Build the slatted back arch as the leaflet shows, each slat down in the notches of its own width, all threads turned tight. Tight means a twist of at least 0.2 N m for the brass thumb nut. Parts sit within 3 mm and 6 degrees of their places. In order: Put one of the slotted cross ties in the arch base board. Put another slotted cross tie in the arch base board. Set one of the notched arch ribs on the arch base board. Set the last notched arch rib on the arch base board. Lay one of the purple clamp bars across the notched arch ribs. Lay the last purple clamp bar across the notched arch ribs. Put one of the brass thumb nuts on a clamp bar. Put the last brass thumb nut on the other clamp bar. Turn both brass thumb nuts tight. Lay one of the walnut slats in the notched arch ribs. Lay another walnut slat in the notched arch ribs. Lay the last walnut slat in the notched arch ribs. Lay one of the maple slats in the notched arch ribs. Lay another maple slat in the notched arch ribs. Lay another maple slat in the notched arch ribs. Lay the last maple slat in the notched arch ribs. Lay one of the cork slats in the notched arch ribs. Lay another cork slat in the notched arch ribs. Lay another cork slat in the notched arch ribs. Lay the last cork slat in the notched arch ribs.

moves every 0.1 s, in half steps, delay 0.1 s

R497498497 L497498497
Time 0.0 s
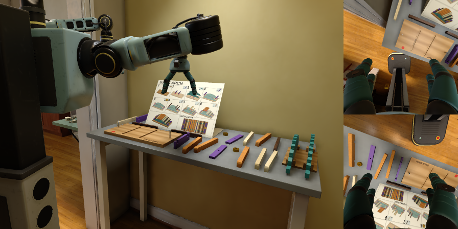C513 R509528483500600500402500520112t519434631i519566631m481566631r481434631e521481408 L423510525500600500598500480112t519566631i519434631m481434631r481566631e350468503

R499500498500498500500
R498504499501492502500
R499512502504480507500e505526504
R500522508507466512500e509544505 L498500499
R496534515510448517500e511560511
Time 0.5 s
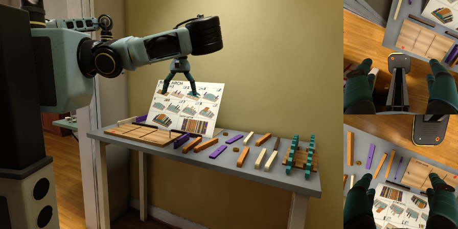C513 R509529484498600500401498515112t519434631i519566631m481566631r481434631e522482408 L423510525500600500598500480112t519566631i519434631m481434631r481566631e350468503

R484544527513428520500e513568520
R470552541517410521500
R451554555521392520500e509582557
R433552569524376517500e505582580
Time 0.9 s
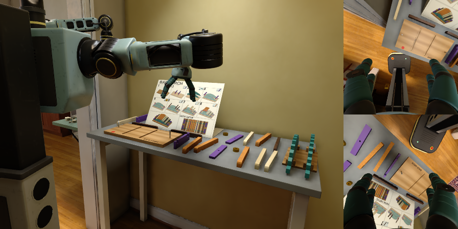C513 R507536488486599504403487478112t519434631i519566631m481566631r481434631e523492410 L423510525500600500598500480112t519566631i519434631m481434631r481566631e350468503

R415546580528364510500e498560597
R405536588531354502500e491536614
R401522587531350494500e483514620
R407510582529352485500e477488618
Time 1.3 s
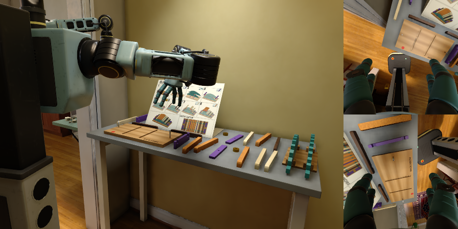C513 R495545500474597502446488417112t519434631i519566631m481566631r481434631e523504425 L423510525500600500598500480112t519566631i519434631m481434631r481566631e350468503

R418500573527360478500e471474612
R435494563522372473500e471458596
R453488551516388471500e469452583
R468486541512410472500e472450565 Le502498499
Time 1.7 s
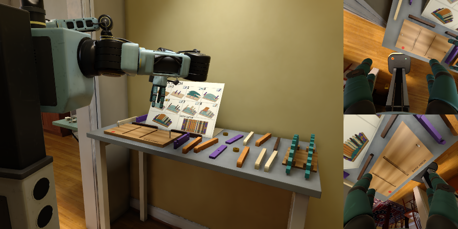C513 R481546513484599499525503403112t519434631i519566631m481566631r481434631e519501444 L423510525500600500598500480112t519566631i519434631m481434631r481566631e350468503

R479484530508432477500e477460545
R491490518505456483500e484474529
R496492507e489482518
R498496501e496492505
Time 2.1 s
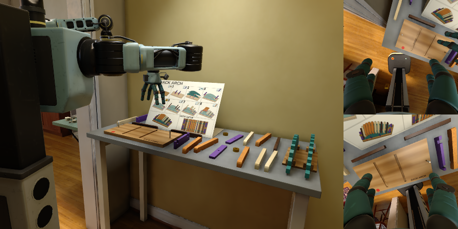C513 R477544520498600499565501424112t519434631i519566631m481566631r481434631e515494453 L423510525500600500598500480112t519566631i519434631m481434631r481566631e350467503

hold
hold
hold
hold
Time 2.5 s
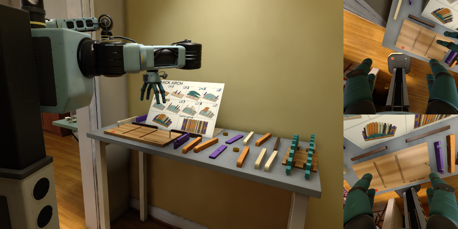C513 R477544520500600500568500426112t519434631i519566631m481566631r481434631e515493453 L423510525500600500598500480112t519566631i519434631m481434631r481566631e350468503

hold
hold
R495498496
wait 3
R496498499t500504500i500495500m500496500r500504500 L488508497
R494498498t500512500i500488500m500488500r500512500 L476522497
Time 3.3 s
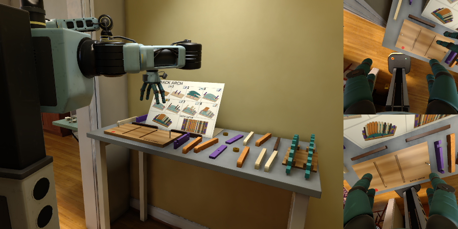C513 R477544520500600500567500426112t519434631i519566631m481566631r481434631e515493453 L423510525500600500598500480112t519566631i519434631m481434631r481566631e350468503

Rt500512500 L453544497
R492498500t500511500i500489500m500489500r500511500 L432564498
R489498501t500511500i500489500m500490500r500511500 L416582497
R485498500t500511500i500489500m500489500r500511500 L408590495
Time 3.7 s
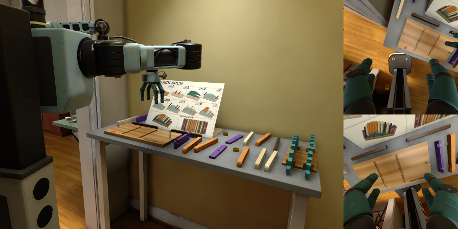C513 R477544520500600500567500426091t519447631i519554631m481554632r481446631e515493454 L417517525500600500598500480112t519566631i519434631m481434631r481566631e343470505

R484500500t500511500i500489500m500489500r500511500 L418582496
R484500500t500511500i500489500m500490500r500511500 L435568494
R481500501t500511500i500489500m500489500r500511500 L457552496500500500500
R481500503t500511500i500489500m500489500r500511500 L476542497
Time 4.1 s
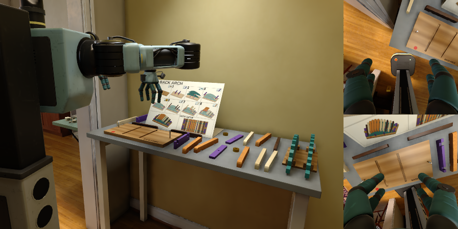C513 R474544520500600500567500426065t519460631i519542632m481542632r481458632e514493455 L404530524500600500598500480112t519566631i519434631m481434631r481566631e329476506

R477502502t500512500i500489500m500489500r500511500 L488526497
R474502503t500512499i500488499m500488499r500512499
R470502502t500513499i500487499m500487499r500513499
R468502502t500506500i500487500m500487500r500513500
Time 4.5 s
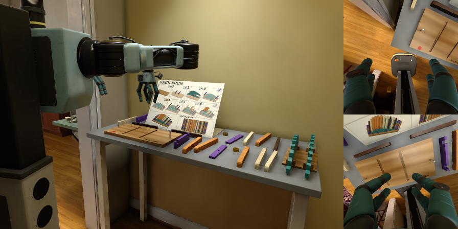C513 R471544521500600500567500426038t519474631i519529632m481530632r481471632e513493457 L401536524500600500598500480112t519566631i519434631m481434631r481566631e326478507

R466502503500498500500t500505500i500495500m500495500r500505500
R468502504i500495500m500495500r500505500
R468500504t500503499i500496499m500496499r500504499
R470500502t500508498i500488496m500488496r500512496
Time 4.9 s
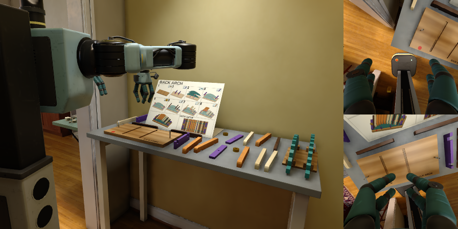C513 R466545522500600500568500427020t519482631i519519631m481520631r481481631e510493460 L401536524500600500598500480112t519566631i519434631m481434631r481566631e326478507

R472500503t500502500i500496499m500496499r500504499
R474502503t500506498i500491497m500491497r500509497
R477502502t500496501i500505502m500504502r500495502
R479502500r500495502
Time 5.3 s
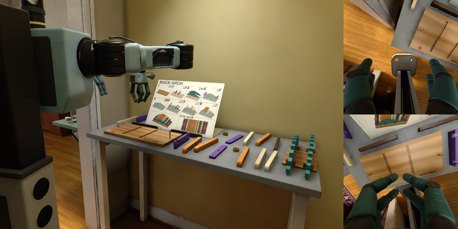C513 R461545522500600500568500427008t519487630i519512629m481512629r481488629e508493462 L401536524500600500598500480112t519566631i519434631m481434631r481566631e326478507

R483502501502500499500
R485502500
R487506501
R490508499500500500500
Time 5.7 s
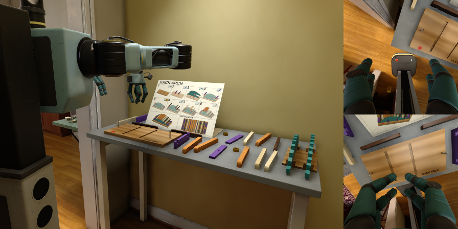C513 R458546523500600500568500427016t519484631i519516631m481516631r481484631e507494464 L401536524500600500598500480112t519566631i519434631m481434631r481566631e326478507

R492508500
R494508498
R496508499
R497508497
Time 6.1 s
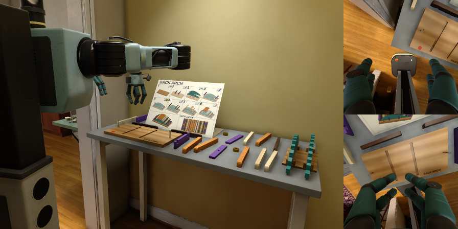C513 R457547523500600500568500427017t519484631i519517631m481516631r481484631e506494465 L401536524500600500598500480112t519566631i519434631m481434631r481566631e326478507

R499506498
hold
hold
hold
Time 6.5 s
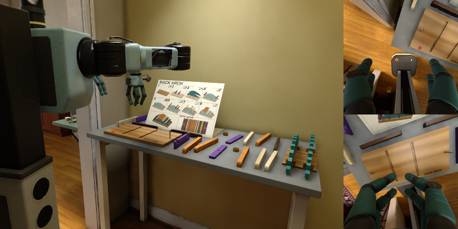C513 R457548523500600500568500427017t519484631i519517631m481516631r481484631e506495465 L401536524500600500598500480112t519566631i519434631m481434631r481566631e326478507

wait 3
L499498498
hold
hold
B502498503
B509491510
R500500500 B519480521
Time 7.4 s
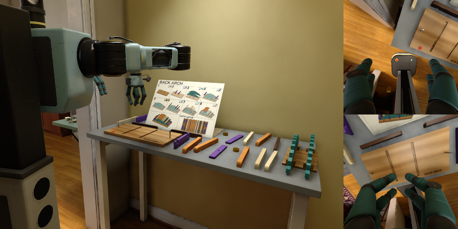C513 R456548524501600500569500427017t519484631i519517631m481516631r481484631e506495466 L400536524500600500598500481112t519566631i519434631m481434631r481566631e326478507

B529471531
B536464540
B541460545
B544457548
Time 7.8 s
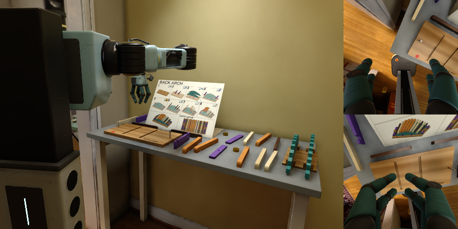C513 R461549541500600500575500434017t519484631i519517631m481516631r481484631e514495484 L405536535500600500600500491112t519566631i519434631m481434631r481566631e332478510

B543458547
B539461543
B534467537
B526474529
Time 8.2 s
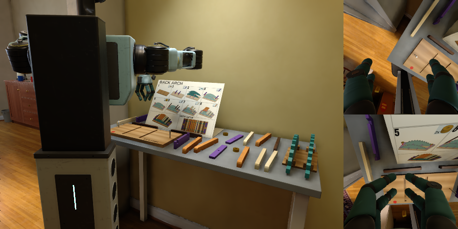C513 R463549563500600500584500445017t519484631i519517631m481516631r481484631e524495515 L409536551500600500600500504112t519566631i519434631m481434631r481566631e339478515

L493498494 B516484518
hold
hold
hold
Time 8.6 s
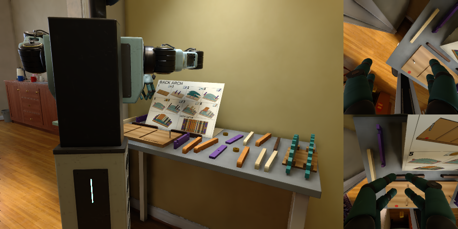C513 R463549571500600500586500449017t519484631i519517631m481516631r481484631e527495528 L409536556500600500600500509112t519566631i519434631m481434631r481566631e342478517

hold
hold
hold
hold
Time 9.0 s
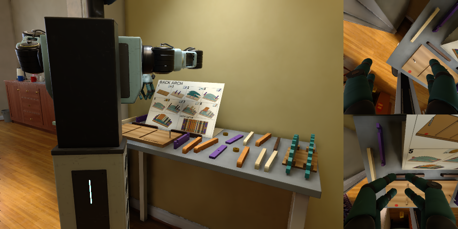C513 R463549570500600500586500449017t519484631i519517631m481516631r481484631e527495528 L409536555500600500600500509112t519566631i519434631m481434631r481566631e342478517

hold
hold
hold
hold
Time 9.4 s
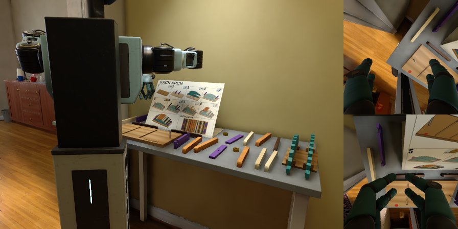C513 R463548570500600500586500449017t519484631i519517631m481516631r481484631e527495528 L409536555500600500600500509112t519566631i519434631m481434631r481566631e342478517

R491500504
R476500510
R454500524
R435506540
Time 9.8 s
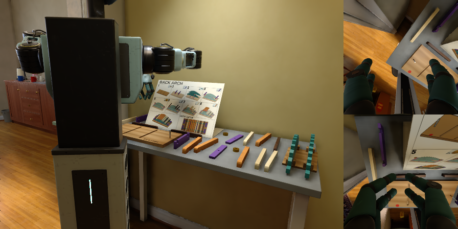C513 R461549571500600500586500449017t519484631i519517631m481516631r481484631e526495529 L409536555500600500600500509112t519566631i519434631m481434631r481566631e342478517

R428522559
R433542575
R461566580
R490584580
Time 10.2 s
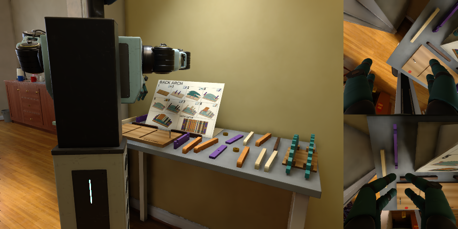C513 R450553581501600499586499449017t519484631i519517631m481516631r481484631e512496535 L409536555500600500600500509112t519566631i519434631m481434631r481566631e342478517

R517592573
R531592567
R531580552
R525564538504498501500
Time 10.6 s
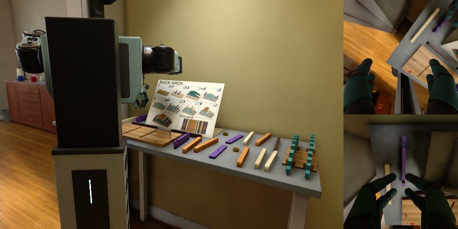C513 R452568594500600499586499449017t519484631i519517631m481516631r481483631e502503537 L409536555500600500600500509112t519566631i519434631m481434631r481566631e342478517

R516548523
R509536511
R505522505
hold
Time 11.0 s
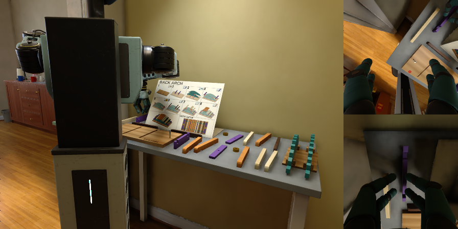C513 R454576598500600499586500450017t519484631i519517631m481516631r481483631e499507537 L409536555500600500600500509112t519566631i519434631m481434631r481566631e342478517

hold
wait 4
R501498496
hold
hold
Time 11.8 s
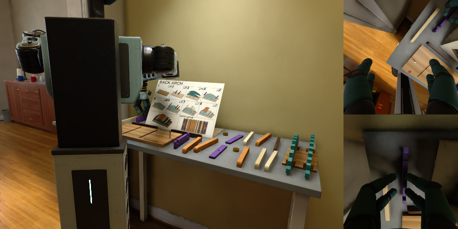C513 R454577598500600500586500450017t519484631i519517631m481516631r481484631e499508537 L409536555500600500600500509112t519566631i519434631m481434631r481566631e342478517

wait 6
R505502495500502500500
R508504492
R513512491
R513520491
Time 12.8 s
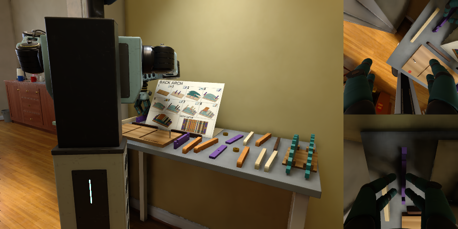C513 R455578598500600500586500449017t519484631i519517631m481516631r481483631e500508537 L409536555500600500600500509112t519566631i519434631m481434631r481566631e342478517

R510530493500502500500
R506532493
R503528497
R501522496500500500500
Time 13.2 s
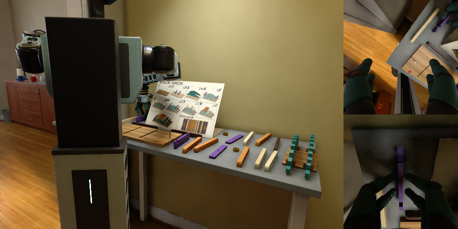C513 R457582597500600500586500448017t519484631i519517631m481516631r481484631e501510536 L409536555500600500600500509112t519566631i519434631m481434631r481566631e342478517

hold
hold
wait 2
Rt500504500i500495500m500495500r500505500
hold
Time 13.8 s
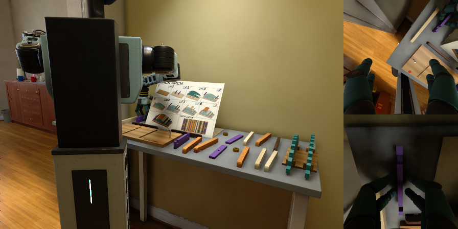C513 R457585597500600500586500448017t519484631i519517631m481516631r481484631e500511536 L409536555500600500600500509112t519566631i519434631m481434631r481566631e342478517

Rt500504500i500495500m500495500r500505500
Rt500504500i500495500m500495500r500505500
Rt500504500i500495500m500495500r500503500
Rt500501500i500498499m500497499r500503499
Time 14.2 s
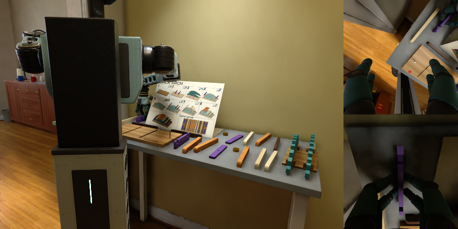C513 R457585597500600500586500448007t519488631i519512631m481512632r481488632e500511536 L409536555500600500600500509112t519566631i519434631m481434631r481566631e342478517

Rt500504498i500492496m500492496r500508496
Rt500508496i500487493m500487493r500514493
R501496498t500509496i500486493m500485493r500515493
R499492498i500487494
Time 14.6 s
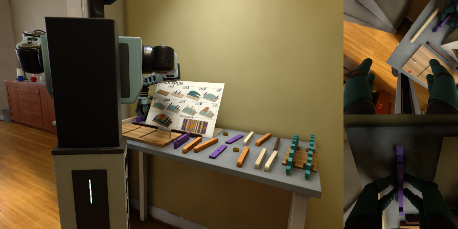C513 R457585597500600500586500448005t519489631i519510631m481510631r481489631e500511536 L409536555500600500600500509112t519566631i519434631m481434631r481566631e342478517

R499484498
R501474498
R498454491
R491432481
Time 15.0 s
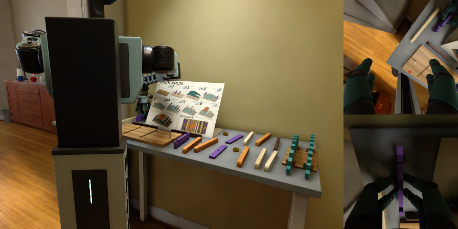C513 R457582597500600500586500448005t519489631i519510630m481510631r481489631e500510536 L409536555500600500600500509112t519566631i519434631m481434631r481566631e342478517

R477430454501500502500
R457450422503500505500
R450476390504500507500
R455494371506500510500
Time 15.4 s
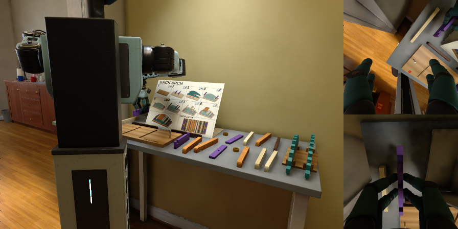C513 R452572589499600502586502448005t519489631i519510630m481510631r481489631e507506536 L409536555500600500600500509112t519566631i519434631m481434631r481566631e342478517

R470502361504500509500
R488506356504500509500
R502508353504500509500e567500469
R508508353504500509500
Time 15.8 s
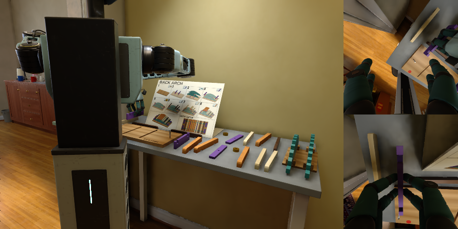C513 R448573567494600506585509448005t519489631i519510630m481510631r481489631e518506532 L409536555500600500600500509112t519566631i519434631m481434631r481566631e342478517

R510508353504500509500
R510510353502500509500
R508510365502500507500
R507508384502500507500
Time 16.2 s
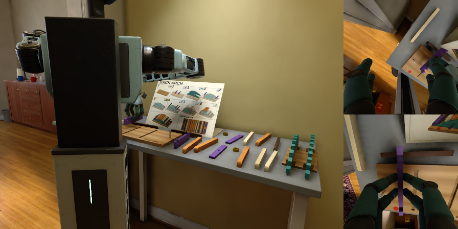C513 R449574544488599510585515449005t519489631i519510630m481510631r481489631e529506526 L409536555500600500600500509112t519566631i519434631m481434631r481566631e342478517

R505512414
R502520447
R501522473
hold
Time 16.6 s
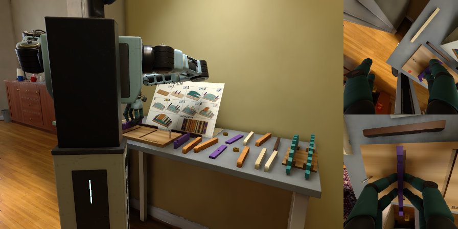C513 R450576531486598511584518449005t519489631i519510630m481510631r481489631e533509523 L409536555500600500600500509112t519566631i519434631m481434631r481566631e342478517

hold
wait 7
R499500498
R499504498500502500500
R501508498
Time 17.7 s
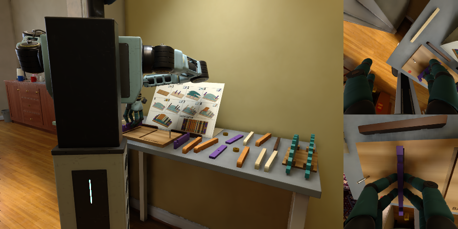C513 R450578530486598510584517449005t519489631i519510630m481510631r481489631e533510522 L409536555500600500600500509112t519566631i519434631m481434631r481566631e342478517

R500512500
R501512498
R499510498
hold
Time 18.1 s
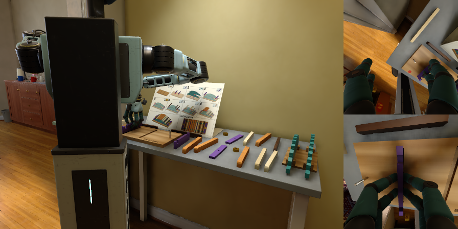C513 R450580530486598510584517448005t519489631i519510630m481510631r481489631e533511522 L409536555500600500600500509112t519566631i519434631m481434631r481566631e342478517

R497502495
R499502496498500501500
hold
R503502497498500501500
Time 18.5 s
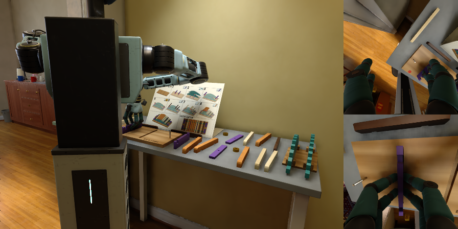C513 R450580529486598510584517448005t519489631i519510630m481510631r481489631e532511522 L409536555500600500600500509112t519566631i519434631m481434631r481566631e342478517

R503500497496500499500
R501502498494500492500
R496502501490500483500
R493504502487500478500e453496535
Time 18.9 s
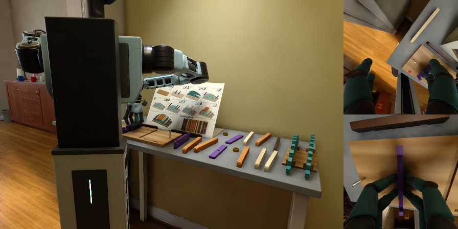C513 R450581529486599508584516448005t519489631i519510630m481510631r481489631e532511522 L409536555500600500600500509112t519566631i519434631m481434631r481566631e342478517

R493504502487500478500
R493504502490500485500
R496504501494500490500
hold
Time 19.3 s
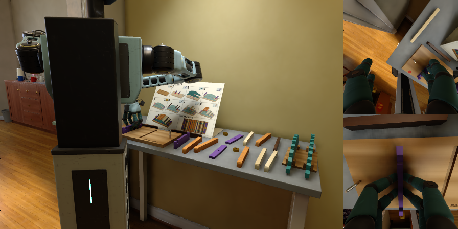C513 R450582530498600501585502447005t519489631i519510630m481510631r481489631e525511527 L409536555500600500600500509112t519566631i519434631m481434631r481566631e342478517

hold
hold
R500500500t500507497i500490496m500488495r500512495 L495490495
Rt500503499i500496498m500495498r500505498 L487482488
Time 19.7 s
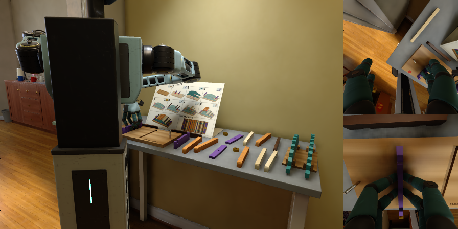C513 R449582530500600500585500447005t519489631i519510630m481510631r481489631e524511528 L409536555500600500600500509112t519566631i519434631m481434631r481566631e342478517

R501498498t500499500i500501500m500501500r500499500 L465482469
R501496498t500497500i500503500m500503500r500497500 L443488451
R499494498t500496500i500504500m500504500r500496500 L419494434
R499490498 L404496421
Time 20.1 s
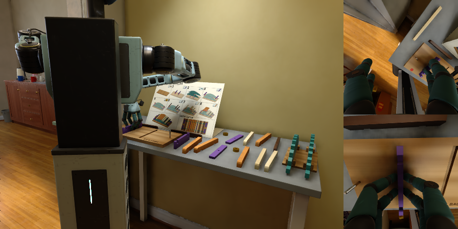C513 R450582530500600500585500447008t519487631i519512631m481512631r481487631e524511528 L404534551500600501600500509112t519566631i519434631m481434631r481566631e337478514

R499480498m500503500 L397496415
R500472500i500502500r500498500 L394498412
R503460503500494500500t500499500 L394498412
R504452507500488500500m500501500 L394498412
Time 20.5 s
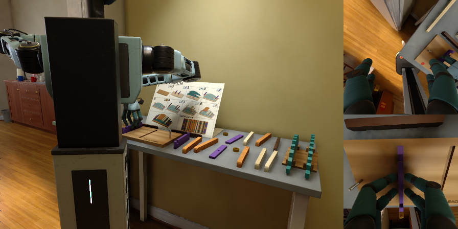C513 R449579530500600500585500447014t519484631i519515631m481515631r481485631e524510528 L388533538501600501600499509112t519566631i519434631m481434631r481566631e321480500

R506452510500476500500 L392498420
R505458512500466500500 L388500433
R506460514500460500500 L382500469
R508460517500456500500 L383500503
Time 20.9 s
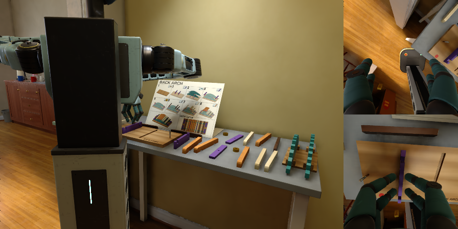C513 R450571532500600500590500457016t519484631i519516631m481516631r481484631e526506528 L370533525501600501600499509112t519566631i519434631m481434631r481566631e308487479

R510458517500456500500 L397502525
R510458517500456500500 L418506533
R510458517500456500500 L447512527
R508458517500456500500 L469518514
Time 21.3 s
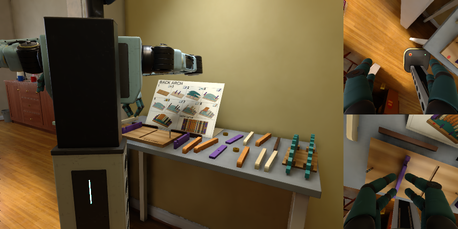C513 R451565535500600500598500481016t519484631i519516631m481516631r481484631e527502528 L352533527501600500600499509112t519566631i519434631m481434631r481566631e305492468

R508462515500458500500e500474500 L486514504
R507472512500462500500 L496508501
R506488510502472501500
R504502507
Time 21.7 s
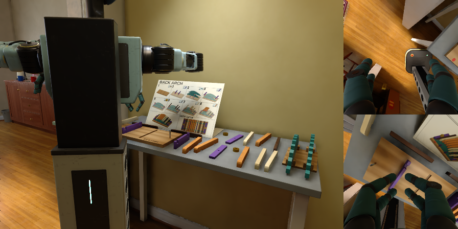C513 R452558538500600500600500506016t519484631i519516631m481516631r481484631e528498527 L348536529500600500600500509112t519566631i519434631m481434631r481566631e305493467

hold
R504504501500498500500
hold
hold
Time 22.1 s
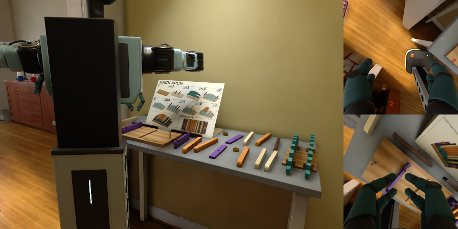C513 R452559539500600500599500513016t519484631i519516631m481516631r481484631e528498527 L348536530500600500600500509112t519566631i519434631m481434631r481566631e305493467

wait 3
L502498499
R502500499
L504498499
hold
hold
R501500498
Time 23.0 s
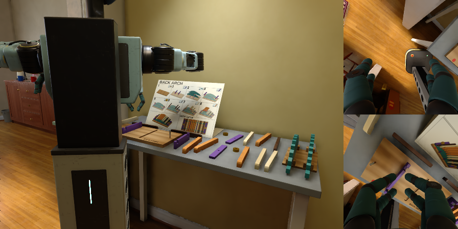C513 R453559539500600500599500513016t519484631i519516631m481516631r481484631e528498527 L348536530500600500600500509112t519566631i519434631m481434631r481566631e305493467

hold
B499501500
B493505500
B482513500
B469522500
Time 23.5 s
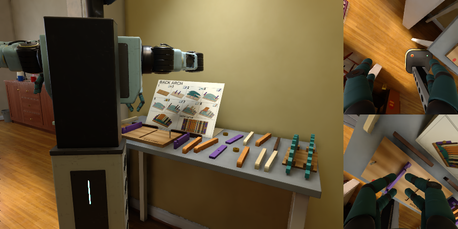C513 R452559538499600499599501513016t519484631i519516631m481516631r481484631e528498526 L348536529500600500600500509112t519566631i519434631m481434631r481566631e305493466

B459529500
B455532500
B455532500
B460528500
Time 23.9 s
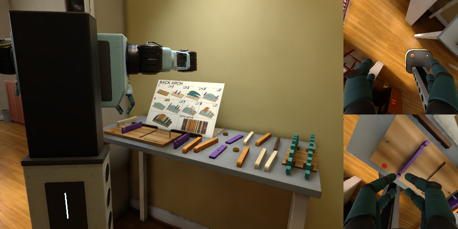C513 R440559517500600500599500513016t519484631i519516631m481516631r481484631e518498509 L336536508500600501600500509112t519566631i519434631m481434631r481566631e295493449

B469522500
B482514500
B494504498
B503496490
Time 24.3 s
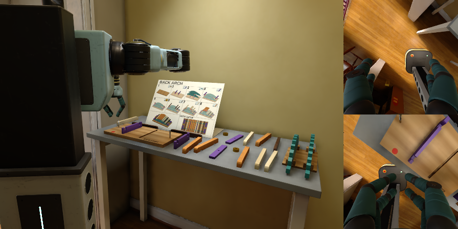C513 R433559505500600500599500513016t519484631i519516631m481516631r481484631e509498495 L329536496500600501600500509112t519566631i519434631m481434631r481566631e286493436

B508491477
B512487464
B516483452
B519480442
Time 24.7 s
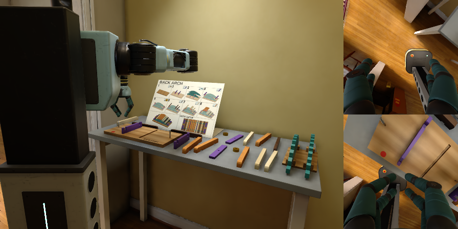C513 R445559509500600500600500505016t519484631i519516631m481516631r481484631e517498492 L340536508500600500600500501112t519566631i519434631m481434631r481566631e291493447

B521477434
B523474428
L503498497 B524472424
B524472424
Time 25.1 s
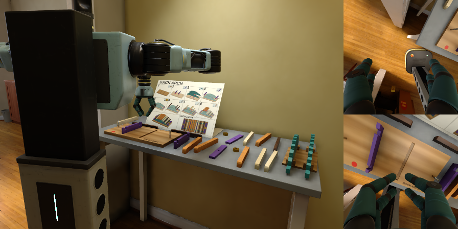C513 R473559511500600500599500485016t519484631i519516631m481516631r481484631e539498480 L370536531500600500598500481112t519566631i519434631m481434631r481566631e308493479

B524473426
B523474430
B520477436
B517480445
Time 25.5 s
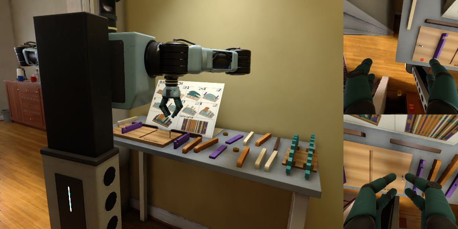C513 R504559506500600500593500464016t519484631i519516631m481516631r481484631e562498462 L408536548500600500592500460112t519566631i519434631m481434631r481566631e336493511

B514484456
B511489468
B506494481
hold
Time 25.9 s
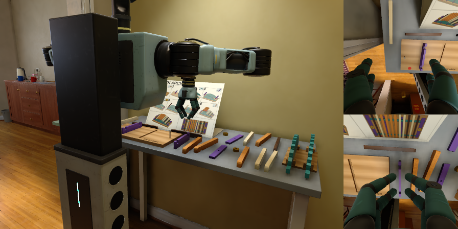C513 R520559501499600500588501453016t519484631i519516631m481516631r481484631e574498448 L430536554500600500586500449112t519566631i519434631m481434631r481566631e357493527

hold
hold
hold
hold
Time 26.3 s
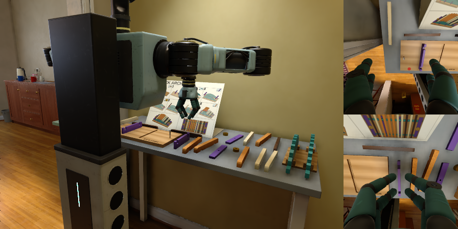C513 R520559500500600500588500452016t519484631i519516631m481516631r481484631e574498447 L430536554500600500586500449112t519566631i519434631m481434631r481566631e359493529

hold
hold
hold
hold
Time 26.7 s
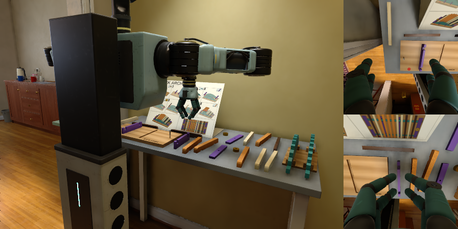C513 R520559501500600500588500452016t519484631i519516631m481516631r481484631e574498447 L430536554500600500586500449112t519566631i519434631m481434631r481566631e359493529

hold
R496510493
R490522485
R479546469
R472564459500502500500
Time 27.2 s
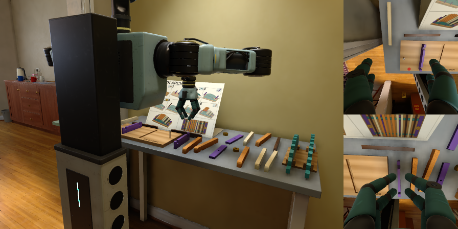C513 R519560500500600500588500452016t519484631i519516631m481516631r481484631e574499447 L430536554500600500586500449112t519566631i519434631m481434631r481566631e359493529

R469572456
R473568461
R480556474
R488542482
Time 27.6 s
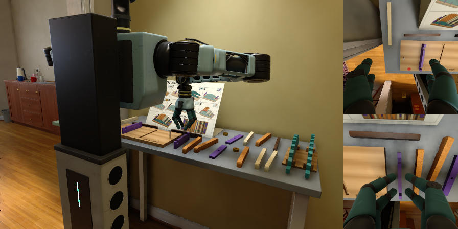C513 R515571494500600500587500451016t519484631i519516631m481516631r481484631e574504447 L430536554500600500586500449112t519566631i519434631m481434631r481566631e359493529

R494524490
hold
R501504498
hold
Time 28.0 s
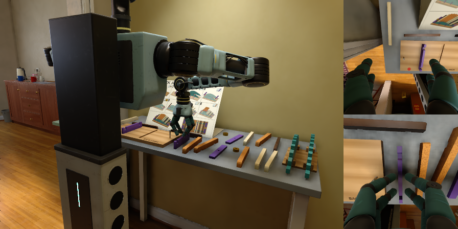C513 R513577492500600500587500452016t519484631i519516631m481516631r481484631e574507447 L430536554500600500586500449112t519566631i519434631m481434631r481566631e359493529

hold
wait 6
R500504500
R500512500501498498500
R500526500
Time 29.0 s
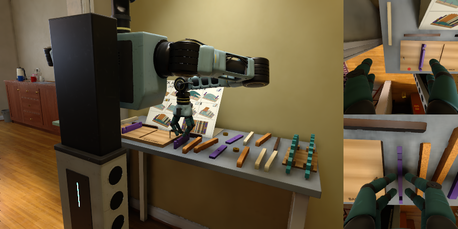C513 R513577492500600500587500451016t519484631i519516631m481516631r481484631e574507447 L430536554500600500586500449112t519566631i519434631m481434631r481566631e359493529

R498536499
R499534498
R499528498
R501516498
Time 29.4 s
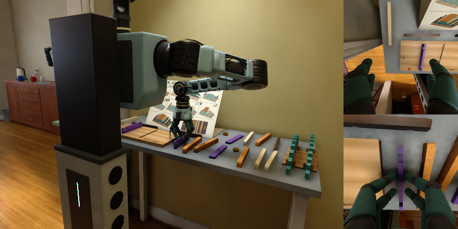C513 R513582492501600500588499452016t519484631i519516631m481516631r481484631e573510448 L430536554500600500586500449112t519566631i519434631m481434631r481566631e359493529

hold
hold
hold
Rt500504500i500496500m500495500r500505500
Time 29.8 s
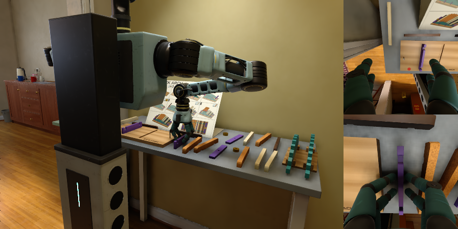C513 R513584492501600500588499452016t519484631i519516631m481516631r481484631e572511448 L430536554500600500586500449112t519566631i519434631m481434631r481566631e359493529

hold
Rt500504500i500496500m500495500r500505500
Rt500504500i500496500m500495500r500505500
Rt500504500i500496500m500497500r500505500
Rt500501500i500499500m500498499r500502499
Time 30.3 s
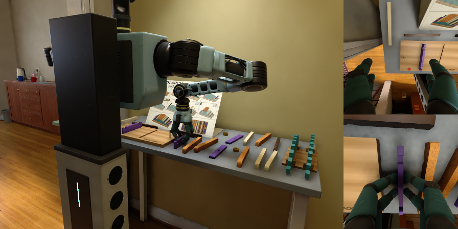C513 R513584492501600500588500452008t519488631i519512631m481512632r481488631e572511448 L430536554500600500586500449112t519566631i519434631m481434631r481566631e359493529

Rt500503498i500494497m500492496r500507496
Rt500507497i500488495m500486494r500512494
Rt500509496i500486493m500485493r500515493
R501494498
R501490498i500487494
R499480498
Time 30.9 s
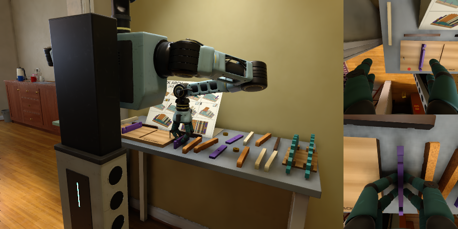C513 R513584492501600500588500452005t519489630i519510630m481510631r481489631e572511448 L430536554500600500586500449112t519566631i519434631m481434631r481566631e359493529

R496470501
R481450509499500498500
R463432521499502496500e482468551
R441420533498502493500e463466579
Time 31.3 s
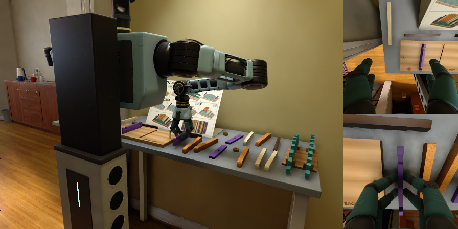C513 R513580493501600500588499452005t519489630i519510630m481510631r481489631e573509449 L430536554500600500586500449112t519566631i519434631m481434631r481566631e359493529

R424416543496502493500
R409424551494502490500
R399442557494502490500
R392474561495504488500
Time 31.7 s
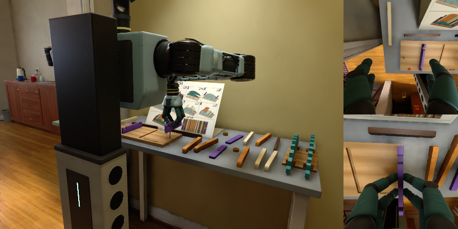C513 R501567500505600498587494451005t519489630i519510630m481510631r481489631e565504463 L430536554500600500586500449112t519566631i519434631m481434631r481566631e359493529

R390508561495504488500
R397538558496504491500
R406558553498502491500
R426560542500502494500
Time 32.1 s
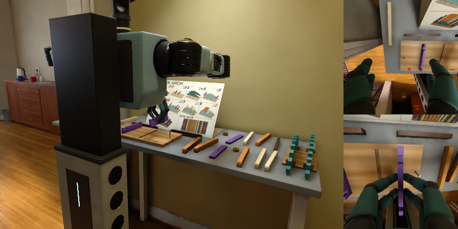C513 R484566510512599493585486450005t519489630i519510630m481510631r481489631e546504480 L430536554500600500586500449112t519566631i519434631m481434631r481566631e359493529

R444552530
R466544518502500499500
R483536510
R495524503
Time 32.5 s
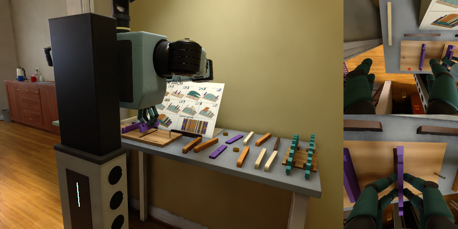C513 R473574516515598492584483449005t519489630i519510630m481510631r481489631e532508486 L430536554500600500586500449112t519566631i519434631m481434631r481566631e359493529

R498512499
hold
hold
hold
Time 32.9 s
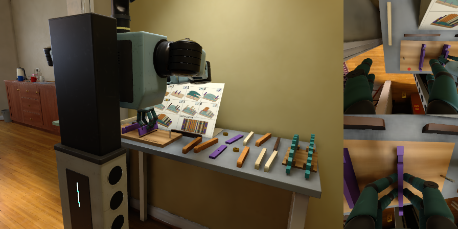C513 R472578517515599493585483449005t519489630i519510630m481510631r481489631e530509486 L430536554500600500586500449112t519566631i519434631m481434631r481566631e359493529

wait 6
R501502496
R503508497500502500500
R503510497
R501512496
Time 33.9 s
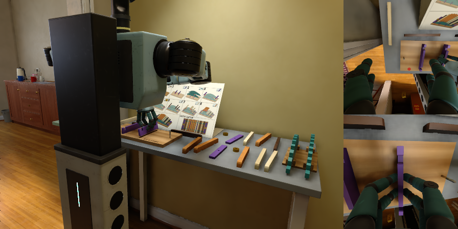C513 R472579517515599493584483449005t519489630i519510630m481510631r481489631e530510486 L430536554500600500586500449112t519566631i519434631m481434631r481566631e359493529

hold
R498504493
R499502496498500499500
R499502496498500501500
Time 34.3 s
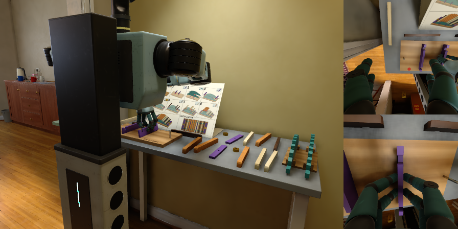C513 R472580516515599493584483449005t519489630i519510630m481510631r481489631e530510486 L430536554500600500586500449112t519566631i519434631m481434631r481566631e359493529

R498502499
R498500501
R498500499503500505500
R503500497507500512500
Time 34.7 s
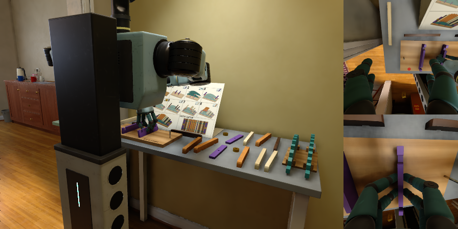C513 R471580517515599491584483449005t519489630i519510630m481510631r481489631e530511486 L430536554500600500586500449112t519566631i519434631m481434631r481566631e359493529

R505502495511500520500
R508504494513500522500
R508506494511500520500
R506506493509500513500
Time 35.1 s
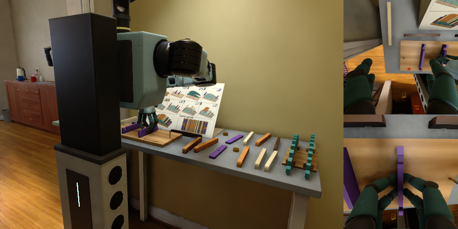C513 R472581516505600497585495448005t519489630i519510630m481510631r481489631e535512484 L430536554500600500586500449112t519566631i519434631m481434631r481566631e359493529

R504504495504500507500
hold
hold
Ri500488495m500487495r500513494
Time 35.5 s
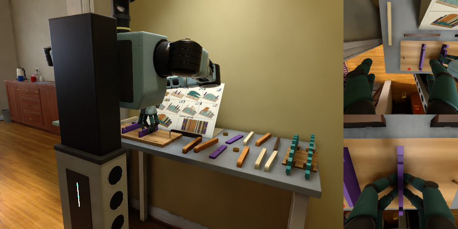C513 R472582516500600500586500448005t519489630i519510630m481510631r481489631e539512482 L430536554500600500586500449112t519566631i519434631m481434631r481566631e359493529

Rt500504499i500494498m500494498r500507498
Rt500499500i500501500m500501500r500499500
R501498498t500497500i500502500m500502500r500497500
R501496498t500496500i500504500m500504500r500496500
R501492498t500496500i500504500m500504500r500496500
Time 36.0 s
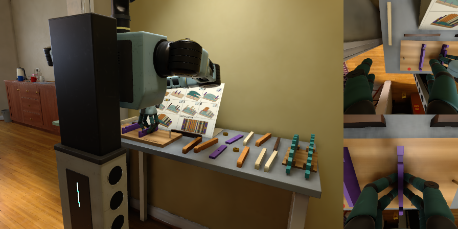C513 R472582516500600500585500448008t519488631i519512631m481512631r481488631e539512482 L430536554500600500586500449112t519566631i519434631m481434631r481566631e359493529

R501488498m500504500
R501480496t500498500r500497500
R505470495502502501500i500502500m500502500
R524462488502514501500t500499500
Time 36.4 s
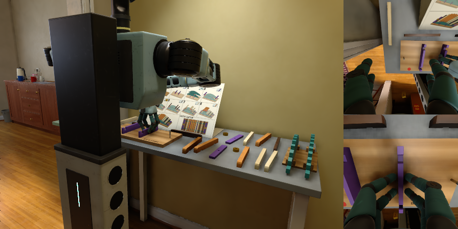C513 R472580516500600500586500448016t519484631i519516631m481516631r481484631e540512482 L430536554500600500586500449112t519566631i519434631m481434631r481566631e359493529

R550458479500528500500
R587460464498548499500
R617462452498564499500
R640464444500578500500
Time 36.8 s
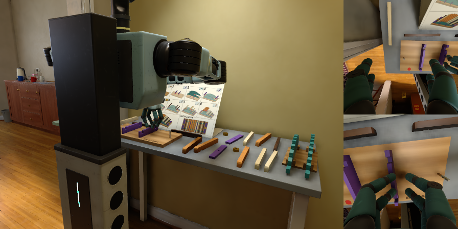C513 R479574513500600500578500437018t519483631i519517631m481517631r481483631e547509479 L430536554500600500586500449112t519566631i519434631m481434631r481566631e359493529

R650464438500584500500
R655462437498588499500
R655462435498588499500
R655462435496588499500
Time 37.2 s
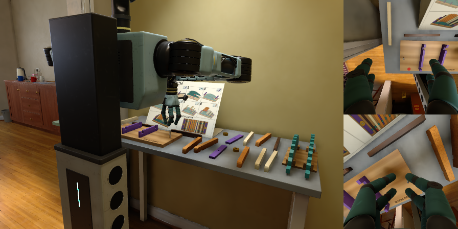C513 R503567504499600501542501409018t519483631i519517631m481517631r481483631e566506461 L430536554500600500586500449112t519566631i519434631m481434631r481566631e359493529

R657464436496588499500
R657464436496588499500
R657466436498588499500
R657470436498588499500
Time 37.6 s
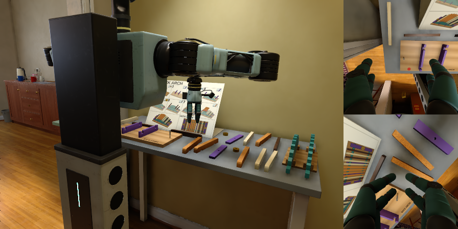C513 R529561494499600500493500400018t519483631i519517631m481517631r481483631e578502435 L430536554500600500586500449112t519566631i519434631m481434631r481566631e359493529

R657474436498588499500
R659480436498588499500
R659486434498588499500
R659494434499588498500
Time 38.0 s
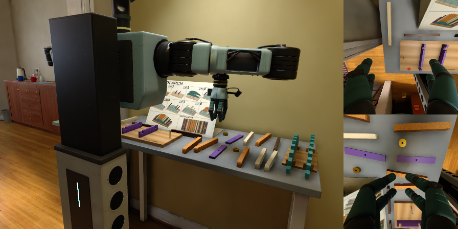C513 R555557484498600501445500416018t519483631i519517631m481517631r481483631e578499411 L430536554500600500586500449112t519566631i519434631m481434631r481566631e359493529

R659500434499588498500
R659504434499588498500
R659504434498588499500
R661506435498588499500
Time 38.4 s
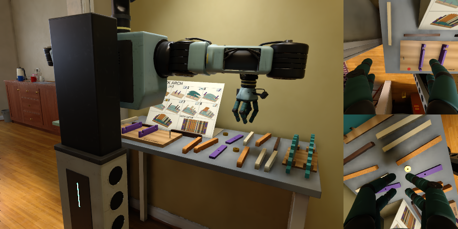C513 R581556474499600501412499453018t519483631i519517631m481517631r481483631e575498398 L430536554500600500586500449112t519566631i519434631m481434631r481566631e359493529

R661506435499588498500
R659506434499588498500
R658506434499588498500
R648506437499584498500
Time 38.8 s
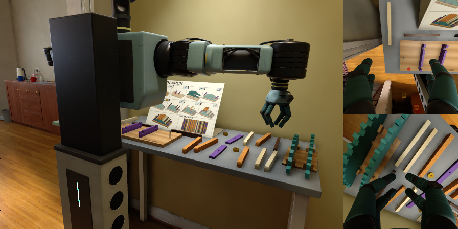C513 R608557464498600501400498501018t519483631i519517631m481517631r481483631e574498396 L430536554500600500586500449112t519566631i519434631m481434631r481566631e359493529

R634506444497576497500
R610504454497562495500e514500546 Le502500499
R582506465499548496500
R552512477499530496500
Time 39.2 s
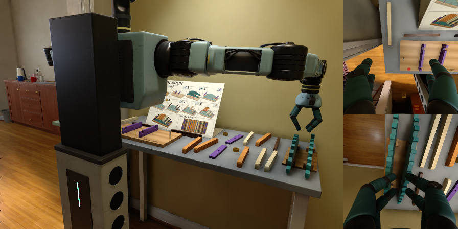C513 R631559455498600500410498544018t519483631i519517631m481517631r481483631e576499402 L430536554500600500586500449112t519566631i519434631m481434631r481566631e359493529

R527518487
R510516494
R503510497
hold
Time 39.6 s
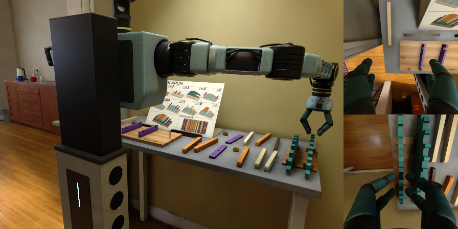C513 R638561452499600500417499555018t519483631i519517631m481517631r481483631e577499406 L430536554500600500586500449112t519566631i519434631m481434631r481566631e359493529

hold
hold
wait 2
R496498501
hold
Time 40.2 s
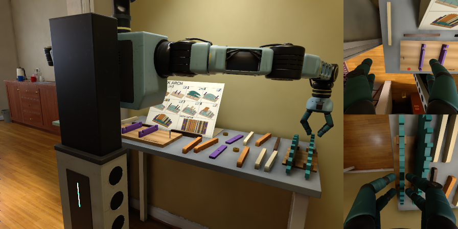C513 R638562452499600500417500556018t519483631i519517631m481517631r481483631e577499406 L430536554500600500586500449112t519566631i519434631m481434631r481566631e359493529

R496496501
hold
hold
hold
hold
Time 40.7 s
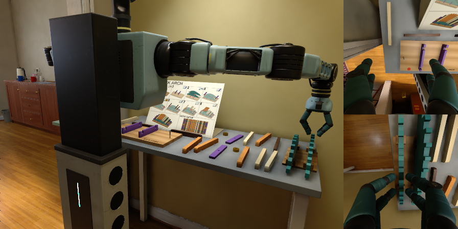C513 R638562452499600500417500556018t519483631i519517631m481517631r481483631e577499406 L430536554500600500586500449112t519566631i519434631m481434631r481566631e359493529

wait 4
R496504499
R496512501
R496524501
R496536499
R498542499501500498500
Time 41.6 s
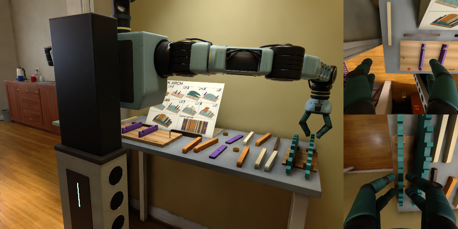C513 R637564452499600500417499556018t519483631i519517631m481517631r481483631e577499406 L430536554500600500586500449112t519566631i519434631m481434631r481566631e359493529

R498544499
R498536499
R496526499
hold
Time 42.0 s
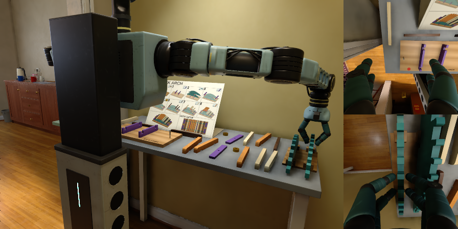C513 R637571452500600500417500556018t519483631i519517631m481517631r481483631e577501407 L430536554500600500586500449112t519566631i519434631m481434631r481566631e359493529

R498504499
hold
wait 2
Rt500504500i500496500m500495500r500505500
hold
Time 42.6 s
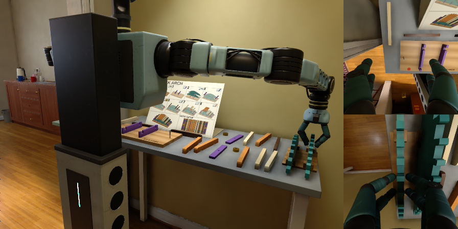C513 R637573452500600500417500555018t519483631i519517631m481517631r481483631e577501407 L430536554500600500586500449112t519566631i519434631m481434631r481566631e359493529

Rt500504500i500496500m500495500r500505500
Rt500504500i500496500m500495500r500505500
Rt500504500i500496500m500499500r500505500
Rt499500500i500499500m500498499r500502499
Rt500504498i500493497m500491496r500508496
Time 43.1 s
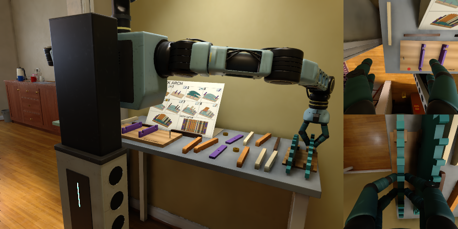C513 R637572452500600500417500555009t519488631i519513631m481513632r481488632e577501407 L430536554500600500586500449112t519566631i519434631m481434631r481566631e359493529

Rt500508496i500486493m500484492r500514493
Rt500511495i500482491m500481491r500518491
hold
R496496499t500510496i500484493r500517492
R496492499
R498484499
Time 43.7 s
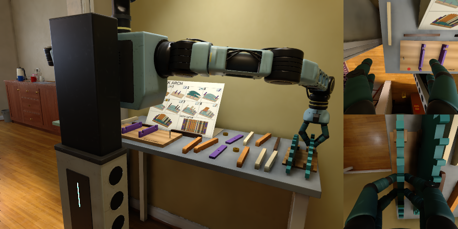C513 R637573452500600500417500555007t518489630i519512630m481512631r481489631e577501407 L430536554500600500586500449112t519566631i519434631m481434631r481566631e359493529

R498472499
R498450499
R496422499
R487394501
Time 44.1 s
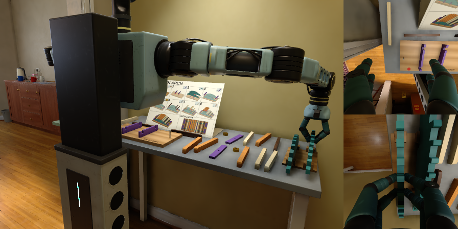C513 R637568453500600500417500555007t518489630i519512630m481512631r481489631e577501406 L430536554500600500586500449112t519566631i519434631m481434631r481566631e359493529

R471372507
R443380517500480500500
R411414527500448500500
R380452537498420501500
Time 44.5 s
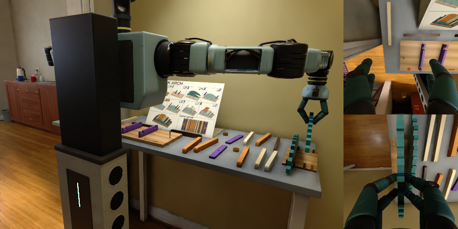C513 R632549454501600501414500551007t518489630i519512630m481511631r481489631e576497402 L430536554500600500586500449112t519566631i519434631m481434631r481566631e359493529

R357480545499406502500
R341492549499402502500
R334496551499402502500
R332498553499402504500
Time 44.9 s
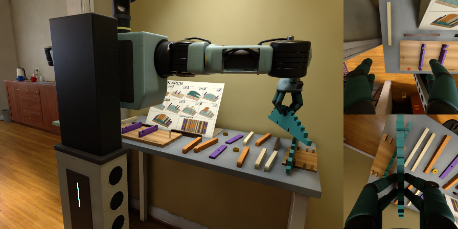C513 R609545462502600500400502502007t518489630i519512630m481511631r481489631e573496394 L430536554500600500586500449112t519566631i519434631m481434631r481566631e359493529

R332500553499404504500
R333500555499404504500
R333498555499402504500
R336498560499408504500e522496562 Le501500498
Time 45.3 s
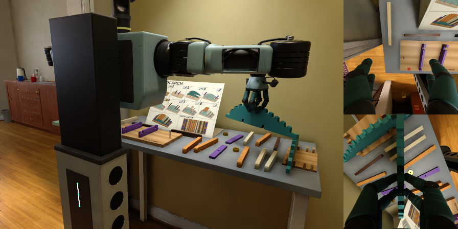C513 R582545471501600500414501449007t518489630i519512630m481511631r481489631e573496394 L430536554500600500586500449112t519566631i519434631m481434631r481566631e359493529

R339500565499418502500e526496584
R344498575501438502500e526490609
R348500582501462502500
R353498590
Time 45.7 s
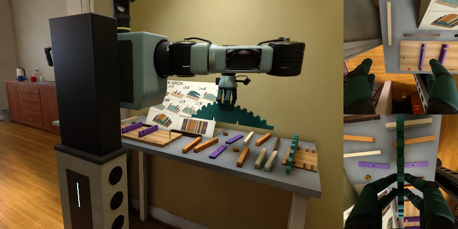C513 R556545483501600500444501417007t518489630i519512630m481511631r481489631e578496407 L430536554500600500586500449112t519566631i519434631m481434631r481566631e359493529

R355500597
R356498601
R357500603
R357498603e441490668
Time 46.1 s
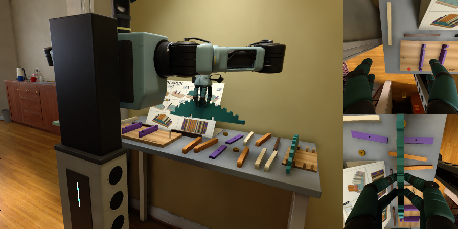C513 R533545499501600500448500415007t518489630i519512630m481511631r481489631e578495434 L430536554500600500586500449112t519566631i519434631m481434631r481566631e359493529

R359500604
R362498601
R367498596
R383498586
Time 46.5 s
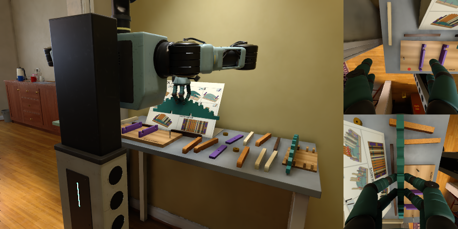C513 R510545516500600499448500415007t518489630i519512630m481511631r481489631e567493461 L430536554500600500586500449112t519566631i519434631m481434631r481566631e359493529

R402500570
R431506547
R460516526
R483520510
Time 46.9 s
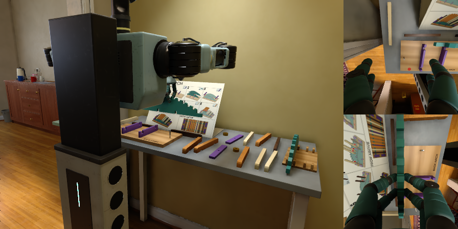C513 R495545528500600499448500415007t518489630i519512630m481511631r481489631e552493476 L430536554500600500586500449112t519566631i519434631m481434631r481566631e359493529

hold
hold
hold
hold
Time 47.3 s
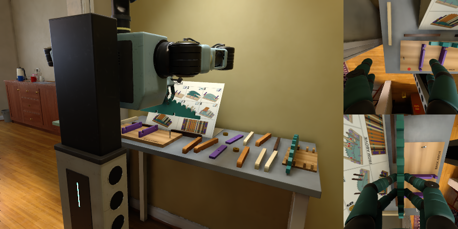C513 R494548529500600500448500415007t518489630i519512630m481511631r481489631e551494477 L430536554500600500586500449112t519566631i519434631m481434631r481566631e359493529

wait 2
R501500496
R503500497
Ri499484492m499483492r499517492
R501498496
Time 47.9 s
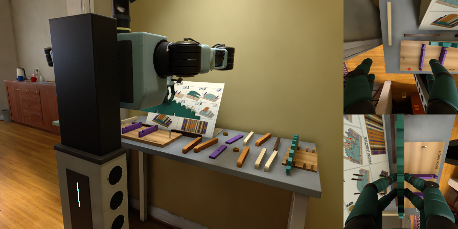C513 R494548529500600500448500415007t518489630i519512630m481511631r481489631e551494477 L430536554500600500586500449112t519566631i519434631m481434631r481566631e359493529

hold
hold
B497503500
B487511501
B477520502
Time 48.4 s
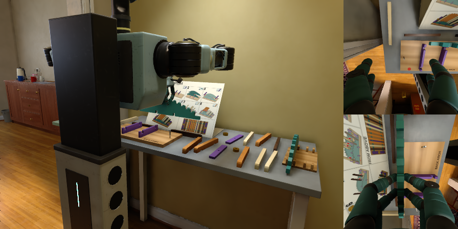C513 R493548529499600500448500415006t518489630i519511630m481511631r481489631e550494477 L429536554500600500586500449112t519566631i519434631m481434631r481566631e358493529

B472525502
B475522502
B485513501
hold
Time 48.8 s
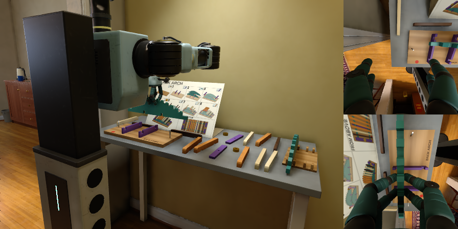C513 R476547524501600501448501414006t518489630i519511630m481511631r481489631e537494473 L412536549501600500586499449112t519566631i519434631m481434631r481566631e344493524

hold
hold
hold
hold
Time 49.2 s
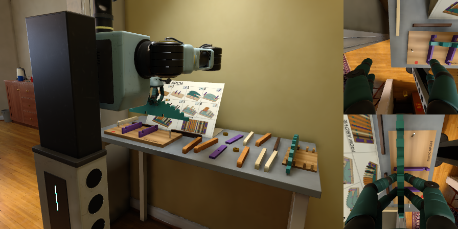C513 R480548525499600500448500415006t518489630i519511630m481511631r481489631e536495473 L416536550500600500586500449112t519566631i519434631m481434631r481566631e344493524

hold
hold
hold
hold
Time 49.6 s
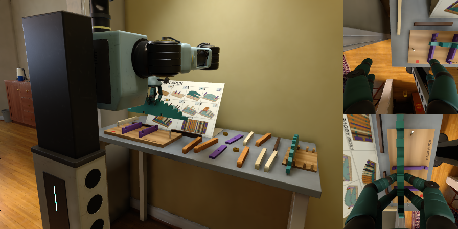C513 R478548524500600500448500414006t518489630i519511630m481511631r481489631e536494473 L414536549500600500586500449112t519566631i519434631m481434631r481566631e343493523

hold
hold
R493504504t501510496i499484493m499483493r499517492
R486512513
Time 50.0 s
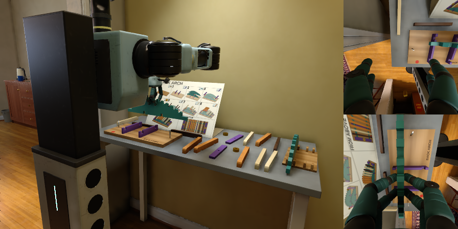C513 R478548524500600500448500414006t518489630i519511630m481511631r481489631e536494473 L414536549500600500586500449112t519566631i519434631m481434631r481566631e343493523

R471528529
R459540545500500500500
R454546547
R459544543
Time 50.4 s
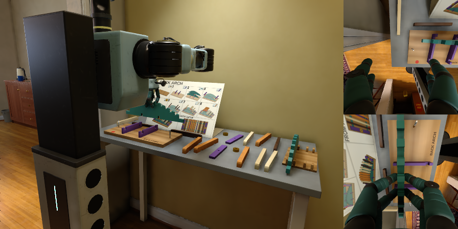C513 R473553530500600500448499414007t519489630i519512630m481511631r481489631e530496476 L414536549500600500586500449112t519566631i519434631m481434631r481566631e343493523

R472538527
R486532515
R495520503
hold
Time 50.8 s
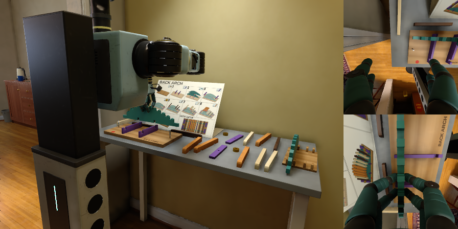C513 R469560535500600499448500414007t519489630i519512630m481511631r481489631e523500480 L414536549500600500586500449112t519566631i519434631m481434631r481566631e343493524

hold
hold
hold
R501498498
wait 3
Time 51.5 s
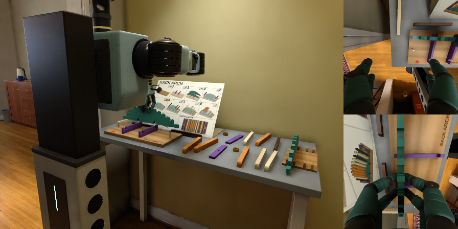C513 R468561535500600500448500414007t519489630i519512630m481511631r481489631e523500480 L414536549500600500586500449112t519566631i519434631m481434631r481566631e343493523

hold
R501500496
R501504496
R501508496498500499500
R501510496
R501512496
R501512496
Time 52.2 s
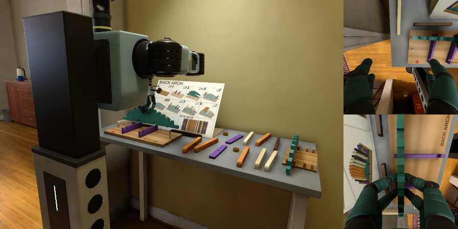C513 R468562535500600499448499414007t519489630i519512630m481511631r481489631e522501480 L414536549500600500586500449112t519566631i519434631m481434631r481566631e343493523

R501512496
R501512496
R501512496
R501512498
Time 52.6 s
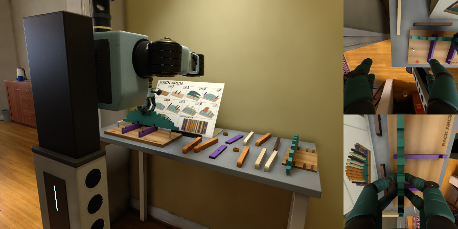C513 R469564535500600499448499414007t519489630i519512630m481511631r481489631e522502480 L414536549500600500586500449112t519566631i519434631m481434631r481566631e343493523

R501512498
R501512498
R501512496
R501512496
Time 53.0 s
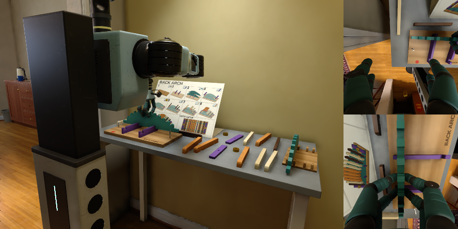C513 R469567535500600499448499414007t519489630i519512630m481511631r481489631e522503480 L414536549500600500586500449112t519566631i519434631m481434631r481566631e343493523

R501512496
R501512496
R501510496
R501508498
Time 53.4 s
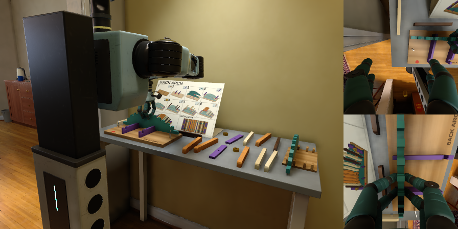C513 R469569535500600499448499414007t519489630i519512630m481511631r481489631e522504480 L414536549500600500586500449112t519566631i519434631m481434631r481566631e343493523

R501506498
R501502498
hold
R501498498
hold
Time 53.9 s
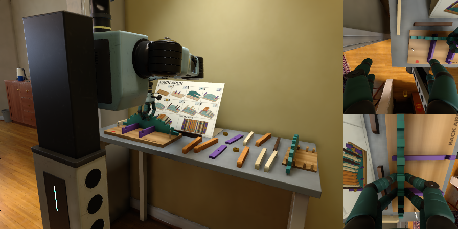C513 R469570535500600499448499414007t519489630i519512630m481511631r481489631e522505480 L414536549500600500586500449112t519566631i519434631m481434631r481566631e343493523

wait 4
Rt500506498i500489496m500490496r500510496
R501496496t500501499i500498499m500498499r500502499
Rt500498500i500502500m500502500r500498500
R501494496t500496500i500504500m500504500r500496500
R501492498
R501488498
R501480498t500499500m500503500r500498500
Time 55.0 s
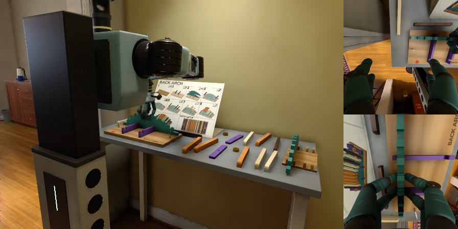C513 R469569535500600499448499414014t519485630i519515631m481515631r481485631e522504480 L414536549500600500586500449112t519566631i519434631m481434631r481566631e343493523

R501468496t500499500i500501500m500502500r500498500
R506442493t500498500i500501500
R516422488499498502500i500501500
R554430469499486502500t500499501i500501500
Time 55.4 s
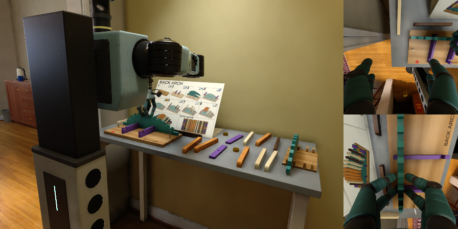C513 R469565534500600499448499414016t519484630i519516631m481517631r481483631e522502480 L414536549500600500586500449112t519566631i519434631m481434631r481566631e343493523

R595452450500472500500
R629478432500462500500
R646492422500458500500
R651500420498458499500
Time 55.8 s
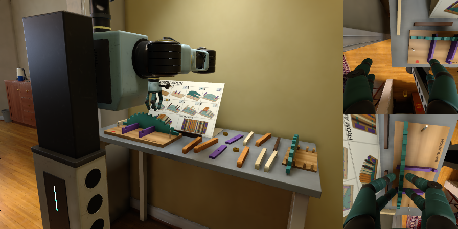C513 R481555528500600500459500409018t519482631i519517631m481517631r481483631e535498473 L414536549501600500586500449112t519566631i519434631m481434631r481566631e343493523

R652504418498456499500
R650504417498456499500
R652504418498456499500
R652504418499458498500
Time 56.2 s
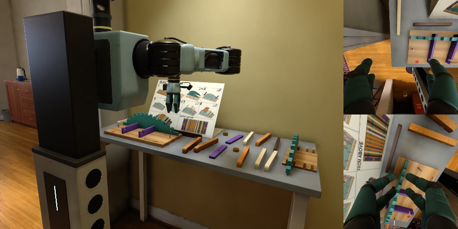C513 R506556516499600501483500402018t519483631i519517631m481517631r481483631e553498455 L414536549501600500586500449112t519566631i519434631m481434631r481566631e343493523

R652504418499458498500
R652504418499456498500
R652504418498456499500
R652504418498456499500
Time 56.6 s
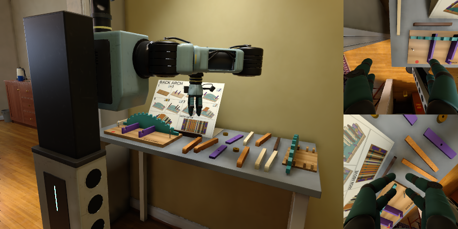C513 R531556503499600501507501400018t519483631i519517631m481517631r481483631e563498432 L414536549500600500586500449112t519566631i519434631m481434631r481566631e343493523

R652504418498458499500
R652504418499458498500
R652504418501458498500
R652504418501456498500
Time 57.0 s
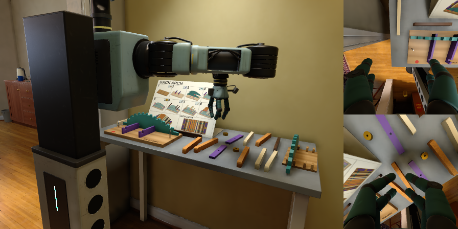C513 R556557490499600500531501405018t519483631i519517631m481517631r481483631e564498413 L415536549500600500586500449112t519566631i519434631m481434631r481566631e343493523

R652504418501456498500
R652504418499456498500
R652504418499458498500
R651504420501458498500e497494487
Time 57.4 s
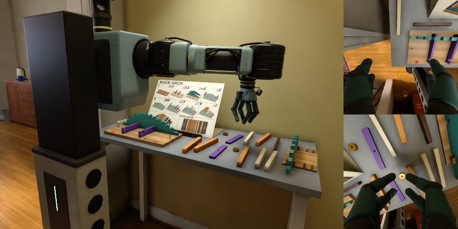C513 R581557477499600501554501416018t519483631i519517631m481517631r481483631e563498402 L415536549500600500586500449112t519566631i519434631m481434631r481566631e343493523

R649504419501458498500e501496498
R642504423501460498500e506498516
R630504428499462496500e507500527
R608502441499468496500
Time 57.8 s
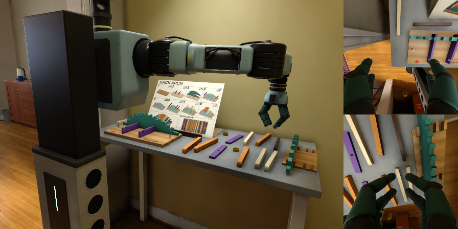C513 R606558464498600501573502431018t519483631i519517631m481517631r481483631e562498401 L415536549500600500586500449112t519566631i519434631m481434631r481566631e343493523

R583504455499474496500
R552512471
R527520485
R510516493
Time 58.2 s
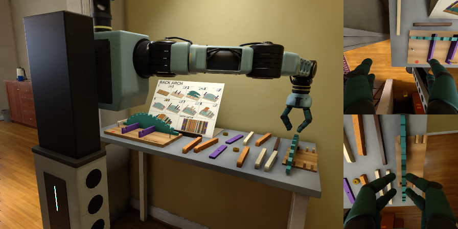C513 R622559456499600500583501444018t519483631i519517631m481517631r481483631e563498407 L415536549500600500586500449112t519566631i519434631m481434631r481566631e343493523

hold
R499502498
hold
hold
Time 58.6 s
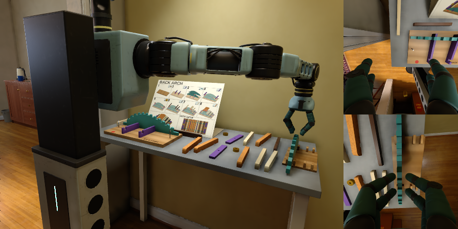C513 R623561455500600500583500444018t519483631i519517631m481517631r481483631e564499407 L415536549500600500586500449112t519566631i519434631m481434631r481566631e343493523

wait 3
R496498501
R495498503
hold
hold
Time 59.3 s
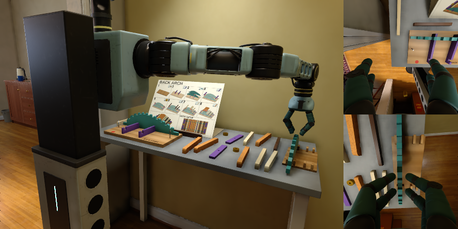C513 R623562455500600500583500444018t519483631i519517631m481517631r481483631e564499407 L415536549500600500586500449112t519566631i519434631m481434631r481566631e343493523

hold
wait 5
R496504499
R494510498500498500500
R495524496
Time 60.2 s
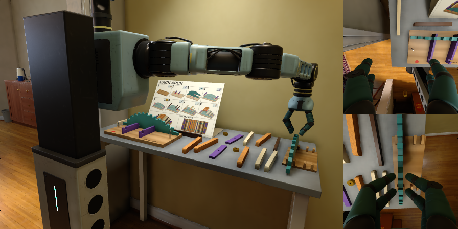C513 R623562455500600500583500444018t519483631i519517631m481517631r481483631e564499407 L415536549500600500586500449112t519566631i519434631m481434631r481566631e343493523

R497534497
R498542499
R498542499
R498534499
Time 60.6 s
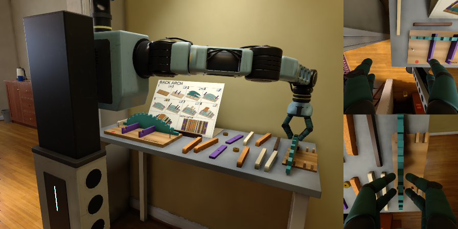C513 R623568455500600500583500445018t519483631i519517631m481517631r481483631e564500408 L415536549500600500586500449112t519566631i519434631m481434631r481566631e343493523

R497526497
hold
hold
R498500499
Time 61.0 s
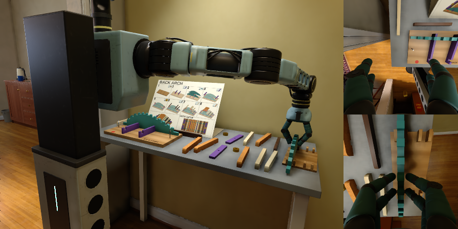C513 R622572455499600500584500445018t519483631i519517631m481517631r481483631e564502409 L415536549500600500586500449112t519566631i519434631m481434631r481566631e343493523

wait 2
Rt500506500i500496500m500495500r500505500
hold
Rt500506500i500496500m500495500
Rt500506500i500496500m500495500r500505500
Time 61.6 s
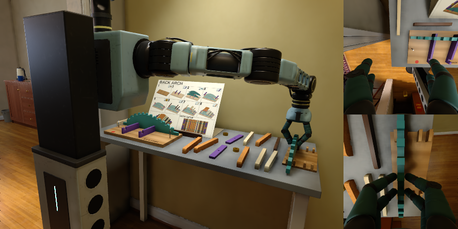C513 R622572455500600500583500445012t519487632i519515631m481514631r481486631e564502409 L415536549500600500586500449112t519566631i519434631m481434631r481566631e343493523

Rt500501499i500495500m500499499r500505500
Rt500503499i500499500m500498499r500501500
Rt500507497i500492497m500491496r500507497
Rt500511495i500486493m500484493r500513493
Rt500513494i500481491m500480491r500517491
Rr500516492
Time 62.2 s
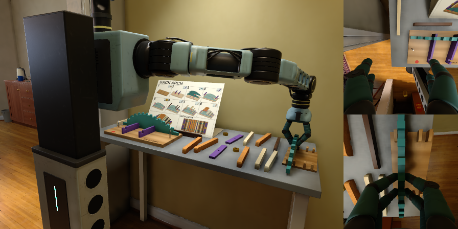C513 R622572455500600500584500445007t519490631i519513631m481513631r481489631e564502409 L415536549500600500586500449112t519566631i519434631m481434631r481566631e343493523

R498496499
R498492499
R498482499m500482492
R498472499
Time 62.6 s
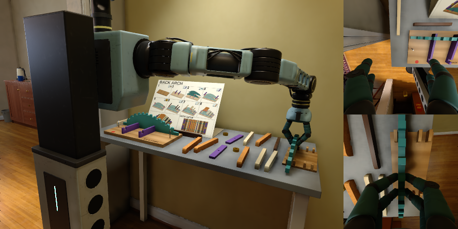C513 R622572455500600500584500445006t519490631i519513631m481512631r481489630e564502409 L415536549500600500586500449112t519566631i519434631m481434631r481566631e343493523

R481464503500504500500
R451462513500512500500
R414466526500522500500
R377474538500532500500
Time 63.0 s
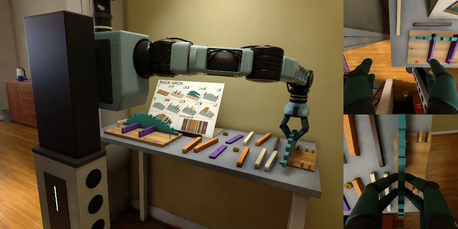C513 R618567457500600500581500442006t519490631i519513631m481512631r481489630e563500406 L415536549500600500586500449112t519566631i519434631m481434631r481566631e343493523

R352480548502538501500
R338484552502542501500
R334486553501542502500
R331488555501544502500
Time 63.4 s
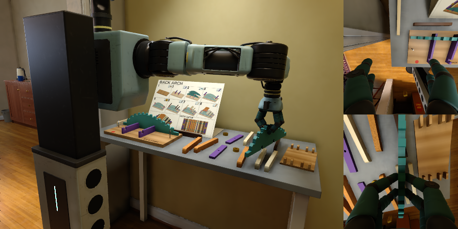C513 R595564465501600500567499426006t519490631i519513631m481512631r481489630e561499397 L415536549500600500586500449112t519566631i519434631m481434631r481566631e343493523

R329488554499544504500
R329488554499544504500
R329486554501544504500e513498543
R332488553501544502500e517496559
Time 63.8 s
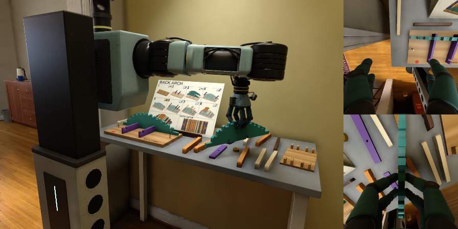C513 R567562474501600500547500412006t519490631i519513631m481512631r481489630e561499397 L415536549500600500586500449112t519566631i519434631m481434631r481566631e343493524

R332488553501544502500
R332488553499544502500
R331486555499544502500
R331486555499544502500
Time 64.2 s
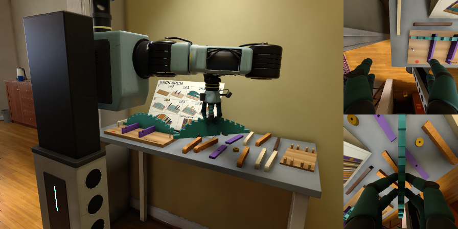C513 R540560483501600500523500403006t519490631i519513631m481512631r481489630e564499408 L415536549500600500586500449112t519566631i519434631m481434631r481566631e343493524

R330488552501544502500e489504644
R330488552501544502500e477500651
R330488552501542502500e457498660
R332488553501542502500
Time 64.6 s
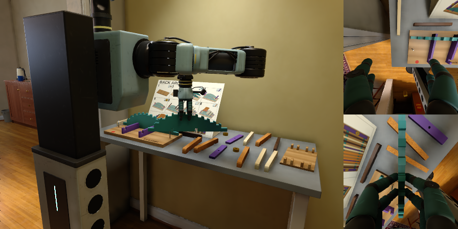C513 R512558492501600500498500400006t519490631i519513631m481512631r481489630e563499431 L415536549500600500586500449112t519566631i519434631m481434631r481566631e343493524

R332488553499544502500
R330486552499544502500
R332486553501544502500
R334488551501542502500
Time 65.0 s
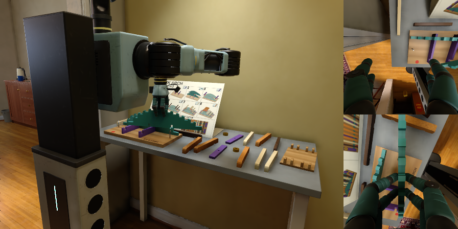C513 R485556502501600500473500404006t519490631i519513631m481512631r481489630e551499458 L414536549500600500586500449112t519566631i519434631m481434631r481566631e343494524

R348488545501538502500
R369490538501534502500
R401498528503526503500
R433512519503518503500t499511496i500481491
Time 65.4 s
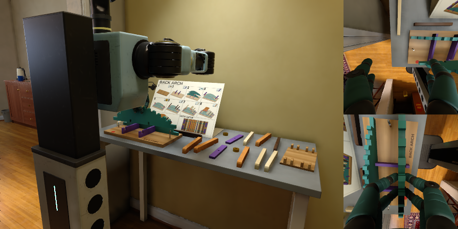C513 R461555510501600499453500412006t519490631i519513631m481512631r481489630e531499476 L414536549500600500586500449112t519566631i519434631m481434631r481566631e343494524

R460524510
R481532503
R494526500502502501500
R499516498
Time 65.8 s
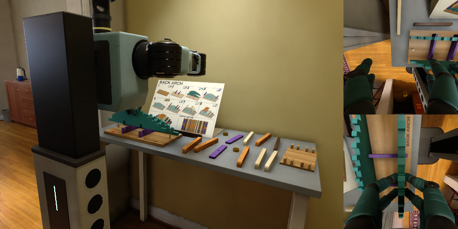C513 R454559512500600500448500415006t518490631i519513631m481512631r481489630e524501480 L414536549500600500586500449112t519566631i519434631m481434631r481566631e343494524

hold
hold
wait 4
R503498497
hold
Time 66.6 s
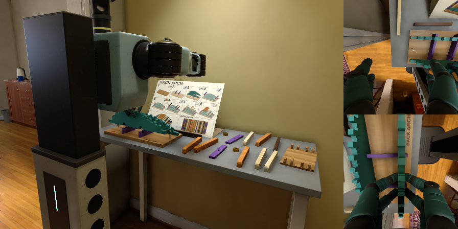C513 R454560512500600501448501415006t518490631i519513631m481512631r481489630e524502480 L414536549500600500586500449112t519566631i519434631m481434631r481566631e343494524

hold
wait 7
R501500496498500499500
R501504496498498501500
R502506494498496501500
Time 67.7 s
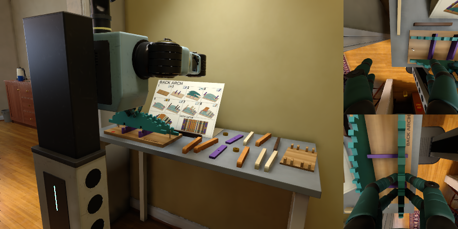C513 R454560512500600500448501415006t518490631i519513631m481512631r481489630e524502480 L414536549500600500586500449112t519566631i519434631m481434631r481566631e343494524

R501510496
R501510496
R501512496
R501512496
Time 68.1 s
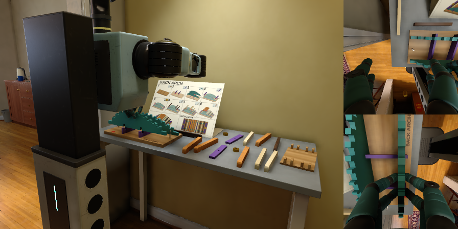C513 R454562511500600499449499414006t518490631i519513631m481512631r481489630e524503480 L414536549500600500586500449112t519566631i519434631m481434631r481566631e343494524

R501512498
R501512498t500511495i499481490m499483492
R501512498
R501512496
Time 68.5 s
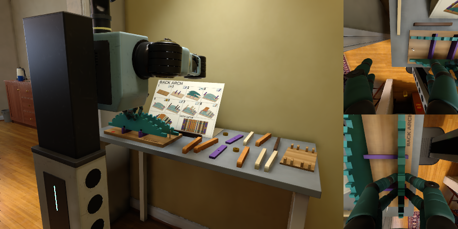C513 R454564511500600499449499414006t518490631i519513631m481512631r481489630e524504479 L414536549500600500586500449112t519566631i519434631m481434631r481566631e343494524

R499512496
R501512496
R501512498
R501512498
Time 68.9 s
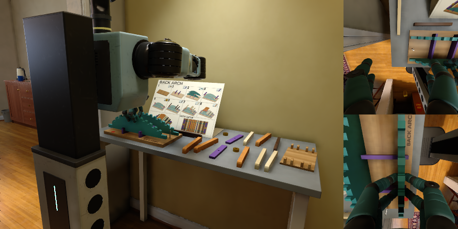C513 R454567511500600499449499414006t519490631i519512631m481512631r481489630e524505479 L414536549500600500586500449112t519566631i519434631m481434631r481566631e343494524

R501512498
R501512496
R501510496
R501508496
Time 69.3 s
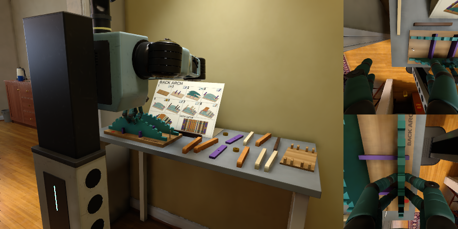C513 R454569511500600499449499414006t519490631i519512631m481512631r481489630e523506479 L414536549500600500586500449112t519566631i519434631m481434631r481566631e343494524

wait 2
R501500498t500509496i499484492m499486494r499513494
Rt500503499i500494498m500495498r500505498
R501498498t500499500i500501500m500501500r500499500
R501496498t500497500i500503500m500503500r500497500
R501494498t500495500i500505500m500505500r500495500
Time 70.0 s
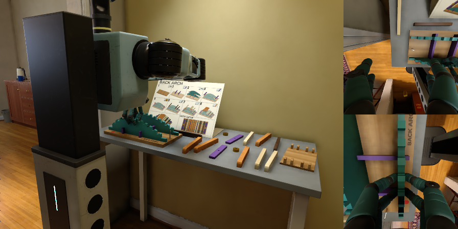C513 R454570511500600499449499414008t519489631i519513631m481513631r481488631e523507479 L414536549500600500586500449112t519566631i519434631m481434631r481566631e343494524

R501488498t500487500i500512500m500512500r500488500
R501478496t500489500i500510500m500510500r500490500
R501464496t500493500i500505500m500506500
R508440492i500501500
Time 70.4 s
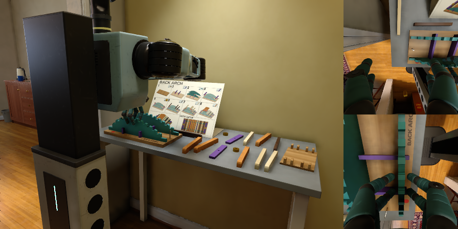C513 R454568511500600499449499414028t519478631i519523631m481522631r481479631e524506479 L414536549500600500586500449112t519566631i519434631m481434631r481566631e343494524

R524422488500496500500
R560442471500476500500
R600478453500452500500
R634512438498436499500
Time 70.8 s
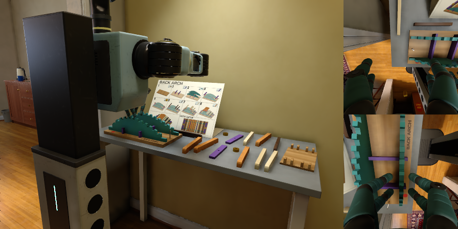C513 R458558510500600500452500412031t519476631i519524631m481524631r481476631e528501478 L414536549500600500586500449112t519566631i519434631m481434631r481566631e343494524

R650530430498430499500
R658538426499428498500
R658542424499428498500
R658542424499428498500
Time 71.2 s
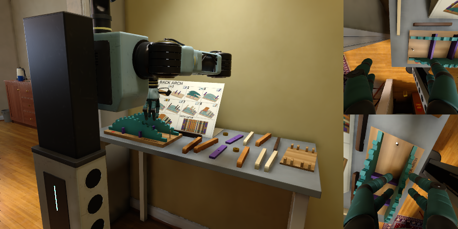C513 R481561500500600500488500401031t519476631i519524631m481524631r481476631e548502462 L415536549500600500586500449112t519566631i519434631m481434631r481566631e343494524

R658542424498428499500e575498336
R658542424498426499500e555494333
R658542424498426499500e537494330
R658542424501428498500e517496335
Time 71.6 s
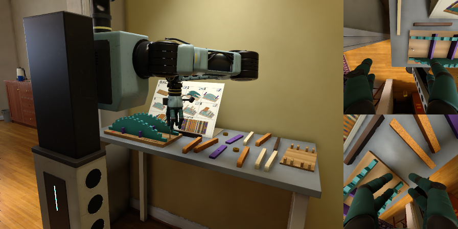C513 R507568488499600500529500404031t519476631i519524631m481524631r481476631e562502435 L414536549500600500586500449112t519566631i519434631m481434631r481566631e343493523

R656542425501428498500e502496343
R651540428501432498500e490494364
R640538431499436498500
R616532443499448498500
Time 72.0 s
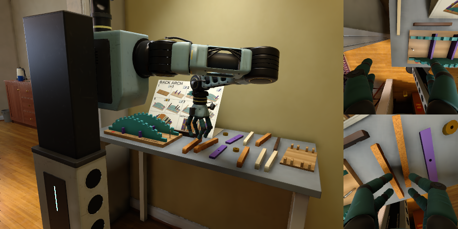C513 R533575476499600500565501424031t519476631i519524631m481524631r481476631e564501408 L414536549500600500586500449112t519566631i519434631m481434631r481566631e343493523

R589526456499458498500
R556526472501474498500
R529526485
R510520493
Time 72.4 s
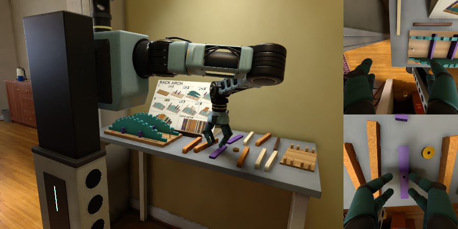C513 R550580468500600500583500444031t519476631i519524631m481524631r481476631e561501397 L415536549500600500586500449112t519566631i519434631m481434631r481566631e343493523

hold
R499504498
hold
hold
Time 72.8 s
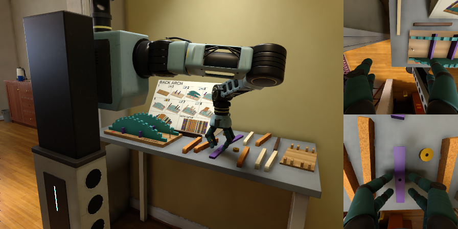C513 R551583468500600500584500445031t519476631i519524631m481524631r481476631e561501397 L415536549500600500586500449112t519566631i519434631m481434631r481566631e343493523

hold
hold
hold
R498498501
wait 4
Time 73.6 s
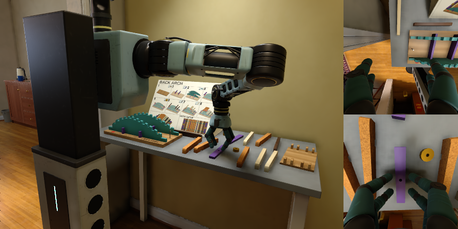C513 R551583468500600500584500445031t519476631i519524631m481524631r481476631e561501397 L415536549500600500586500449112t519566631i519434631m481434631r481566631e343493523

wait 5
R501504498
R499506498
R498510499500498500500
R498512499
R500512500
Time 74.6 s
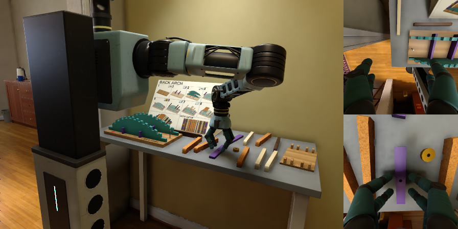C513 R551584468500600500584500446031t519476631i519524631m481524631r481476631e561501397 L415536549500600500586500449112t519566631i519434631m481434631r481566631e343493523

R501512498500500500500
R499512498
R498512499
R498512499
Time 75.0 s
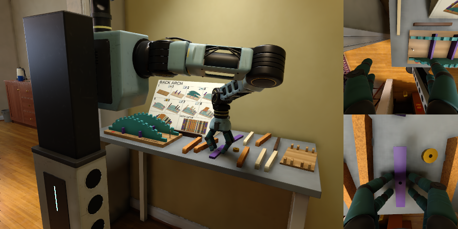C513 R551586468500600500584500446031t519476631i519524631m481524631r481476631e561502398 L415536549500600500586500449112t519566631i519434631m481434631r481566631e343493523

R498510499
R499508498
hold
R501498498
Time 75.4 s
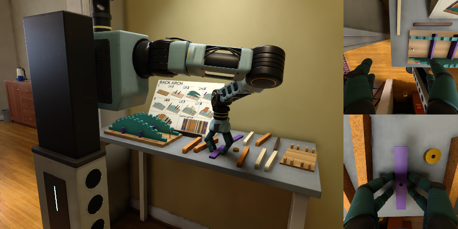C513 R551588468500600500584500446031t519477631i519524631m481524631r481476631e562502399 L414536549500600500586500449112t519566631i519434631m481434631r481566631e343493523

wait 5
Rt500506500i500495500m500495500r500504500
hold
Rt500506499i500495500m500495500r500504500
Rt500506499i500495500m500495500r500504500
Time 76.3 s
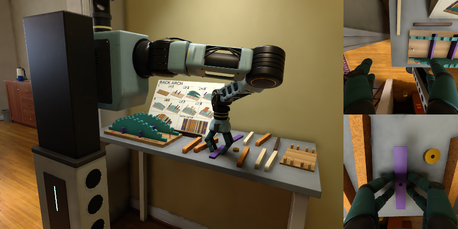C513 R551588468500600500584500446024t519480631i519521631m481521631r481479631e562502399 L415536549500600500586500449112t519566631i519434631m481434631r481566631e343493523

Rt500501500i500499500m500495500r500504501
Rm500500499r500504500
Rt500503499i500495498m500496498r500503499
Rt500507498i500489497m500491497r500508497
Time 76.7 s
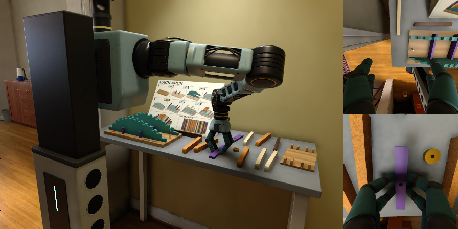C513 R551588468500600500584500446022t519482632i519520632m481519632r481481632e562502399 L415536549500600500586500449112t519566631i519434631m481434631r481566631e343493523

Rt500510496i500485495m500485495r500512495
hold
Rm500487496
R499496498
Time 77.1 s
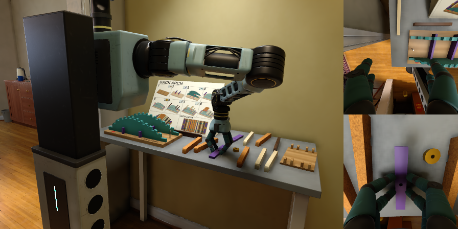C513 R551588468500600500584500446019t519483631i519518631m481518631r481482631e562502399 L415536549500600500586500449112t519566631i519434631m481434631r481566631e343493523

R499490498t500508497
R499484498
R498480499
R498476499
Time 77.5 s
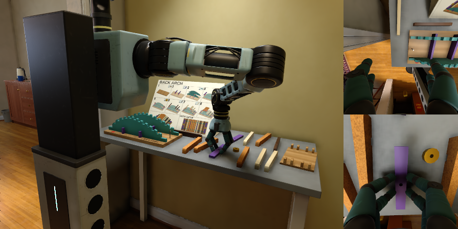C513 R551586468500600500584500446019t519483631i519518631m481518631r481482631e561502398 L415536549500600500586500449112t519566631i519434631m481434631r481566631e343493523

R492468506
R484458519500504500500
R471450538500506500500
R455448558500510500500
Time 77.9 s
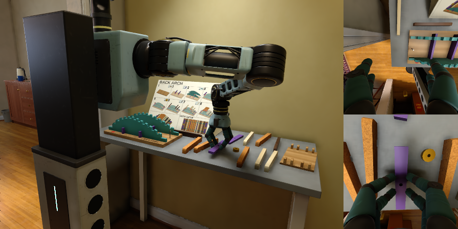C513 R550582469500600500584500445019t519483631i519518631m481518631r481482631e561501398 L415536549500600500586500449112t519566631i519434631m481434631r481566631e343493523

R440452573500512500500
R434454581500514500500
R433454585500514500500
R431454585500516500500e503488607
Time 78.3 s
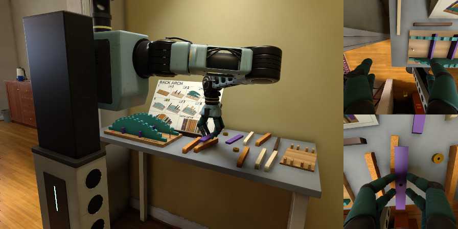C513 R542573480500600500580500440019t519483631i519518631m481518631r481482631e564501409 L415536549500600500586500449112t519566631i519434631m481434631r481566631e343493524

R433454585500516500500
R433454583502514501500
R433454583502514501500
R431454583502514501500
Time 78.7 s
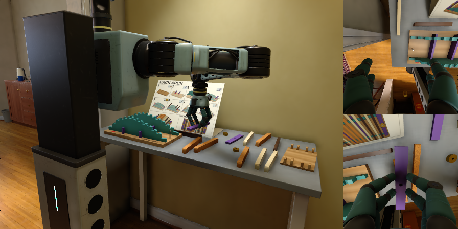C513 R531566495500600499574499433019t519483631i519518631m481518631r481482631e564499427 L415536549500600500586500449112t519566631i519434631m481434631r481566631e343493523

R431454585502514501500
R431454585502514501500
R433454583502514501500
R433454583502514501500
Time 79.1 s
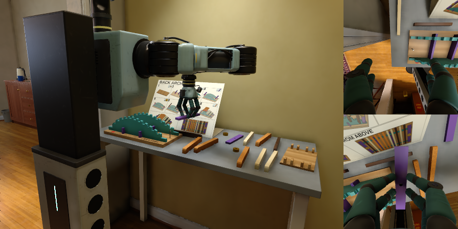C513 R519559509500600499569499427019t519483631i519518631m481518631r481482631e559497444 L414536549500600500586500449112t519566631i519434631m481434631r481566631e343493523

R433454583502514501500
R434454581502514501500
R438458574502514501500
R447466564502512501500
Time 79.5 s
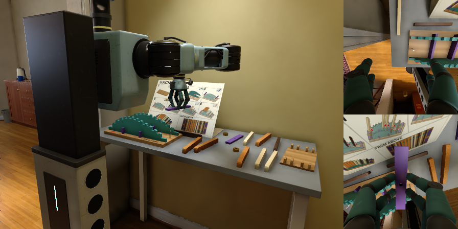C513 R508551523500600499563499422019t519483631i519518631m481518631r481482631e550495459 L414536549500600500586500449112t519566631i519434631m481434631r481566631e343493523

R459480549502510501500
R475498530
R487508515
hold
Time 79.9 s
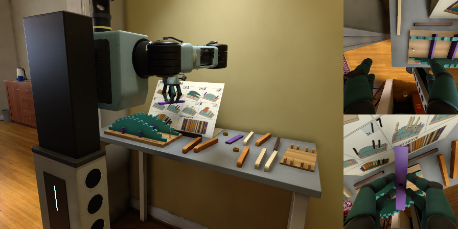C513 R500547533500600499558499418019t519483631i519518631m481518631r481482631e541493468 L414536549500600500586500449112t519566631i519434631m481434631r481566631e343493523

R500504500
hold
hold
hold
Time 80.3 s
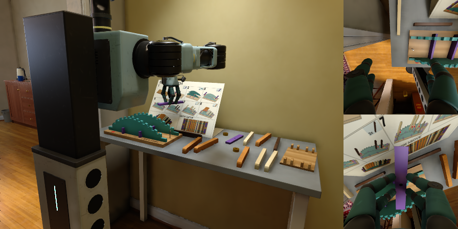C513 R500548534500600500557500418019t519483631i519518631m481518631r481482631e541494469 L414536549500600500586500449112t519566631i519434631m481434631r481566631e343493523

hold
hold
R504500495
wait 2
R501498496
hold
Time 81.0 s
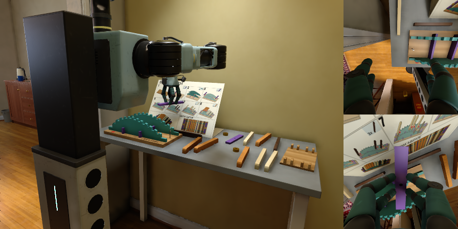C513 R500548534500600500557500418019t519483631i519518631m481518631r481482631e541494469 L414536549500600500586500449112t519566631i519434631m481434631r481566631e343493523

hold
B499500503
B497501514
B493502529
B489503545
B485504557
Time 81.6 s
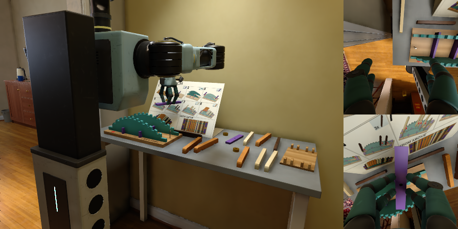C513 R495549536499600500561500421019t519483631i519518631m481518631r481482631e538494472 L409536547500600500588500453112t519566631i519434631m481434631r481566631e338493518

B483504565
B483504569
B483504569
B484504565
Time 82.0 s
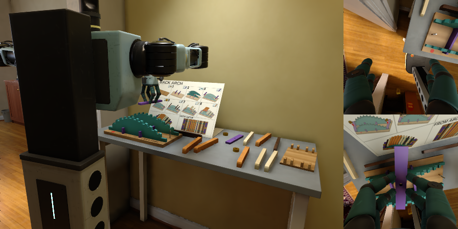C513 R469548539500600500574500433019t519483631i519518631m481518631r481482631e524494485 L382536535501600500595500470112t519566631i519434631m481434631r481566631e319493493

B486503556
B489502543
B493502528
hold
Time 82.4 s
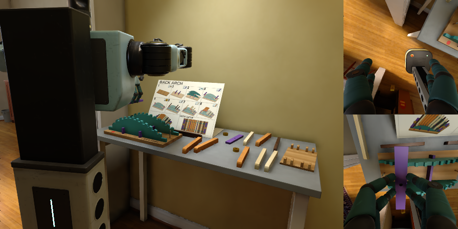C513 R447548539500600500585500447019t519483631i519518631m481518631r481482631e510494495 L362536520501600500599500487112t519566631i519434631m481434631r481566631e307493469

hold
hold
hold
hold
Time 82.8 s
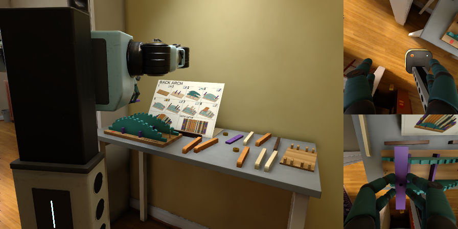C513 R445549539500600499586500448019t519483631i519518631m481518631r481482631e508494496 L360536518500600500599500489112t519566631i519434631m481434631r481566631e305493466

hold
hold
hold
R496504499
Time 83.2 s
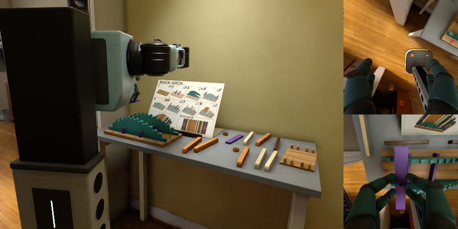C513 R444548538500600500586500448019t519483631i519518631m481518631r481482631e508494496 L360536518500600500599500489112t519566631i519434631m481434631r481566631e305493466

R487510501
R472520505
R458530509
R447542512
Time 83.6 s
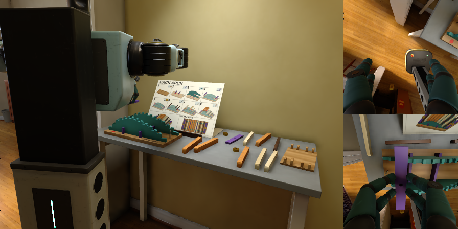C513 R442550539500600500586500448019t519483631i519518631m481518631r481482631e506494496 L360536518500600500599500489112t519566631i519434631m481434631r481566631e305493466

R440552512
R447552510
R459550507
R472546505
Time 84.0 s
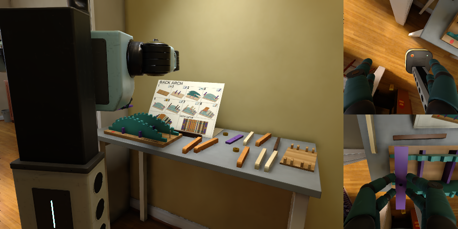C513 R433558541500600499586499448019t519483631i519518631m481518631r481482631e496498498 L360536518500600500599500489112t519566631i519434631m481434631r481566631e305493466

R481546503
R487546503
R491544502
R496538499
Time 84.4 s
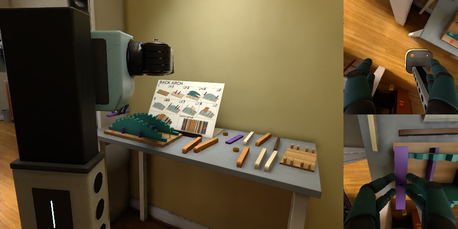C513 R429566543500600499586499448019t519483631i519518631m481518631r481482631e491502499 L360536518500600500599500489112t519566631i519434631m481434631r481566631e305493466

R499528498
R501518496
hold
hold
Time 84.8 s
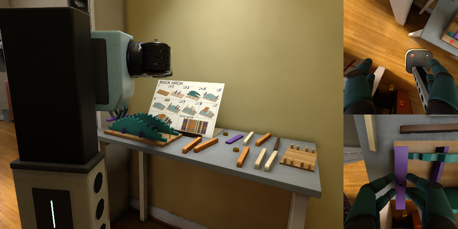C513 R428571543500600499586500448019t519483631i519518631m481518631r481482631e490505499 L360536518500600500599500489112t519566631i519434631m481434631r481566631e305493466

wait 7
R502500499500498500500
R504502499
R504506499500496500500
R502510499
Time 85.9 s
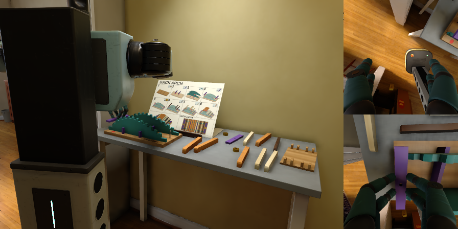C513 R428572543500600500586500449019t519483631i519518631m481518631r481482631e490505498 L360536518500600500599500489112t519566631i519434631m481434631r481566631e305493466

R502512499
R501512498
R502512499
R502514499
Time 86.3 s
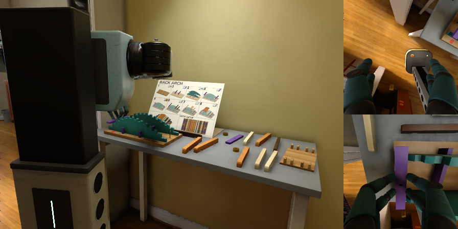C513 R428574543500600500587500450019t519483631i519518631m481518631r481482631e489506498 L360536518500600500599500489112t519566631i519434631m481434631r481566631e305493466

R503514497
R501514496t500507498m500487495r500512495
R501512498
R501512498
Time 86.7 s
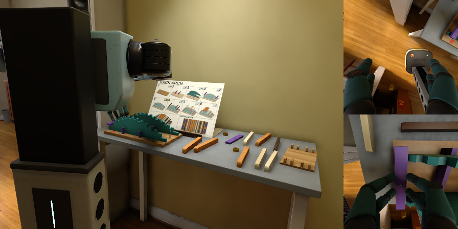C513 R428576543500600499587500450019t519483631i519518631m481518631r481482630e489507498 L360536518500600500599500489112t519566631i519434631m481434631r481566631e305493466

R502512499
R503512497
R503510497
hold
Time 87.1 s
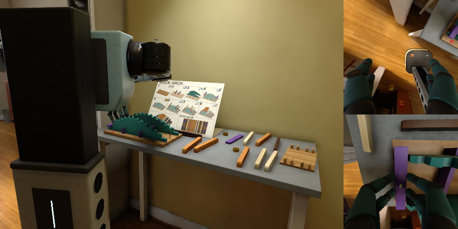C513 R428579543500600499587500450019t519483631i519518631m481517631r481482630e489508498 L360536518500600500599500489112t519566631i519434631m481434631r481566631e305493466

hold
R501500498
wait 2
Rt500506498i500490496m500490496r500510496
R501498498t500502500i500496499m500496499r500504499
R501496498t500499500i500501500m500501500r500499500
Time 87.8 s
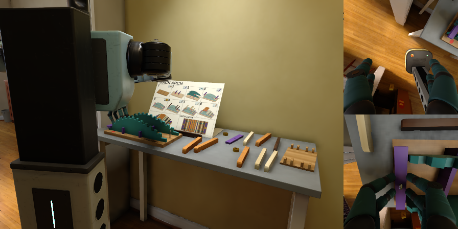C513 R428579543500600500587500450019t519483631i519518631m481518631r481482630e488509498 L360536518500600500599500489112t519566631i519434631m481434631r481566631e305493466

Rt500497500i500503500m500503500r500497500
R502492499t500496500i500504500m500504500r500496500
R503488497
R503478497t500497500m500503500r500499500
R508468494r500499500
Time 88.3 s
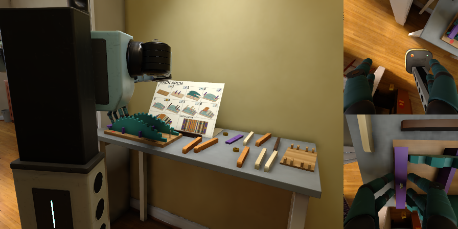C513 R428578543500600500587500450027t519479631i519522631m481521631r481478631e489508498 L360536518500600500599500489112t519566631i519434631m481434631r481566631e305493466

R523450484i500501500
R544432469500502500500t500499500
R570416449500504500500r500499501
R595406435498506499500
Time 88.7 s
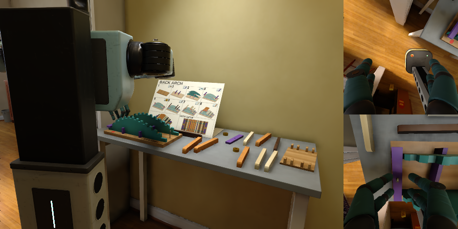C513 R431571541500600500587500450030t519477631i519523631m481523631r481477631e494504498 L360536518500600500599500489112t519566631i519434631m481434631r481566631e305493466

R618414427498506499500
R633428425498506499500
R645454426496506499500
R654474431496506499500
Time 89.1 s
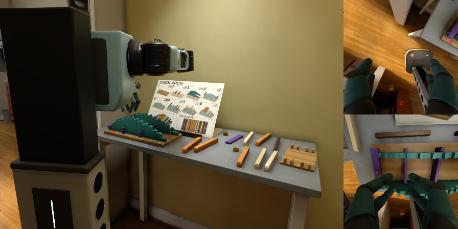C513 R448557530499600501585501447031t519477631i519523631m481523631r481477631e516497493 L360536518500600500599500489112t519566631i519434631m481434631r481566631e305493466

R659488434496506499500
R661496435496506499500
R663498435497506497500
R663500435499506498500
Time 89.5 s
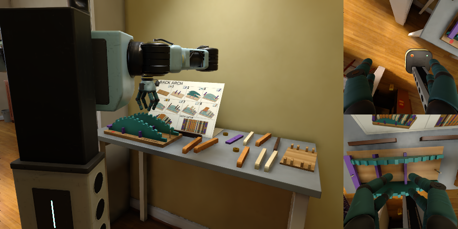C513 R474554520499600501583501444031t519477631i519523631m481523631r481477631e538496477 L360536518500600500599500489112t519566631i519434631m481434631r481566631e305493466

R663500437499506498500
R661500437498506499500
R661500437496506499500
R661500437497506497500
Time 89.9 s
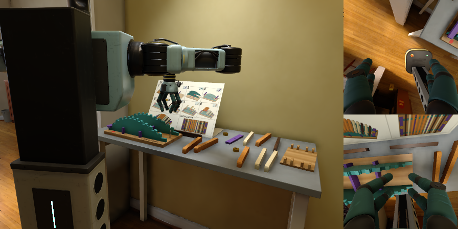C513 R501554510499600501581501441031t519477631i519523631m481523631r481477631e553497453 L360536518500600500599500489112t519566631i519434631m481434631r481566631e305493466

R661500437499506498500
R663500437499506498500
R663506437499506498500
R662516441499506498500e491506406 Le501500504
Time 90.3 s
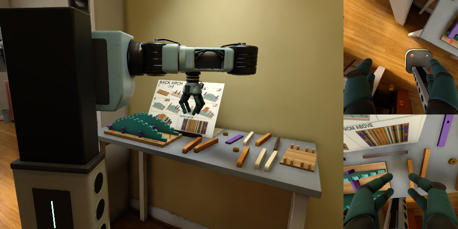C513 R527554500499600500579501439031t519477631i519523631m481523631r481477631e556497429 L360536518500600500599500489112t519566631i519434631m481434631r481566631e305493466

R660534449499506498500
R657552459501506498500
R652572468501506498500
R644584476501506498500
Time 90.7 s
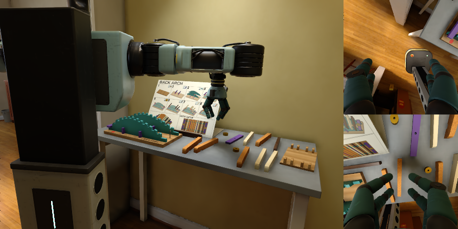C513 R554558492499600500577501436031t519477631i519523631m481523631r481477631e555498416 L360536518500600500599500489112t519566631i519434631m481434631r481566631e305493466

R623584499
R597576523
R563560541499502496500
R537544548
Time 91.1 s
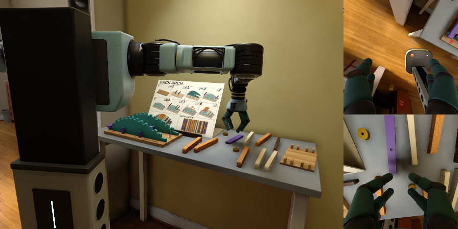C513 R575572491498600500575501434031t519477631i519524631m481523631r481477631e556498420 L360536518500600500599500489112t519566631i519434631m481434631r481566631e305493466

R516530548
R506524545
R502522544
R502522544
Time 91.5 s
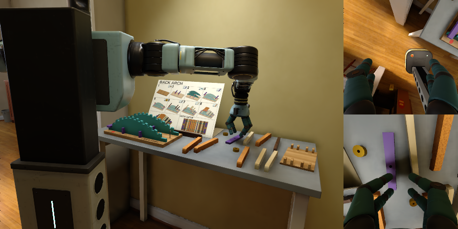C513 R579579499499600499575500433031t519477631i519523631m481523631r481477631e556500431 L360536518500600500599500489112t519566631i519434631m481434631r481566631e305493466

R501518540
R499516533
R498510520e497496524
hold
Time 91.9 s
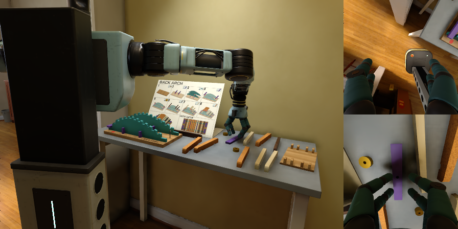C513 R580582506500600499575500433031t519477631i519523631m481523631r481477631e556501439 L360536518500600500599500489112t519566631i519434631m481434631r481566631e305493466

hold
hold
hold
hold
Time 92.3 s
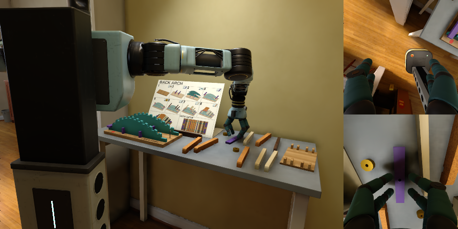C513 R580583508500600500575500434031t519477631i519523631m481523631r481477631e555501440 L360536518500600500599500489112t519566631i519434631m481434631r481566631e305493466

hold
hold
R498496499
hold
hold
R498498499
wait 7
R498500499
R498504499502500501500
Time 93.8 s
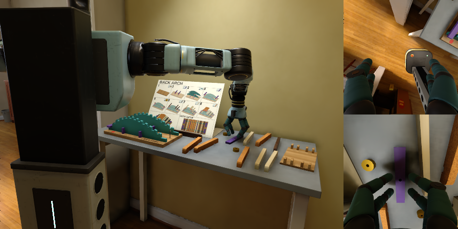C513 R580583508500600499575500434031t519477631i519523631m481523631r481477631e555500441 L360536518500600500599500489112t519566631i519434631m481434631r481566631e305493466

R496508499
R498510499
R498512499
R498512499
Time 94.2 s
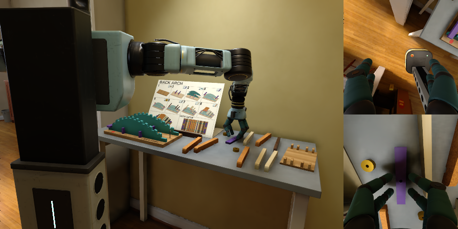C513 R579584508500600500575500433031t519477631i519523631m481523631r481477631e555501441 L360536518500600500599500489112t519566631i519434631m481434631r481566631e305493466

R499512498
R499512498
R499512498
R499512498
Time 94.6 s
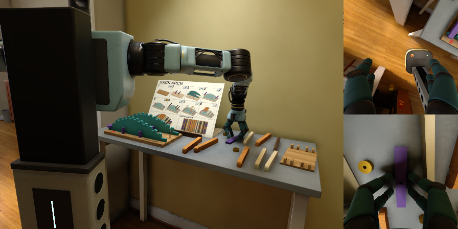C513 R579586508500600500575500433031t519477631i519523631m481523631r481477631e555501442 L360536518500600500599500489112t519566631i519434631m481434631r481566631e305493466

R498508499
R498504499
R499498498
Rr500499500
hold
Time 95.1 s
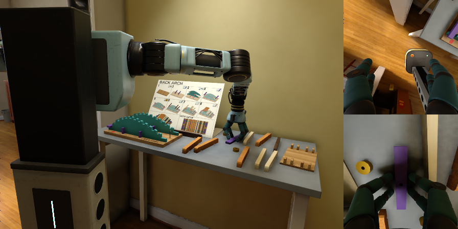C513 R579588508500600500575500434031t519477631i519524631m481523631r481477631e555502442 L360536518500600500599500489112t519566631i519434631m481434631r481566631e305493466

hold
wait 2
R500498500t500504500i500496500m500497500r500504500
Rt500505500i500495500m500495500r500506500
Rt500505500i500495500
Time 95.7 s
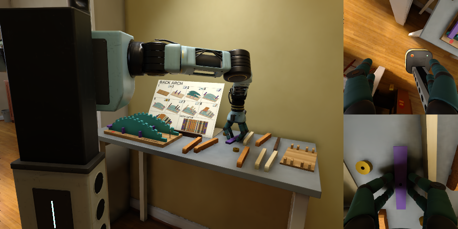C513 R579588508500600500575500434028t519478631i519522631m481522631r481478631e555502442 L360536518500600500599500489112t519566631i519434631m481434631r481566631e305493466

Rt500505500i500495500m500495500r500506500
Rt500505500i500495500m500495500r500506500
Rt500502499i500496499m500496499r500504499
Rt500505498i500491497m500491497r500509497
Rt500508496i500486494m500486494r500513494
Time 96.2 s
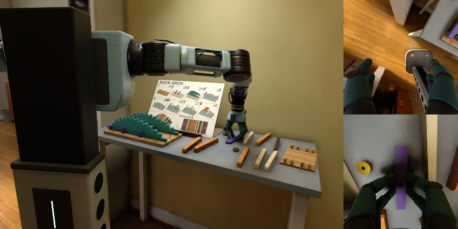C513 R579588508500600500575500434021t519482631i519519632m481519632r481482632e555502442 L360536518500600500599500489112t519566631i519434631m481434631r481566631e305493466

Rm500487495
R498496499r500513495
R498494499
R499488498
R499482498
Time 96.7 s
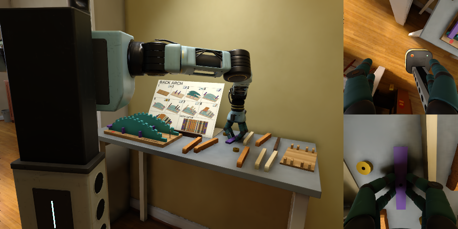C513 R579587508500600500575500433019t519483630i519518631m481518631r481483631e555502442 L360536518500600500599500489112t519566631i519434631m481434631r481566631e305493466

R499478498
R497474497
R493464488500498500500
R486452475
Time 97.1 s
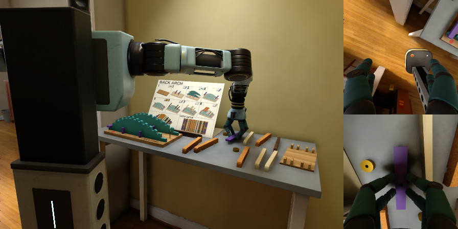C513 R579584508500600500575500434019t519483630i519518631m481518631r481483631e555501441 L360536518500600500599500489112t519566631i519434631m481434631r481566631e305493466

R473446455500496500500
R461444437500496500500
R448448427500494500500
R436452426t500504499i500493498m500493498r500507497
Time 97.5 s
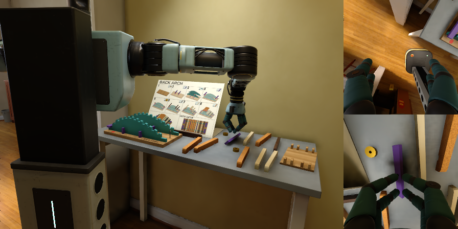C513 R575575501500600501576500435003t519489628i519509627m481509628r481492628e556499431 L360536518500600500599500489112t519566631i519434631m481434631r481566631e305493466

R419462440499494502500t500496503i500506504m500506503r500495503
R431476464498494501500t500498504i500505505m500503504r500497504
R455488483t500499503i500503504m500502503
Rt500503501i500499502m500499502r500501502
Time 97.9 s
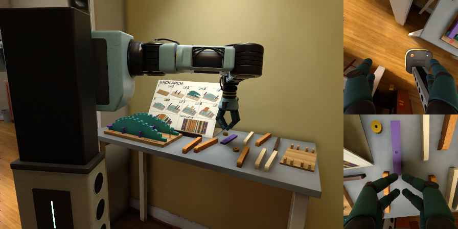C513 R564569492501600501578500438007t519487631i519510630m481511630r481491630e555498418 L360536518500600500599500489112t519566631i519434631m481434631r481566631e305493466

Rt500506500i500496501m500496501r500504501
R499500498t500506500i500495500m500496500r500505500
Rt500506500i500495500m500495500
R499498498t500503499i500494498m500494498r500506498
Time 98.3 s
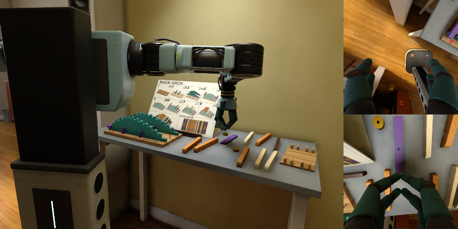C513 R562569492500600500579500438000t519493632i519507632m481508631r481493632e555498417 L360536518500600500599500489112t519566631i519434631m481434631r481566631e305493466

Rt500504498i500493497m500493497r500507497
Rt500504498i500493497
Ri500493497m500493497r500507497
hold
R502500501t500503499i500495498m500495498r500505498
R504506507t500495499i500504499m500504499r500496499
R514514518t500486500i500514500m500514500r500486500
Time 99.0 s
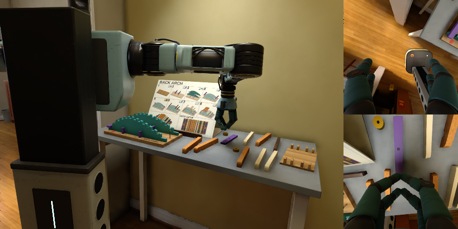C513 R563569492500600500579500438000t519494631i519506631m481507631r481494631e555498417 L360536518500600500599500489112t519566631i519434631m481434631r481566631e305493466

R523524536t500483500i500517500m500517500r500482500
R532534548
R540542559t500494500m500507500r500492500
R540544559
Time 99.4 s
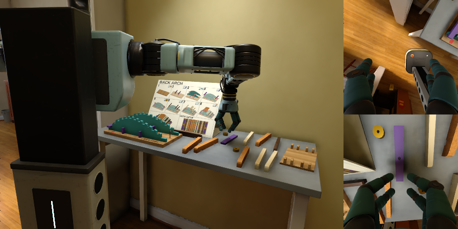C513 R567574498500600500579500438028t519477631i519522631m481522631r481478631e556498424 L360536518500600500599500489112t519566631i519434631m481434631r481566631e305493466

R534542551
R523536536
R513530520
R506522508
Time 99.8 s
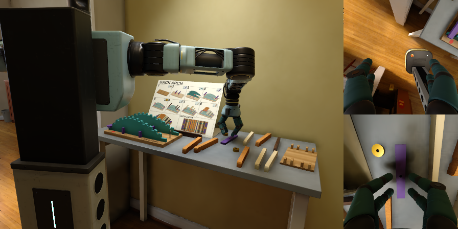C513 R572581506499600499579500438031t519477631i519524631m481523631r481476631e556500435 L360536518500600500599500489112t519566631i519434631m481434631r481566631e305493466

hold
hold
hold
hold
hold
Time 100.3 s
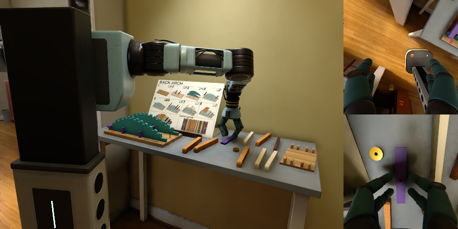C513 R573583507500600500579500438031t519477631i519524631m481523631r481476631e556501437 L360536518500600500599500489112t519566631i519434631m481434631r481566631e305493466

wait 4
R499500498
R499504498
R499506498
R499510498
R499510498
R499512498
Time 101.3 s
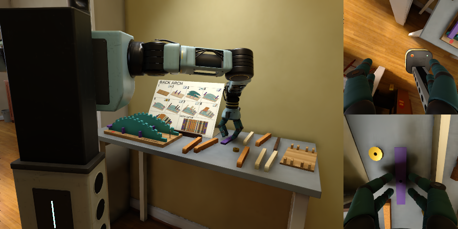C513 R573584507500600500579500438031t519477631i519524631m481523631r481476631e556501438 L360536518500600500599500489112t519566631i519434631m481434631r481566631e305493466

R498512499
R498512499
R500510500
R501510498
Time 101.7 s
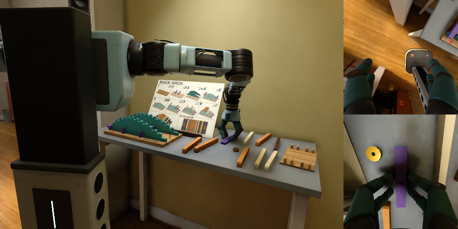C513 R572587507500600500579500438031t519477631i519524631m481523631r481476631e556501438 L360536518500600500599500489112t519566631i519434631m481434631r481566631e305493466

hold
R499504498
R499498498
hold
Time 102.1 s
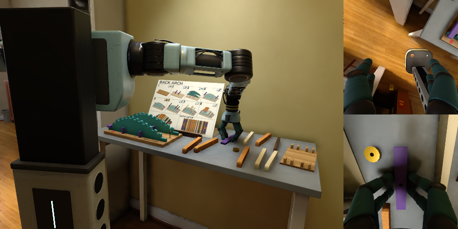C513 R572588507500600500579500438031t519477631i519524631m481523631r481477631e556502439 L360536518500600500599500489112t519566631i519434631m481434631r481566631e305493466

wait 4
Rt500505500i500495500m500495500r500505500
Ri500494500
Rt500506500m500495500r500506500
Rt500506500i500494500m500495500r500506500
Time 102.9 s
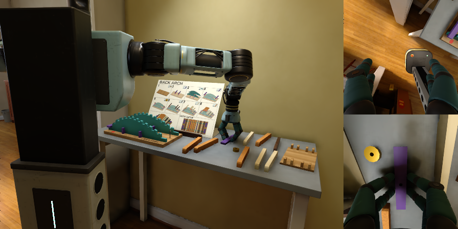C513 R573588507500600500579500438023t519481631i519520631m481520631r481480631e556502439 L360536518500600500599500489112t519566631i519434631m481434631r481566631e305493466

Rt500501500i500499500m500499500r500501500
Rt500504499i500493498m500494498r500506498
Rt500507497i500488495m500488496r500511496
Rt500509496i500485494m500486494r500514494
Rr500513495
R498496499m500487495
R498492499
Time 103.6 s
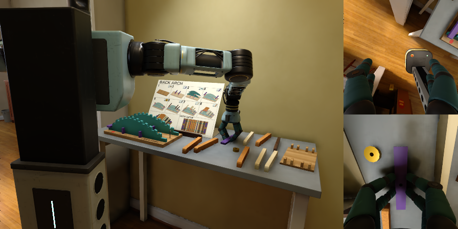C513 R573588507500600500579500438019t519483631i519518631m481518631r481483631e556502439 L360536518500600500599500489112t519566631i519434631m481434631r481566631e305493466

R498486499
R499482498
R499478498
R499474496
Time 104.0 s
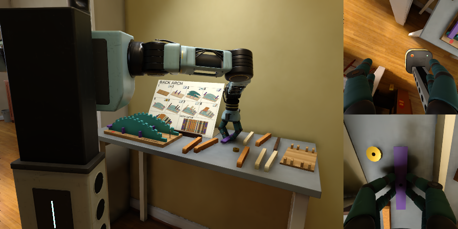C513 R572586507500600500579500438019t519483631i519518631m481518631r481483631e556501438 L360536518500600500599500489112t519566631i519434631m481434631r481566631e305493466

R493462488
R486450475500498500500
R473440457
R459438439500496500500
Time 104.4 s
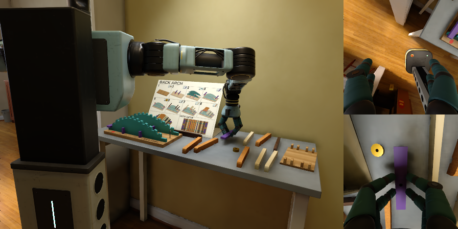C513 R571579505500600500579500439019t519483631i519518631m481518631r481483631e556500435 L360536518500600500599500489112t519566631i519434631m481434631r481566631e305493466

R442444434
R425452440499496502500
R409466462498494501500
R397478482498494501500
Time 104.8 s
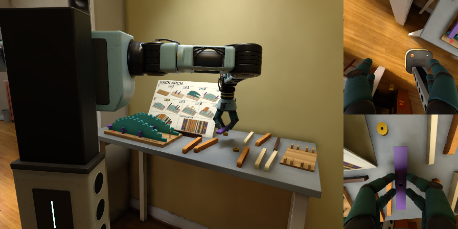C513 R562570495501600501580500440019t519483631i519518631m481518631r481483631e556498421 L360536518500600500599500489112t519566631i519434631m481434631r481566631e305493466

R390490499498494501500
R388496506
R387500510499496502500
R387500510499496502500
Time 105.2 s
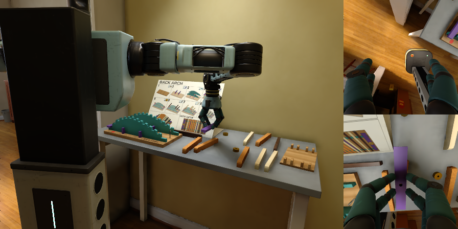C513 R544569495501600500582499443019t519483631i519518631m481518631r481483631e556497420 L360536518500600500599500489112t519566631i519434631m481434631r481566631e305493466

R387498510499494502500
R387498510
R387500510499496502500
R389500511499496502500
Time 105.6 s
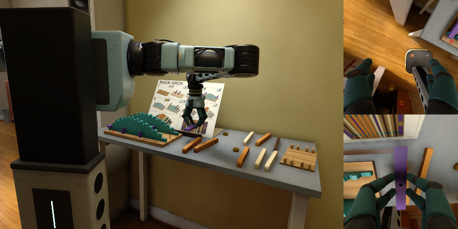C513 R525569497501600500583499445019t519483631i519518631m481518631r481483631e556498427 L360536518500600500599500489112t519566631i519434631m481434631r481566631e305493466

R391500511501494502500e498506574
R395498510
R410502508500496500500
R428506507500498500500
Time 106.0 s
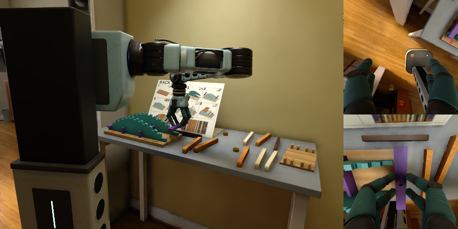C513 R507569499500600500585500447019t519483631i519518631m481518631r481483631e556500439 L360536518500600500599500489112t519566631i519434631m481434631r481566631e305493466

R451512503
R473516501
R490514499
hold
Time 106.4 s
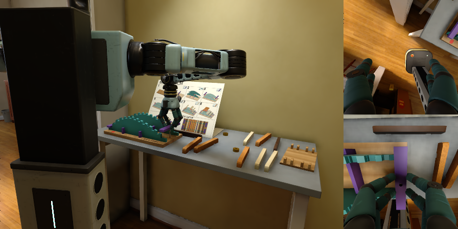C513 R499571500501600500585499448019t519483631i519518631m481518631r481483631e554501448 L360536518500600500599500489112t519566631i519434631m481434631r481566631e305493466

hold
hold
R499500498
hold
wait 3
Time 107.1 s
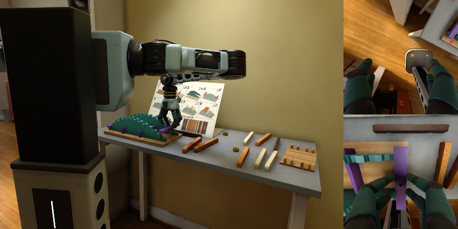C513 R499572500500600500585500448019t519483631i519518631m481518631r481483631e554501449 L360536518500600500599500489112t519566631i519434631m481434631r481566631e305493466

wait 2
R501500498500498500500
R502502499
R502506499499498502500
R502510499
R501512498
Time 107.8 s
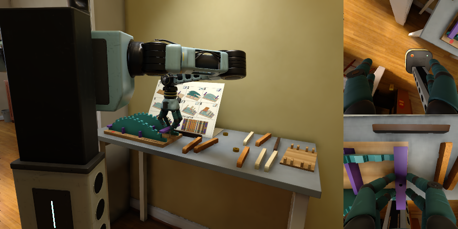C513 R499572500500600500586500449019t519483631i519518631m481518631r481483631e554501449 L360536518500600500599500489112t519566631i519434631m481434631r481566631e305493466

R501512498
R501512498
R501512498
R501512498
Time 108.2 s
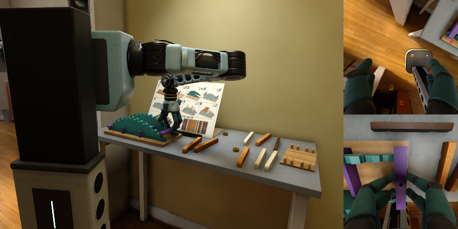C513 R499575500499600500586500449019t519483631i519518631m481518631r481483631e554502449 L360536518500600500599500489112t519566631i519434631m481434631r481566631e305493466

R501512498
R501512498
R501512498
R501510498
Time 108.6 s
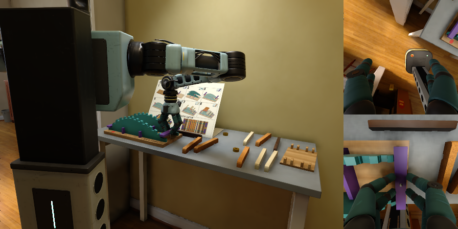C513 R499577500499600500586500449019t519483631i519518631m481518631r481483631e553502449 L360536518500600500599500489112t519566631i519434631m481434631r481566631e305493466

R499510498
R499510498
R500512500
R500510500
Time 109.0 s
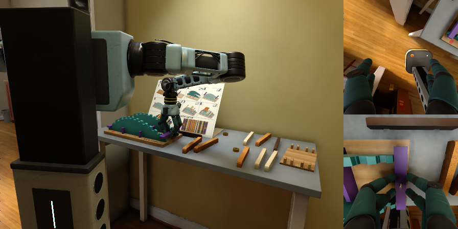C513 R499579500499600500586500449019t519483631i519518631m481518631r481483631e553503449 L360536518500600500599500489112t519566631i519434631m481434631r481566631e305493466

R501506498
R501500498
hold
hold
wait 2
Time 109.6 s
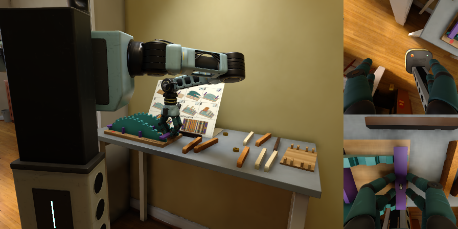C513 R499579500500600500586500449020t519482631i519518631m481518631r481482631e553503450 L360536518500600500599500489112t519566631i519434631m481434631r481566631e305493466

hold
Rt500507498i500487495m500488496
R501498498t500503499i500494498m500494498r500506498
Rt500499500i500501500m500501500r500499500
R501496498t500498500i500502500m500503500r500498500
Rt500496500i500504500m500504500r500496500
R501492498t500495500i500505500m500505500r500494500
R501488498r500495500
R501478498r500497500
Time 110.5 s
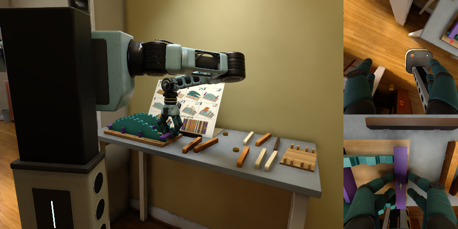C513 R499579500499600500586500449029t519477631i519522631m481523631r481477631e553503449 L360536518500600500599500489112t519566631i519434631m481434631r481566631e305493466

R507468498500504500500t500499500
R521454498500522500500
R543444495500544500500
R568444494500568500500
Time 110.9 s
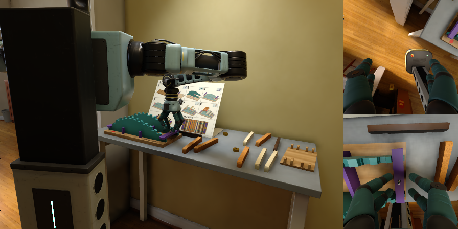C513 R501573500499600500582500443032t519476631i519524631m481524631r481476631e554502447 L360536518500600500599500489112t519566631i519434631m481434631r481566631e305493466

R591452492499586498500
R612468492499600498500
R627484492499608498500
R635494492500614500500
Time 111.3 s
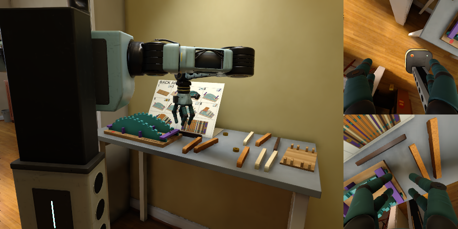C513 R517566499500600500545500411032t519476631i519524631m481524631r481476631e556499436 L360536518500600500599500489112t519566631i519434631m481434631r481566631e305493466

R640498489501618498500
R642498490501618498500
R642500490501618498500
R633508491501614498500
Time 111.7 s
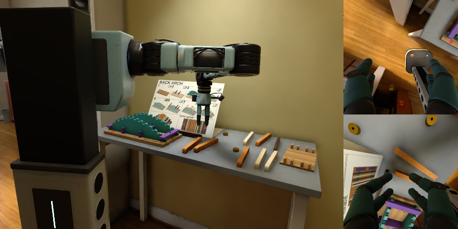C513 R540565498499600500480500402032t519476631i519524631m481524631r481476631e556498425 L360536518500600500599500489112t519566631i519434631m481434631r481566631e305493466

R622520493499608498500
R615542503499604498500
R612560523499596498500
R604562560501568498500
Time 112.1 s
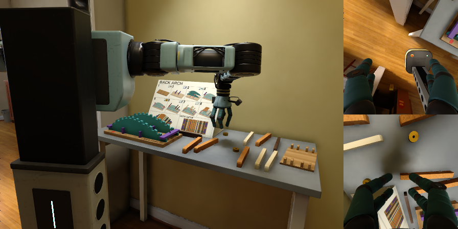C513 R561569498499600499426499433032t519476631i519524631m481524631r481476631e556497423 L360536518500600500599500489112t519566631i519434631m481434631r481566631e305493466

R593550592e499522616
R570536600501512496500e489522622
R549524593e483516614
R521520572
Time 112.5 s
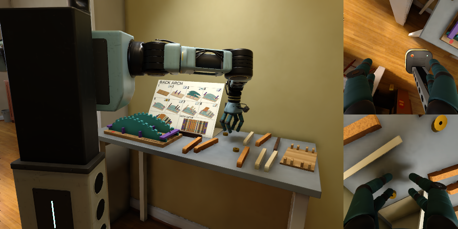C513 R576578511498600499412498452032t519476631i519524631m481524631r481476631e556501439 L360536518500600500599500489112t519566631i519434631m481434631r481566631e305493466

R501518556
R486516542
R481514532
R484510520
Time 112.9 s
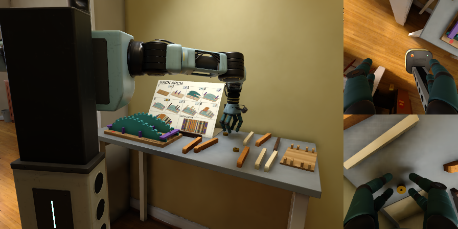C513 R576581521500600499413499451032t519476631i519524631m481524631r481476631e553503451 L360536518500600500599500489112t519566631i519434631m481434631r481566631e305493466

hold
hold
hold
hold
hold
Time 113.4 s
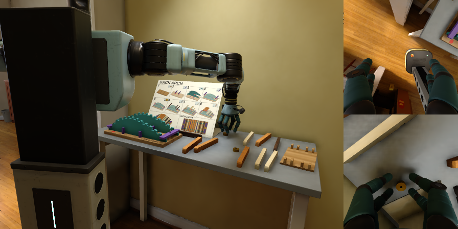C513 R575582523500600500413500451032t519476631i519524631m481524631r481476631e552503453 L360536518500600500599500489112t519566631i519434631m481434631r481566631e305493466

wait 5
R498500499
R498504499
R498508499
R499510498502500501500
R499510498
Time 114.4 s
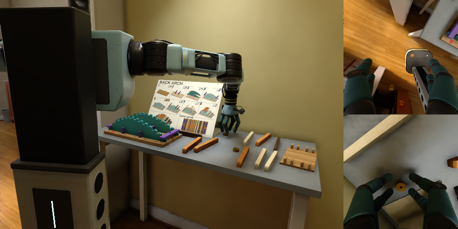C513 R575583523500600500413500451032t519476631i519524631m481524631r481476631e552504454 L360536518500600500599500489112t519566631i519434631m481434631r481566631e305493466

R499510498
R498510499
R498510499
R498510499
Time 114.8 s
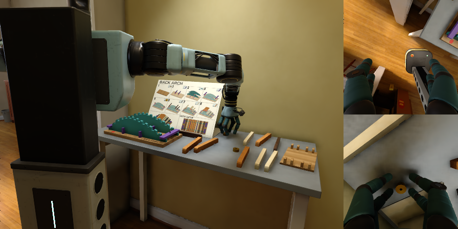C513 R575585523500600500413500451032t519476631i519524631m481524631r481476631e552504454 L360536518500600500599500489112t519566631i519434631m481434631r481566631e305493466

R499510498
R499510498
R499510498
hold
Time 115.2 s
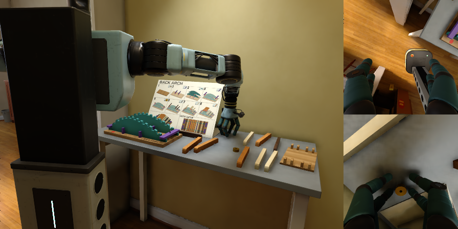C513 R575587523500600500413500451032t519476631i519524631m481524631r481476631e551505454 L360536518500600500599500489112t519566631i519434631m481434631r481566631e305493466

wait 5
Ri500501500
hold
Rt500503500i500497500m500497500r500504500
Rt500505500i500495500m500495500r500505500
Rr500505500
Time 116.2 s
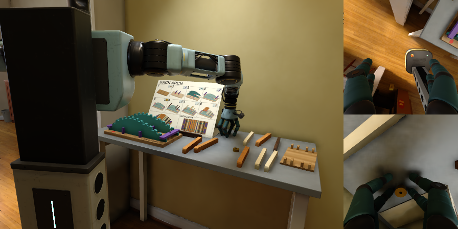C513 R575588523500600500413500451030t519477631i519524631m481523631r481477631e551505455 L360536518500600500599500489112t519566631i519434631m481434631r481566631e305493466

Rt500505500i500495500m500495500r500505500
Rt500505500i500495500m500495500r500505500
Rt500505500i500495500m500501500r500501500
Rt500505500i500495500m500501500
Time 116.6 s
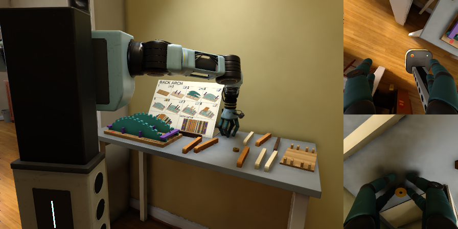C513 R575588523500600500413500451018t519483631i519518631m481520631r481480632e551505455 L360536518500600500599500489112t519566631i519434631m481434631r481566631e305493466

Rt500505500i500495500r500500499
Rt500505500i500495500
Rt500505500i500495500
Rt500505500i500495500
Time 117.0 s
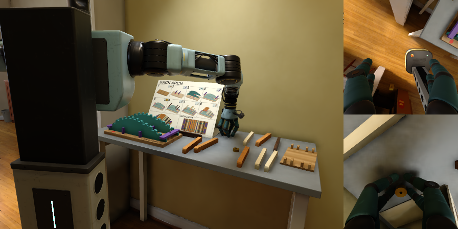C513 R575588523500600500413500451006t519489631i519512631m481521631r481479631e551505455 L360536518500600500599500489112t519566631i519434631m481434631r481566631e305493466

Rt500505500i500495500
Rt500504500i500495500
Ri500495500
Rt500502499i500496498m500494499r500505499
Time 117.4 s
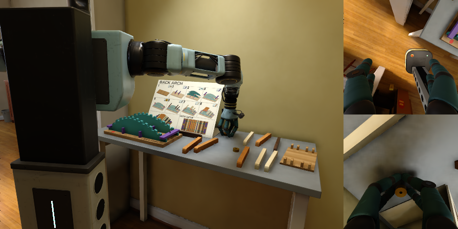C513 R575588523500600500413500451000t519494631i519508631m481521631r481479631e551505455 L360536518500600500599500489112t519566631i519434631m481434631r481566631e305493466

Rt500505497i500491495m500489497r500510497
Rt500508495i500488493m500486495r500514495
Rr500513496
Rr500512496
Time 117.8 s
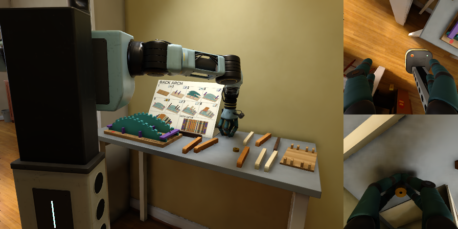C513 R575588523500600500413500451000t519495630i519506630m481519631r481481630e551505455 L360536518500600500599500489112t519566631i519434631m481434631r481566631e305493466

Rt500507497i500489495
hold
hold
hold
Rt500505498i500491496m500490497r500510497
Rt500501500i500498499m500496499r500503499
Rt500500499
Ri500498499
Rt500501499
hold
hold
hold
hold
hold
hold
Rt500502500
hold
Rt500503499i500497499
Rt500503499
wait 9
Rt500502499
hold
hold
hold
R501496498
R501494498
R501488498
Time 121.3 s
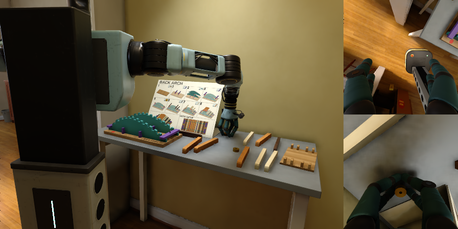C513 R575588523500600500413500451000t519494630i519507631m481519631r481480631e551505455 L360536518500600500599500489112t519566631i519434631m481434631r481566631e305493466

R499482498
R502480494
R508480488
R516476471
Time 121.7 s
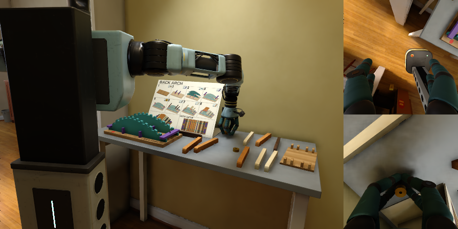C513 R575585522500600500413500451000t519494630i519507631m481519631r481480631e552505454 L360536518500600500599500489112t519566631i519434631m481434631r481566631e305493466

R523466456
R510458441499496502500
R490454433499488502500
R459452424500480500500
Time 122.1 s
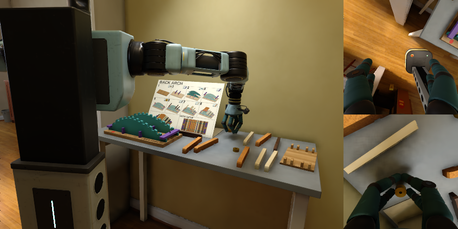C513 R578580515500600501413500450000t519494630i519507631m481519631r481480631e554502447 L360536518500600500599500489112t519566631i519434631m481434631r481566631e305493466

R435448422500476500500
R412448428500476500500
R398450442498476501500
R389456467498470501500
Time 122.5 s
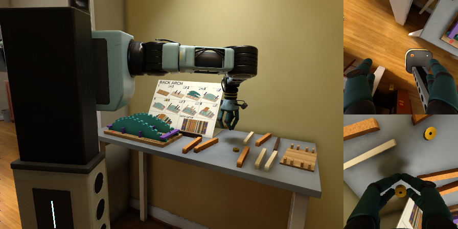C513 R567572503501600501420502439000t519494630i519507631m481519631r481480631e556499431 L360536518500600500599500489112t519566631i519434631m481434631r481566631e305493466

R388462492497464503500
R386468516498462501500
R383474532499462502500
R379476541499464502500
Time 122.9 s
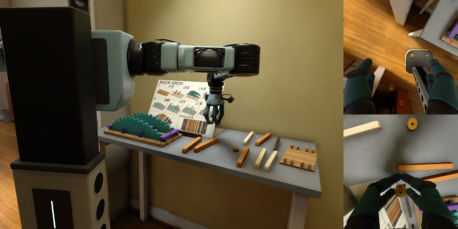C513 R549566502501600500434501425000t519494630i519507631m481519631r481480631e556498426 L360536518500600500599500489112t519566631i519434631m481434631r481566631e305493466

R377476545499464502500
R377474547499466502500
R377476545499466502500e490500589
R379476545499466502500e485496591
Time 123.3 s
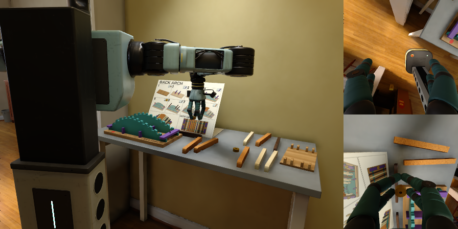C513 R529562510500600500450500413000t519494630i519507631m481519631r481480631e556499437 L360536518500600500599500489112t519566631i519434631m481434631r481566631e305493466

R379476545501466502500t500501499e478492595
R379476545502466501500
R379474545502466501500
R379474545500466500500
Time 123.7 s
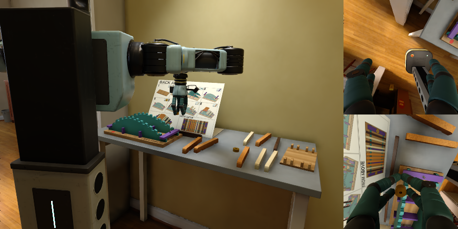C513 R509558518500600500468500405000t519494630i519507630m481519631r481480631e553498453 L360536518500600500599500489112t519566631i519434631m481434631r481566631e305493466

R379476545499466502500
R379478545501464502500
R380480543501462502500t500503500
R380484543501462502500
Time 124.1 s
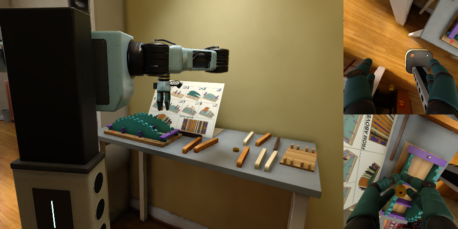C513 R489554526500600500488500401000t519494630i519507630m481519631r481480631e544497470 L360536518500600500599500489112t519566631i519434631m481434631r481566631e305493466

R380490541502462501500
R380498541502462501500
R379506541502464501500t500502499e405500571
R379514541501464502500e397502565
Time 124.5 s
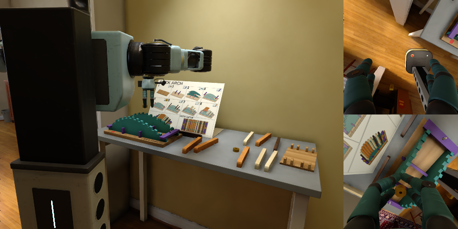C513 R468553534500600499510499401000t519494631i519507631m481519631r481480631e530497484 L360536518500600500599500489112t519566631i519434631m481434631r481566631e305493466

R381522540501462502500
R383526538502462501500
R390528536502462501500
R407528530504464501500
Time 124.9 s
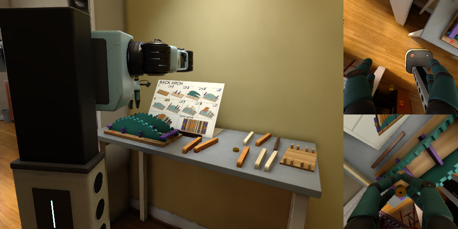C513 R448556541500600499531499405000t519494631i519507631m481519631r481480631e512498494 L360536518500600500599500489112t519566631i519434631m481434631r481566631e305493466

R427528523503468503500
R450530517503478503500
R465534513
R476542510502496501500
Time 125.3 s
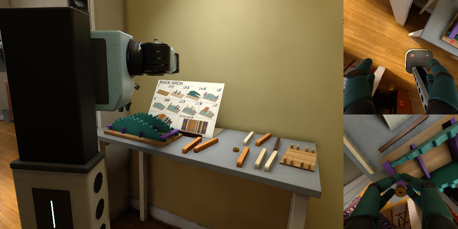C513 R436561545500600499547499412000t519494631i519507631m481519631r481480631e498500498 L360536518500600500599500489112t519566631i519434631m481434631r481566631e305493466

R484546506
R491544504
R498536501
R501524498
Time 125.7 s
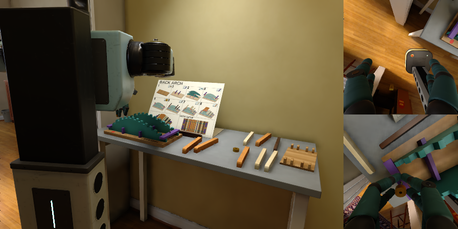C513 R433569546500600499548499412000t519494631i519507631m481519631r481480631e492504498 L360536518500600500599500489112t519566631i519434631m481434631r481566631e305493466

hold
hold
hold
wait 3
R505498497
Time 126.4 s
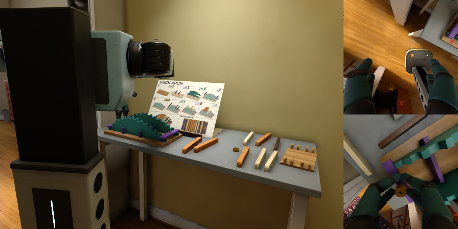C513 R433571546500600500547500412000t519494631i519507631m481519631r481480631e492505498 L360536518500600500599500489112t519566631i519434631m481434631r481566631e305493466

Rt500501499
hold
hold
Rt500502499
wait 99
R501500496
R500502494
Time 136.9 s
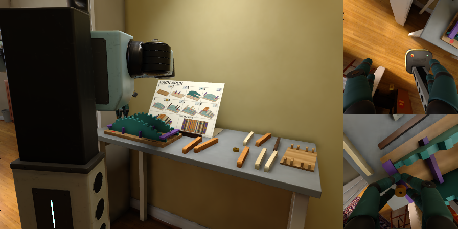C513 R433571546500600500547500412000t519494630i519507631m481519631r481480631e492505498 L360536518500600500599500489112t519566631i519434631m481434631r481566631e305493466

R500504492
R500506492
R500508494
R501510496
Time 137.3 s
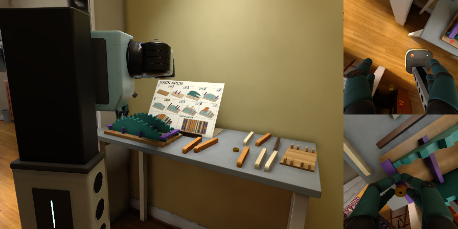C513 R433572545500600500547500412000t519494630i519507631m481519631r481480631e493506498 L360536518500600500599500489112t519566631i519434631m481434631r481566631e305493466

R501510496
R501510496
R501510496
R502510499
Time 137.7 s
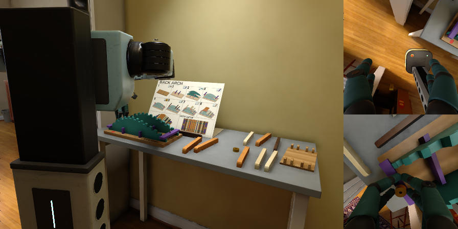C513 R433574545500600500547500412000t519494630i519507631m481519631r481480631e492506498 L360536518500600500599500489112t519566631i519434631m481434631r481566631e305493466

R502510499
R502510499
hold
hold
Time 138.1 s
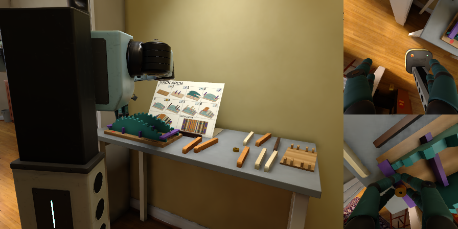C513 R433576545500600500548500412000t519494630i519507631m481519631r481480631e492507498 L360536518500600500599500489112t519566631i519434631m481434631r481566631e305493466

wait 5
Rt500498500i500501499m500498499r500502499
Rt500489501i500510500m500501500r500499500
Rt500484500i500515500m500504500r500497500
Rt500486500i500514501r500497501
Rt500492500m500503500r500497501
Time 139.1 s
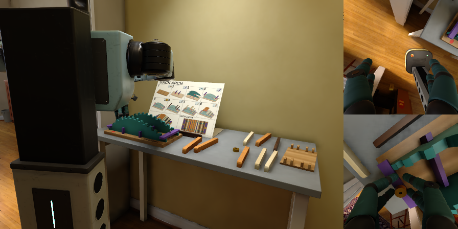C513 R433576545500600500547500412013t519485631i519514630m481521631r481479630e492508498 L360536518500600500599500489112t519566631i519434631m481434631r481566631e305493466

hold
Rr500499500
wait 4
R501496498
hold
R502492499
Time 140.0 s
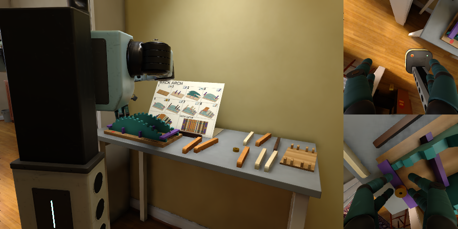C513 R433576545500600500547500412029t519477631i519523631m481523631r481476631e492508498 L360536518500600500599500489112t519566631i519434631m481434631r481566631e305493466

R503488497
R503478497
R505464495
R515438492
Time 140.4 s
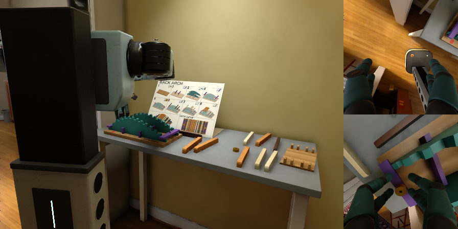C513 R433574545500600500547500412029t519477631i519523631m481523631r481476631e492507498 L360536518500600500599500489112t519566631i519434631m481434631r481566631e305493466

R527416485
R551414473500508500500
R575428463500518500500
R601452451500528500500
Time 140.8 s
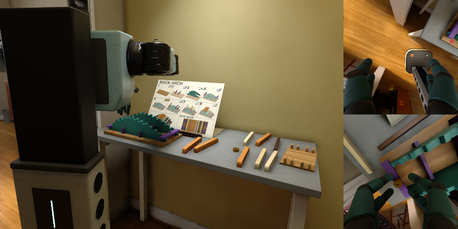C513 R436563543500600500547500412029t519477631i519523631m481524631r481476631e499501498 L360536518500600500599500489112t519566631i519434631m481434631r481566631e305493466

R617472443498532499500
R627488438498534499500
R630494435498534499500
R632496435498534499500
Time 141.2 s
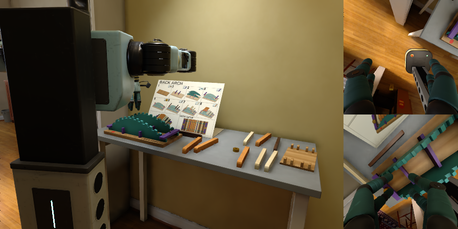C513 R454557535499600501531501405029t519477631i519523631m481524631r481476631e518498492 L360536518500600500599500489112t519566631i519434631m481434631r481566631e305493466

R633496433496534499500
R633498433496532499500
R633498433496532499500
R630498435498532499500
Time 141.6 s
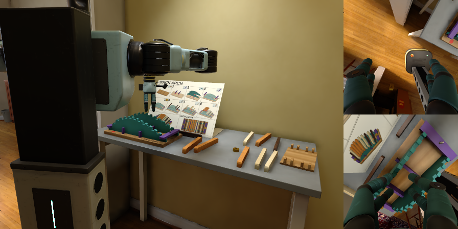C513 R476556525500600501513501401029t519477631i519523631m481524631r481476631e537498478 L360536518500600500599500489112t519566631i519434631m481434631r481566631e305493466

R625498439498532499500
R606500447498528499500
R584502459496522499500
R556512472496514499500
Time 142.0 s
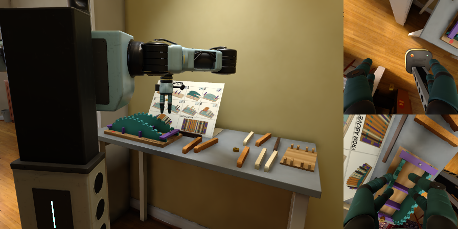C513 R496556515499600501495501400029t519477631i519523631m481524631r481476631e550498459 L360536518500600500599500489112t519566631i519434631m481434631r481566631e305493466

R532520482
R515518490
hold
hold
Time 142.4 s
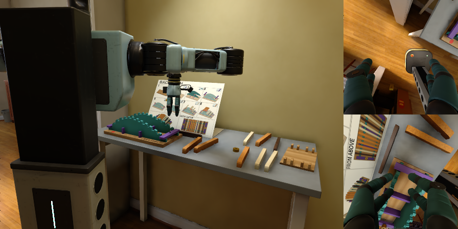C513 R503558512500600500489500401029t519477631i519523631m481524631r481476631e553499453 L360536518500600500599500489112t519566631i519434631m481434631r481566631e305493466

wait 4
R498500499
hold
R498500499
hold
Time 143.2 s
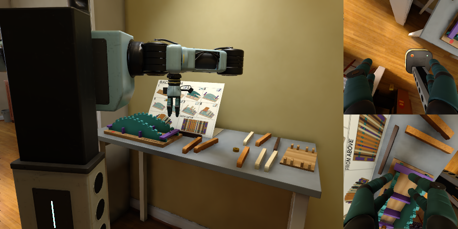C513 R504559512500600500489500401029t519477631i519523631m481524631r481476631e552499453 L360536518500600500599500489112t519566631i519434631m481434631r481566631e305493466

hold
B500500499
B503496491
B508490477
B514482462
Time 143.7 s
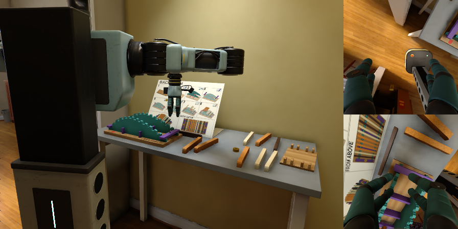C513 R505558511500600500487500401029t519477631i519523631m481524631r481476631e553499452 L362536520501600500599499487112t519566631i519434631m481434631r481566631e306493467

B519476448
B522471438
B523469432
B523468430
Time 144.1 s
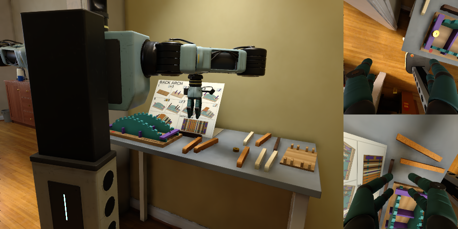C513 R532559504500600499471499404029t519477631i519523631m481524631r481476631e567499439 L392536536500600500596500471112t519566631i519434631m481434631r481566631e325493490

B523469433
B521472441
B517478452
B511485466
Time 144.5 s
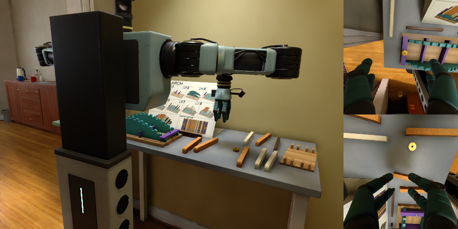C513 R560559490499600500454500411029t519477631i519523631m481524631r481476631e583499419 L429536547500600500588500453112t519566631i519434631m481434631r481566631e355493516

B506492482
R490494499501500498500
R494496500
hold
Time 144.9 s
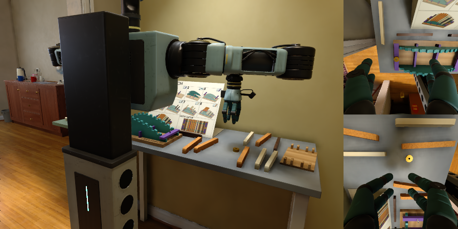C513 R566559485500600500450500414029t519477631i519523631m481524631r481476631e587499411 L438536549500600500586500449112t519566631i519434631m481434631r481566631e366493523

hold
hold
hold
hold
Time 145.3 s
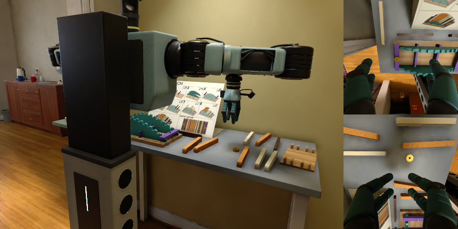C513 R566559485500600500450500414029t519477631i519523631m481524631r481476631e587499412 L438536549500600500586500449112t519566631i519434631m481434631r481566631e366493523

hold
hold
hold
R501500498t500501500i500499500m500499500r500501500
R502508492t500505500i500495500m500495500r500505500
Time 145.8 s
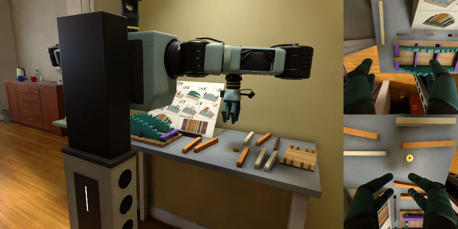C513 R566559485500600500450500414029t519477631i519523631m481524631r481476631e587499412 L437536549500600500586500449112t519566631i519434631m481434631r481566631e366493523

R504518485
R508538471t500505500i500495500m500495500r500505500
R514556458500502500500t500505500i500495500m500495500r500505500
R517572447t500501500i500498500m500499500r500502500
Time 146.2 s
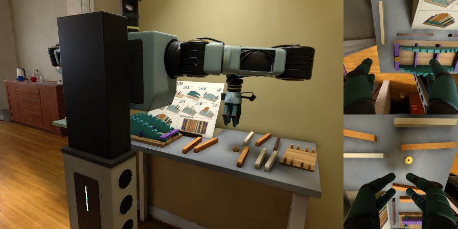C513 R567563483500600500450500414019t519482631i519518631m481519631r481481631e587499410 L437536549500600500586500449112t519566631i519434631m481434631r481566631e366493523

R519578441500502500500t500504499i500493498m500494498r500507498
R516572449t500501500i500499500m500498500r500502500
R513560460t500503499i500496499m500496499r500504499
R507546475t500505498i500492497m500492497r500508497
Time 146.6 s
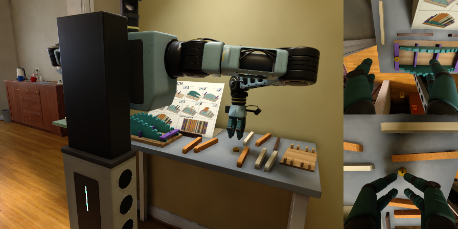C513 R570575474500600500449500414012t519486631i519514630m481515630r481486630e585502402 L437536549500600500586500449112t519566631i519434631m481434631r481566631e366493523

R504534487t500499501i500501501m500500501r500499501
R500520494t500498501i500503501
Rm500504502
hold
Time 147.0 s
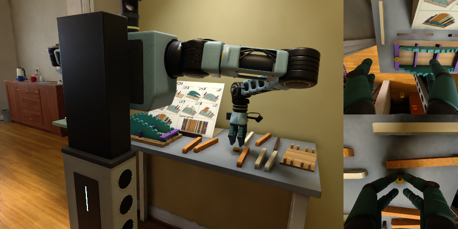C513 R571581472500600500449500414011t519486631i519513631m481513631r481487631e585503400 L437536549500600500586500449112t519566631i519434631m481434631r481566631e366493523

Rr500499500
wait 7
R500502500
R499504502
R499506502
R499508504
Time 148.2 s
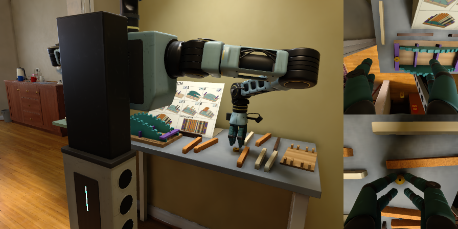C513 R571581472500600500449500414013t519485631i519514631m481514631r481485631e585503401 L437536549500600500586500449112t519566631i519434631m481434631r481566631e366493523

R499510502
R499512502
R500512500
R498512499
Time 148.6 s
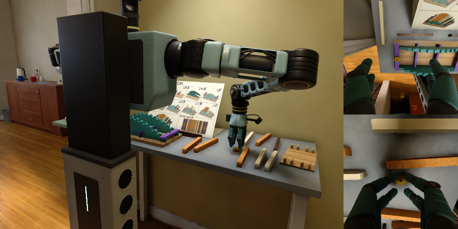C513 R571583473500600500449500414013t519485631i519514631m481514631r481485631e585503402 L437536549500600500586500449112t519566631i519434631m481434631r481566631e366493523

R499512498
R499512498
R499512498
R501512498
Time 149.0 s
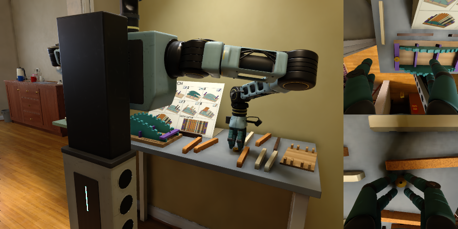C513 R571585473500600500449500414013t519485631i519514631m481514631r481485631e585504402 L437536549500600500586500449112t519566631i519434631m481434631r481566631e366493523

R500512500
R500510500
R498508499
hold
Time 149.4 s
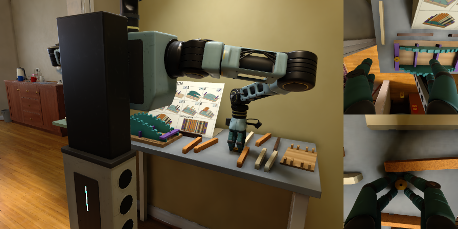C513 R571587473500600500449500414013t519485631i519514631m481514631r481485631e585505403 L437536549500600500586500449112t519566631i519434631m481434631r481566631e366493523

hold
Rt500504500i500496500m500496500r500504500
Rm500495500r500505500
Rt500505500i500496500
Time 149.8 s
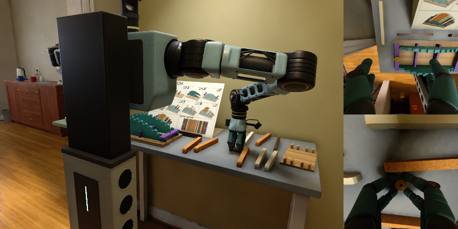C513 R571588473500600500449500414010t519487631i519513631m481513631r481486631e585505403 L437536549500600500586500449112t519566631i519434631m481434631r481566631e366493523

Rt500505500i500496500m500495500r500505500
Rt500505500i500496500m500495500r500505500
Rt500505500i500495500m500495500r500505500
Rt500504500i500495500m500495500r500505500
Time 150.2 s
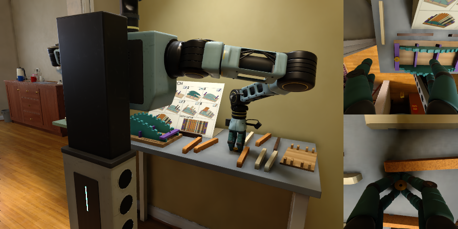C513 R571588473500600500449500414001t519492631i519509631m481508631r481491631e585505403 L437536549500600500586500449112t519566631i519434631m481434631r481566631e366493523

Rt500502499i500497499m500497499r500503499
Rt500506497i500491496m500491496r500509496
Rt500510495i500486493m500486493r500515493
R501502498i500485493m500485493r500515493
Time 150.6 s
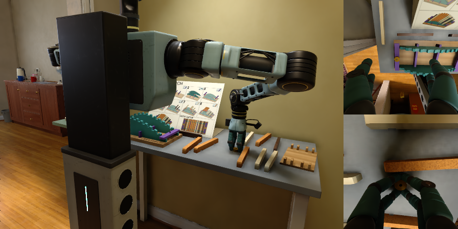C513 R571588473500600500449500414000t519494631i519507631m481506631r481493631e585505403 L437536549500600500586500449112t519566631i519434631m481434631r481566631e366493523

R501498498
R501496498
R501488498
R499482498
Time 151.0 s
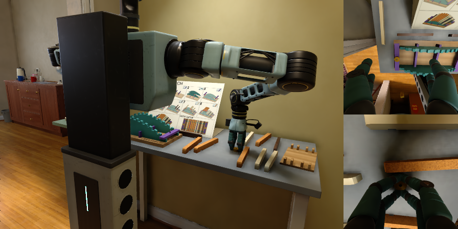C513 R571588473500600500449500414000t519497630i519504630m481503630r481496630e585505403 L437536549500600500586500449112t519566631i519434631m481434631r481566631e366493523

R498476499
R496474501
R482468505
R461462512
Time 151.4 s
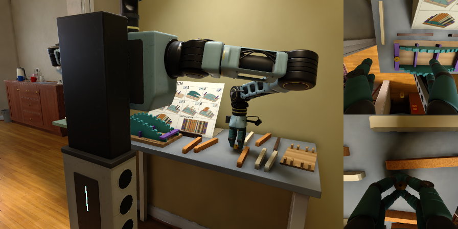C513 R571584473500600500449500414000t520497630i519504630m481503630r481496630e585504402 L437536549500600500586500449112t519566631i519434631m481434631r481566631e366493523

R435464524
R415470530e509500558
R401478535e508504575
R396480537e506508585
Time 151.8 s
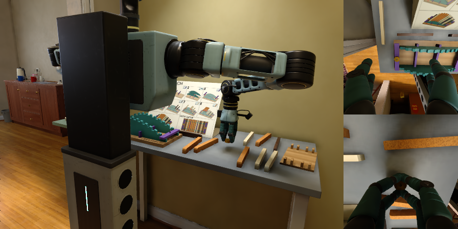C513 R560578477500600500449500414000t520497630i519504630m481503630r481496630e586504406 L437536549500600500586500449112t519566631i519434631m481434631r481566631e366493523

R394482539
R394482539
R392482536
R392482536
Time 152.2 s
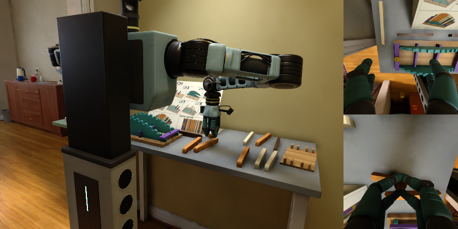C513 R542575484500600500449500414000t520497630i519504630m481503630r481496630e586506421 L437536549500600500586500449112t519566631i519434631m481434631r481566631e366493523

R392482538
R394484539500502500500
R394484537
R394484537e450506606
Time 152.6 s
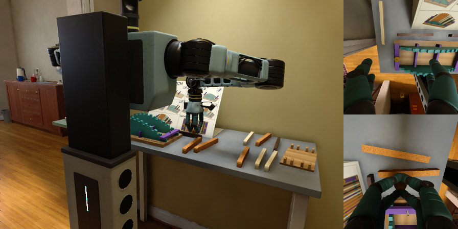C513 R525573490501600499448500414000t520497630i519504630m481502630r481496631e583509439 L437536549500600500586500449112t519566631i519434631m481434631r481566631e366493523

R397482536
R399484534
R412488532
R428494526
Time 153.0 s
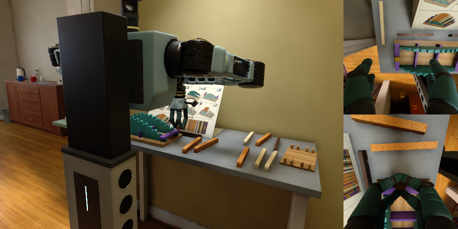C513 R507570497501600499448500415000t520497630i519504630m481502630r481496631e574510456 L437536549500600500586500449112t519566631i519434631m481434631r481566631e366493523

R452504516
R473512507
R489512501
hold
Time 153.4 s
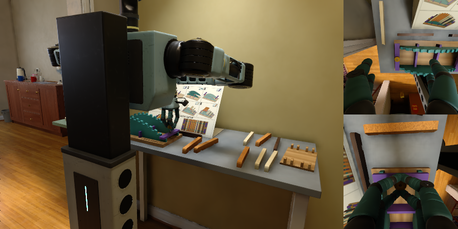C513 R499571500501600499448500415000t520497630i519504630m481502630r481496631e567511464 L437536549500600500586500449112t519566631i519434631m481434631r481566631e366493523

hold
R501500498502500501500
hold
hold
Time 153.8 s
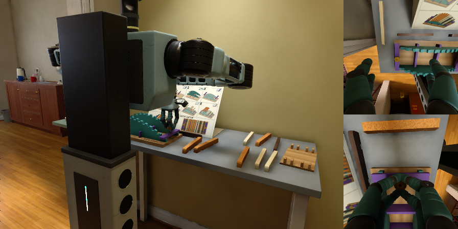C513 R499572500500600500448500415000t520497630i519504630m481502630r481496631e566512464 L437536549500600500586500449112t519566631i519434631m481434631r481566631e366493523

R501500496
hold
hold
hold
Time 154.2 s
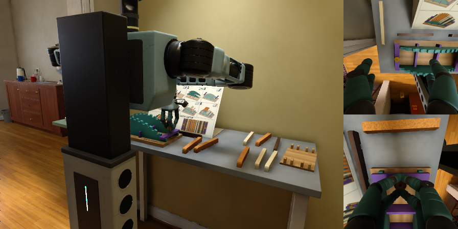C513 R499572500500600500448500415000t520497630i519504630m481502630r481495631e566512464 L437536549500600500586500449112t519566631i519434631m481434631r481566631e366493523

hold
hold
R501502496
R503506497
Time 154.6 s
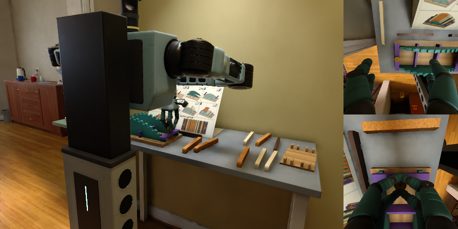C513 R499572500500600500448500415000t520497630i519504630m481502630r481495631e566512464 L437536549500600500586500449112t519566631i519434631m481434631r481566631e366493523

R503510497
R501512496
R501514496
R501514498
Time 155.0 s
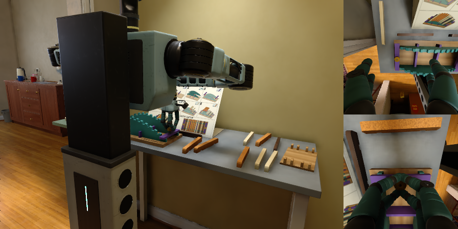C513 R499574500500600500448500415000t520497629i519504630m481502630r481495631e567512464 L437536549500600500586500449112t519566631i519434631m481434631r481566631e366493523

R501512498
R501510498
hold
hold
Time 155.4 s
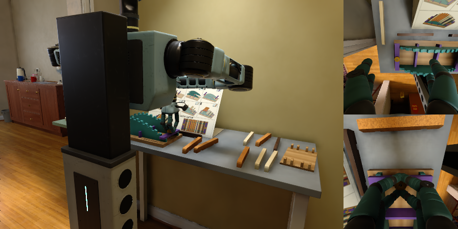C513 R499576500500600500448500415000t520498629i519504630m481502630r481496631e566513464 L437536549500600500586500449112t519566631i519434631m481434631r481566631e366493523

R501498498
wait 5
Ri500489494 L499502496500490500500t500493500i500507500m500507500r500493500
R501498496t499501499i500495497m500496497r500506496 L499506496500478500500t500488500i500512500m500512500r500488500
R501496496t499493501i500504499m500506500r500496499 L497510495500462500500t500488500i500512500m500512500r500488500
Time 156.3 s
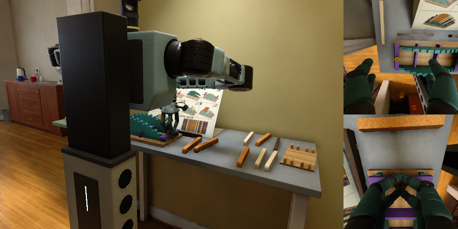C513 R499576500500600500448500415000t520498629i519504630m481502630r481496631e566514464 L437536549500600500588500452109t519562631i519437631m481437631r481563631e366493523

R501494496t499488502i500510501m500512501r500490501 L495514495500448500500t500489500i500511500m500511500r500489500
R501490498t499487502i500512501m500513502r500489501 L494520492500432500500t500489500i500511500m500511500r500489500
R501488496t499489501i500511502m500513502r500489501 L494524492500420500500t500489500i500511500m500511500r500489500
R501480498t500496500i500505501m500507501r500494500 L494526490500412500500t500489500i500511500m500511500r500489500
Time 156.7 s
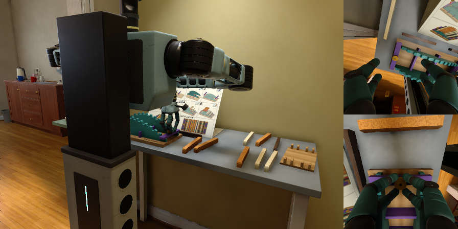C513 R499575500500600500448500415011t519486631i519513631m481512631r481487631e566513464 L436539549500600500598500481080t519547631i519451631m481451631r481549631e365494522

R501472498500496500500t501500500i500501500m500502500r500499500 L494526492500408500500t500489500i500511500m500511500r500489500
R501468498500474500500t500502500i500499500m500499500 L492528492500406500500t500489500i500511500m500511500r500489500
R501470498500448500500m500498500 L492528492500406500500t500488500i500511500m500511500r500489500
R501480496500420500500 L493528490500406500500t500488500i500512500m500512500r500488500
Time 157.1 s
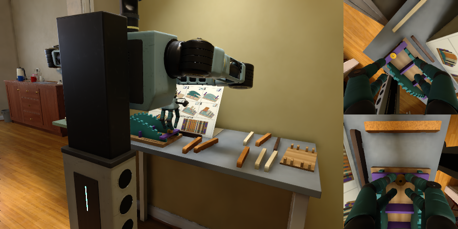C513 R499571500500600500454500411015t519485631i519516631m481516631r481484631e567511464 L435544548501600500594500533054t519534631i519463632m481463632r481537631e364495521

R501488496500402500500 L492526492499406502500t500487500i500512500m500512500r500488500
R501496496500392500500 L492528492499406502500t500487500i500513500m500513500r500487500
R501498498500388500500 L494528492500406500500t500494499i500513499m500513499r500487499
R501498498500386500500 L494528490500406500500t500495499i500506499m500506499r500494499
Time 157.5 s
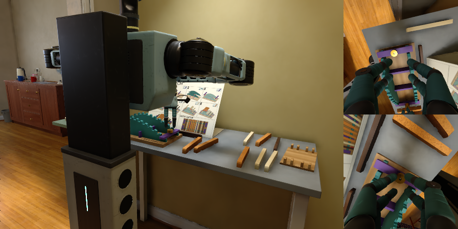C513 R499569499500600500508500400014t518485631i519515631m481515631r481485631e567508464 L434549547500600500563500577025t519518632i519477632m481477632r481523632e362496519

R501498498500384500500 L493526490500406500500t500497500i500506500m500506500r500494500
R501498496500384500500 L492528492500406500500t500494498i500508497m500508497r500492497
R501498498500384500500 L492528492500406500500t500499500i500503500m500503500r500497500
R501498498500386500500 L494528492500406500500t500493497i500511496m500511496r500489496
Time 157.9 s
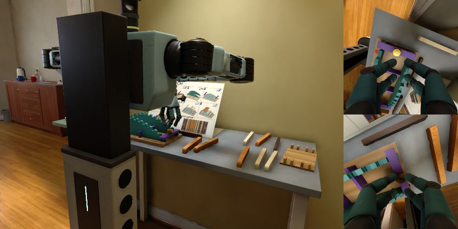C513 R499569499500600500568500427014t518485631i519515631m481515631r481485631e567506465 L432554545500600500514500599011t519513630i519486630m481486630r481514630e361497518

R501498498500386500500 L492526492500406500500t500502501i500498501m500498501r500502501
R502498499500386500500 L492526492500406500500t500496499i500506498m500506498r500494498
R503498497500384500500 L492528492500406500500t500504502i500495502m500495502r500505502
R501498496500384500500 L493528490500406500500
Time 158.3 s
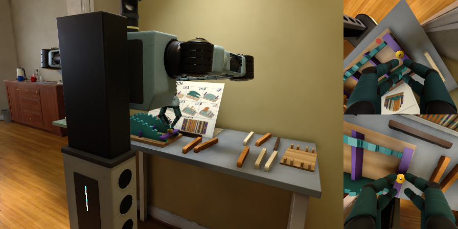C513 R499568500500600500599500484014t518485631i519515631m481515631r481485631e567504465 L431559545500600500461500592006t519511630i519490629m481490629r481510629e360497516

R501500496499384502500 L494528492500406500500
R501498498499386502500 L492528492500406500500
R501498498500386500500 L492526492500406500500
R501498498500386500500 L494520492500412500500
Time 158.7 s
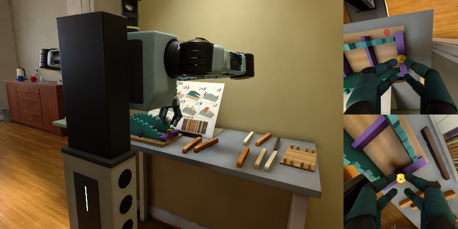C513 R499568499500600500588500548014t518485631i519515631m481515631r481485631e567502465 L430564544500600500419500558013t519515631i519486631m481486631r481515631e360498515

R501500498500384500500 L496516493500420500500
R501500498500384500500e499486502 L497518495500440500500
R501500498500384500500 L498522493500460500500e502506501
R501498498500386500500e499484502 L497524495e504508501
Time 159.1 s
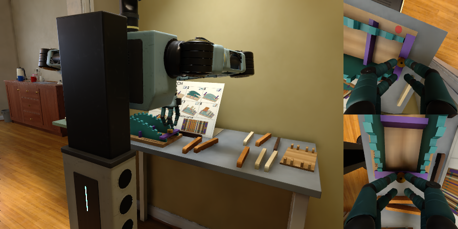C513 R499568500500600500539500592014t518485631i519515631m481515631r481485631e567501466 L429567543500600500402500519013t519515631i519485631m481485631r481515631e359498515

R501498496500386500500 L499522496
R501498496500386500500 L499514498
R501498498500386500500
R501500498499394502500
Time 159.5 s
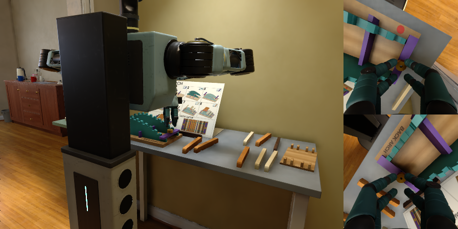C513 R499568499500600500474500597014t518485631i519515631m481515631r481485631e567498466 L428571543500600500401500513013t519515631i519485631m481485631r481515631e359499515

R501502498500408500500
R501510496500438500500
R501518496500466500500
R501518496
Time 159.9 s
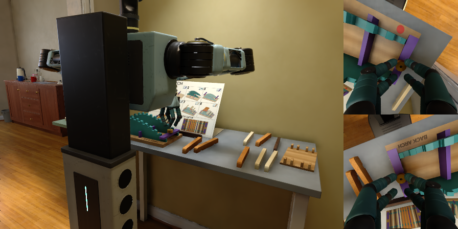C513 R499569499500600500432500573014t518485631i519515631m481515631r481485631e567498466 L428571543500600500401500513013t519515631i519485631m481485631r481515631e359499515

hold
hold
hold
hold
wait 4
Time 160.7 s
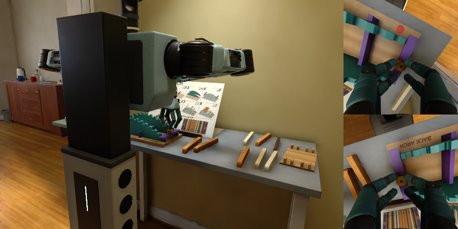C513 R499571499500600500430500571014t518485631i519515631m481515631r481485631e566499466 L428571543500600500401500513013t519515631i519485631m481485631r481515631e359499515

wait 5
R501504498500496500500 L501504498500496500500
R500510500500492500500 L499510498500492500500
R498516499500482500500 L499518498500484500500
R499522498502476501500 L499522498499478502500
R501522498502476501500 L501522498499478502500
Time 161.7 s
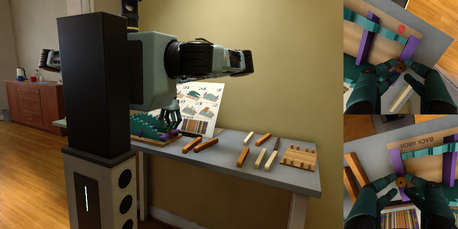C513 R499573500500600500426500567014t518485631i519515631m481515631r481485631e566500467 L428573543500600500400500508013t519515631i519485631m481485631r481515631e359499515

R502518499502480501500 L501518498502482501500
R501510498500488500500
hold
L501500498500498500500
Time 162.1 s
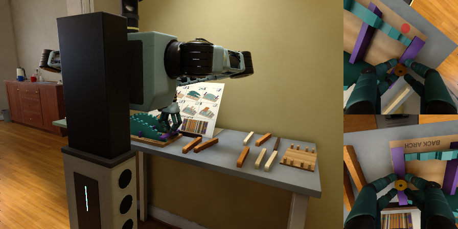C513 R499576500500600500419500558014t518485631i519515631m481515631r481485631e566501467 L428576543500600500400500498013t519515631i519485631m481485631r481515631e360499516

hold
hold
hold
Rt500505500i500495500m500495500r500505500 L501498496t500495500i500505500m500505500r500496500
hold
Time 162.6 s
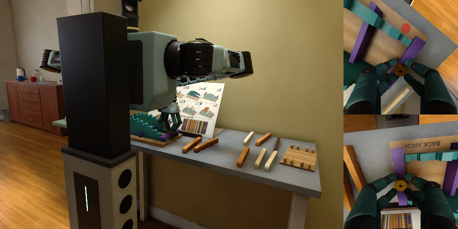C513 R499576500500600500419500558014t518485631i519515631m481515631r481485631e566501467 L428576543500600500400500498013t519515631i519485631m481485631r481515631e360499516

Rt500505500i500495500m500495500 Lt500495500r500495500
Rt500505500i500495500m500495500r500505500 Lt500495500i500505500m500505500r500495500
Rt500505500i500495500m500494500r500505500 Lt500495500i500505500m500505500r500495500
Rt500505500i500495500m500494500r500501500 Lt500495500i500505500m500505500r500495500
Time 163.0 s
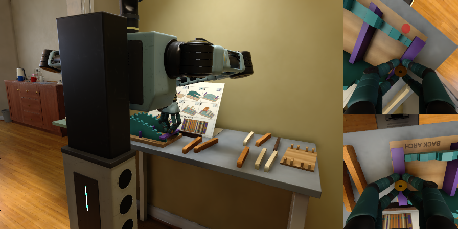C513 R499576500500600500419500558003t518491631i519510631m481510631r481489631e566501467 L428576543500600500400500498003t519509631i519490631m481490631r481510631e360499516

Rt500503499i500495498m500494498r500505498 Lt500498499i500503499m500503499r500497499
Rt500509496i500486494m500485493r500514494 Lt500493496i500511494m500511494r500489494
Rt500515492i500478488m500478487r500523488 Lt500488493i500519489m500519489r500481489
Rt500515492i500477487m500477487r500523488 Lt500486492i500521488m500521488r500479488
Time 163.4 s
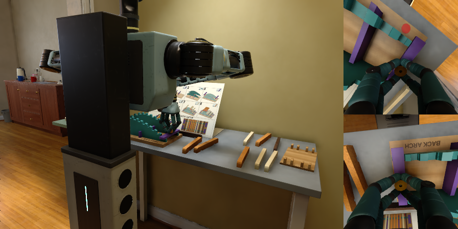C513 R499576500500600500419500558000t519494631i519507631m481506631r481492631e566501467 L428576543500600500400500498000t519506631i519493631m481493631r481507631e360499516

R501498496500526500500t500513494i500481490m500482490r500518491 L501496498500526500500t500486493i500521488
R501498496500572500500t500509495i500486492m500486492r500513493 L501496498500572500500m500520489r500480489
R501498496500614500500t499508496i500487493m500486493r500512494 L501496498500614500500
R501498496502638501500t499509496i500485492m500485492r500513493 L501496496500638500500
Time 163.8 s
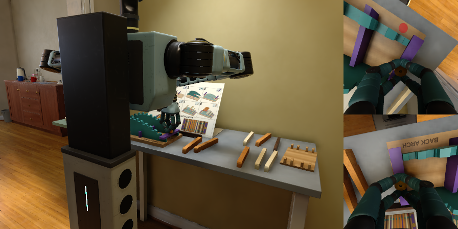C513 R499576500500600500428500569000t519497630i519504630m481504630r481497630e566502467 L428576543500600500401500512000t519504630i519494630m481495630r481506630e360499516

R501498496502646501500t499510495i500483491m500483490r500515492 L499496496500646500500
R501500496500648500500t499512494i500481489m500480488r500517490 L499496496500648500500
R501500498500648500500t499513493i500480488m500479487r500518489 L501496498500650500500
R501498498500650500500 L501496496500650500500
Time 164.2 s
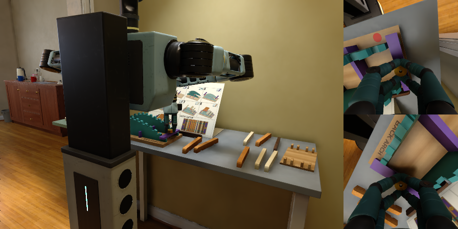C513 R499576500500600500500500600000t519497630i519504630m481504631r481497629e566504466 L428576543500600500440500580000t519504630i519494630m481495630r481506630e360499516

R501498498500650500500 L501496496500650500500
R501498498502650501500 L501496498500650500500
R501498496500650500500 L499496498502648501500
R501498496500650500500 L499498498502648501500
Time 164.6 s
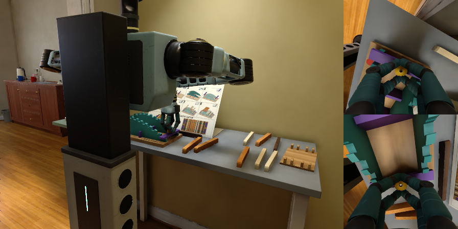C513 R499576500500600500576500565000t519497630i519504631m481504630r481497629e566508465 L428576543500600499522501598000t519504630i519494630m481497629r481504629e360499516

R501498496500650500500 L499498498500650500500
R501498496501650498500 L501498498500650500500
R501498496501650498500m500480488 L501498498500650500500
R501498498500648500500 L501498498500650500500
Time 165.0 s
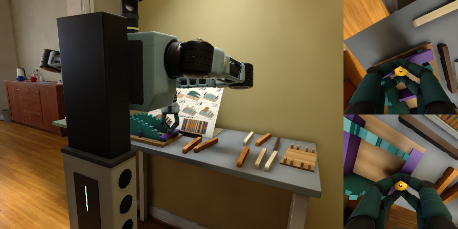C513 R499576500500600500599500485000t519497630i519504631m481504630r481497629e567512464 L428576543499600500588501547000t520502629i519495630m481498629r481504630e360499516

R501498498502648501500 L501496498500650500500
R501498498502650501500 L501496498500650500500
R501498498500650500500 L501498498500650500500
R501498496500650500500 L501498498500650500500
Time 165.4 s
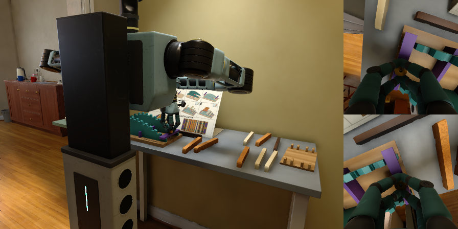C513 R499576500500600500553500415000t519497630i519504630m481504631r481497629e566516463 L428576543499600500593501464000t520501629i519495630m481498629r481505630e360499516

R501498496500650500500 L501498496500648500500
R501498496500650500500 L501498496500648500500
R501498496500650500500 L501498496500650500500
R501498496500648500500 L501498496500650500500
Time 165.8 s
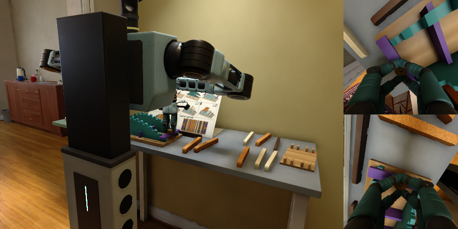C513 R499576500500600500470500405000t519496630i519504631m481504631r481497629e566522461 L428576543500600500534500406000t520501629i519494630m481499628r481506630e360499516

R501498496500624500500e493520494 L501496496500624500500
R501498496500578500500 L501498496500578500500i500521488
hold
Lr500479488
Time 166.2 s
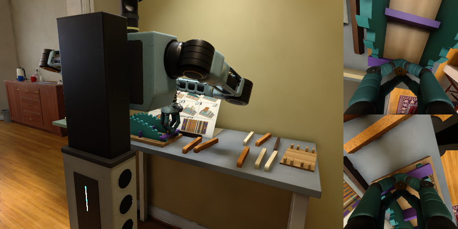C513 R499576500500600500414500448000t519497630i519504631m481504631r481498629e564526460 L428576543500600500463500407000t520501628i519494631m481499629r481506631e360499516

Rt500512494i500481489m500481489r500515491
Rt500513493i500479488m500479487r500517490
hold
hold
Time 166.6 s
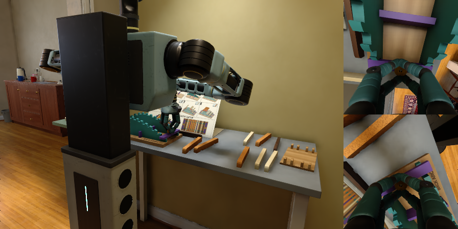C513 R499576500500600500412500452000t519497630i519504631m481504631r481498629e564526460 L428576543500600500458500409000t520501628i519493631m481499628r481506631e360499516

hold
Ri500479487 L501496496
hold
hold
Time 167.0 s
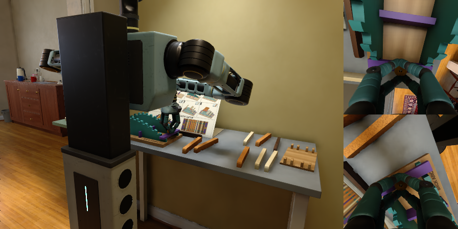C513 R499576500500600500412500452000t520497630i519504631m481504631r481497629e564526460 L428576543500600500458500409000t520501628i519493631m481499628r481506631e360499516

hold
Rt499510494i500481488m500482489r500515491 Lt499493496i500520489m500514492r500481489
Rt499501498i500492494m500493495r500505496 Lt499501499i500509494m500504497r500491494
Rt499491501i500505499m500506500r500493501 Lt499511502i500497498m500492501r500502498
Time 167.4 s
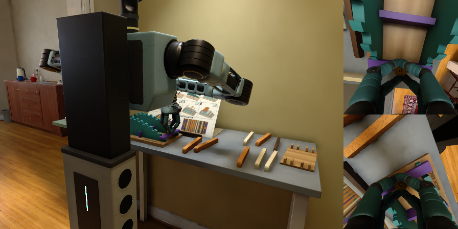C513 R499576500500600500412500452000t520498630i519505631m481504630r481497629e564526460 L428576543500600500458500409000t520500628i519493631m481498629r481508632e360499516

Rt499488502i500511501m500511501r500488502 Lt499514503i500491500m500487502r500507499
Rt499487503i500512502m500513502r500487503 Lt499514503i500489502m500488503r500506500
Rt499491501i500511501m500511501r500488502 Lt500509502i500490502m500489503
Rt500497500i500505501m500506501r500493501 Lt500502501i500495501
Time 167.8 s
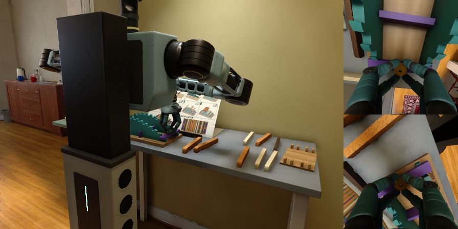C513 R499576499500600500412500452008t519487631i519512631m481511631r481489630e564526460 L428576543500600500458500409009t519513631i519488630m481489630r481513630e360499516

Rt500501500i500501500m500501500r500499500 Lt500499500i500499500m500498500
R501500498500476500500i500499500m500499500r500502500 L499500498500476500500i500501500m500501500
R501500498500430500500 L499498498500430500500
R501500498500388500500i500499500 L501498496500388500500
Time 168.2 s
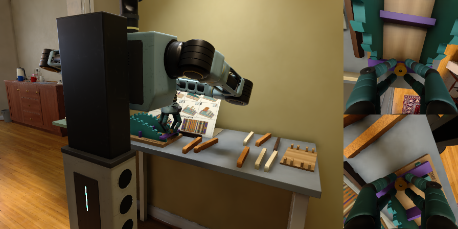C513 R499576500500600500413500450015t518485631i519516631m481516631r481483631e564525460 L428576543500600500461500408015t519515631i519484631m481484631r481514631e360499516

R501498498500364500500i500499500m500499500 L501498496500362500500
R501498498500358500500 L501498498500354500500
R501498496500356500500 L501498498500352500500
R499498496500354500500 L501498498500352500500
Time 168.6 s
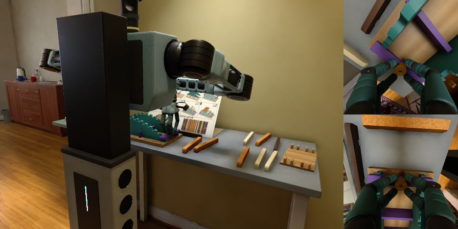C513 R499576500500600500465500406014t518485631i519515631m481515631r481485631e565521461 L428576543500600500529500404014t518515631i519485631m481485631r481514631e360499516

R501498496500354500500 L501500496500352500500
R501500498500354500500 L501500496502350501500
R501500498500354500500 L501498498502350501500
R501500498500354500500 L501498498500352500500
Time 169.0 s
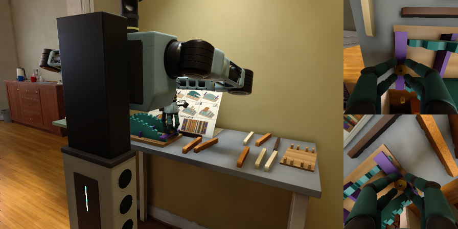C513 R499576500500600500547500412013t518485631i519515631m481515631r481485631e566516463 L428576543500600500591500460014t518515631i519485631m481485631r481514631e360499516

R501498498500354500500 L501498498500352500500
R501498498500354500500 L501498498500352500500
R501498498500354500500 L501498496500352500500
R501500496499352502500 L501498496500350500500
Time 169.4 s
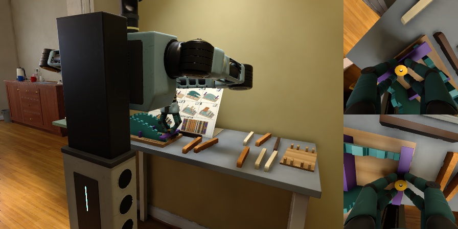C513 R499576500501600500597499476013t518485631i519515631m481515631r481485631e566512464 L428576543500600500590500543014t518515631i519485631m481485631r481514631e360499516

R501498498500352500500 L501498498500350500500
R501498496500354500500 L501498498500350500500
R501498498500354500500 L501500498499352502500
R501500498500354500500 L501500498499352502500
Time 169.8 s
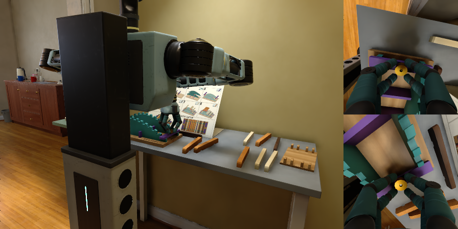C513 R499576500500600500582499557013t518485631i519515631m481515631r481485631e566508465 L428576543500600500526500596014t518515631i519485631m481485631r481514631e360499516

R501500498500354500500 L501498498500352500500
R501500498500354500500 L501498498502352501500
R501498498500354500500 L501498496502352501500
R501498496498354499500 L501498496500352500500
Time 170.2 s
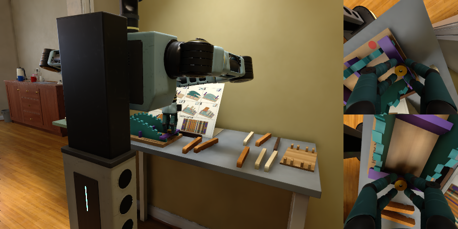C513 R499576500500600501512499599013t518485631i519515631m481515631r481485631e566505466 L428576543500600500445500583014t518515631i519485631m481485631r481514631e360499516

R501498498500354500500 L501498498500350500500
R501500498500378500500 L501498498500376500500
R501500498500424500500 L501500498500422500500
hold
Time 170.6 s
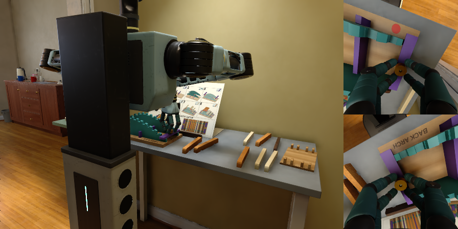C513 R499576500500600500436500577013t518485631i519515631m481515631r481485631e566502467 L428576543499600500401499515014t518515631i519485631m481485631r481514631e360499516

hold
hold
hold
R501498496500500500500t500506500i500495500m500495500r500506500 Lt500495500i500505500m500506500r500496500
hold
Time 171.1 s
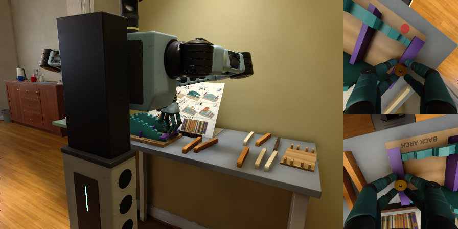C513 R499576500500600500425500566013t518485631i519515631m481515631r481485631e566502467 L428576543500600500400500500014t518515631i519485631m481485631r481514631e360499516

Rt500506500i500495500m500495500 Lt500495500i500505500m500506500r500496500
R501500498t500506500i500495500m500495500r500506500 Lt500495500i500505500m500506499r500496500
Rt500505500i500495500m500495500r500506500 Lt500495500i500505500m500501499r500496500
R501500498i500495500m500495500r500503500 Lt500495500i500505500r500495500
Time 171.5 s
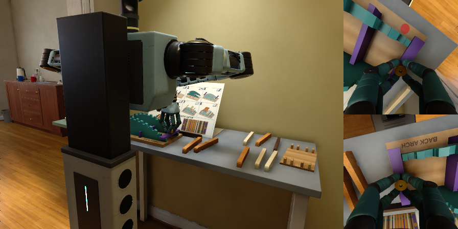C513 R499576500500600500425500566001t518492632i519510631m481510631r481491632e566502467 L428576543500600500400500500003t518509631i519490631m481490632r481510631e360499516

Rt500504498i500495498m500495498r500506497 Li500504500r500495500
Rt500509494i500487493m500487493r500514492 Lt500496498i500505498m500506498r500496498
Rt500511494i500484491m500485491r500517491 Lt500491495i500513493m500515494r500488494
Rt500512495i500484492m500484492r500517492 Lt500486492i500521488m500522489r500481489
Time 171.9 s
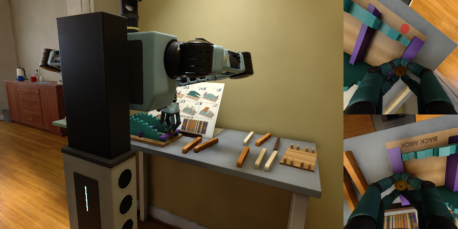C513 R499576500500600500425500566000t519495631i519507631m481506631r481494631e566502467 L428576543500600500400500500000t519506631i519493632m481491631r481507631e360499516

R501498498500508500500t500511495r500516492 L501498496500508500500t500485492i500523487m500523488r500479488
R501498498500548500500i500484492r500516492 L499496496500548500500
R501498498500594500500t500512494 L499496498500594500500i500522487
R501498498502628501500i500483491r500517491 L499498498500628500500
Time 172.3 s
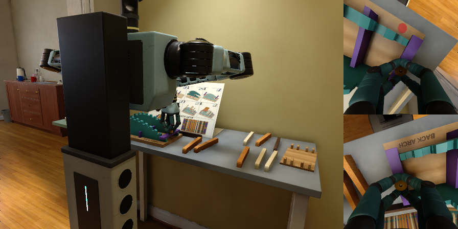C513 R499576500500600500435500576000t519495631i519507631m481506630r481494631e566502467 L428576543500600500401500514000t519505630i519494631m481495630r481506630e360499516

R501498496502644501500t499513493i500481490m500482490r500519490 L499498498500644500500
R501498496500648500500t499514492i500479488m500480488r500521488 L499498498500648500500
R501498498500650500500t499515492m500479488 L499496496500650500500
R501498498500650500500r500521488 L499496496500650500500
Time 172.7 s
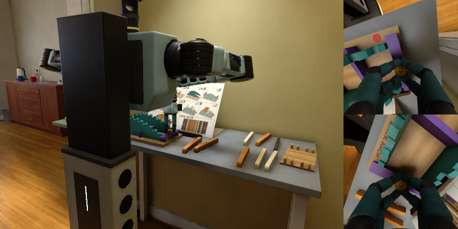C513 R499576500500600500510500599000t519496631i519506631m481506630r481495631e566505466 L428576543500600500441500581000t519504630i519494631m481495630r481506630e360499516

R501498498500650500500 L499496496500650500500
R501498498500650500500 L499498498500650500500
R501498496500650500500 L499498498502650501500
R501498498502650499500 L499498498502650501500
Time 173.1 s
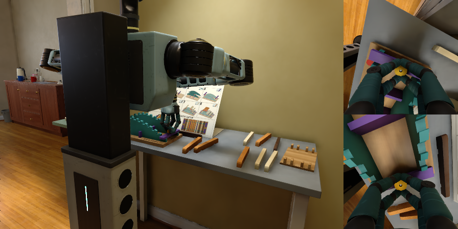C513 R499576500500600499582501557000t519496631i519506631m481506630r481495631e566508465 L428576543500600499523501597000t519505630i519494631m481495630r481506630e360499516

R501498498502650499500 L499496498500650500500
R499498498500650500500 L499496498500650500500
R499498498500650500500 L499496498500650500500
R499498498500652500500 L499498498500652500500
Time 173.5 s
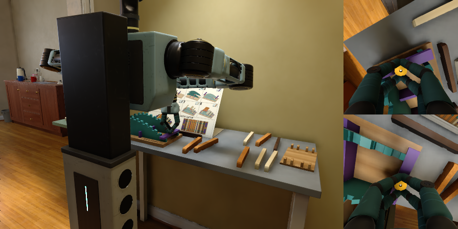C513 R499576500500600500597500474000t519498629i519505630m481506630r481495631e566512464 L428576543500600500589500546000t519505630i519494631m481495630r481506630e360498516

R501498496500652500500 L501498498500652500500
R501498496500650500500 L501496498500650500500
R501498496500650500500 L501496498500650500500
R501498498500650500500 L501496498500650500500
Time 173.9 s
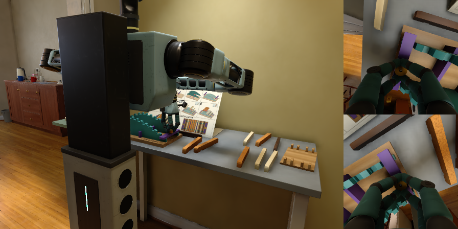C513 R499576500500600500543500410000t519498629i519506631m481506630r481495631e566517462 L428576543499600500593500462000t519505630i519494631m481495630r481506630e360498516

R501498498500650500500 L501496498500650500500
R501498498500650500500 L501496498500650500500
R501498498501650498500 L499498498500650500500
R501498498500650500500 L499498498500650500500
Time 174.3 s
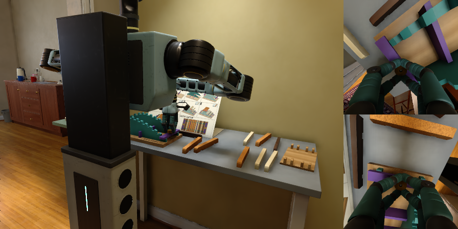C513 R499576500500600500459500409000t519499629i519506631m481506630r481495631e565522461 L428576543499600500531500405000t519505630i519494631m481495630r481506630e360498516

R501498496500642500500 L499496498500642500500
R501498496500602500500 L501496498500602500500
R501498496500556500500
hold
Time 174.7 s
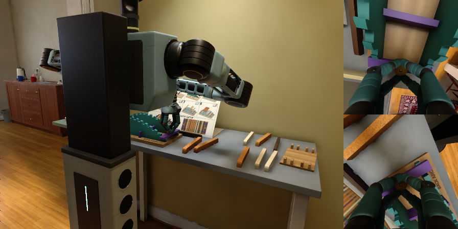C513 R499576500500600500409500459000t519499629i519507631m481506630r481495631e564527459 L428576543500600500460500408000t519505630i519494631m481495630r481506630e360498516

Ri500478487
Rt499510495i500479489m500481490r500519490
Rt499512494i500477487m500479488r500521488
Rt499510495i500479489m500482490r500518490 L499496498500500500500t499488494i500519489m500517490r500483490
Rt499501498i500489494m500492495r500507495 Lt499497498i500509495m500507496r500493496
Rt500491500i500502498m500504499r500495499 Lt500507500i500496499m500495500r500505500
Rt500488501i500507499m500508500r500490500 Lt500510501i500491500m500490501r500509501
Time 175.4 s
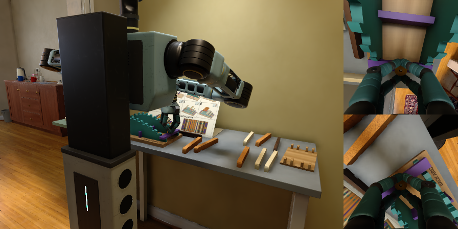C513 R499576500500600500407500464000t519498630i519508632m481506631r481495631e564528459 L428576543500600500456500410000t519505630i519494631m481495630r481506630e360498516

Rm500508501r500491501
Rt500493502i500506501m500507501r500492501 L501498496t499507501i500492501m500493501
Rt500497501i500502501m500504501r500496501 Lt500502500i500496500
Rm500501500r500499500 Li500499500m500499500
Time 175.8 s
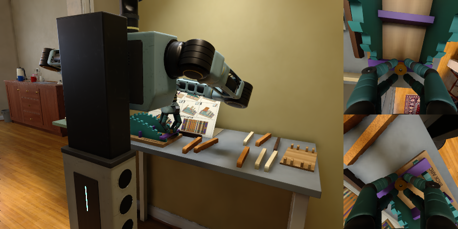C513 R499576499500600500407500464012t519486631i519514631m481514631r481486631e564528459 L428576543500600500456500410013t519515631i519486631m481486631r481514631e360498516

R501500498500474500500 L501500498500474500500
R499498498500430500500 L501498498500428500500i500501500
R499498498500386500500 L501498498500386500500
R501498498500362500500 L501498498500364500500
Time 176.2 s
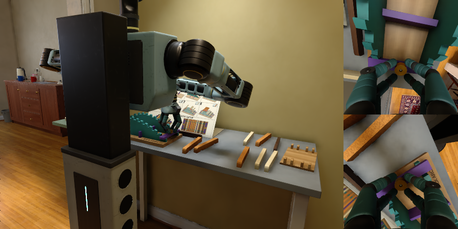C513 R499576500500600500413500451014t519485631i519515631m481515631r481485631e564527459 L428576543500600500469500405015t519515631i519485631m481485631r481515631e360498516

R501500498502354501500 L501500496500354500500
R501500496500352500500 L501498496502352501500
R501498498502350501500 L501498496502350501500
R501498498500350500500 L501498498502350501500
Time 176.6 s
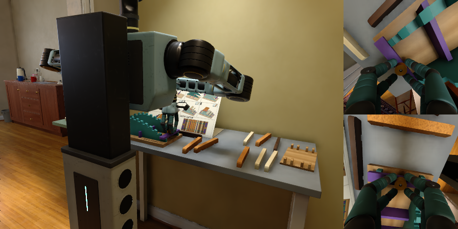C513 R499576500500600500475500403014t519485631i519515631m481515631r481485631e565522461 L428576543500600500548500412014t519515631i519485631m481485631r481515631e360498516

R501498498500350500500 L501498498500350500500
R501498498500350500500 L501498498500352500500
R501498496500350500500 L501498498500352500500
R501498496500352500500t500501500 L501498498502352501500
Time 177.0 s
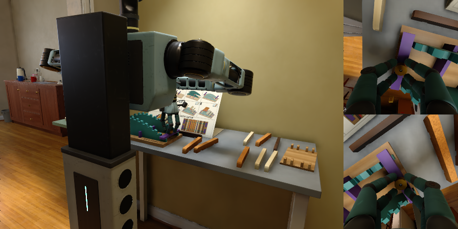C513 R499576500500600500558500418014t519485631i519515631m481515631r481485631e566517463 L428576543500600500598500479014t519515631i519485631m481485631r481515631e360498516

R501500496500352500500 L501498498502350501500
R502500499500352500500 L501498496502350501500
R502500499500350500500 L501500496500350500500
R501498498500350500500 L501500496500350500500
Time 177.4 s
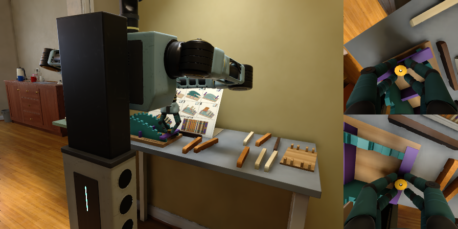C513 R499576500500600500600500490013t519486631i519515631m481515631r481485631e566512464 L428576543500600500580500560014t519515631i519485631m481485631r481515631e360498516

R501498498500350500500 L501500498500352500500
R501498498499350502500 L499498498500352500500
R501498498499350502500 L501498498500352500500
R501500498500350500500 L501498498500350500500
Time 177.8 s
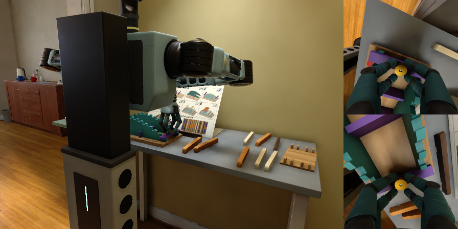C513 R499576500500600500572500569013t519486631i519515631m481515631r481485631e566508465 L428576543500600500507500600014t519515631i519485631m481485631r481515631e360498516

R501500498500350500500 L501498498500350500500
R501500496500350500500 L501498498500350500500
R501498498500352500500 L501498498500350500500
R501498498500352500500 L501498496500350500500
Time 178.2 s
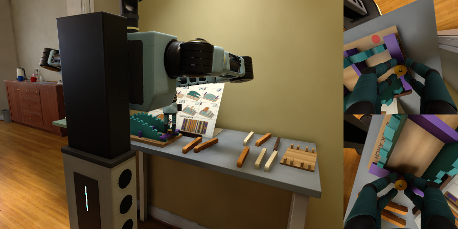C513 R499576500500600500494500600013t519486631i519515631m481515631r481485631e566505466 L428576543500600500429500570014t519515631i519485631m481485631r481515631e360498516

R501498498500376500500 L501498496500376500500
R501500498500422500500 L501500496500422500500
R501500496
L501498498
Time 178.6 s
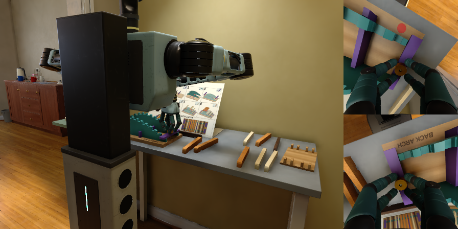C513 R499576500500600500429500571013t519486631i519515631m481515631r481485631e566502467 L428576543500600500400500505014t519515631i519485631m481485631r481515631e360498516

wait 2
R501498498500500500500
hold
Rt500505500i500494500m500496500r500505500 Lt500495500i500505500m500505500r500495500
R501500498
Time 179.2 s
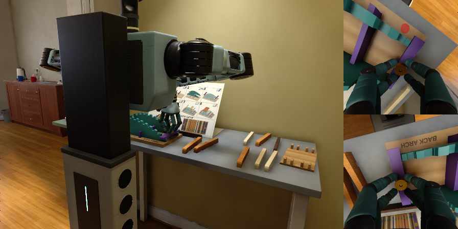C513 R499576500500600500426500567013t519486631i519515631m481515631r481485631e566502467 L428576543500600500400500500014t519515631i519485631m481485631r481515631e360498516

Rt500505500i500494500m500496500 Lt500495500i500505500r500495500
Rt500505500i500494500m500496500r500505500 Lt500495500i500505500m500505500r500495500
Rt500505500i500494500m500496500r500505500 Lt500495500i500505500m500505500r500495500
Rm500496500r500505500 Lt500495500i500505500m500505500r500495500
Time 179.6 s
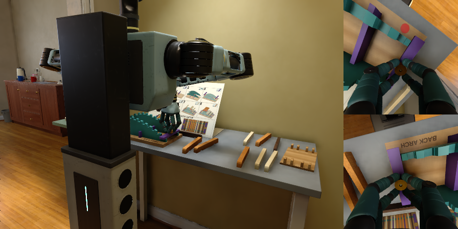C513 R499576500500600500426500567001t519491631i519509632m481511631r481490631e566502467 L428576543500600500400500500003t519509631i519490631m481490631r481510631e360498516

Rm500495500r500505500 Lt500497498i500504498m500504498r500496498
Rm500495500 Lt500493496i500511494m500512494r500488494
Rt499508497i500489495m500492497r500509496 Lt499486492i500521488m500521488r500479488
Rt499512494i500482490m500485492r500516491 Lt499484492i500523487m500523487r500477487
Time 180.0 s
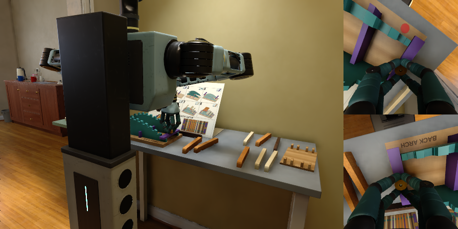C513 R499576500500600500426500568000t519493632i519507633m481508632r481493632e566502467 L428576543500600500400500500000t519506631i519493631m481493631r481506631e360498516

Rt500514493i500480489m500483490r500519490 Li500522488
Rt500509495i500485492m500486492r500515492 Lt500486493m500521488r500479488
R501498498500526500500i500484492m500488494r500513493 L501498498500526500500
R499498498500572500500 L501500498500572500500
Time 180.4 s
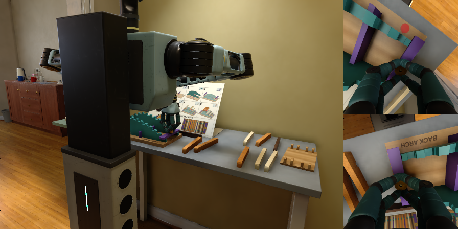C513 R499576500500600500426500568000t519497630i519504631m481504629r481497630e566502467 L428576543500600500400500500000t519504630i519494630m481494630r481505630e360498516

R499498498500614500500 L501500498500614500500
R499498498500640500500t499510495i500483490m500487493r500514492 L501500498500638500500
R499498498500648500500t499511495i500482489m500486492r500515491 L501500498502646501500
R499498498502650501500t499512494i500480488m500483490r500517490 L499500498502648501500
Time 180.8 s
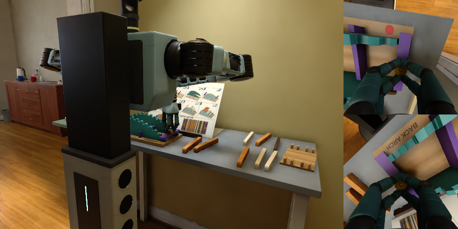C513 R499576500500600500470500595000t519497630i519504631m481504630r481498630e566504466 L428576543500600500413500550000t519504630i519494631m481494630r481505630e360498516

R499498498502650501500t499513493i500478487m500482489r500518489 L499498498500650500500
R499498498502652501500i500480488m500483490r500517490 L499498498500650500500
R501498498500652500500t499512494m500484491 L501498498500650500500
R501498498500652500500t499512493i500479487m500483490 L501498498500650500500
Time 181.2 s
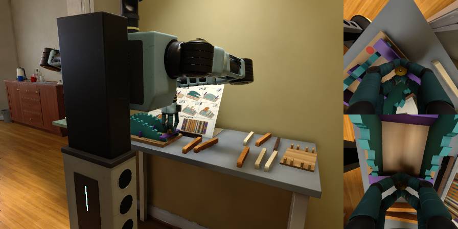C513 R499576500500600500553500585000t519497630i519504631m481504630r481498630e566508465 L428576543500600500481500598000t519504630i519494631m481494630r481505630e360498516

R501498498500652500500i500478487 L501500498500650500500
R501498498500652500500i500479487 L499500498500650500500
R501498498500652500500t499513493i500478486m500482489r500518489 L499498498502650501500
R501498498500652500500 L499498498502650501500
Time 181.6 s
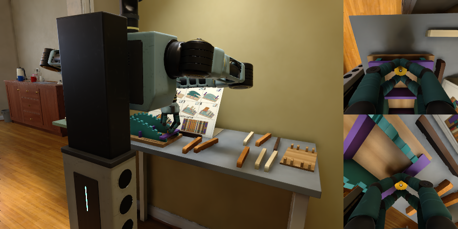C513 R499576500500600500599500513000t519497630i519504631m481504630r481498630e566512464 L428576543500600499562501578000t519504630i519494631m481494630r481505630e360498517

R501498498500652500500 L501498498500648500500
R501498496500652500500 L501498498500648500500
R501498496500650500500 L501498498500650500500
R501498496500650500500 L501498498500650500500
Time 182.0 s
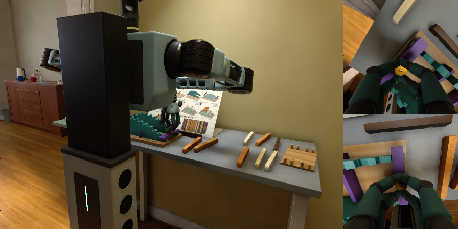C513 R499576500500600500574500432000t519498630i519504631m481504629r481498630e566516463 L428576543499600500600501504000t519504630i519494631m481495630r481505630e360498517

R499498496500652500500 L501498498500650500500
R499498496500652500500 L501498498500650500500
R501498498500652500500 L501498498500650500500
R499498498500652500500 L501498498500650500500
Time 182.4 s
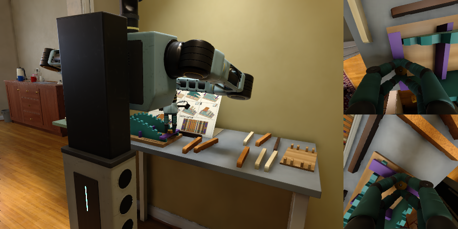C513 R499576500500600500496500400000t519497630i519504631m481503629r481497630e566522461 L428576543499600500568501427000t519504630i519494631m481495630r481505630e360498517

R501498498500652500500 L501498498500650500500
R501498498500652500500 L501498498498650499500
R501498498500624500500 L501498498498624499500
R501498496500578500500 L501498498500578500500
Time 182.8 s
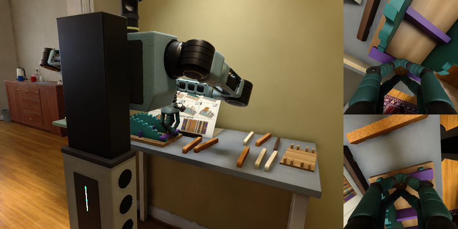C513 R499576500500600500421500439000t519497630i519504631m481504629r481497630e564527459 L428576543500600500488500401000t519504630i519494631m481495630r481505630e360498516

hold
R499498496500512500500t499511494i500481489m500485492r500516490
Rt499509496i500484491m500488494r500513493
hold
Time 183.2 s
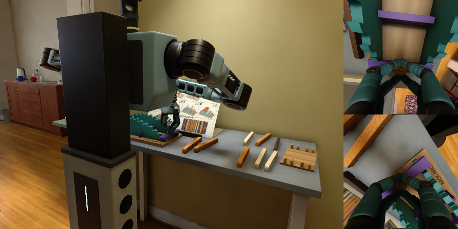C513 R499576500500600500405500469000t519498630i519504631m481503629r481497630e563530458 L428576543500600500456500410000t519504630i519494631m481495630r481505630e360498516

Rt499510495i500482490m500486493r500515492
Rm500487493 Lm500520489
R501498498t499505497i500489494m500492496r500509495 Lt499492496i500515492m500514493r500486492
Rt499496499i500501498m500503499r500497498 Lt499503499i500502498m500501498r500499498
Rt499489501i500510500m500511502r500489501 Lt499510501i500493500m500492500r500508500
Rt499487502i500512501m500512502r500487502 Li500492501m500491501r500509501
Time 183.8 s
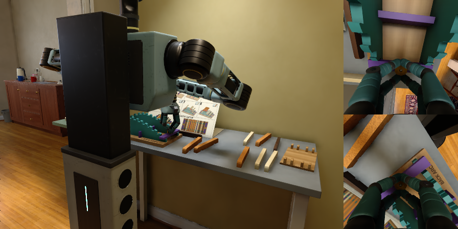C513 R499576500500600500405500470000t519496629i519504630m481504629r481496629e563530458 L428576543500600500456500410000t519506630i519493630m481494630r481507630e360498516

Rt500488502i500513501m500513502r500487502 Lt500508501i500492501r500508501
Ri500510501m500508501
Rt500499500i500503500m500502500r500498500 Lt500501500
R501498498500492500500t500502500i500499500m500499500r500501500 L501498498500492500500
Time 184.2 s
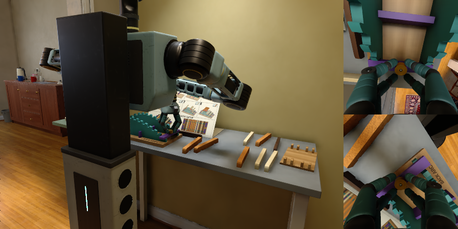C513 R499576500500600500405500470018t519483631i519517631m481517631r481483631e563530458 L428576543500600500456500410014t519515631i519486631m481486631r481515631e360498516

R501498496500452500500i500497500r500502500 L501498498500452500500
R501498496500406500500 L501498498500406500500
R501500498500370500500 L501500496500372500500
R501500498500354500500 L501500496500358500500
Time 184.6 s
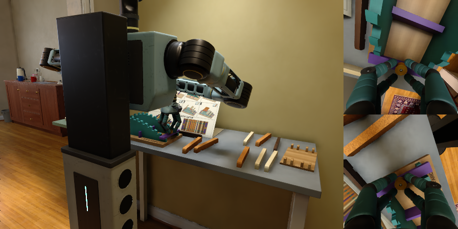C513 R499576500500600500419500441014t519485631i519515631m481515631r481485631e563528459 L428576543500600500486500401014t519515631i519485631m481486631r481515631e360498517

R501500498500350500500 L501498498500352500500
R501498498500350500500 L501498498500350500500
R501498496500350500500 L501498498502350501500
R501498496500348500500 L499498498502350501500
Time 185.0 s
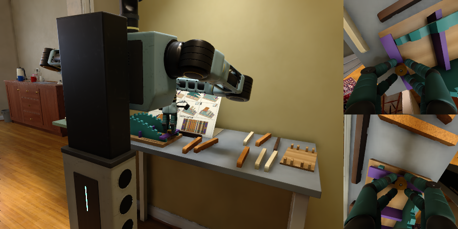C513 R499576500500600500492500400014t519485631i519515631m481515631r481485631e565522461 L428576543500600500565500424014t519515631i519485631m481485631r481515631e360498517

R501498496500348500500 L499498496502352501500
R502498499500348500500 L501498496500352500500
R501500498500350500500 L501498496500350500500
R501500498500350500500 L501500498500350500500
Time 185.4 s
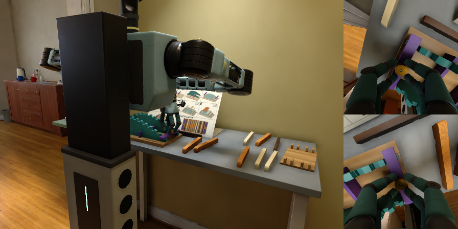C513 R499576500501600500571500430013t519485631i519515631m481515631r481485631e566517463 L428576543500600500600500499014t519515631i519485631m481485631r481515631e360498517

R501500498500350500500 L501500498500350500500
R501498498500348500500 L501498498500352500500
R501498498500348500500 L501498498500350500500
R501498498500348500500 L501498498500350500500
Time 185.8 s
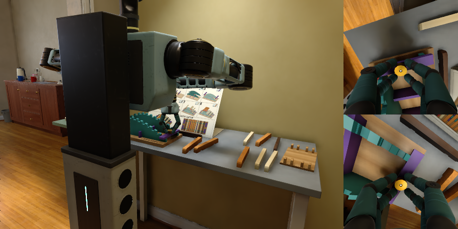C513 R499576500501600500600499509013t519485631i519515631m481515631r481485631e566513464 L428576543500600500565500576014t519515631i519485631m481485631r481515631e360498517

R501498498500350500500 L501498498502350501500
R501498498500350500500 L501498498502352501500
R501498496498350499500 L501498496500352500500
R501500496498348499500 L501498496500350500500
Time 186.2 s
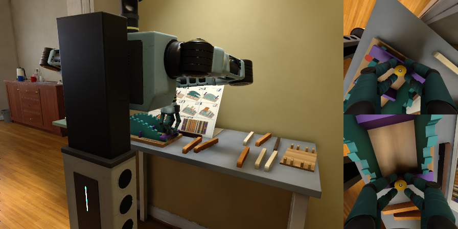C513 R499576500500600501557499582013t519485631i519515631m481515631r481485631e566508465 L428576543500600501485499599014t519515631i519485631m481485631r481515631e360497517

R501500498500348500500 L501498496500350500500
R501500498500348500500 L501500498500350500500
R501498498500350500500 L501500498500350500500
R501498498498358499500 L501500498500358500500
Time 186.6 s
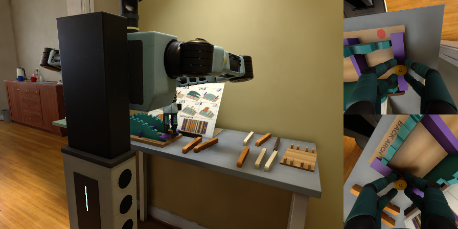C513 R499576500500600501474499597013t519485631i519515631m481515631r481485631e566505466 L428576543500600500415499553014t519515631i519485631m481485631r481515631e360498517

R501498498500398500500 L501498498500398500500
R501500498500444500500
R501500496500478500500
hold
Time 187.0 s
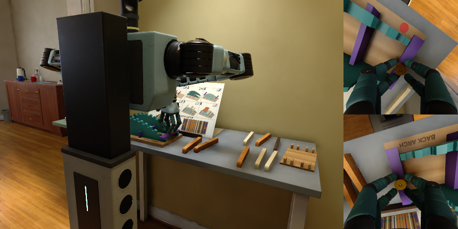C513 R499576500500600500427500569013t519485631i519515631m481515631r481485631e566503467 L428576543499600500400499501014t519515631i519485631m481485631r481515631e361498517

hold
hold
Rt500506500i500495500m500495500r500505500 Lt500496500i500505500m500505500r500495500
hold
Rt500506500i500495500m500495500r500505500 Lt500496500i500505500m500505500r500495500
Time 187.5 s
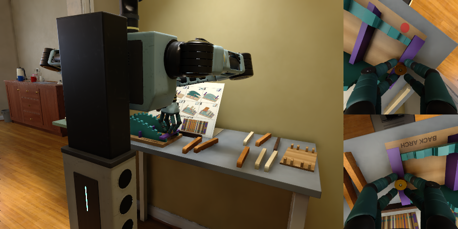C513 R499576500500600500426500568009t519488632i519513631m481513631r481487631e566503467 L428576543500600500400500500010t519513631i519487631m481487631r481513631e361498517

Rt500506500i500495500m500495500r500505500 Lt500496500i500505500m500505500r500495500
Rt500505500i500495500m500495500r500505500 Lt500496500i500505500m500505500r500495500
Ri500495500m500495500r500506500 Lt500496500i500506500m500505500r500495500
Rt500504498i500496498m500496498r500505498 Lt500499499i500504498m500503498r500497498
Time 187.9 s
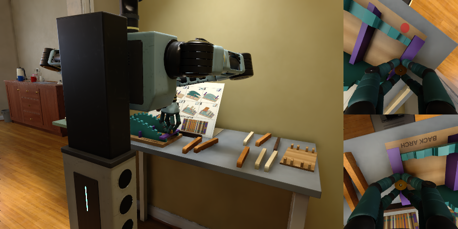C513 R499576500500600500426500568000t519493632i519508631m481509631r481491632e566503467 L428576543500600500400500501002t519509631i519491632m481492631r481508631e361498517

Rt500510495i500487494m500487494r500513494 Lt500495497i500509495m500509495r500492495
Rt500515492i500479489m500479489r500521488 Lt500492495i500514492m500514492r500486492
Rt500516492i500477487m500478488r500523487 Lt500491496i500515492m500515492r500486493
R501498498500526500500r500518489 L499498498500524500500i500515492m500515492r500486493
R501498498500574500500t499511494i500483490m500485491r500515491 L499498496500570500500t500491496i500516491m500517491r500484491
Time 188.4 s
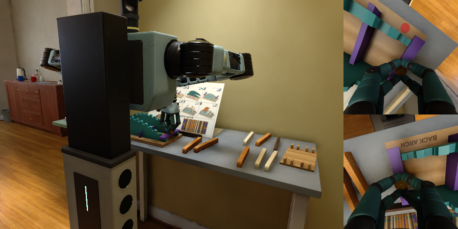C513 R499576500500600500426500568000t519497630i519504630m481503630r481497630e566503467 L428576543500600500400500501000t519507629i519494630m481494630r481506630e361498517

R501498498500618500500t499509495i500486492m500488493r500512493 L499498496500612500500t500490495i500518490m500519490r500482490
R501498498500642500500t499510495i500485492m500487493r500513493 L499498496500638500500t500489495i500519489m500520489r500481489
R501498498502650501500t499511494i500483491m500485492r500515492 L499496498500646500500t499500502i500502501m500501501r500498501
R501498498502652501500t499513493i500481489m500483490r500517490 L499496498500650500500t499500502
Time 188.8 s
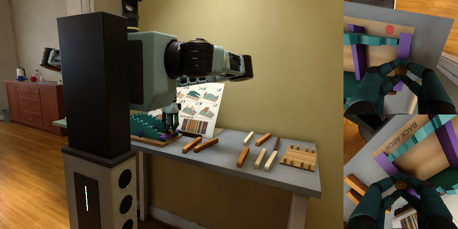C513 R499576500500600500471500596000t519497630i519504630m481503629r481497629e566505466 L428576543500600500413500550000t519505629i519494630m481495630r481506630e360498517

R501498498502652501500t499514492i500480488m500482489r500518489 L499498498500650500500t499498502i500500501
R501498498500654500500 L501500498500650500500t500497498i500508496m500508496r500493496
R501498498500654500500t499514493 L501500496500650500500t500492495i500517491m500516491r500485491
R501498498500654500500 L499500496500650500500t500488492i500523486m500522487r500479487
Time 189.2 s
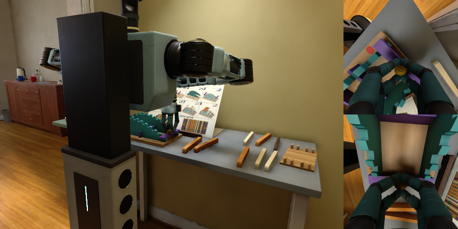C513 R499576500500600500555500583000t519497630i519504630m481503629r481497630e566508465 L428576543500600500481500598000t519506631i519492632m481494632r481507631e360497517

R501498498502654501500 L499498498500650500500t499486493i500524487m500523487r500477488
R499498498502654501500 L499498498500650500500i500523487
R501498498502654501500 L501498498502650501500r500478488
R499498498500652500500 L501498498502650501500
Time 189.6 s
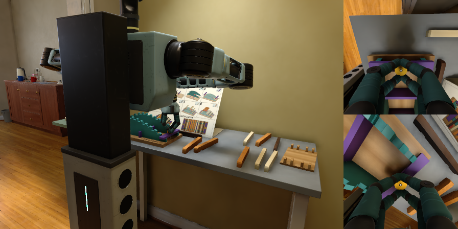C513 R499576500500600500600500510000t519497631i519504630m481504630r481497629e566512464 L428576543500600499562501578000t519505630i519494631m481496630r481506631e360498517

R501498498500652500500m500481489 L501498498500650500500
R501498498500652500500 L501498498500650500500
R501498496500654500500 L501498498500648500500
R501498496500654500500 L501498498500648500500
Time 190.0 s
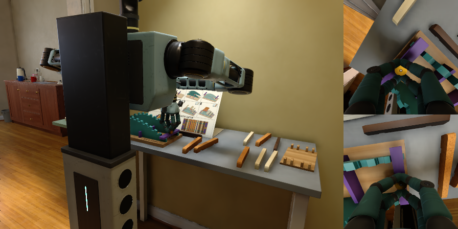C513 R499576500500600500571500430000t519497631i519504630m481505631r481499628e566517463 L428576543499600500600501503000t519504630i519494631m481496631r481506631e361498517

R501500496500654500500r500515491 L501498496500650500500
R501500496500654500500 L501498496500650500500
R499500496500654500500 L501498496500650500500
R499500496500654500500r500514492 L501498498500650500500
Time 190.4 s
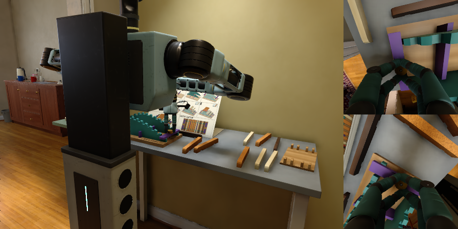C513 R499576500500600500490500400000t519496631i519504630m481506631r481501627e565522461 L428576543499600500568501427000t519504630i519494631m481496631r481506631e360497517

R499500496500652500500 L501498498498650499500
R499500496500652500500 L499498498498650499500
R499500496500626500500 L499498496500624500500
R499500496500580500500 L501498496500578500500
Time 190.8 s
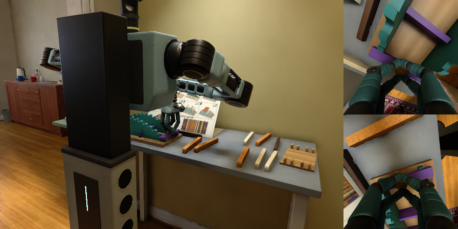C513 R499576500500600501417500444000t519495631i519504630m481507632r481501627e564528459 L428576543500600500488500401000t519504630i519494631m481496631r481506631e360497517

hold
Rt500516491 Lt500490495i500520490m500518490r500480490
Lt500492496i500516492m500515492r500484492
hold
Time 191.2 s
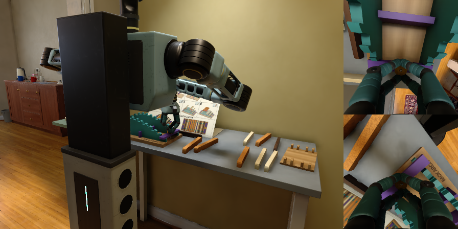C513 R499576500500600501403500476000t519495632i519505630m481507632r481501627e563531458 L428576543500600500456500410000t519504630i519494631m481496631r481506631e361497517

Rr500513493
Rt499510494i500487492m500484491r500507496 Lt499496497i500511494m500510494r500489494
Rt499499498i500500498m500497497r500494502 Lt499504500i500500498m500498498r500500498
Rt499492499i500509501m500507499r500485504 Lt499509501i500492500m500491500r500507500
Rt500492500i500510501m500509500r500484504 Lt500509501i500492500m500490500r500508500
Rm500510501r500484504 Lt500507501i500492501m500491501
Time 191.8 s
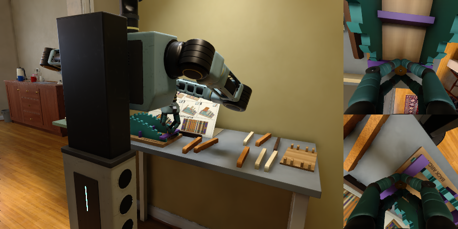C513 R499576500500600501403500476000t519492631i519506629m481506630r481499627e563531458 L428576543500600500456500410000t519508630i519492630m481493630r481508630e361497517

Rt500496500i500506501m500505500r500487503 L501498498
Ri500502500m500501500r500493501 Li500498500m500498500
R501498498500492500500t500499500i500501500r500499500 L499498498500494500500
R500498500500452500500r500503499 L499498498500458500500m500501500
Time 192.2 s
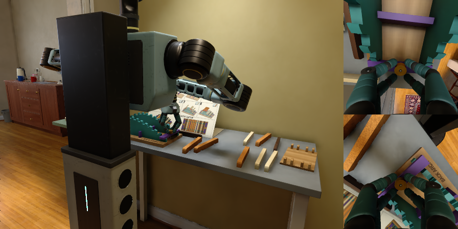C513 R499576499500600500403500476014t519485631i519515631m481515631r481482631e563531458 L428576543500600500456500410014t519515631i519485631m481485631r481515631e361497517

R501498498500404500500r500503500 L501498498502418501500
R501500498500370500500 L501498498502386501500
R501500496500354500500 L501498498502372501500
R501498498500348500500 L501498498500368500500
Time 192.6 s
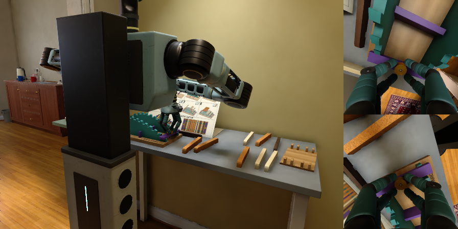C513 R499576500500600500421500438014t519485631i519515631m481515631r481484631e564528459 L428576543500600500491500400014t519515631i519485631m481485631r481515631e361497517

R501498498500346500500 L501498498500368500500
R501498498500346500500 L501500496500368500500
R501498498500348500500 L501500496502368501500
R501498496500348500500 L501498498502368501500
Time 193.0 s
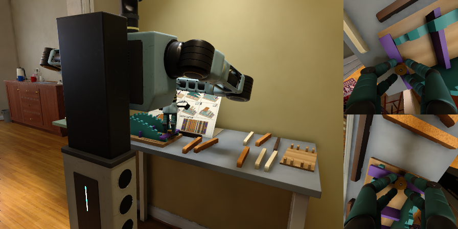C513 R499576500500600500497500400014t519485631i519515631m481515631r481485631e565522461 L428576543500600500562500422014t519515631i519485631m481485631r481515631e361497517

R501500496500348500500 L501498498502368501500
R499500498500348500500 L501498498500368500500
R501498498500348500500 L501498496500368500500
R501498498500346500500 L501498498500368500500
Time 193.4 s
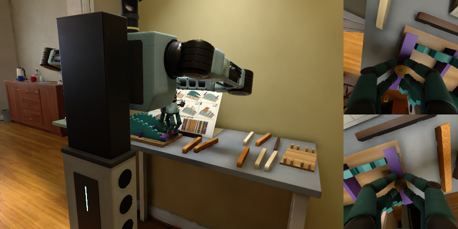C513 R499576500500600500575500434014t519485631i519515631m481515631r481485631e566517463 L428576543499600500599501486014t519515631i519485631m481485631r481515631e361498517

R501498496500346500500 L501498498502368501500
R501500498500346500500 L501498498502366501500
R501498498500348500500 L501498496502366501500
R501500498500348500500 L499498496500368500500
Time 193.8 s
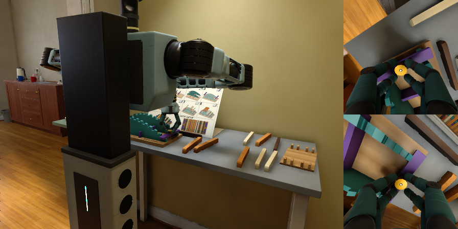C513 R499576500500600500599500517014t519485631i519515631m481515631r481485631e566512464 L428576543500600500581500559014t519515631i519485631m481485631r481515631e361497517

R501498498500348500500 L499498498500368500500
R501500496499346502500 L501500498500368500500
R501498496500346500500 L501500498500368500500
R501498498500348500500 L501498498500368500500
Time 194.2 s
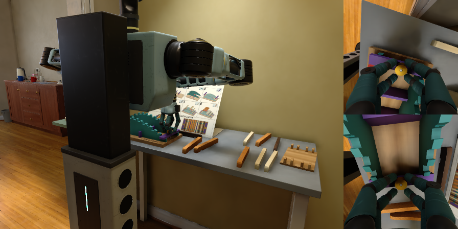C513 R499576500500600500550500587014t519485631i519515631m481515631r481485631e566508465 L428576543500600500518500598014t519515631i519485631m481485631r481515631e360497517

R501498498500348500500 L501498498500368500500
R501500498498348499500 L501498498502368501500
R501500498500354500500 L501498498502374501500
R501500498500396500500 L501498496500410500500
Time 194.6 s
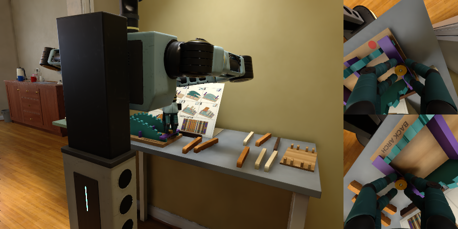C513 R499576500500600500465500594014t519485631i519515631m481515631r481485631e566504466 L428576543500600500445500583014t519515631i519485631m481485631r481515631e360497517

R501498498500442500500 L501498496500450500500
hold
hold
hold
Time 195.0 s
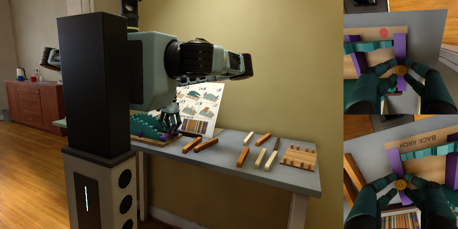C513 R499576500500600500427500568014t519485631i519515631m481515631r481485631e566503467 L428576543500600500417500555014t519515631i519485631m481485631r481515631e360497517

hold
Rt500504500i500496500m500496500r500505500 Lt500495500i500505500m500504500r500496500
hold
Rt500505500m500496500r500505500 Lt500495500i500505500m500505500r500496500
Rt500505500i500496500m500496500r500506500 Lt500495500i500505500m500505500r500496500
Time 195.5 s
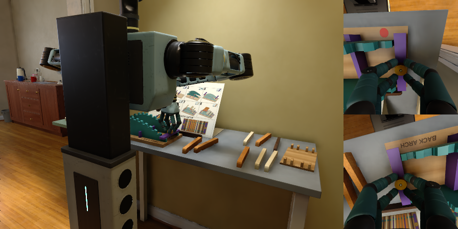C513 R499576500500600500427500568009t519488631i519513631m481512631r481488631e566503467 L428576543500600500417500555008t519512631i519488631m481488631r481513631e360497517

Rt500505500i500496500m500496500r500506500 Lt500495500i500505500m500505500r500496500
Rt500505500i500496500m500495500r500501499 Lt500495500i500505500m500499500r500495500
Rt500504500i500496500m500495500 Li500505500m500499500r500495500
Ri500496500m500495500r500499499 Lt500499500i500502500m500502500r500497500
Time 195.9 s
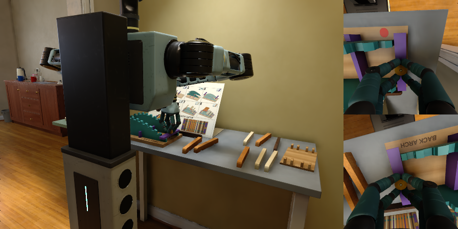C513 R499576500500600500427500568000t519493631i519509631m481509631r481491632e566503467 L428576543500600500417500555000t519507631i519492631m481491631r481509631e360497517

Rt500501499i500499499m500498499r500503499 Lt500494497i500509496m500511496r500491496
Rt500507497i500490496m500490495r500512496 Lt500488494i500518490m500520491r500483491
Rt500513494i500482491m500482490r500520491 Lt500486493i500521488m500521489r500481489
Rt500515492i500478488m500478487r500523488 Lt500489495i500516491m500515492r500485492
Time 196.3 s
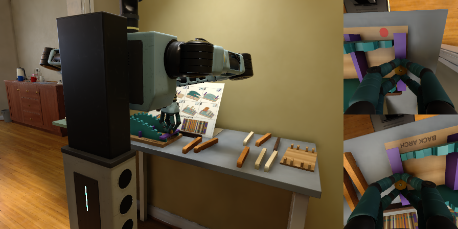C513 R499576500500600500427500568000t519494631i519508631m481507631r481492631e566503467 L428576543500600500417500555000t519505631i519494631m481494631r481506631e361497517

R501498496500526500500 L499498498500524500500i500515492m500512493
R501498496500570500500 L501498498500566500500t499490495i500516491m500513493r500486492
R501500496500610500500t499512494i500482490m500484491r500515491 L501498498500604500500i500518490m500514492r500484491
R501500496500634500500t499510495i500484492m500485492r500513493 L501498498500628500500t499489494i500519489m500514492r500482490
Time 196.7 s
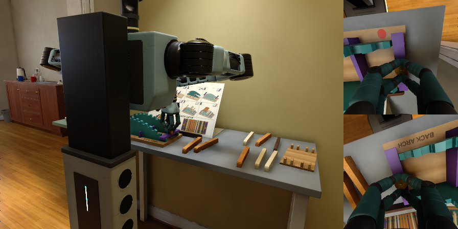C513 R499576500500600500437500577000t519496630i519507631m481504630r481496629e566503467 L428576543500600500424500565000t519503630i519495631m481499628r481505630e361497517

R501498498502642501500t499511494i500482490m500483491r500515492 L500500500500636500500t499488493i500521487m500515491r500480488
R501498498502644501500t500513493i500480489m500481489r500517490 L500500500500638500500t499489494r500479488
R501498498502646501500t500514493i500479488m500480488r500518490 L500500500500638500500i500522487m500514492
R501500498500646500500 L501500498500638500500
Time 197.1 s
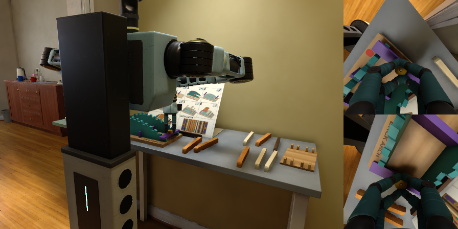C513 R499576500500600500510500600000t519496630i519507631m481505630r481497629e566506466 L428576543500600500489500599000t519501629i519494631m481500627r481507631e361497517

R501500498500646500500 L501500498500638500500
R501500498500644500500 L501500498500638500500
R501498498502644501500 L501500498500638500500
R501498496502646501500 L501500498500638500500
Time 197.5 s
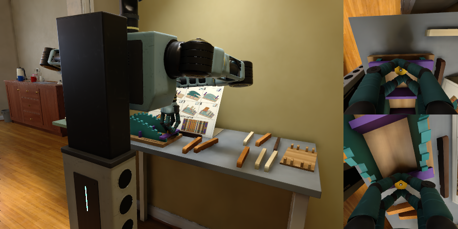C513 R499576500500600500581500559000t519496630i519506631m481505630r481497629e566510465 L428576543500600500563500577000t519500628i519493631m481501627r481507631e361497517

R501498496502646501500 L501500498500638500500
R501500496500646500500 L501500498500638500500
R501500498500646500500e499516496 L501500498501638498500
R501500498500644500500 L501500498501638498500
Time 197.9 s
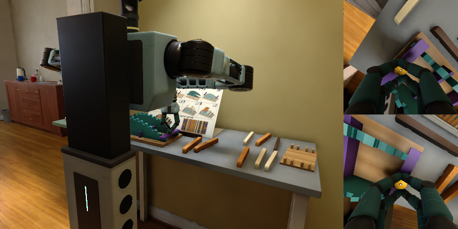C513 R499576500500600500598500480000t519496630i519506631m481504630r481497630e566514463 L428576543499600499600501509000t519499628i519493632m481502626r481508632e361498517

R501498498500644500500 L501500498500638500500
R501498498500644500500 L501500498500638500500
R501500496500646500500 L501500498500638500500r500476486
R501500498500646500500r500518489 L501500498500638500500i500526485
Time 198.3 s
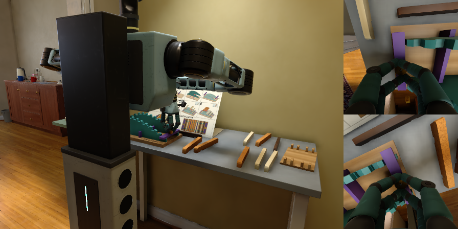C513 R499576500500600500551500414000t519496630i519506631m481504630r481497630e566517462 L428576543499600500576500435000t519499628i519491633m481502626r481509632e361498517

R501500496500646500500 L501500498500640500500
R501500498500646500500 L501500498500640500500
R501500496501644498500 L501500498500638500500
R501500496500644500500 L501498498500638500500
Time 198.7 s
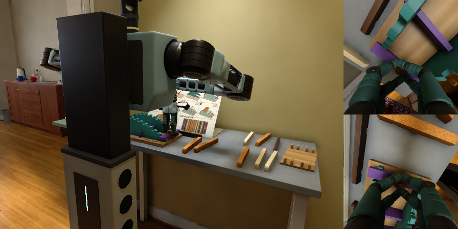C513 R499576500499600500470500405000t519496630i519506631m481504630r481497630e565522461 L428576543499600500506500400000t519499628i519491633m481502626r481510632e361498517

R501498496500644500500 L499498498500638500500
R501500496500646500500 L499500498500638500500
R501500496500622500500 L499500498500614500500
R502500499500576500500m500479488 L501500498500572500500
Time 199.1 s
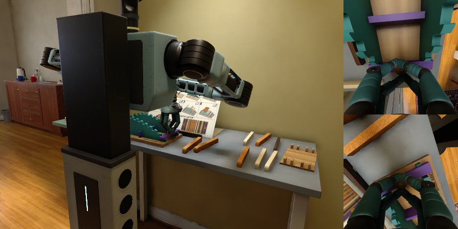C513 R499576500500600500409500458000t519496630i519506630m481505630r481497629e564528459 L428576543500600500433500426000t519499628i519491633m481502626r481510632e361497517

R505502497500536500500
hold
hold
hold
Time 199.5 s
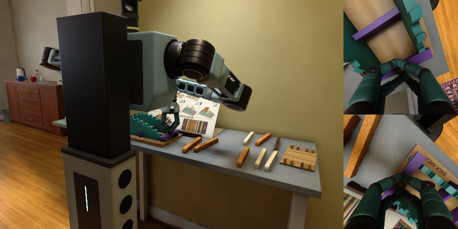C513 R499576500500600500400500491000t519497630i519506630m481505630r481498629e563530458 L428576543500600500413500450000t519499627i519490633m481502626r481510632e361497517

R501500498500500500500
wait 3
R501500498500500500500
Rm500478487r500515491
Rm500479487r500514491 Lt500493496i500526485
Rt499512492i500480488r500513491 Lt500494496i500525485m500511493r500476486
Ri500481489m500479487 Lm500510493r500477486
Rt499507494i500486491m500485490r500507494 Lt500498497i500520488m500506495r500482489
Rt500494499i500502497m500501496r500492500 Lt499512501i500503495m500490501r500497495
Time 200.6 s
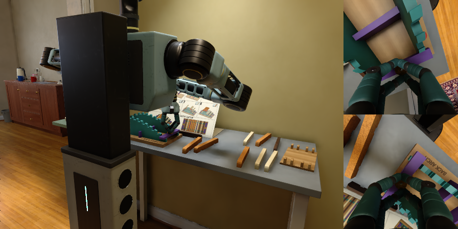C513 R499576500500600500400500492000t519496630i519506630m481507631r481500627e563530458 L428576543500600500413500450000t519499627i519491633m481502626r481510632e361497517

Rt500480501i500518501m500517500r500475504 Lt499525503i500485499m500475504r500514499
Rt500477502i500523502m500522501r500471504 Lt500528504i500479500m500470505r500520501
Rm500519502r500478503 Lm500478504r500518502
Rt500492501i500510501m500510501r500489501 Lt500508501i500490501r500510501
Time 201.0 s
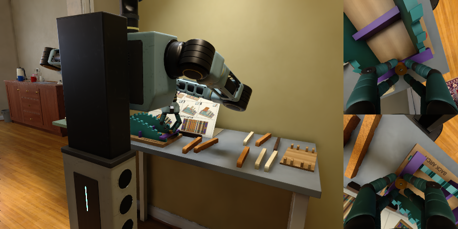C513 R499576500500600500400500492022t519480631i519518630m481518631r481482629e563530458 L428576543500600500413500450022t518520630i519482631m481483629r481518631e361497517

Rt500499500m500503500r500497501 Li500497500m500496501r500503500
Lt500499501m500499501
Rm500499500r500501501 Li500501499m500501500r500499499
Rt500501500i500499500r500501500 Lm500501500
Rr500501500 Lt500499500i500501500
Rt500501500r500501500 Lm500501500
R501502498500470500500m500499500r500501500 L501500498500486500500t500499500
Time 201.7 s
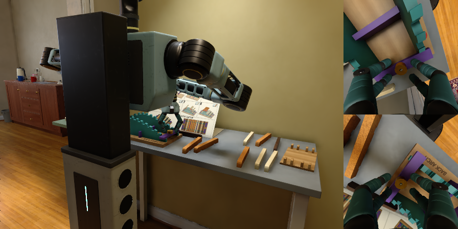C513 R499576500500600500400500492037t519473631i519527631m481527632r481473631e563530458 L428576543500600500413500450038t519527631i519473631m481473631r481527631e361497517

R501506496500428500500t500501500i500499500r500502500 L499502498500462500500t500499500i500501500m500501500r500499500
R501506496500392500500r500501500 L499504498500442500500t500499500
R501504496500372500500 L501502498500430500500
R501500498500364500500 L501500498500426500500
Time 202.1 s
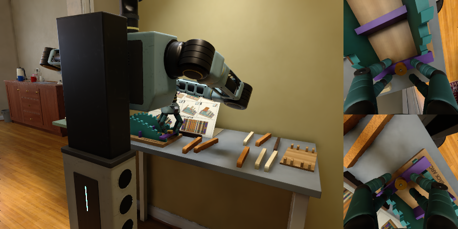C513 R499576500500600500408500461036t519474631i519526631m481526632r481474631e564528458 L428576543500600500423500436036t519526631i519474631m481474631r481526631e361497517

R501500498500360500500 L501498498500424500500
R499500498500360500500 L501498498500424500500
R499500496500360500500 L501498496500426500500
R501498496500362500500 L497498497500426500500
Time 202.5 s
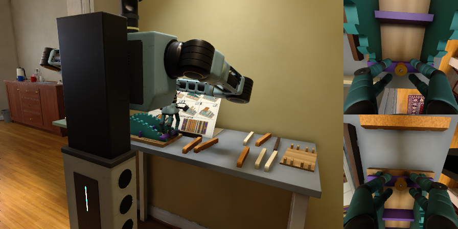C513 R499577500500600500463500407035t519474631i519526631m481526632r481474631e565523460 L428577543500600500457500410036t519526631i519474631m481474631r481526631e361497517

R501498498500362500500 L491500495500426500500
R501498498500360500500 L485500496500424500500
R501500498502360501500 L483500493500424500500
R501500498502360501500 L482498491500440500500
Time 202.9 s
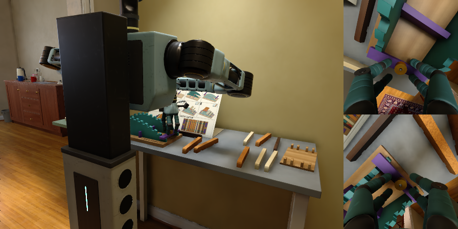C513 R499577500500600500541500409035t519474631i519526631m481526631r481474631e566518462 L427577543500600500499500400035t519526631i519474631m481474631r481526631e360495516

R501500498500362500500 L482498491500464500500
R501498496500362500500 L486498492
R501498496500360500500
R503498497500360500500
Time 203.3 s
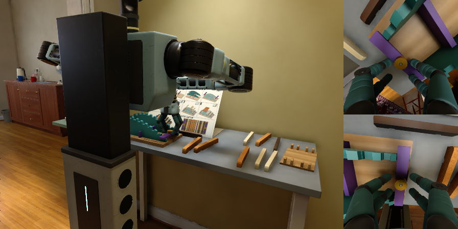C513 R499577500500600500594500466035t519474631i519526631m481526632r481474631e566514464 L424577542500600500525500403035t519526631i519474631m481474631r481526631e360490515

R502498499500360500500
R501500498500362500500
R501500498500362500500
R505500497500360500500
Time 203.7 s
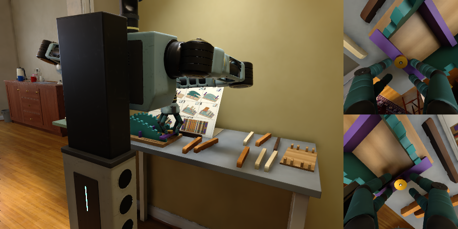C513 R499577500500600500589500545035t519474631i519526631m481526632r481474631e566510465 L424577542500600500525500403035t519526631i519474631m481474631r481526631e360490515

R511498497500360500500
R515498498500360500500
R518498501500362500500
R520500503500390500500
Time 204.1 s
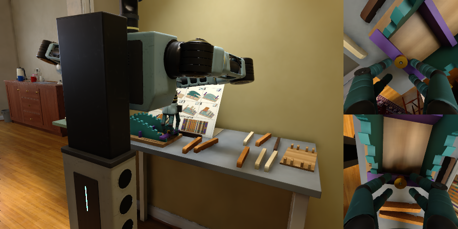C513 R501577499500600500530500596035t519474631i519526631m481526632r481474631e567506465 L424577542500600500525500403035t519526631i519474631m481474631r481526631e360490515

R520500503500432500500
R516500502
hold
hold
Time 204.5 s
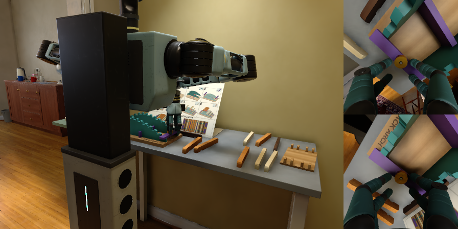C513 R504577500500600500481500598035t519474631i519526631m481526632r481474631e569504464 L424577542500600500525499403035t519526631i519474631m481474631r481526631e360490515

Rm500500499
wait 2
Rt500505500i500495500m500495500r500505500
Rm500496500
Rt500505500i500495500m500496500
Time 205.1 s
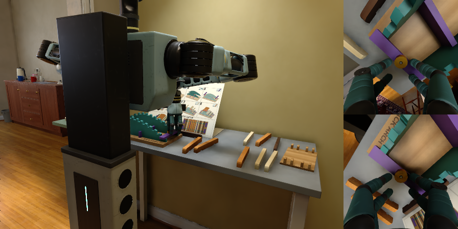C513 R504577500500600500480500598031t519476631i519524631m481524631r481476631e569504463 L424577542500600500525500403035t519526631i519474631m481474631r481526631e360490515

Rt500505500i500495500m500496500r500505500
R501498498t500505500i500495500m500496500r500505500
Rt499500500i500501500m500496500
Ri500500499m500496500r500504500
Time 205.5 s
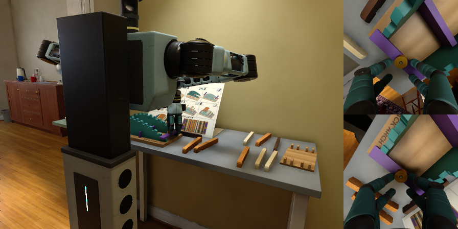C513 R504577500500600500480500598024t519481631i519521632m481519631r481482631e569504463 L424577542500600500525500403035t519526631i519474631m481474631r481526631e360490515

Rm500496500r500504500
Rm500496501r500504501
Rt501500500m500496500r500504500
Ri500501500m500496500r500505500
Rm500495500r500506500
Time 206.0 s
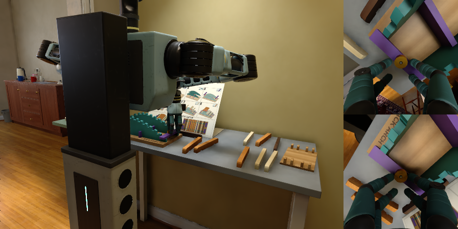C513 R504577501500600500480500598026t518480631i519521631m481514631r481486631e569504463 L424577542500600500525500403035t519526631i519474631m481474631r481526631e360490515

Rm500495500r500505500
Rm500495500r500505500
Rm500495500r500505500
Rm500495500
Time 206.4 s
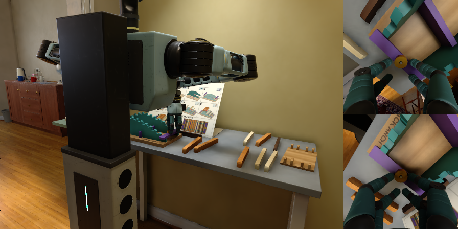C513 R504577501500600500480500598026t519479631i519522631m481509631r481492631e569504463 L424577542500600500525500403035t519526631i519474631m481474631r481526631e360490515

Rt500508498i500489497m500489495r500511495
Rt500521491i500470487m500473482r500528481
Rt500531483i500457473m500461466r500540465
Rt500531482i500457471m500460464r500540463
R499498498500502500500i500457470r500540463
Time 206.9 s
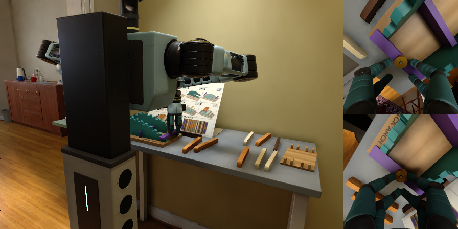C513 R504577501500600500480500598020t519483630i519519630m481505630r481496631e569504463 L424577542500600500525500403035t519526631i519474631m481474631r481526631e360490515

R497498495500514500500
R498498493500528500500t500529484
R498498491500538500500
R498498491500542500500
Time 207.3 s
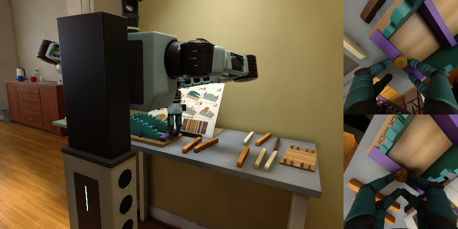C513 R504577500500600500487500599019t519483630i519519630m481505630r481496630e569504463 L424577542500600500525500403035t519526631i519474631m481474631r481526631e360490515

R498498491499542502500
R496498493499540502500
R498498493499532502500
R497498495500524500500
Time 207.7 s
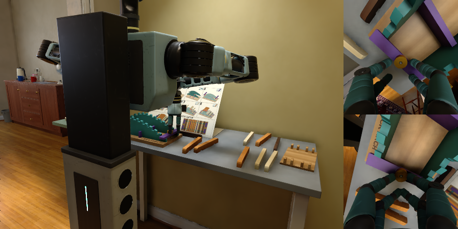C513 R504577499500600500510500600019t518483630i519518630m481505630r481496630e570505462 L424577542500600500525500403035t519526631i519474631m481474631r481526631e360490515

R497498497500520500500
R497498497500516500500
R497498497500516500500
R497498497500516500500
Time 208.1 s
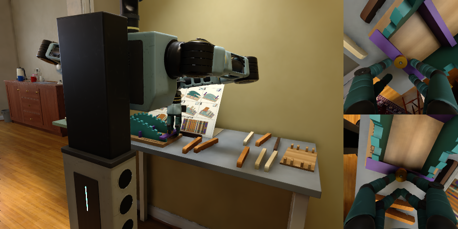C513 R504577498500600500522500598019t518483630i519518630m481505630r481496630e570506462 L424576542500600500525500403035t519526631i519474631m481474631r481526631e360490515

R497498497500516500500
R497498497500516500500
R497498497499516502500
R497498497499516502500
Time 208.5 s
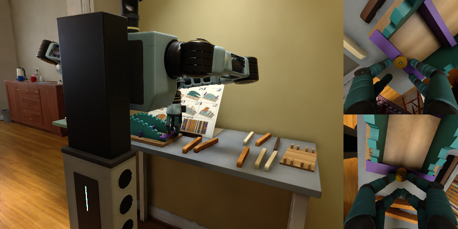C513 R504577498501600500529500596019t518483630i519518630m481505630r481496630e570506462 L424577542500600500525500403035t519526631i519474631m481474631r481526631e360490515

R497498497500516500500
R497498497500516500500
R496498499502516501500
R496498499502516501500
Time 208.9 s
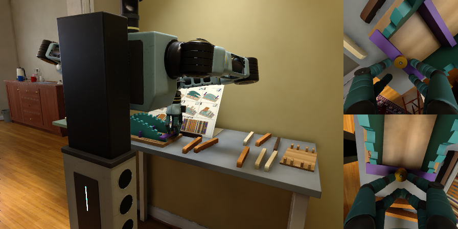C513 R504577497500600500537500593018t518484630i519518630m481505630r481496630e570507462 L424576542500600500525500403035t519526631i519474631m481474631r481526631e360490515

R501500498500498500500
hold
hold
hold
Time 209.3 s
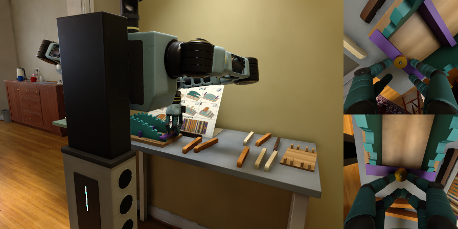C513 R504577497500600500539500592018t518484630i519518630m481505630r481496630e570507462 L424577542500600500525500403035t519526631i519474631m481474631r481526631e360490515

hold
R497498497500514500500
R497498495500526500500
R497498495500526500500
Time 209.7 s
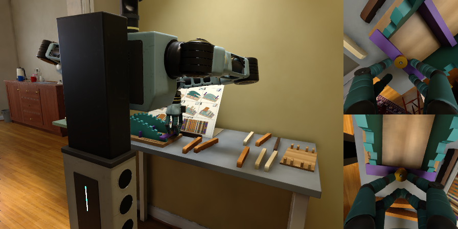C513 R504577497501600500541500591018t518484630i519518630m481505630r481496630e570507462 L424577542500600500525500403035t519526631i519474631m481474631r481526631e360490515

hold
hold
Ri499457470
Ri499457470
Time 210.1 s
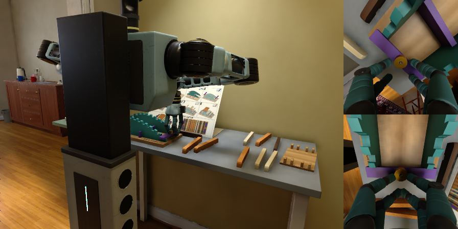C513 R504577497501600500549500587018t518484630i519518630m481505630r481496630e570507462 L424577542500600500525500403035t519526631i519474631m481474631r481526631e360490515

Ri499457470
Ri499458470
Ri499458470
Ri499458470 L499498498
Ri498458470
Ri498458470
Ri498458470 L499500498
Ri498458470
Ri498458470
Ri498458470
Ri498457470
Ri498457470
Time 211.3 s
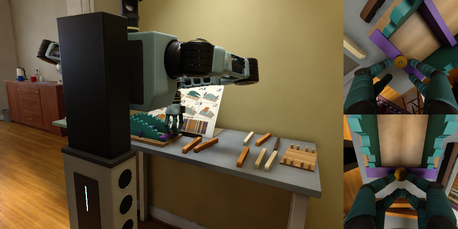C513 R504577497501600500549500587018t518484630i519518630m481505630r481496630e570507462 L424577542500600500525500403035t519526631i519474631m481474631r481526631e360489515

Ri498457469 L498500499
Ri498457469
Ri498457469
Ri498458469
Ri498457469
Ri498457469
Ri498458470 Lt500495500i500505500m500504500r500495500
Ri498458469
Ri498457469 Lt500495500i500505500m500504500r500495500
Rt501528485i498457469 Lt500495500i500505500m500504500r500495500
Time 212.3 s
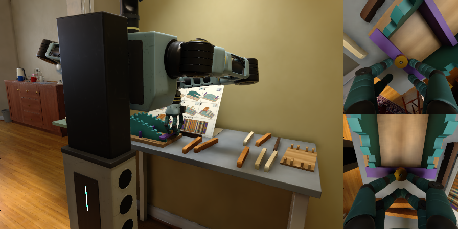C513 R504577497501600500549500587018t518484630i519518630m481505630r481496630e570507462 L423577542500600500525500403029t519522631i519477631m481476631r481523631e360489514

Ri497457469 Lt500495500i500505500m500504500r500495500
Ri497458469 Lt499500500i500505500m500504500r500495500
Ri497458469 Li500500499m500504500r500495500
Ri497458469 Lt500501499i500500499m500504500r500495500
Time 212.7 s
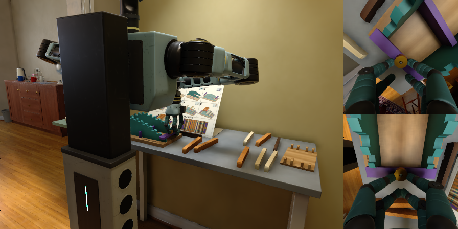C513 R504577497501600500549500587018t518483630i519518630m481505630r481496630e570507462 L424577542500600500525500403024t518520632i519480632m481481631r481517631e360489514

Ri497458469 Lm500504500r500495500
Ri497458469 Lm500504500r500495500
Ri497458469 Lm500504500r500495500
Ri497458469 Lt500501500m500504500r500495500
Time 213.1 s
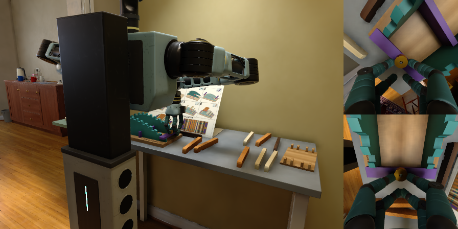C513 R504577497501600500549500587018t518483630i519518630m481505630r481496630e570507462 L423577542500600500525500403025t519521631i519480631m481485631r481511631e360489514

Ri497458469 Lm500504500r500495500
Ri497458469 Lm500504500r500495500
Ri497458469 Lm500504500
Ri497458469 Lm500499500r500499500
Ri497458469 Lt500488496i500519493m500516492r500483490
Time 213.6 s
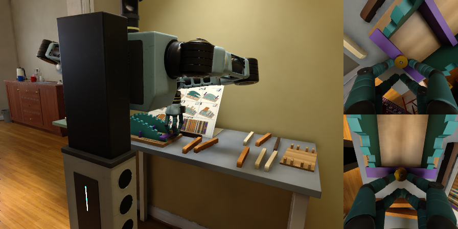C513 R504577497501600500549500587018t518483630i519518630m481505630r481496630e570507462 L423577542500600500525500403026t519522631i519480631m481490631r481505631e360489514

Ri497458469 Lt500476490i500535481m500532479r500468476
Ri497458469 Lt500469483i500544468m500540466r500461463
Ri497458469 Lt500471484i500543469m500539467r500462465
Ri497458469 L499498498500502500500
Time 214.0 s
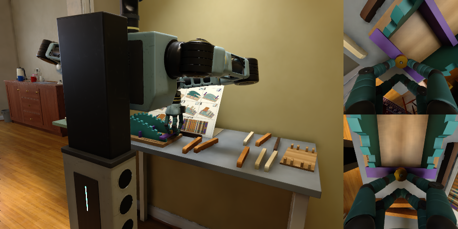C513 R504577497501600500549500587018t518483630i519518630m481505630r481496630e570507462 L423577542500600500525500403019t519518629i519483630m481493629r481502629e360489515

Ri497458469 L500498500500512500500t500472485
Ri497458469 L499498502500526500500
Ri496458469 L499498504500536500500
Ri496457469 L498498506500540500500
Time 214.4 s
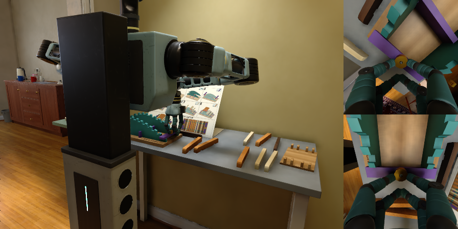C513 R504577497501600500549500587018t518483630i519518630m481505630r481496630e570507462 L423577542500600500517500401019t519518629i519483630m481493629r481502629e360490515

Ri496457469 L499498504500540500500
Ri496458469 L499498504501540498500
Ri496458469 L501498504501540498500
Ri496458469 L501498504500542500500
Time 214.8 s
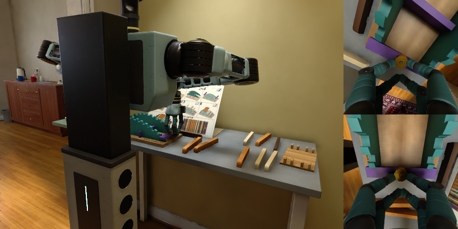C513 R504577497501600500549500587018t518483630i519518630m481505630r481496630e570507462 L423577543500600500494500400019t519518629i519483630m481493629r481502629e360490515

Ri496457469 L501498504500542500500
Ri496457468 L501498504500542500500
Ri496457468 L501498504500540500500
Ri496458468 L501498504500540500500
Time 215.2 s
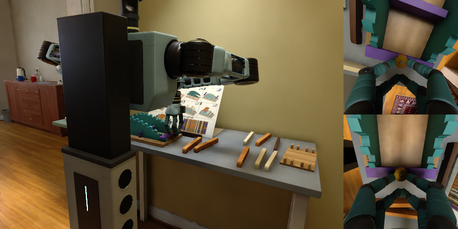C513 R504577497501600500549500587018t518483630i519518630m481505630r481496630e570507462 L424577544500600500470500404019t519518629i519483630m481493629r481502629e360491515

Ri496458468 L501498502500540500500
Ri496458468 L503498503500542500500
Ri496458469 L503498503500542500500
Ri496458469 L503498503500540500500
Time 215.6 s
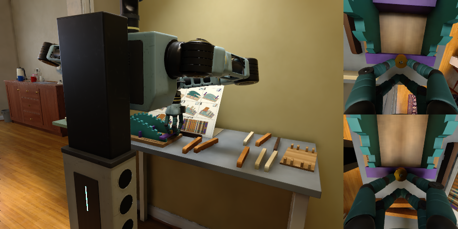C513 R504577497501600500549500587018t518483630i519518630m481505630r481496630e570507462 L424577545500600500449500414019t519518629i519483630m481493629r481502629e360492515

Ri496458469 L502498501500532500500
Ri496458468 L502498501500524500500
Ri496458468 L500498500500518500500
Ri496458468 L501498498500516500500
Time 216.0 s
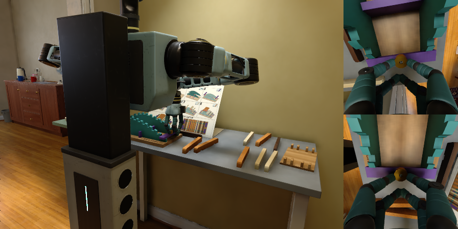C513 R504577497501600499549500587018t518483630i519518630m481505630r481496630e570507462 L425577546500600500435500424019t519518629i519483630m481493629r481502629e360493516

Ri495458468 L501498498500514500500
Ri495458468 L501498498500514500500
R499498498500500500500i495458468 L499498498500498500500
Ri495458468
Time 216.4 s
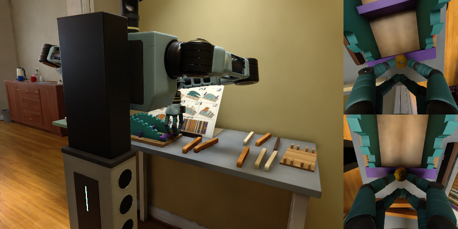C513 R504577497501600499549500587018t518483630i519518630m481505630r481496630e570507462 L425577546500600500430500429019t519518629i519483630m481493629r481502629e360494516

Ri495458468
Ri495458468 L499498498500498500500
Ri495458468
Ri495458468 L501498498500506500500
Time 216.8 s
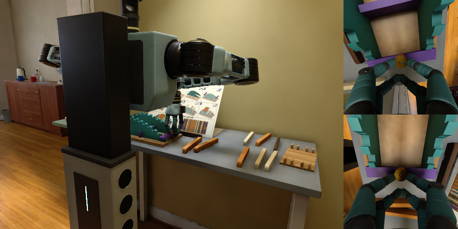C513 R504577497501600499548500588018t518483630i519518630m481505630r481496630e570507462 L425577546500600500432500426019t519518629i519483630m481493629r481502629e360493516

Ri495458468 L500498500500518500500
Ri495458468 L502498501500526500500
Ri495458468
Ri495458468 L501498498500512500500
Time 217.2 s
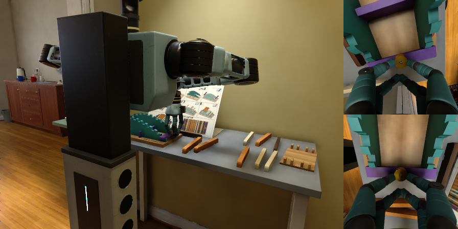C513 R504577497501600499548500588018t518483630i519518630m481505630r481496630e570507462 L425577547500600500426500433019t519518629i519483630m481493629r481502629e360494516

Ri495458468 Li501543468
Ri495457468
Ri495457468
Rt501524488i496461473m500465471r500536470 Lt499476489i501539475m500534474r500466472
Rt501511496i497482492m500483490r500517490 Lt500489496i501518492m500516491r500484490
Rt500499500i500501500m500501500r500499500 L499496498t500501500i500499500m500499500r500501500
R499496498t500497500i500503500m500503500r500497500 Lt500503500i500497500m500497500r500503500
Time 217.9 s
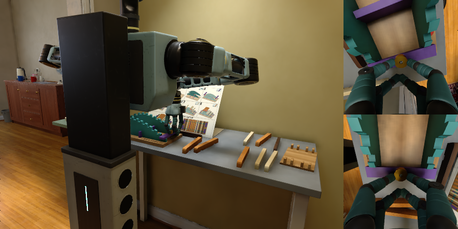C513 R504577497501600499548500588020t518483630i519518630m481505630r481495631e570507462 L425577547500600500424500435020t520519629i519482630m481492630r481503629e360494516

R501494498t500496500i500504500m500504500r500496500 L501494498t500505500i500496500m500496500r500504500
R501492498t500490500i500509500m500516500r500483500 L501492498t499509501i500493500m500487501r500517501
R503490497t500491501i500510501m500516501r500483500 L501488496t499507501i500493500m500487501r500518501
R505484497t500496501i500504501 L501480498t499502501i500497500m500488501r500516501
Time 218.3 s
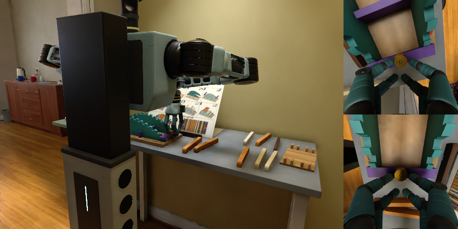C513 R504576497501600499549500587034t518475630i519525630m481514631r481486631e570507462 L425576547500600500424500435033t519526630i519476631m481484630r481512630e360494516

R511478497t500502501i500498501m500507500 L502472501t500498500
R526480495500508500500r500497500 L506460508500494500500t500497500
R548486493500520500500 L510452517500486500500r500502500
R575494492500532500500m500501500 L516446531500474500500t500500501
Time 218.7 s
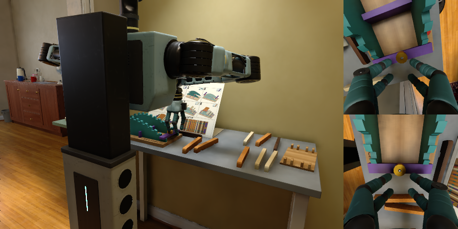C513 R506573497501600499551500586035t518475631i519526631m481524631r481476631e571505460 L425571548500600500425500434035t519525630i519474631m481476631r481524631e360492516

R596500489500540500500 L521446545500464500500
R610504487500544500500 L525448553500456500500
R616504487500546500500 L526450557500454500500
R618504487500546500500 L523456552500454500500
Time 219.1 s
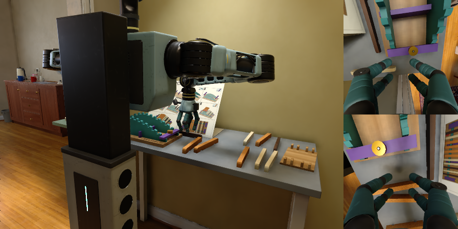C513 R522573495500600499569501573033t518475631i519525631m481525631r481476631e579504449 L429563555500600500440500420035t519525631i519474631m481475631r481525631e361498518

R618504487501546498500 L519464545501458502500
R618504487501546498500 L514482533501470502500
R618504487501546498500 L511498522
R616504487500546500500 L507508510
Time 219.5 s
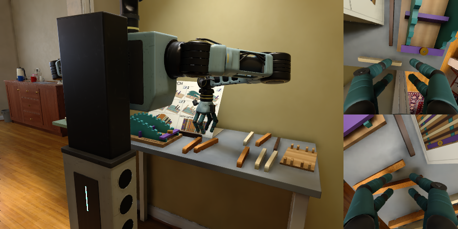C513 R542574494500600500585501552033t518475631i519525631m481525631r481476631e585503434 L432557563500600500459500409035t519525631i519474631m481475631r481525631e367510522

R616504487500546500500 L503506503502498501500
R616504487501546498500
R618504487501546498500
R618504487501546498500
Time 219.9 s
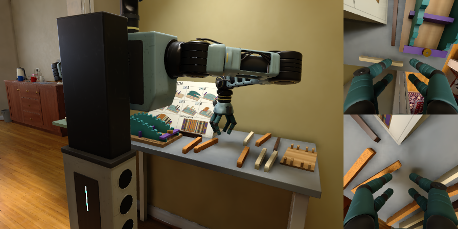C513 R561575492499600500596501527033t518475631i519525631m481525631r481476631e587503423 L432558564500600500460500408035t519525631i519474631m481475631r481525631e368512523

R618502487501544498500e501492467
R616502487501544498500e501492475
R616502487501546498500e500492484
R616504487501546498500
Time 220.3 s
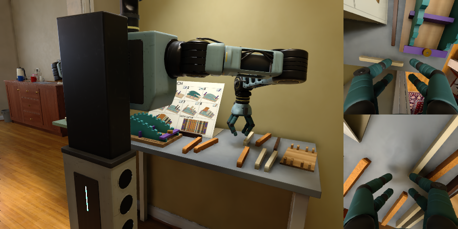C513 R581575490499600500600501502033t518475631i519525631m481525631r481476631e587502416 L432559564500600500460500408035t519525631i519474631m481475631r481525631e368512523

R615504489501546498500
R618504487501546498500
R615504489501546498500
R611502487501544498500
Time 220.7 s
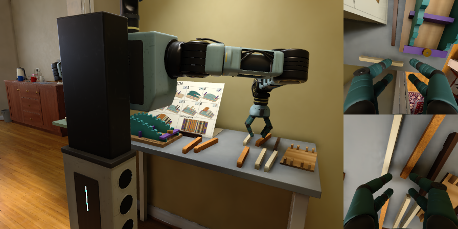C513 R601576488499600500597501475033t518475631i519525631m481525631r481476631e587502415 L432558564500600500460500408035t519525631i519474631m481475631r481525631e368512523

R605502490501542498500
R586504491501536498500
R564506493501528498500
R541512495501518498500
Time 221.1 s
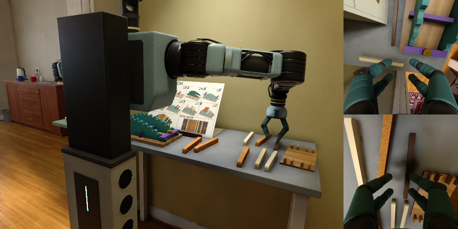C513 R618577487499600500588501453033t518475631i519525631m481525631r481476631e587503418 L432558564500600500460500408035t519525631i519474631m481475631r481525631e368512523

R526518497
R511516499
R504510499
hold
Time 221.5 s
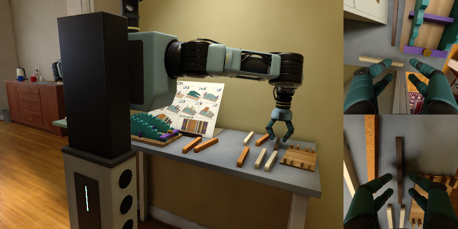C513 R622580486499600500585501448033t518475631i519525631m481525631r481476631e587504421 L432558564500600500460500408035t519525631i519474631m481475631r481525631e368512523

hold
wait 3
R496498499
hold
hold
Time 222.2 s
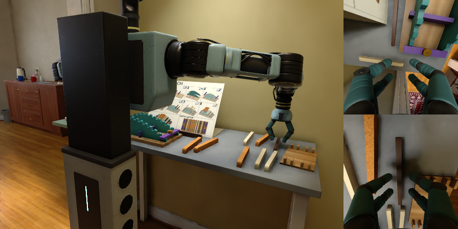C513 R622580487500600500585500448033t518475631i519525631m481525631r481476631e587504421 L432558564500600500460500408035t519525631i519474631m481475631r481525631e368512523

R498498499
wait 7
Rt500505500i500495500m500495500r500505500
hold
Rt500506500i500495500m500495500r500505500
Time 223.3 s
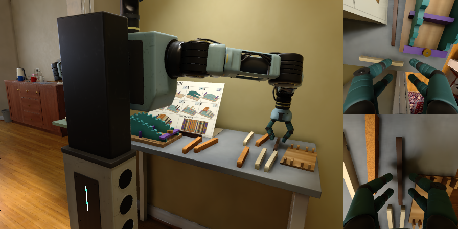C513 R622580487500600500585500448029t518478631i519523631m481523631r481477631e587504421 L432558564500600500460500408035t519525631i519474631m481475631r481525631e368512523

Rt500502500m500498500r500502500
Rt500508497i500488496m500488496r500512496
Rt500502499i500497499m500497499r500503499
R498500499t500507498i500490497m500490497r500510497
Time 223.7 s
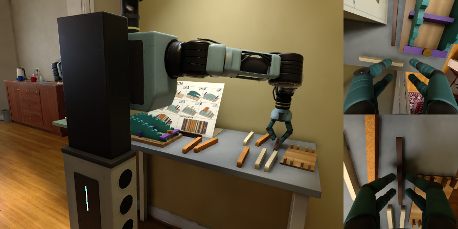C513 R622580487500600500585500448015t518484630i519515630m481515630r481485630e587504421 L432558564500600500460500408035t519525631i519474631m481475631r481525631e368512523

R499504504t500497502i500503502m500503502r500496502
R498510506498498499500r500496502
R498522506t500496501m500505502
R499530502
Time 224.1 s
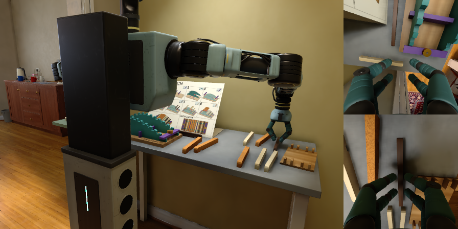C513 R622581488500600500586500449016t518483631i519515631m481515631r481484631e587505422 L432558564500600500460500408035t519525631i519474631m481475631r481525631e368512523

R500530500
R499524498i500501500
hold
hold
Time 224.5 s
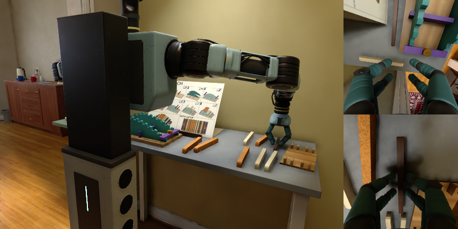C513 R622586488500600499586500449018t518482631i519517631m481517631r481483631e586507424 L432558564500600500460500408035t519525631i519474631m481475631r481525631e368512523

hold
hold
Rt500504500i500495500m500495500r500505500
hold
Rt500504500i500495500m500495500r500505500
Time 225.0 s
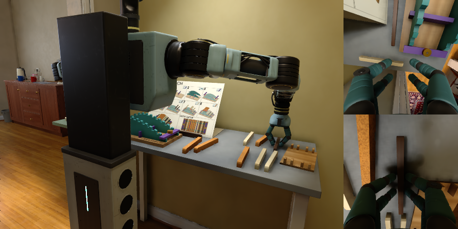C513 R622586488500600500586500449015t518484631i519516631m481515631r481484631e586507424 L432558564500600500460500408035t519525631i519474631m481475631r481525631e368512523

Rt500504500i500495500m500495500r500505500
Rt500504500i500494500m500499500r500501500
Rt500501500i500497499m500498499r500503499
Rt500504498i500492496m500492496r500508496
Rt500507496i500487493m500486494r500514494
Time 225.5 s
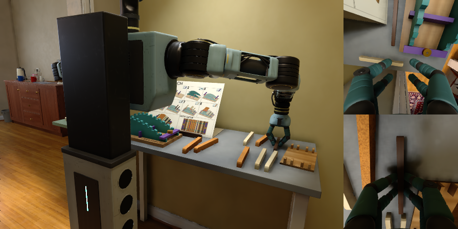C513 R622586488500600500586500449009t518487631i519512632m481513631r481487632e586507424 L432558564500600500460500408035t519525631i519474631m481475631r481525631e368512523

R498498499t500509496i500485493m500485493r500515493
R498494499
R498488499i500487494m500486494
R496476499
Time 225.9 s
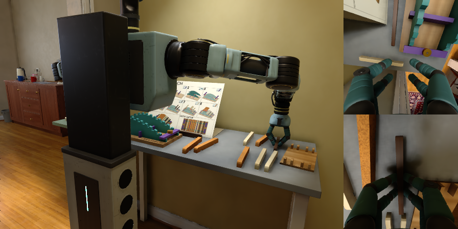C513 R622586488500600500586500449007t518488630i519511631m481511631r481488631e586507424 L432558564500600500460500408035t519525631i519474631m481475631r481525631e368512523

R485464500
R457450505
R421440509
R382434513
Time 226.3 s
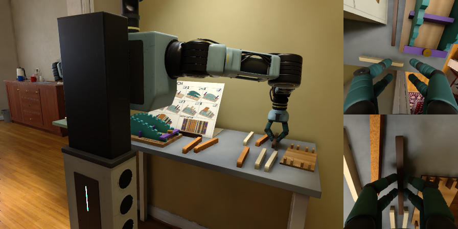C513 R618580488500600500586500449007t518488630i519511631m481511631r481488631e587505422 L433558564500600500460500408035t519525631i519474631m481475631r481525631e368512523

R354432516e502474469
R339432518e502476486
R333434518e501478496
R331436517e501480517
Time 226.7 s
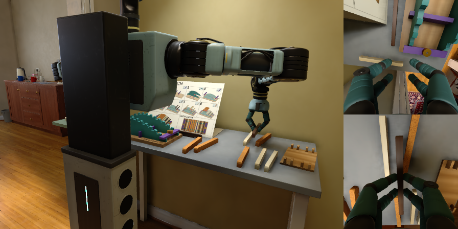C513 R595569491501600500586499449007t518488630i519511631m481511631r481488631e587500416 L432558564500600500460500408035t519525631i519474631m481475631r481525631e368512523

R329440517
R327448518499500502500
R325458518
R322474519
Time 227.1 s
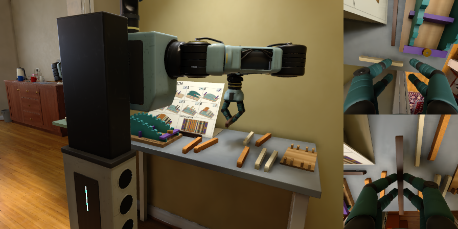C513 R567559495501600500586499449007t518488630i519511631m481511631r481488631e587498420 L432558564500600500460500408035t519525631i519474631m481475631r481525631e368512523

R322490519e480494602
R320506518
R320518518
R320526518
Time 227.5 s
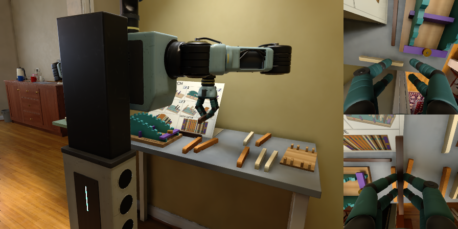C513 R538558498501600500586499449007t518488630i519511631m481511631r481488631e585497435 L432558564500600500460500408035t519525631i519474631m481475631r481525631e368512523

R322528519
R329530517
R342528516501502502500
R368524511
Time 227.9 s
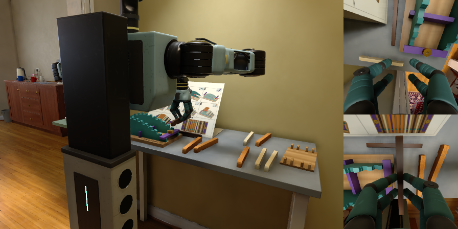C513 R509563502501600500586499449007t518488630i519511631m481511631r481488631e574499458 L432559564500600500460500408035t519525631i519474631m481475631r481525631e368512523

R400522508
R437524503
R466526501
R486518498
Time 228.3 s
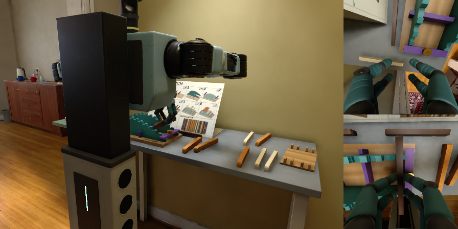C513 R493567504501600500585499448007t518488630i519511631m481511631r481488631e562503470 L432559564500600500460500408035t519525631i519474631m481475631r481525631e368512523

hold
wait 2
R501500498
hold
hold
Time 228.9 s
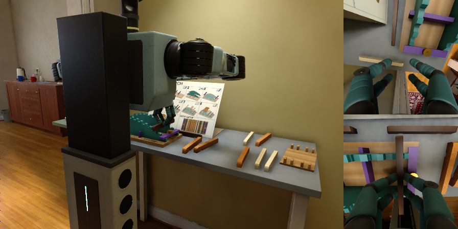C513 R492569504500600500585500448007t518488630i519511631m481511631r481488631e561504471 L432559564500600500460500408035t519525631i519474631m481475631r481525631e368512523

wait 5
R503502497
R505504497499500502500
R505508497
R503510497
R501512496500502500500
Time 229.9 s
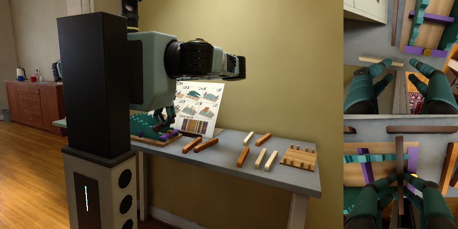C513 R493569504500600500585500448007t518488630i519511631m481511631r481488631e561505470 L432559564500600500460500408035t519525631i519474631m481475631r481525631e368512523

R499512496
R499512498
R501512498500500500500
R501512498
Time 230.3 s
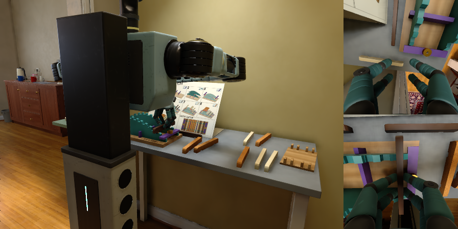C513 R493571503500600500585500447007t518488630i519511631m481511631r481488631e561506470 L432559564500600500460500408035t519525631i519474631m481475631r481525631e368512523

R502512499
R501512498
R501512496
R501512496
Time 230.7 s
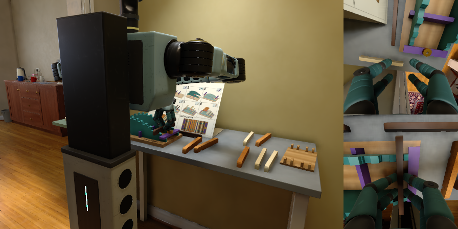C513 R493574504500600499585500447007t518488630i519511631m481511631r481488631e561507471 L432559564500600500460500408035t519525631i519474631m481475631r481525631e368512523

R501510496
hold
hold
R501502498m500487495r500513495 Lt500498500m500501500r500499500
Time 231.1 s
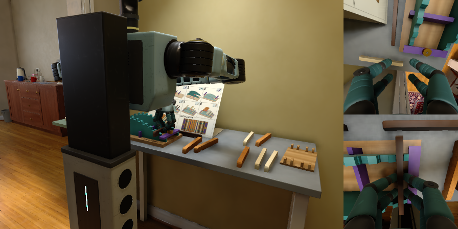C513 R493575503500600500585500447007t518488630i519511631m481511631r481488631e561507470 L432559564500600500460500408035t519525631i519474631m481475631r481525631e368512523

Rt500504499i500494498m500494498r500506498 L505490495t500494500i500504501m500505500r500495500
R501500498t500499500i500501500m500501500r500499500 L515480490
Rt500497500i500502500m500502500r500498500 L544480475501502498500t500494500i500504500m500505500r500495500
R501498498i500502500m500502500r500498500 L575488461502504499500i500505500m500504500r500496500
R501494498 L602494447t500496499i500505499m500504499r500495499e564546539
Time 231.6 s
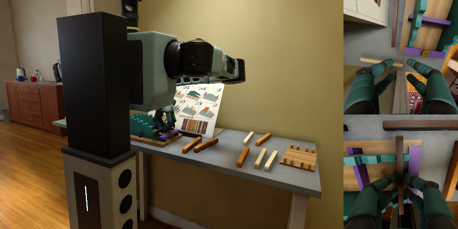C513 R493575503500600499585500447010t518486631i519513631m481513631r481487631e561507470 L435556563500600500460500408026t519520631i519478631m481480631r481520631e370513524

R501488498t500501500 L618494442505504497500t500492497i500513496m500512496r500488496e578528549
R503480497t500501500 L626496435505506497500t500501500i500502500m500501500r500499500e585512553
R510472494t500499500i500502500m500501500r500498500 L626496434505506497500t500502501m500498501r500502501e591504552
R533468484m500502500 L626500434505506497500e601502549
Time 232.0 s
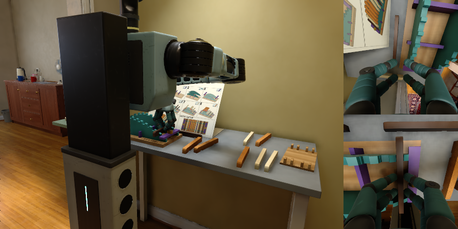C513 R493574504500600500585500447012t518486630i519514631m481514631r481486631e561507470 L453556554501600502458502409011t519513630i519486629m481487629r481512629e381519532

R563470476 L626504434505506497500e606492546
R593478464 L629508432503506497500t500501500e612492539
R614488457i500501500 L629512432504506495500e617498528
R626494452t500500501 L626516434504506495500e619496521
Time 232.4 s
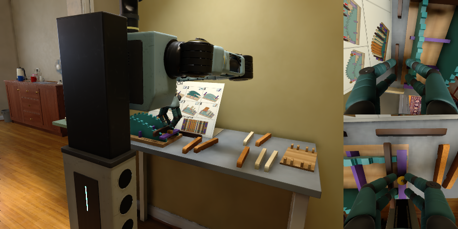C513 R501569501500600500585500447015t518484630i519515631m481516631r481484631e568504464 L474557544502600505455505411018t519517631i519483631m481483631r481517631e399519540

R627498452e573480386 L625522433504506495500e618500510
R628500451 L624526435504506495500
R628500451 L622530434504506495500
R627498452 L622532436504506495500
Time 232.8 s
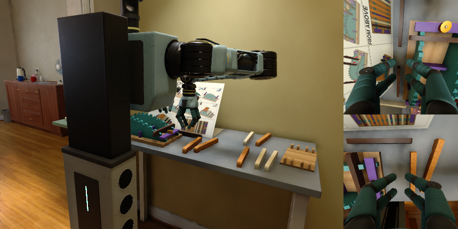C513 R522568493499600500585501447016t518484631i519516631m481516631r481484631e581501445 L495560533503600507452508413019t519518631i519483631m481483631r481517631e419519542

R621500453 L617532439505506495500
R604502461 L599532449
R581504469501500498500 L578534457504504495500
R553512480 L554536469
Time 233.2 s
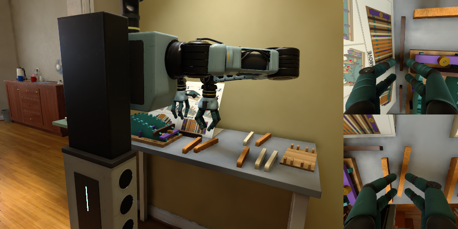C513 R543568486499600500585501447016t518484631i519516631m481516631r481484631e587500425 L515565524504599509449510415019t519518631i519483631m481483631r481517631e439520538

R528518487 L537540479
R512516495 L522544487
L515546492
L508544494
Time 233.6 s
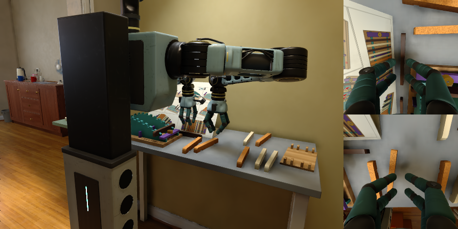C513 R550571483499600500585501447016t518484631i519516631m481516631r481484631e587500418 L523572519506599510448512415019t519518631i519483631m481483631r481517631e446522534

L503538497
L499524498
hold
hold
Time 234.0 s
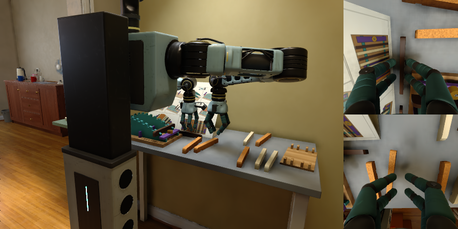C513 R550571483500600500585500447016t518484631i519516631m481516631r481484631e587500418 L524578519506599510448512415019t519518631i519483631m481483631r481517631e447524533

hold
L498500499
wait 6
L496504501500502500500
L494510500
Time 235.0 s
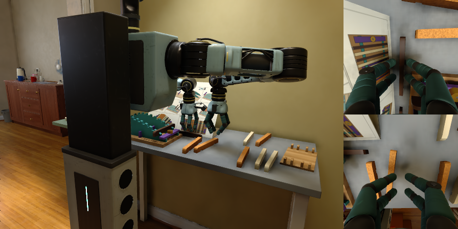C513 R550571483500600500585500447016t518484631i519516631m481516631r481484631e587500418 L524579519506599510448512415019t519518631i519483631m481483631r481517631e447525533

L494522500
L496530501e496518493
L496530501
L496524499
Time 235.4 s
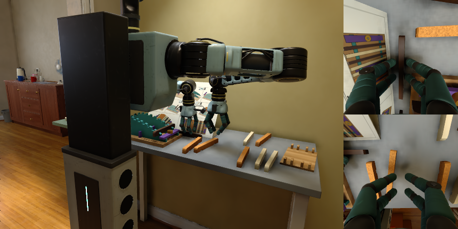C513 R550571483500600500585500447016t518484631i519516631m481516631r481484631e587500418 L524583519506599510447512416019t519518631i519483631m481483631r481517631e446526532

hold
hold
hold
hold
hold
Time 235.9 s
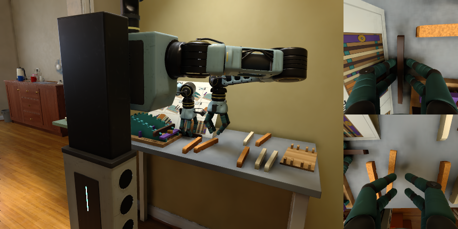C513 R550571483500600500585500447016t518484631i519516631m481516631r481484631e587500418 L524585519506599510447512416019t519518631i519483631m481483631r481517631e446528531

hold
hold
L498498501
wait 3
L496500499t500495500i500505500m500505500r500495500
hold
Lt500495500r500495500
Lt500495500i500505500m500505500r500495500
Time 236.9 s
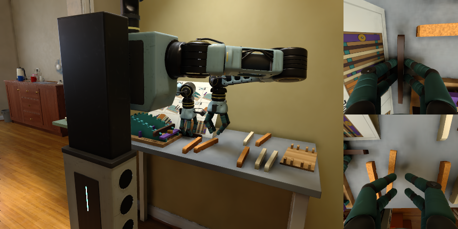C513 R550571483500600500585500447016t518484631i519516631m481516631r481484631e587500418 L523585519506599510447512416012t519514631i519486631m481486631r481514631e446528532

Lt500495500i500501500m500501500r500499500
Lt500497499i500505498m500505498r500495498
Lt500494496i500511495m500511495r500490495
Lt500492495i500516493m500516493r500485493
L498498499
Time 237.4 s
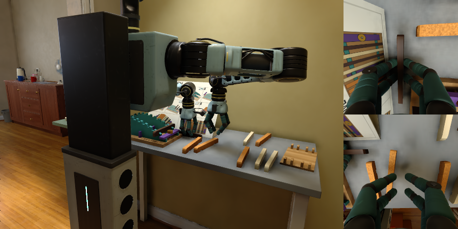C513 R550571483500600500585500447016t518484631i519516631m481516631r481484631e587500418 L523585519506599510447512416008t519512631i519487631m481487631r481512631e445528531

L498494499i500514494m500514494r500487494
L498488499
L498480499
L498466499
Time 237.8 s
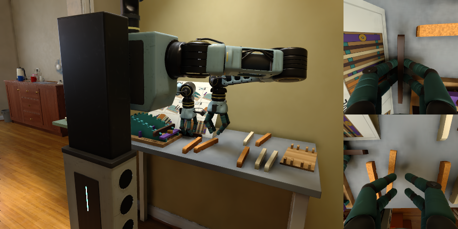C513 R550571483500600500585500447016t518484631i519516631m481516631r481484631e587500418 L524585519506599510447512416007t519511630i519488631m481488631r481511631e446527532

L496440499
L489414501
L465400507
L437402516
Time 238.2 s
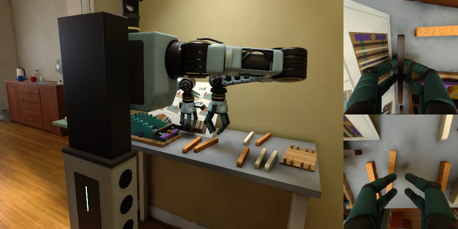C513 R550571483500600500585500447016t518484631i519516631m481516631r481484631e587500418 L523576519507599510448512416007t519511630i519488631m481488631r481511631e445524533

L406416526e425478537
L385432532e404480538
L374444535501500502500e387464539
L370452534e379458533
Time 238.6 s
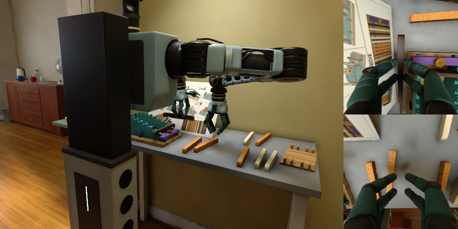C513 R550571483500600500585501447016t518484631i519516631m481516631r481484631e587500418 L511562523508599510448513416007t519511630i519488631m481488631r481511631e434520540

L368456534
L370462534
L386470530499488504500
L406480524497476503500
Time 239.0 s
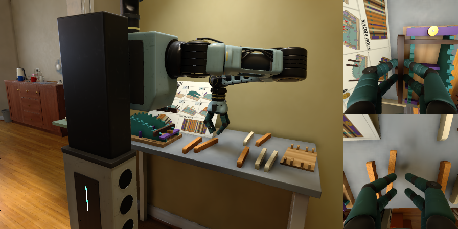C513 R550571483500600500585501447016t518484631i519516631m481516631r481484631e587500418 L490554529508599511447513416007t519511630i519488631m481488631r481511631e413513544

L429488518497464503500
L444494515498458501500
R499500498 L451496513499454502500
L453496512499454502500
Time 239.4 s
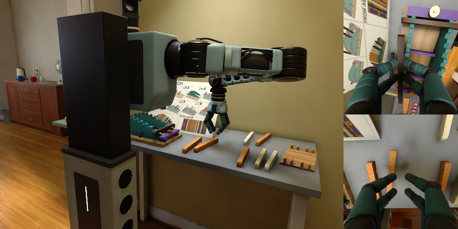C513 R550571483500600500585500447016t518484631i519516631m481516631r481484631e587500418 L476551532505599511462512408007t519511630i519488631m481488631r481511631e400511542

L456496510499452502500
L456498510498452501500
L456498510498452501500
L455498512498454499500
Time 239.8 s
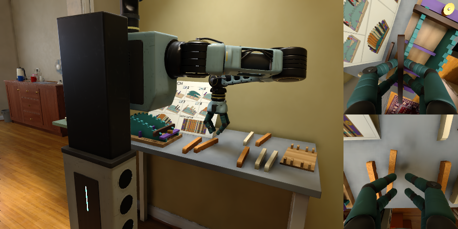C513 R550571483500600500585500447016t518484631i519516631m481516631r481484631e587500418 L469551535502599511489511401007t519511630i519488631m481488631r481511631e394510540

L455500512500454500500
L453502512500454500500
L454502510498452501500
L456500510498452499500
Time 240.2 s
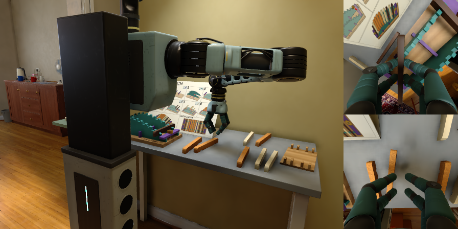C513 R550571483500600500585500447016t518484631i519516631m481516631r481484631e587500418 L461551537499599510515510402007t519511630i519488631m481488631r481511631e387509538

L456500510498452499500
L455502512500454500500
L455502512500454500500
L455502512500454500500
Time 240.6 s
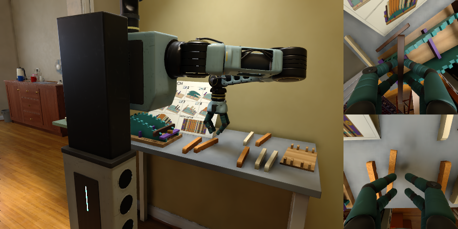C513 R550571483500600500585500447016t518484631i519516631m481516631r481484631e587500418 L454551539497600509542509410007t519511630i519488631m481488631r481511631e380507534

L456502510498452499500
L456502510498452499500
L456502510498452499500
L460502510500454500500
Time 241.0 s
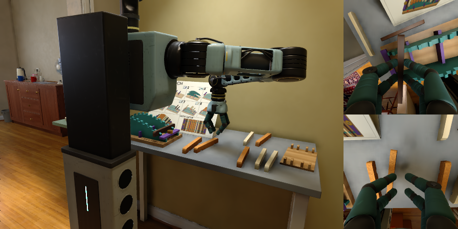C513 R550571483500600500585500447016t518484631i519516631m481516631r481484631e587500418 L446552541495600507565508424007t519511630i519488631m481488631r481511631e373505530

L467504507500456500500
L474508505500462500500
L478518504500474500500
L478528504
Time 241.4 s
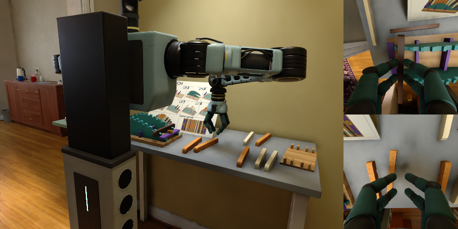C513 R550571483500600500585500447016t518484631i519516631m481516631r481484631e587500418 L440553543494600505582508443007t519512630i519488631m481488631r481511631e369502526

L484540504
L489546501
L496544499
L499536498
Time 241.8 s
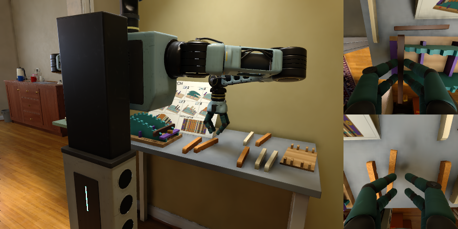C513 R550571483500600500585500447016t518484631i519516631m481516631r481484631e587500418 L438559543494600504585508448007t519511630i519488631m481488631r481511631e367502524

L499522498
hold
L499502498t500493498r500486494
hold
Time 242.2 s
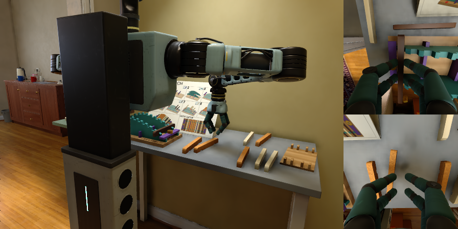C513 R550571483500600500585500447016t518484631i519516631m481516631r481484631e587500418 L437564543494600504585508448007t519511630i519488631m481488631r481511631e367503524

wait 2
L501500498
hold
L502500499
hold
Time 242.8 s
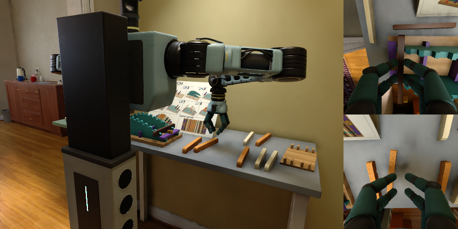C513 R550571483500600500585500447016t518484631i519516631m481516631r481484631e587500418 L438564543494600505585508448007t519512631i519489630m481488631r481511631e367503524

L501498498
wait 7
L499500498500498500500
L499504496
L500506494498496499500
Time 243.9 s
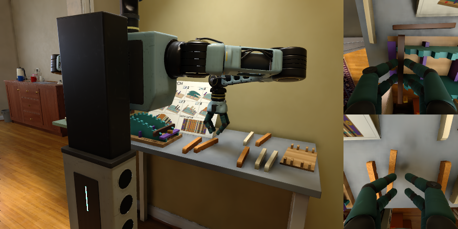C513 R550571483500600500585500447016t518484631i519516631m481516631r481484631e587500418 L438564543494600504585508448007t519512631i519489630m481488631r481511631e367503524

L500510494
L499512496
L499512498
L499512498
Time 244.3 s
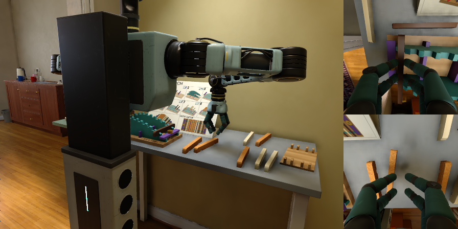C513 R550571483500600500585500447016t518484631i519516631m481516631r481484631e587500418 L438565543494600503586507450007t519512631i519489630m481488631r481511631e367504524

L499512498
L501514498
L500514500
L500512500
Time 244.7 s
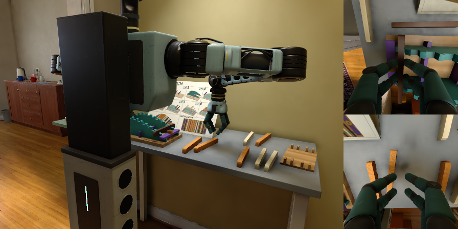C513 R550571483500600500585500447016t518484631i519516631m481516631r481484631e587500418 L438568543494600503586507450007t519512631i519489630m481488631r481511631e367504524

L499512498
L499512498
L499514498
L501512498
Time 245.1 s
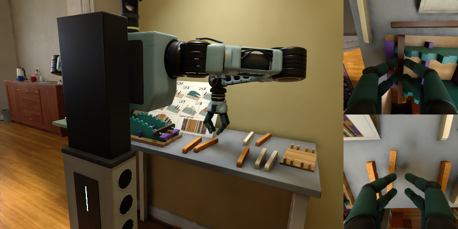C513 R550571483500600500585500447016t518484631i519516631m481516631r481484631e587500418 L438570543494600503586507450007t519512631i519489630m481488631r481511631e367505524

L501512498
L501508498
L499506498
hold
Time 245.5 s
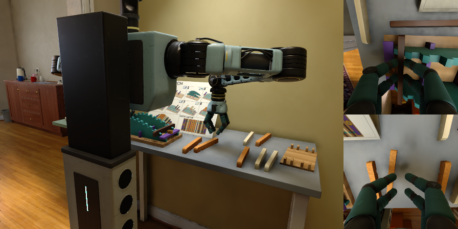C513 R550571483500600500585500447016t518484631i519516631m481516631r481484631e587500418 L438572543494600503586507450007t519512631i519489630m481488631r481511631e367506524

hold
L499500498
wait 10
L499498498i500511496m500512495r500489495
Lt500497499i500505498m500505498r500495498
L499496498t500501500i500499500m500499500r500501500
Lt500503500i500497500m500497500r500503500
L499492498t500505500i500496500m500496500r500504500
L499488498
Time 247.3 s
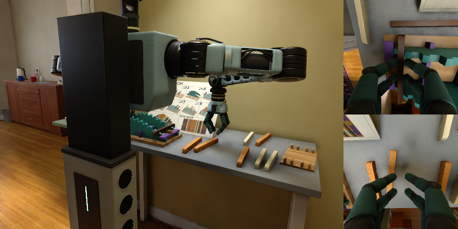C513 R550571483500600500585500447016t518484631i519516631m481516631r481484631e587500418 L438572543494600503586507450011t519514631i519487631m481486631r481513631e367505524

L501480498r500503500
L500470500i500498500m500498500
L503448505i500498500r500502500
L507432510502494501500
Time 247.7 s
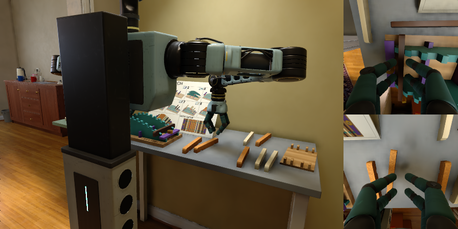C513 R550571483500600500585500447016t518484631i519516631m481516631r481484631e587500418 L438569543494600503586507450018t519518631i519484631m481483631r481516631e367505524

L512442518501466502500
L516462525502432507500
L521482535501406511500
L526494542501396513500
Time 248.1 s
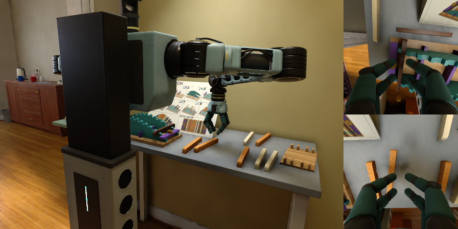C513 R550571483500600500585500447016t518484631i519516631m481516631r481484631e587500418 L439560545492600503593508464019t519518631i519482631m481482631r481518631e369505526

L528498547501392513500
L530498550501392513500
L530498550499392512500
L528498547497394512500
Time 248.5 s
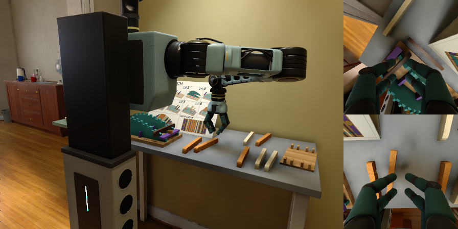C513 R550571483500600500585500447016t518484631i519516631m481516631r481484631e587500418 L444559553485599496596515524019t519518631i519482631m481482631r481518631e379510533

L526500542495398509500
L521504537496406507500e535508516
L515512529496428505500e526504511
L511522522497454503500
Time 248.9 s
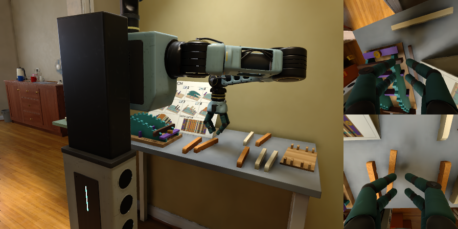C513 R550571483500600500585500447016t518484631i519516631m481516631r481484631e587500418 L448559561486598483565522573019t519518631i519482631m481482631r481518631e387513537

L507532512
L504538507500492500500
L501538502
L500534500
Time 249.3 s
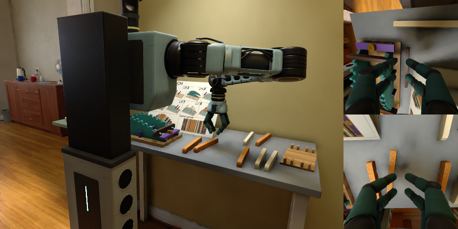C513 R550571483500600500585500447016t518484631i519516631m481516631r481484631e587500418 L450564564488597479549524584019t519518631i519482631m481482631r481518631e390514538

L499522498
hold
hold
hold
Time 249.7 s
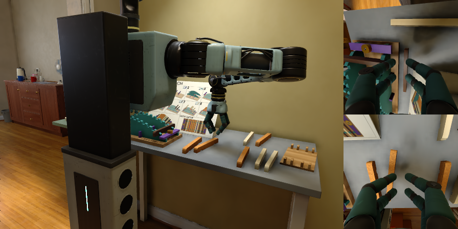C513 R550571483500600500585500447016t518484631i519516631m481516631r481484631e587500418 L450568564488597479549524584019t519518631i519482631m481482631r481518631e390515538

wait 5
L498504499
L498512499500498500500
L500524500
L500534500
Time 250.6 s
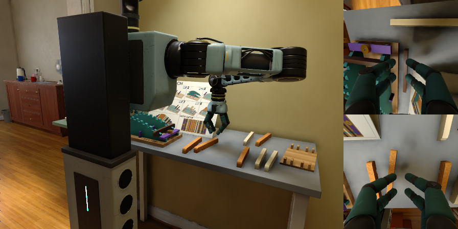C513 R550571483500600500585500447016t518484631i519516631m481516631r481484631e587500418 L450569564488597479549524584019t519518631i519482631m481482631r481518631e390516538

L499540498
L499544498
L499546498
L501546498
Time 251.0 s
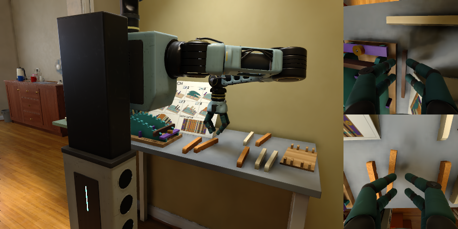C513 R550571483500600500585500447016t518484631i519516631m481516631r481484631e587500418 L450575564488597479548524584019t519518631i519482631m481482631r481518631e390518537

L500544500
L501542498
L499534498
L499524498
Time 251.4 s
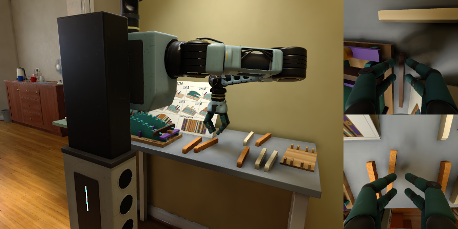C513 R550571483500600500585500447016t518484631i519516631m481516631r481484631e587500418 L450583564488597479548525584019t519518631i519482631m481482631r481518631e391520537

L499514498
hold
hold
hold
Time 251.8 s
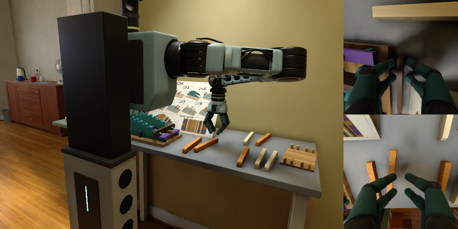C513 R550571483500600500585500447016t518484631i519516631m481516631r481484631e587500418 L450586564488597479548524584019t519518631i519482631m481482631r481518631e392521536

hold
Lt500495500i500504500m500504500r500496500
hold
Lt500495500i500504500m500504500r500496500
Lt500495500i500504500m500504500r500496500
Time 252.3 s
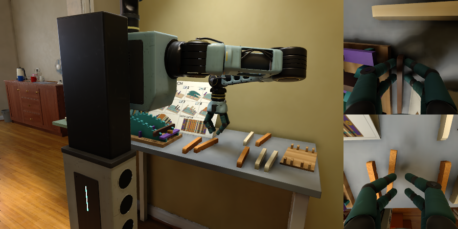C513 R550571483500600500585500447016t518484631i519516631m481516631r481484631e587500418 L450586564488597479548524584012t519514631i519485631m481485631r481515631e392521536

Lt500499500i500504500m500504500r500496500
Li500499500m500499500r500496500
Lt500496498i500504498m500504498r500497498
Lt500492497i500510496m500509496r500492496
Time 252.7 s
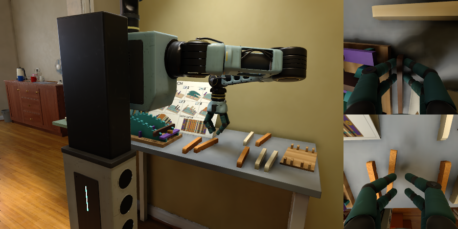C513 R550571483500600500585500447016t518484631i519516631m481516631r481484631e587500418 L450586564488597479548524584011t519513631i519486631m481486631r481513631e392521536

Lt500489496i500516494m500516494r500487494
Li500515494
L498496499m500513495
L498492499
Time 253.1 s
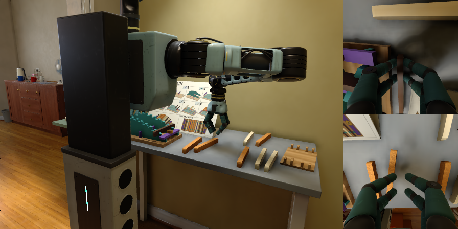C513 R550571483500600500585500447016t518484631i519516631m481516631r481484631e587500418 L450586564488597479548524584007t519511631i519487631m481489630r481512630e392521536

L498486499
L501476498
L501456498
L499428498
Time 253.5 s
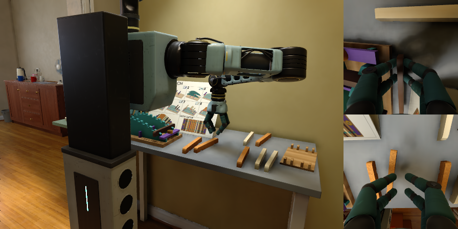C513 R550571483500600500585500447016t518484631i519516631m481516631r481484631e587500418 L450584564488597479548524584007t519511631i519487631m481488630r481512630e391521536

L510402486
L529386464
L554382440e522468519
L574388419e539462525
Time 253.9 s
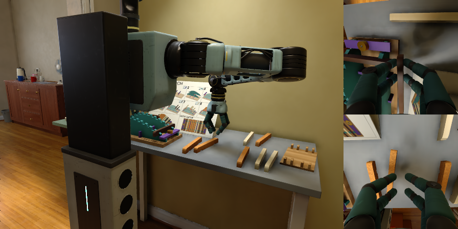C513 R550571483500600500585500447016t518484631i519516631m481516631r481484631e587500418 L453568561488597480548523585007t519511631i519487631m481489630r481512630e390517537

L586404406500506500500e552448531
L589424402500514500500e566450531
L581446410501538498500e569448528
L567466423503568497500e566446523
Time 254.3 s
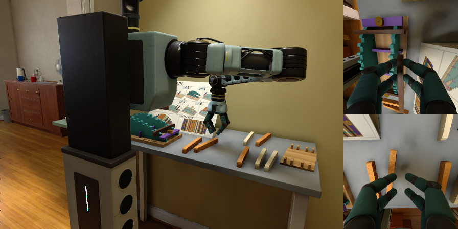C513 R550571483500600500585500447016t518484631i519516631m481516631r481484631e587500418 L467553547487597481552522582007t519511631i519487631m481489630r481512630e397509542

L556482435504592495500e566460516
L550492441504606493500e557474512
L546498446503610490500
L546502446503610490500
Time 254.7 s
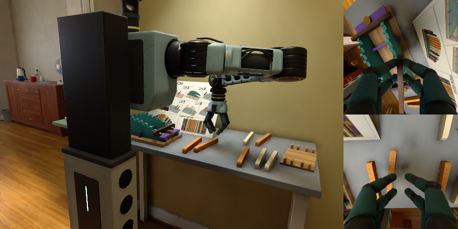C513 R550571483500600500585500447016t518484631i519516631m481516631r481484631e587500418 L476550536483598492587519546007t519511631i519487631m481489630r481512630e408502545

L546504448501610490500
L544506448501610490500
L538508452499606489500
L529508462496594491500
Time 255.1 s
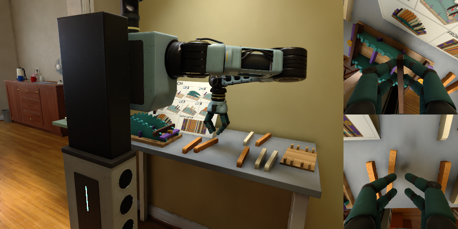C513 R550571483500600500585500447016t518484631i519516631m481516631r481484631e587500418 L484551528486599503598514485007t519511631i519487631m481489630r481512630e417502546

L520514472498572493500
L516526480497542495500
L511536484
L507544491
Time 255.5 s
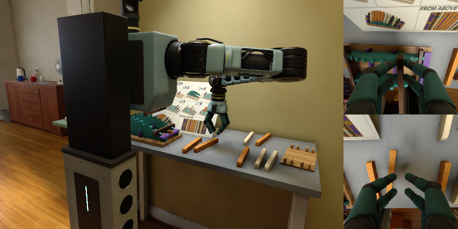C513 R550571483500600500585500447016t518484631i519516631m481516631r481484631e587500418 L488554524491599506585510449007t519511631i519487631m481489630r481512630e421503545

L502544494
L499540498
L496530499
hold
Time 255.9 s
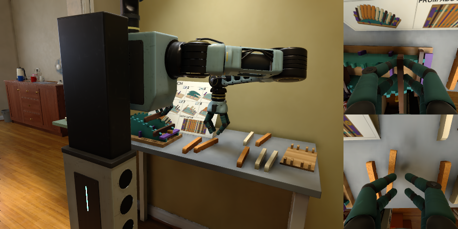C513 R550571483500600500585500447016t518484631i519516631m481516631r481484631e587500418 L489561523492600505585510448007t519511631i519487631m481489630r481512630e422507545

L498506499
hold
hold
hold
hold
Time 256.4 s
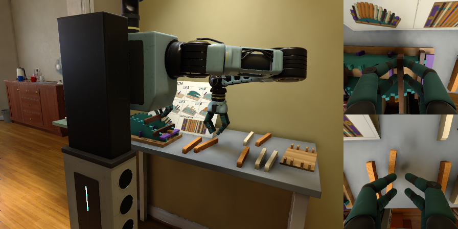C513 R550571483500600500585500447016t518484631i519516631m481516631r481484631e587500418 L489563523492600505585510448007t519511631i519487631m481489630r481512630e421508545

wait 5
L498502499502502501500
L498504501501504502500
L498508501501506502500
L498510499
L498512499
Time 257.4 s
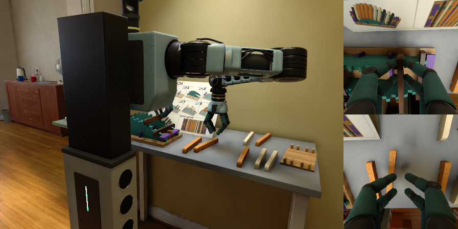C513 R550571483500600500585500447016t518484631i519516631m481516631r481484631e587500418 L489564523491599506584511446007t519511631i519487631m481489630r481512630e422508545

L498512499
L498512499
L498512499
L498512499
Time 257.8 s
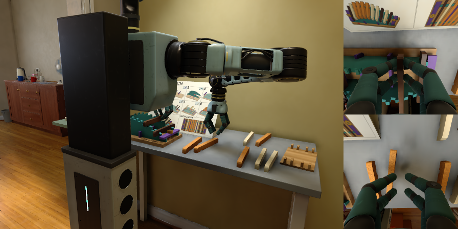C513 R550571483500600500585500447016t518484631i519516631m481516631r481484631e587500418 L489566523491599506583511446007t519511631i519487631m481489630r481512630e422509545

L498512499
L497512497
L497512497
L499510498
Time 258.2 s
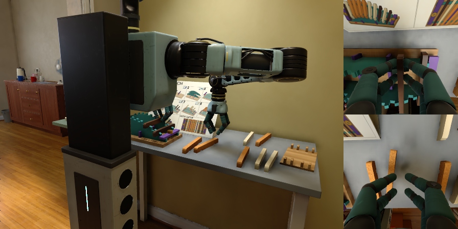C513 R550571483500600500585500447016t518484631i519516631m481516631r481484631e587500418 L489568523491599506583511446007t519511631i519487631m481489630r481512630e422510544

L498510499
hold
hold
L498502499
hold
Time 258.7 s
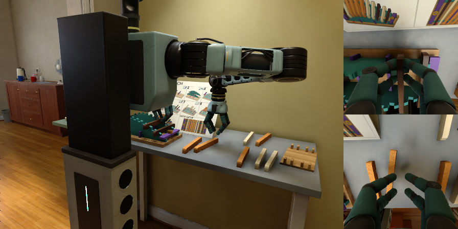C513 R550571483500600500585500447016t518484631i519516631m481516631r481484631e587500418 L489570523491599506583511446007t519511631i519487631m481489630r481512630e422510544

hold
Lt500495498i500508497m500507497r500492497
L498500499t500499500i500501500m500501500r500499500
L498498499t500502500i500498500m500498500r500502500
Lt500504500i500496500m500496500r500504500
L498494499
L498490499m500498500
L498484499t500502500i500501500r500499500
L498480499r500499500
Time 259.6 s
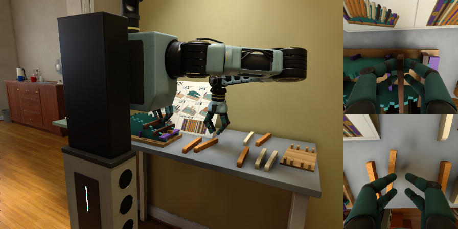C513 R550571483500600500585500447016t518484631i519516631m481516631r481484631e587500418 L489569523491599506583511446015t519515631i519483631m481485631r481516631e422510544

L498476499
L496478499
L496484499i500499500r500501500
hold
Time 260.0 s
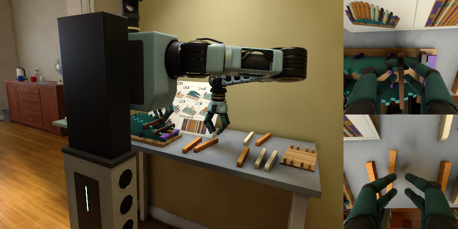C513 R550571483500600500585500447016t518484631i519516631m481516631r481484631e587500418 L489565523491599506583511446015t519516631i519485631m481484631r481515631e422508545

L499496498
hold
Lm500499500
hold
hold
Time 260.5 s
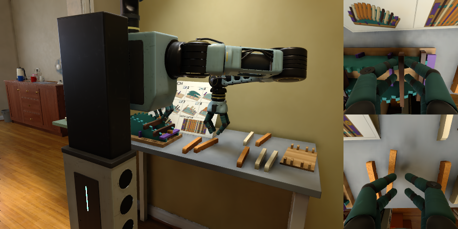C513 R550571483500600500585500447016t518484631i519516631m481516631r481484631e587500418 L489564523491599506583511446016t519516631i519484631m481484631r481516631e422508545

hold
hold
L496500501
hold
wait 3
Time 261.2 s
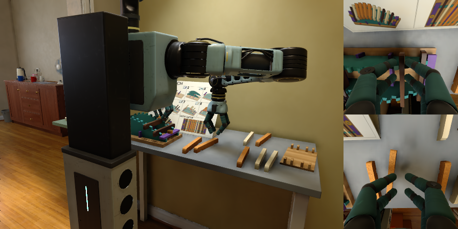C513 R550571483500600500585500447016t518484631i519516631m481516631r481484631e587500418 L489564523491599506583511446016t519516631i519484631m481484631r481516631e422508545

L499490498t500495500i500505500m500504500r500496500
L496480493
L486472477499500498500t500495500
L474470460495498495500t500495500i500505500m500504500r500496500
L461476439494496490500t500495500i500505500m500504500r500496500
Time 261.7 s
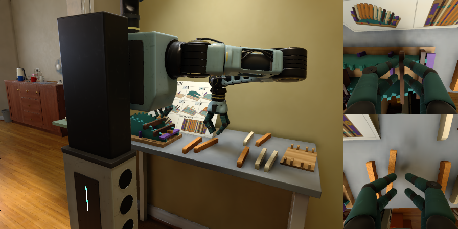C513 R550571483500600500585500447016t518484631i519516631m481516631r481484631e587500418 L488562522491599506583511446008t519511631i519488631m481487631r481513631e421507545

L452486426493496488500t500495500m500504500
L453498429491496489500t500496500i500505500m500504500r500496500
L461506439492498492500i500504500m500504500r500496500
L474514460m500504501r500496501
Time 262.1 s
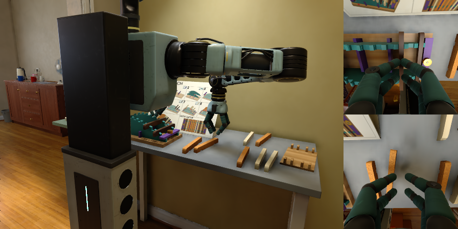C513 R550571483500600500585500447016t518484631i519516631m481516631r481484631e587500418 L482559512498600503585503447000t519506631i519492631m481491631r481509631e415508545

L486518477t500498499i500503499m500501500r500499500
L493516490498500499500t500494498i500507497m500505498r500496498
Lr500495497
hold
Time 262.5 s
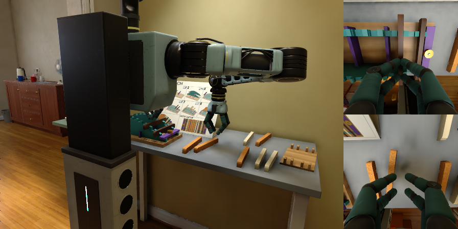C513 R550571483500600500585500447016t518484631i519516631m481516631r481484631e587500418 L479562507500600501585501448000t519506632i519493632m481493631r481507631e413510545

Lr500496498
hold
Lt500496498
L500502500i500506497
L500504500498498499500t500497498
L498506499
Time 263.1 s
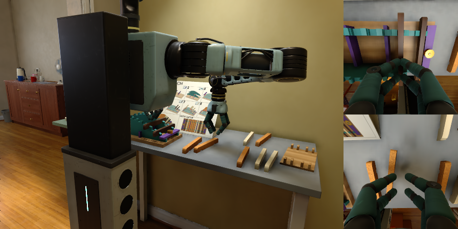C513 R550571483500600500585500447016t518484631i519516631m481516631r481484631e587500418 L479562506500600500585500448000t519505631i519493632m481493631r481506631e413510545

L498508499
L498510499
L499512498
L499512498i500505497
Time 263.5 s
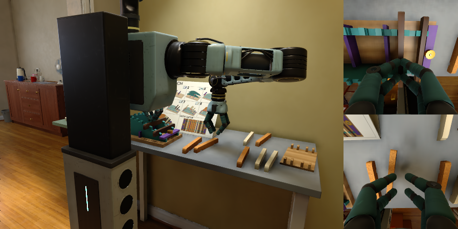C513 R550571483500600500585500447016t518484631i519516631m481516631r481484631e587500418 L479564507500600499586500448000t519506631i519493631m481493631r481506631e412511544

L499512498t500497498
Li500505498
Lt500496498i500507497m500506497r500494497
L498504499t500492496i500513494m500511494r500489494
Lt500490496i500515493m500513493r500486493
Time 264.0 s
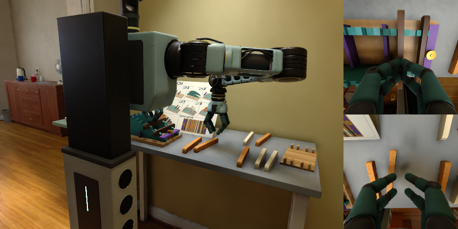C513 R550571483500600500585500447016t518484631i519516631m481516631r481484631e587500418 L479565506500600499586500448000t519505630i519494630m481494630r481506630e412511544

Li500515493
Lt500489496i500515493
R500500500t500506500i500495500m500495500r500505500 Lr500488494
R509500505 Lt500493497i500511495m500509495r500492496
R523502513i500495500 L498502499t500501499i500502498m500501498r500500499
R549504526t500503499i500496499m500496499r500504499 Lt500507500i500495500m500495500r500506501
R572506539t501500500i500498500m500498500r500502500 L498500499m500495501r500507501
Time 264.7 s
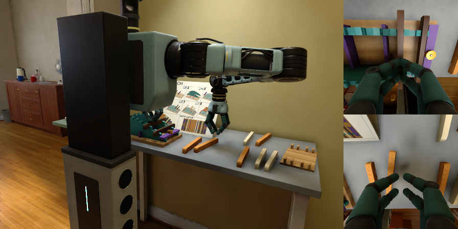C513 R552572484500600500585500447006t518490631i519512631m481512631r481488631e587500418 L479565506500600500586500448000t519505631i519493631m481493630r481506630e412511544

R594508549m500499500r500501500 L498494499i500495501r500505501
R609510557t500499500 L498488499m500497501
R616510561501498498500 L498480501e499482504
R620510562 L498470508m500499500
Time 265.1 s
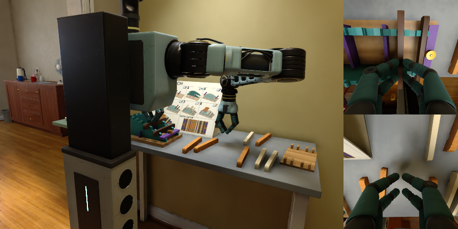C513 R566573492499600500585501447004t519490631i519510631m481510631r481490631e587501420 L479565507500600499586500448007t519511631i519489631m481489631r481511631e412511544

R618510562 L500466537
R614510559 L500466573
R596510550 L502474606
R576512540e490504551 L500482627
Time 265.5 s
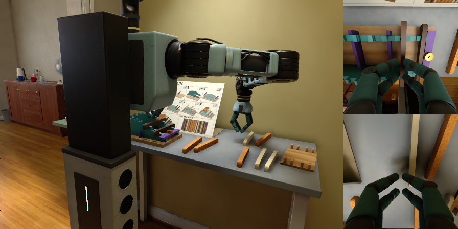C513 R586575502499600499586501448004t518490631i519510631m481510631r481490631e586502428 L479560512500600499586500448007t519512631i519488631m481488631r481512631e410507545

R549516526 L501486637
R529520514 L502490635502500499500
R513516506 L502492621
L500496598
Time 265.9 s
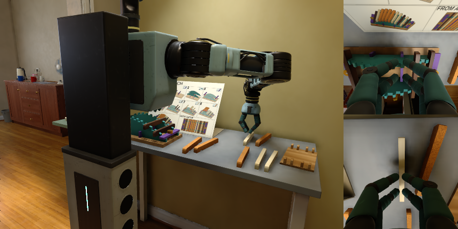C513 R596578508499600499586500448004t518490631i519510631m481510631r481490631e585503434 L480557534500600499586499448007t519512631i519488631m481488631r481512631e404505544

R500502500 L498506566
L498516537
L500518516
hold
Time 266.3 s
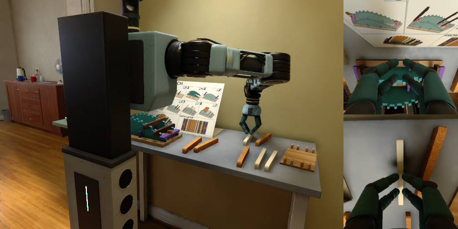C513 R597579508500600500586500448004t518490631i519510631m481510631r481490631e585503435 L480558547500600499586499448007t519512631i519488631m481488631r481512631e403504544

R499498498
L499500498
hold
hold
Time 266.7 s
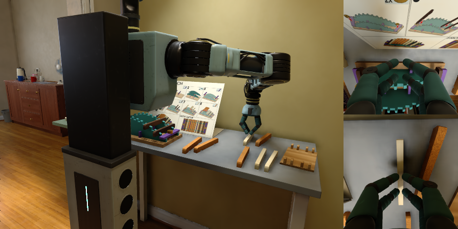C513 R597579508500600500586500448004t518490631i519510631m481510631r481490631e585503435 L480559548500600500586500448007t519512631i519488631m481488631r481512631e403505544

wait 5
R498500499
R498502499
R498506501500498500500
R498508501
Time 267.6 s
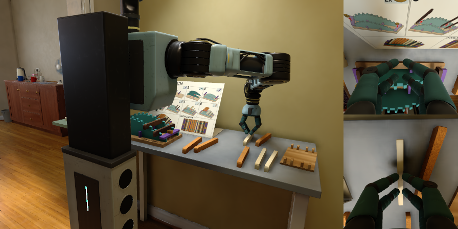C513 R597579508500600500586500448004t518490631i519510631m481510631r481490631e585503435 L480559548500600500586500448007t519512631i519488631m481488631r481512631e403505544

R498510499
R498510499
R499510498
R499510498
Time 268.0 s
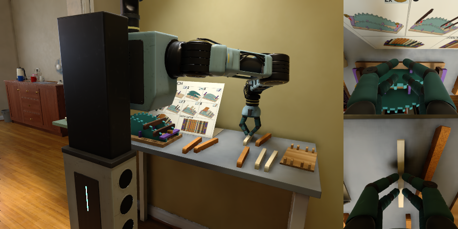C513 R597581508500600500586500449004t518490631i519510631m481510631r481490631e584504436 L480559548500600500586500448007t519512631i519488631m481488631r481512631e403505544

hold
hold
R498500499
hold
hold
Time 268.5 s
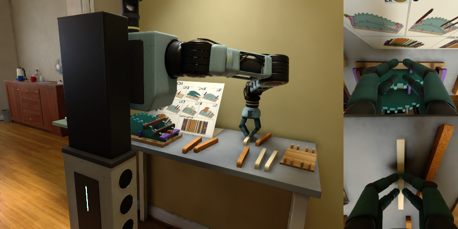C513 R597583508500600500586500449004t518490631i519510631m481510631r481490631e584505436 L480559548500600500586500448007t519512631i519488631m481488631r481512631e403505544

Rt500505500i500495500m500496500r500504500
hold
Rt500505500i500495500m500496500r500504500
Rt500501500i500498500m500499500r500501500
Rt500507496i500488494m500489495r500511495
Rt500514493i500478488m500479489r500521489
Rt500519489i500471482m500473483r500527483
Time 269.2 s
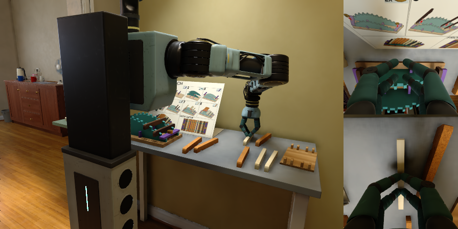C513 R597582508500600500586500449000t518494631i519507631m481507631r481494631e584505436 L480559548500600500586500448007t519512631i519488631m481488631r481512631e403505544

hold
R499500498
R499498498
R499492498
R499486498
R499478498
R497474497
R488466497
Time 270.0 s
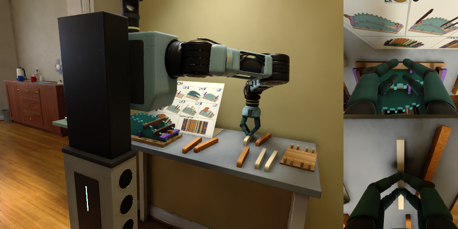C513 R597581508500600500586500449000t518494631i519507631m481507631r481494631e584504435 L480559548500600500586500448007t519512631i519488631m481488631r481512631e403505544

R472456494
R449448488
R425448479
R407450476499500502500
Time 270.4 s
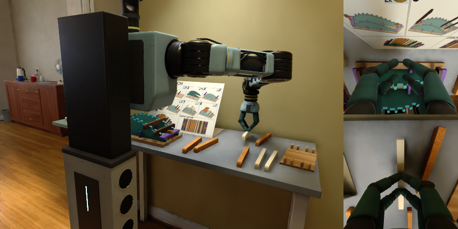C513 R593574508500600500586500449000t518494631i519507631m481507631r481494631e585502433 L480559548500600500586500448007t519512631i519488631m481488631r481512631e403505544

R397452473
R393452472
R393454472501500502500
R393454472
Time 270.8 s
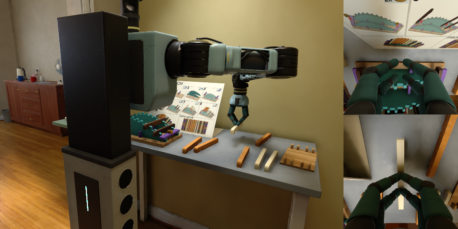C513 R578566504500600501586500449000t518494631i519507631m481507631r481494631e586499428 L480559548500600500586500448007t519512631i519488631m481488631r481512631e403505544

R393454472501502504500
R392454472e498482508
R391454474e498482516
R388456477e494478529
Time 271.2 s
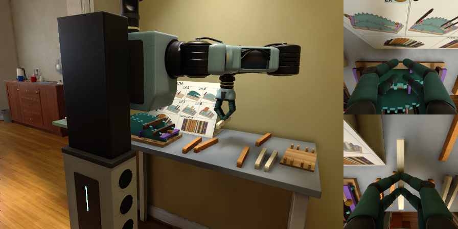C513 R560559499499600502586502448000t518494631i519507631m481507631r481494631e587496426 L480559548500600500586500448007t519512631i519488631m481488631r481512631e403505544

R387462481 Le502498501
R386470485499500504500
R384476491 L498498499
R382486498
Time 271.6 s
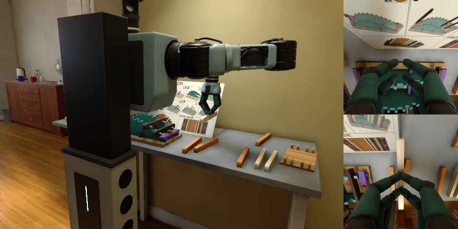C513 R542552496499600502585502448000t518494631i519507631m481507631r481494631e585492432 L480559548500600500586500448007t519512631i519488631m481488631r481512631e403505544

R382494507
R382504515501500502500
R384512520
R385518524
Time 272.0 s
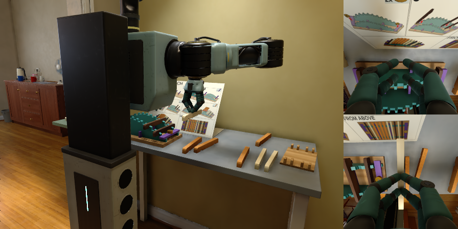C513 R523551497498600502585503448000t518494631i519507631m481507631r481494631e581491445 L480559548500600500586500448007t519512631i519488631m481488631r481512631e403505544

R388522529501500502500
R389524531
R392524530501500504500
R401524528
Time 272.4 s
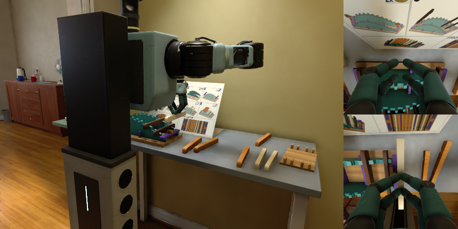C513 R504554502497600502585503448000t518494631i519507631m481507631r481494631e571493462 L480559548500600500586500448007t519512631i519488631m481488631r481512631e403505544

R417524523
R439524516
R464526509
R482522503
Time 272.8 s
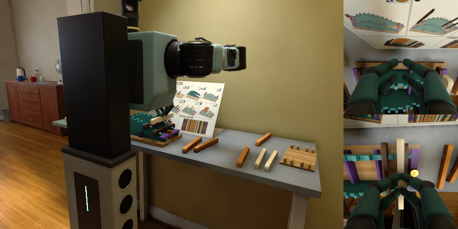C513 R489558506496600502585504448000t518494631i519507631m481507631r481494631e560495472 L480559548500600500586500448007t519512631i519488631m481488631r481512631e403505544

R494514500
hold
R501500498502500501500
hold
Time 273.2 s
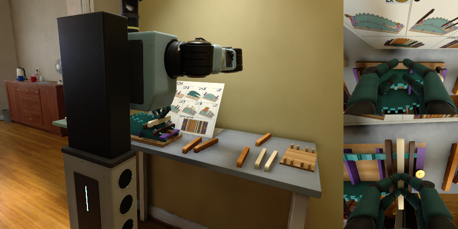C513 R487561507496600502585505448000t518494631i519507631m481507631r481494631e558497473 L480559548500600500586500448007t519512631i519488631m481488631r481512631e403505544

hold
hold
hold
R501500496
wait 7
R501500496
R502504499
R502506499502500499500
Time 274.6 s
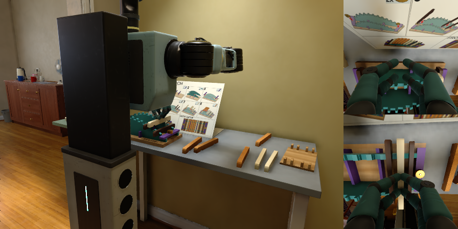C513 R487561507496600503585505448000t518494631i519507631m481507631r481494631e558497473 L480559548500600500586500448007t519512631i519488631m481488631r481512631e403505544

R502510499
R501512496
R499512496
R499512498
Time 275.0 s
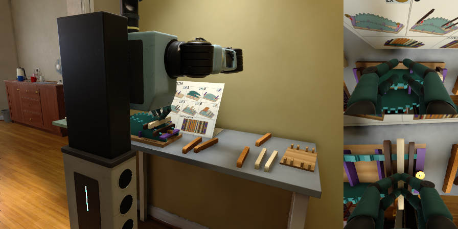C513 R488563507496600503585505448000t518494631i519507631m481507631r481494631e558497473 L480559548500600500586500448007t519512631i519488631m481488631r481512631e403505544

R501512498
R501512498
R501512498
R501512498
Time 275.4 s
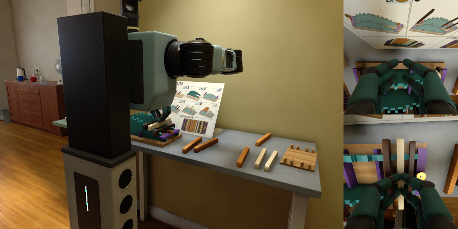C513 R488565507496600503585505448000t518494631i519507631m481507631r481494631e558498473 L480559548500600500586500448007t519512631i519488631m481488631r481512631e403505544

R501512496
R501512496
R501510498
R501508498
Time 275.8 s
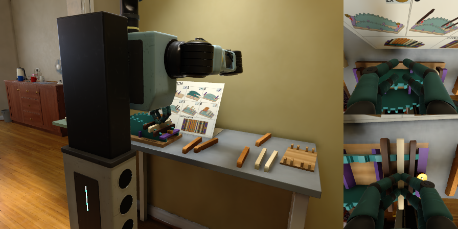C513 R488567507496600503585505448000t518494631i519507631m481507631r481494631e558500473 L480559548500600500586500448007t519512631i519488631m481488631r481512631e403505544

hold
hold
Rt500518490i500473483m500474484r500526484 L498490501t500507500i500493500m500494500r500507500
Rt500510494i500483490m500484491r500516491 L492482508
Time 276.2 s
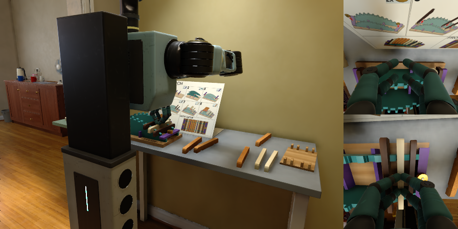C513 R487568507496600503585505448000t518494631i519506631m481507631r481494631e558500473 L480559548500600500586500448007t519512631i519488631m481488631r481512631e403505544

R501500496t500499499i500498497m500498498r500501498 L472480527
Rt500494500i500506499m500506500r500494500 L449484550m500497500
R501494498t500494501i500507501m500507501r500494501 L429490569i500499500
R499488498i500506501m500506501r500495501 L415494582
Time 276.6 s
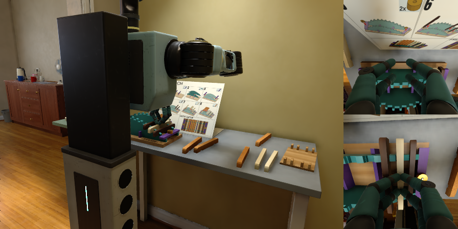C513 R488568507496600503585505448000t518492630i519507630m481507630r481492630e558500473 L476557552501600500586499448021t519518631i519482631m481482631r481518631e400504543

R499480498 L411494587501502502500
R501470496 L411494587
R507448496498500499500 L423496574
R512426495497500497500 L438502559
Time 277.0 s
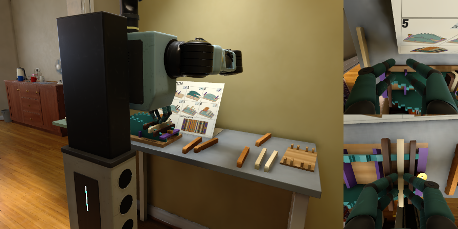C513 R487566507496600504585505448009t518487631i519513631m481513631r481487631e558499473 L462556566500600500585499448021t519519631i519481631m481481631r481519631e390502540

R516412496495500496500 L461510537
R518414495495500495500 L478516521
R516440494 L490514507
R512472495497500497500
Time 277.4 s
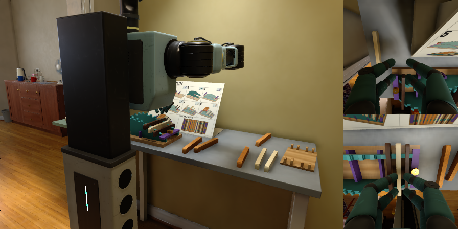C513 R490553507498600502585503448009t518487631i519513631m481513631r481487631e559493472 L453557575500600500585500447021t519519631i519481631m481481631r481519631e386502538

hold
R503500497
hold
hold
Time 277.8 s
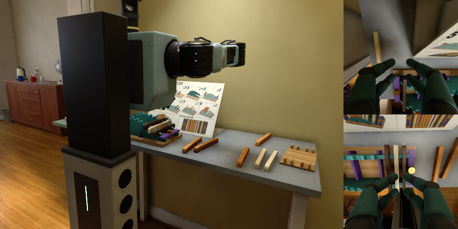C513 R491549506499600500585501448009t518487631i519513631m481513631r481487631e560491472 L453558575500600500585500447021t519519631i519481631m481481631r481519631e386503538

hold
hold
L504498495
L505498495
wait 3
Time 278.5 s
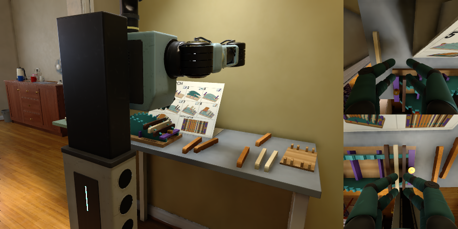C513 R491549506499600500585501448009t518487631i519513631m481513631r481487631e560491472 L453558575500600500585500447021t519519631i519481631m481481631r481519631e386503538

B499501500
B493505500
L499498498 B481514499
B469523499
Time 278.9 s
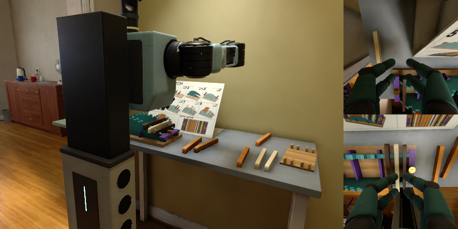C513 R490550506499600500585501448009t518487631i519513631m481513631r481487631e558491471 L452559574499600500585501447021t519519631i519481631m481481631r481519631e385503538

B460529499
B456532499
B458531499
B466525499
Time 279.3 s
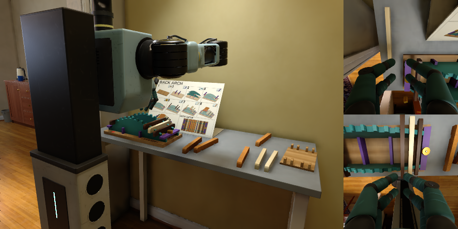C513 R469549496500600501585501448009t518487631i519513631m481513631r481487631e541491463 L431558565500600500585500447021t519519631i519481631m481481631r481519631e367503530

B477517499
hold
hold
hold
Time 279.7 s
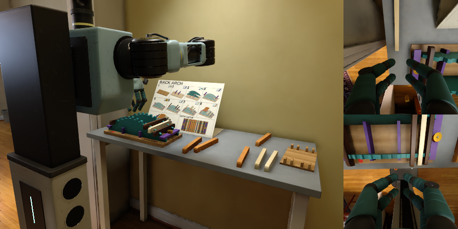C513 R460549493500600500585501448009t518487631i519513631m481513631r481487631e529491458 L423558561500600500585500447021t519519631i519481631m481481631r481519631e356503526

hold
hold
hold
hold
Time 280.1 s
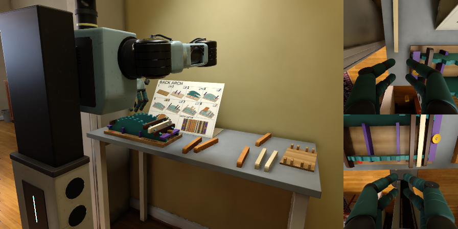C513 R461549493499600500585501447009t518487631i519513631m481513631r481487631e529491458 L423558562500600500585500447021t519519631i519481631m481481631r481519631e356503526

hold
hold
hold
hold
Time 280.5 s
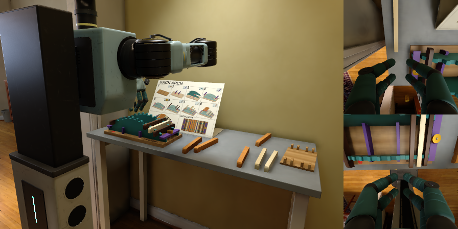C513 R461549493499600500585501447009t518487631i519513631m481513631r481487631e529491458 L424558562500600500585500447021t519519631i519481631m481481631r481519631e356503526

L502506507
L509516519
L521536543
L530554564
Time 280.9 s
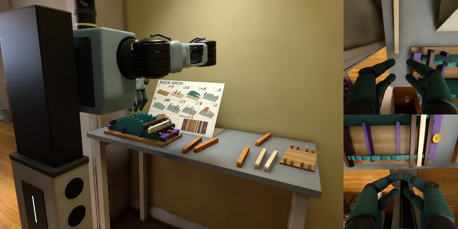C513 R461549493499600500585501448009t518487631i519513631m481513631r481487631e529491458 L424560564500600500585500447021t519519631i519481631m481481631r481519631e357503526

L535568582
L537574589
L534568580
L528558564502500499500
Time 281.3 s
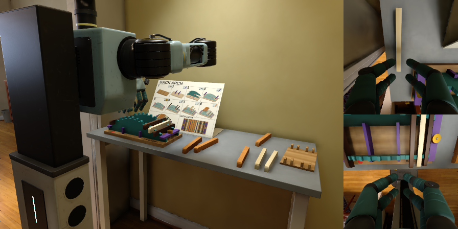C513 R461549493499600500585501447009t518487631i519513631m481513631r481487631e529491458 L430571578499600498585500447021t519519631i519481631m481481631r481519631e369507530

L518546540
L511536522
L504522507
hold
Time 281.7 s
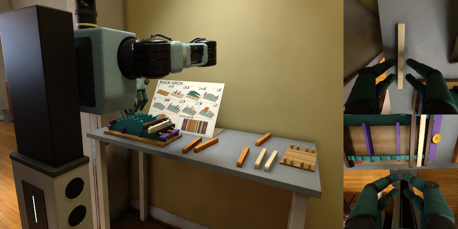C513 R461549493499600500585501447009t518487631i519513631m481513631r481487631e529491458 L433579585500600499585499447021t519519631i519481631m481481631r481519631e379511531

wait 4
L501498498
hold
hold
hold
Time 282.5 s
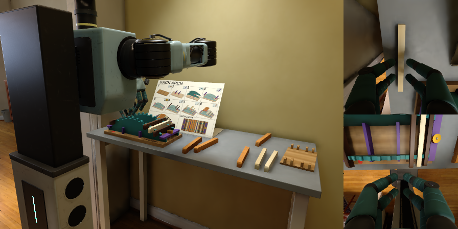C513 R461549493499600500585501447009t518487631i519513631m481513631r481487631e529491458 L433580585500600500585500447021t519519631i519481631m481481631r481519631e380511531

L503502497502502501500
L502508499
L502520499
L501528498
L501526496
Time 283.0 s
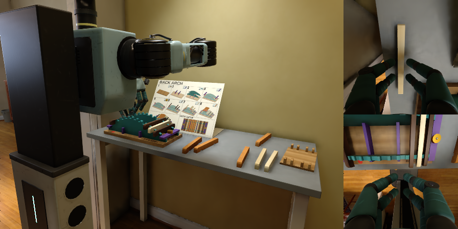C513 R461549493499600500585501447009t518487631i519513631m481513631r481487631e529491458 L433582585500600500584500446021t519519631i519481631m481481631r481519631e381512531

L501520496
hold
hold
hold
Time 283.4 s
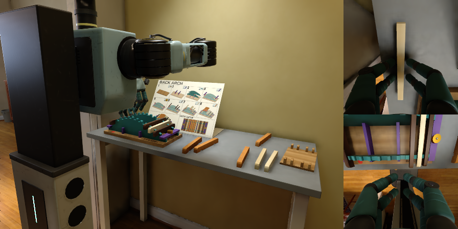C513 R461549493499600500585501447009t518487631i519513631m481513631r481487631e529491458 L433586585500600500584500446021t519519631i519481631m481481631r481519631e382514531

hold
Lt500496500i500505500m500505500r500495500
hold
Lt500495500i500505500m500505500
Lt500495500i500505500m500505500r500495500
Lt500495500i500505500m500505500r500495500
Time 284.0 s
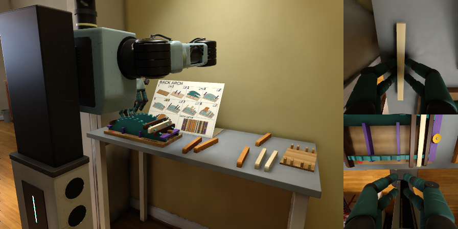C513 R461549493499600500585501447009t518487631i519513631m481513631r481487631e529491458 L433586585500600500584500446013t519515631i519485631m481485631r481515631e382514531

Lt500499499i500503499m500503499r500497499
Lt500496497i500508496m500508496r500492496
Lt500492496i500514494m500514494r500487494
Lt500491496i500514493m500515493r500486493
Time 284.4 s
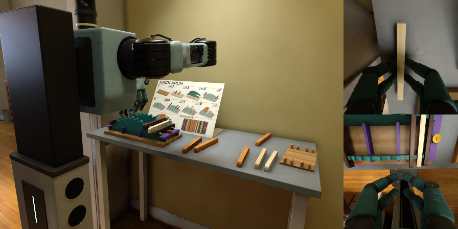C513 R461549493499600500585501447009t518487631i519513631m481513631r481487631e529491458 L433586585500600500584500446010t519513630i519487631m481487631r481513631e382514531

L501494498m500514494
L501490496i500513494r500487494
L501480496
L500470492
L499452475
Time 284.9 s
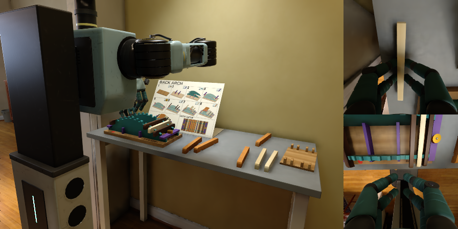C513 R461549493499600500585501448009t518487631i519513631m481513631r481487631e529491458 L433585585500600500584500446009t519513630i519488630m481487631r481513630e381513531

L498438454
L498428427
L495424405
L497424391498498499500
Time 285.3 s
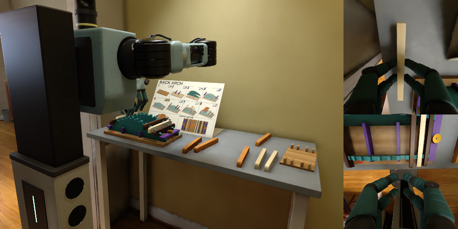C513 R461549493499600500585501448009t518487631i519513631m481513631r481487631e529491458 L433576579500600501584501446009t519513630i519488630m481487631r481513630e374510531

L496426387
L502432382
L510440380
L523456380
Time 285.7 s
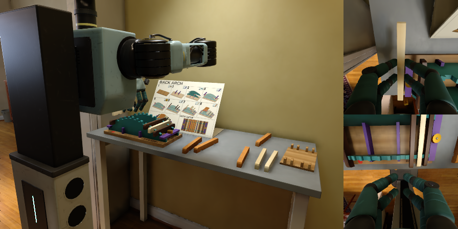C513 R461549493499600500585501448009t518487631i519513631m481513631r481487631e529491458 L433564561501600501585500447009t519513630i519488630m481487631r481513630e363506528

L533472382498498501500
L537488396e519496507
L534498416
L524510442
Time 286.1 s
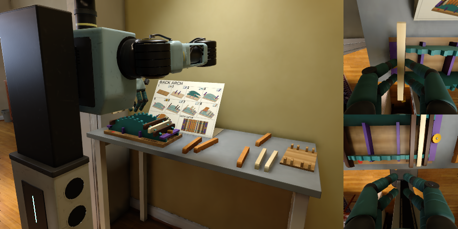C513 R461549493499600500585501447009t518487631i519513631m481513631r481487631e529491458 L437558543500600501585500448009t519513630i519488630m481487631r481513630e362505528

L516518465
L507516483
hold
L501502496498500499500
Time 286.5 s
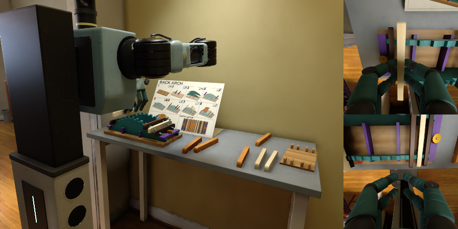C513 R461549493499600500585501447009t518487631i519513631m481513631r481487631e529491458 L441561536500600501585500448009t519513630i519488630m481487631r481513630e364505529

hold
hold
hold
hold
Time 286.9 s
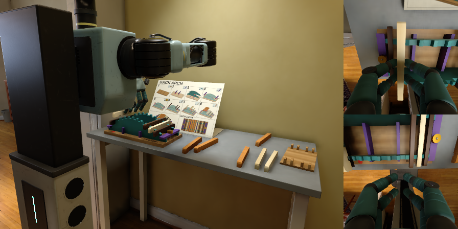C513 R461549493499600500585501447009t518487631i519513631m481513631r481487631e529491458 L441561535500600500585499448009t519513630i519488630m481487631r481513630e364505529

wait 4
L501500496
L501504496502498501500
L501508496
L501510496501498502500
L501510498
L501512498
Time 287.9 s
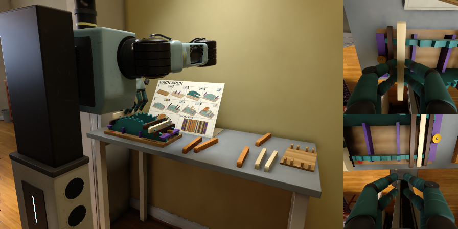C513 R461549493499600500585501447009t518487631i519513631m481513631r481487631e529491458 L441562535500600500586500449009t519513630i519488630m481487631r481513630e365506529

L501512498
L501512498
L501512498
L501512498
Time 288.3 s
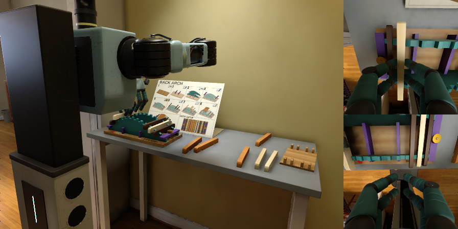C513 R461549493499600500585501448009t518487631i519513631m481513631r481487631e529491458 L441565535499600500586501449009t519513630i519488630m481487631r481513630e365507529

L501512496
L501512496
L499512496
L499510498
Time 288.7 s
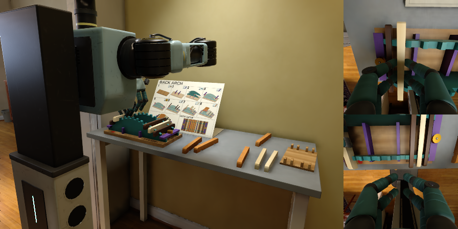C513 R461549493499600500585501448009t518487631i519513631m481513631r481487631e529491458 L441567535499600500586501449009t519513630i519488630m481487631r481513630e365508529

L499508498
hold
Lt500493498m500515494
hold
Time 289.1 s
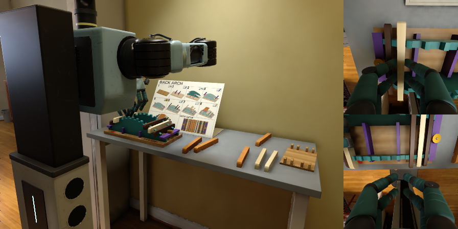C513 R461549493499600500585501447009t518487631i519513631m481513631r481487631e529491458 L441568535499600500586501449009t519513630i519488630m481488631r481512630e365508529

hold
R514502494t500494500i500506500m500506500r500494500 Lt500496498i500507497m500508496r500492497
R533506486 L501500498t500499500i500501500m500501500r500499500
R560512477 Lt500502500i500498500m500498500r500502500
R585516470500502500500 L501498496t500502500i500497500m500497500r500502500
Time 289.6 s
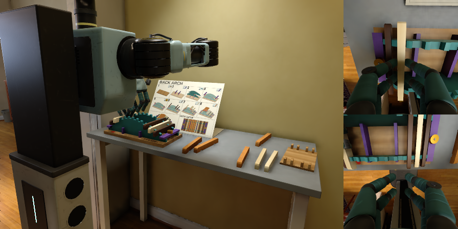C513 R464550492499600500585501448019t518482632i519517631m481517631r481483631e531491457 L441568535499600500586501449011t519514631i519487631m481487631r481514631e365508529

R615522459 L501494496i500498500m500498500
R638526451 L501488496
R654528445 L499478498i500499500m500499500r500501500
R659530443499502498500 L493468502t500501500i500498500m500498500
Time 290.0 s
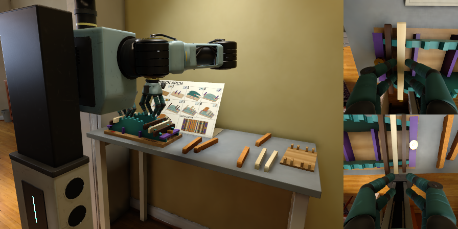C513 R483554486499600501585502447021t518481632i519519631m481519631r481481631e543493444 L441567535499600500586501449014t519515630i519485631m481485631r481515631e365508529

R661530443 L475456522r500502500
R661532443499502498500 L455448542501500498500
R663532444499502498500 L439452556
R662532441499502498500 L436464557t500501500
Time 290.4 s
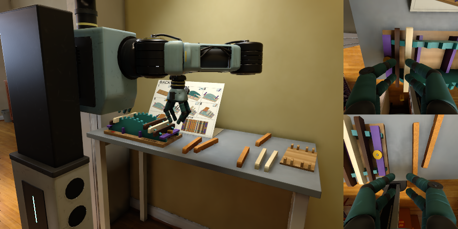C513 R510559477499600501584502446021t518481632i519519631m481519631r481481631e555496418 L436560540500600500586500449017t519516630i519483631m481483631r481517631e362505528

R664532442499502498500 L451488542
R664532442 L470506527
R665532444499502498500 L484512512
R665532444
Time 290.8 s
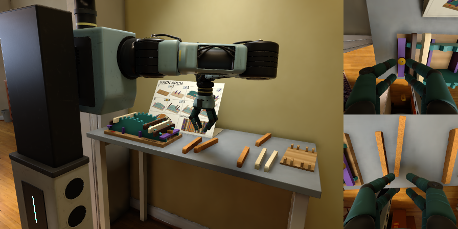C513 R537564468499600500584501445021t518481632i519519631m481519631r481481631e556498396 L429558546500600500586500449018t519517630i519483631m481483631r481517631e355503525

R665532444499502498500
R664532442
R664532442501504498500
R663530444
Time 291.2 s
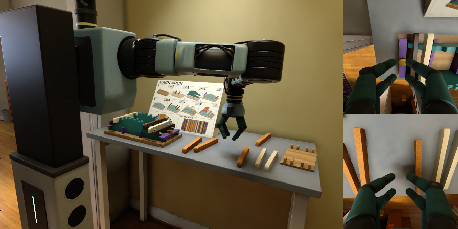C513 R564570459498600500583501444021t518481632i519519631m481519631r481481631e554499386 L428559547500600500586500449018t519517630i519483631m481483631r481517631e355504525

R654528447
R643526450501502496500e507500521
R615522459
R590520469
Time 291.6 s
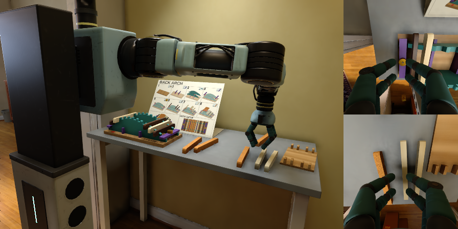C513 R589575451498600500582502443021t518481632i519519631m481519631r481481631e554500385 L429559547500600500586500449018t519517630i519483631m481483631r481517631e355503525

R557522481
R532524488499500496500
R514518496
hold
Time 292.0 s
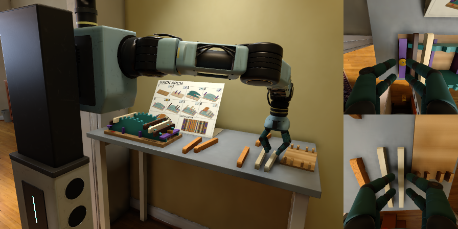C513 R599579447499600500582501443021t518481632i519519631m481519631r481481631e555500389 L429559547500600500586500449018t519517630i519483631m481483631r481517631e355503525

R500502500
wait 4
R496498499 L498500501
R496498501 L496500501
hold
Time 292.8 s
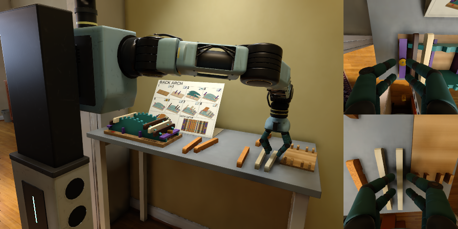C513 R599580447500600500582500443021t518481632i519519631m481519631r481481631e555501389 L429559547500600500586500449018t519517630i519483631m481483631r481517631e355503525

hold
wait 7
R498502501
R499508504
R499518504
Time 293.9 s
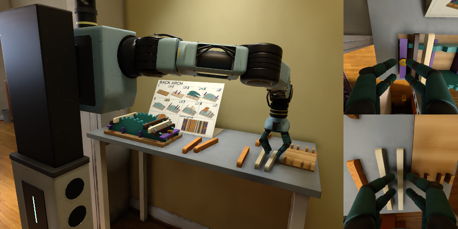C513 R599580448500600500582500443021t518481632i519519631m481519631r481481631e555501390 L428559547500600500586500449018t519517630i519483631m481483631r481517631e355503525

R499526502
R499524502
R498520499
hold
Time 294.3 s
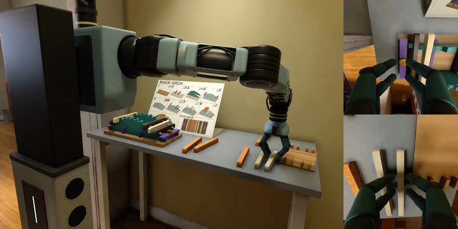C513 R599584448500600500582500443021t518481632i519519631m481519631r481481631e555502391 L428559547500600500586500449018t519517630i519483631m481483631r481517631e355503525

hold
hold
L498500499
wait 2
Rt500506500i500495500m500495500r500505500
hold
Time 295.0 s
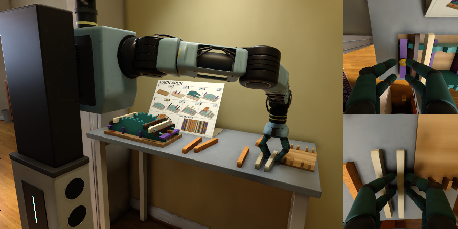C513 R599585448500600500582500443021t518481632i519519631m481519631r481481631e555502392 L428559547500600500586500449018t519517630i519483631m481483631r481517631e355503525

Rt500506500i500495500m500495500r500505500
Rt500506500i500495500m500495500r500506500
Rt500501500i500499500m500495500r500505500
Rt500503499i500498499m500498499r500502499
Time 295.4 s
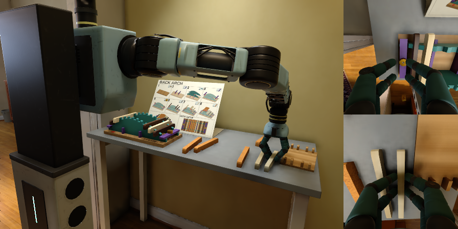C513 R599585448500600500582500443011t518487632i519515632m481514632r481487632e555502392 L428559547500600500586500449018t519517630i519483631m481483631r481517631e355503525

Rt500506497i500492497m500492497r500507497
Rt500510495i500486494m500487494r500512494
Rt500511495i500483493m500484493r500515493
hold
R498496499
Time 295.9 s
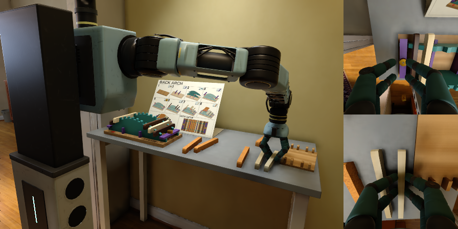C513 R599585448500600500582500443009t518489631i519514631m481513631r481488631e555502392 L428559547500600500586500449018t519517630i519483631m481483631r481517631e355503525

R498492499i500484493
R498484499
R498474499
R483462508
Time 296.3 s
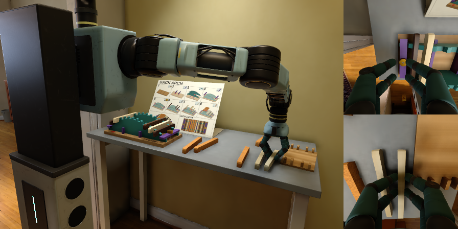C513 R599584448500600500582500443009t518489631i519514631m481513631r481488631e555502392 L428559547500600500586500449018t519517630i519483631m481483631r481517631e355503525

R459450522
R427444540
R395438558499498502500
R372438570
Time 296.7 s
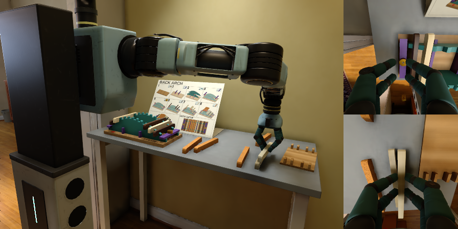C513 R592576453501600500582500443009t518489631i519514631m481513631r481488631e555500389 L428559547500600500586500449018t519517630i519483631m481483631r481517631e355503525

R362438578499498502500e505484520 Le501500502
R357438581499498502500
R357438583
R355440580499496502500
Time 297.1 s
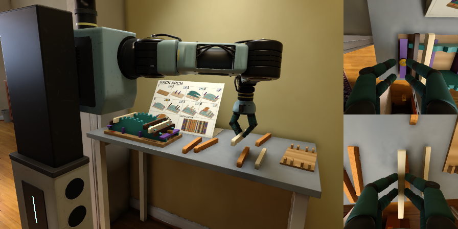C513 R570566466500600500583500444009t518489631i519514631m481513631r481488631e555498390 L428559547500600500586500449018t519517630i519483631m481483631r481517631e355503525

R353444580
R351450581
R350458583499498502500e499482608
R350468585e490480618 Le504500501
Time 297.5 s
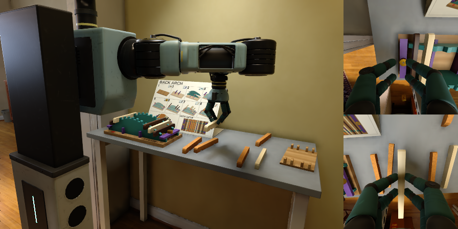C513 R546557479501600500583500445009t518489631i519514631m481513631r481488631e556496401 L428559547500600500586500449018t519517630i519483631m481483631r481517631e355503525

R348480584499496502500
R346490584
R345498586t500509497r500513494
R345504586502498501500
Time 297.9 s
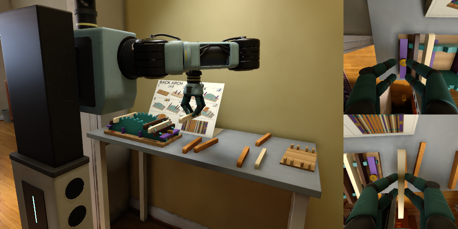C513 R521554494500600499584499446009t518489631i519514631m481513631r481488631e554493422 L428559547500600500586500449018t519517630i519483631m481483631r481517631e355503525

R345506586
R348506582e417498626
R353506580501496502500
R370506572
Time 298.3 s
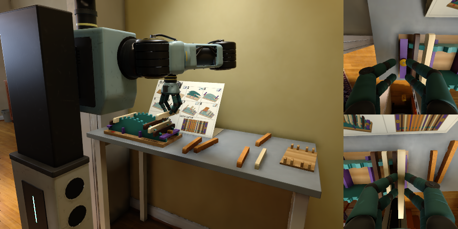C513 R496555508501600499585499447009t518489631i519514631m481513631r481488631e543493444 L428559547500600500586500449018t519517630i519483631m481483631r481517631e355503525

R392504559
R422510541
R455518521
R479520509
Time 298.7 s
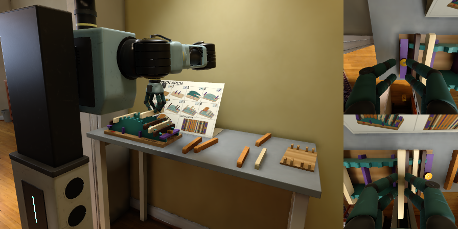C513 R479556518500600499586499448009t518489631i519514631m481513631r481488631e529494459 L428559547500600500586500449018t519517630i519483631m481483631r481517631e355503525

R494514500
hold
R501502498502500501500
hold
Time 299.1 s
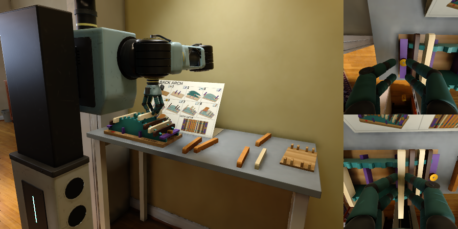C513 R478559518500600500585500448009t518489631i519514631m481513631r481488631e527495460 L428559547500600500586500449018t519517630i519483631m481483631r481517631e355503525

hold
hold
hold
R501498496
R504500495
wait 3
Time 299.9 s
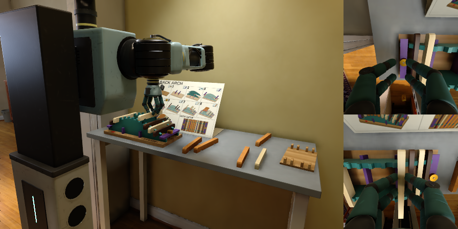C513 R478559518500600500585500448009t518489631i519514631m481513631r481488631e527495460 L428559547500600500586500449018t519517630i519483631m481483631r481517631e355503525

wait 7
R499502498500496500500
R498506499
R498510499501496498500
R501512498
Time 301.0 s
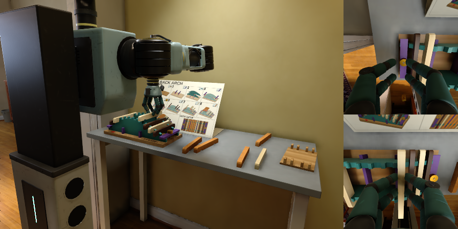C513 R478560519500600500586500449009t518489631i519514631m481513631r481488631e527496460 L428559547500600500586500449018t519517630i519483631m481483631r481517631e355503525

R501512496
R501512496
R501512496
R501512498
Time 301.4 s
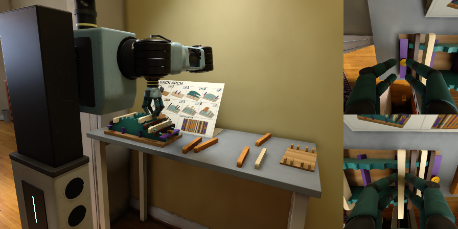C513 R478562518501600500587500450009t518489631i519514631m481513631r481488631e527497460 L428559547500600500586500449018t519517630i519483631m481483631r481517631e355503525

R501512498
R501512498
R501512496
R501512496
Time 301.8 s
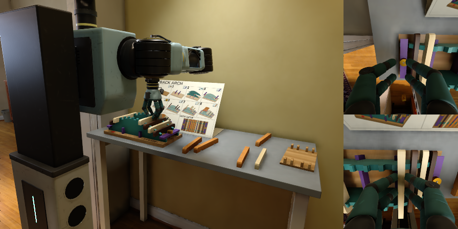C513 R478564519501600500587499450009t518489631i519514631m481513631r481488631e526498460 L428559547500600500586500449018t519517630i519483631m481483631r481517631e355503525

R501510496
R501508498
hold
hold
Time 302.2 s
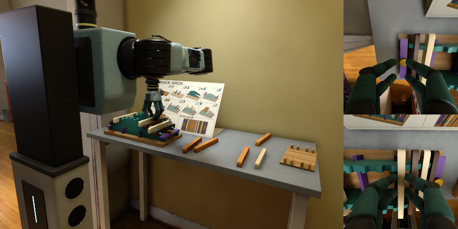C513 R478566519501600500587499450009t518489631i519514631m481513631r481488631e526499460 L428559547500600500586500449018t519517630i519483631m481483631r481517631e355503525

Rt500507498i500487495m500487495r500510496
R501500498t500503499i500495498m500495498r500504499
Rt500499500i500501500m500501500r500499500
R501498498t500497500i500503500m500503500r500497500
R501494498t500495500i500505500m500505500r500495500
R501488496t500493500i500505500m500505500r500494500
R502478494t500495500i500503500m500503500r500496500
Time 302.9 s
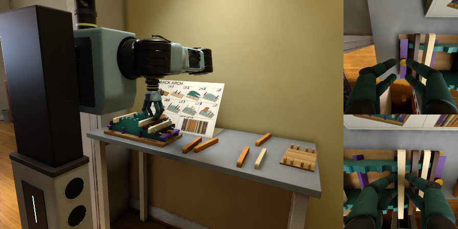C513 R478566519501600500587499450015t518486631i519517631m481516631r481485631e526499461 L428559547500600500586500449018t519517630i519483631m481483631r481517631e355503525

R509470490t500498500i500501500r500498500
R534472476i500499500
R566478458
R601494437
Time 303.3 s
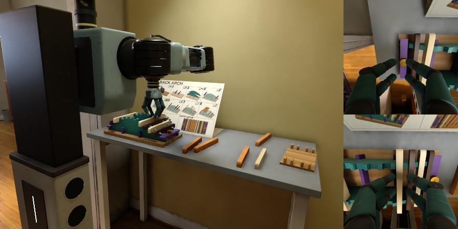C513 R479562517501600500587500450022t518481631i519519631m481519631r481481631e528497459 L428559547500600500586500449018t519517630i519483631m481483631r481517631e355503525

R626508419
R642520409
R647524404498502501500
R647526404
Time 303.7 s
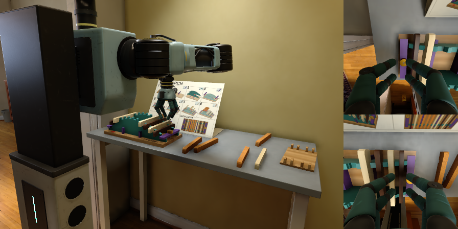C513 R498562506500600501587500450021t518481631i519519631m481519631r481481631e543496444 L428559547500600500586500449018t519517630i519483631m481483631r481517631e355503525

R647526404
R647526404e545500367
R649526405
R649526405
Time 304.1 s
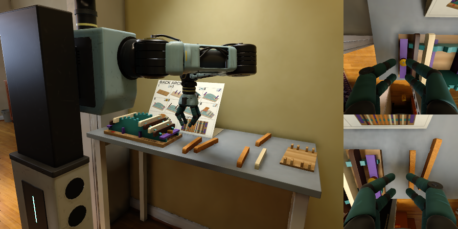C513 R523566491499600501586501449021t518481631i519519631m481519631r481481631e554497422 L428559547500600500586500449018t519517630i519483631m481483631r481517631e355503525

R647526404
R647526404
R647526404
R647526404499502498500
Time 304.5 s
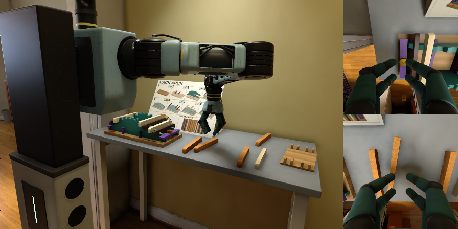C513 R547571476499600500586501449021t518481631i519519631m481519631r481481631e556498401 L428559547500600500586500449018t519517630i519483631m481483631r481517631e355503525

R647526406
R639524410
R629522416
R607518430
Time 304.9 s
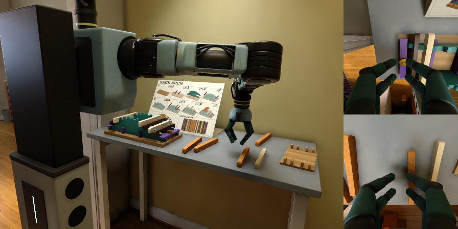C513 R572575460499600500586501449021t518481631i519519631m481519631r481481631e555499388 L428559547500600500586500449018t519517630i519483631m481483631r481517631e355503525

R582518446
R551520466
R528522481
R510518493
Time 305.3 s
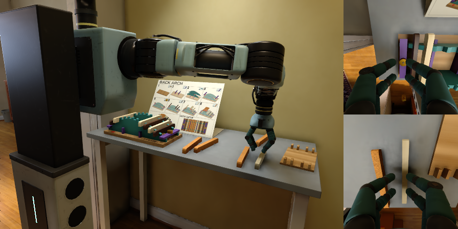C513 R587579451499600500586500449021t518481631i519519631m481519631r481481631e554500386 L428559547500600500586500449018t519517630i519483631m481483631r481517631e355503525

R503508497500500500500
hold
hold
hold
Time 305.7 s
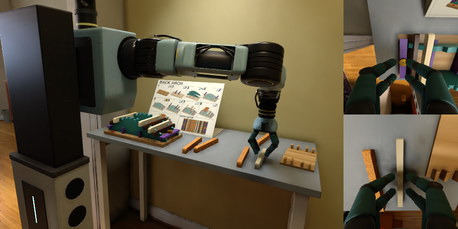C513 R589581450500600500586500449021t518481631i519519631m481519631r481481631e554501386 L428559547500600500586500449018t519517630i519483631m481483631r481517631e355503525

hold
hold
R496500501
R495498503
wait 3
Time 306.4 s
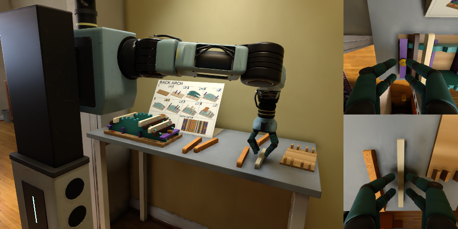C513 R589581450500600500586500449021t518481631i519519631m481519631r481481631e554501386 L428559547500600500586500449018t519517630i519483631m481483631r481517631e355503525

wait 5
R499502498
R499506498501502498500
R499514498
R497520497
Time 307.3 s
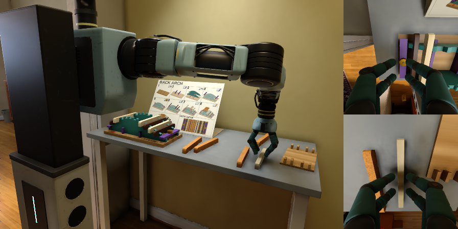C513 R589582450500600500586500448021t518481631i519519631m481519631r481481631e554501386 L428559547500600500586500449018t519517630i519483631m481483631r481517631e355503525

R499520498
R498514499
R498508499
hold
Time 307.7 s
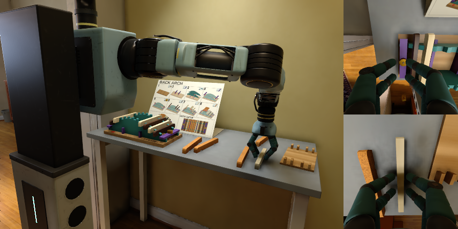C513 R589585450500600500585500448021t518481631i519519631m481519631r481481631e554501387 L428559547500600500586500449018t519517630i519483631m481483631r481517631e355503525

hold
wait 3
Rt500506500i500495500m500495500r500505500
hold
Rt500506500i500495500m500495500r500505500
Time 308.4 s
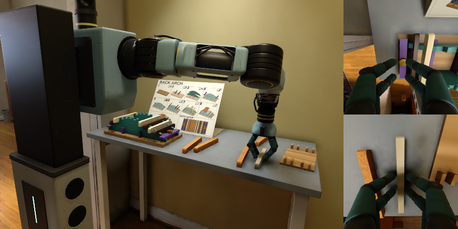C513 R589585450500600500585500448019t518482632i519518631m481518631r481482631e554502387 L428559547500600500586500449018t519517630i519483631m481483631r481517631e355503525

Rt500506500i500495500m500495500r500505500
Rt500501499i500499500m500495500r500505500
Rt500503499i500497499m500498499r500502499
Rt500506497i500491496m500492496r500506497
Rt500510496i500486494m500487494r500512494
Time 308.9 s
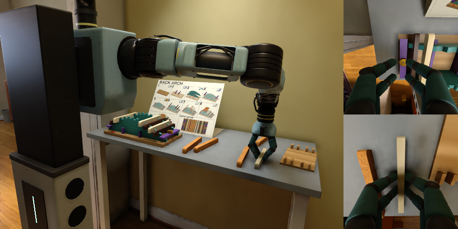C513 R589585450500600500585500448011t518487632i519515632m481514632r481487632e554502387 L428559547500600500586500449018t519517630i519483631m481483631r481517631e355503525

R498498499t500511495i500484493m500484493r500515493
Rm500486494r500514494
R498496499
R498492499t500510496
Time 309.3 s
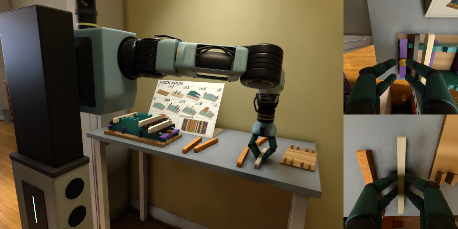C513 R589585450500600500585500448009t518489631i519513631m481513631r481488630e554502387 L428559547500600500586500449018t519517630i519483631m481483631r481517631e355503525

R498484499
R496474499
R481462507
R456450517
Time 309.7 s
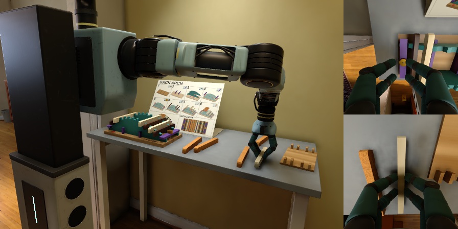C513 R588583450500600500585500448009t518489631i519513631m481513631r481488630e554501387 L428559547500600500586500449018t519517630i519483631m481483631r481517631e355503525

R422442532
R390442544
R366442556e504486509 Le501500502
R355442559e508484525
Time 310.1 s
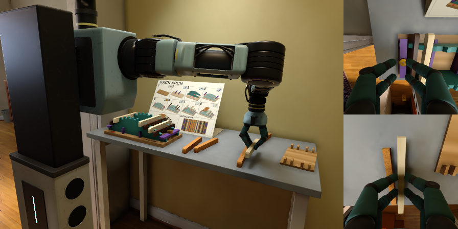C513 R578575454501600500585499448009t518489631i519513631m481513631r481488630e553500384 L428559547500600500586500449018t519517630i519483631m481483631r481517631e355503525

R350442562
R350442562
R350444562
R349448564
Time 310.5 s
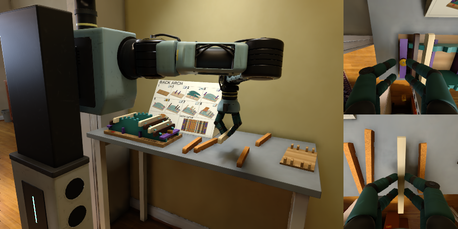C513 R554565465501600500585499448009t518489631i519513631m481513631r481488630e555497389 L428559547500600500586500449018t519517630i519483631m481483631r481517631e355503525

R348454570
R348460576e500476627
R351468581
R354476586
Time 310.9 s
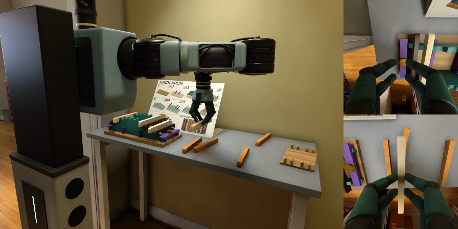C513 R530557476501600500585499448009t518489631i519513631m481513631r481488630e556495405 L428559547500600500586500449018t519517630i519483631m481483631r481517631e355503525

R354484592
R355492597501498502500
R356498599
R358498600
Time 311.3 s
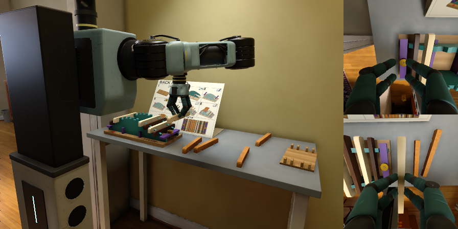C513 R506554491501600499585499448009t518489631i519513631m481513631r481488630e551492430 L428559547500600500586500449018t519517630i519483631m481483631r481517631e355503525

R361498596
R367498592
R382500579
R405502565
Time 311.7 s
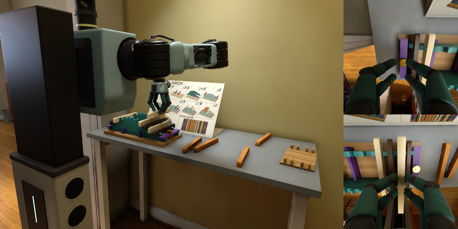C513 R484554508501600499586499449009t518489631i519513631m481513631r481488630e536493453 L428559547500600500586500449018t519517630i519483631m481483631r481517631e355503525

R432508543
R460516526
R480518513
R491514504
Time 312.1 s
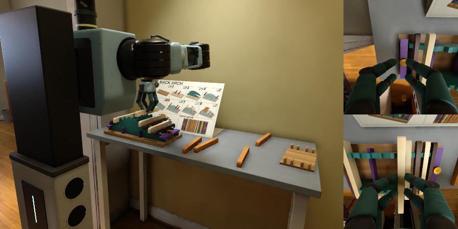C513 R471555517501600499586499449009t518489631i519513631m481513631r481488630e524494462 L428559547500600500586500449018t519517630i519483631m481483631r481517631e355503525

hold
hold
hold
hold
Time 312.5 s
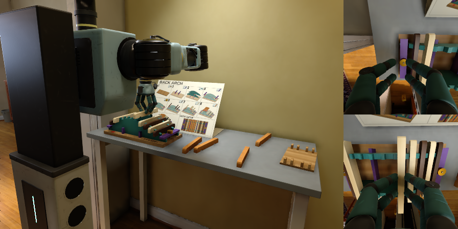C513 R469557518500600500586500449009t518489631i519513631m481513631r481488630e522495463 L428559547500600500586500449018t519517630i519483631m481483631r481517631e355503525

hold
Rt500509497i500484493m500485494
R503498497
R505498495
hold
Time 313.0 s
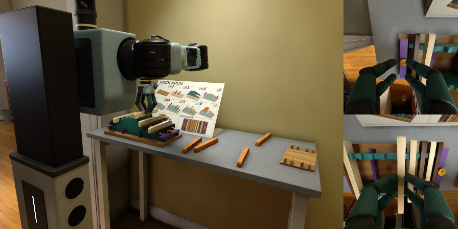C513 R469557518500600500586500449009t518488631i519513631m481513631r481488630e523495463 L428559547500600500586500449018t519517630i519483631m481483631r481517631e355503525

hold
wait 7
R499500498
R499502498500498500500
R499506498
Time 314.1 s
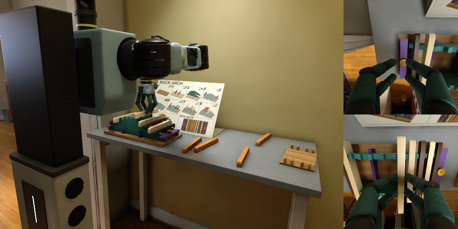C513 R470557518500600500586500449009t518488631i519513631m481513631r481488630e523495463 L428559547500600500586500449018t519517630i519483631m481483631r481517631e355503525

R499510498
R499512496500498500500
R499512496
R501510496
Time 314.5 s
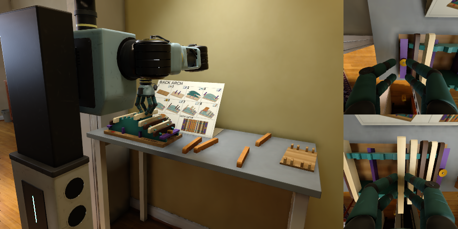C513 R470559518500600500586500450009t518488631i519513631m481513631r481488630e523496463 L428559547500600500586500449018t519517630i519483631m481483631r481517631e355503525

R501510498
R501510498
R501512498
R501512496
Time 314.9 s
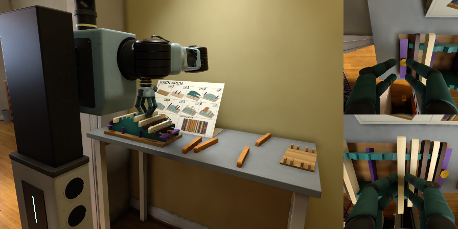C513 R470561518500600500587500450009t518488631i519513631m481513631r481488630e522497463 L428559547500600500586500449018t519517630i519483631m481483631r481517631e355503525

R501512496
R501510496
R501510498
R501508498
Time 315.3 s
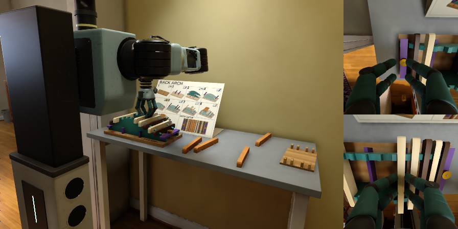C513 R470563518500600500587500450009t518488631i519513631m481513631r481488630e522498463 L428559547500600500586500449018t519517630i519483631m481483631r481517631e355503525

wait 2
Rt500505498i500490496m500491496r500508497
R501502496t500501500i500498500m500498500r500501500
R501500496t500498500i500502500m500502500r500498500
Rt500496500i500504500m500504500r500496500
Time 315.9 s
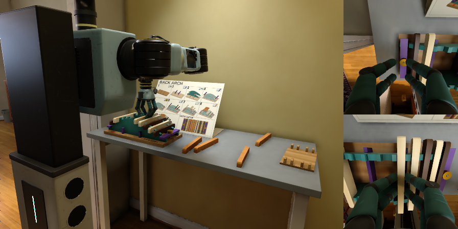C513 R470564518500600500587500450010t518488631i519514631m481513631r481487631e522498463 L428559547500600500586500449018t519517630i519483631m481483631r481517631e355503525

R501496498t500492500i500507500m500507500r500493500
R501490496i500508500m500508500r500493500
R503480497i500508500m500509500r500496500
R508472492i500507500m500507500r500499500
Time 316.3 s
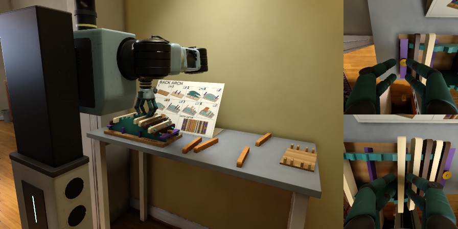C513 R469563518500600500587500450023t518480632i519519631m481518631r481480631e522498463 L428559547500600500586500449018t519517630i519483631m481483631r481517631e355503525

R531472479t500500499i500503500m500504500e531478479
R556478462i500498500m500499500 Le504502501
R591494440m500497500
R615510424i500497500
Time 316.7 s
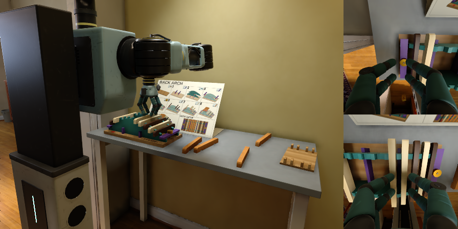C513 R475559514500600500587500450027t518480631i519523631m481523631r481480631e527495460 L428559547500600500586500449018t519517630i519483631m481483631r481517631e355502525

R631520416500498500500
R639526412
R639528410
R640530408e569504372
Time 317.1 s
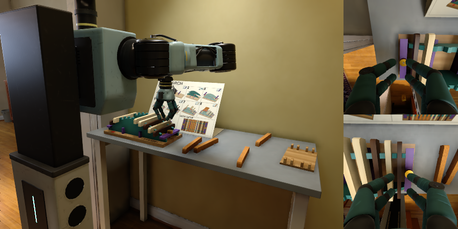C513 R497562501500600501587501451024t518480631i519520631m481521631r481480631e543495444 L428559547500600500586500449018t519517630i519483631m481483631r481517631e355503525

R640530408
R642528409498498499500
R642528409
R640530408
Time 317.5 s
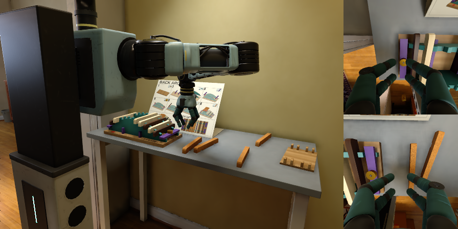C513 R520567487500600501587501451024t518480631i519520631m481521631r481480631e554496422 L428559547500600500586500449018t519517630i519483631m481483631r481517631e355504525

R640530408498498499500
R640530408
R640528408e493502398
R639528412
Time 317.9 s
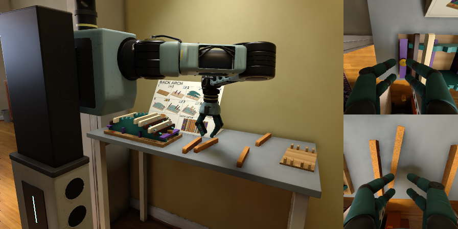C513 R543572472499600501588501452024t518480631i519520631m481521631r481480631e556499400 L428559547500600500586500449018t519517630i519483631m481483631r481517631e355504525

R631526418
R617526423
R596520438499498498500
R572520451
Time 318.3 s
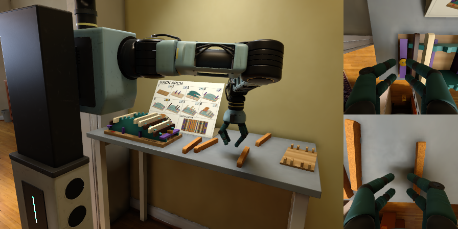C513 R565576459499600501588501452024t518480631i519520631m481521631r481480631e554499387 L428559547500600500586500449018t519517630i519483631m481483631r481517631e355503525

R546520469
R524522482
R510518493
hold
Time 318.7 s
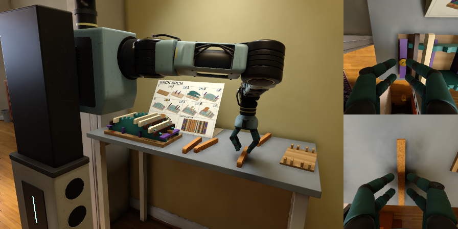C513 R573580454499600500588500453024t518480631i519520631m481521631r481480631e553500384 L428559547500600500586500449018t519517630i519483631m481483631r481517631e355503525

hold
hold
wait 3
R496498501
hold
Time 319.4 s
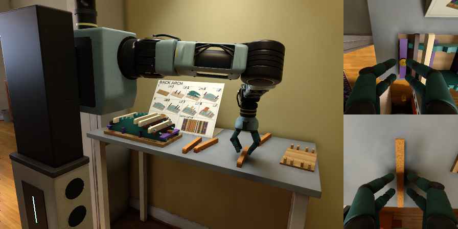C513 R573581454500600500588500453024t518480631i519520631m481521631r481480631e553500384 L428559547500600500586500449018t519517630i519483631m481483631r481517631e355503525

hold
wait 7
R498502499
R498506499
R498514499
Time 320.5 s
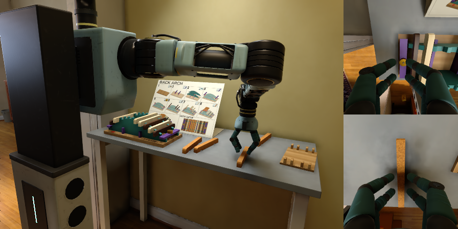C513 R573581454500600500588500453024t518480631i519520631m481521631r481480631e553500384 L428559547500600500586500449018t519517630i519483631m481483631r481517631e355503525

R499520498
R499520498
R499516498
hold
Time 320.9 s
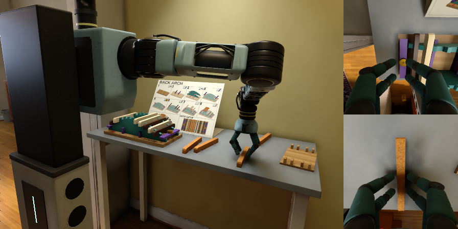C513 R573584454500600500588500453024t518480631i519520631m481521631r481480631e554500385 L428559547500600500586500449018t519517630i519483631m481483631r481517631e355503525

hold
R498500499
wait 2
Rt500504500i500496500m500496500r500505500
hold
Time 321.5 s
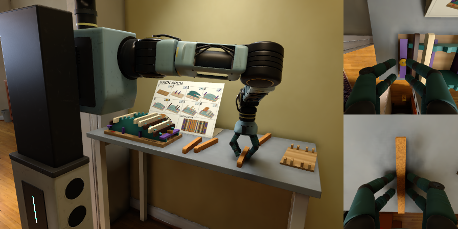C513 R573585454500600500588500453024t518480631i519520631m481521631r481480631e554501386 L428559547500600500586500449018t519517630i519483631m481483631r481517631e355503525

Ri500496500m500496500
Rt500504500i500496500m500496500r500505500
Ri500496500m500496500r500505500
Rt500504500i500495500m500496500r500499500
Rt500501500i500497499m500497499r500504499
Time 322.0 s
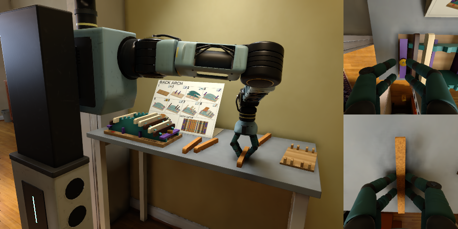C513 R573585454500600500588500453014t518485631i519516631m481516631r481485631e554501386 L428559547500600500586500449018t519517630i519483631m481483631r481517631e355503525

Rt500504498i500491496m500491496r500510496
Rt500508496i500486494m500487494r500516493
Rm500487494
R499496498t500508497m500487495
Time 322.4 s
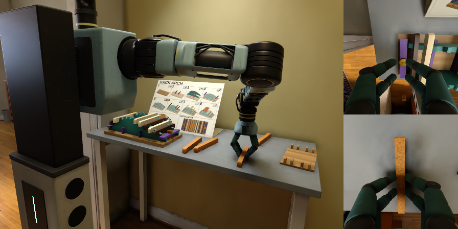C513 R573585454500600500588500453012t518486630i519514631m481515630r481486631e554501386 L428559547500600500586500449018t519517630i519483631m481483631r481517631e355503525

R499492498r500514494
R498484499
R496476501
R485466510500502500500
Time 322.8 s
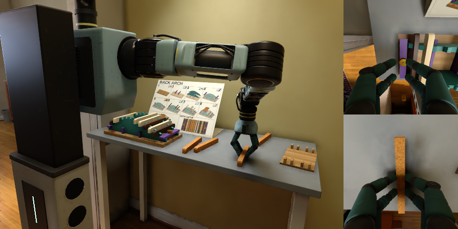C513 R573584454500600500588500453012t518486630i519514631m481515630r481487631e554500385 L428559547500600500586500449018t519517630i519483631m481483631r481517631e355503525

R465454528500504500500
R439450549500510500500
R410450570500512500500
R391452586500516500500e515488566
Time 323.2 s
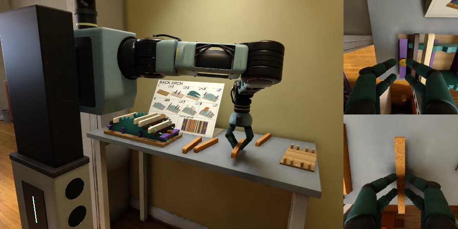C513 R566577459500600500587500450012t518486630i519514631m481515630r481487631e554500386 L428559547500600500586500449018t519517630i519483631m481483631r481517631e355503525

R379452593499518502500e516486585
R376452596499518502500e510484598
R374452596500518500500e505486609
R376452596500518500500e496482617
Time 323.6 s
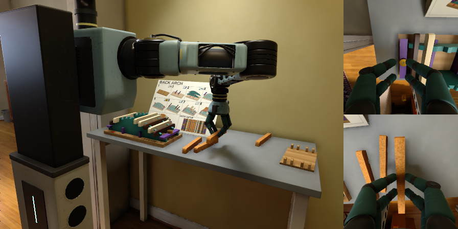C513 R547569475500600500581500442012t518486630i519514631m481515630r481487631e556498398 L428559547500600500586500449018t519517630i519483631m481483631r481517631e355503525

R373454598502518501500e489482622
R375454598502518501500e478480625
R373454598501518502500e466484628
R373454598501518502500e454482628
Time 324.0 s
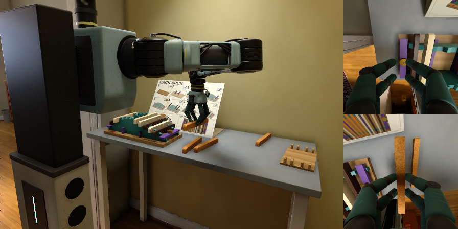C513 R526562491500600500575499433012t518486630i519514631m481515630r481487631e555495418 L428559547500600500586500449018t519517630i519483631m481483631r481517631e355503525

R373452598501518502500
R373452598502518501500
R375452598502518501500
R379454593502518501500
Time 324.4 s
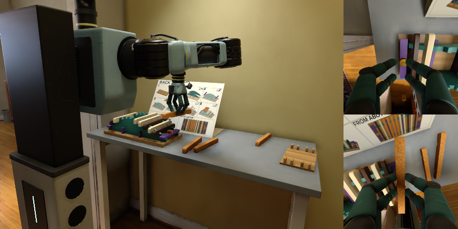C513 R505554508500600499567500426012t518486630i519514631m481515630r481487631e546491440 L428559547500600500586500449018t519517630i519483631m481483631r481517631e355503525

R386456589502516501500
R400462576502514501500
R421472561502512501500
R445486543
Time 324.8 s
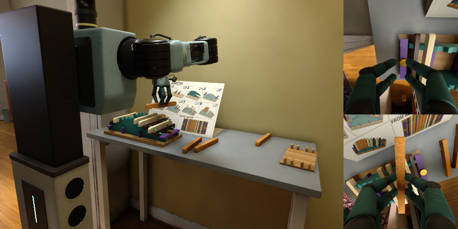C513 R487547523500600499560499420012t518486630i519514631m481515630r481487631e530489457 L428559547500600500586500449018t519517630i519483631m481483631r481517631e355503525

R468504526504506501500
R484512512
hold
hold
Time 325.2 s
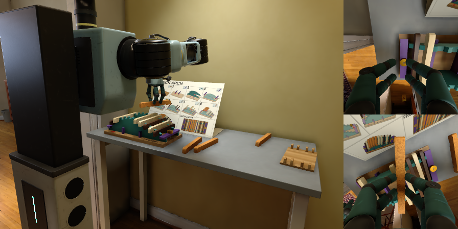C513 R481547527500600500557500418012t518486630i519514631m481515630r481487631e522489463 L428559547500600500586500449018t519517630i519483631m481483631r481517631e355503525

hold
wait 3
R504500495
R505500495
hold
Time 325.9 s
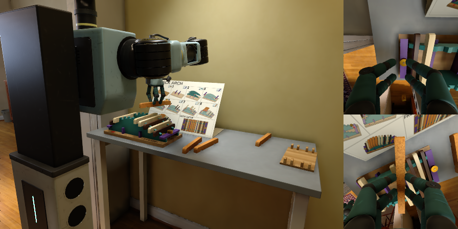C513 R481548528500600500557501418012t518486630i519514631m481515630r481487631e522490463 L428559547500600500586500449018t519517630i519483631m481483631r481517631e355503525

hold
hold
B500500501
B499496509
B498488523
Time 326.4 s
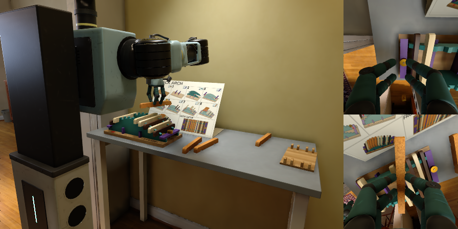C513 R481548528500600500557501418012t518486630i519514631m481515630r481487631e523490463 L428559547500600500586500449018t519517630i519483631m481483631r481517631e355503525

B497480539
B496473553
B495468563
B494465568
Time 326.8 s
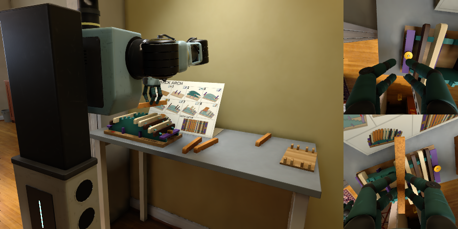C513 R475548528499600500566501425012t518486630i519514631m481515630r481487631e524490467 L420559542500600500591500458018t519517630i519483631m481483631r481517631e350503512

B495465569
B495467566
B496472557
B496478545
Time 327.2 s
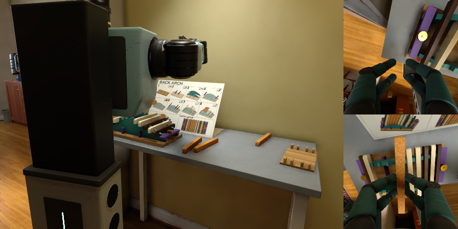C513 R464548526499600500580501439012t518486630i519514631m481515630r481487631e524490477 L408559528500600500597500477018t519517630i519483631m481483631r481517631e345503485

B497485530
B499493514
R499498498
hold
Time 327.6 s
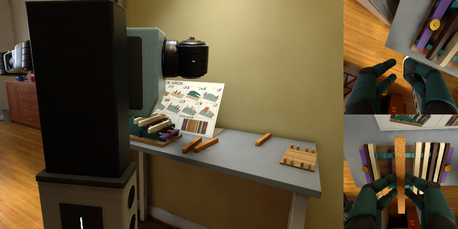C513 R459548524499600500585501447012t518486630i519514631m481515630r481487631e523490481 L403559521500600501599500487018t519517630i519483631m481483631r481517631e344503472

hold
hold
hold
hold
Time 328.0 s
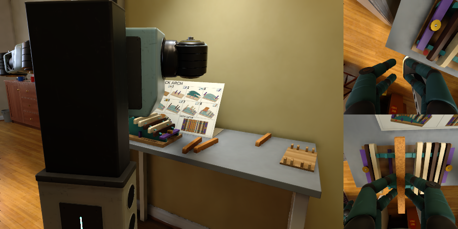C513 R459548525500600500585500447012t518486630i519514631m481515630r481487631e523490481 L402559522500600500599500487018t519517630i519483631m481483631r481517631e344503472

hold
hold
hold
hold
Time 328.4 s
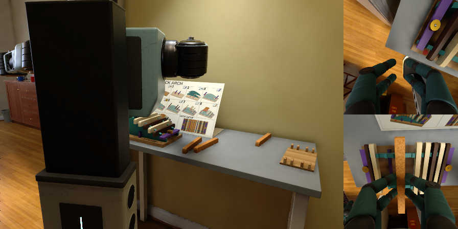C513 R459548525499600500585500447012t518486630i519514631m481515630r481487631e523490481 L402559522500600500599500487018t519517630i519483631m481483631r481517631e344503472

R493504502
R481510507
R459522520500498500500
R442530528500496500500
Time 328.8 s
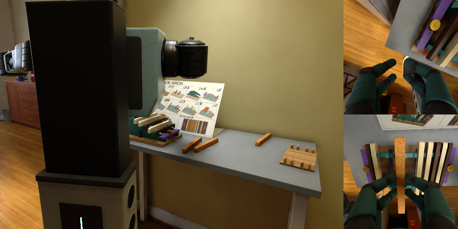C513 R457549525499600500585500447012t518486630i519514631m481515630r481487631e521490481 L403559522500600500599500487018t519517630i519483631m481483631r481517631e344503472

R438536530
R445536526
R464534519502498499500
R481530509
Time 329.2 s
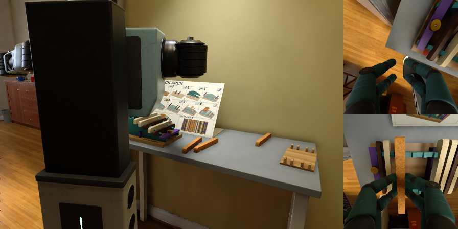C513 R447555531500600499586500449012t518486630i519514631m481515630r481487631e508494482 L402559522500600500599500487018t519517630i519483631m481483631r481517631e344503472

R493520502
hold
R501502498
hold
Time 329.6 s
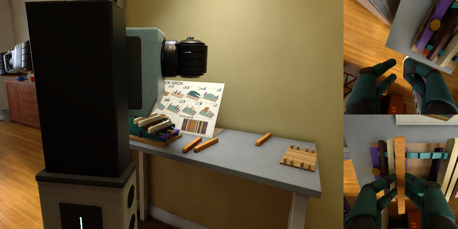C513 R445558532500600500586500449012t518486630i519514631m481515630r481487631e503496481 L403559522500600500599500487018t519517630i519483631m481483631r481517631e344503472

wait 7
R505500497500502500500
R509502498
R509504496499504502500
R509506496
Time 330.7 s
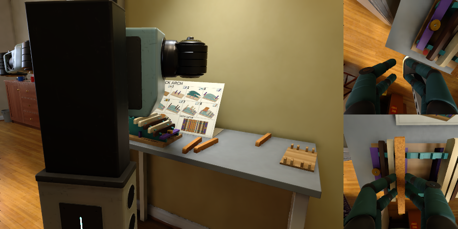C513 R446558532500600500586500449012t518486630i519514631m481515630r481487631e503496481 L402559522500600500599500487018t519517630i519483631m481483631r481517631e344503472

R507508498
R505510497500502500500
R503512497
R503512497
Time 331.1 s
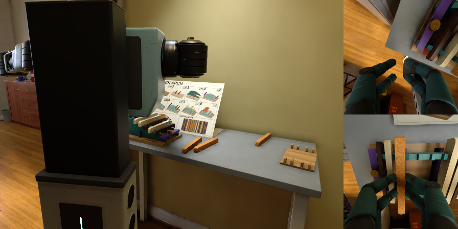C513 R447560532500600500585500447012t518486630i519514631m481515630r481487631e505497482 L403559522500600500599500487018t519517630i519483631m481483631r481517631e344503472

R503512497
R503512497
R501512498
R501512498
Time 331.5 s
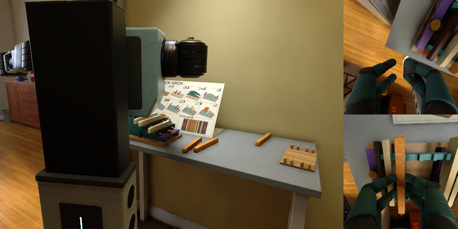C513 R447562532500600500585500447012t518486630i519514631m481515630r481487631e505498482 L402559522500600500599500487018t519517630i519483631m481483631r481517631e344503472

R501510498
R503510497
hold
hold
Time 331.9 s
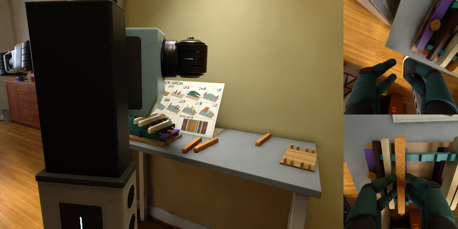C513 R447564532500600500585500447012t518486630i519514631m481515630r481487631e504499481 L402559522500600500599500487018t519517630i519483631m481483631r481517631e344503472

Rt500505498i500489495m500489496r500511496
R503500497t500502500i500496499m500496499r500504499
R503498497t500499500i500501500m500501500r500499500
Rt500498500i500503500m500503500r500498500
R503494497
R503488497
R503478497
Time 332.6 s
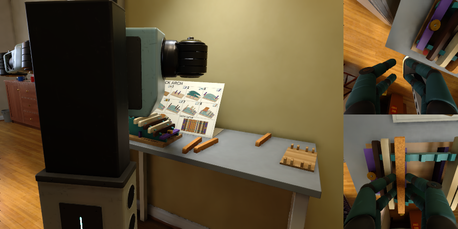C513 R447564532500600500585500447017t518484630i519517631m481517631r481484631e504499481 L402559522500600500599500487018t519517630i519483631m481483631r481517631e344503472

R510470493
R534464481
R564464466500502500500t500499500i500501500r500498500
R595470450500504500500
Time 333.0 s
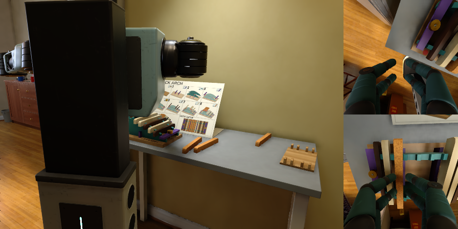C513 R448560531500600500585500447017t518484630i519517631m481518630r481484631e507497482 L402559522500600500599500487018t519517630i519483631m481483631r481517631e344503472

R615478439500506500500t500498500m500501500r500497500
R625486433498506499500t500499501
R627490432498506499500t500499501i500501501r500499500
R628494430496506499500
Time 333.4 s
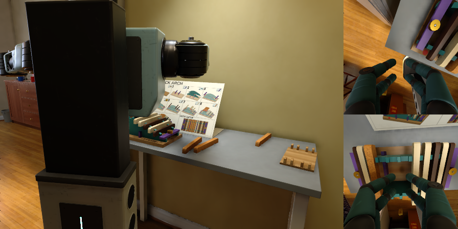C513 R465556523500600501583501445020t518482630i519518631m481518631r481482631e529493480 L403559522500600500599500487018t519517630i519483631m481483631r481517631e344503472

R629498430496506499500
R629506430496506499500
R629514432498506499500
R627524432498506499500
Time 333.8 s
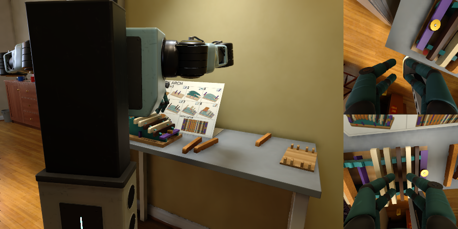C513 R486556512499600501582501442021t518481631i519519631m481519631r481481631e551492471 L402559522500600500599500487018t519517630i519483631m481483631r481517631e344503472

R625532433498506499500e595510406
R622542434496506499500e580512406
R618548435496506499500
R618554435499506498500
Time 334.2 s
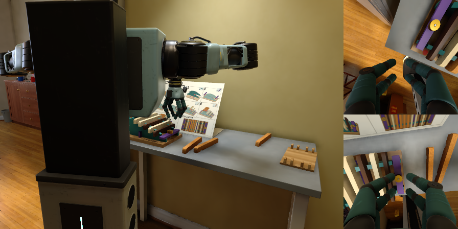C513 R507560501499600501579501439021t518481631i519519632m481519631r481481631e568494455 L403559522500600500599500487018t519517630i519483631m481483631r481517631e344503472

R616556435499506498500
R615556437499506498500
R608552441498506499500
R593546449498506499500
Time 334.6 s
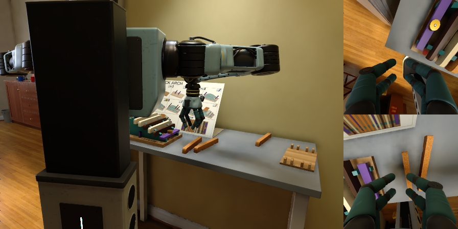C513 R526569491500600501577501437021t518481631i519519632m481519631r481481631e578497437 L403559522500600500599500487018t519517630i519483631m481483631r481517631e344503472

R571540460
R547534474501502498500
R525530484
R510520493
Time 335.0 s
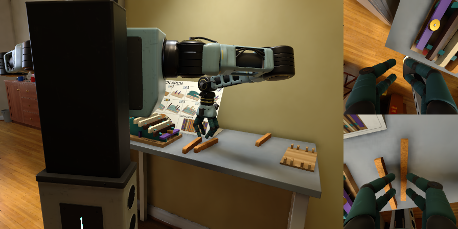C513 R540577484499600500576501435021t518481631i519519632m481519631r481481631e582500424 L403559522500600500599500487018t519517630i519483631m481483631r481517631e344503472

hold
hold
hold
hold
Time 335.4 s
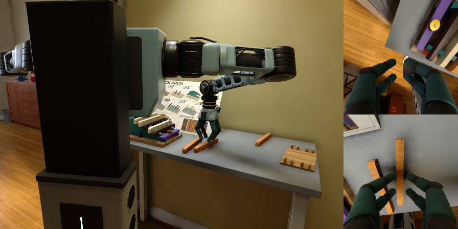C513 R541579483500600500576500435021t518481631i519519632m481519631r481481631e582500423 L403559522500600500599500487018t519517630i519483631m481483631r481517631e344503472

hold
hold
R496500499
hold
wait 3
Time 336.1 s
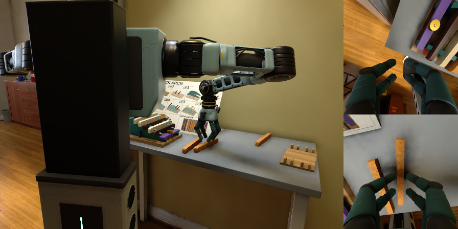C513 R541580483500600500576500435021t518481631i519519632m481519631r481481631e582500423 L403559522500600500599500487018t519517630i519483631m481483631r481517631e344503472

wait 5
Rt500505500i500494500m500496501r500505500
hold
Rt500505500i500494499
Rt500501500i500498499m500499500r500501500
Rt500504498i500493497m500493497r500506498
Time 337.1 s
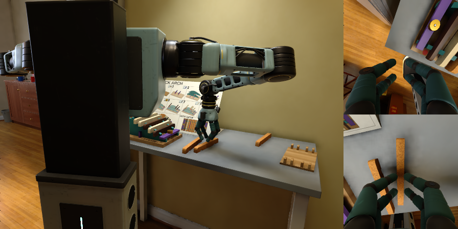C513 R541580483500600500576500435011t518486631i519513631m481515631r481486631e582500423 L403559522500600500599500487018t519517630i519483631m481483631r481517631e344503472

Rt500502500i500499500m500497500r500502500
R500500500t500503499i500496499m500495499r500504499
R500502500t500505498i500493497m500492497r500507497
R499506502500502500500t500499501i500501501m500500501r500500501
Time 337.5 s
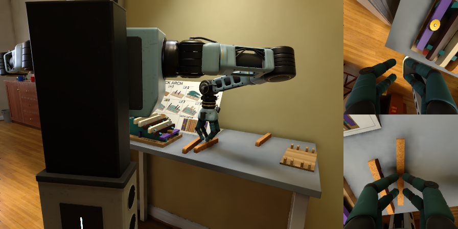C513 R541580483500600500576500435004t518489630i519510630m481511630r481489630e582500423 L403559522500600500599500487018t519517630i519483631m481483631r481517631e344503472

R501508502t500498501
R502508501m500504502
R500508500r500498501
R499510498
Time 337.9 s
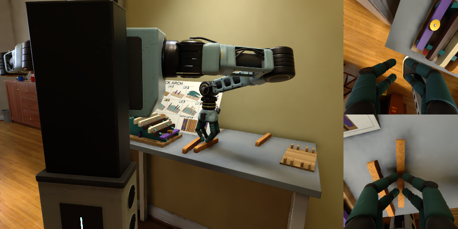C513 R541581484500600500575500434006t518488631i519511631m481511631r481489631e582500424 L403559522500600500599500487018t519517630i519483631m481483631r481517631e344503472

R499510498
hold
hold
hold
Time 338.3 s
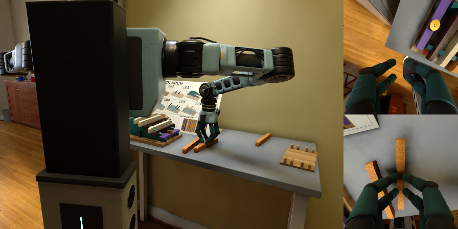C513 R541583484500600500575500434007t518488631i519511631m481511631r481489631e582501424 L403559522500600500599500487018t519517630i519483631m481483631r481517631e344503472

Rt500504500i500495500m500495500r500505500
Rt500505500
Ri500495500m500495500r500505500
Rt500505500i500495500m500495500r500505500
Rt500505498i500491496m500491496r500509496
R500500500t500512493i500481489m500480489r500519489
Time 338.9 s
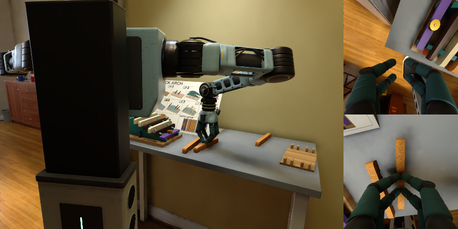C513 R541582484500600500575500434000t518492632i519508632m481508632r481492632e582501424 L403559522500600500599500487018t519517630i519483631m481483631r481517631e344503472

R500498500t500518488i500472481m500472481r500528481
R500492500t500518489i500472482m500472482r500528482
R499484498500500500500
R499478498
R496472499
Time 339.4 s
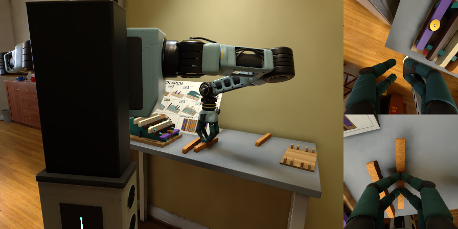C513 R541581484500600500575500434000t518492631i519508631m481508632r481492631e582500424 L403559522500600500599500487018t519517630i519483631m481483631r481517631e344503472

R486462504
R473450513500498500500
R450444523e493484546
R430442535500496500500e485480570
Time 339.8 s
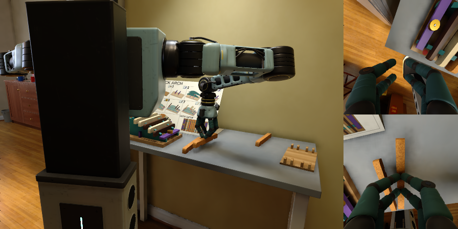C513 R539576485500600500575500434000t518492631i519508632m481508632r481492631e582500424 L403559522500600500599500487018t519517630i519483631m481483631r481517631e344503472

R416444541500494500500e476478585
R412444542498494499500
R409444543500494500500
R411444544500494500500
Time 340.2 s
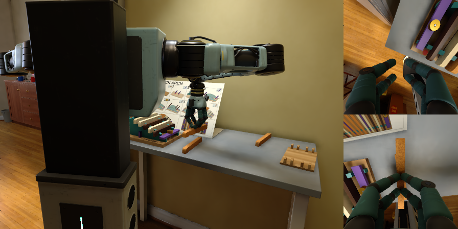C513 R527566491500600500577500436000t518492631i519508632m481508632r481492631e578496437 L403559522500600500599500487018t519517630i519483631m481483631r481517631e344503473

R409446543500494500500
R409448543499494502500
R407454545499494502500
R404458546501494502500e435476577
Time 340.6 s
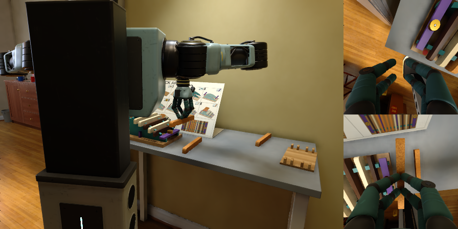C513 R512557499501600499579499439000t518492631i519508632m481508632r481492631e571493452 L403559522500600500599500487018t519517630i519483631m481483631r481517631e344503472

R402466545502494501500
R402472547502494501500
R401478549502494501500
R399486549
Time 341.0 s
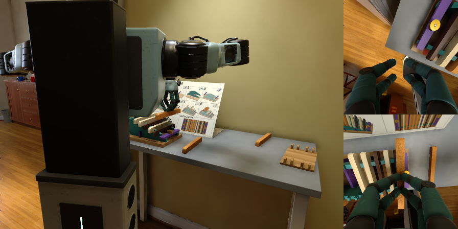C513 R496551507501600499581499442000t518492631i519508632m481508632r481492631e559489465 L403559522500600500599500487018t519517630i519483631m481483631r481517631e344503472

R399492549502494501500
R399498549502494501500
R399502549502494501500
R399506549501494502500
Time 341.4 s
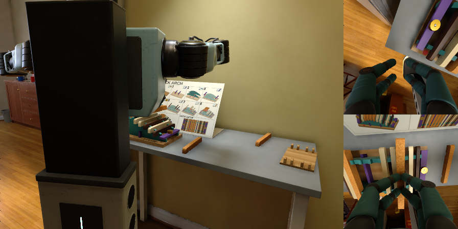C513 R479549516501600499583499444000t518492631i519508632m481508632r481492631e543489475 L403559522500600500599500487018t519517630i519483631m481483631r481517631e344503472

R402506547
R406506546503494503500
R420508540
R435512532504496501500
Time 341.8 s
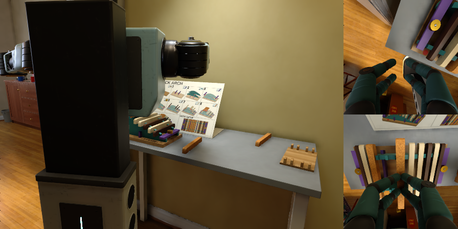C513 R462550524500600498585499447000t518492631i519508632m481508632r481492631e525491481 L402559522500600500599500487018t519517630i519483631m481483631r481517631e344503472

R459518520
R478520511
R495516505
hold
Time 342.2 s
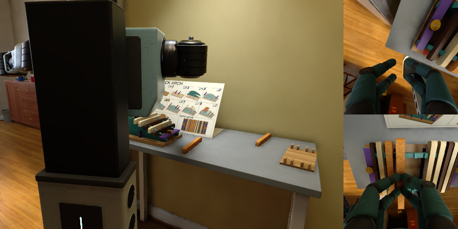C513 R452553528500600499586499448000t518492631i519508632m481508632r481492631e513493482 L402559522500600500599500487018t519517630i519483631m481483631r481517631e344503472

hold
hold
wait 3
R505500497
hold
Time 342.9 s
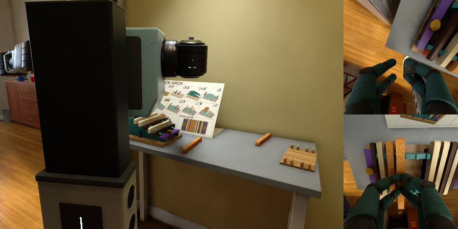C513 R452554529500600500586500448000t518492631i519508632m481508632r481492631e513493482 L402559522500600500599500487018t519517630i519483631m481483631r481517631e344503472

hold
R503498497
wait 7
R501500496
R499504496
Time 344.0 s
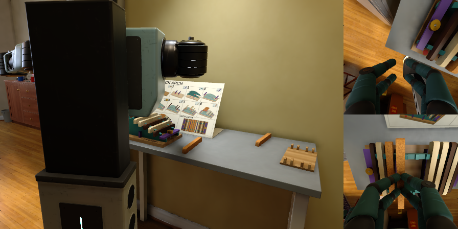C513 R453554529500600500586500448000t518492631i519508632m481508632r481492631e514493482 L402559522500600500599500487018t519517630i519483631m481483631r481517631e344503472

R500506494
R501510496
R501512496
R501512496
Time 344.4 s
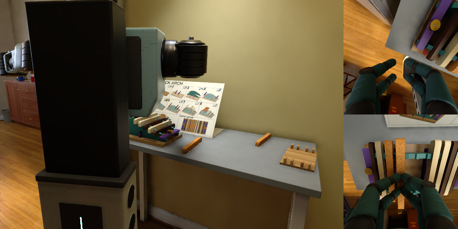C513 R452556528500600500586500448000t518492631i519508632m481508632r481492631e514494482 L402559522500600500599500487018t519517630i519483631m481483631r481517631e344503472

R501512496
R503512497
R503514497
R503514497
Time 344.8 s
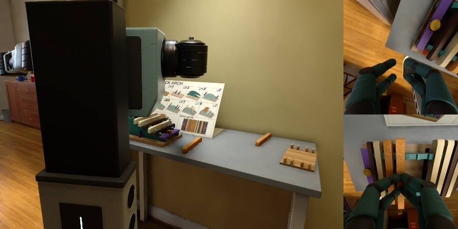C513 R452558528500600500586500448000t518492631i519508632m481508632r481492631e514495482 L403559522500600500599500487018t519517630i519483631m481483631r481517631e344503472

R501510498
hold
hold
hold
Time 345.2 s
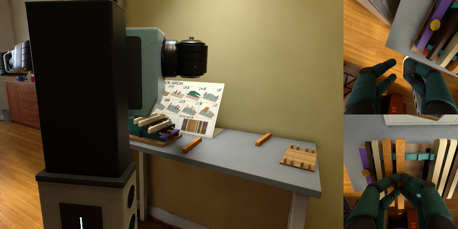C513 R452559528500600499586500448000t518492631i519508632m481508632r481492631e513496482 L403559522500600500599500487018t519517630i519483631m481483631r481517631e344503472

hold
R501500496t500514492i500477486m500477486r500522486
R501500496500500500500t500504497i500491494m500491494r500509494
R501498498t500496500i500504499m500504499r500496499
R501494498t500494501i500507500m500507500r500494500
R503488497t500493502i500508501m500508501r500493501
R508480494t500496501i500505501m500505501r500495501
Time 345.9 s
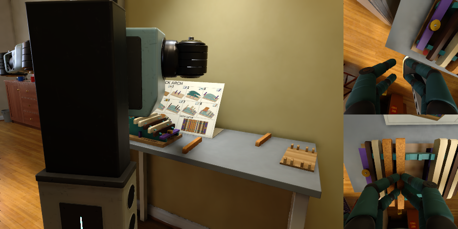C513 R452559528500600499586499448004t518489630i519510630m481510630r481490630e513496482 L402559522500600500599500487018t519517630i519483631m481483631r481517631e344503472

R516474486t500499500r500498500
R539478465
R566484444
R590492423
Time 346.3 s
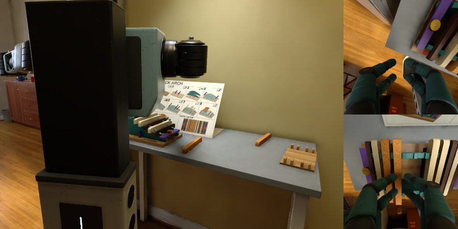C513 R454556526500600500586500448012t518486631i519514631m481514631r481486631e517494482 L402559522500600500599500487018t519517630i519483631m481483631r481517631e344503472

R606498411500498500500e627482469
R613502407
R615508407
R618516410
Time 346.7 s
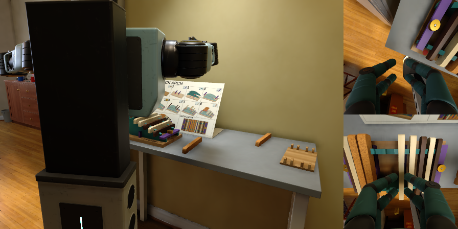C513 R470555514500600501586501449012t518486631i519515631m481514631r481486631e538491478 L403559522500600500599500487018t519517630i519483631m481483631r481517631e344503472

R621526417496498499500
R621536424
R621544430
R622552434
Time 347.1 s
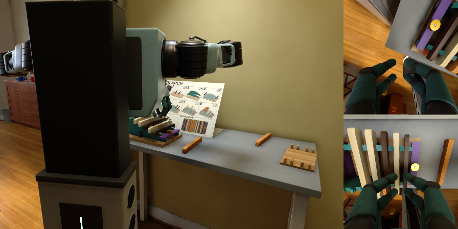C513 R490559500499600501586501450012t518486631i519515631m481514631r481486631e558492466 L403559522500600500599500487018t519517630i519483631m481483631r481517631e344503472

R622558441
R619562444499498498500e570520397
R614562447
R596554454
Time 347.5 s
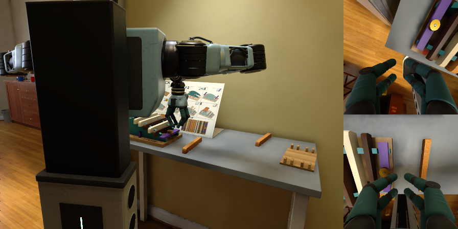C513 R510568490500600500587500450012t518486631i519515631m481514631r481486631e573496449 L403559522500600500599500487018t519517630i519483631m481483631r481517631e344503472

R576546465
R550538477
R528534487
hold
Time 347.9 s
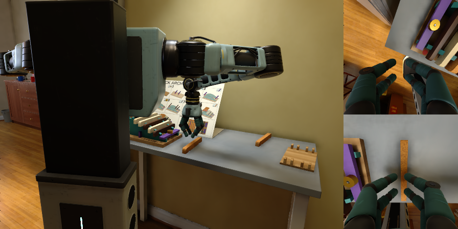C513 R524576484500600500587500451012t518486631i519515631m481514631r481486631e579499436 L403559522500600500599500487018t519517630i519483631m481483631r481517631e344503472

R503512497
hold
R499500498
hold
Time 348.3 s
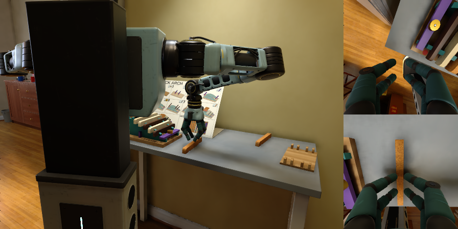C513 R525579484501600500587499451012t518486631i519515631m481514631r481486631e579499435 L403559522500600500599500487018t519517630i519483631m481483631r481517631e344503472

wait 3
R498500499
hold
hold
R498498499
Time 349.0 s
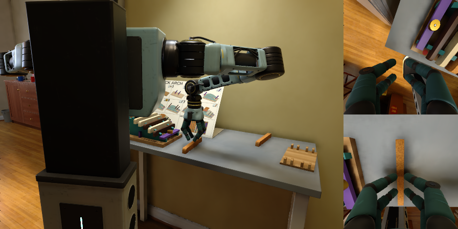C513 R525580484501600500587499451012t518486631i519515631m481514631r481486631e579499435 L403559522500600500599500487018t519517630i519483631m481483631r481517631e344503472

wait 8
R501500498t500502499i500497499m500496499r500502499
R501504498t500507498i500489496m500489496r500510497
R501506498499498502500t500502499i500496498m500496498r500503499
R501508498t500507497i500489495m500489495r500511496
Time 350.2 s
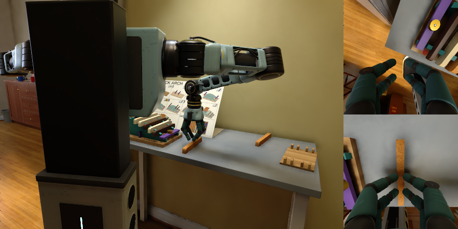C513 R525580484501600500587499451003t518490630i519509630m481509630r481490629e579499436 L403559522500600500599500487018t519517630i519483631m481483631r481517631e344503472

R501510498t500498501i500504502m500504502r500497502
R501510498502500501500
R499510498
R499510498
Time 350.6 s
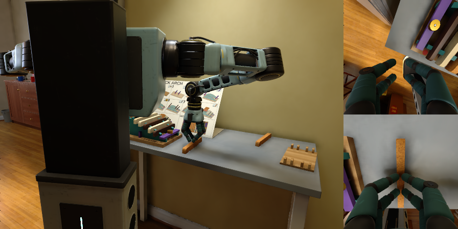C513 R525582484500600500587500451005t518489630i519510630m481510630r481490630e579500436 L403559522500600500599500487018t519517630i519483631m481483631r481517631e344503472

hold
R501504498
hold
hold
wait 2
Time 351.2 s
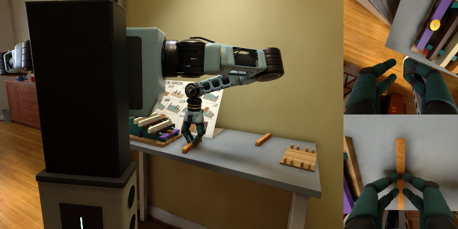C513 R525583484500600500587500451007t518488631i519512631m481511631r481489631e579500436 L403559522500600500599500487018t519517630i519483631m481483631r481517631e344503472

R501502498
hold
Rr500499500
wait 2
Rt500504500i500496500m500496500r500504500
Rm500495500
Rt500504500i500495500r500504500
Rt500505500i500495500m500494500r500505500
Rt500502500i500495500r500505500
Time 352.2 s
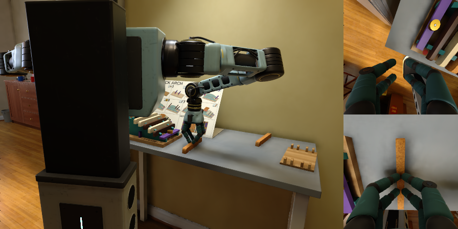C513 R525582484500600500587500451001t518492631i519509631m481508631r481491631e579500436 L403559522500600500599500487018t519517630i519483631m481483631r481517631e344503472

Rt500503499i500496498m500495498r500504498
Rt500510495i500485492m500485492r500515492
Rt500516491i500476485m500476485r500524485
R501502498t500518489i500473483m500472482r500527483
R501500498
R501496498
R501488498
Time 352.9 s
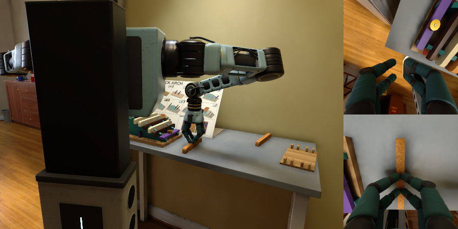C513 R525582484500600500587500451000t518492631i519508631m481508631r481492631e579500436 L403559522500600500599500487018t519517630i519483631m481483631r481517631e344503473

R499480498
R499474498
R492466500
R479454507
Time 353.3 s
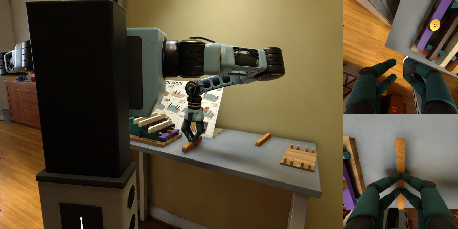C513 R525580484500600500587501451000t518492631i519508631m481508631r481492631e579500435 L403559522500600500599500487018t519517630i519483631m481483631r481517631e344503472

R461442514
R439436525e477474560 Le501498502
R421434530498502499500
R412434534
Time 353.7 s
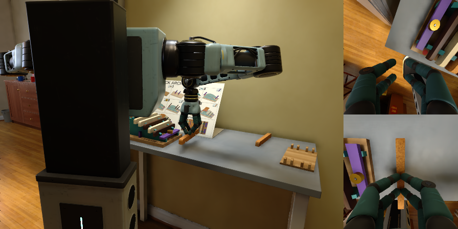C513 R520571486500600500587500451000t518492631i519508631m481508631r481492631e578497439 L403559522500600500599500487018t519517630i519483631m481483631r481517631e344503472

R409436535
R407438534
R408442539
R407448543
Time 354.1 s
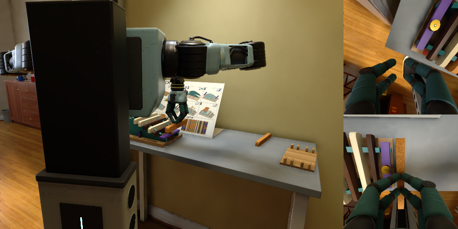C513 R505561492500600500587500450000t518492631i519508631m481508631r481492631e570493453 L403559522500600500599500487018t519517630i519483631m481483631r481517631e344503473

R407456551502502501500
R405466557e416480572
R406476563
R408484568501502502500
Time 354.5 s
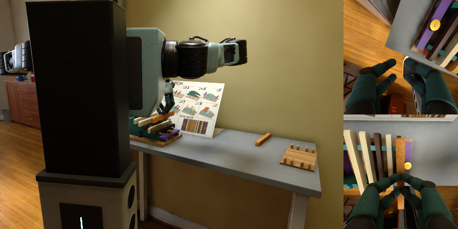C513 R490553500501600499586499450000t518492631i519508631m481508631r481492631e557489466 L403559522500600500599500487018t519517630i519483631m481483631r481517631e344503472

R412492571
R416496572
R423500568
R434504558
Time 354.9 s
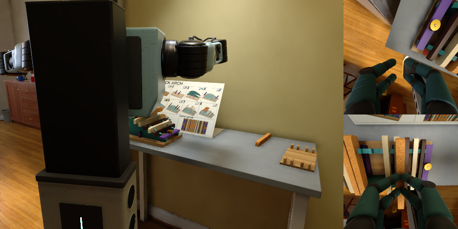C513 R474551512500600499586499449000t518492631i519508631m481508631r481492631e541489476 L403559522500600500599500487018t519517630i519483631m481483631r481517631e344503472

R451510542502502501500
R472516525
R488518513
hold
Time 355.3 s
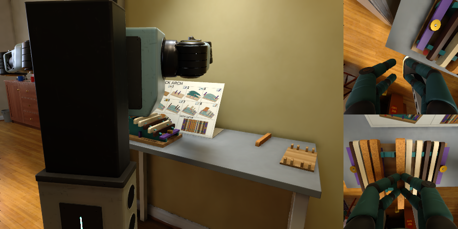C513 R464552520500600499586499448000t518492631i519508631m481508631r481492631e529490480 L402559522500600500599500487018t519517630i519483631m481483631r481517631e344503472

hold
hold
hold
hold
hold
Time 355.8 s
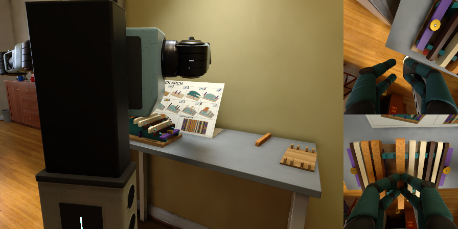C513 R464554521500600499586500448000t518492631i519508631m481508631r481492631e528491480 L402559522500600500599500487018t519517630i519483631m481483631r481517631e344503472

hold
R505498497
hold
hold
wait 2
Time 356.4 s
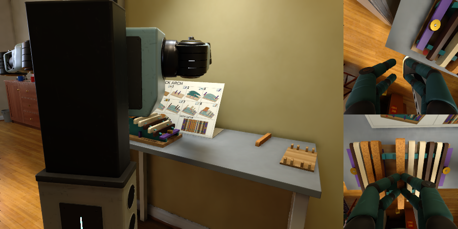C513 R464554521500600499586500448000t518492631i519508631m481508631r481492631e529491480 L402559522500600500599500487018t519517630i519483631m481483631r481517631e344503472

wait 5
R501502498
R499504498
R499508498
R501508498
R501510496
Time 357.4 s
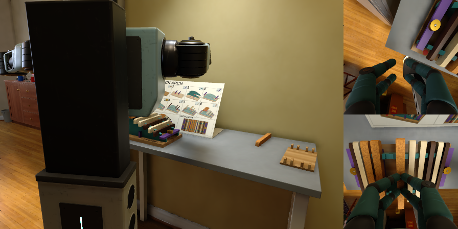C513 R464555521500600499586500448000t518492631i519508631m481508631r481492631e528491480 L402559522500600500599500487018t519517630i519483631m481483631r481517631e344503472

R503510497502498501500
R503512497
R502512499
R501512498500500500500
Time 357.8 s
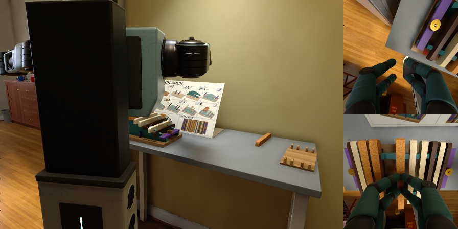C513 R464557521500600500586500449000t518492631i519508631m481508631r481492631e529492480 L402559522500600500599500487018t519517630i519483631m481483631r481517631e344503472

R501510498
R501510496
R501512498
hold
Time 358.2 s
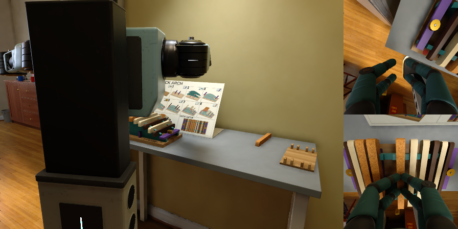C513 R464559521500600500586500449000t518492630i519508631m481508632r481492631e528493481 L403559522500600500599500487018t519517630i519483631m481483631r481517631e344503472

hold
R501502498
Rt500514493i500478487m500478486r500522487
R501500498t500504497i500491495m500491494r500508495
R501498498t500496500i500504499m500504499r500496499
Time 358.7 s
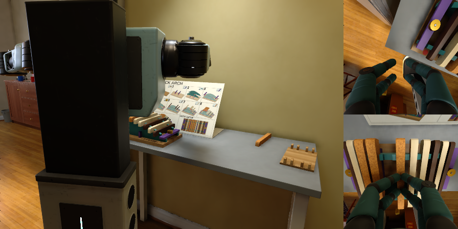C513 R464559521500600500586500449000t518492630i519508631m481508631r481492631e528494481 L403559522500600500599500487018t519517630i519483631m481483631r481517631e344503472

R501494498t500494501i500506500m500506500r500494500
R503488497t500493502i500507501m500508501r500493501
R507480496t500496501i500505501m500505501r500495501
R517476490i500502500m500502500
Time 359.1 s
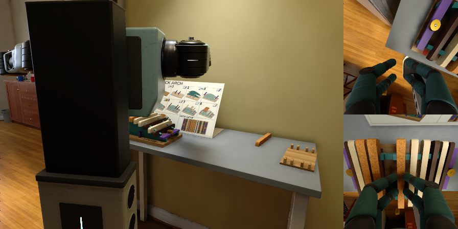C513 R464558521500600500586500449011t518486631i519513631m481513631r481487631e528493481 L402559522500600500599500487018t519517630i519483631m481483631r481517631e344503472

R545478481500502500500r500499500
R576486467
R612492454500504500500r500501500
R638498443500504500500
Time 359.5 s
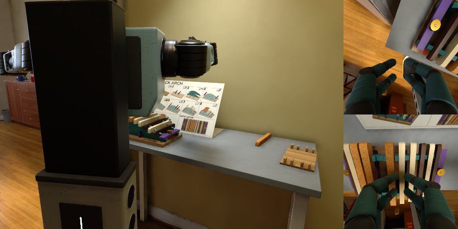C513 R472555518500600500585500448012t518486631i519514631m481514631r481485631e535491479 L402559522500600500599500487018t519517630i519483631m481483631r481517631e344503472

R653498437498506499500e632490422
R658500434
R660500432498506499500
R659502434
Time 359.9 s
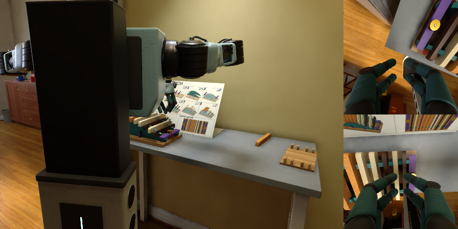C513 R496555509500600501584501446012t518486631i519514631m481514631r481486631e556490467 L403559522500600500599500487018t519517630i519483631m481483631r481517631e344503472

R662506441498506499500
R665510451
R668516462497506497500
R669522474
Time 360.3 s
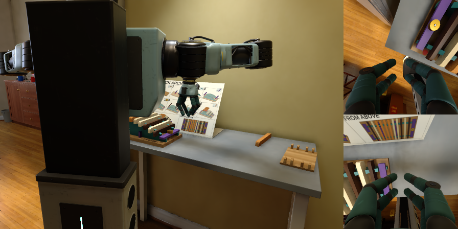C513 R523556500499600501582502443012t518486631i519514631m481514631r481486631e574492446 L403559522500600500599500487018t519517630i519483631m481483631r481517631e344503472

R668530487499506498500
R668536499
R668538507501506498500
R669540512499506498500e508506473
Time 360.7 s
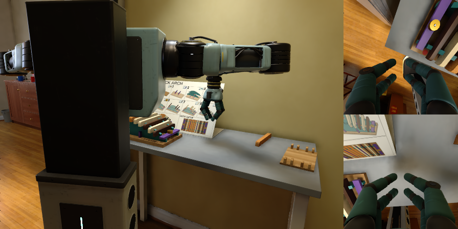C513 R551561498499600500581501441012t518486631i519514631m481514631r481486631e581496429 L403559522500600500599500487018t519517630i519483631m481483631r481517631e344503472

R668540514501506498500e505504489
R668542514501506498500e501504504
R668542514e497508520
R667540513501504496500e492508535
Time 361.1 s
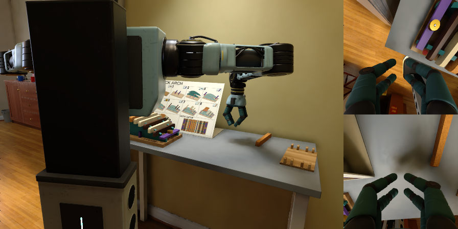C513 R578568501498600500578501438012t518486631i519514631m481514631r481486631e582497426 L403559522500600500599500487018t519517630i519483631m481483631r481517631e344502472

R658536515501504496500e487510548
R644534513501504496500e481514559
R616528509503504497500e482518557
R587524508e480518550
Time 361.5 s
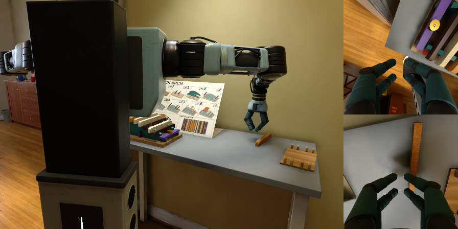C513 R604574504498600499577501436012t518486631i519514631m481514631r481486631e580499433 L403559522500600500599500487018t519517630i519483631m481483631r481517631e344503472

R555524505
R532524503501502496500
R515518500
hold
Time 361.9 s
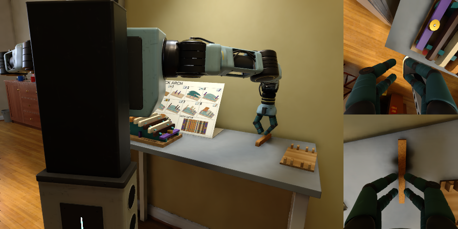C513 R613579504499600500576501435012t518486631i519514631m481514631r481486631e577502440 L403559522500600500599500487018t519517630i519483631m481483631r481517631e344503472

hold
R499500498
hold
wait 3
R494498498
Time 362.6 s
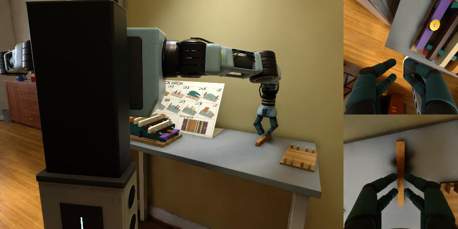C513 R614580505500600500576500435012t518486631i519514631m481514631r481486631e577502441 L403559522500600500599500487018t519517630i519483631m481483631r481517631e344503472

hold
hold
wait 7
Rt500502499i500499499m500498499r500502499
R499502498t500507498i500491497m500491497r500509497
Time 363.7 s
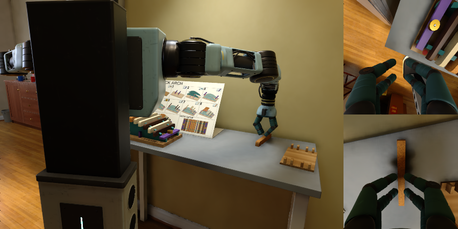C513 R613580505500600500576500435012t518486631i519514631m481514631r481486631e577502441 L403559522500600500599500487018t519517630i519483631m481483631r481517631e344503472

R499506498t500502499i500498499m500498499r500503499
R499508496501500498500t500507497i500490496m500490496r500511496
R499510498t500500501i500501501m500500501r500500501
R499510498t500505498i500493497m500493497r500507497
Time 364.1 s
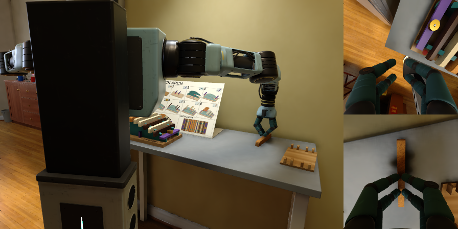C513 R614581505500600500576500435000t518491629i519508628m481508628r481494629e577503441 L403559522500600500599500487018t519517630i519483631m481483631r481517631e344503472

R499508498t500496502i500505503m500504502r500494502
R499504498m500504502r500495502
hold
hold
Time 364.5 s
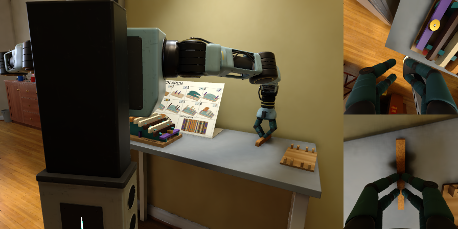C513 R614582504500600500576500435005t518489631i519510630m481510630r481490630e577503441 L403559522500600500599500487018t519517630i519483631m481483631r481517631e344503472

hold
Rt500505500i500496500m500496500r500504500
Ri500495500r500505500
Rt500505500m500495500
Rt500504500i500495500m500495500r500505500
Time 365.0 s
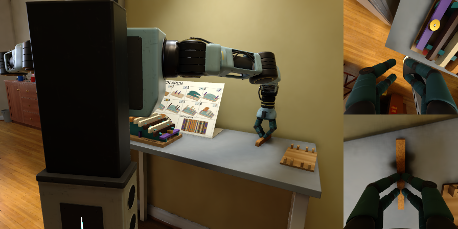C513 R614582504500600500576500435000t518492631i519508631m481509631r481492631e577503441 L403559522500600500599500487018t519517630i519483631m481483631r481517631e344503472

Rt500502499i500496499m500497499r500503499
Rt500509495i500486493m500486493r500514493
Rt500516491i500476486m500477486r500523486
Rt500519489i500472482m500473482r500527482
hold
R499496498
R499492498
R499486498
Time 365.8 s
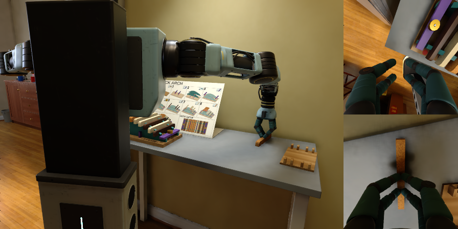C513 R614582504500600500576500435000t518492631i519508632m481508631r481493631e577503441 L403559522500600500599500487018t519517630i519483631m481483631r481517631e344503472

R498480499
R498474499
R490466497
R474454495500498500500
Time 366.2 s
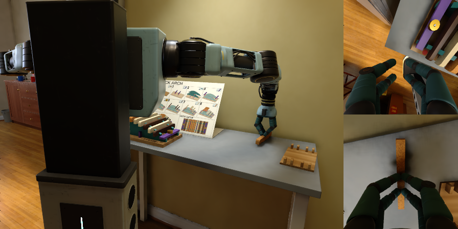C513 R614579504501600500576500435000t518493631i519508632m481508631r481493631e577502440 L403559522500600500599500487018t519517630i519483631m481483631r481517631e344503472

R452446495
R427444492
R407444491498498501500
R395446489498496501500
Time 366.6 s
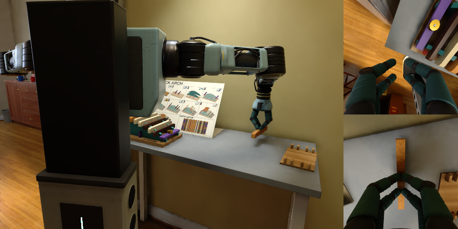C513 R606571504501600501577500436000t518493631i519508632m481508631r481493631e579499434 L403559522500600500599500487018t519517630i519483631m481483631r481517631e344503472

R391446490
R389448488499496502500
R389448488499496502500
R389448488
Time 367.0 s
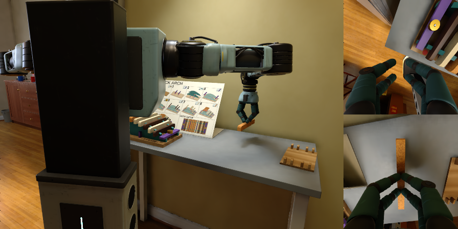C513 R588562502501600500578499437000t518493631i519508632m481508631r481493631e581496427 L403559522500600500599500487018t519517630i519483631m481483631r481517631e344503472

R389448488
R391448490499496502500
R389448490e496484513
R389448490498496501500e495478519
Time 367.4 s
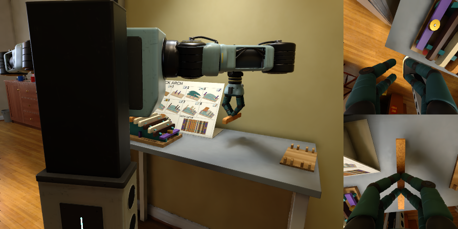C513 R570554501501600501579500439000t518493631i519508632m481508631r481493631e582495425 L403559522500600500599500487018t519517630i519483631m481483631r481517631e344503473

R389448488498496501500
R391448488
R391448490498496501500
R388452492
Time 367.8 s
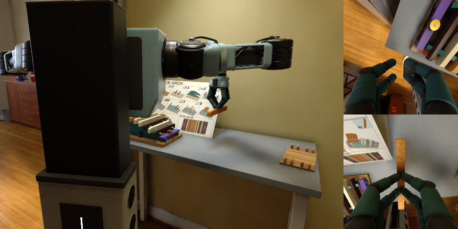C513 R552545499501600500580499440000t518493631i519508632m481508631r481493631e581492428 L403559522500600500599500487018t519517630i519483631m481483631r481517631e344503473

R387456496499496502500
R384464499499496502500
R382470505499496502500
R381480510499496502500
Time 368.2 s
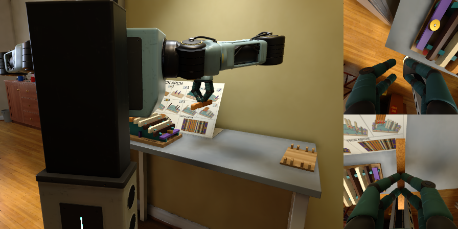C513 R533538499501600500581499442000t518493631i519508632m481508631r481493631e578488436 L403559522500600500599500487018t519517630i519483631m481483631r481517631e344503473

R381490519e454472583
R383500525499496502500
R383510532
R386518535499496502500
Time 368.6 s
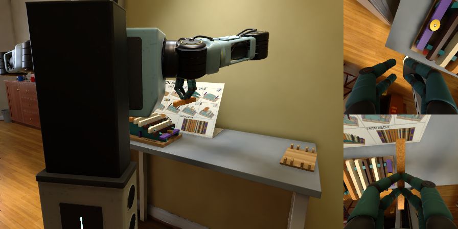C513 R514537503501600500583499444000t518493631i519508632m481508631r481493631e571484449 L403559522500600500599500487018t519517630i519483631m481483631r481517631e344503473

R387524539
R389526542501496502500
R391528542
R391528542501496502500
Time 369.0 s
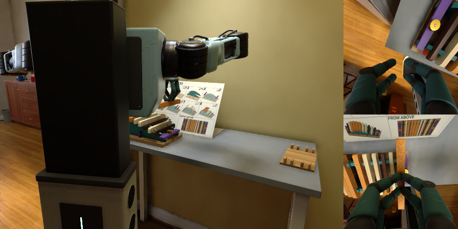C513 R496541509501600499584499445000t518493631i519508632m481508631r481493631e559483463 L403559522500600500599500487018t519517630i519483631m481483631r481517631e344503472

R391528542e404506562
R391528542501496502500
R391528540
R393528541502496501500
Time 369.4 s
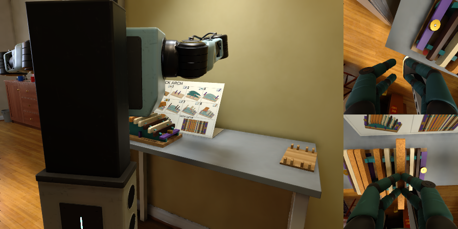C513 R478545517501600499585499447000t518493631i519508632m481508631r481493631e543484474 L403559522500600500599500487018t519517630i519483631m481483631r481517631e344503472

R398526538
R412526532
R433524525503498503500
R461526514
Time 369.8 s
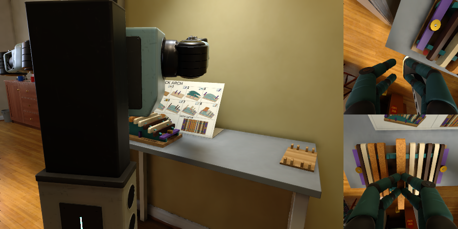C513 R461550523501600499585498448000t518493631i519508632m481508631r481493631e526487480 L402559522500600500599500487018t519517630i519483631m481483631r481517631e344503472

R484524506
hold
R501508498
hold
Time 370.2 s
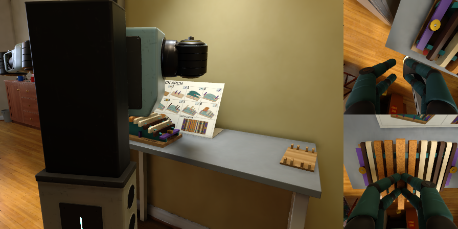C513 R458553525500600500586500449000t518493631i519508632m481508631r481493631e521490481 L403559522500600500599500487018t519517630i519483631m481483631r481517631e344503472

hold
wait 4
R505498497
hold
hold
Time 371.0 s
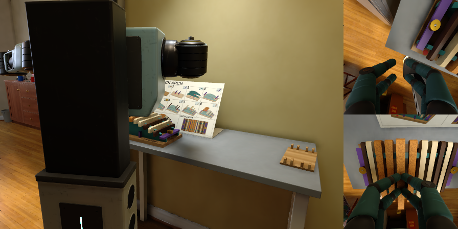C513 R458554525500600500586500449000t518493631i519508632m481508631r481493631e521490481 L402559522500600500599500487018t519517630i519483631m481483631r481517631e344503472

hold
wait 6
R502502499
R502506499
R502510499501502498500
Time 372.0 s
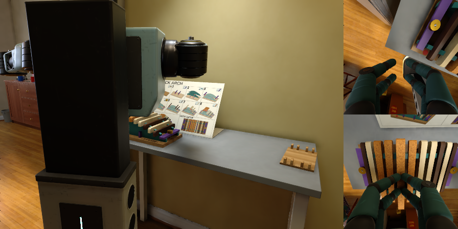C513 R458554525500600500586500449000t518493631i519508632m481508631r481493631e521490481 L402559522500600500599500487018t519517630i519483631m481483631r481517631e344503472

R502510499
R501512498
R501512496
R501514496
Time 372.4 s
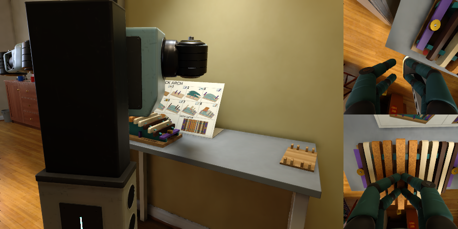C513 R458556525501600500585499448000t518493631i519508632m481508631r481493631e521491482 L402559522500600500599500487018t519517630i519483631m481483631r481517631e344503472

R503514497
R502512499
R502512499
hold
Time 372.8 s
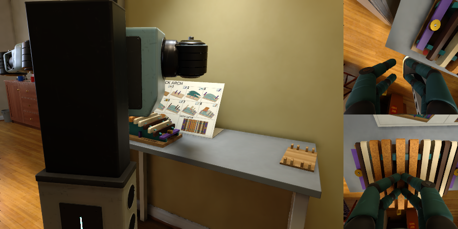C513 R458558525501600500585499448000t518493631i519508632m481508631r481493631e521492482 L402559522500600500599500487018t519517630i519483631m481483631r481517631e344503472

hold
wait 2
Rt500514492i500477486m500477486r500522486
Rt500500497i500494494m500495495r500505495
R503502497t500484500i500514499m500514499r500485499
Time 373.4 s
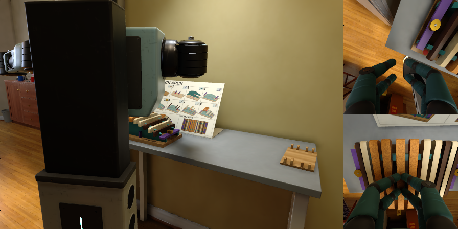C513 R458558525501600500585499448000t518492631i519508631m481508631r481492631e520492482 L402559522500600500599500487018t519517630i519483631m481483631r481517631e344503472

R502498499t500480501i500520500m500520500r500480500
R501492498t500481501i500522501m500522501r500477501
R501486496t500491501i500513501m500512501r500487501
R501480496t500497500i500505500r500495500
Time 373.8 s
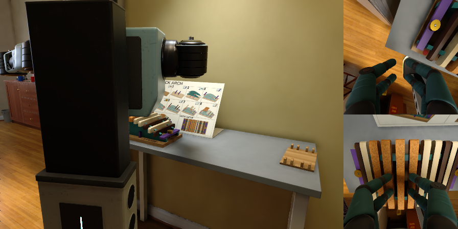C513 R458558525501600500585499448037t518473631i519526631m481526631r481474631e521492482 L403559522500600500599500487018t519517630i519483631m481483631r481517631e344503472

R501470496
R498448491
R496426486
R491414479
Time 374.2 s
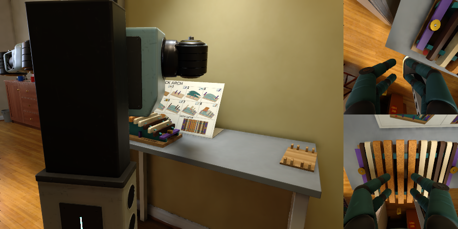C513 R458552524501600500585499448040t518472631i519528631m481528631r481471631e521490481 L402559522500600500599500487018t519517630i519483631m481483631r481517631e344503472

R490418476
R489444478
R494474484
hold
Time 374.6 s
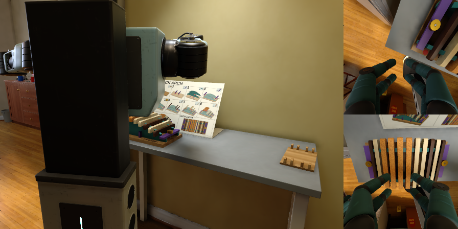C513 R456540521501600500585500448040t518472631i519528631m481528631r481471631e521484481 L402559522500600500599500487018t519517630i519483631m481483631r481517631e344503472

hold
hold
hold
hold
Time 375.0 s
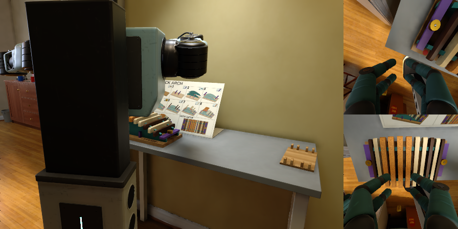C513 R456540521501600500585499448040t518472631i519528631m481528631r481471631e521483480 L403559522500600500599500487018t519517630i519483631m481483631r481517631e344503472

hold
hold
hold
hold
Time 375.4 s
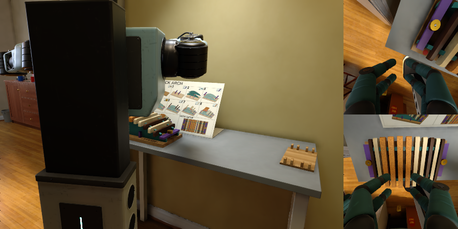C513 R456540521501600500585499448040t518472631i519528631m481528631r481471631e521483481 L402559522500600500599500487018t519517630i519483631m481483631r481517631e344503472

done
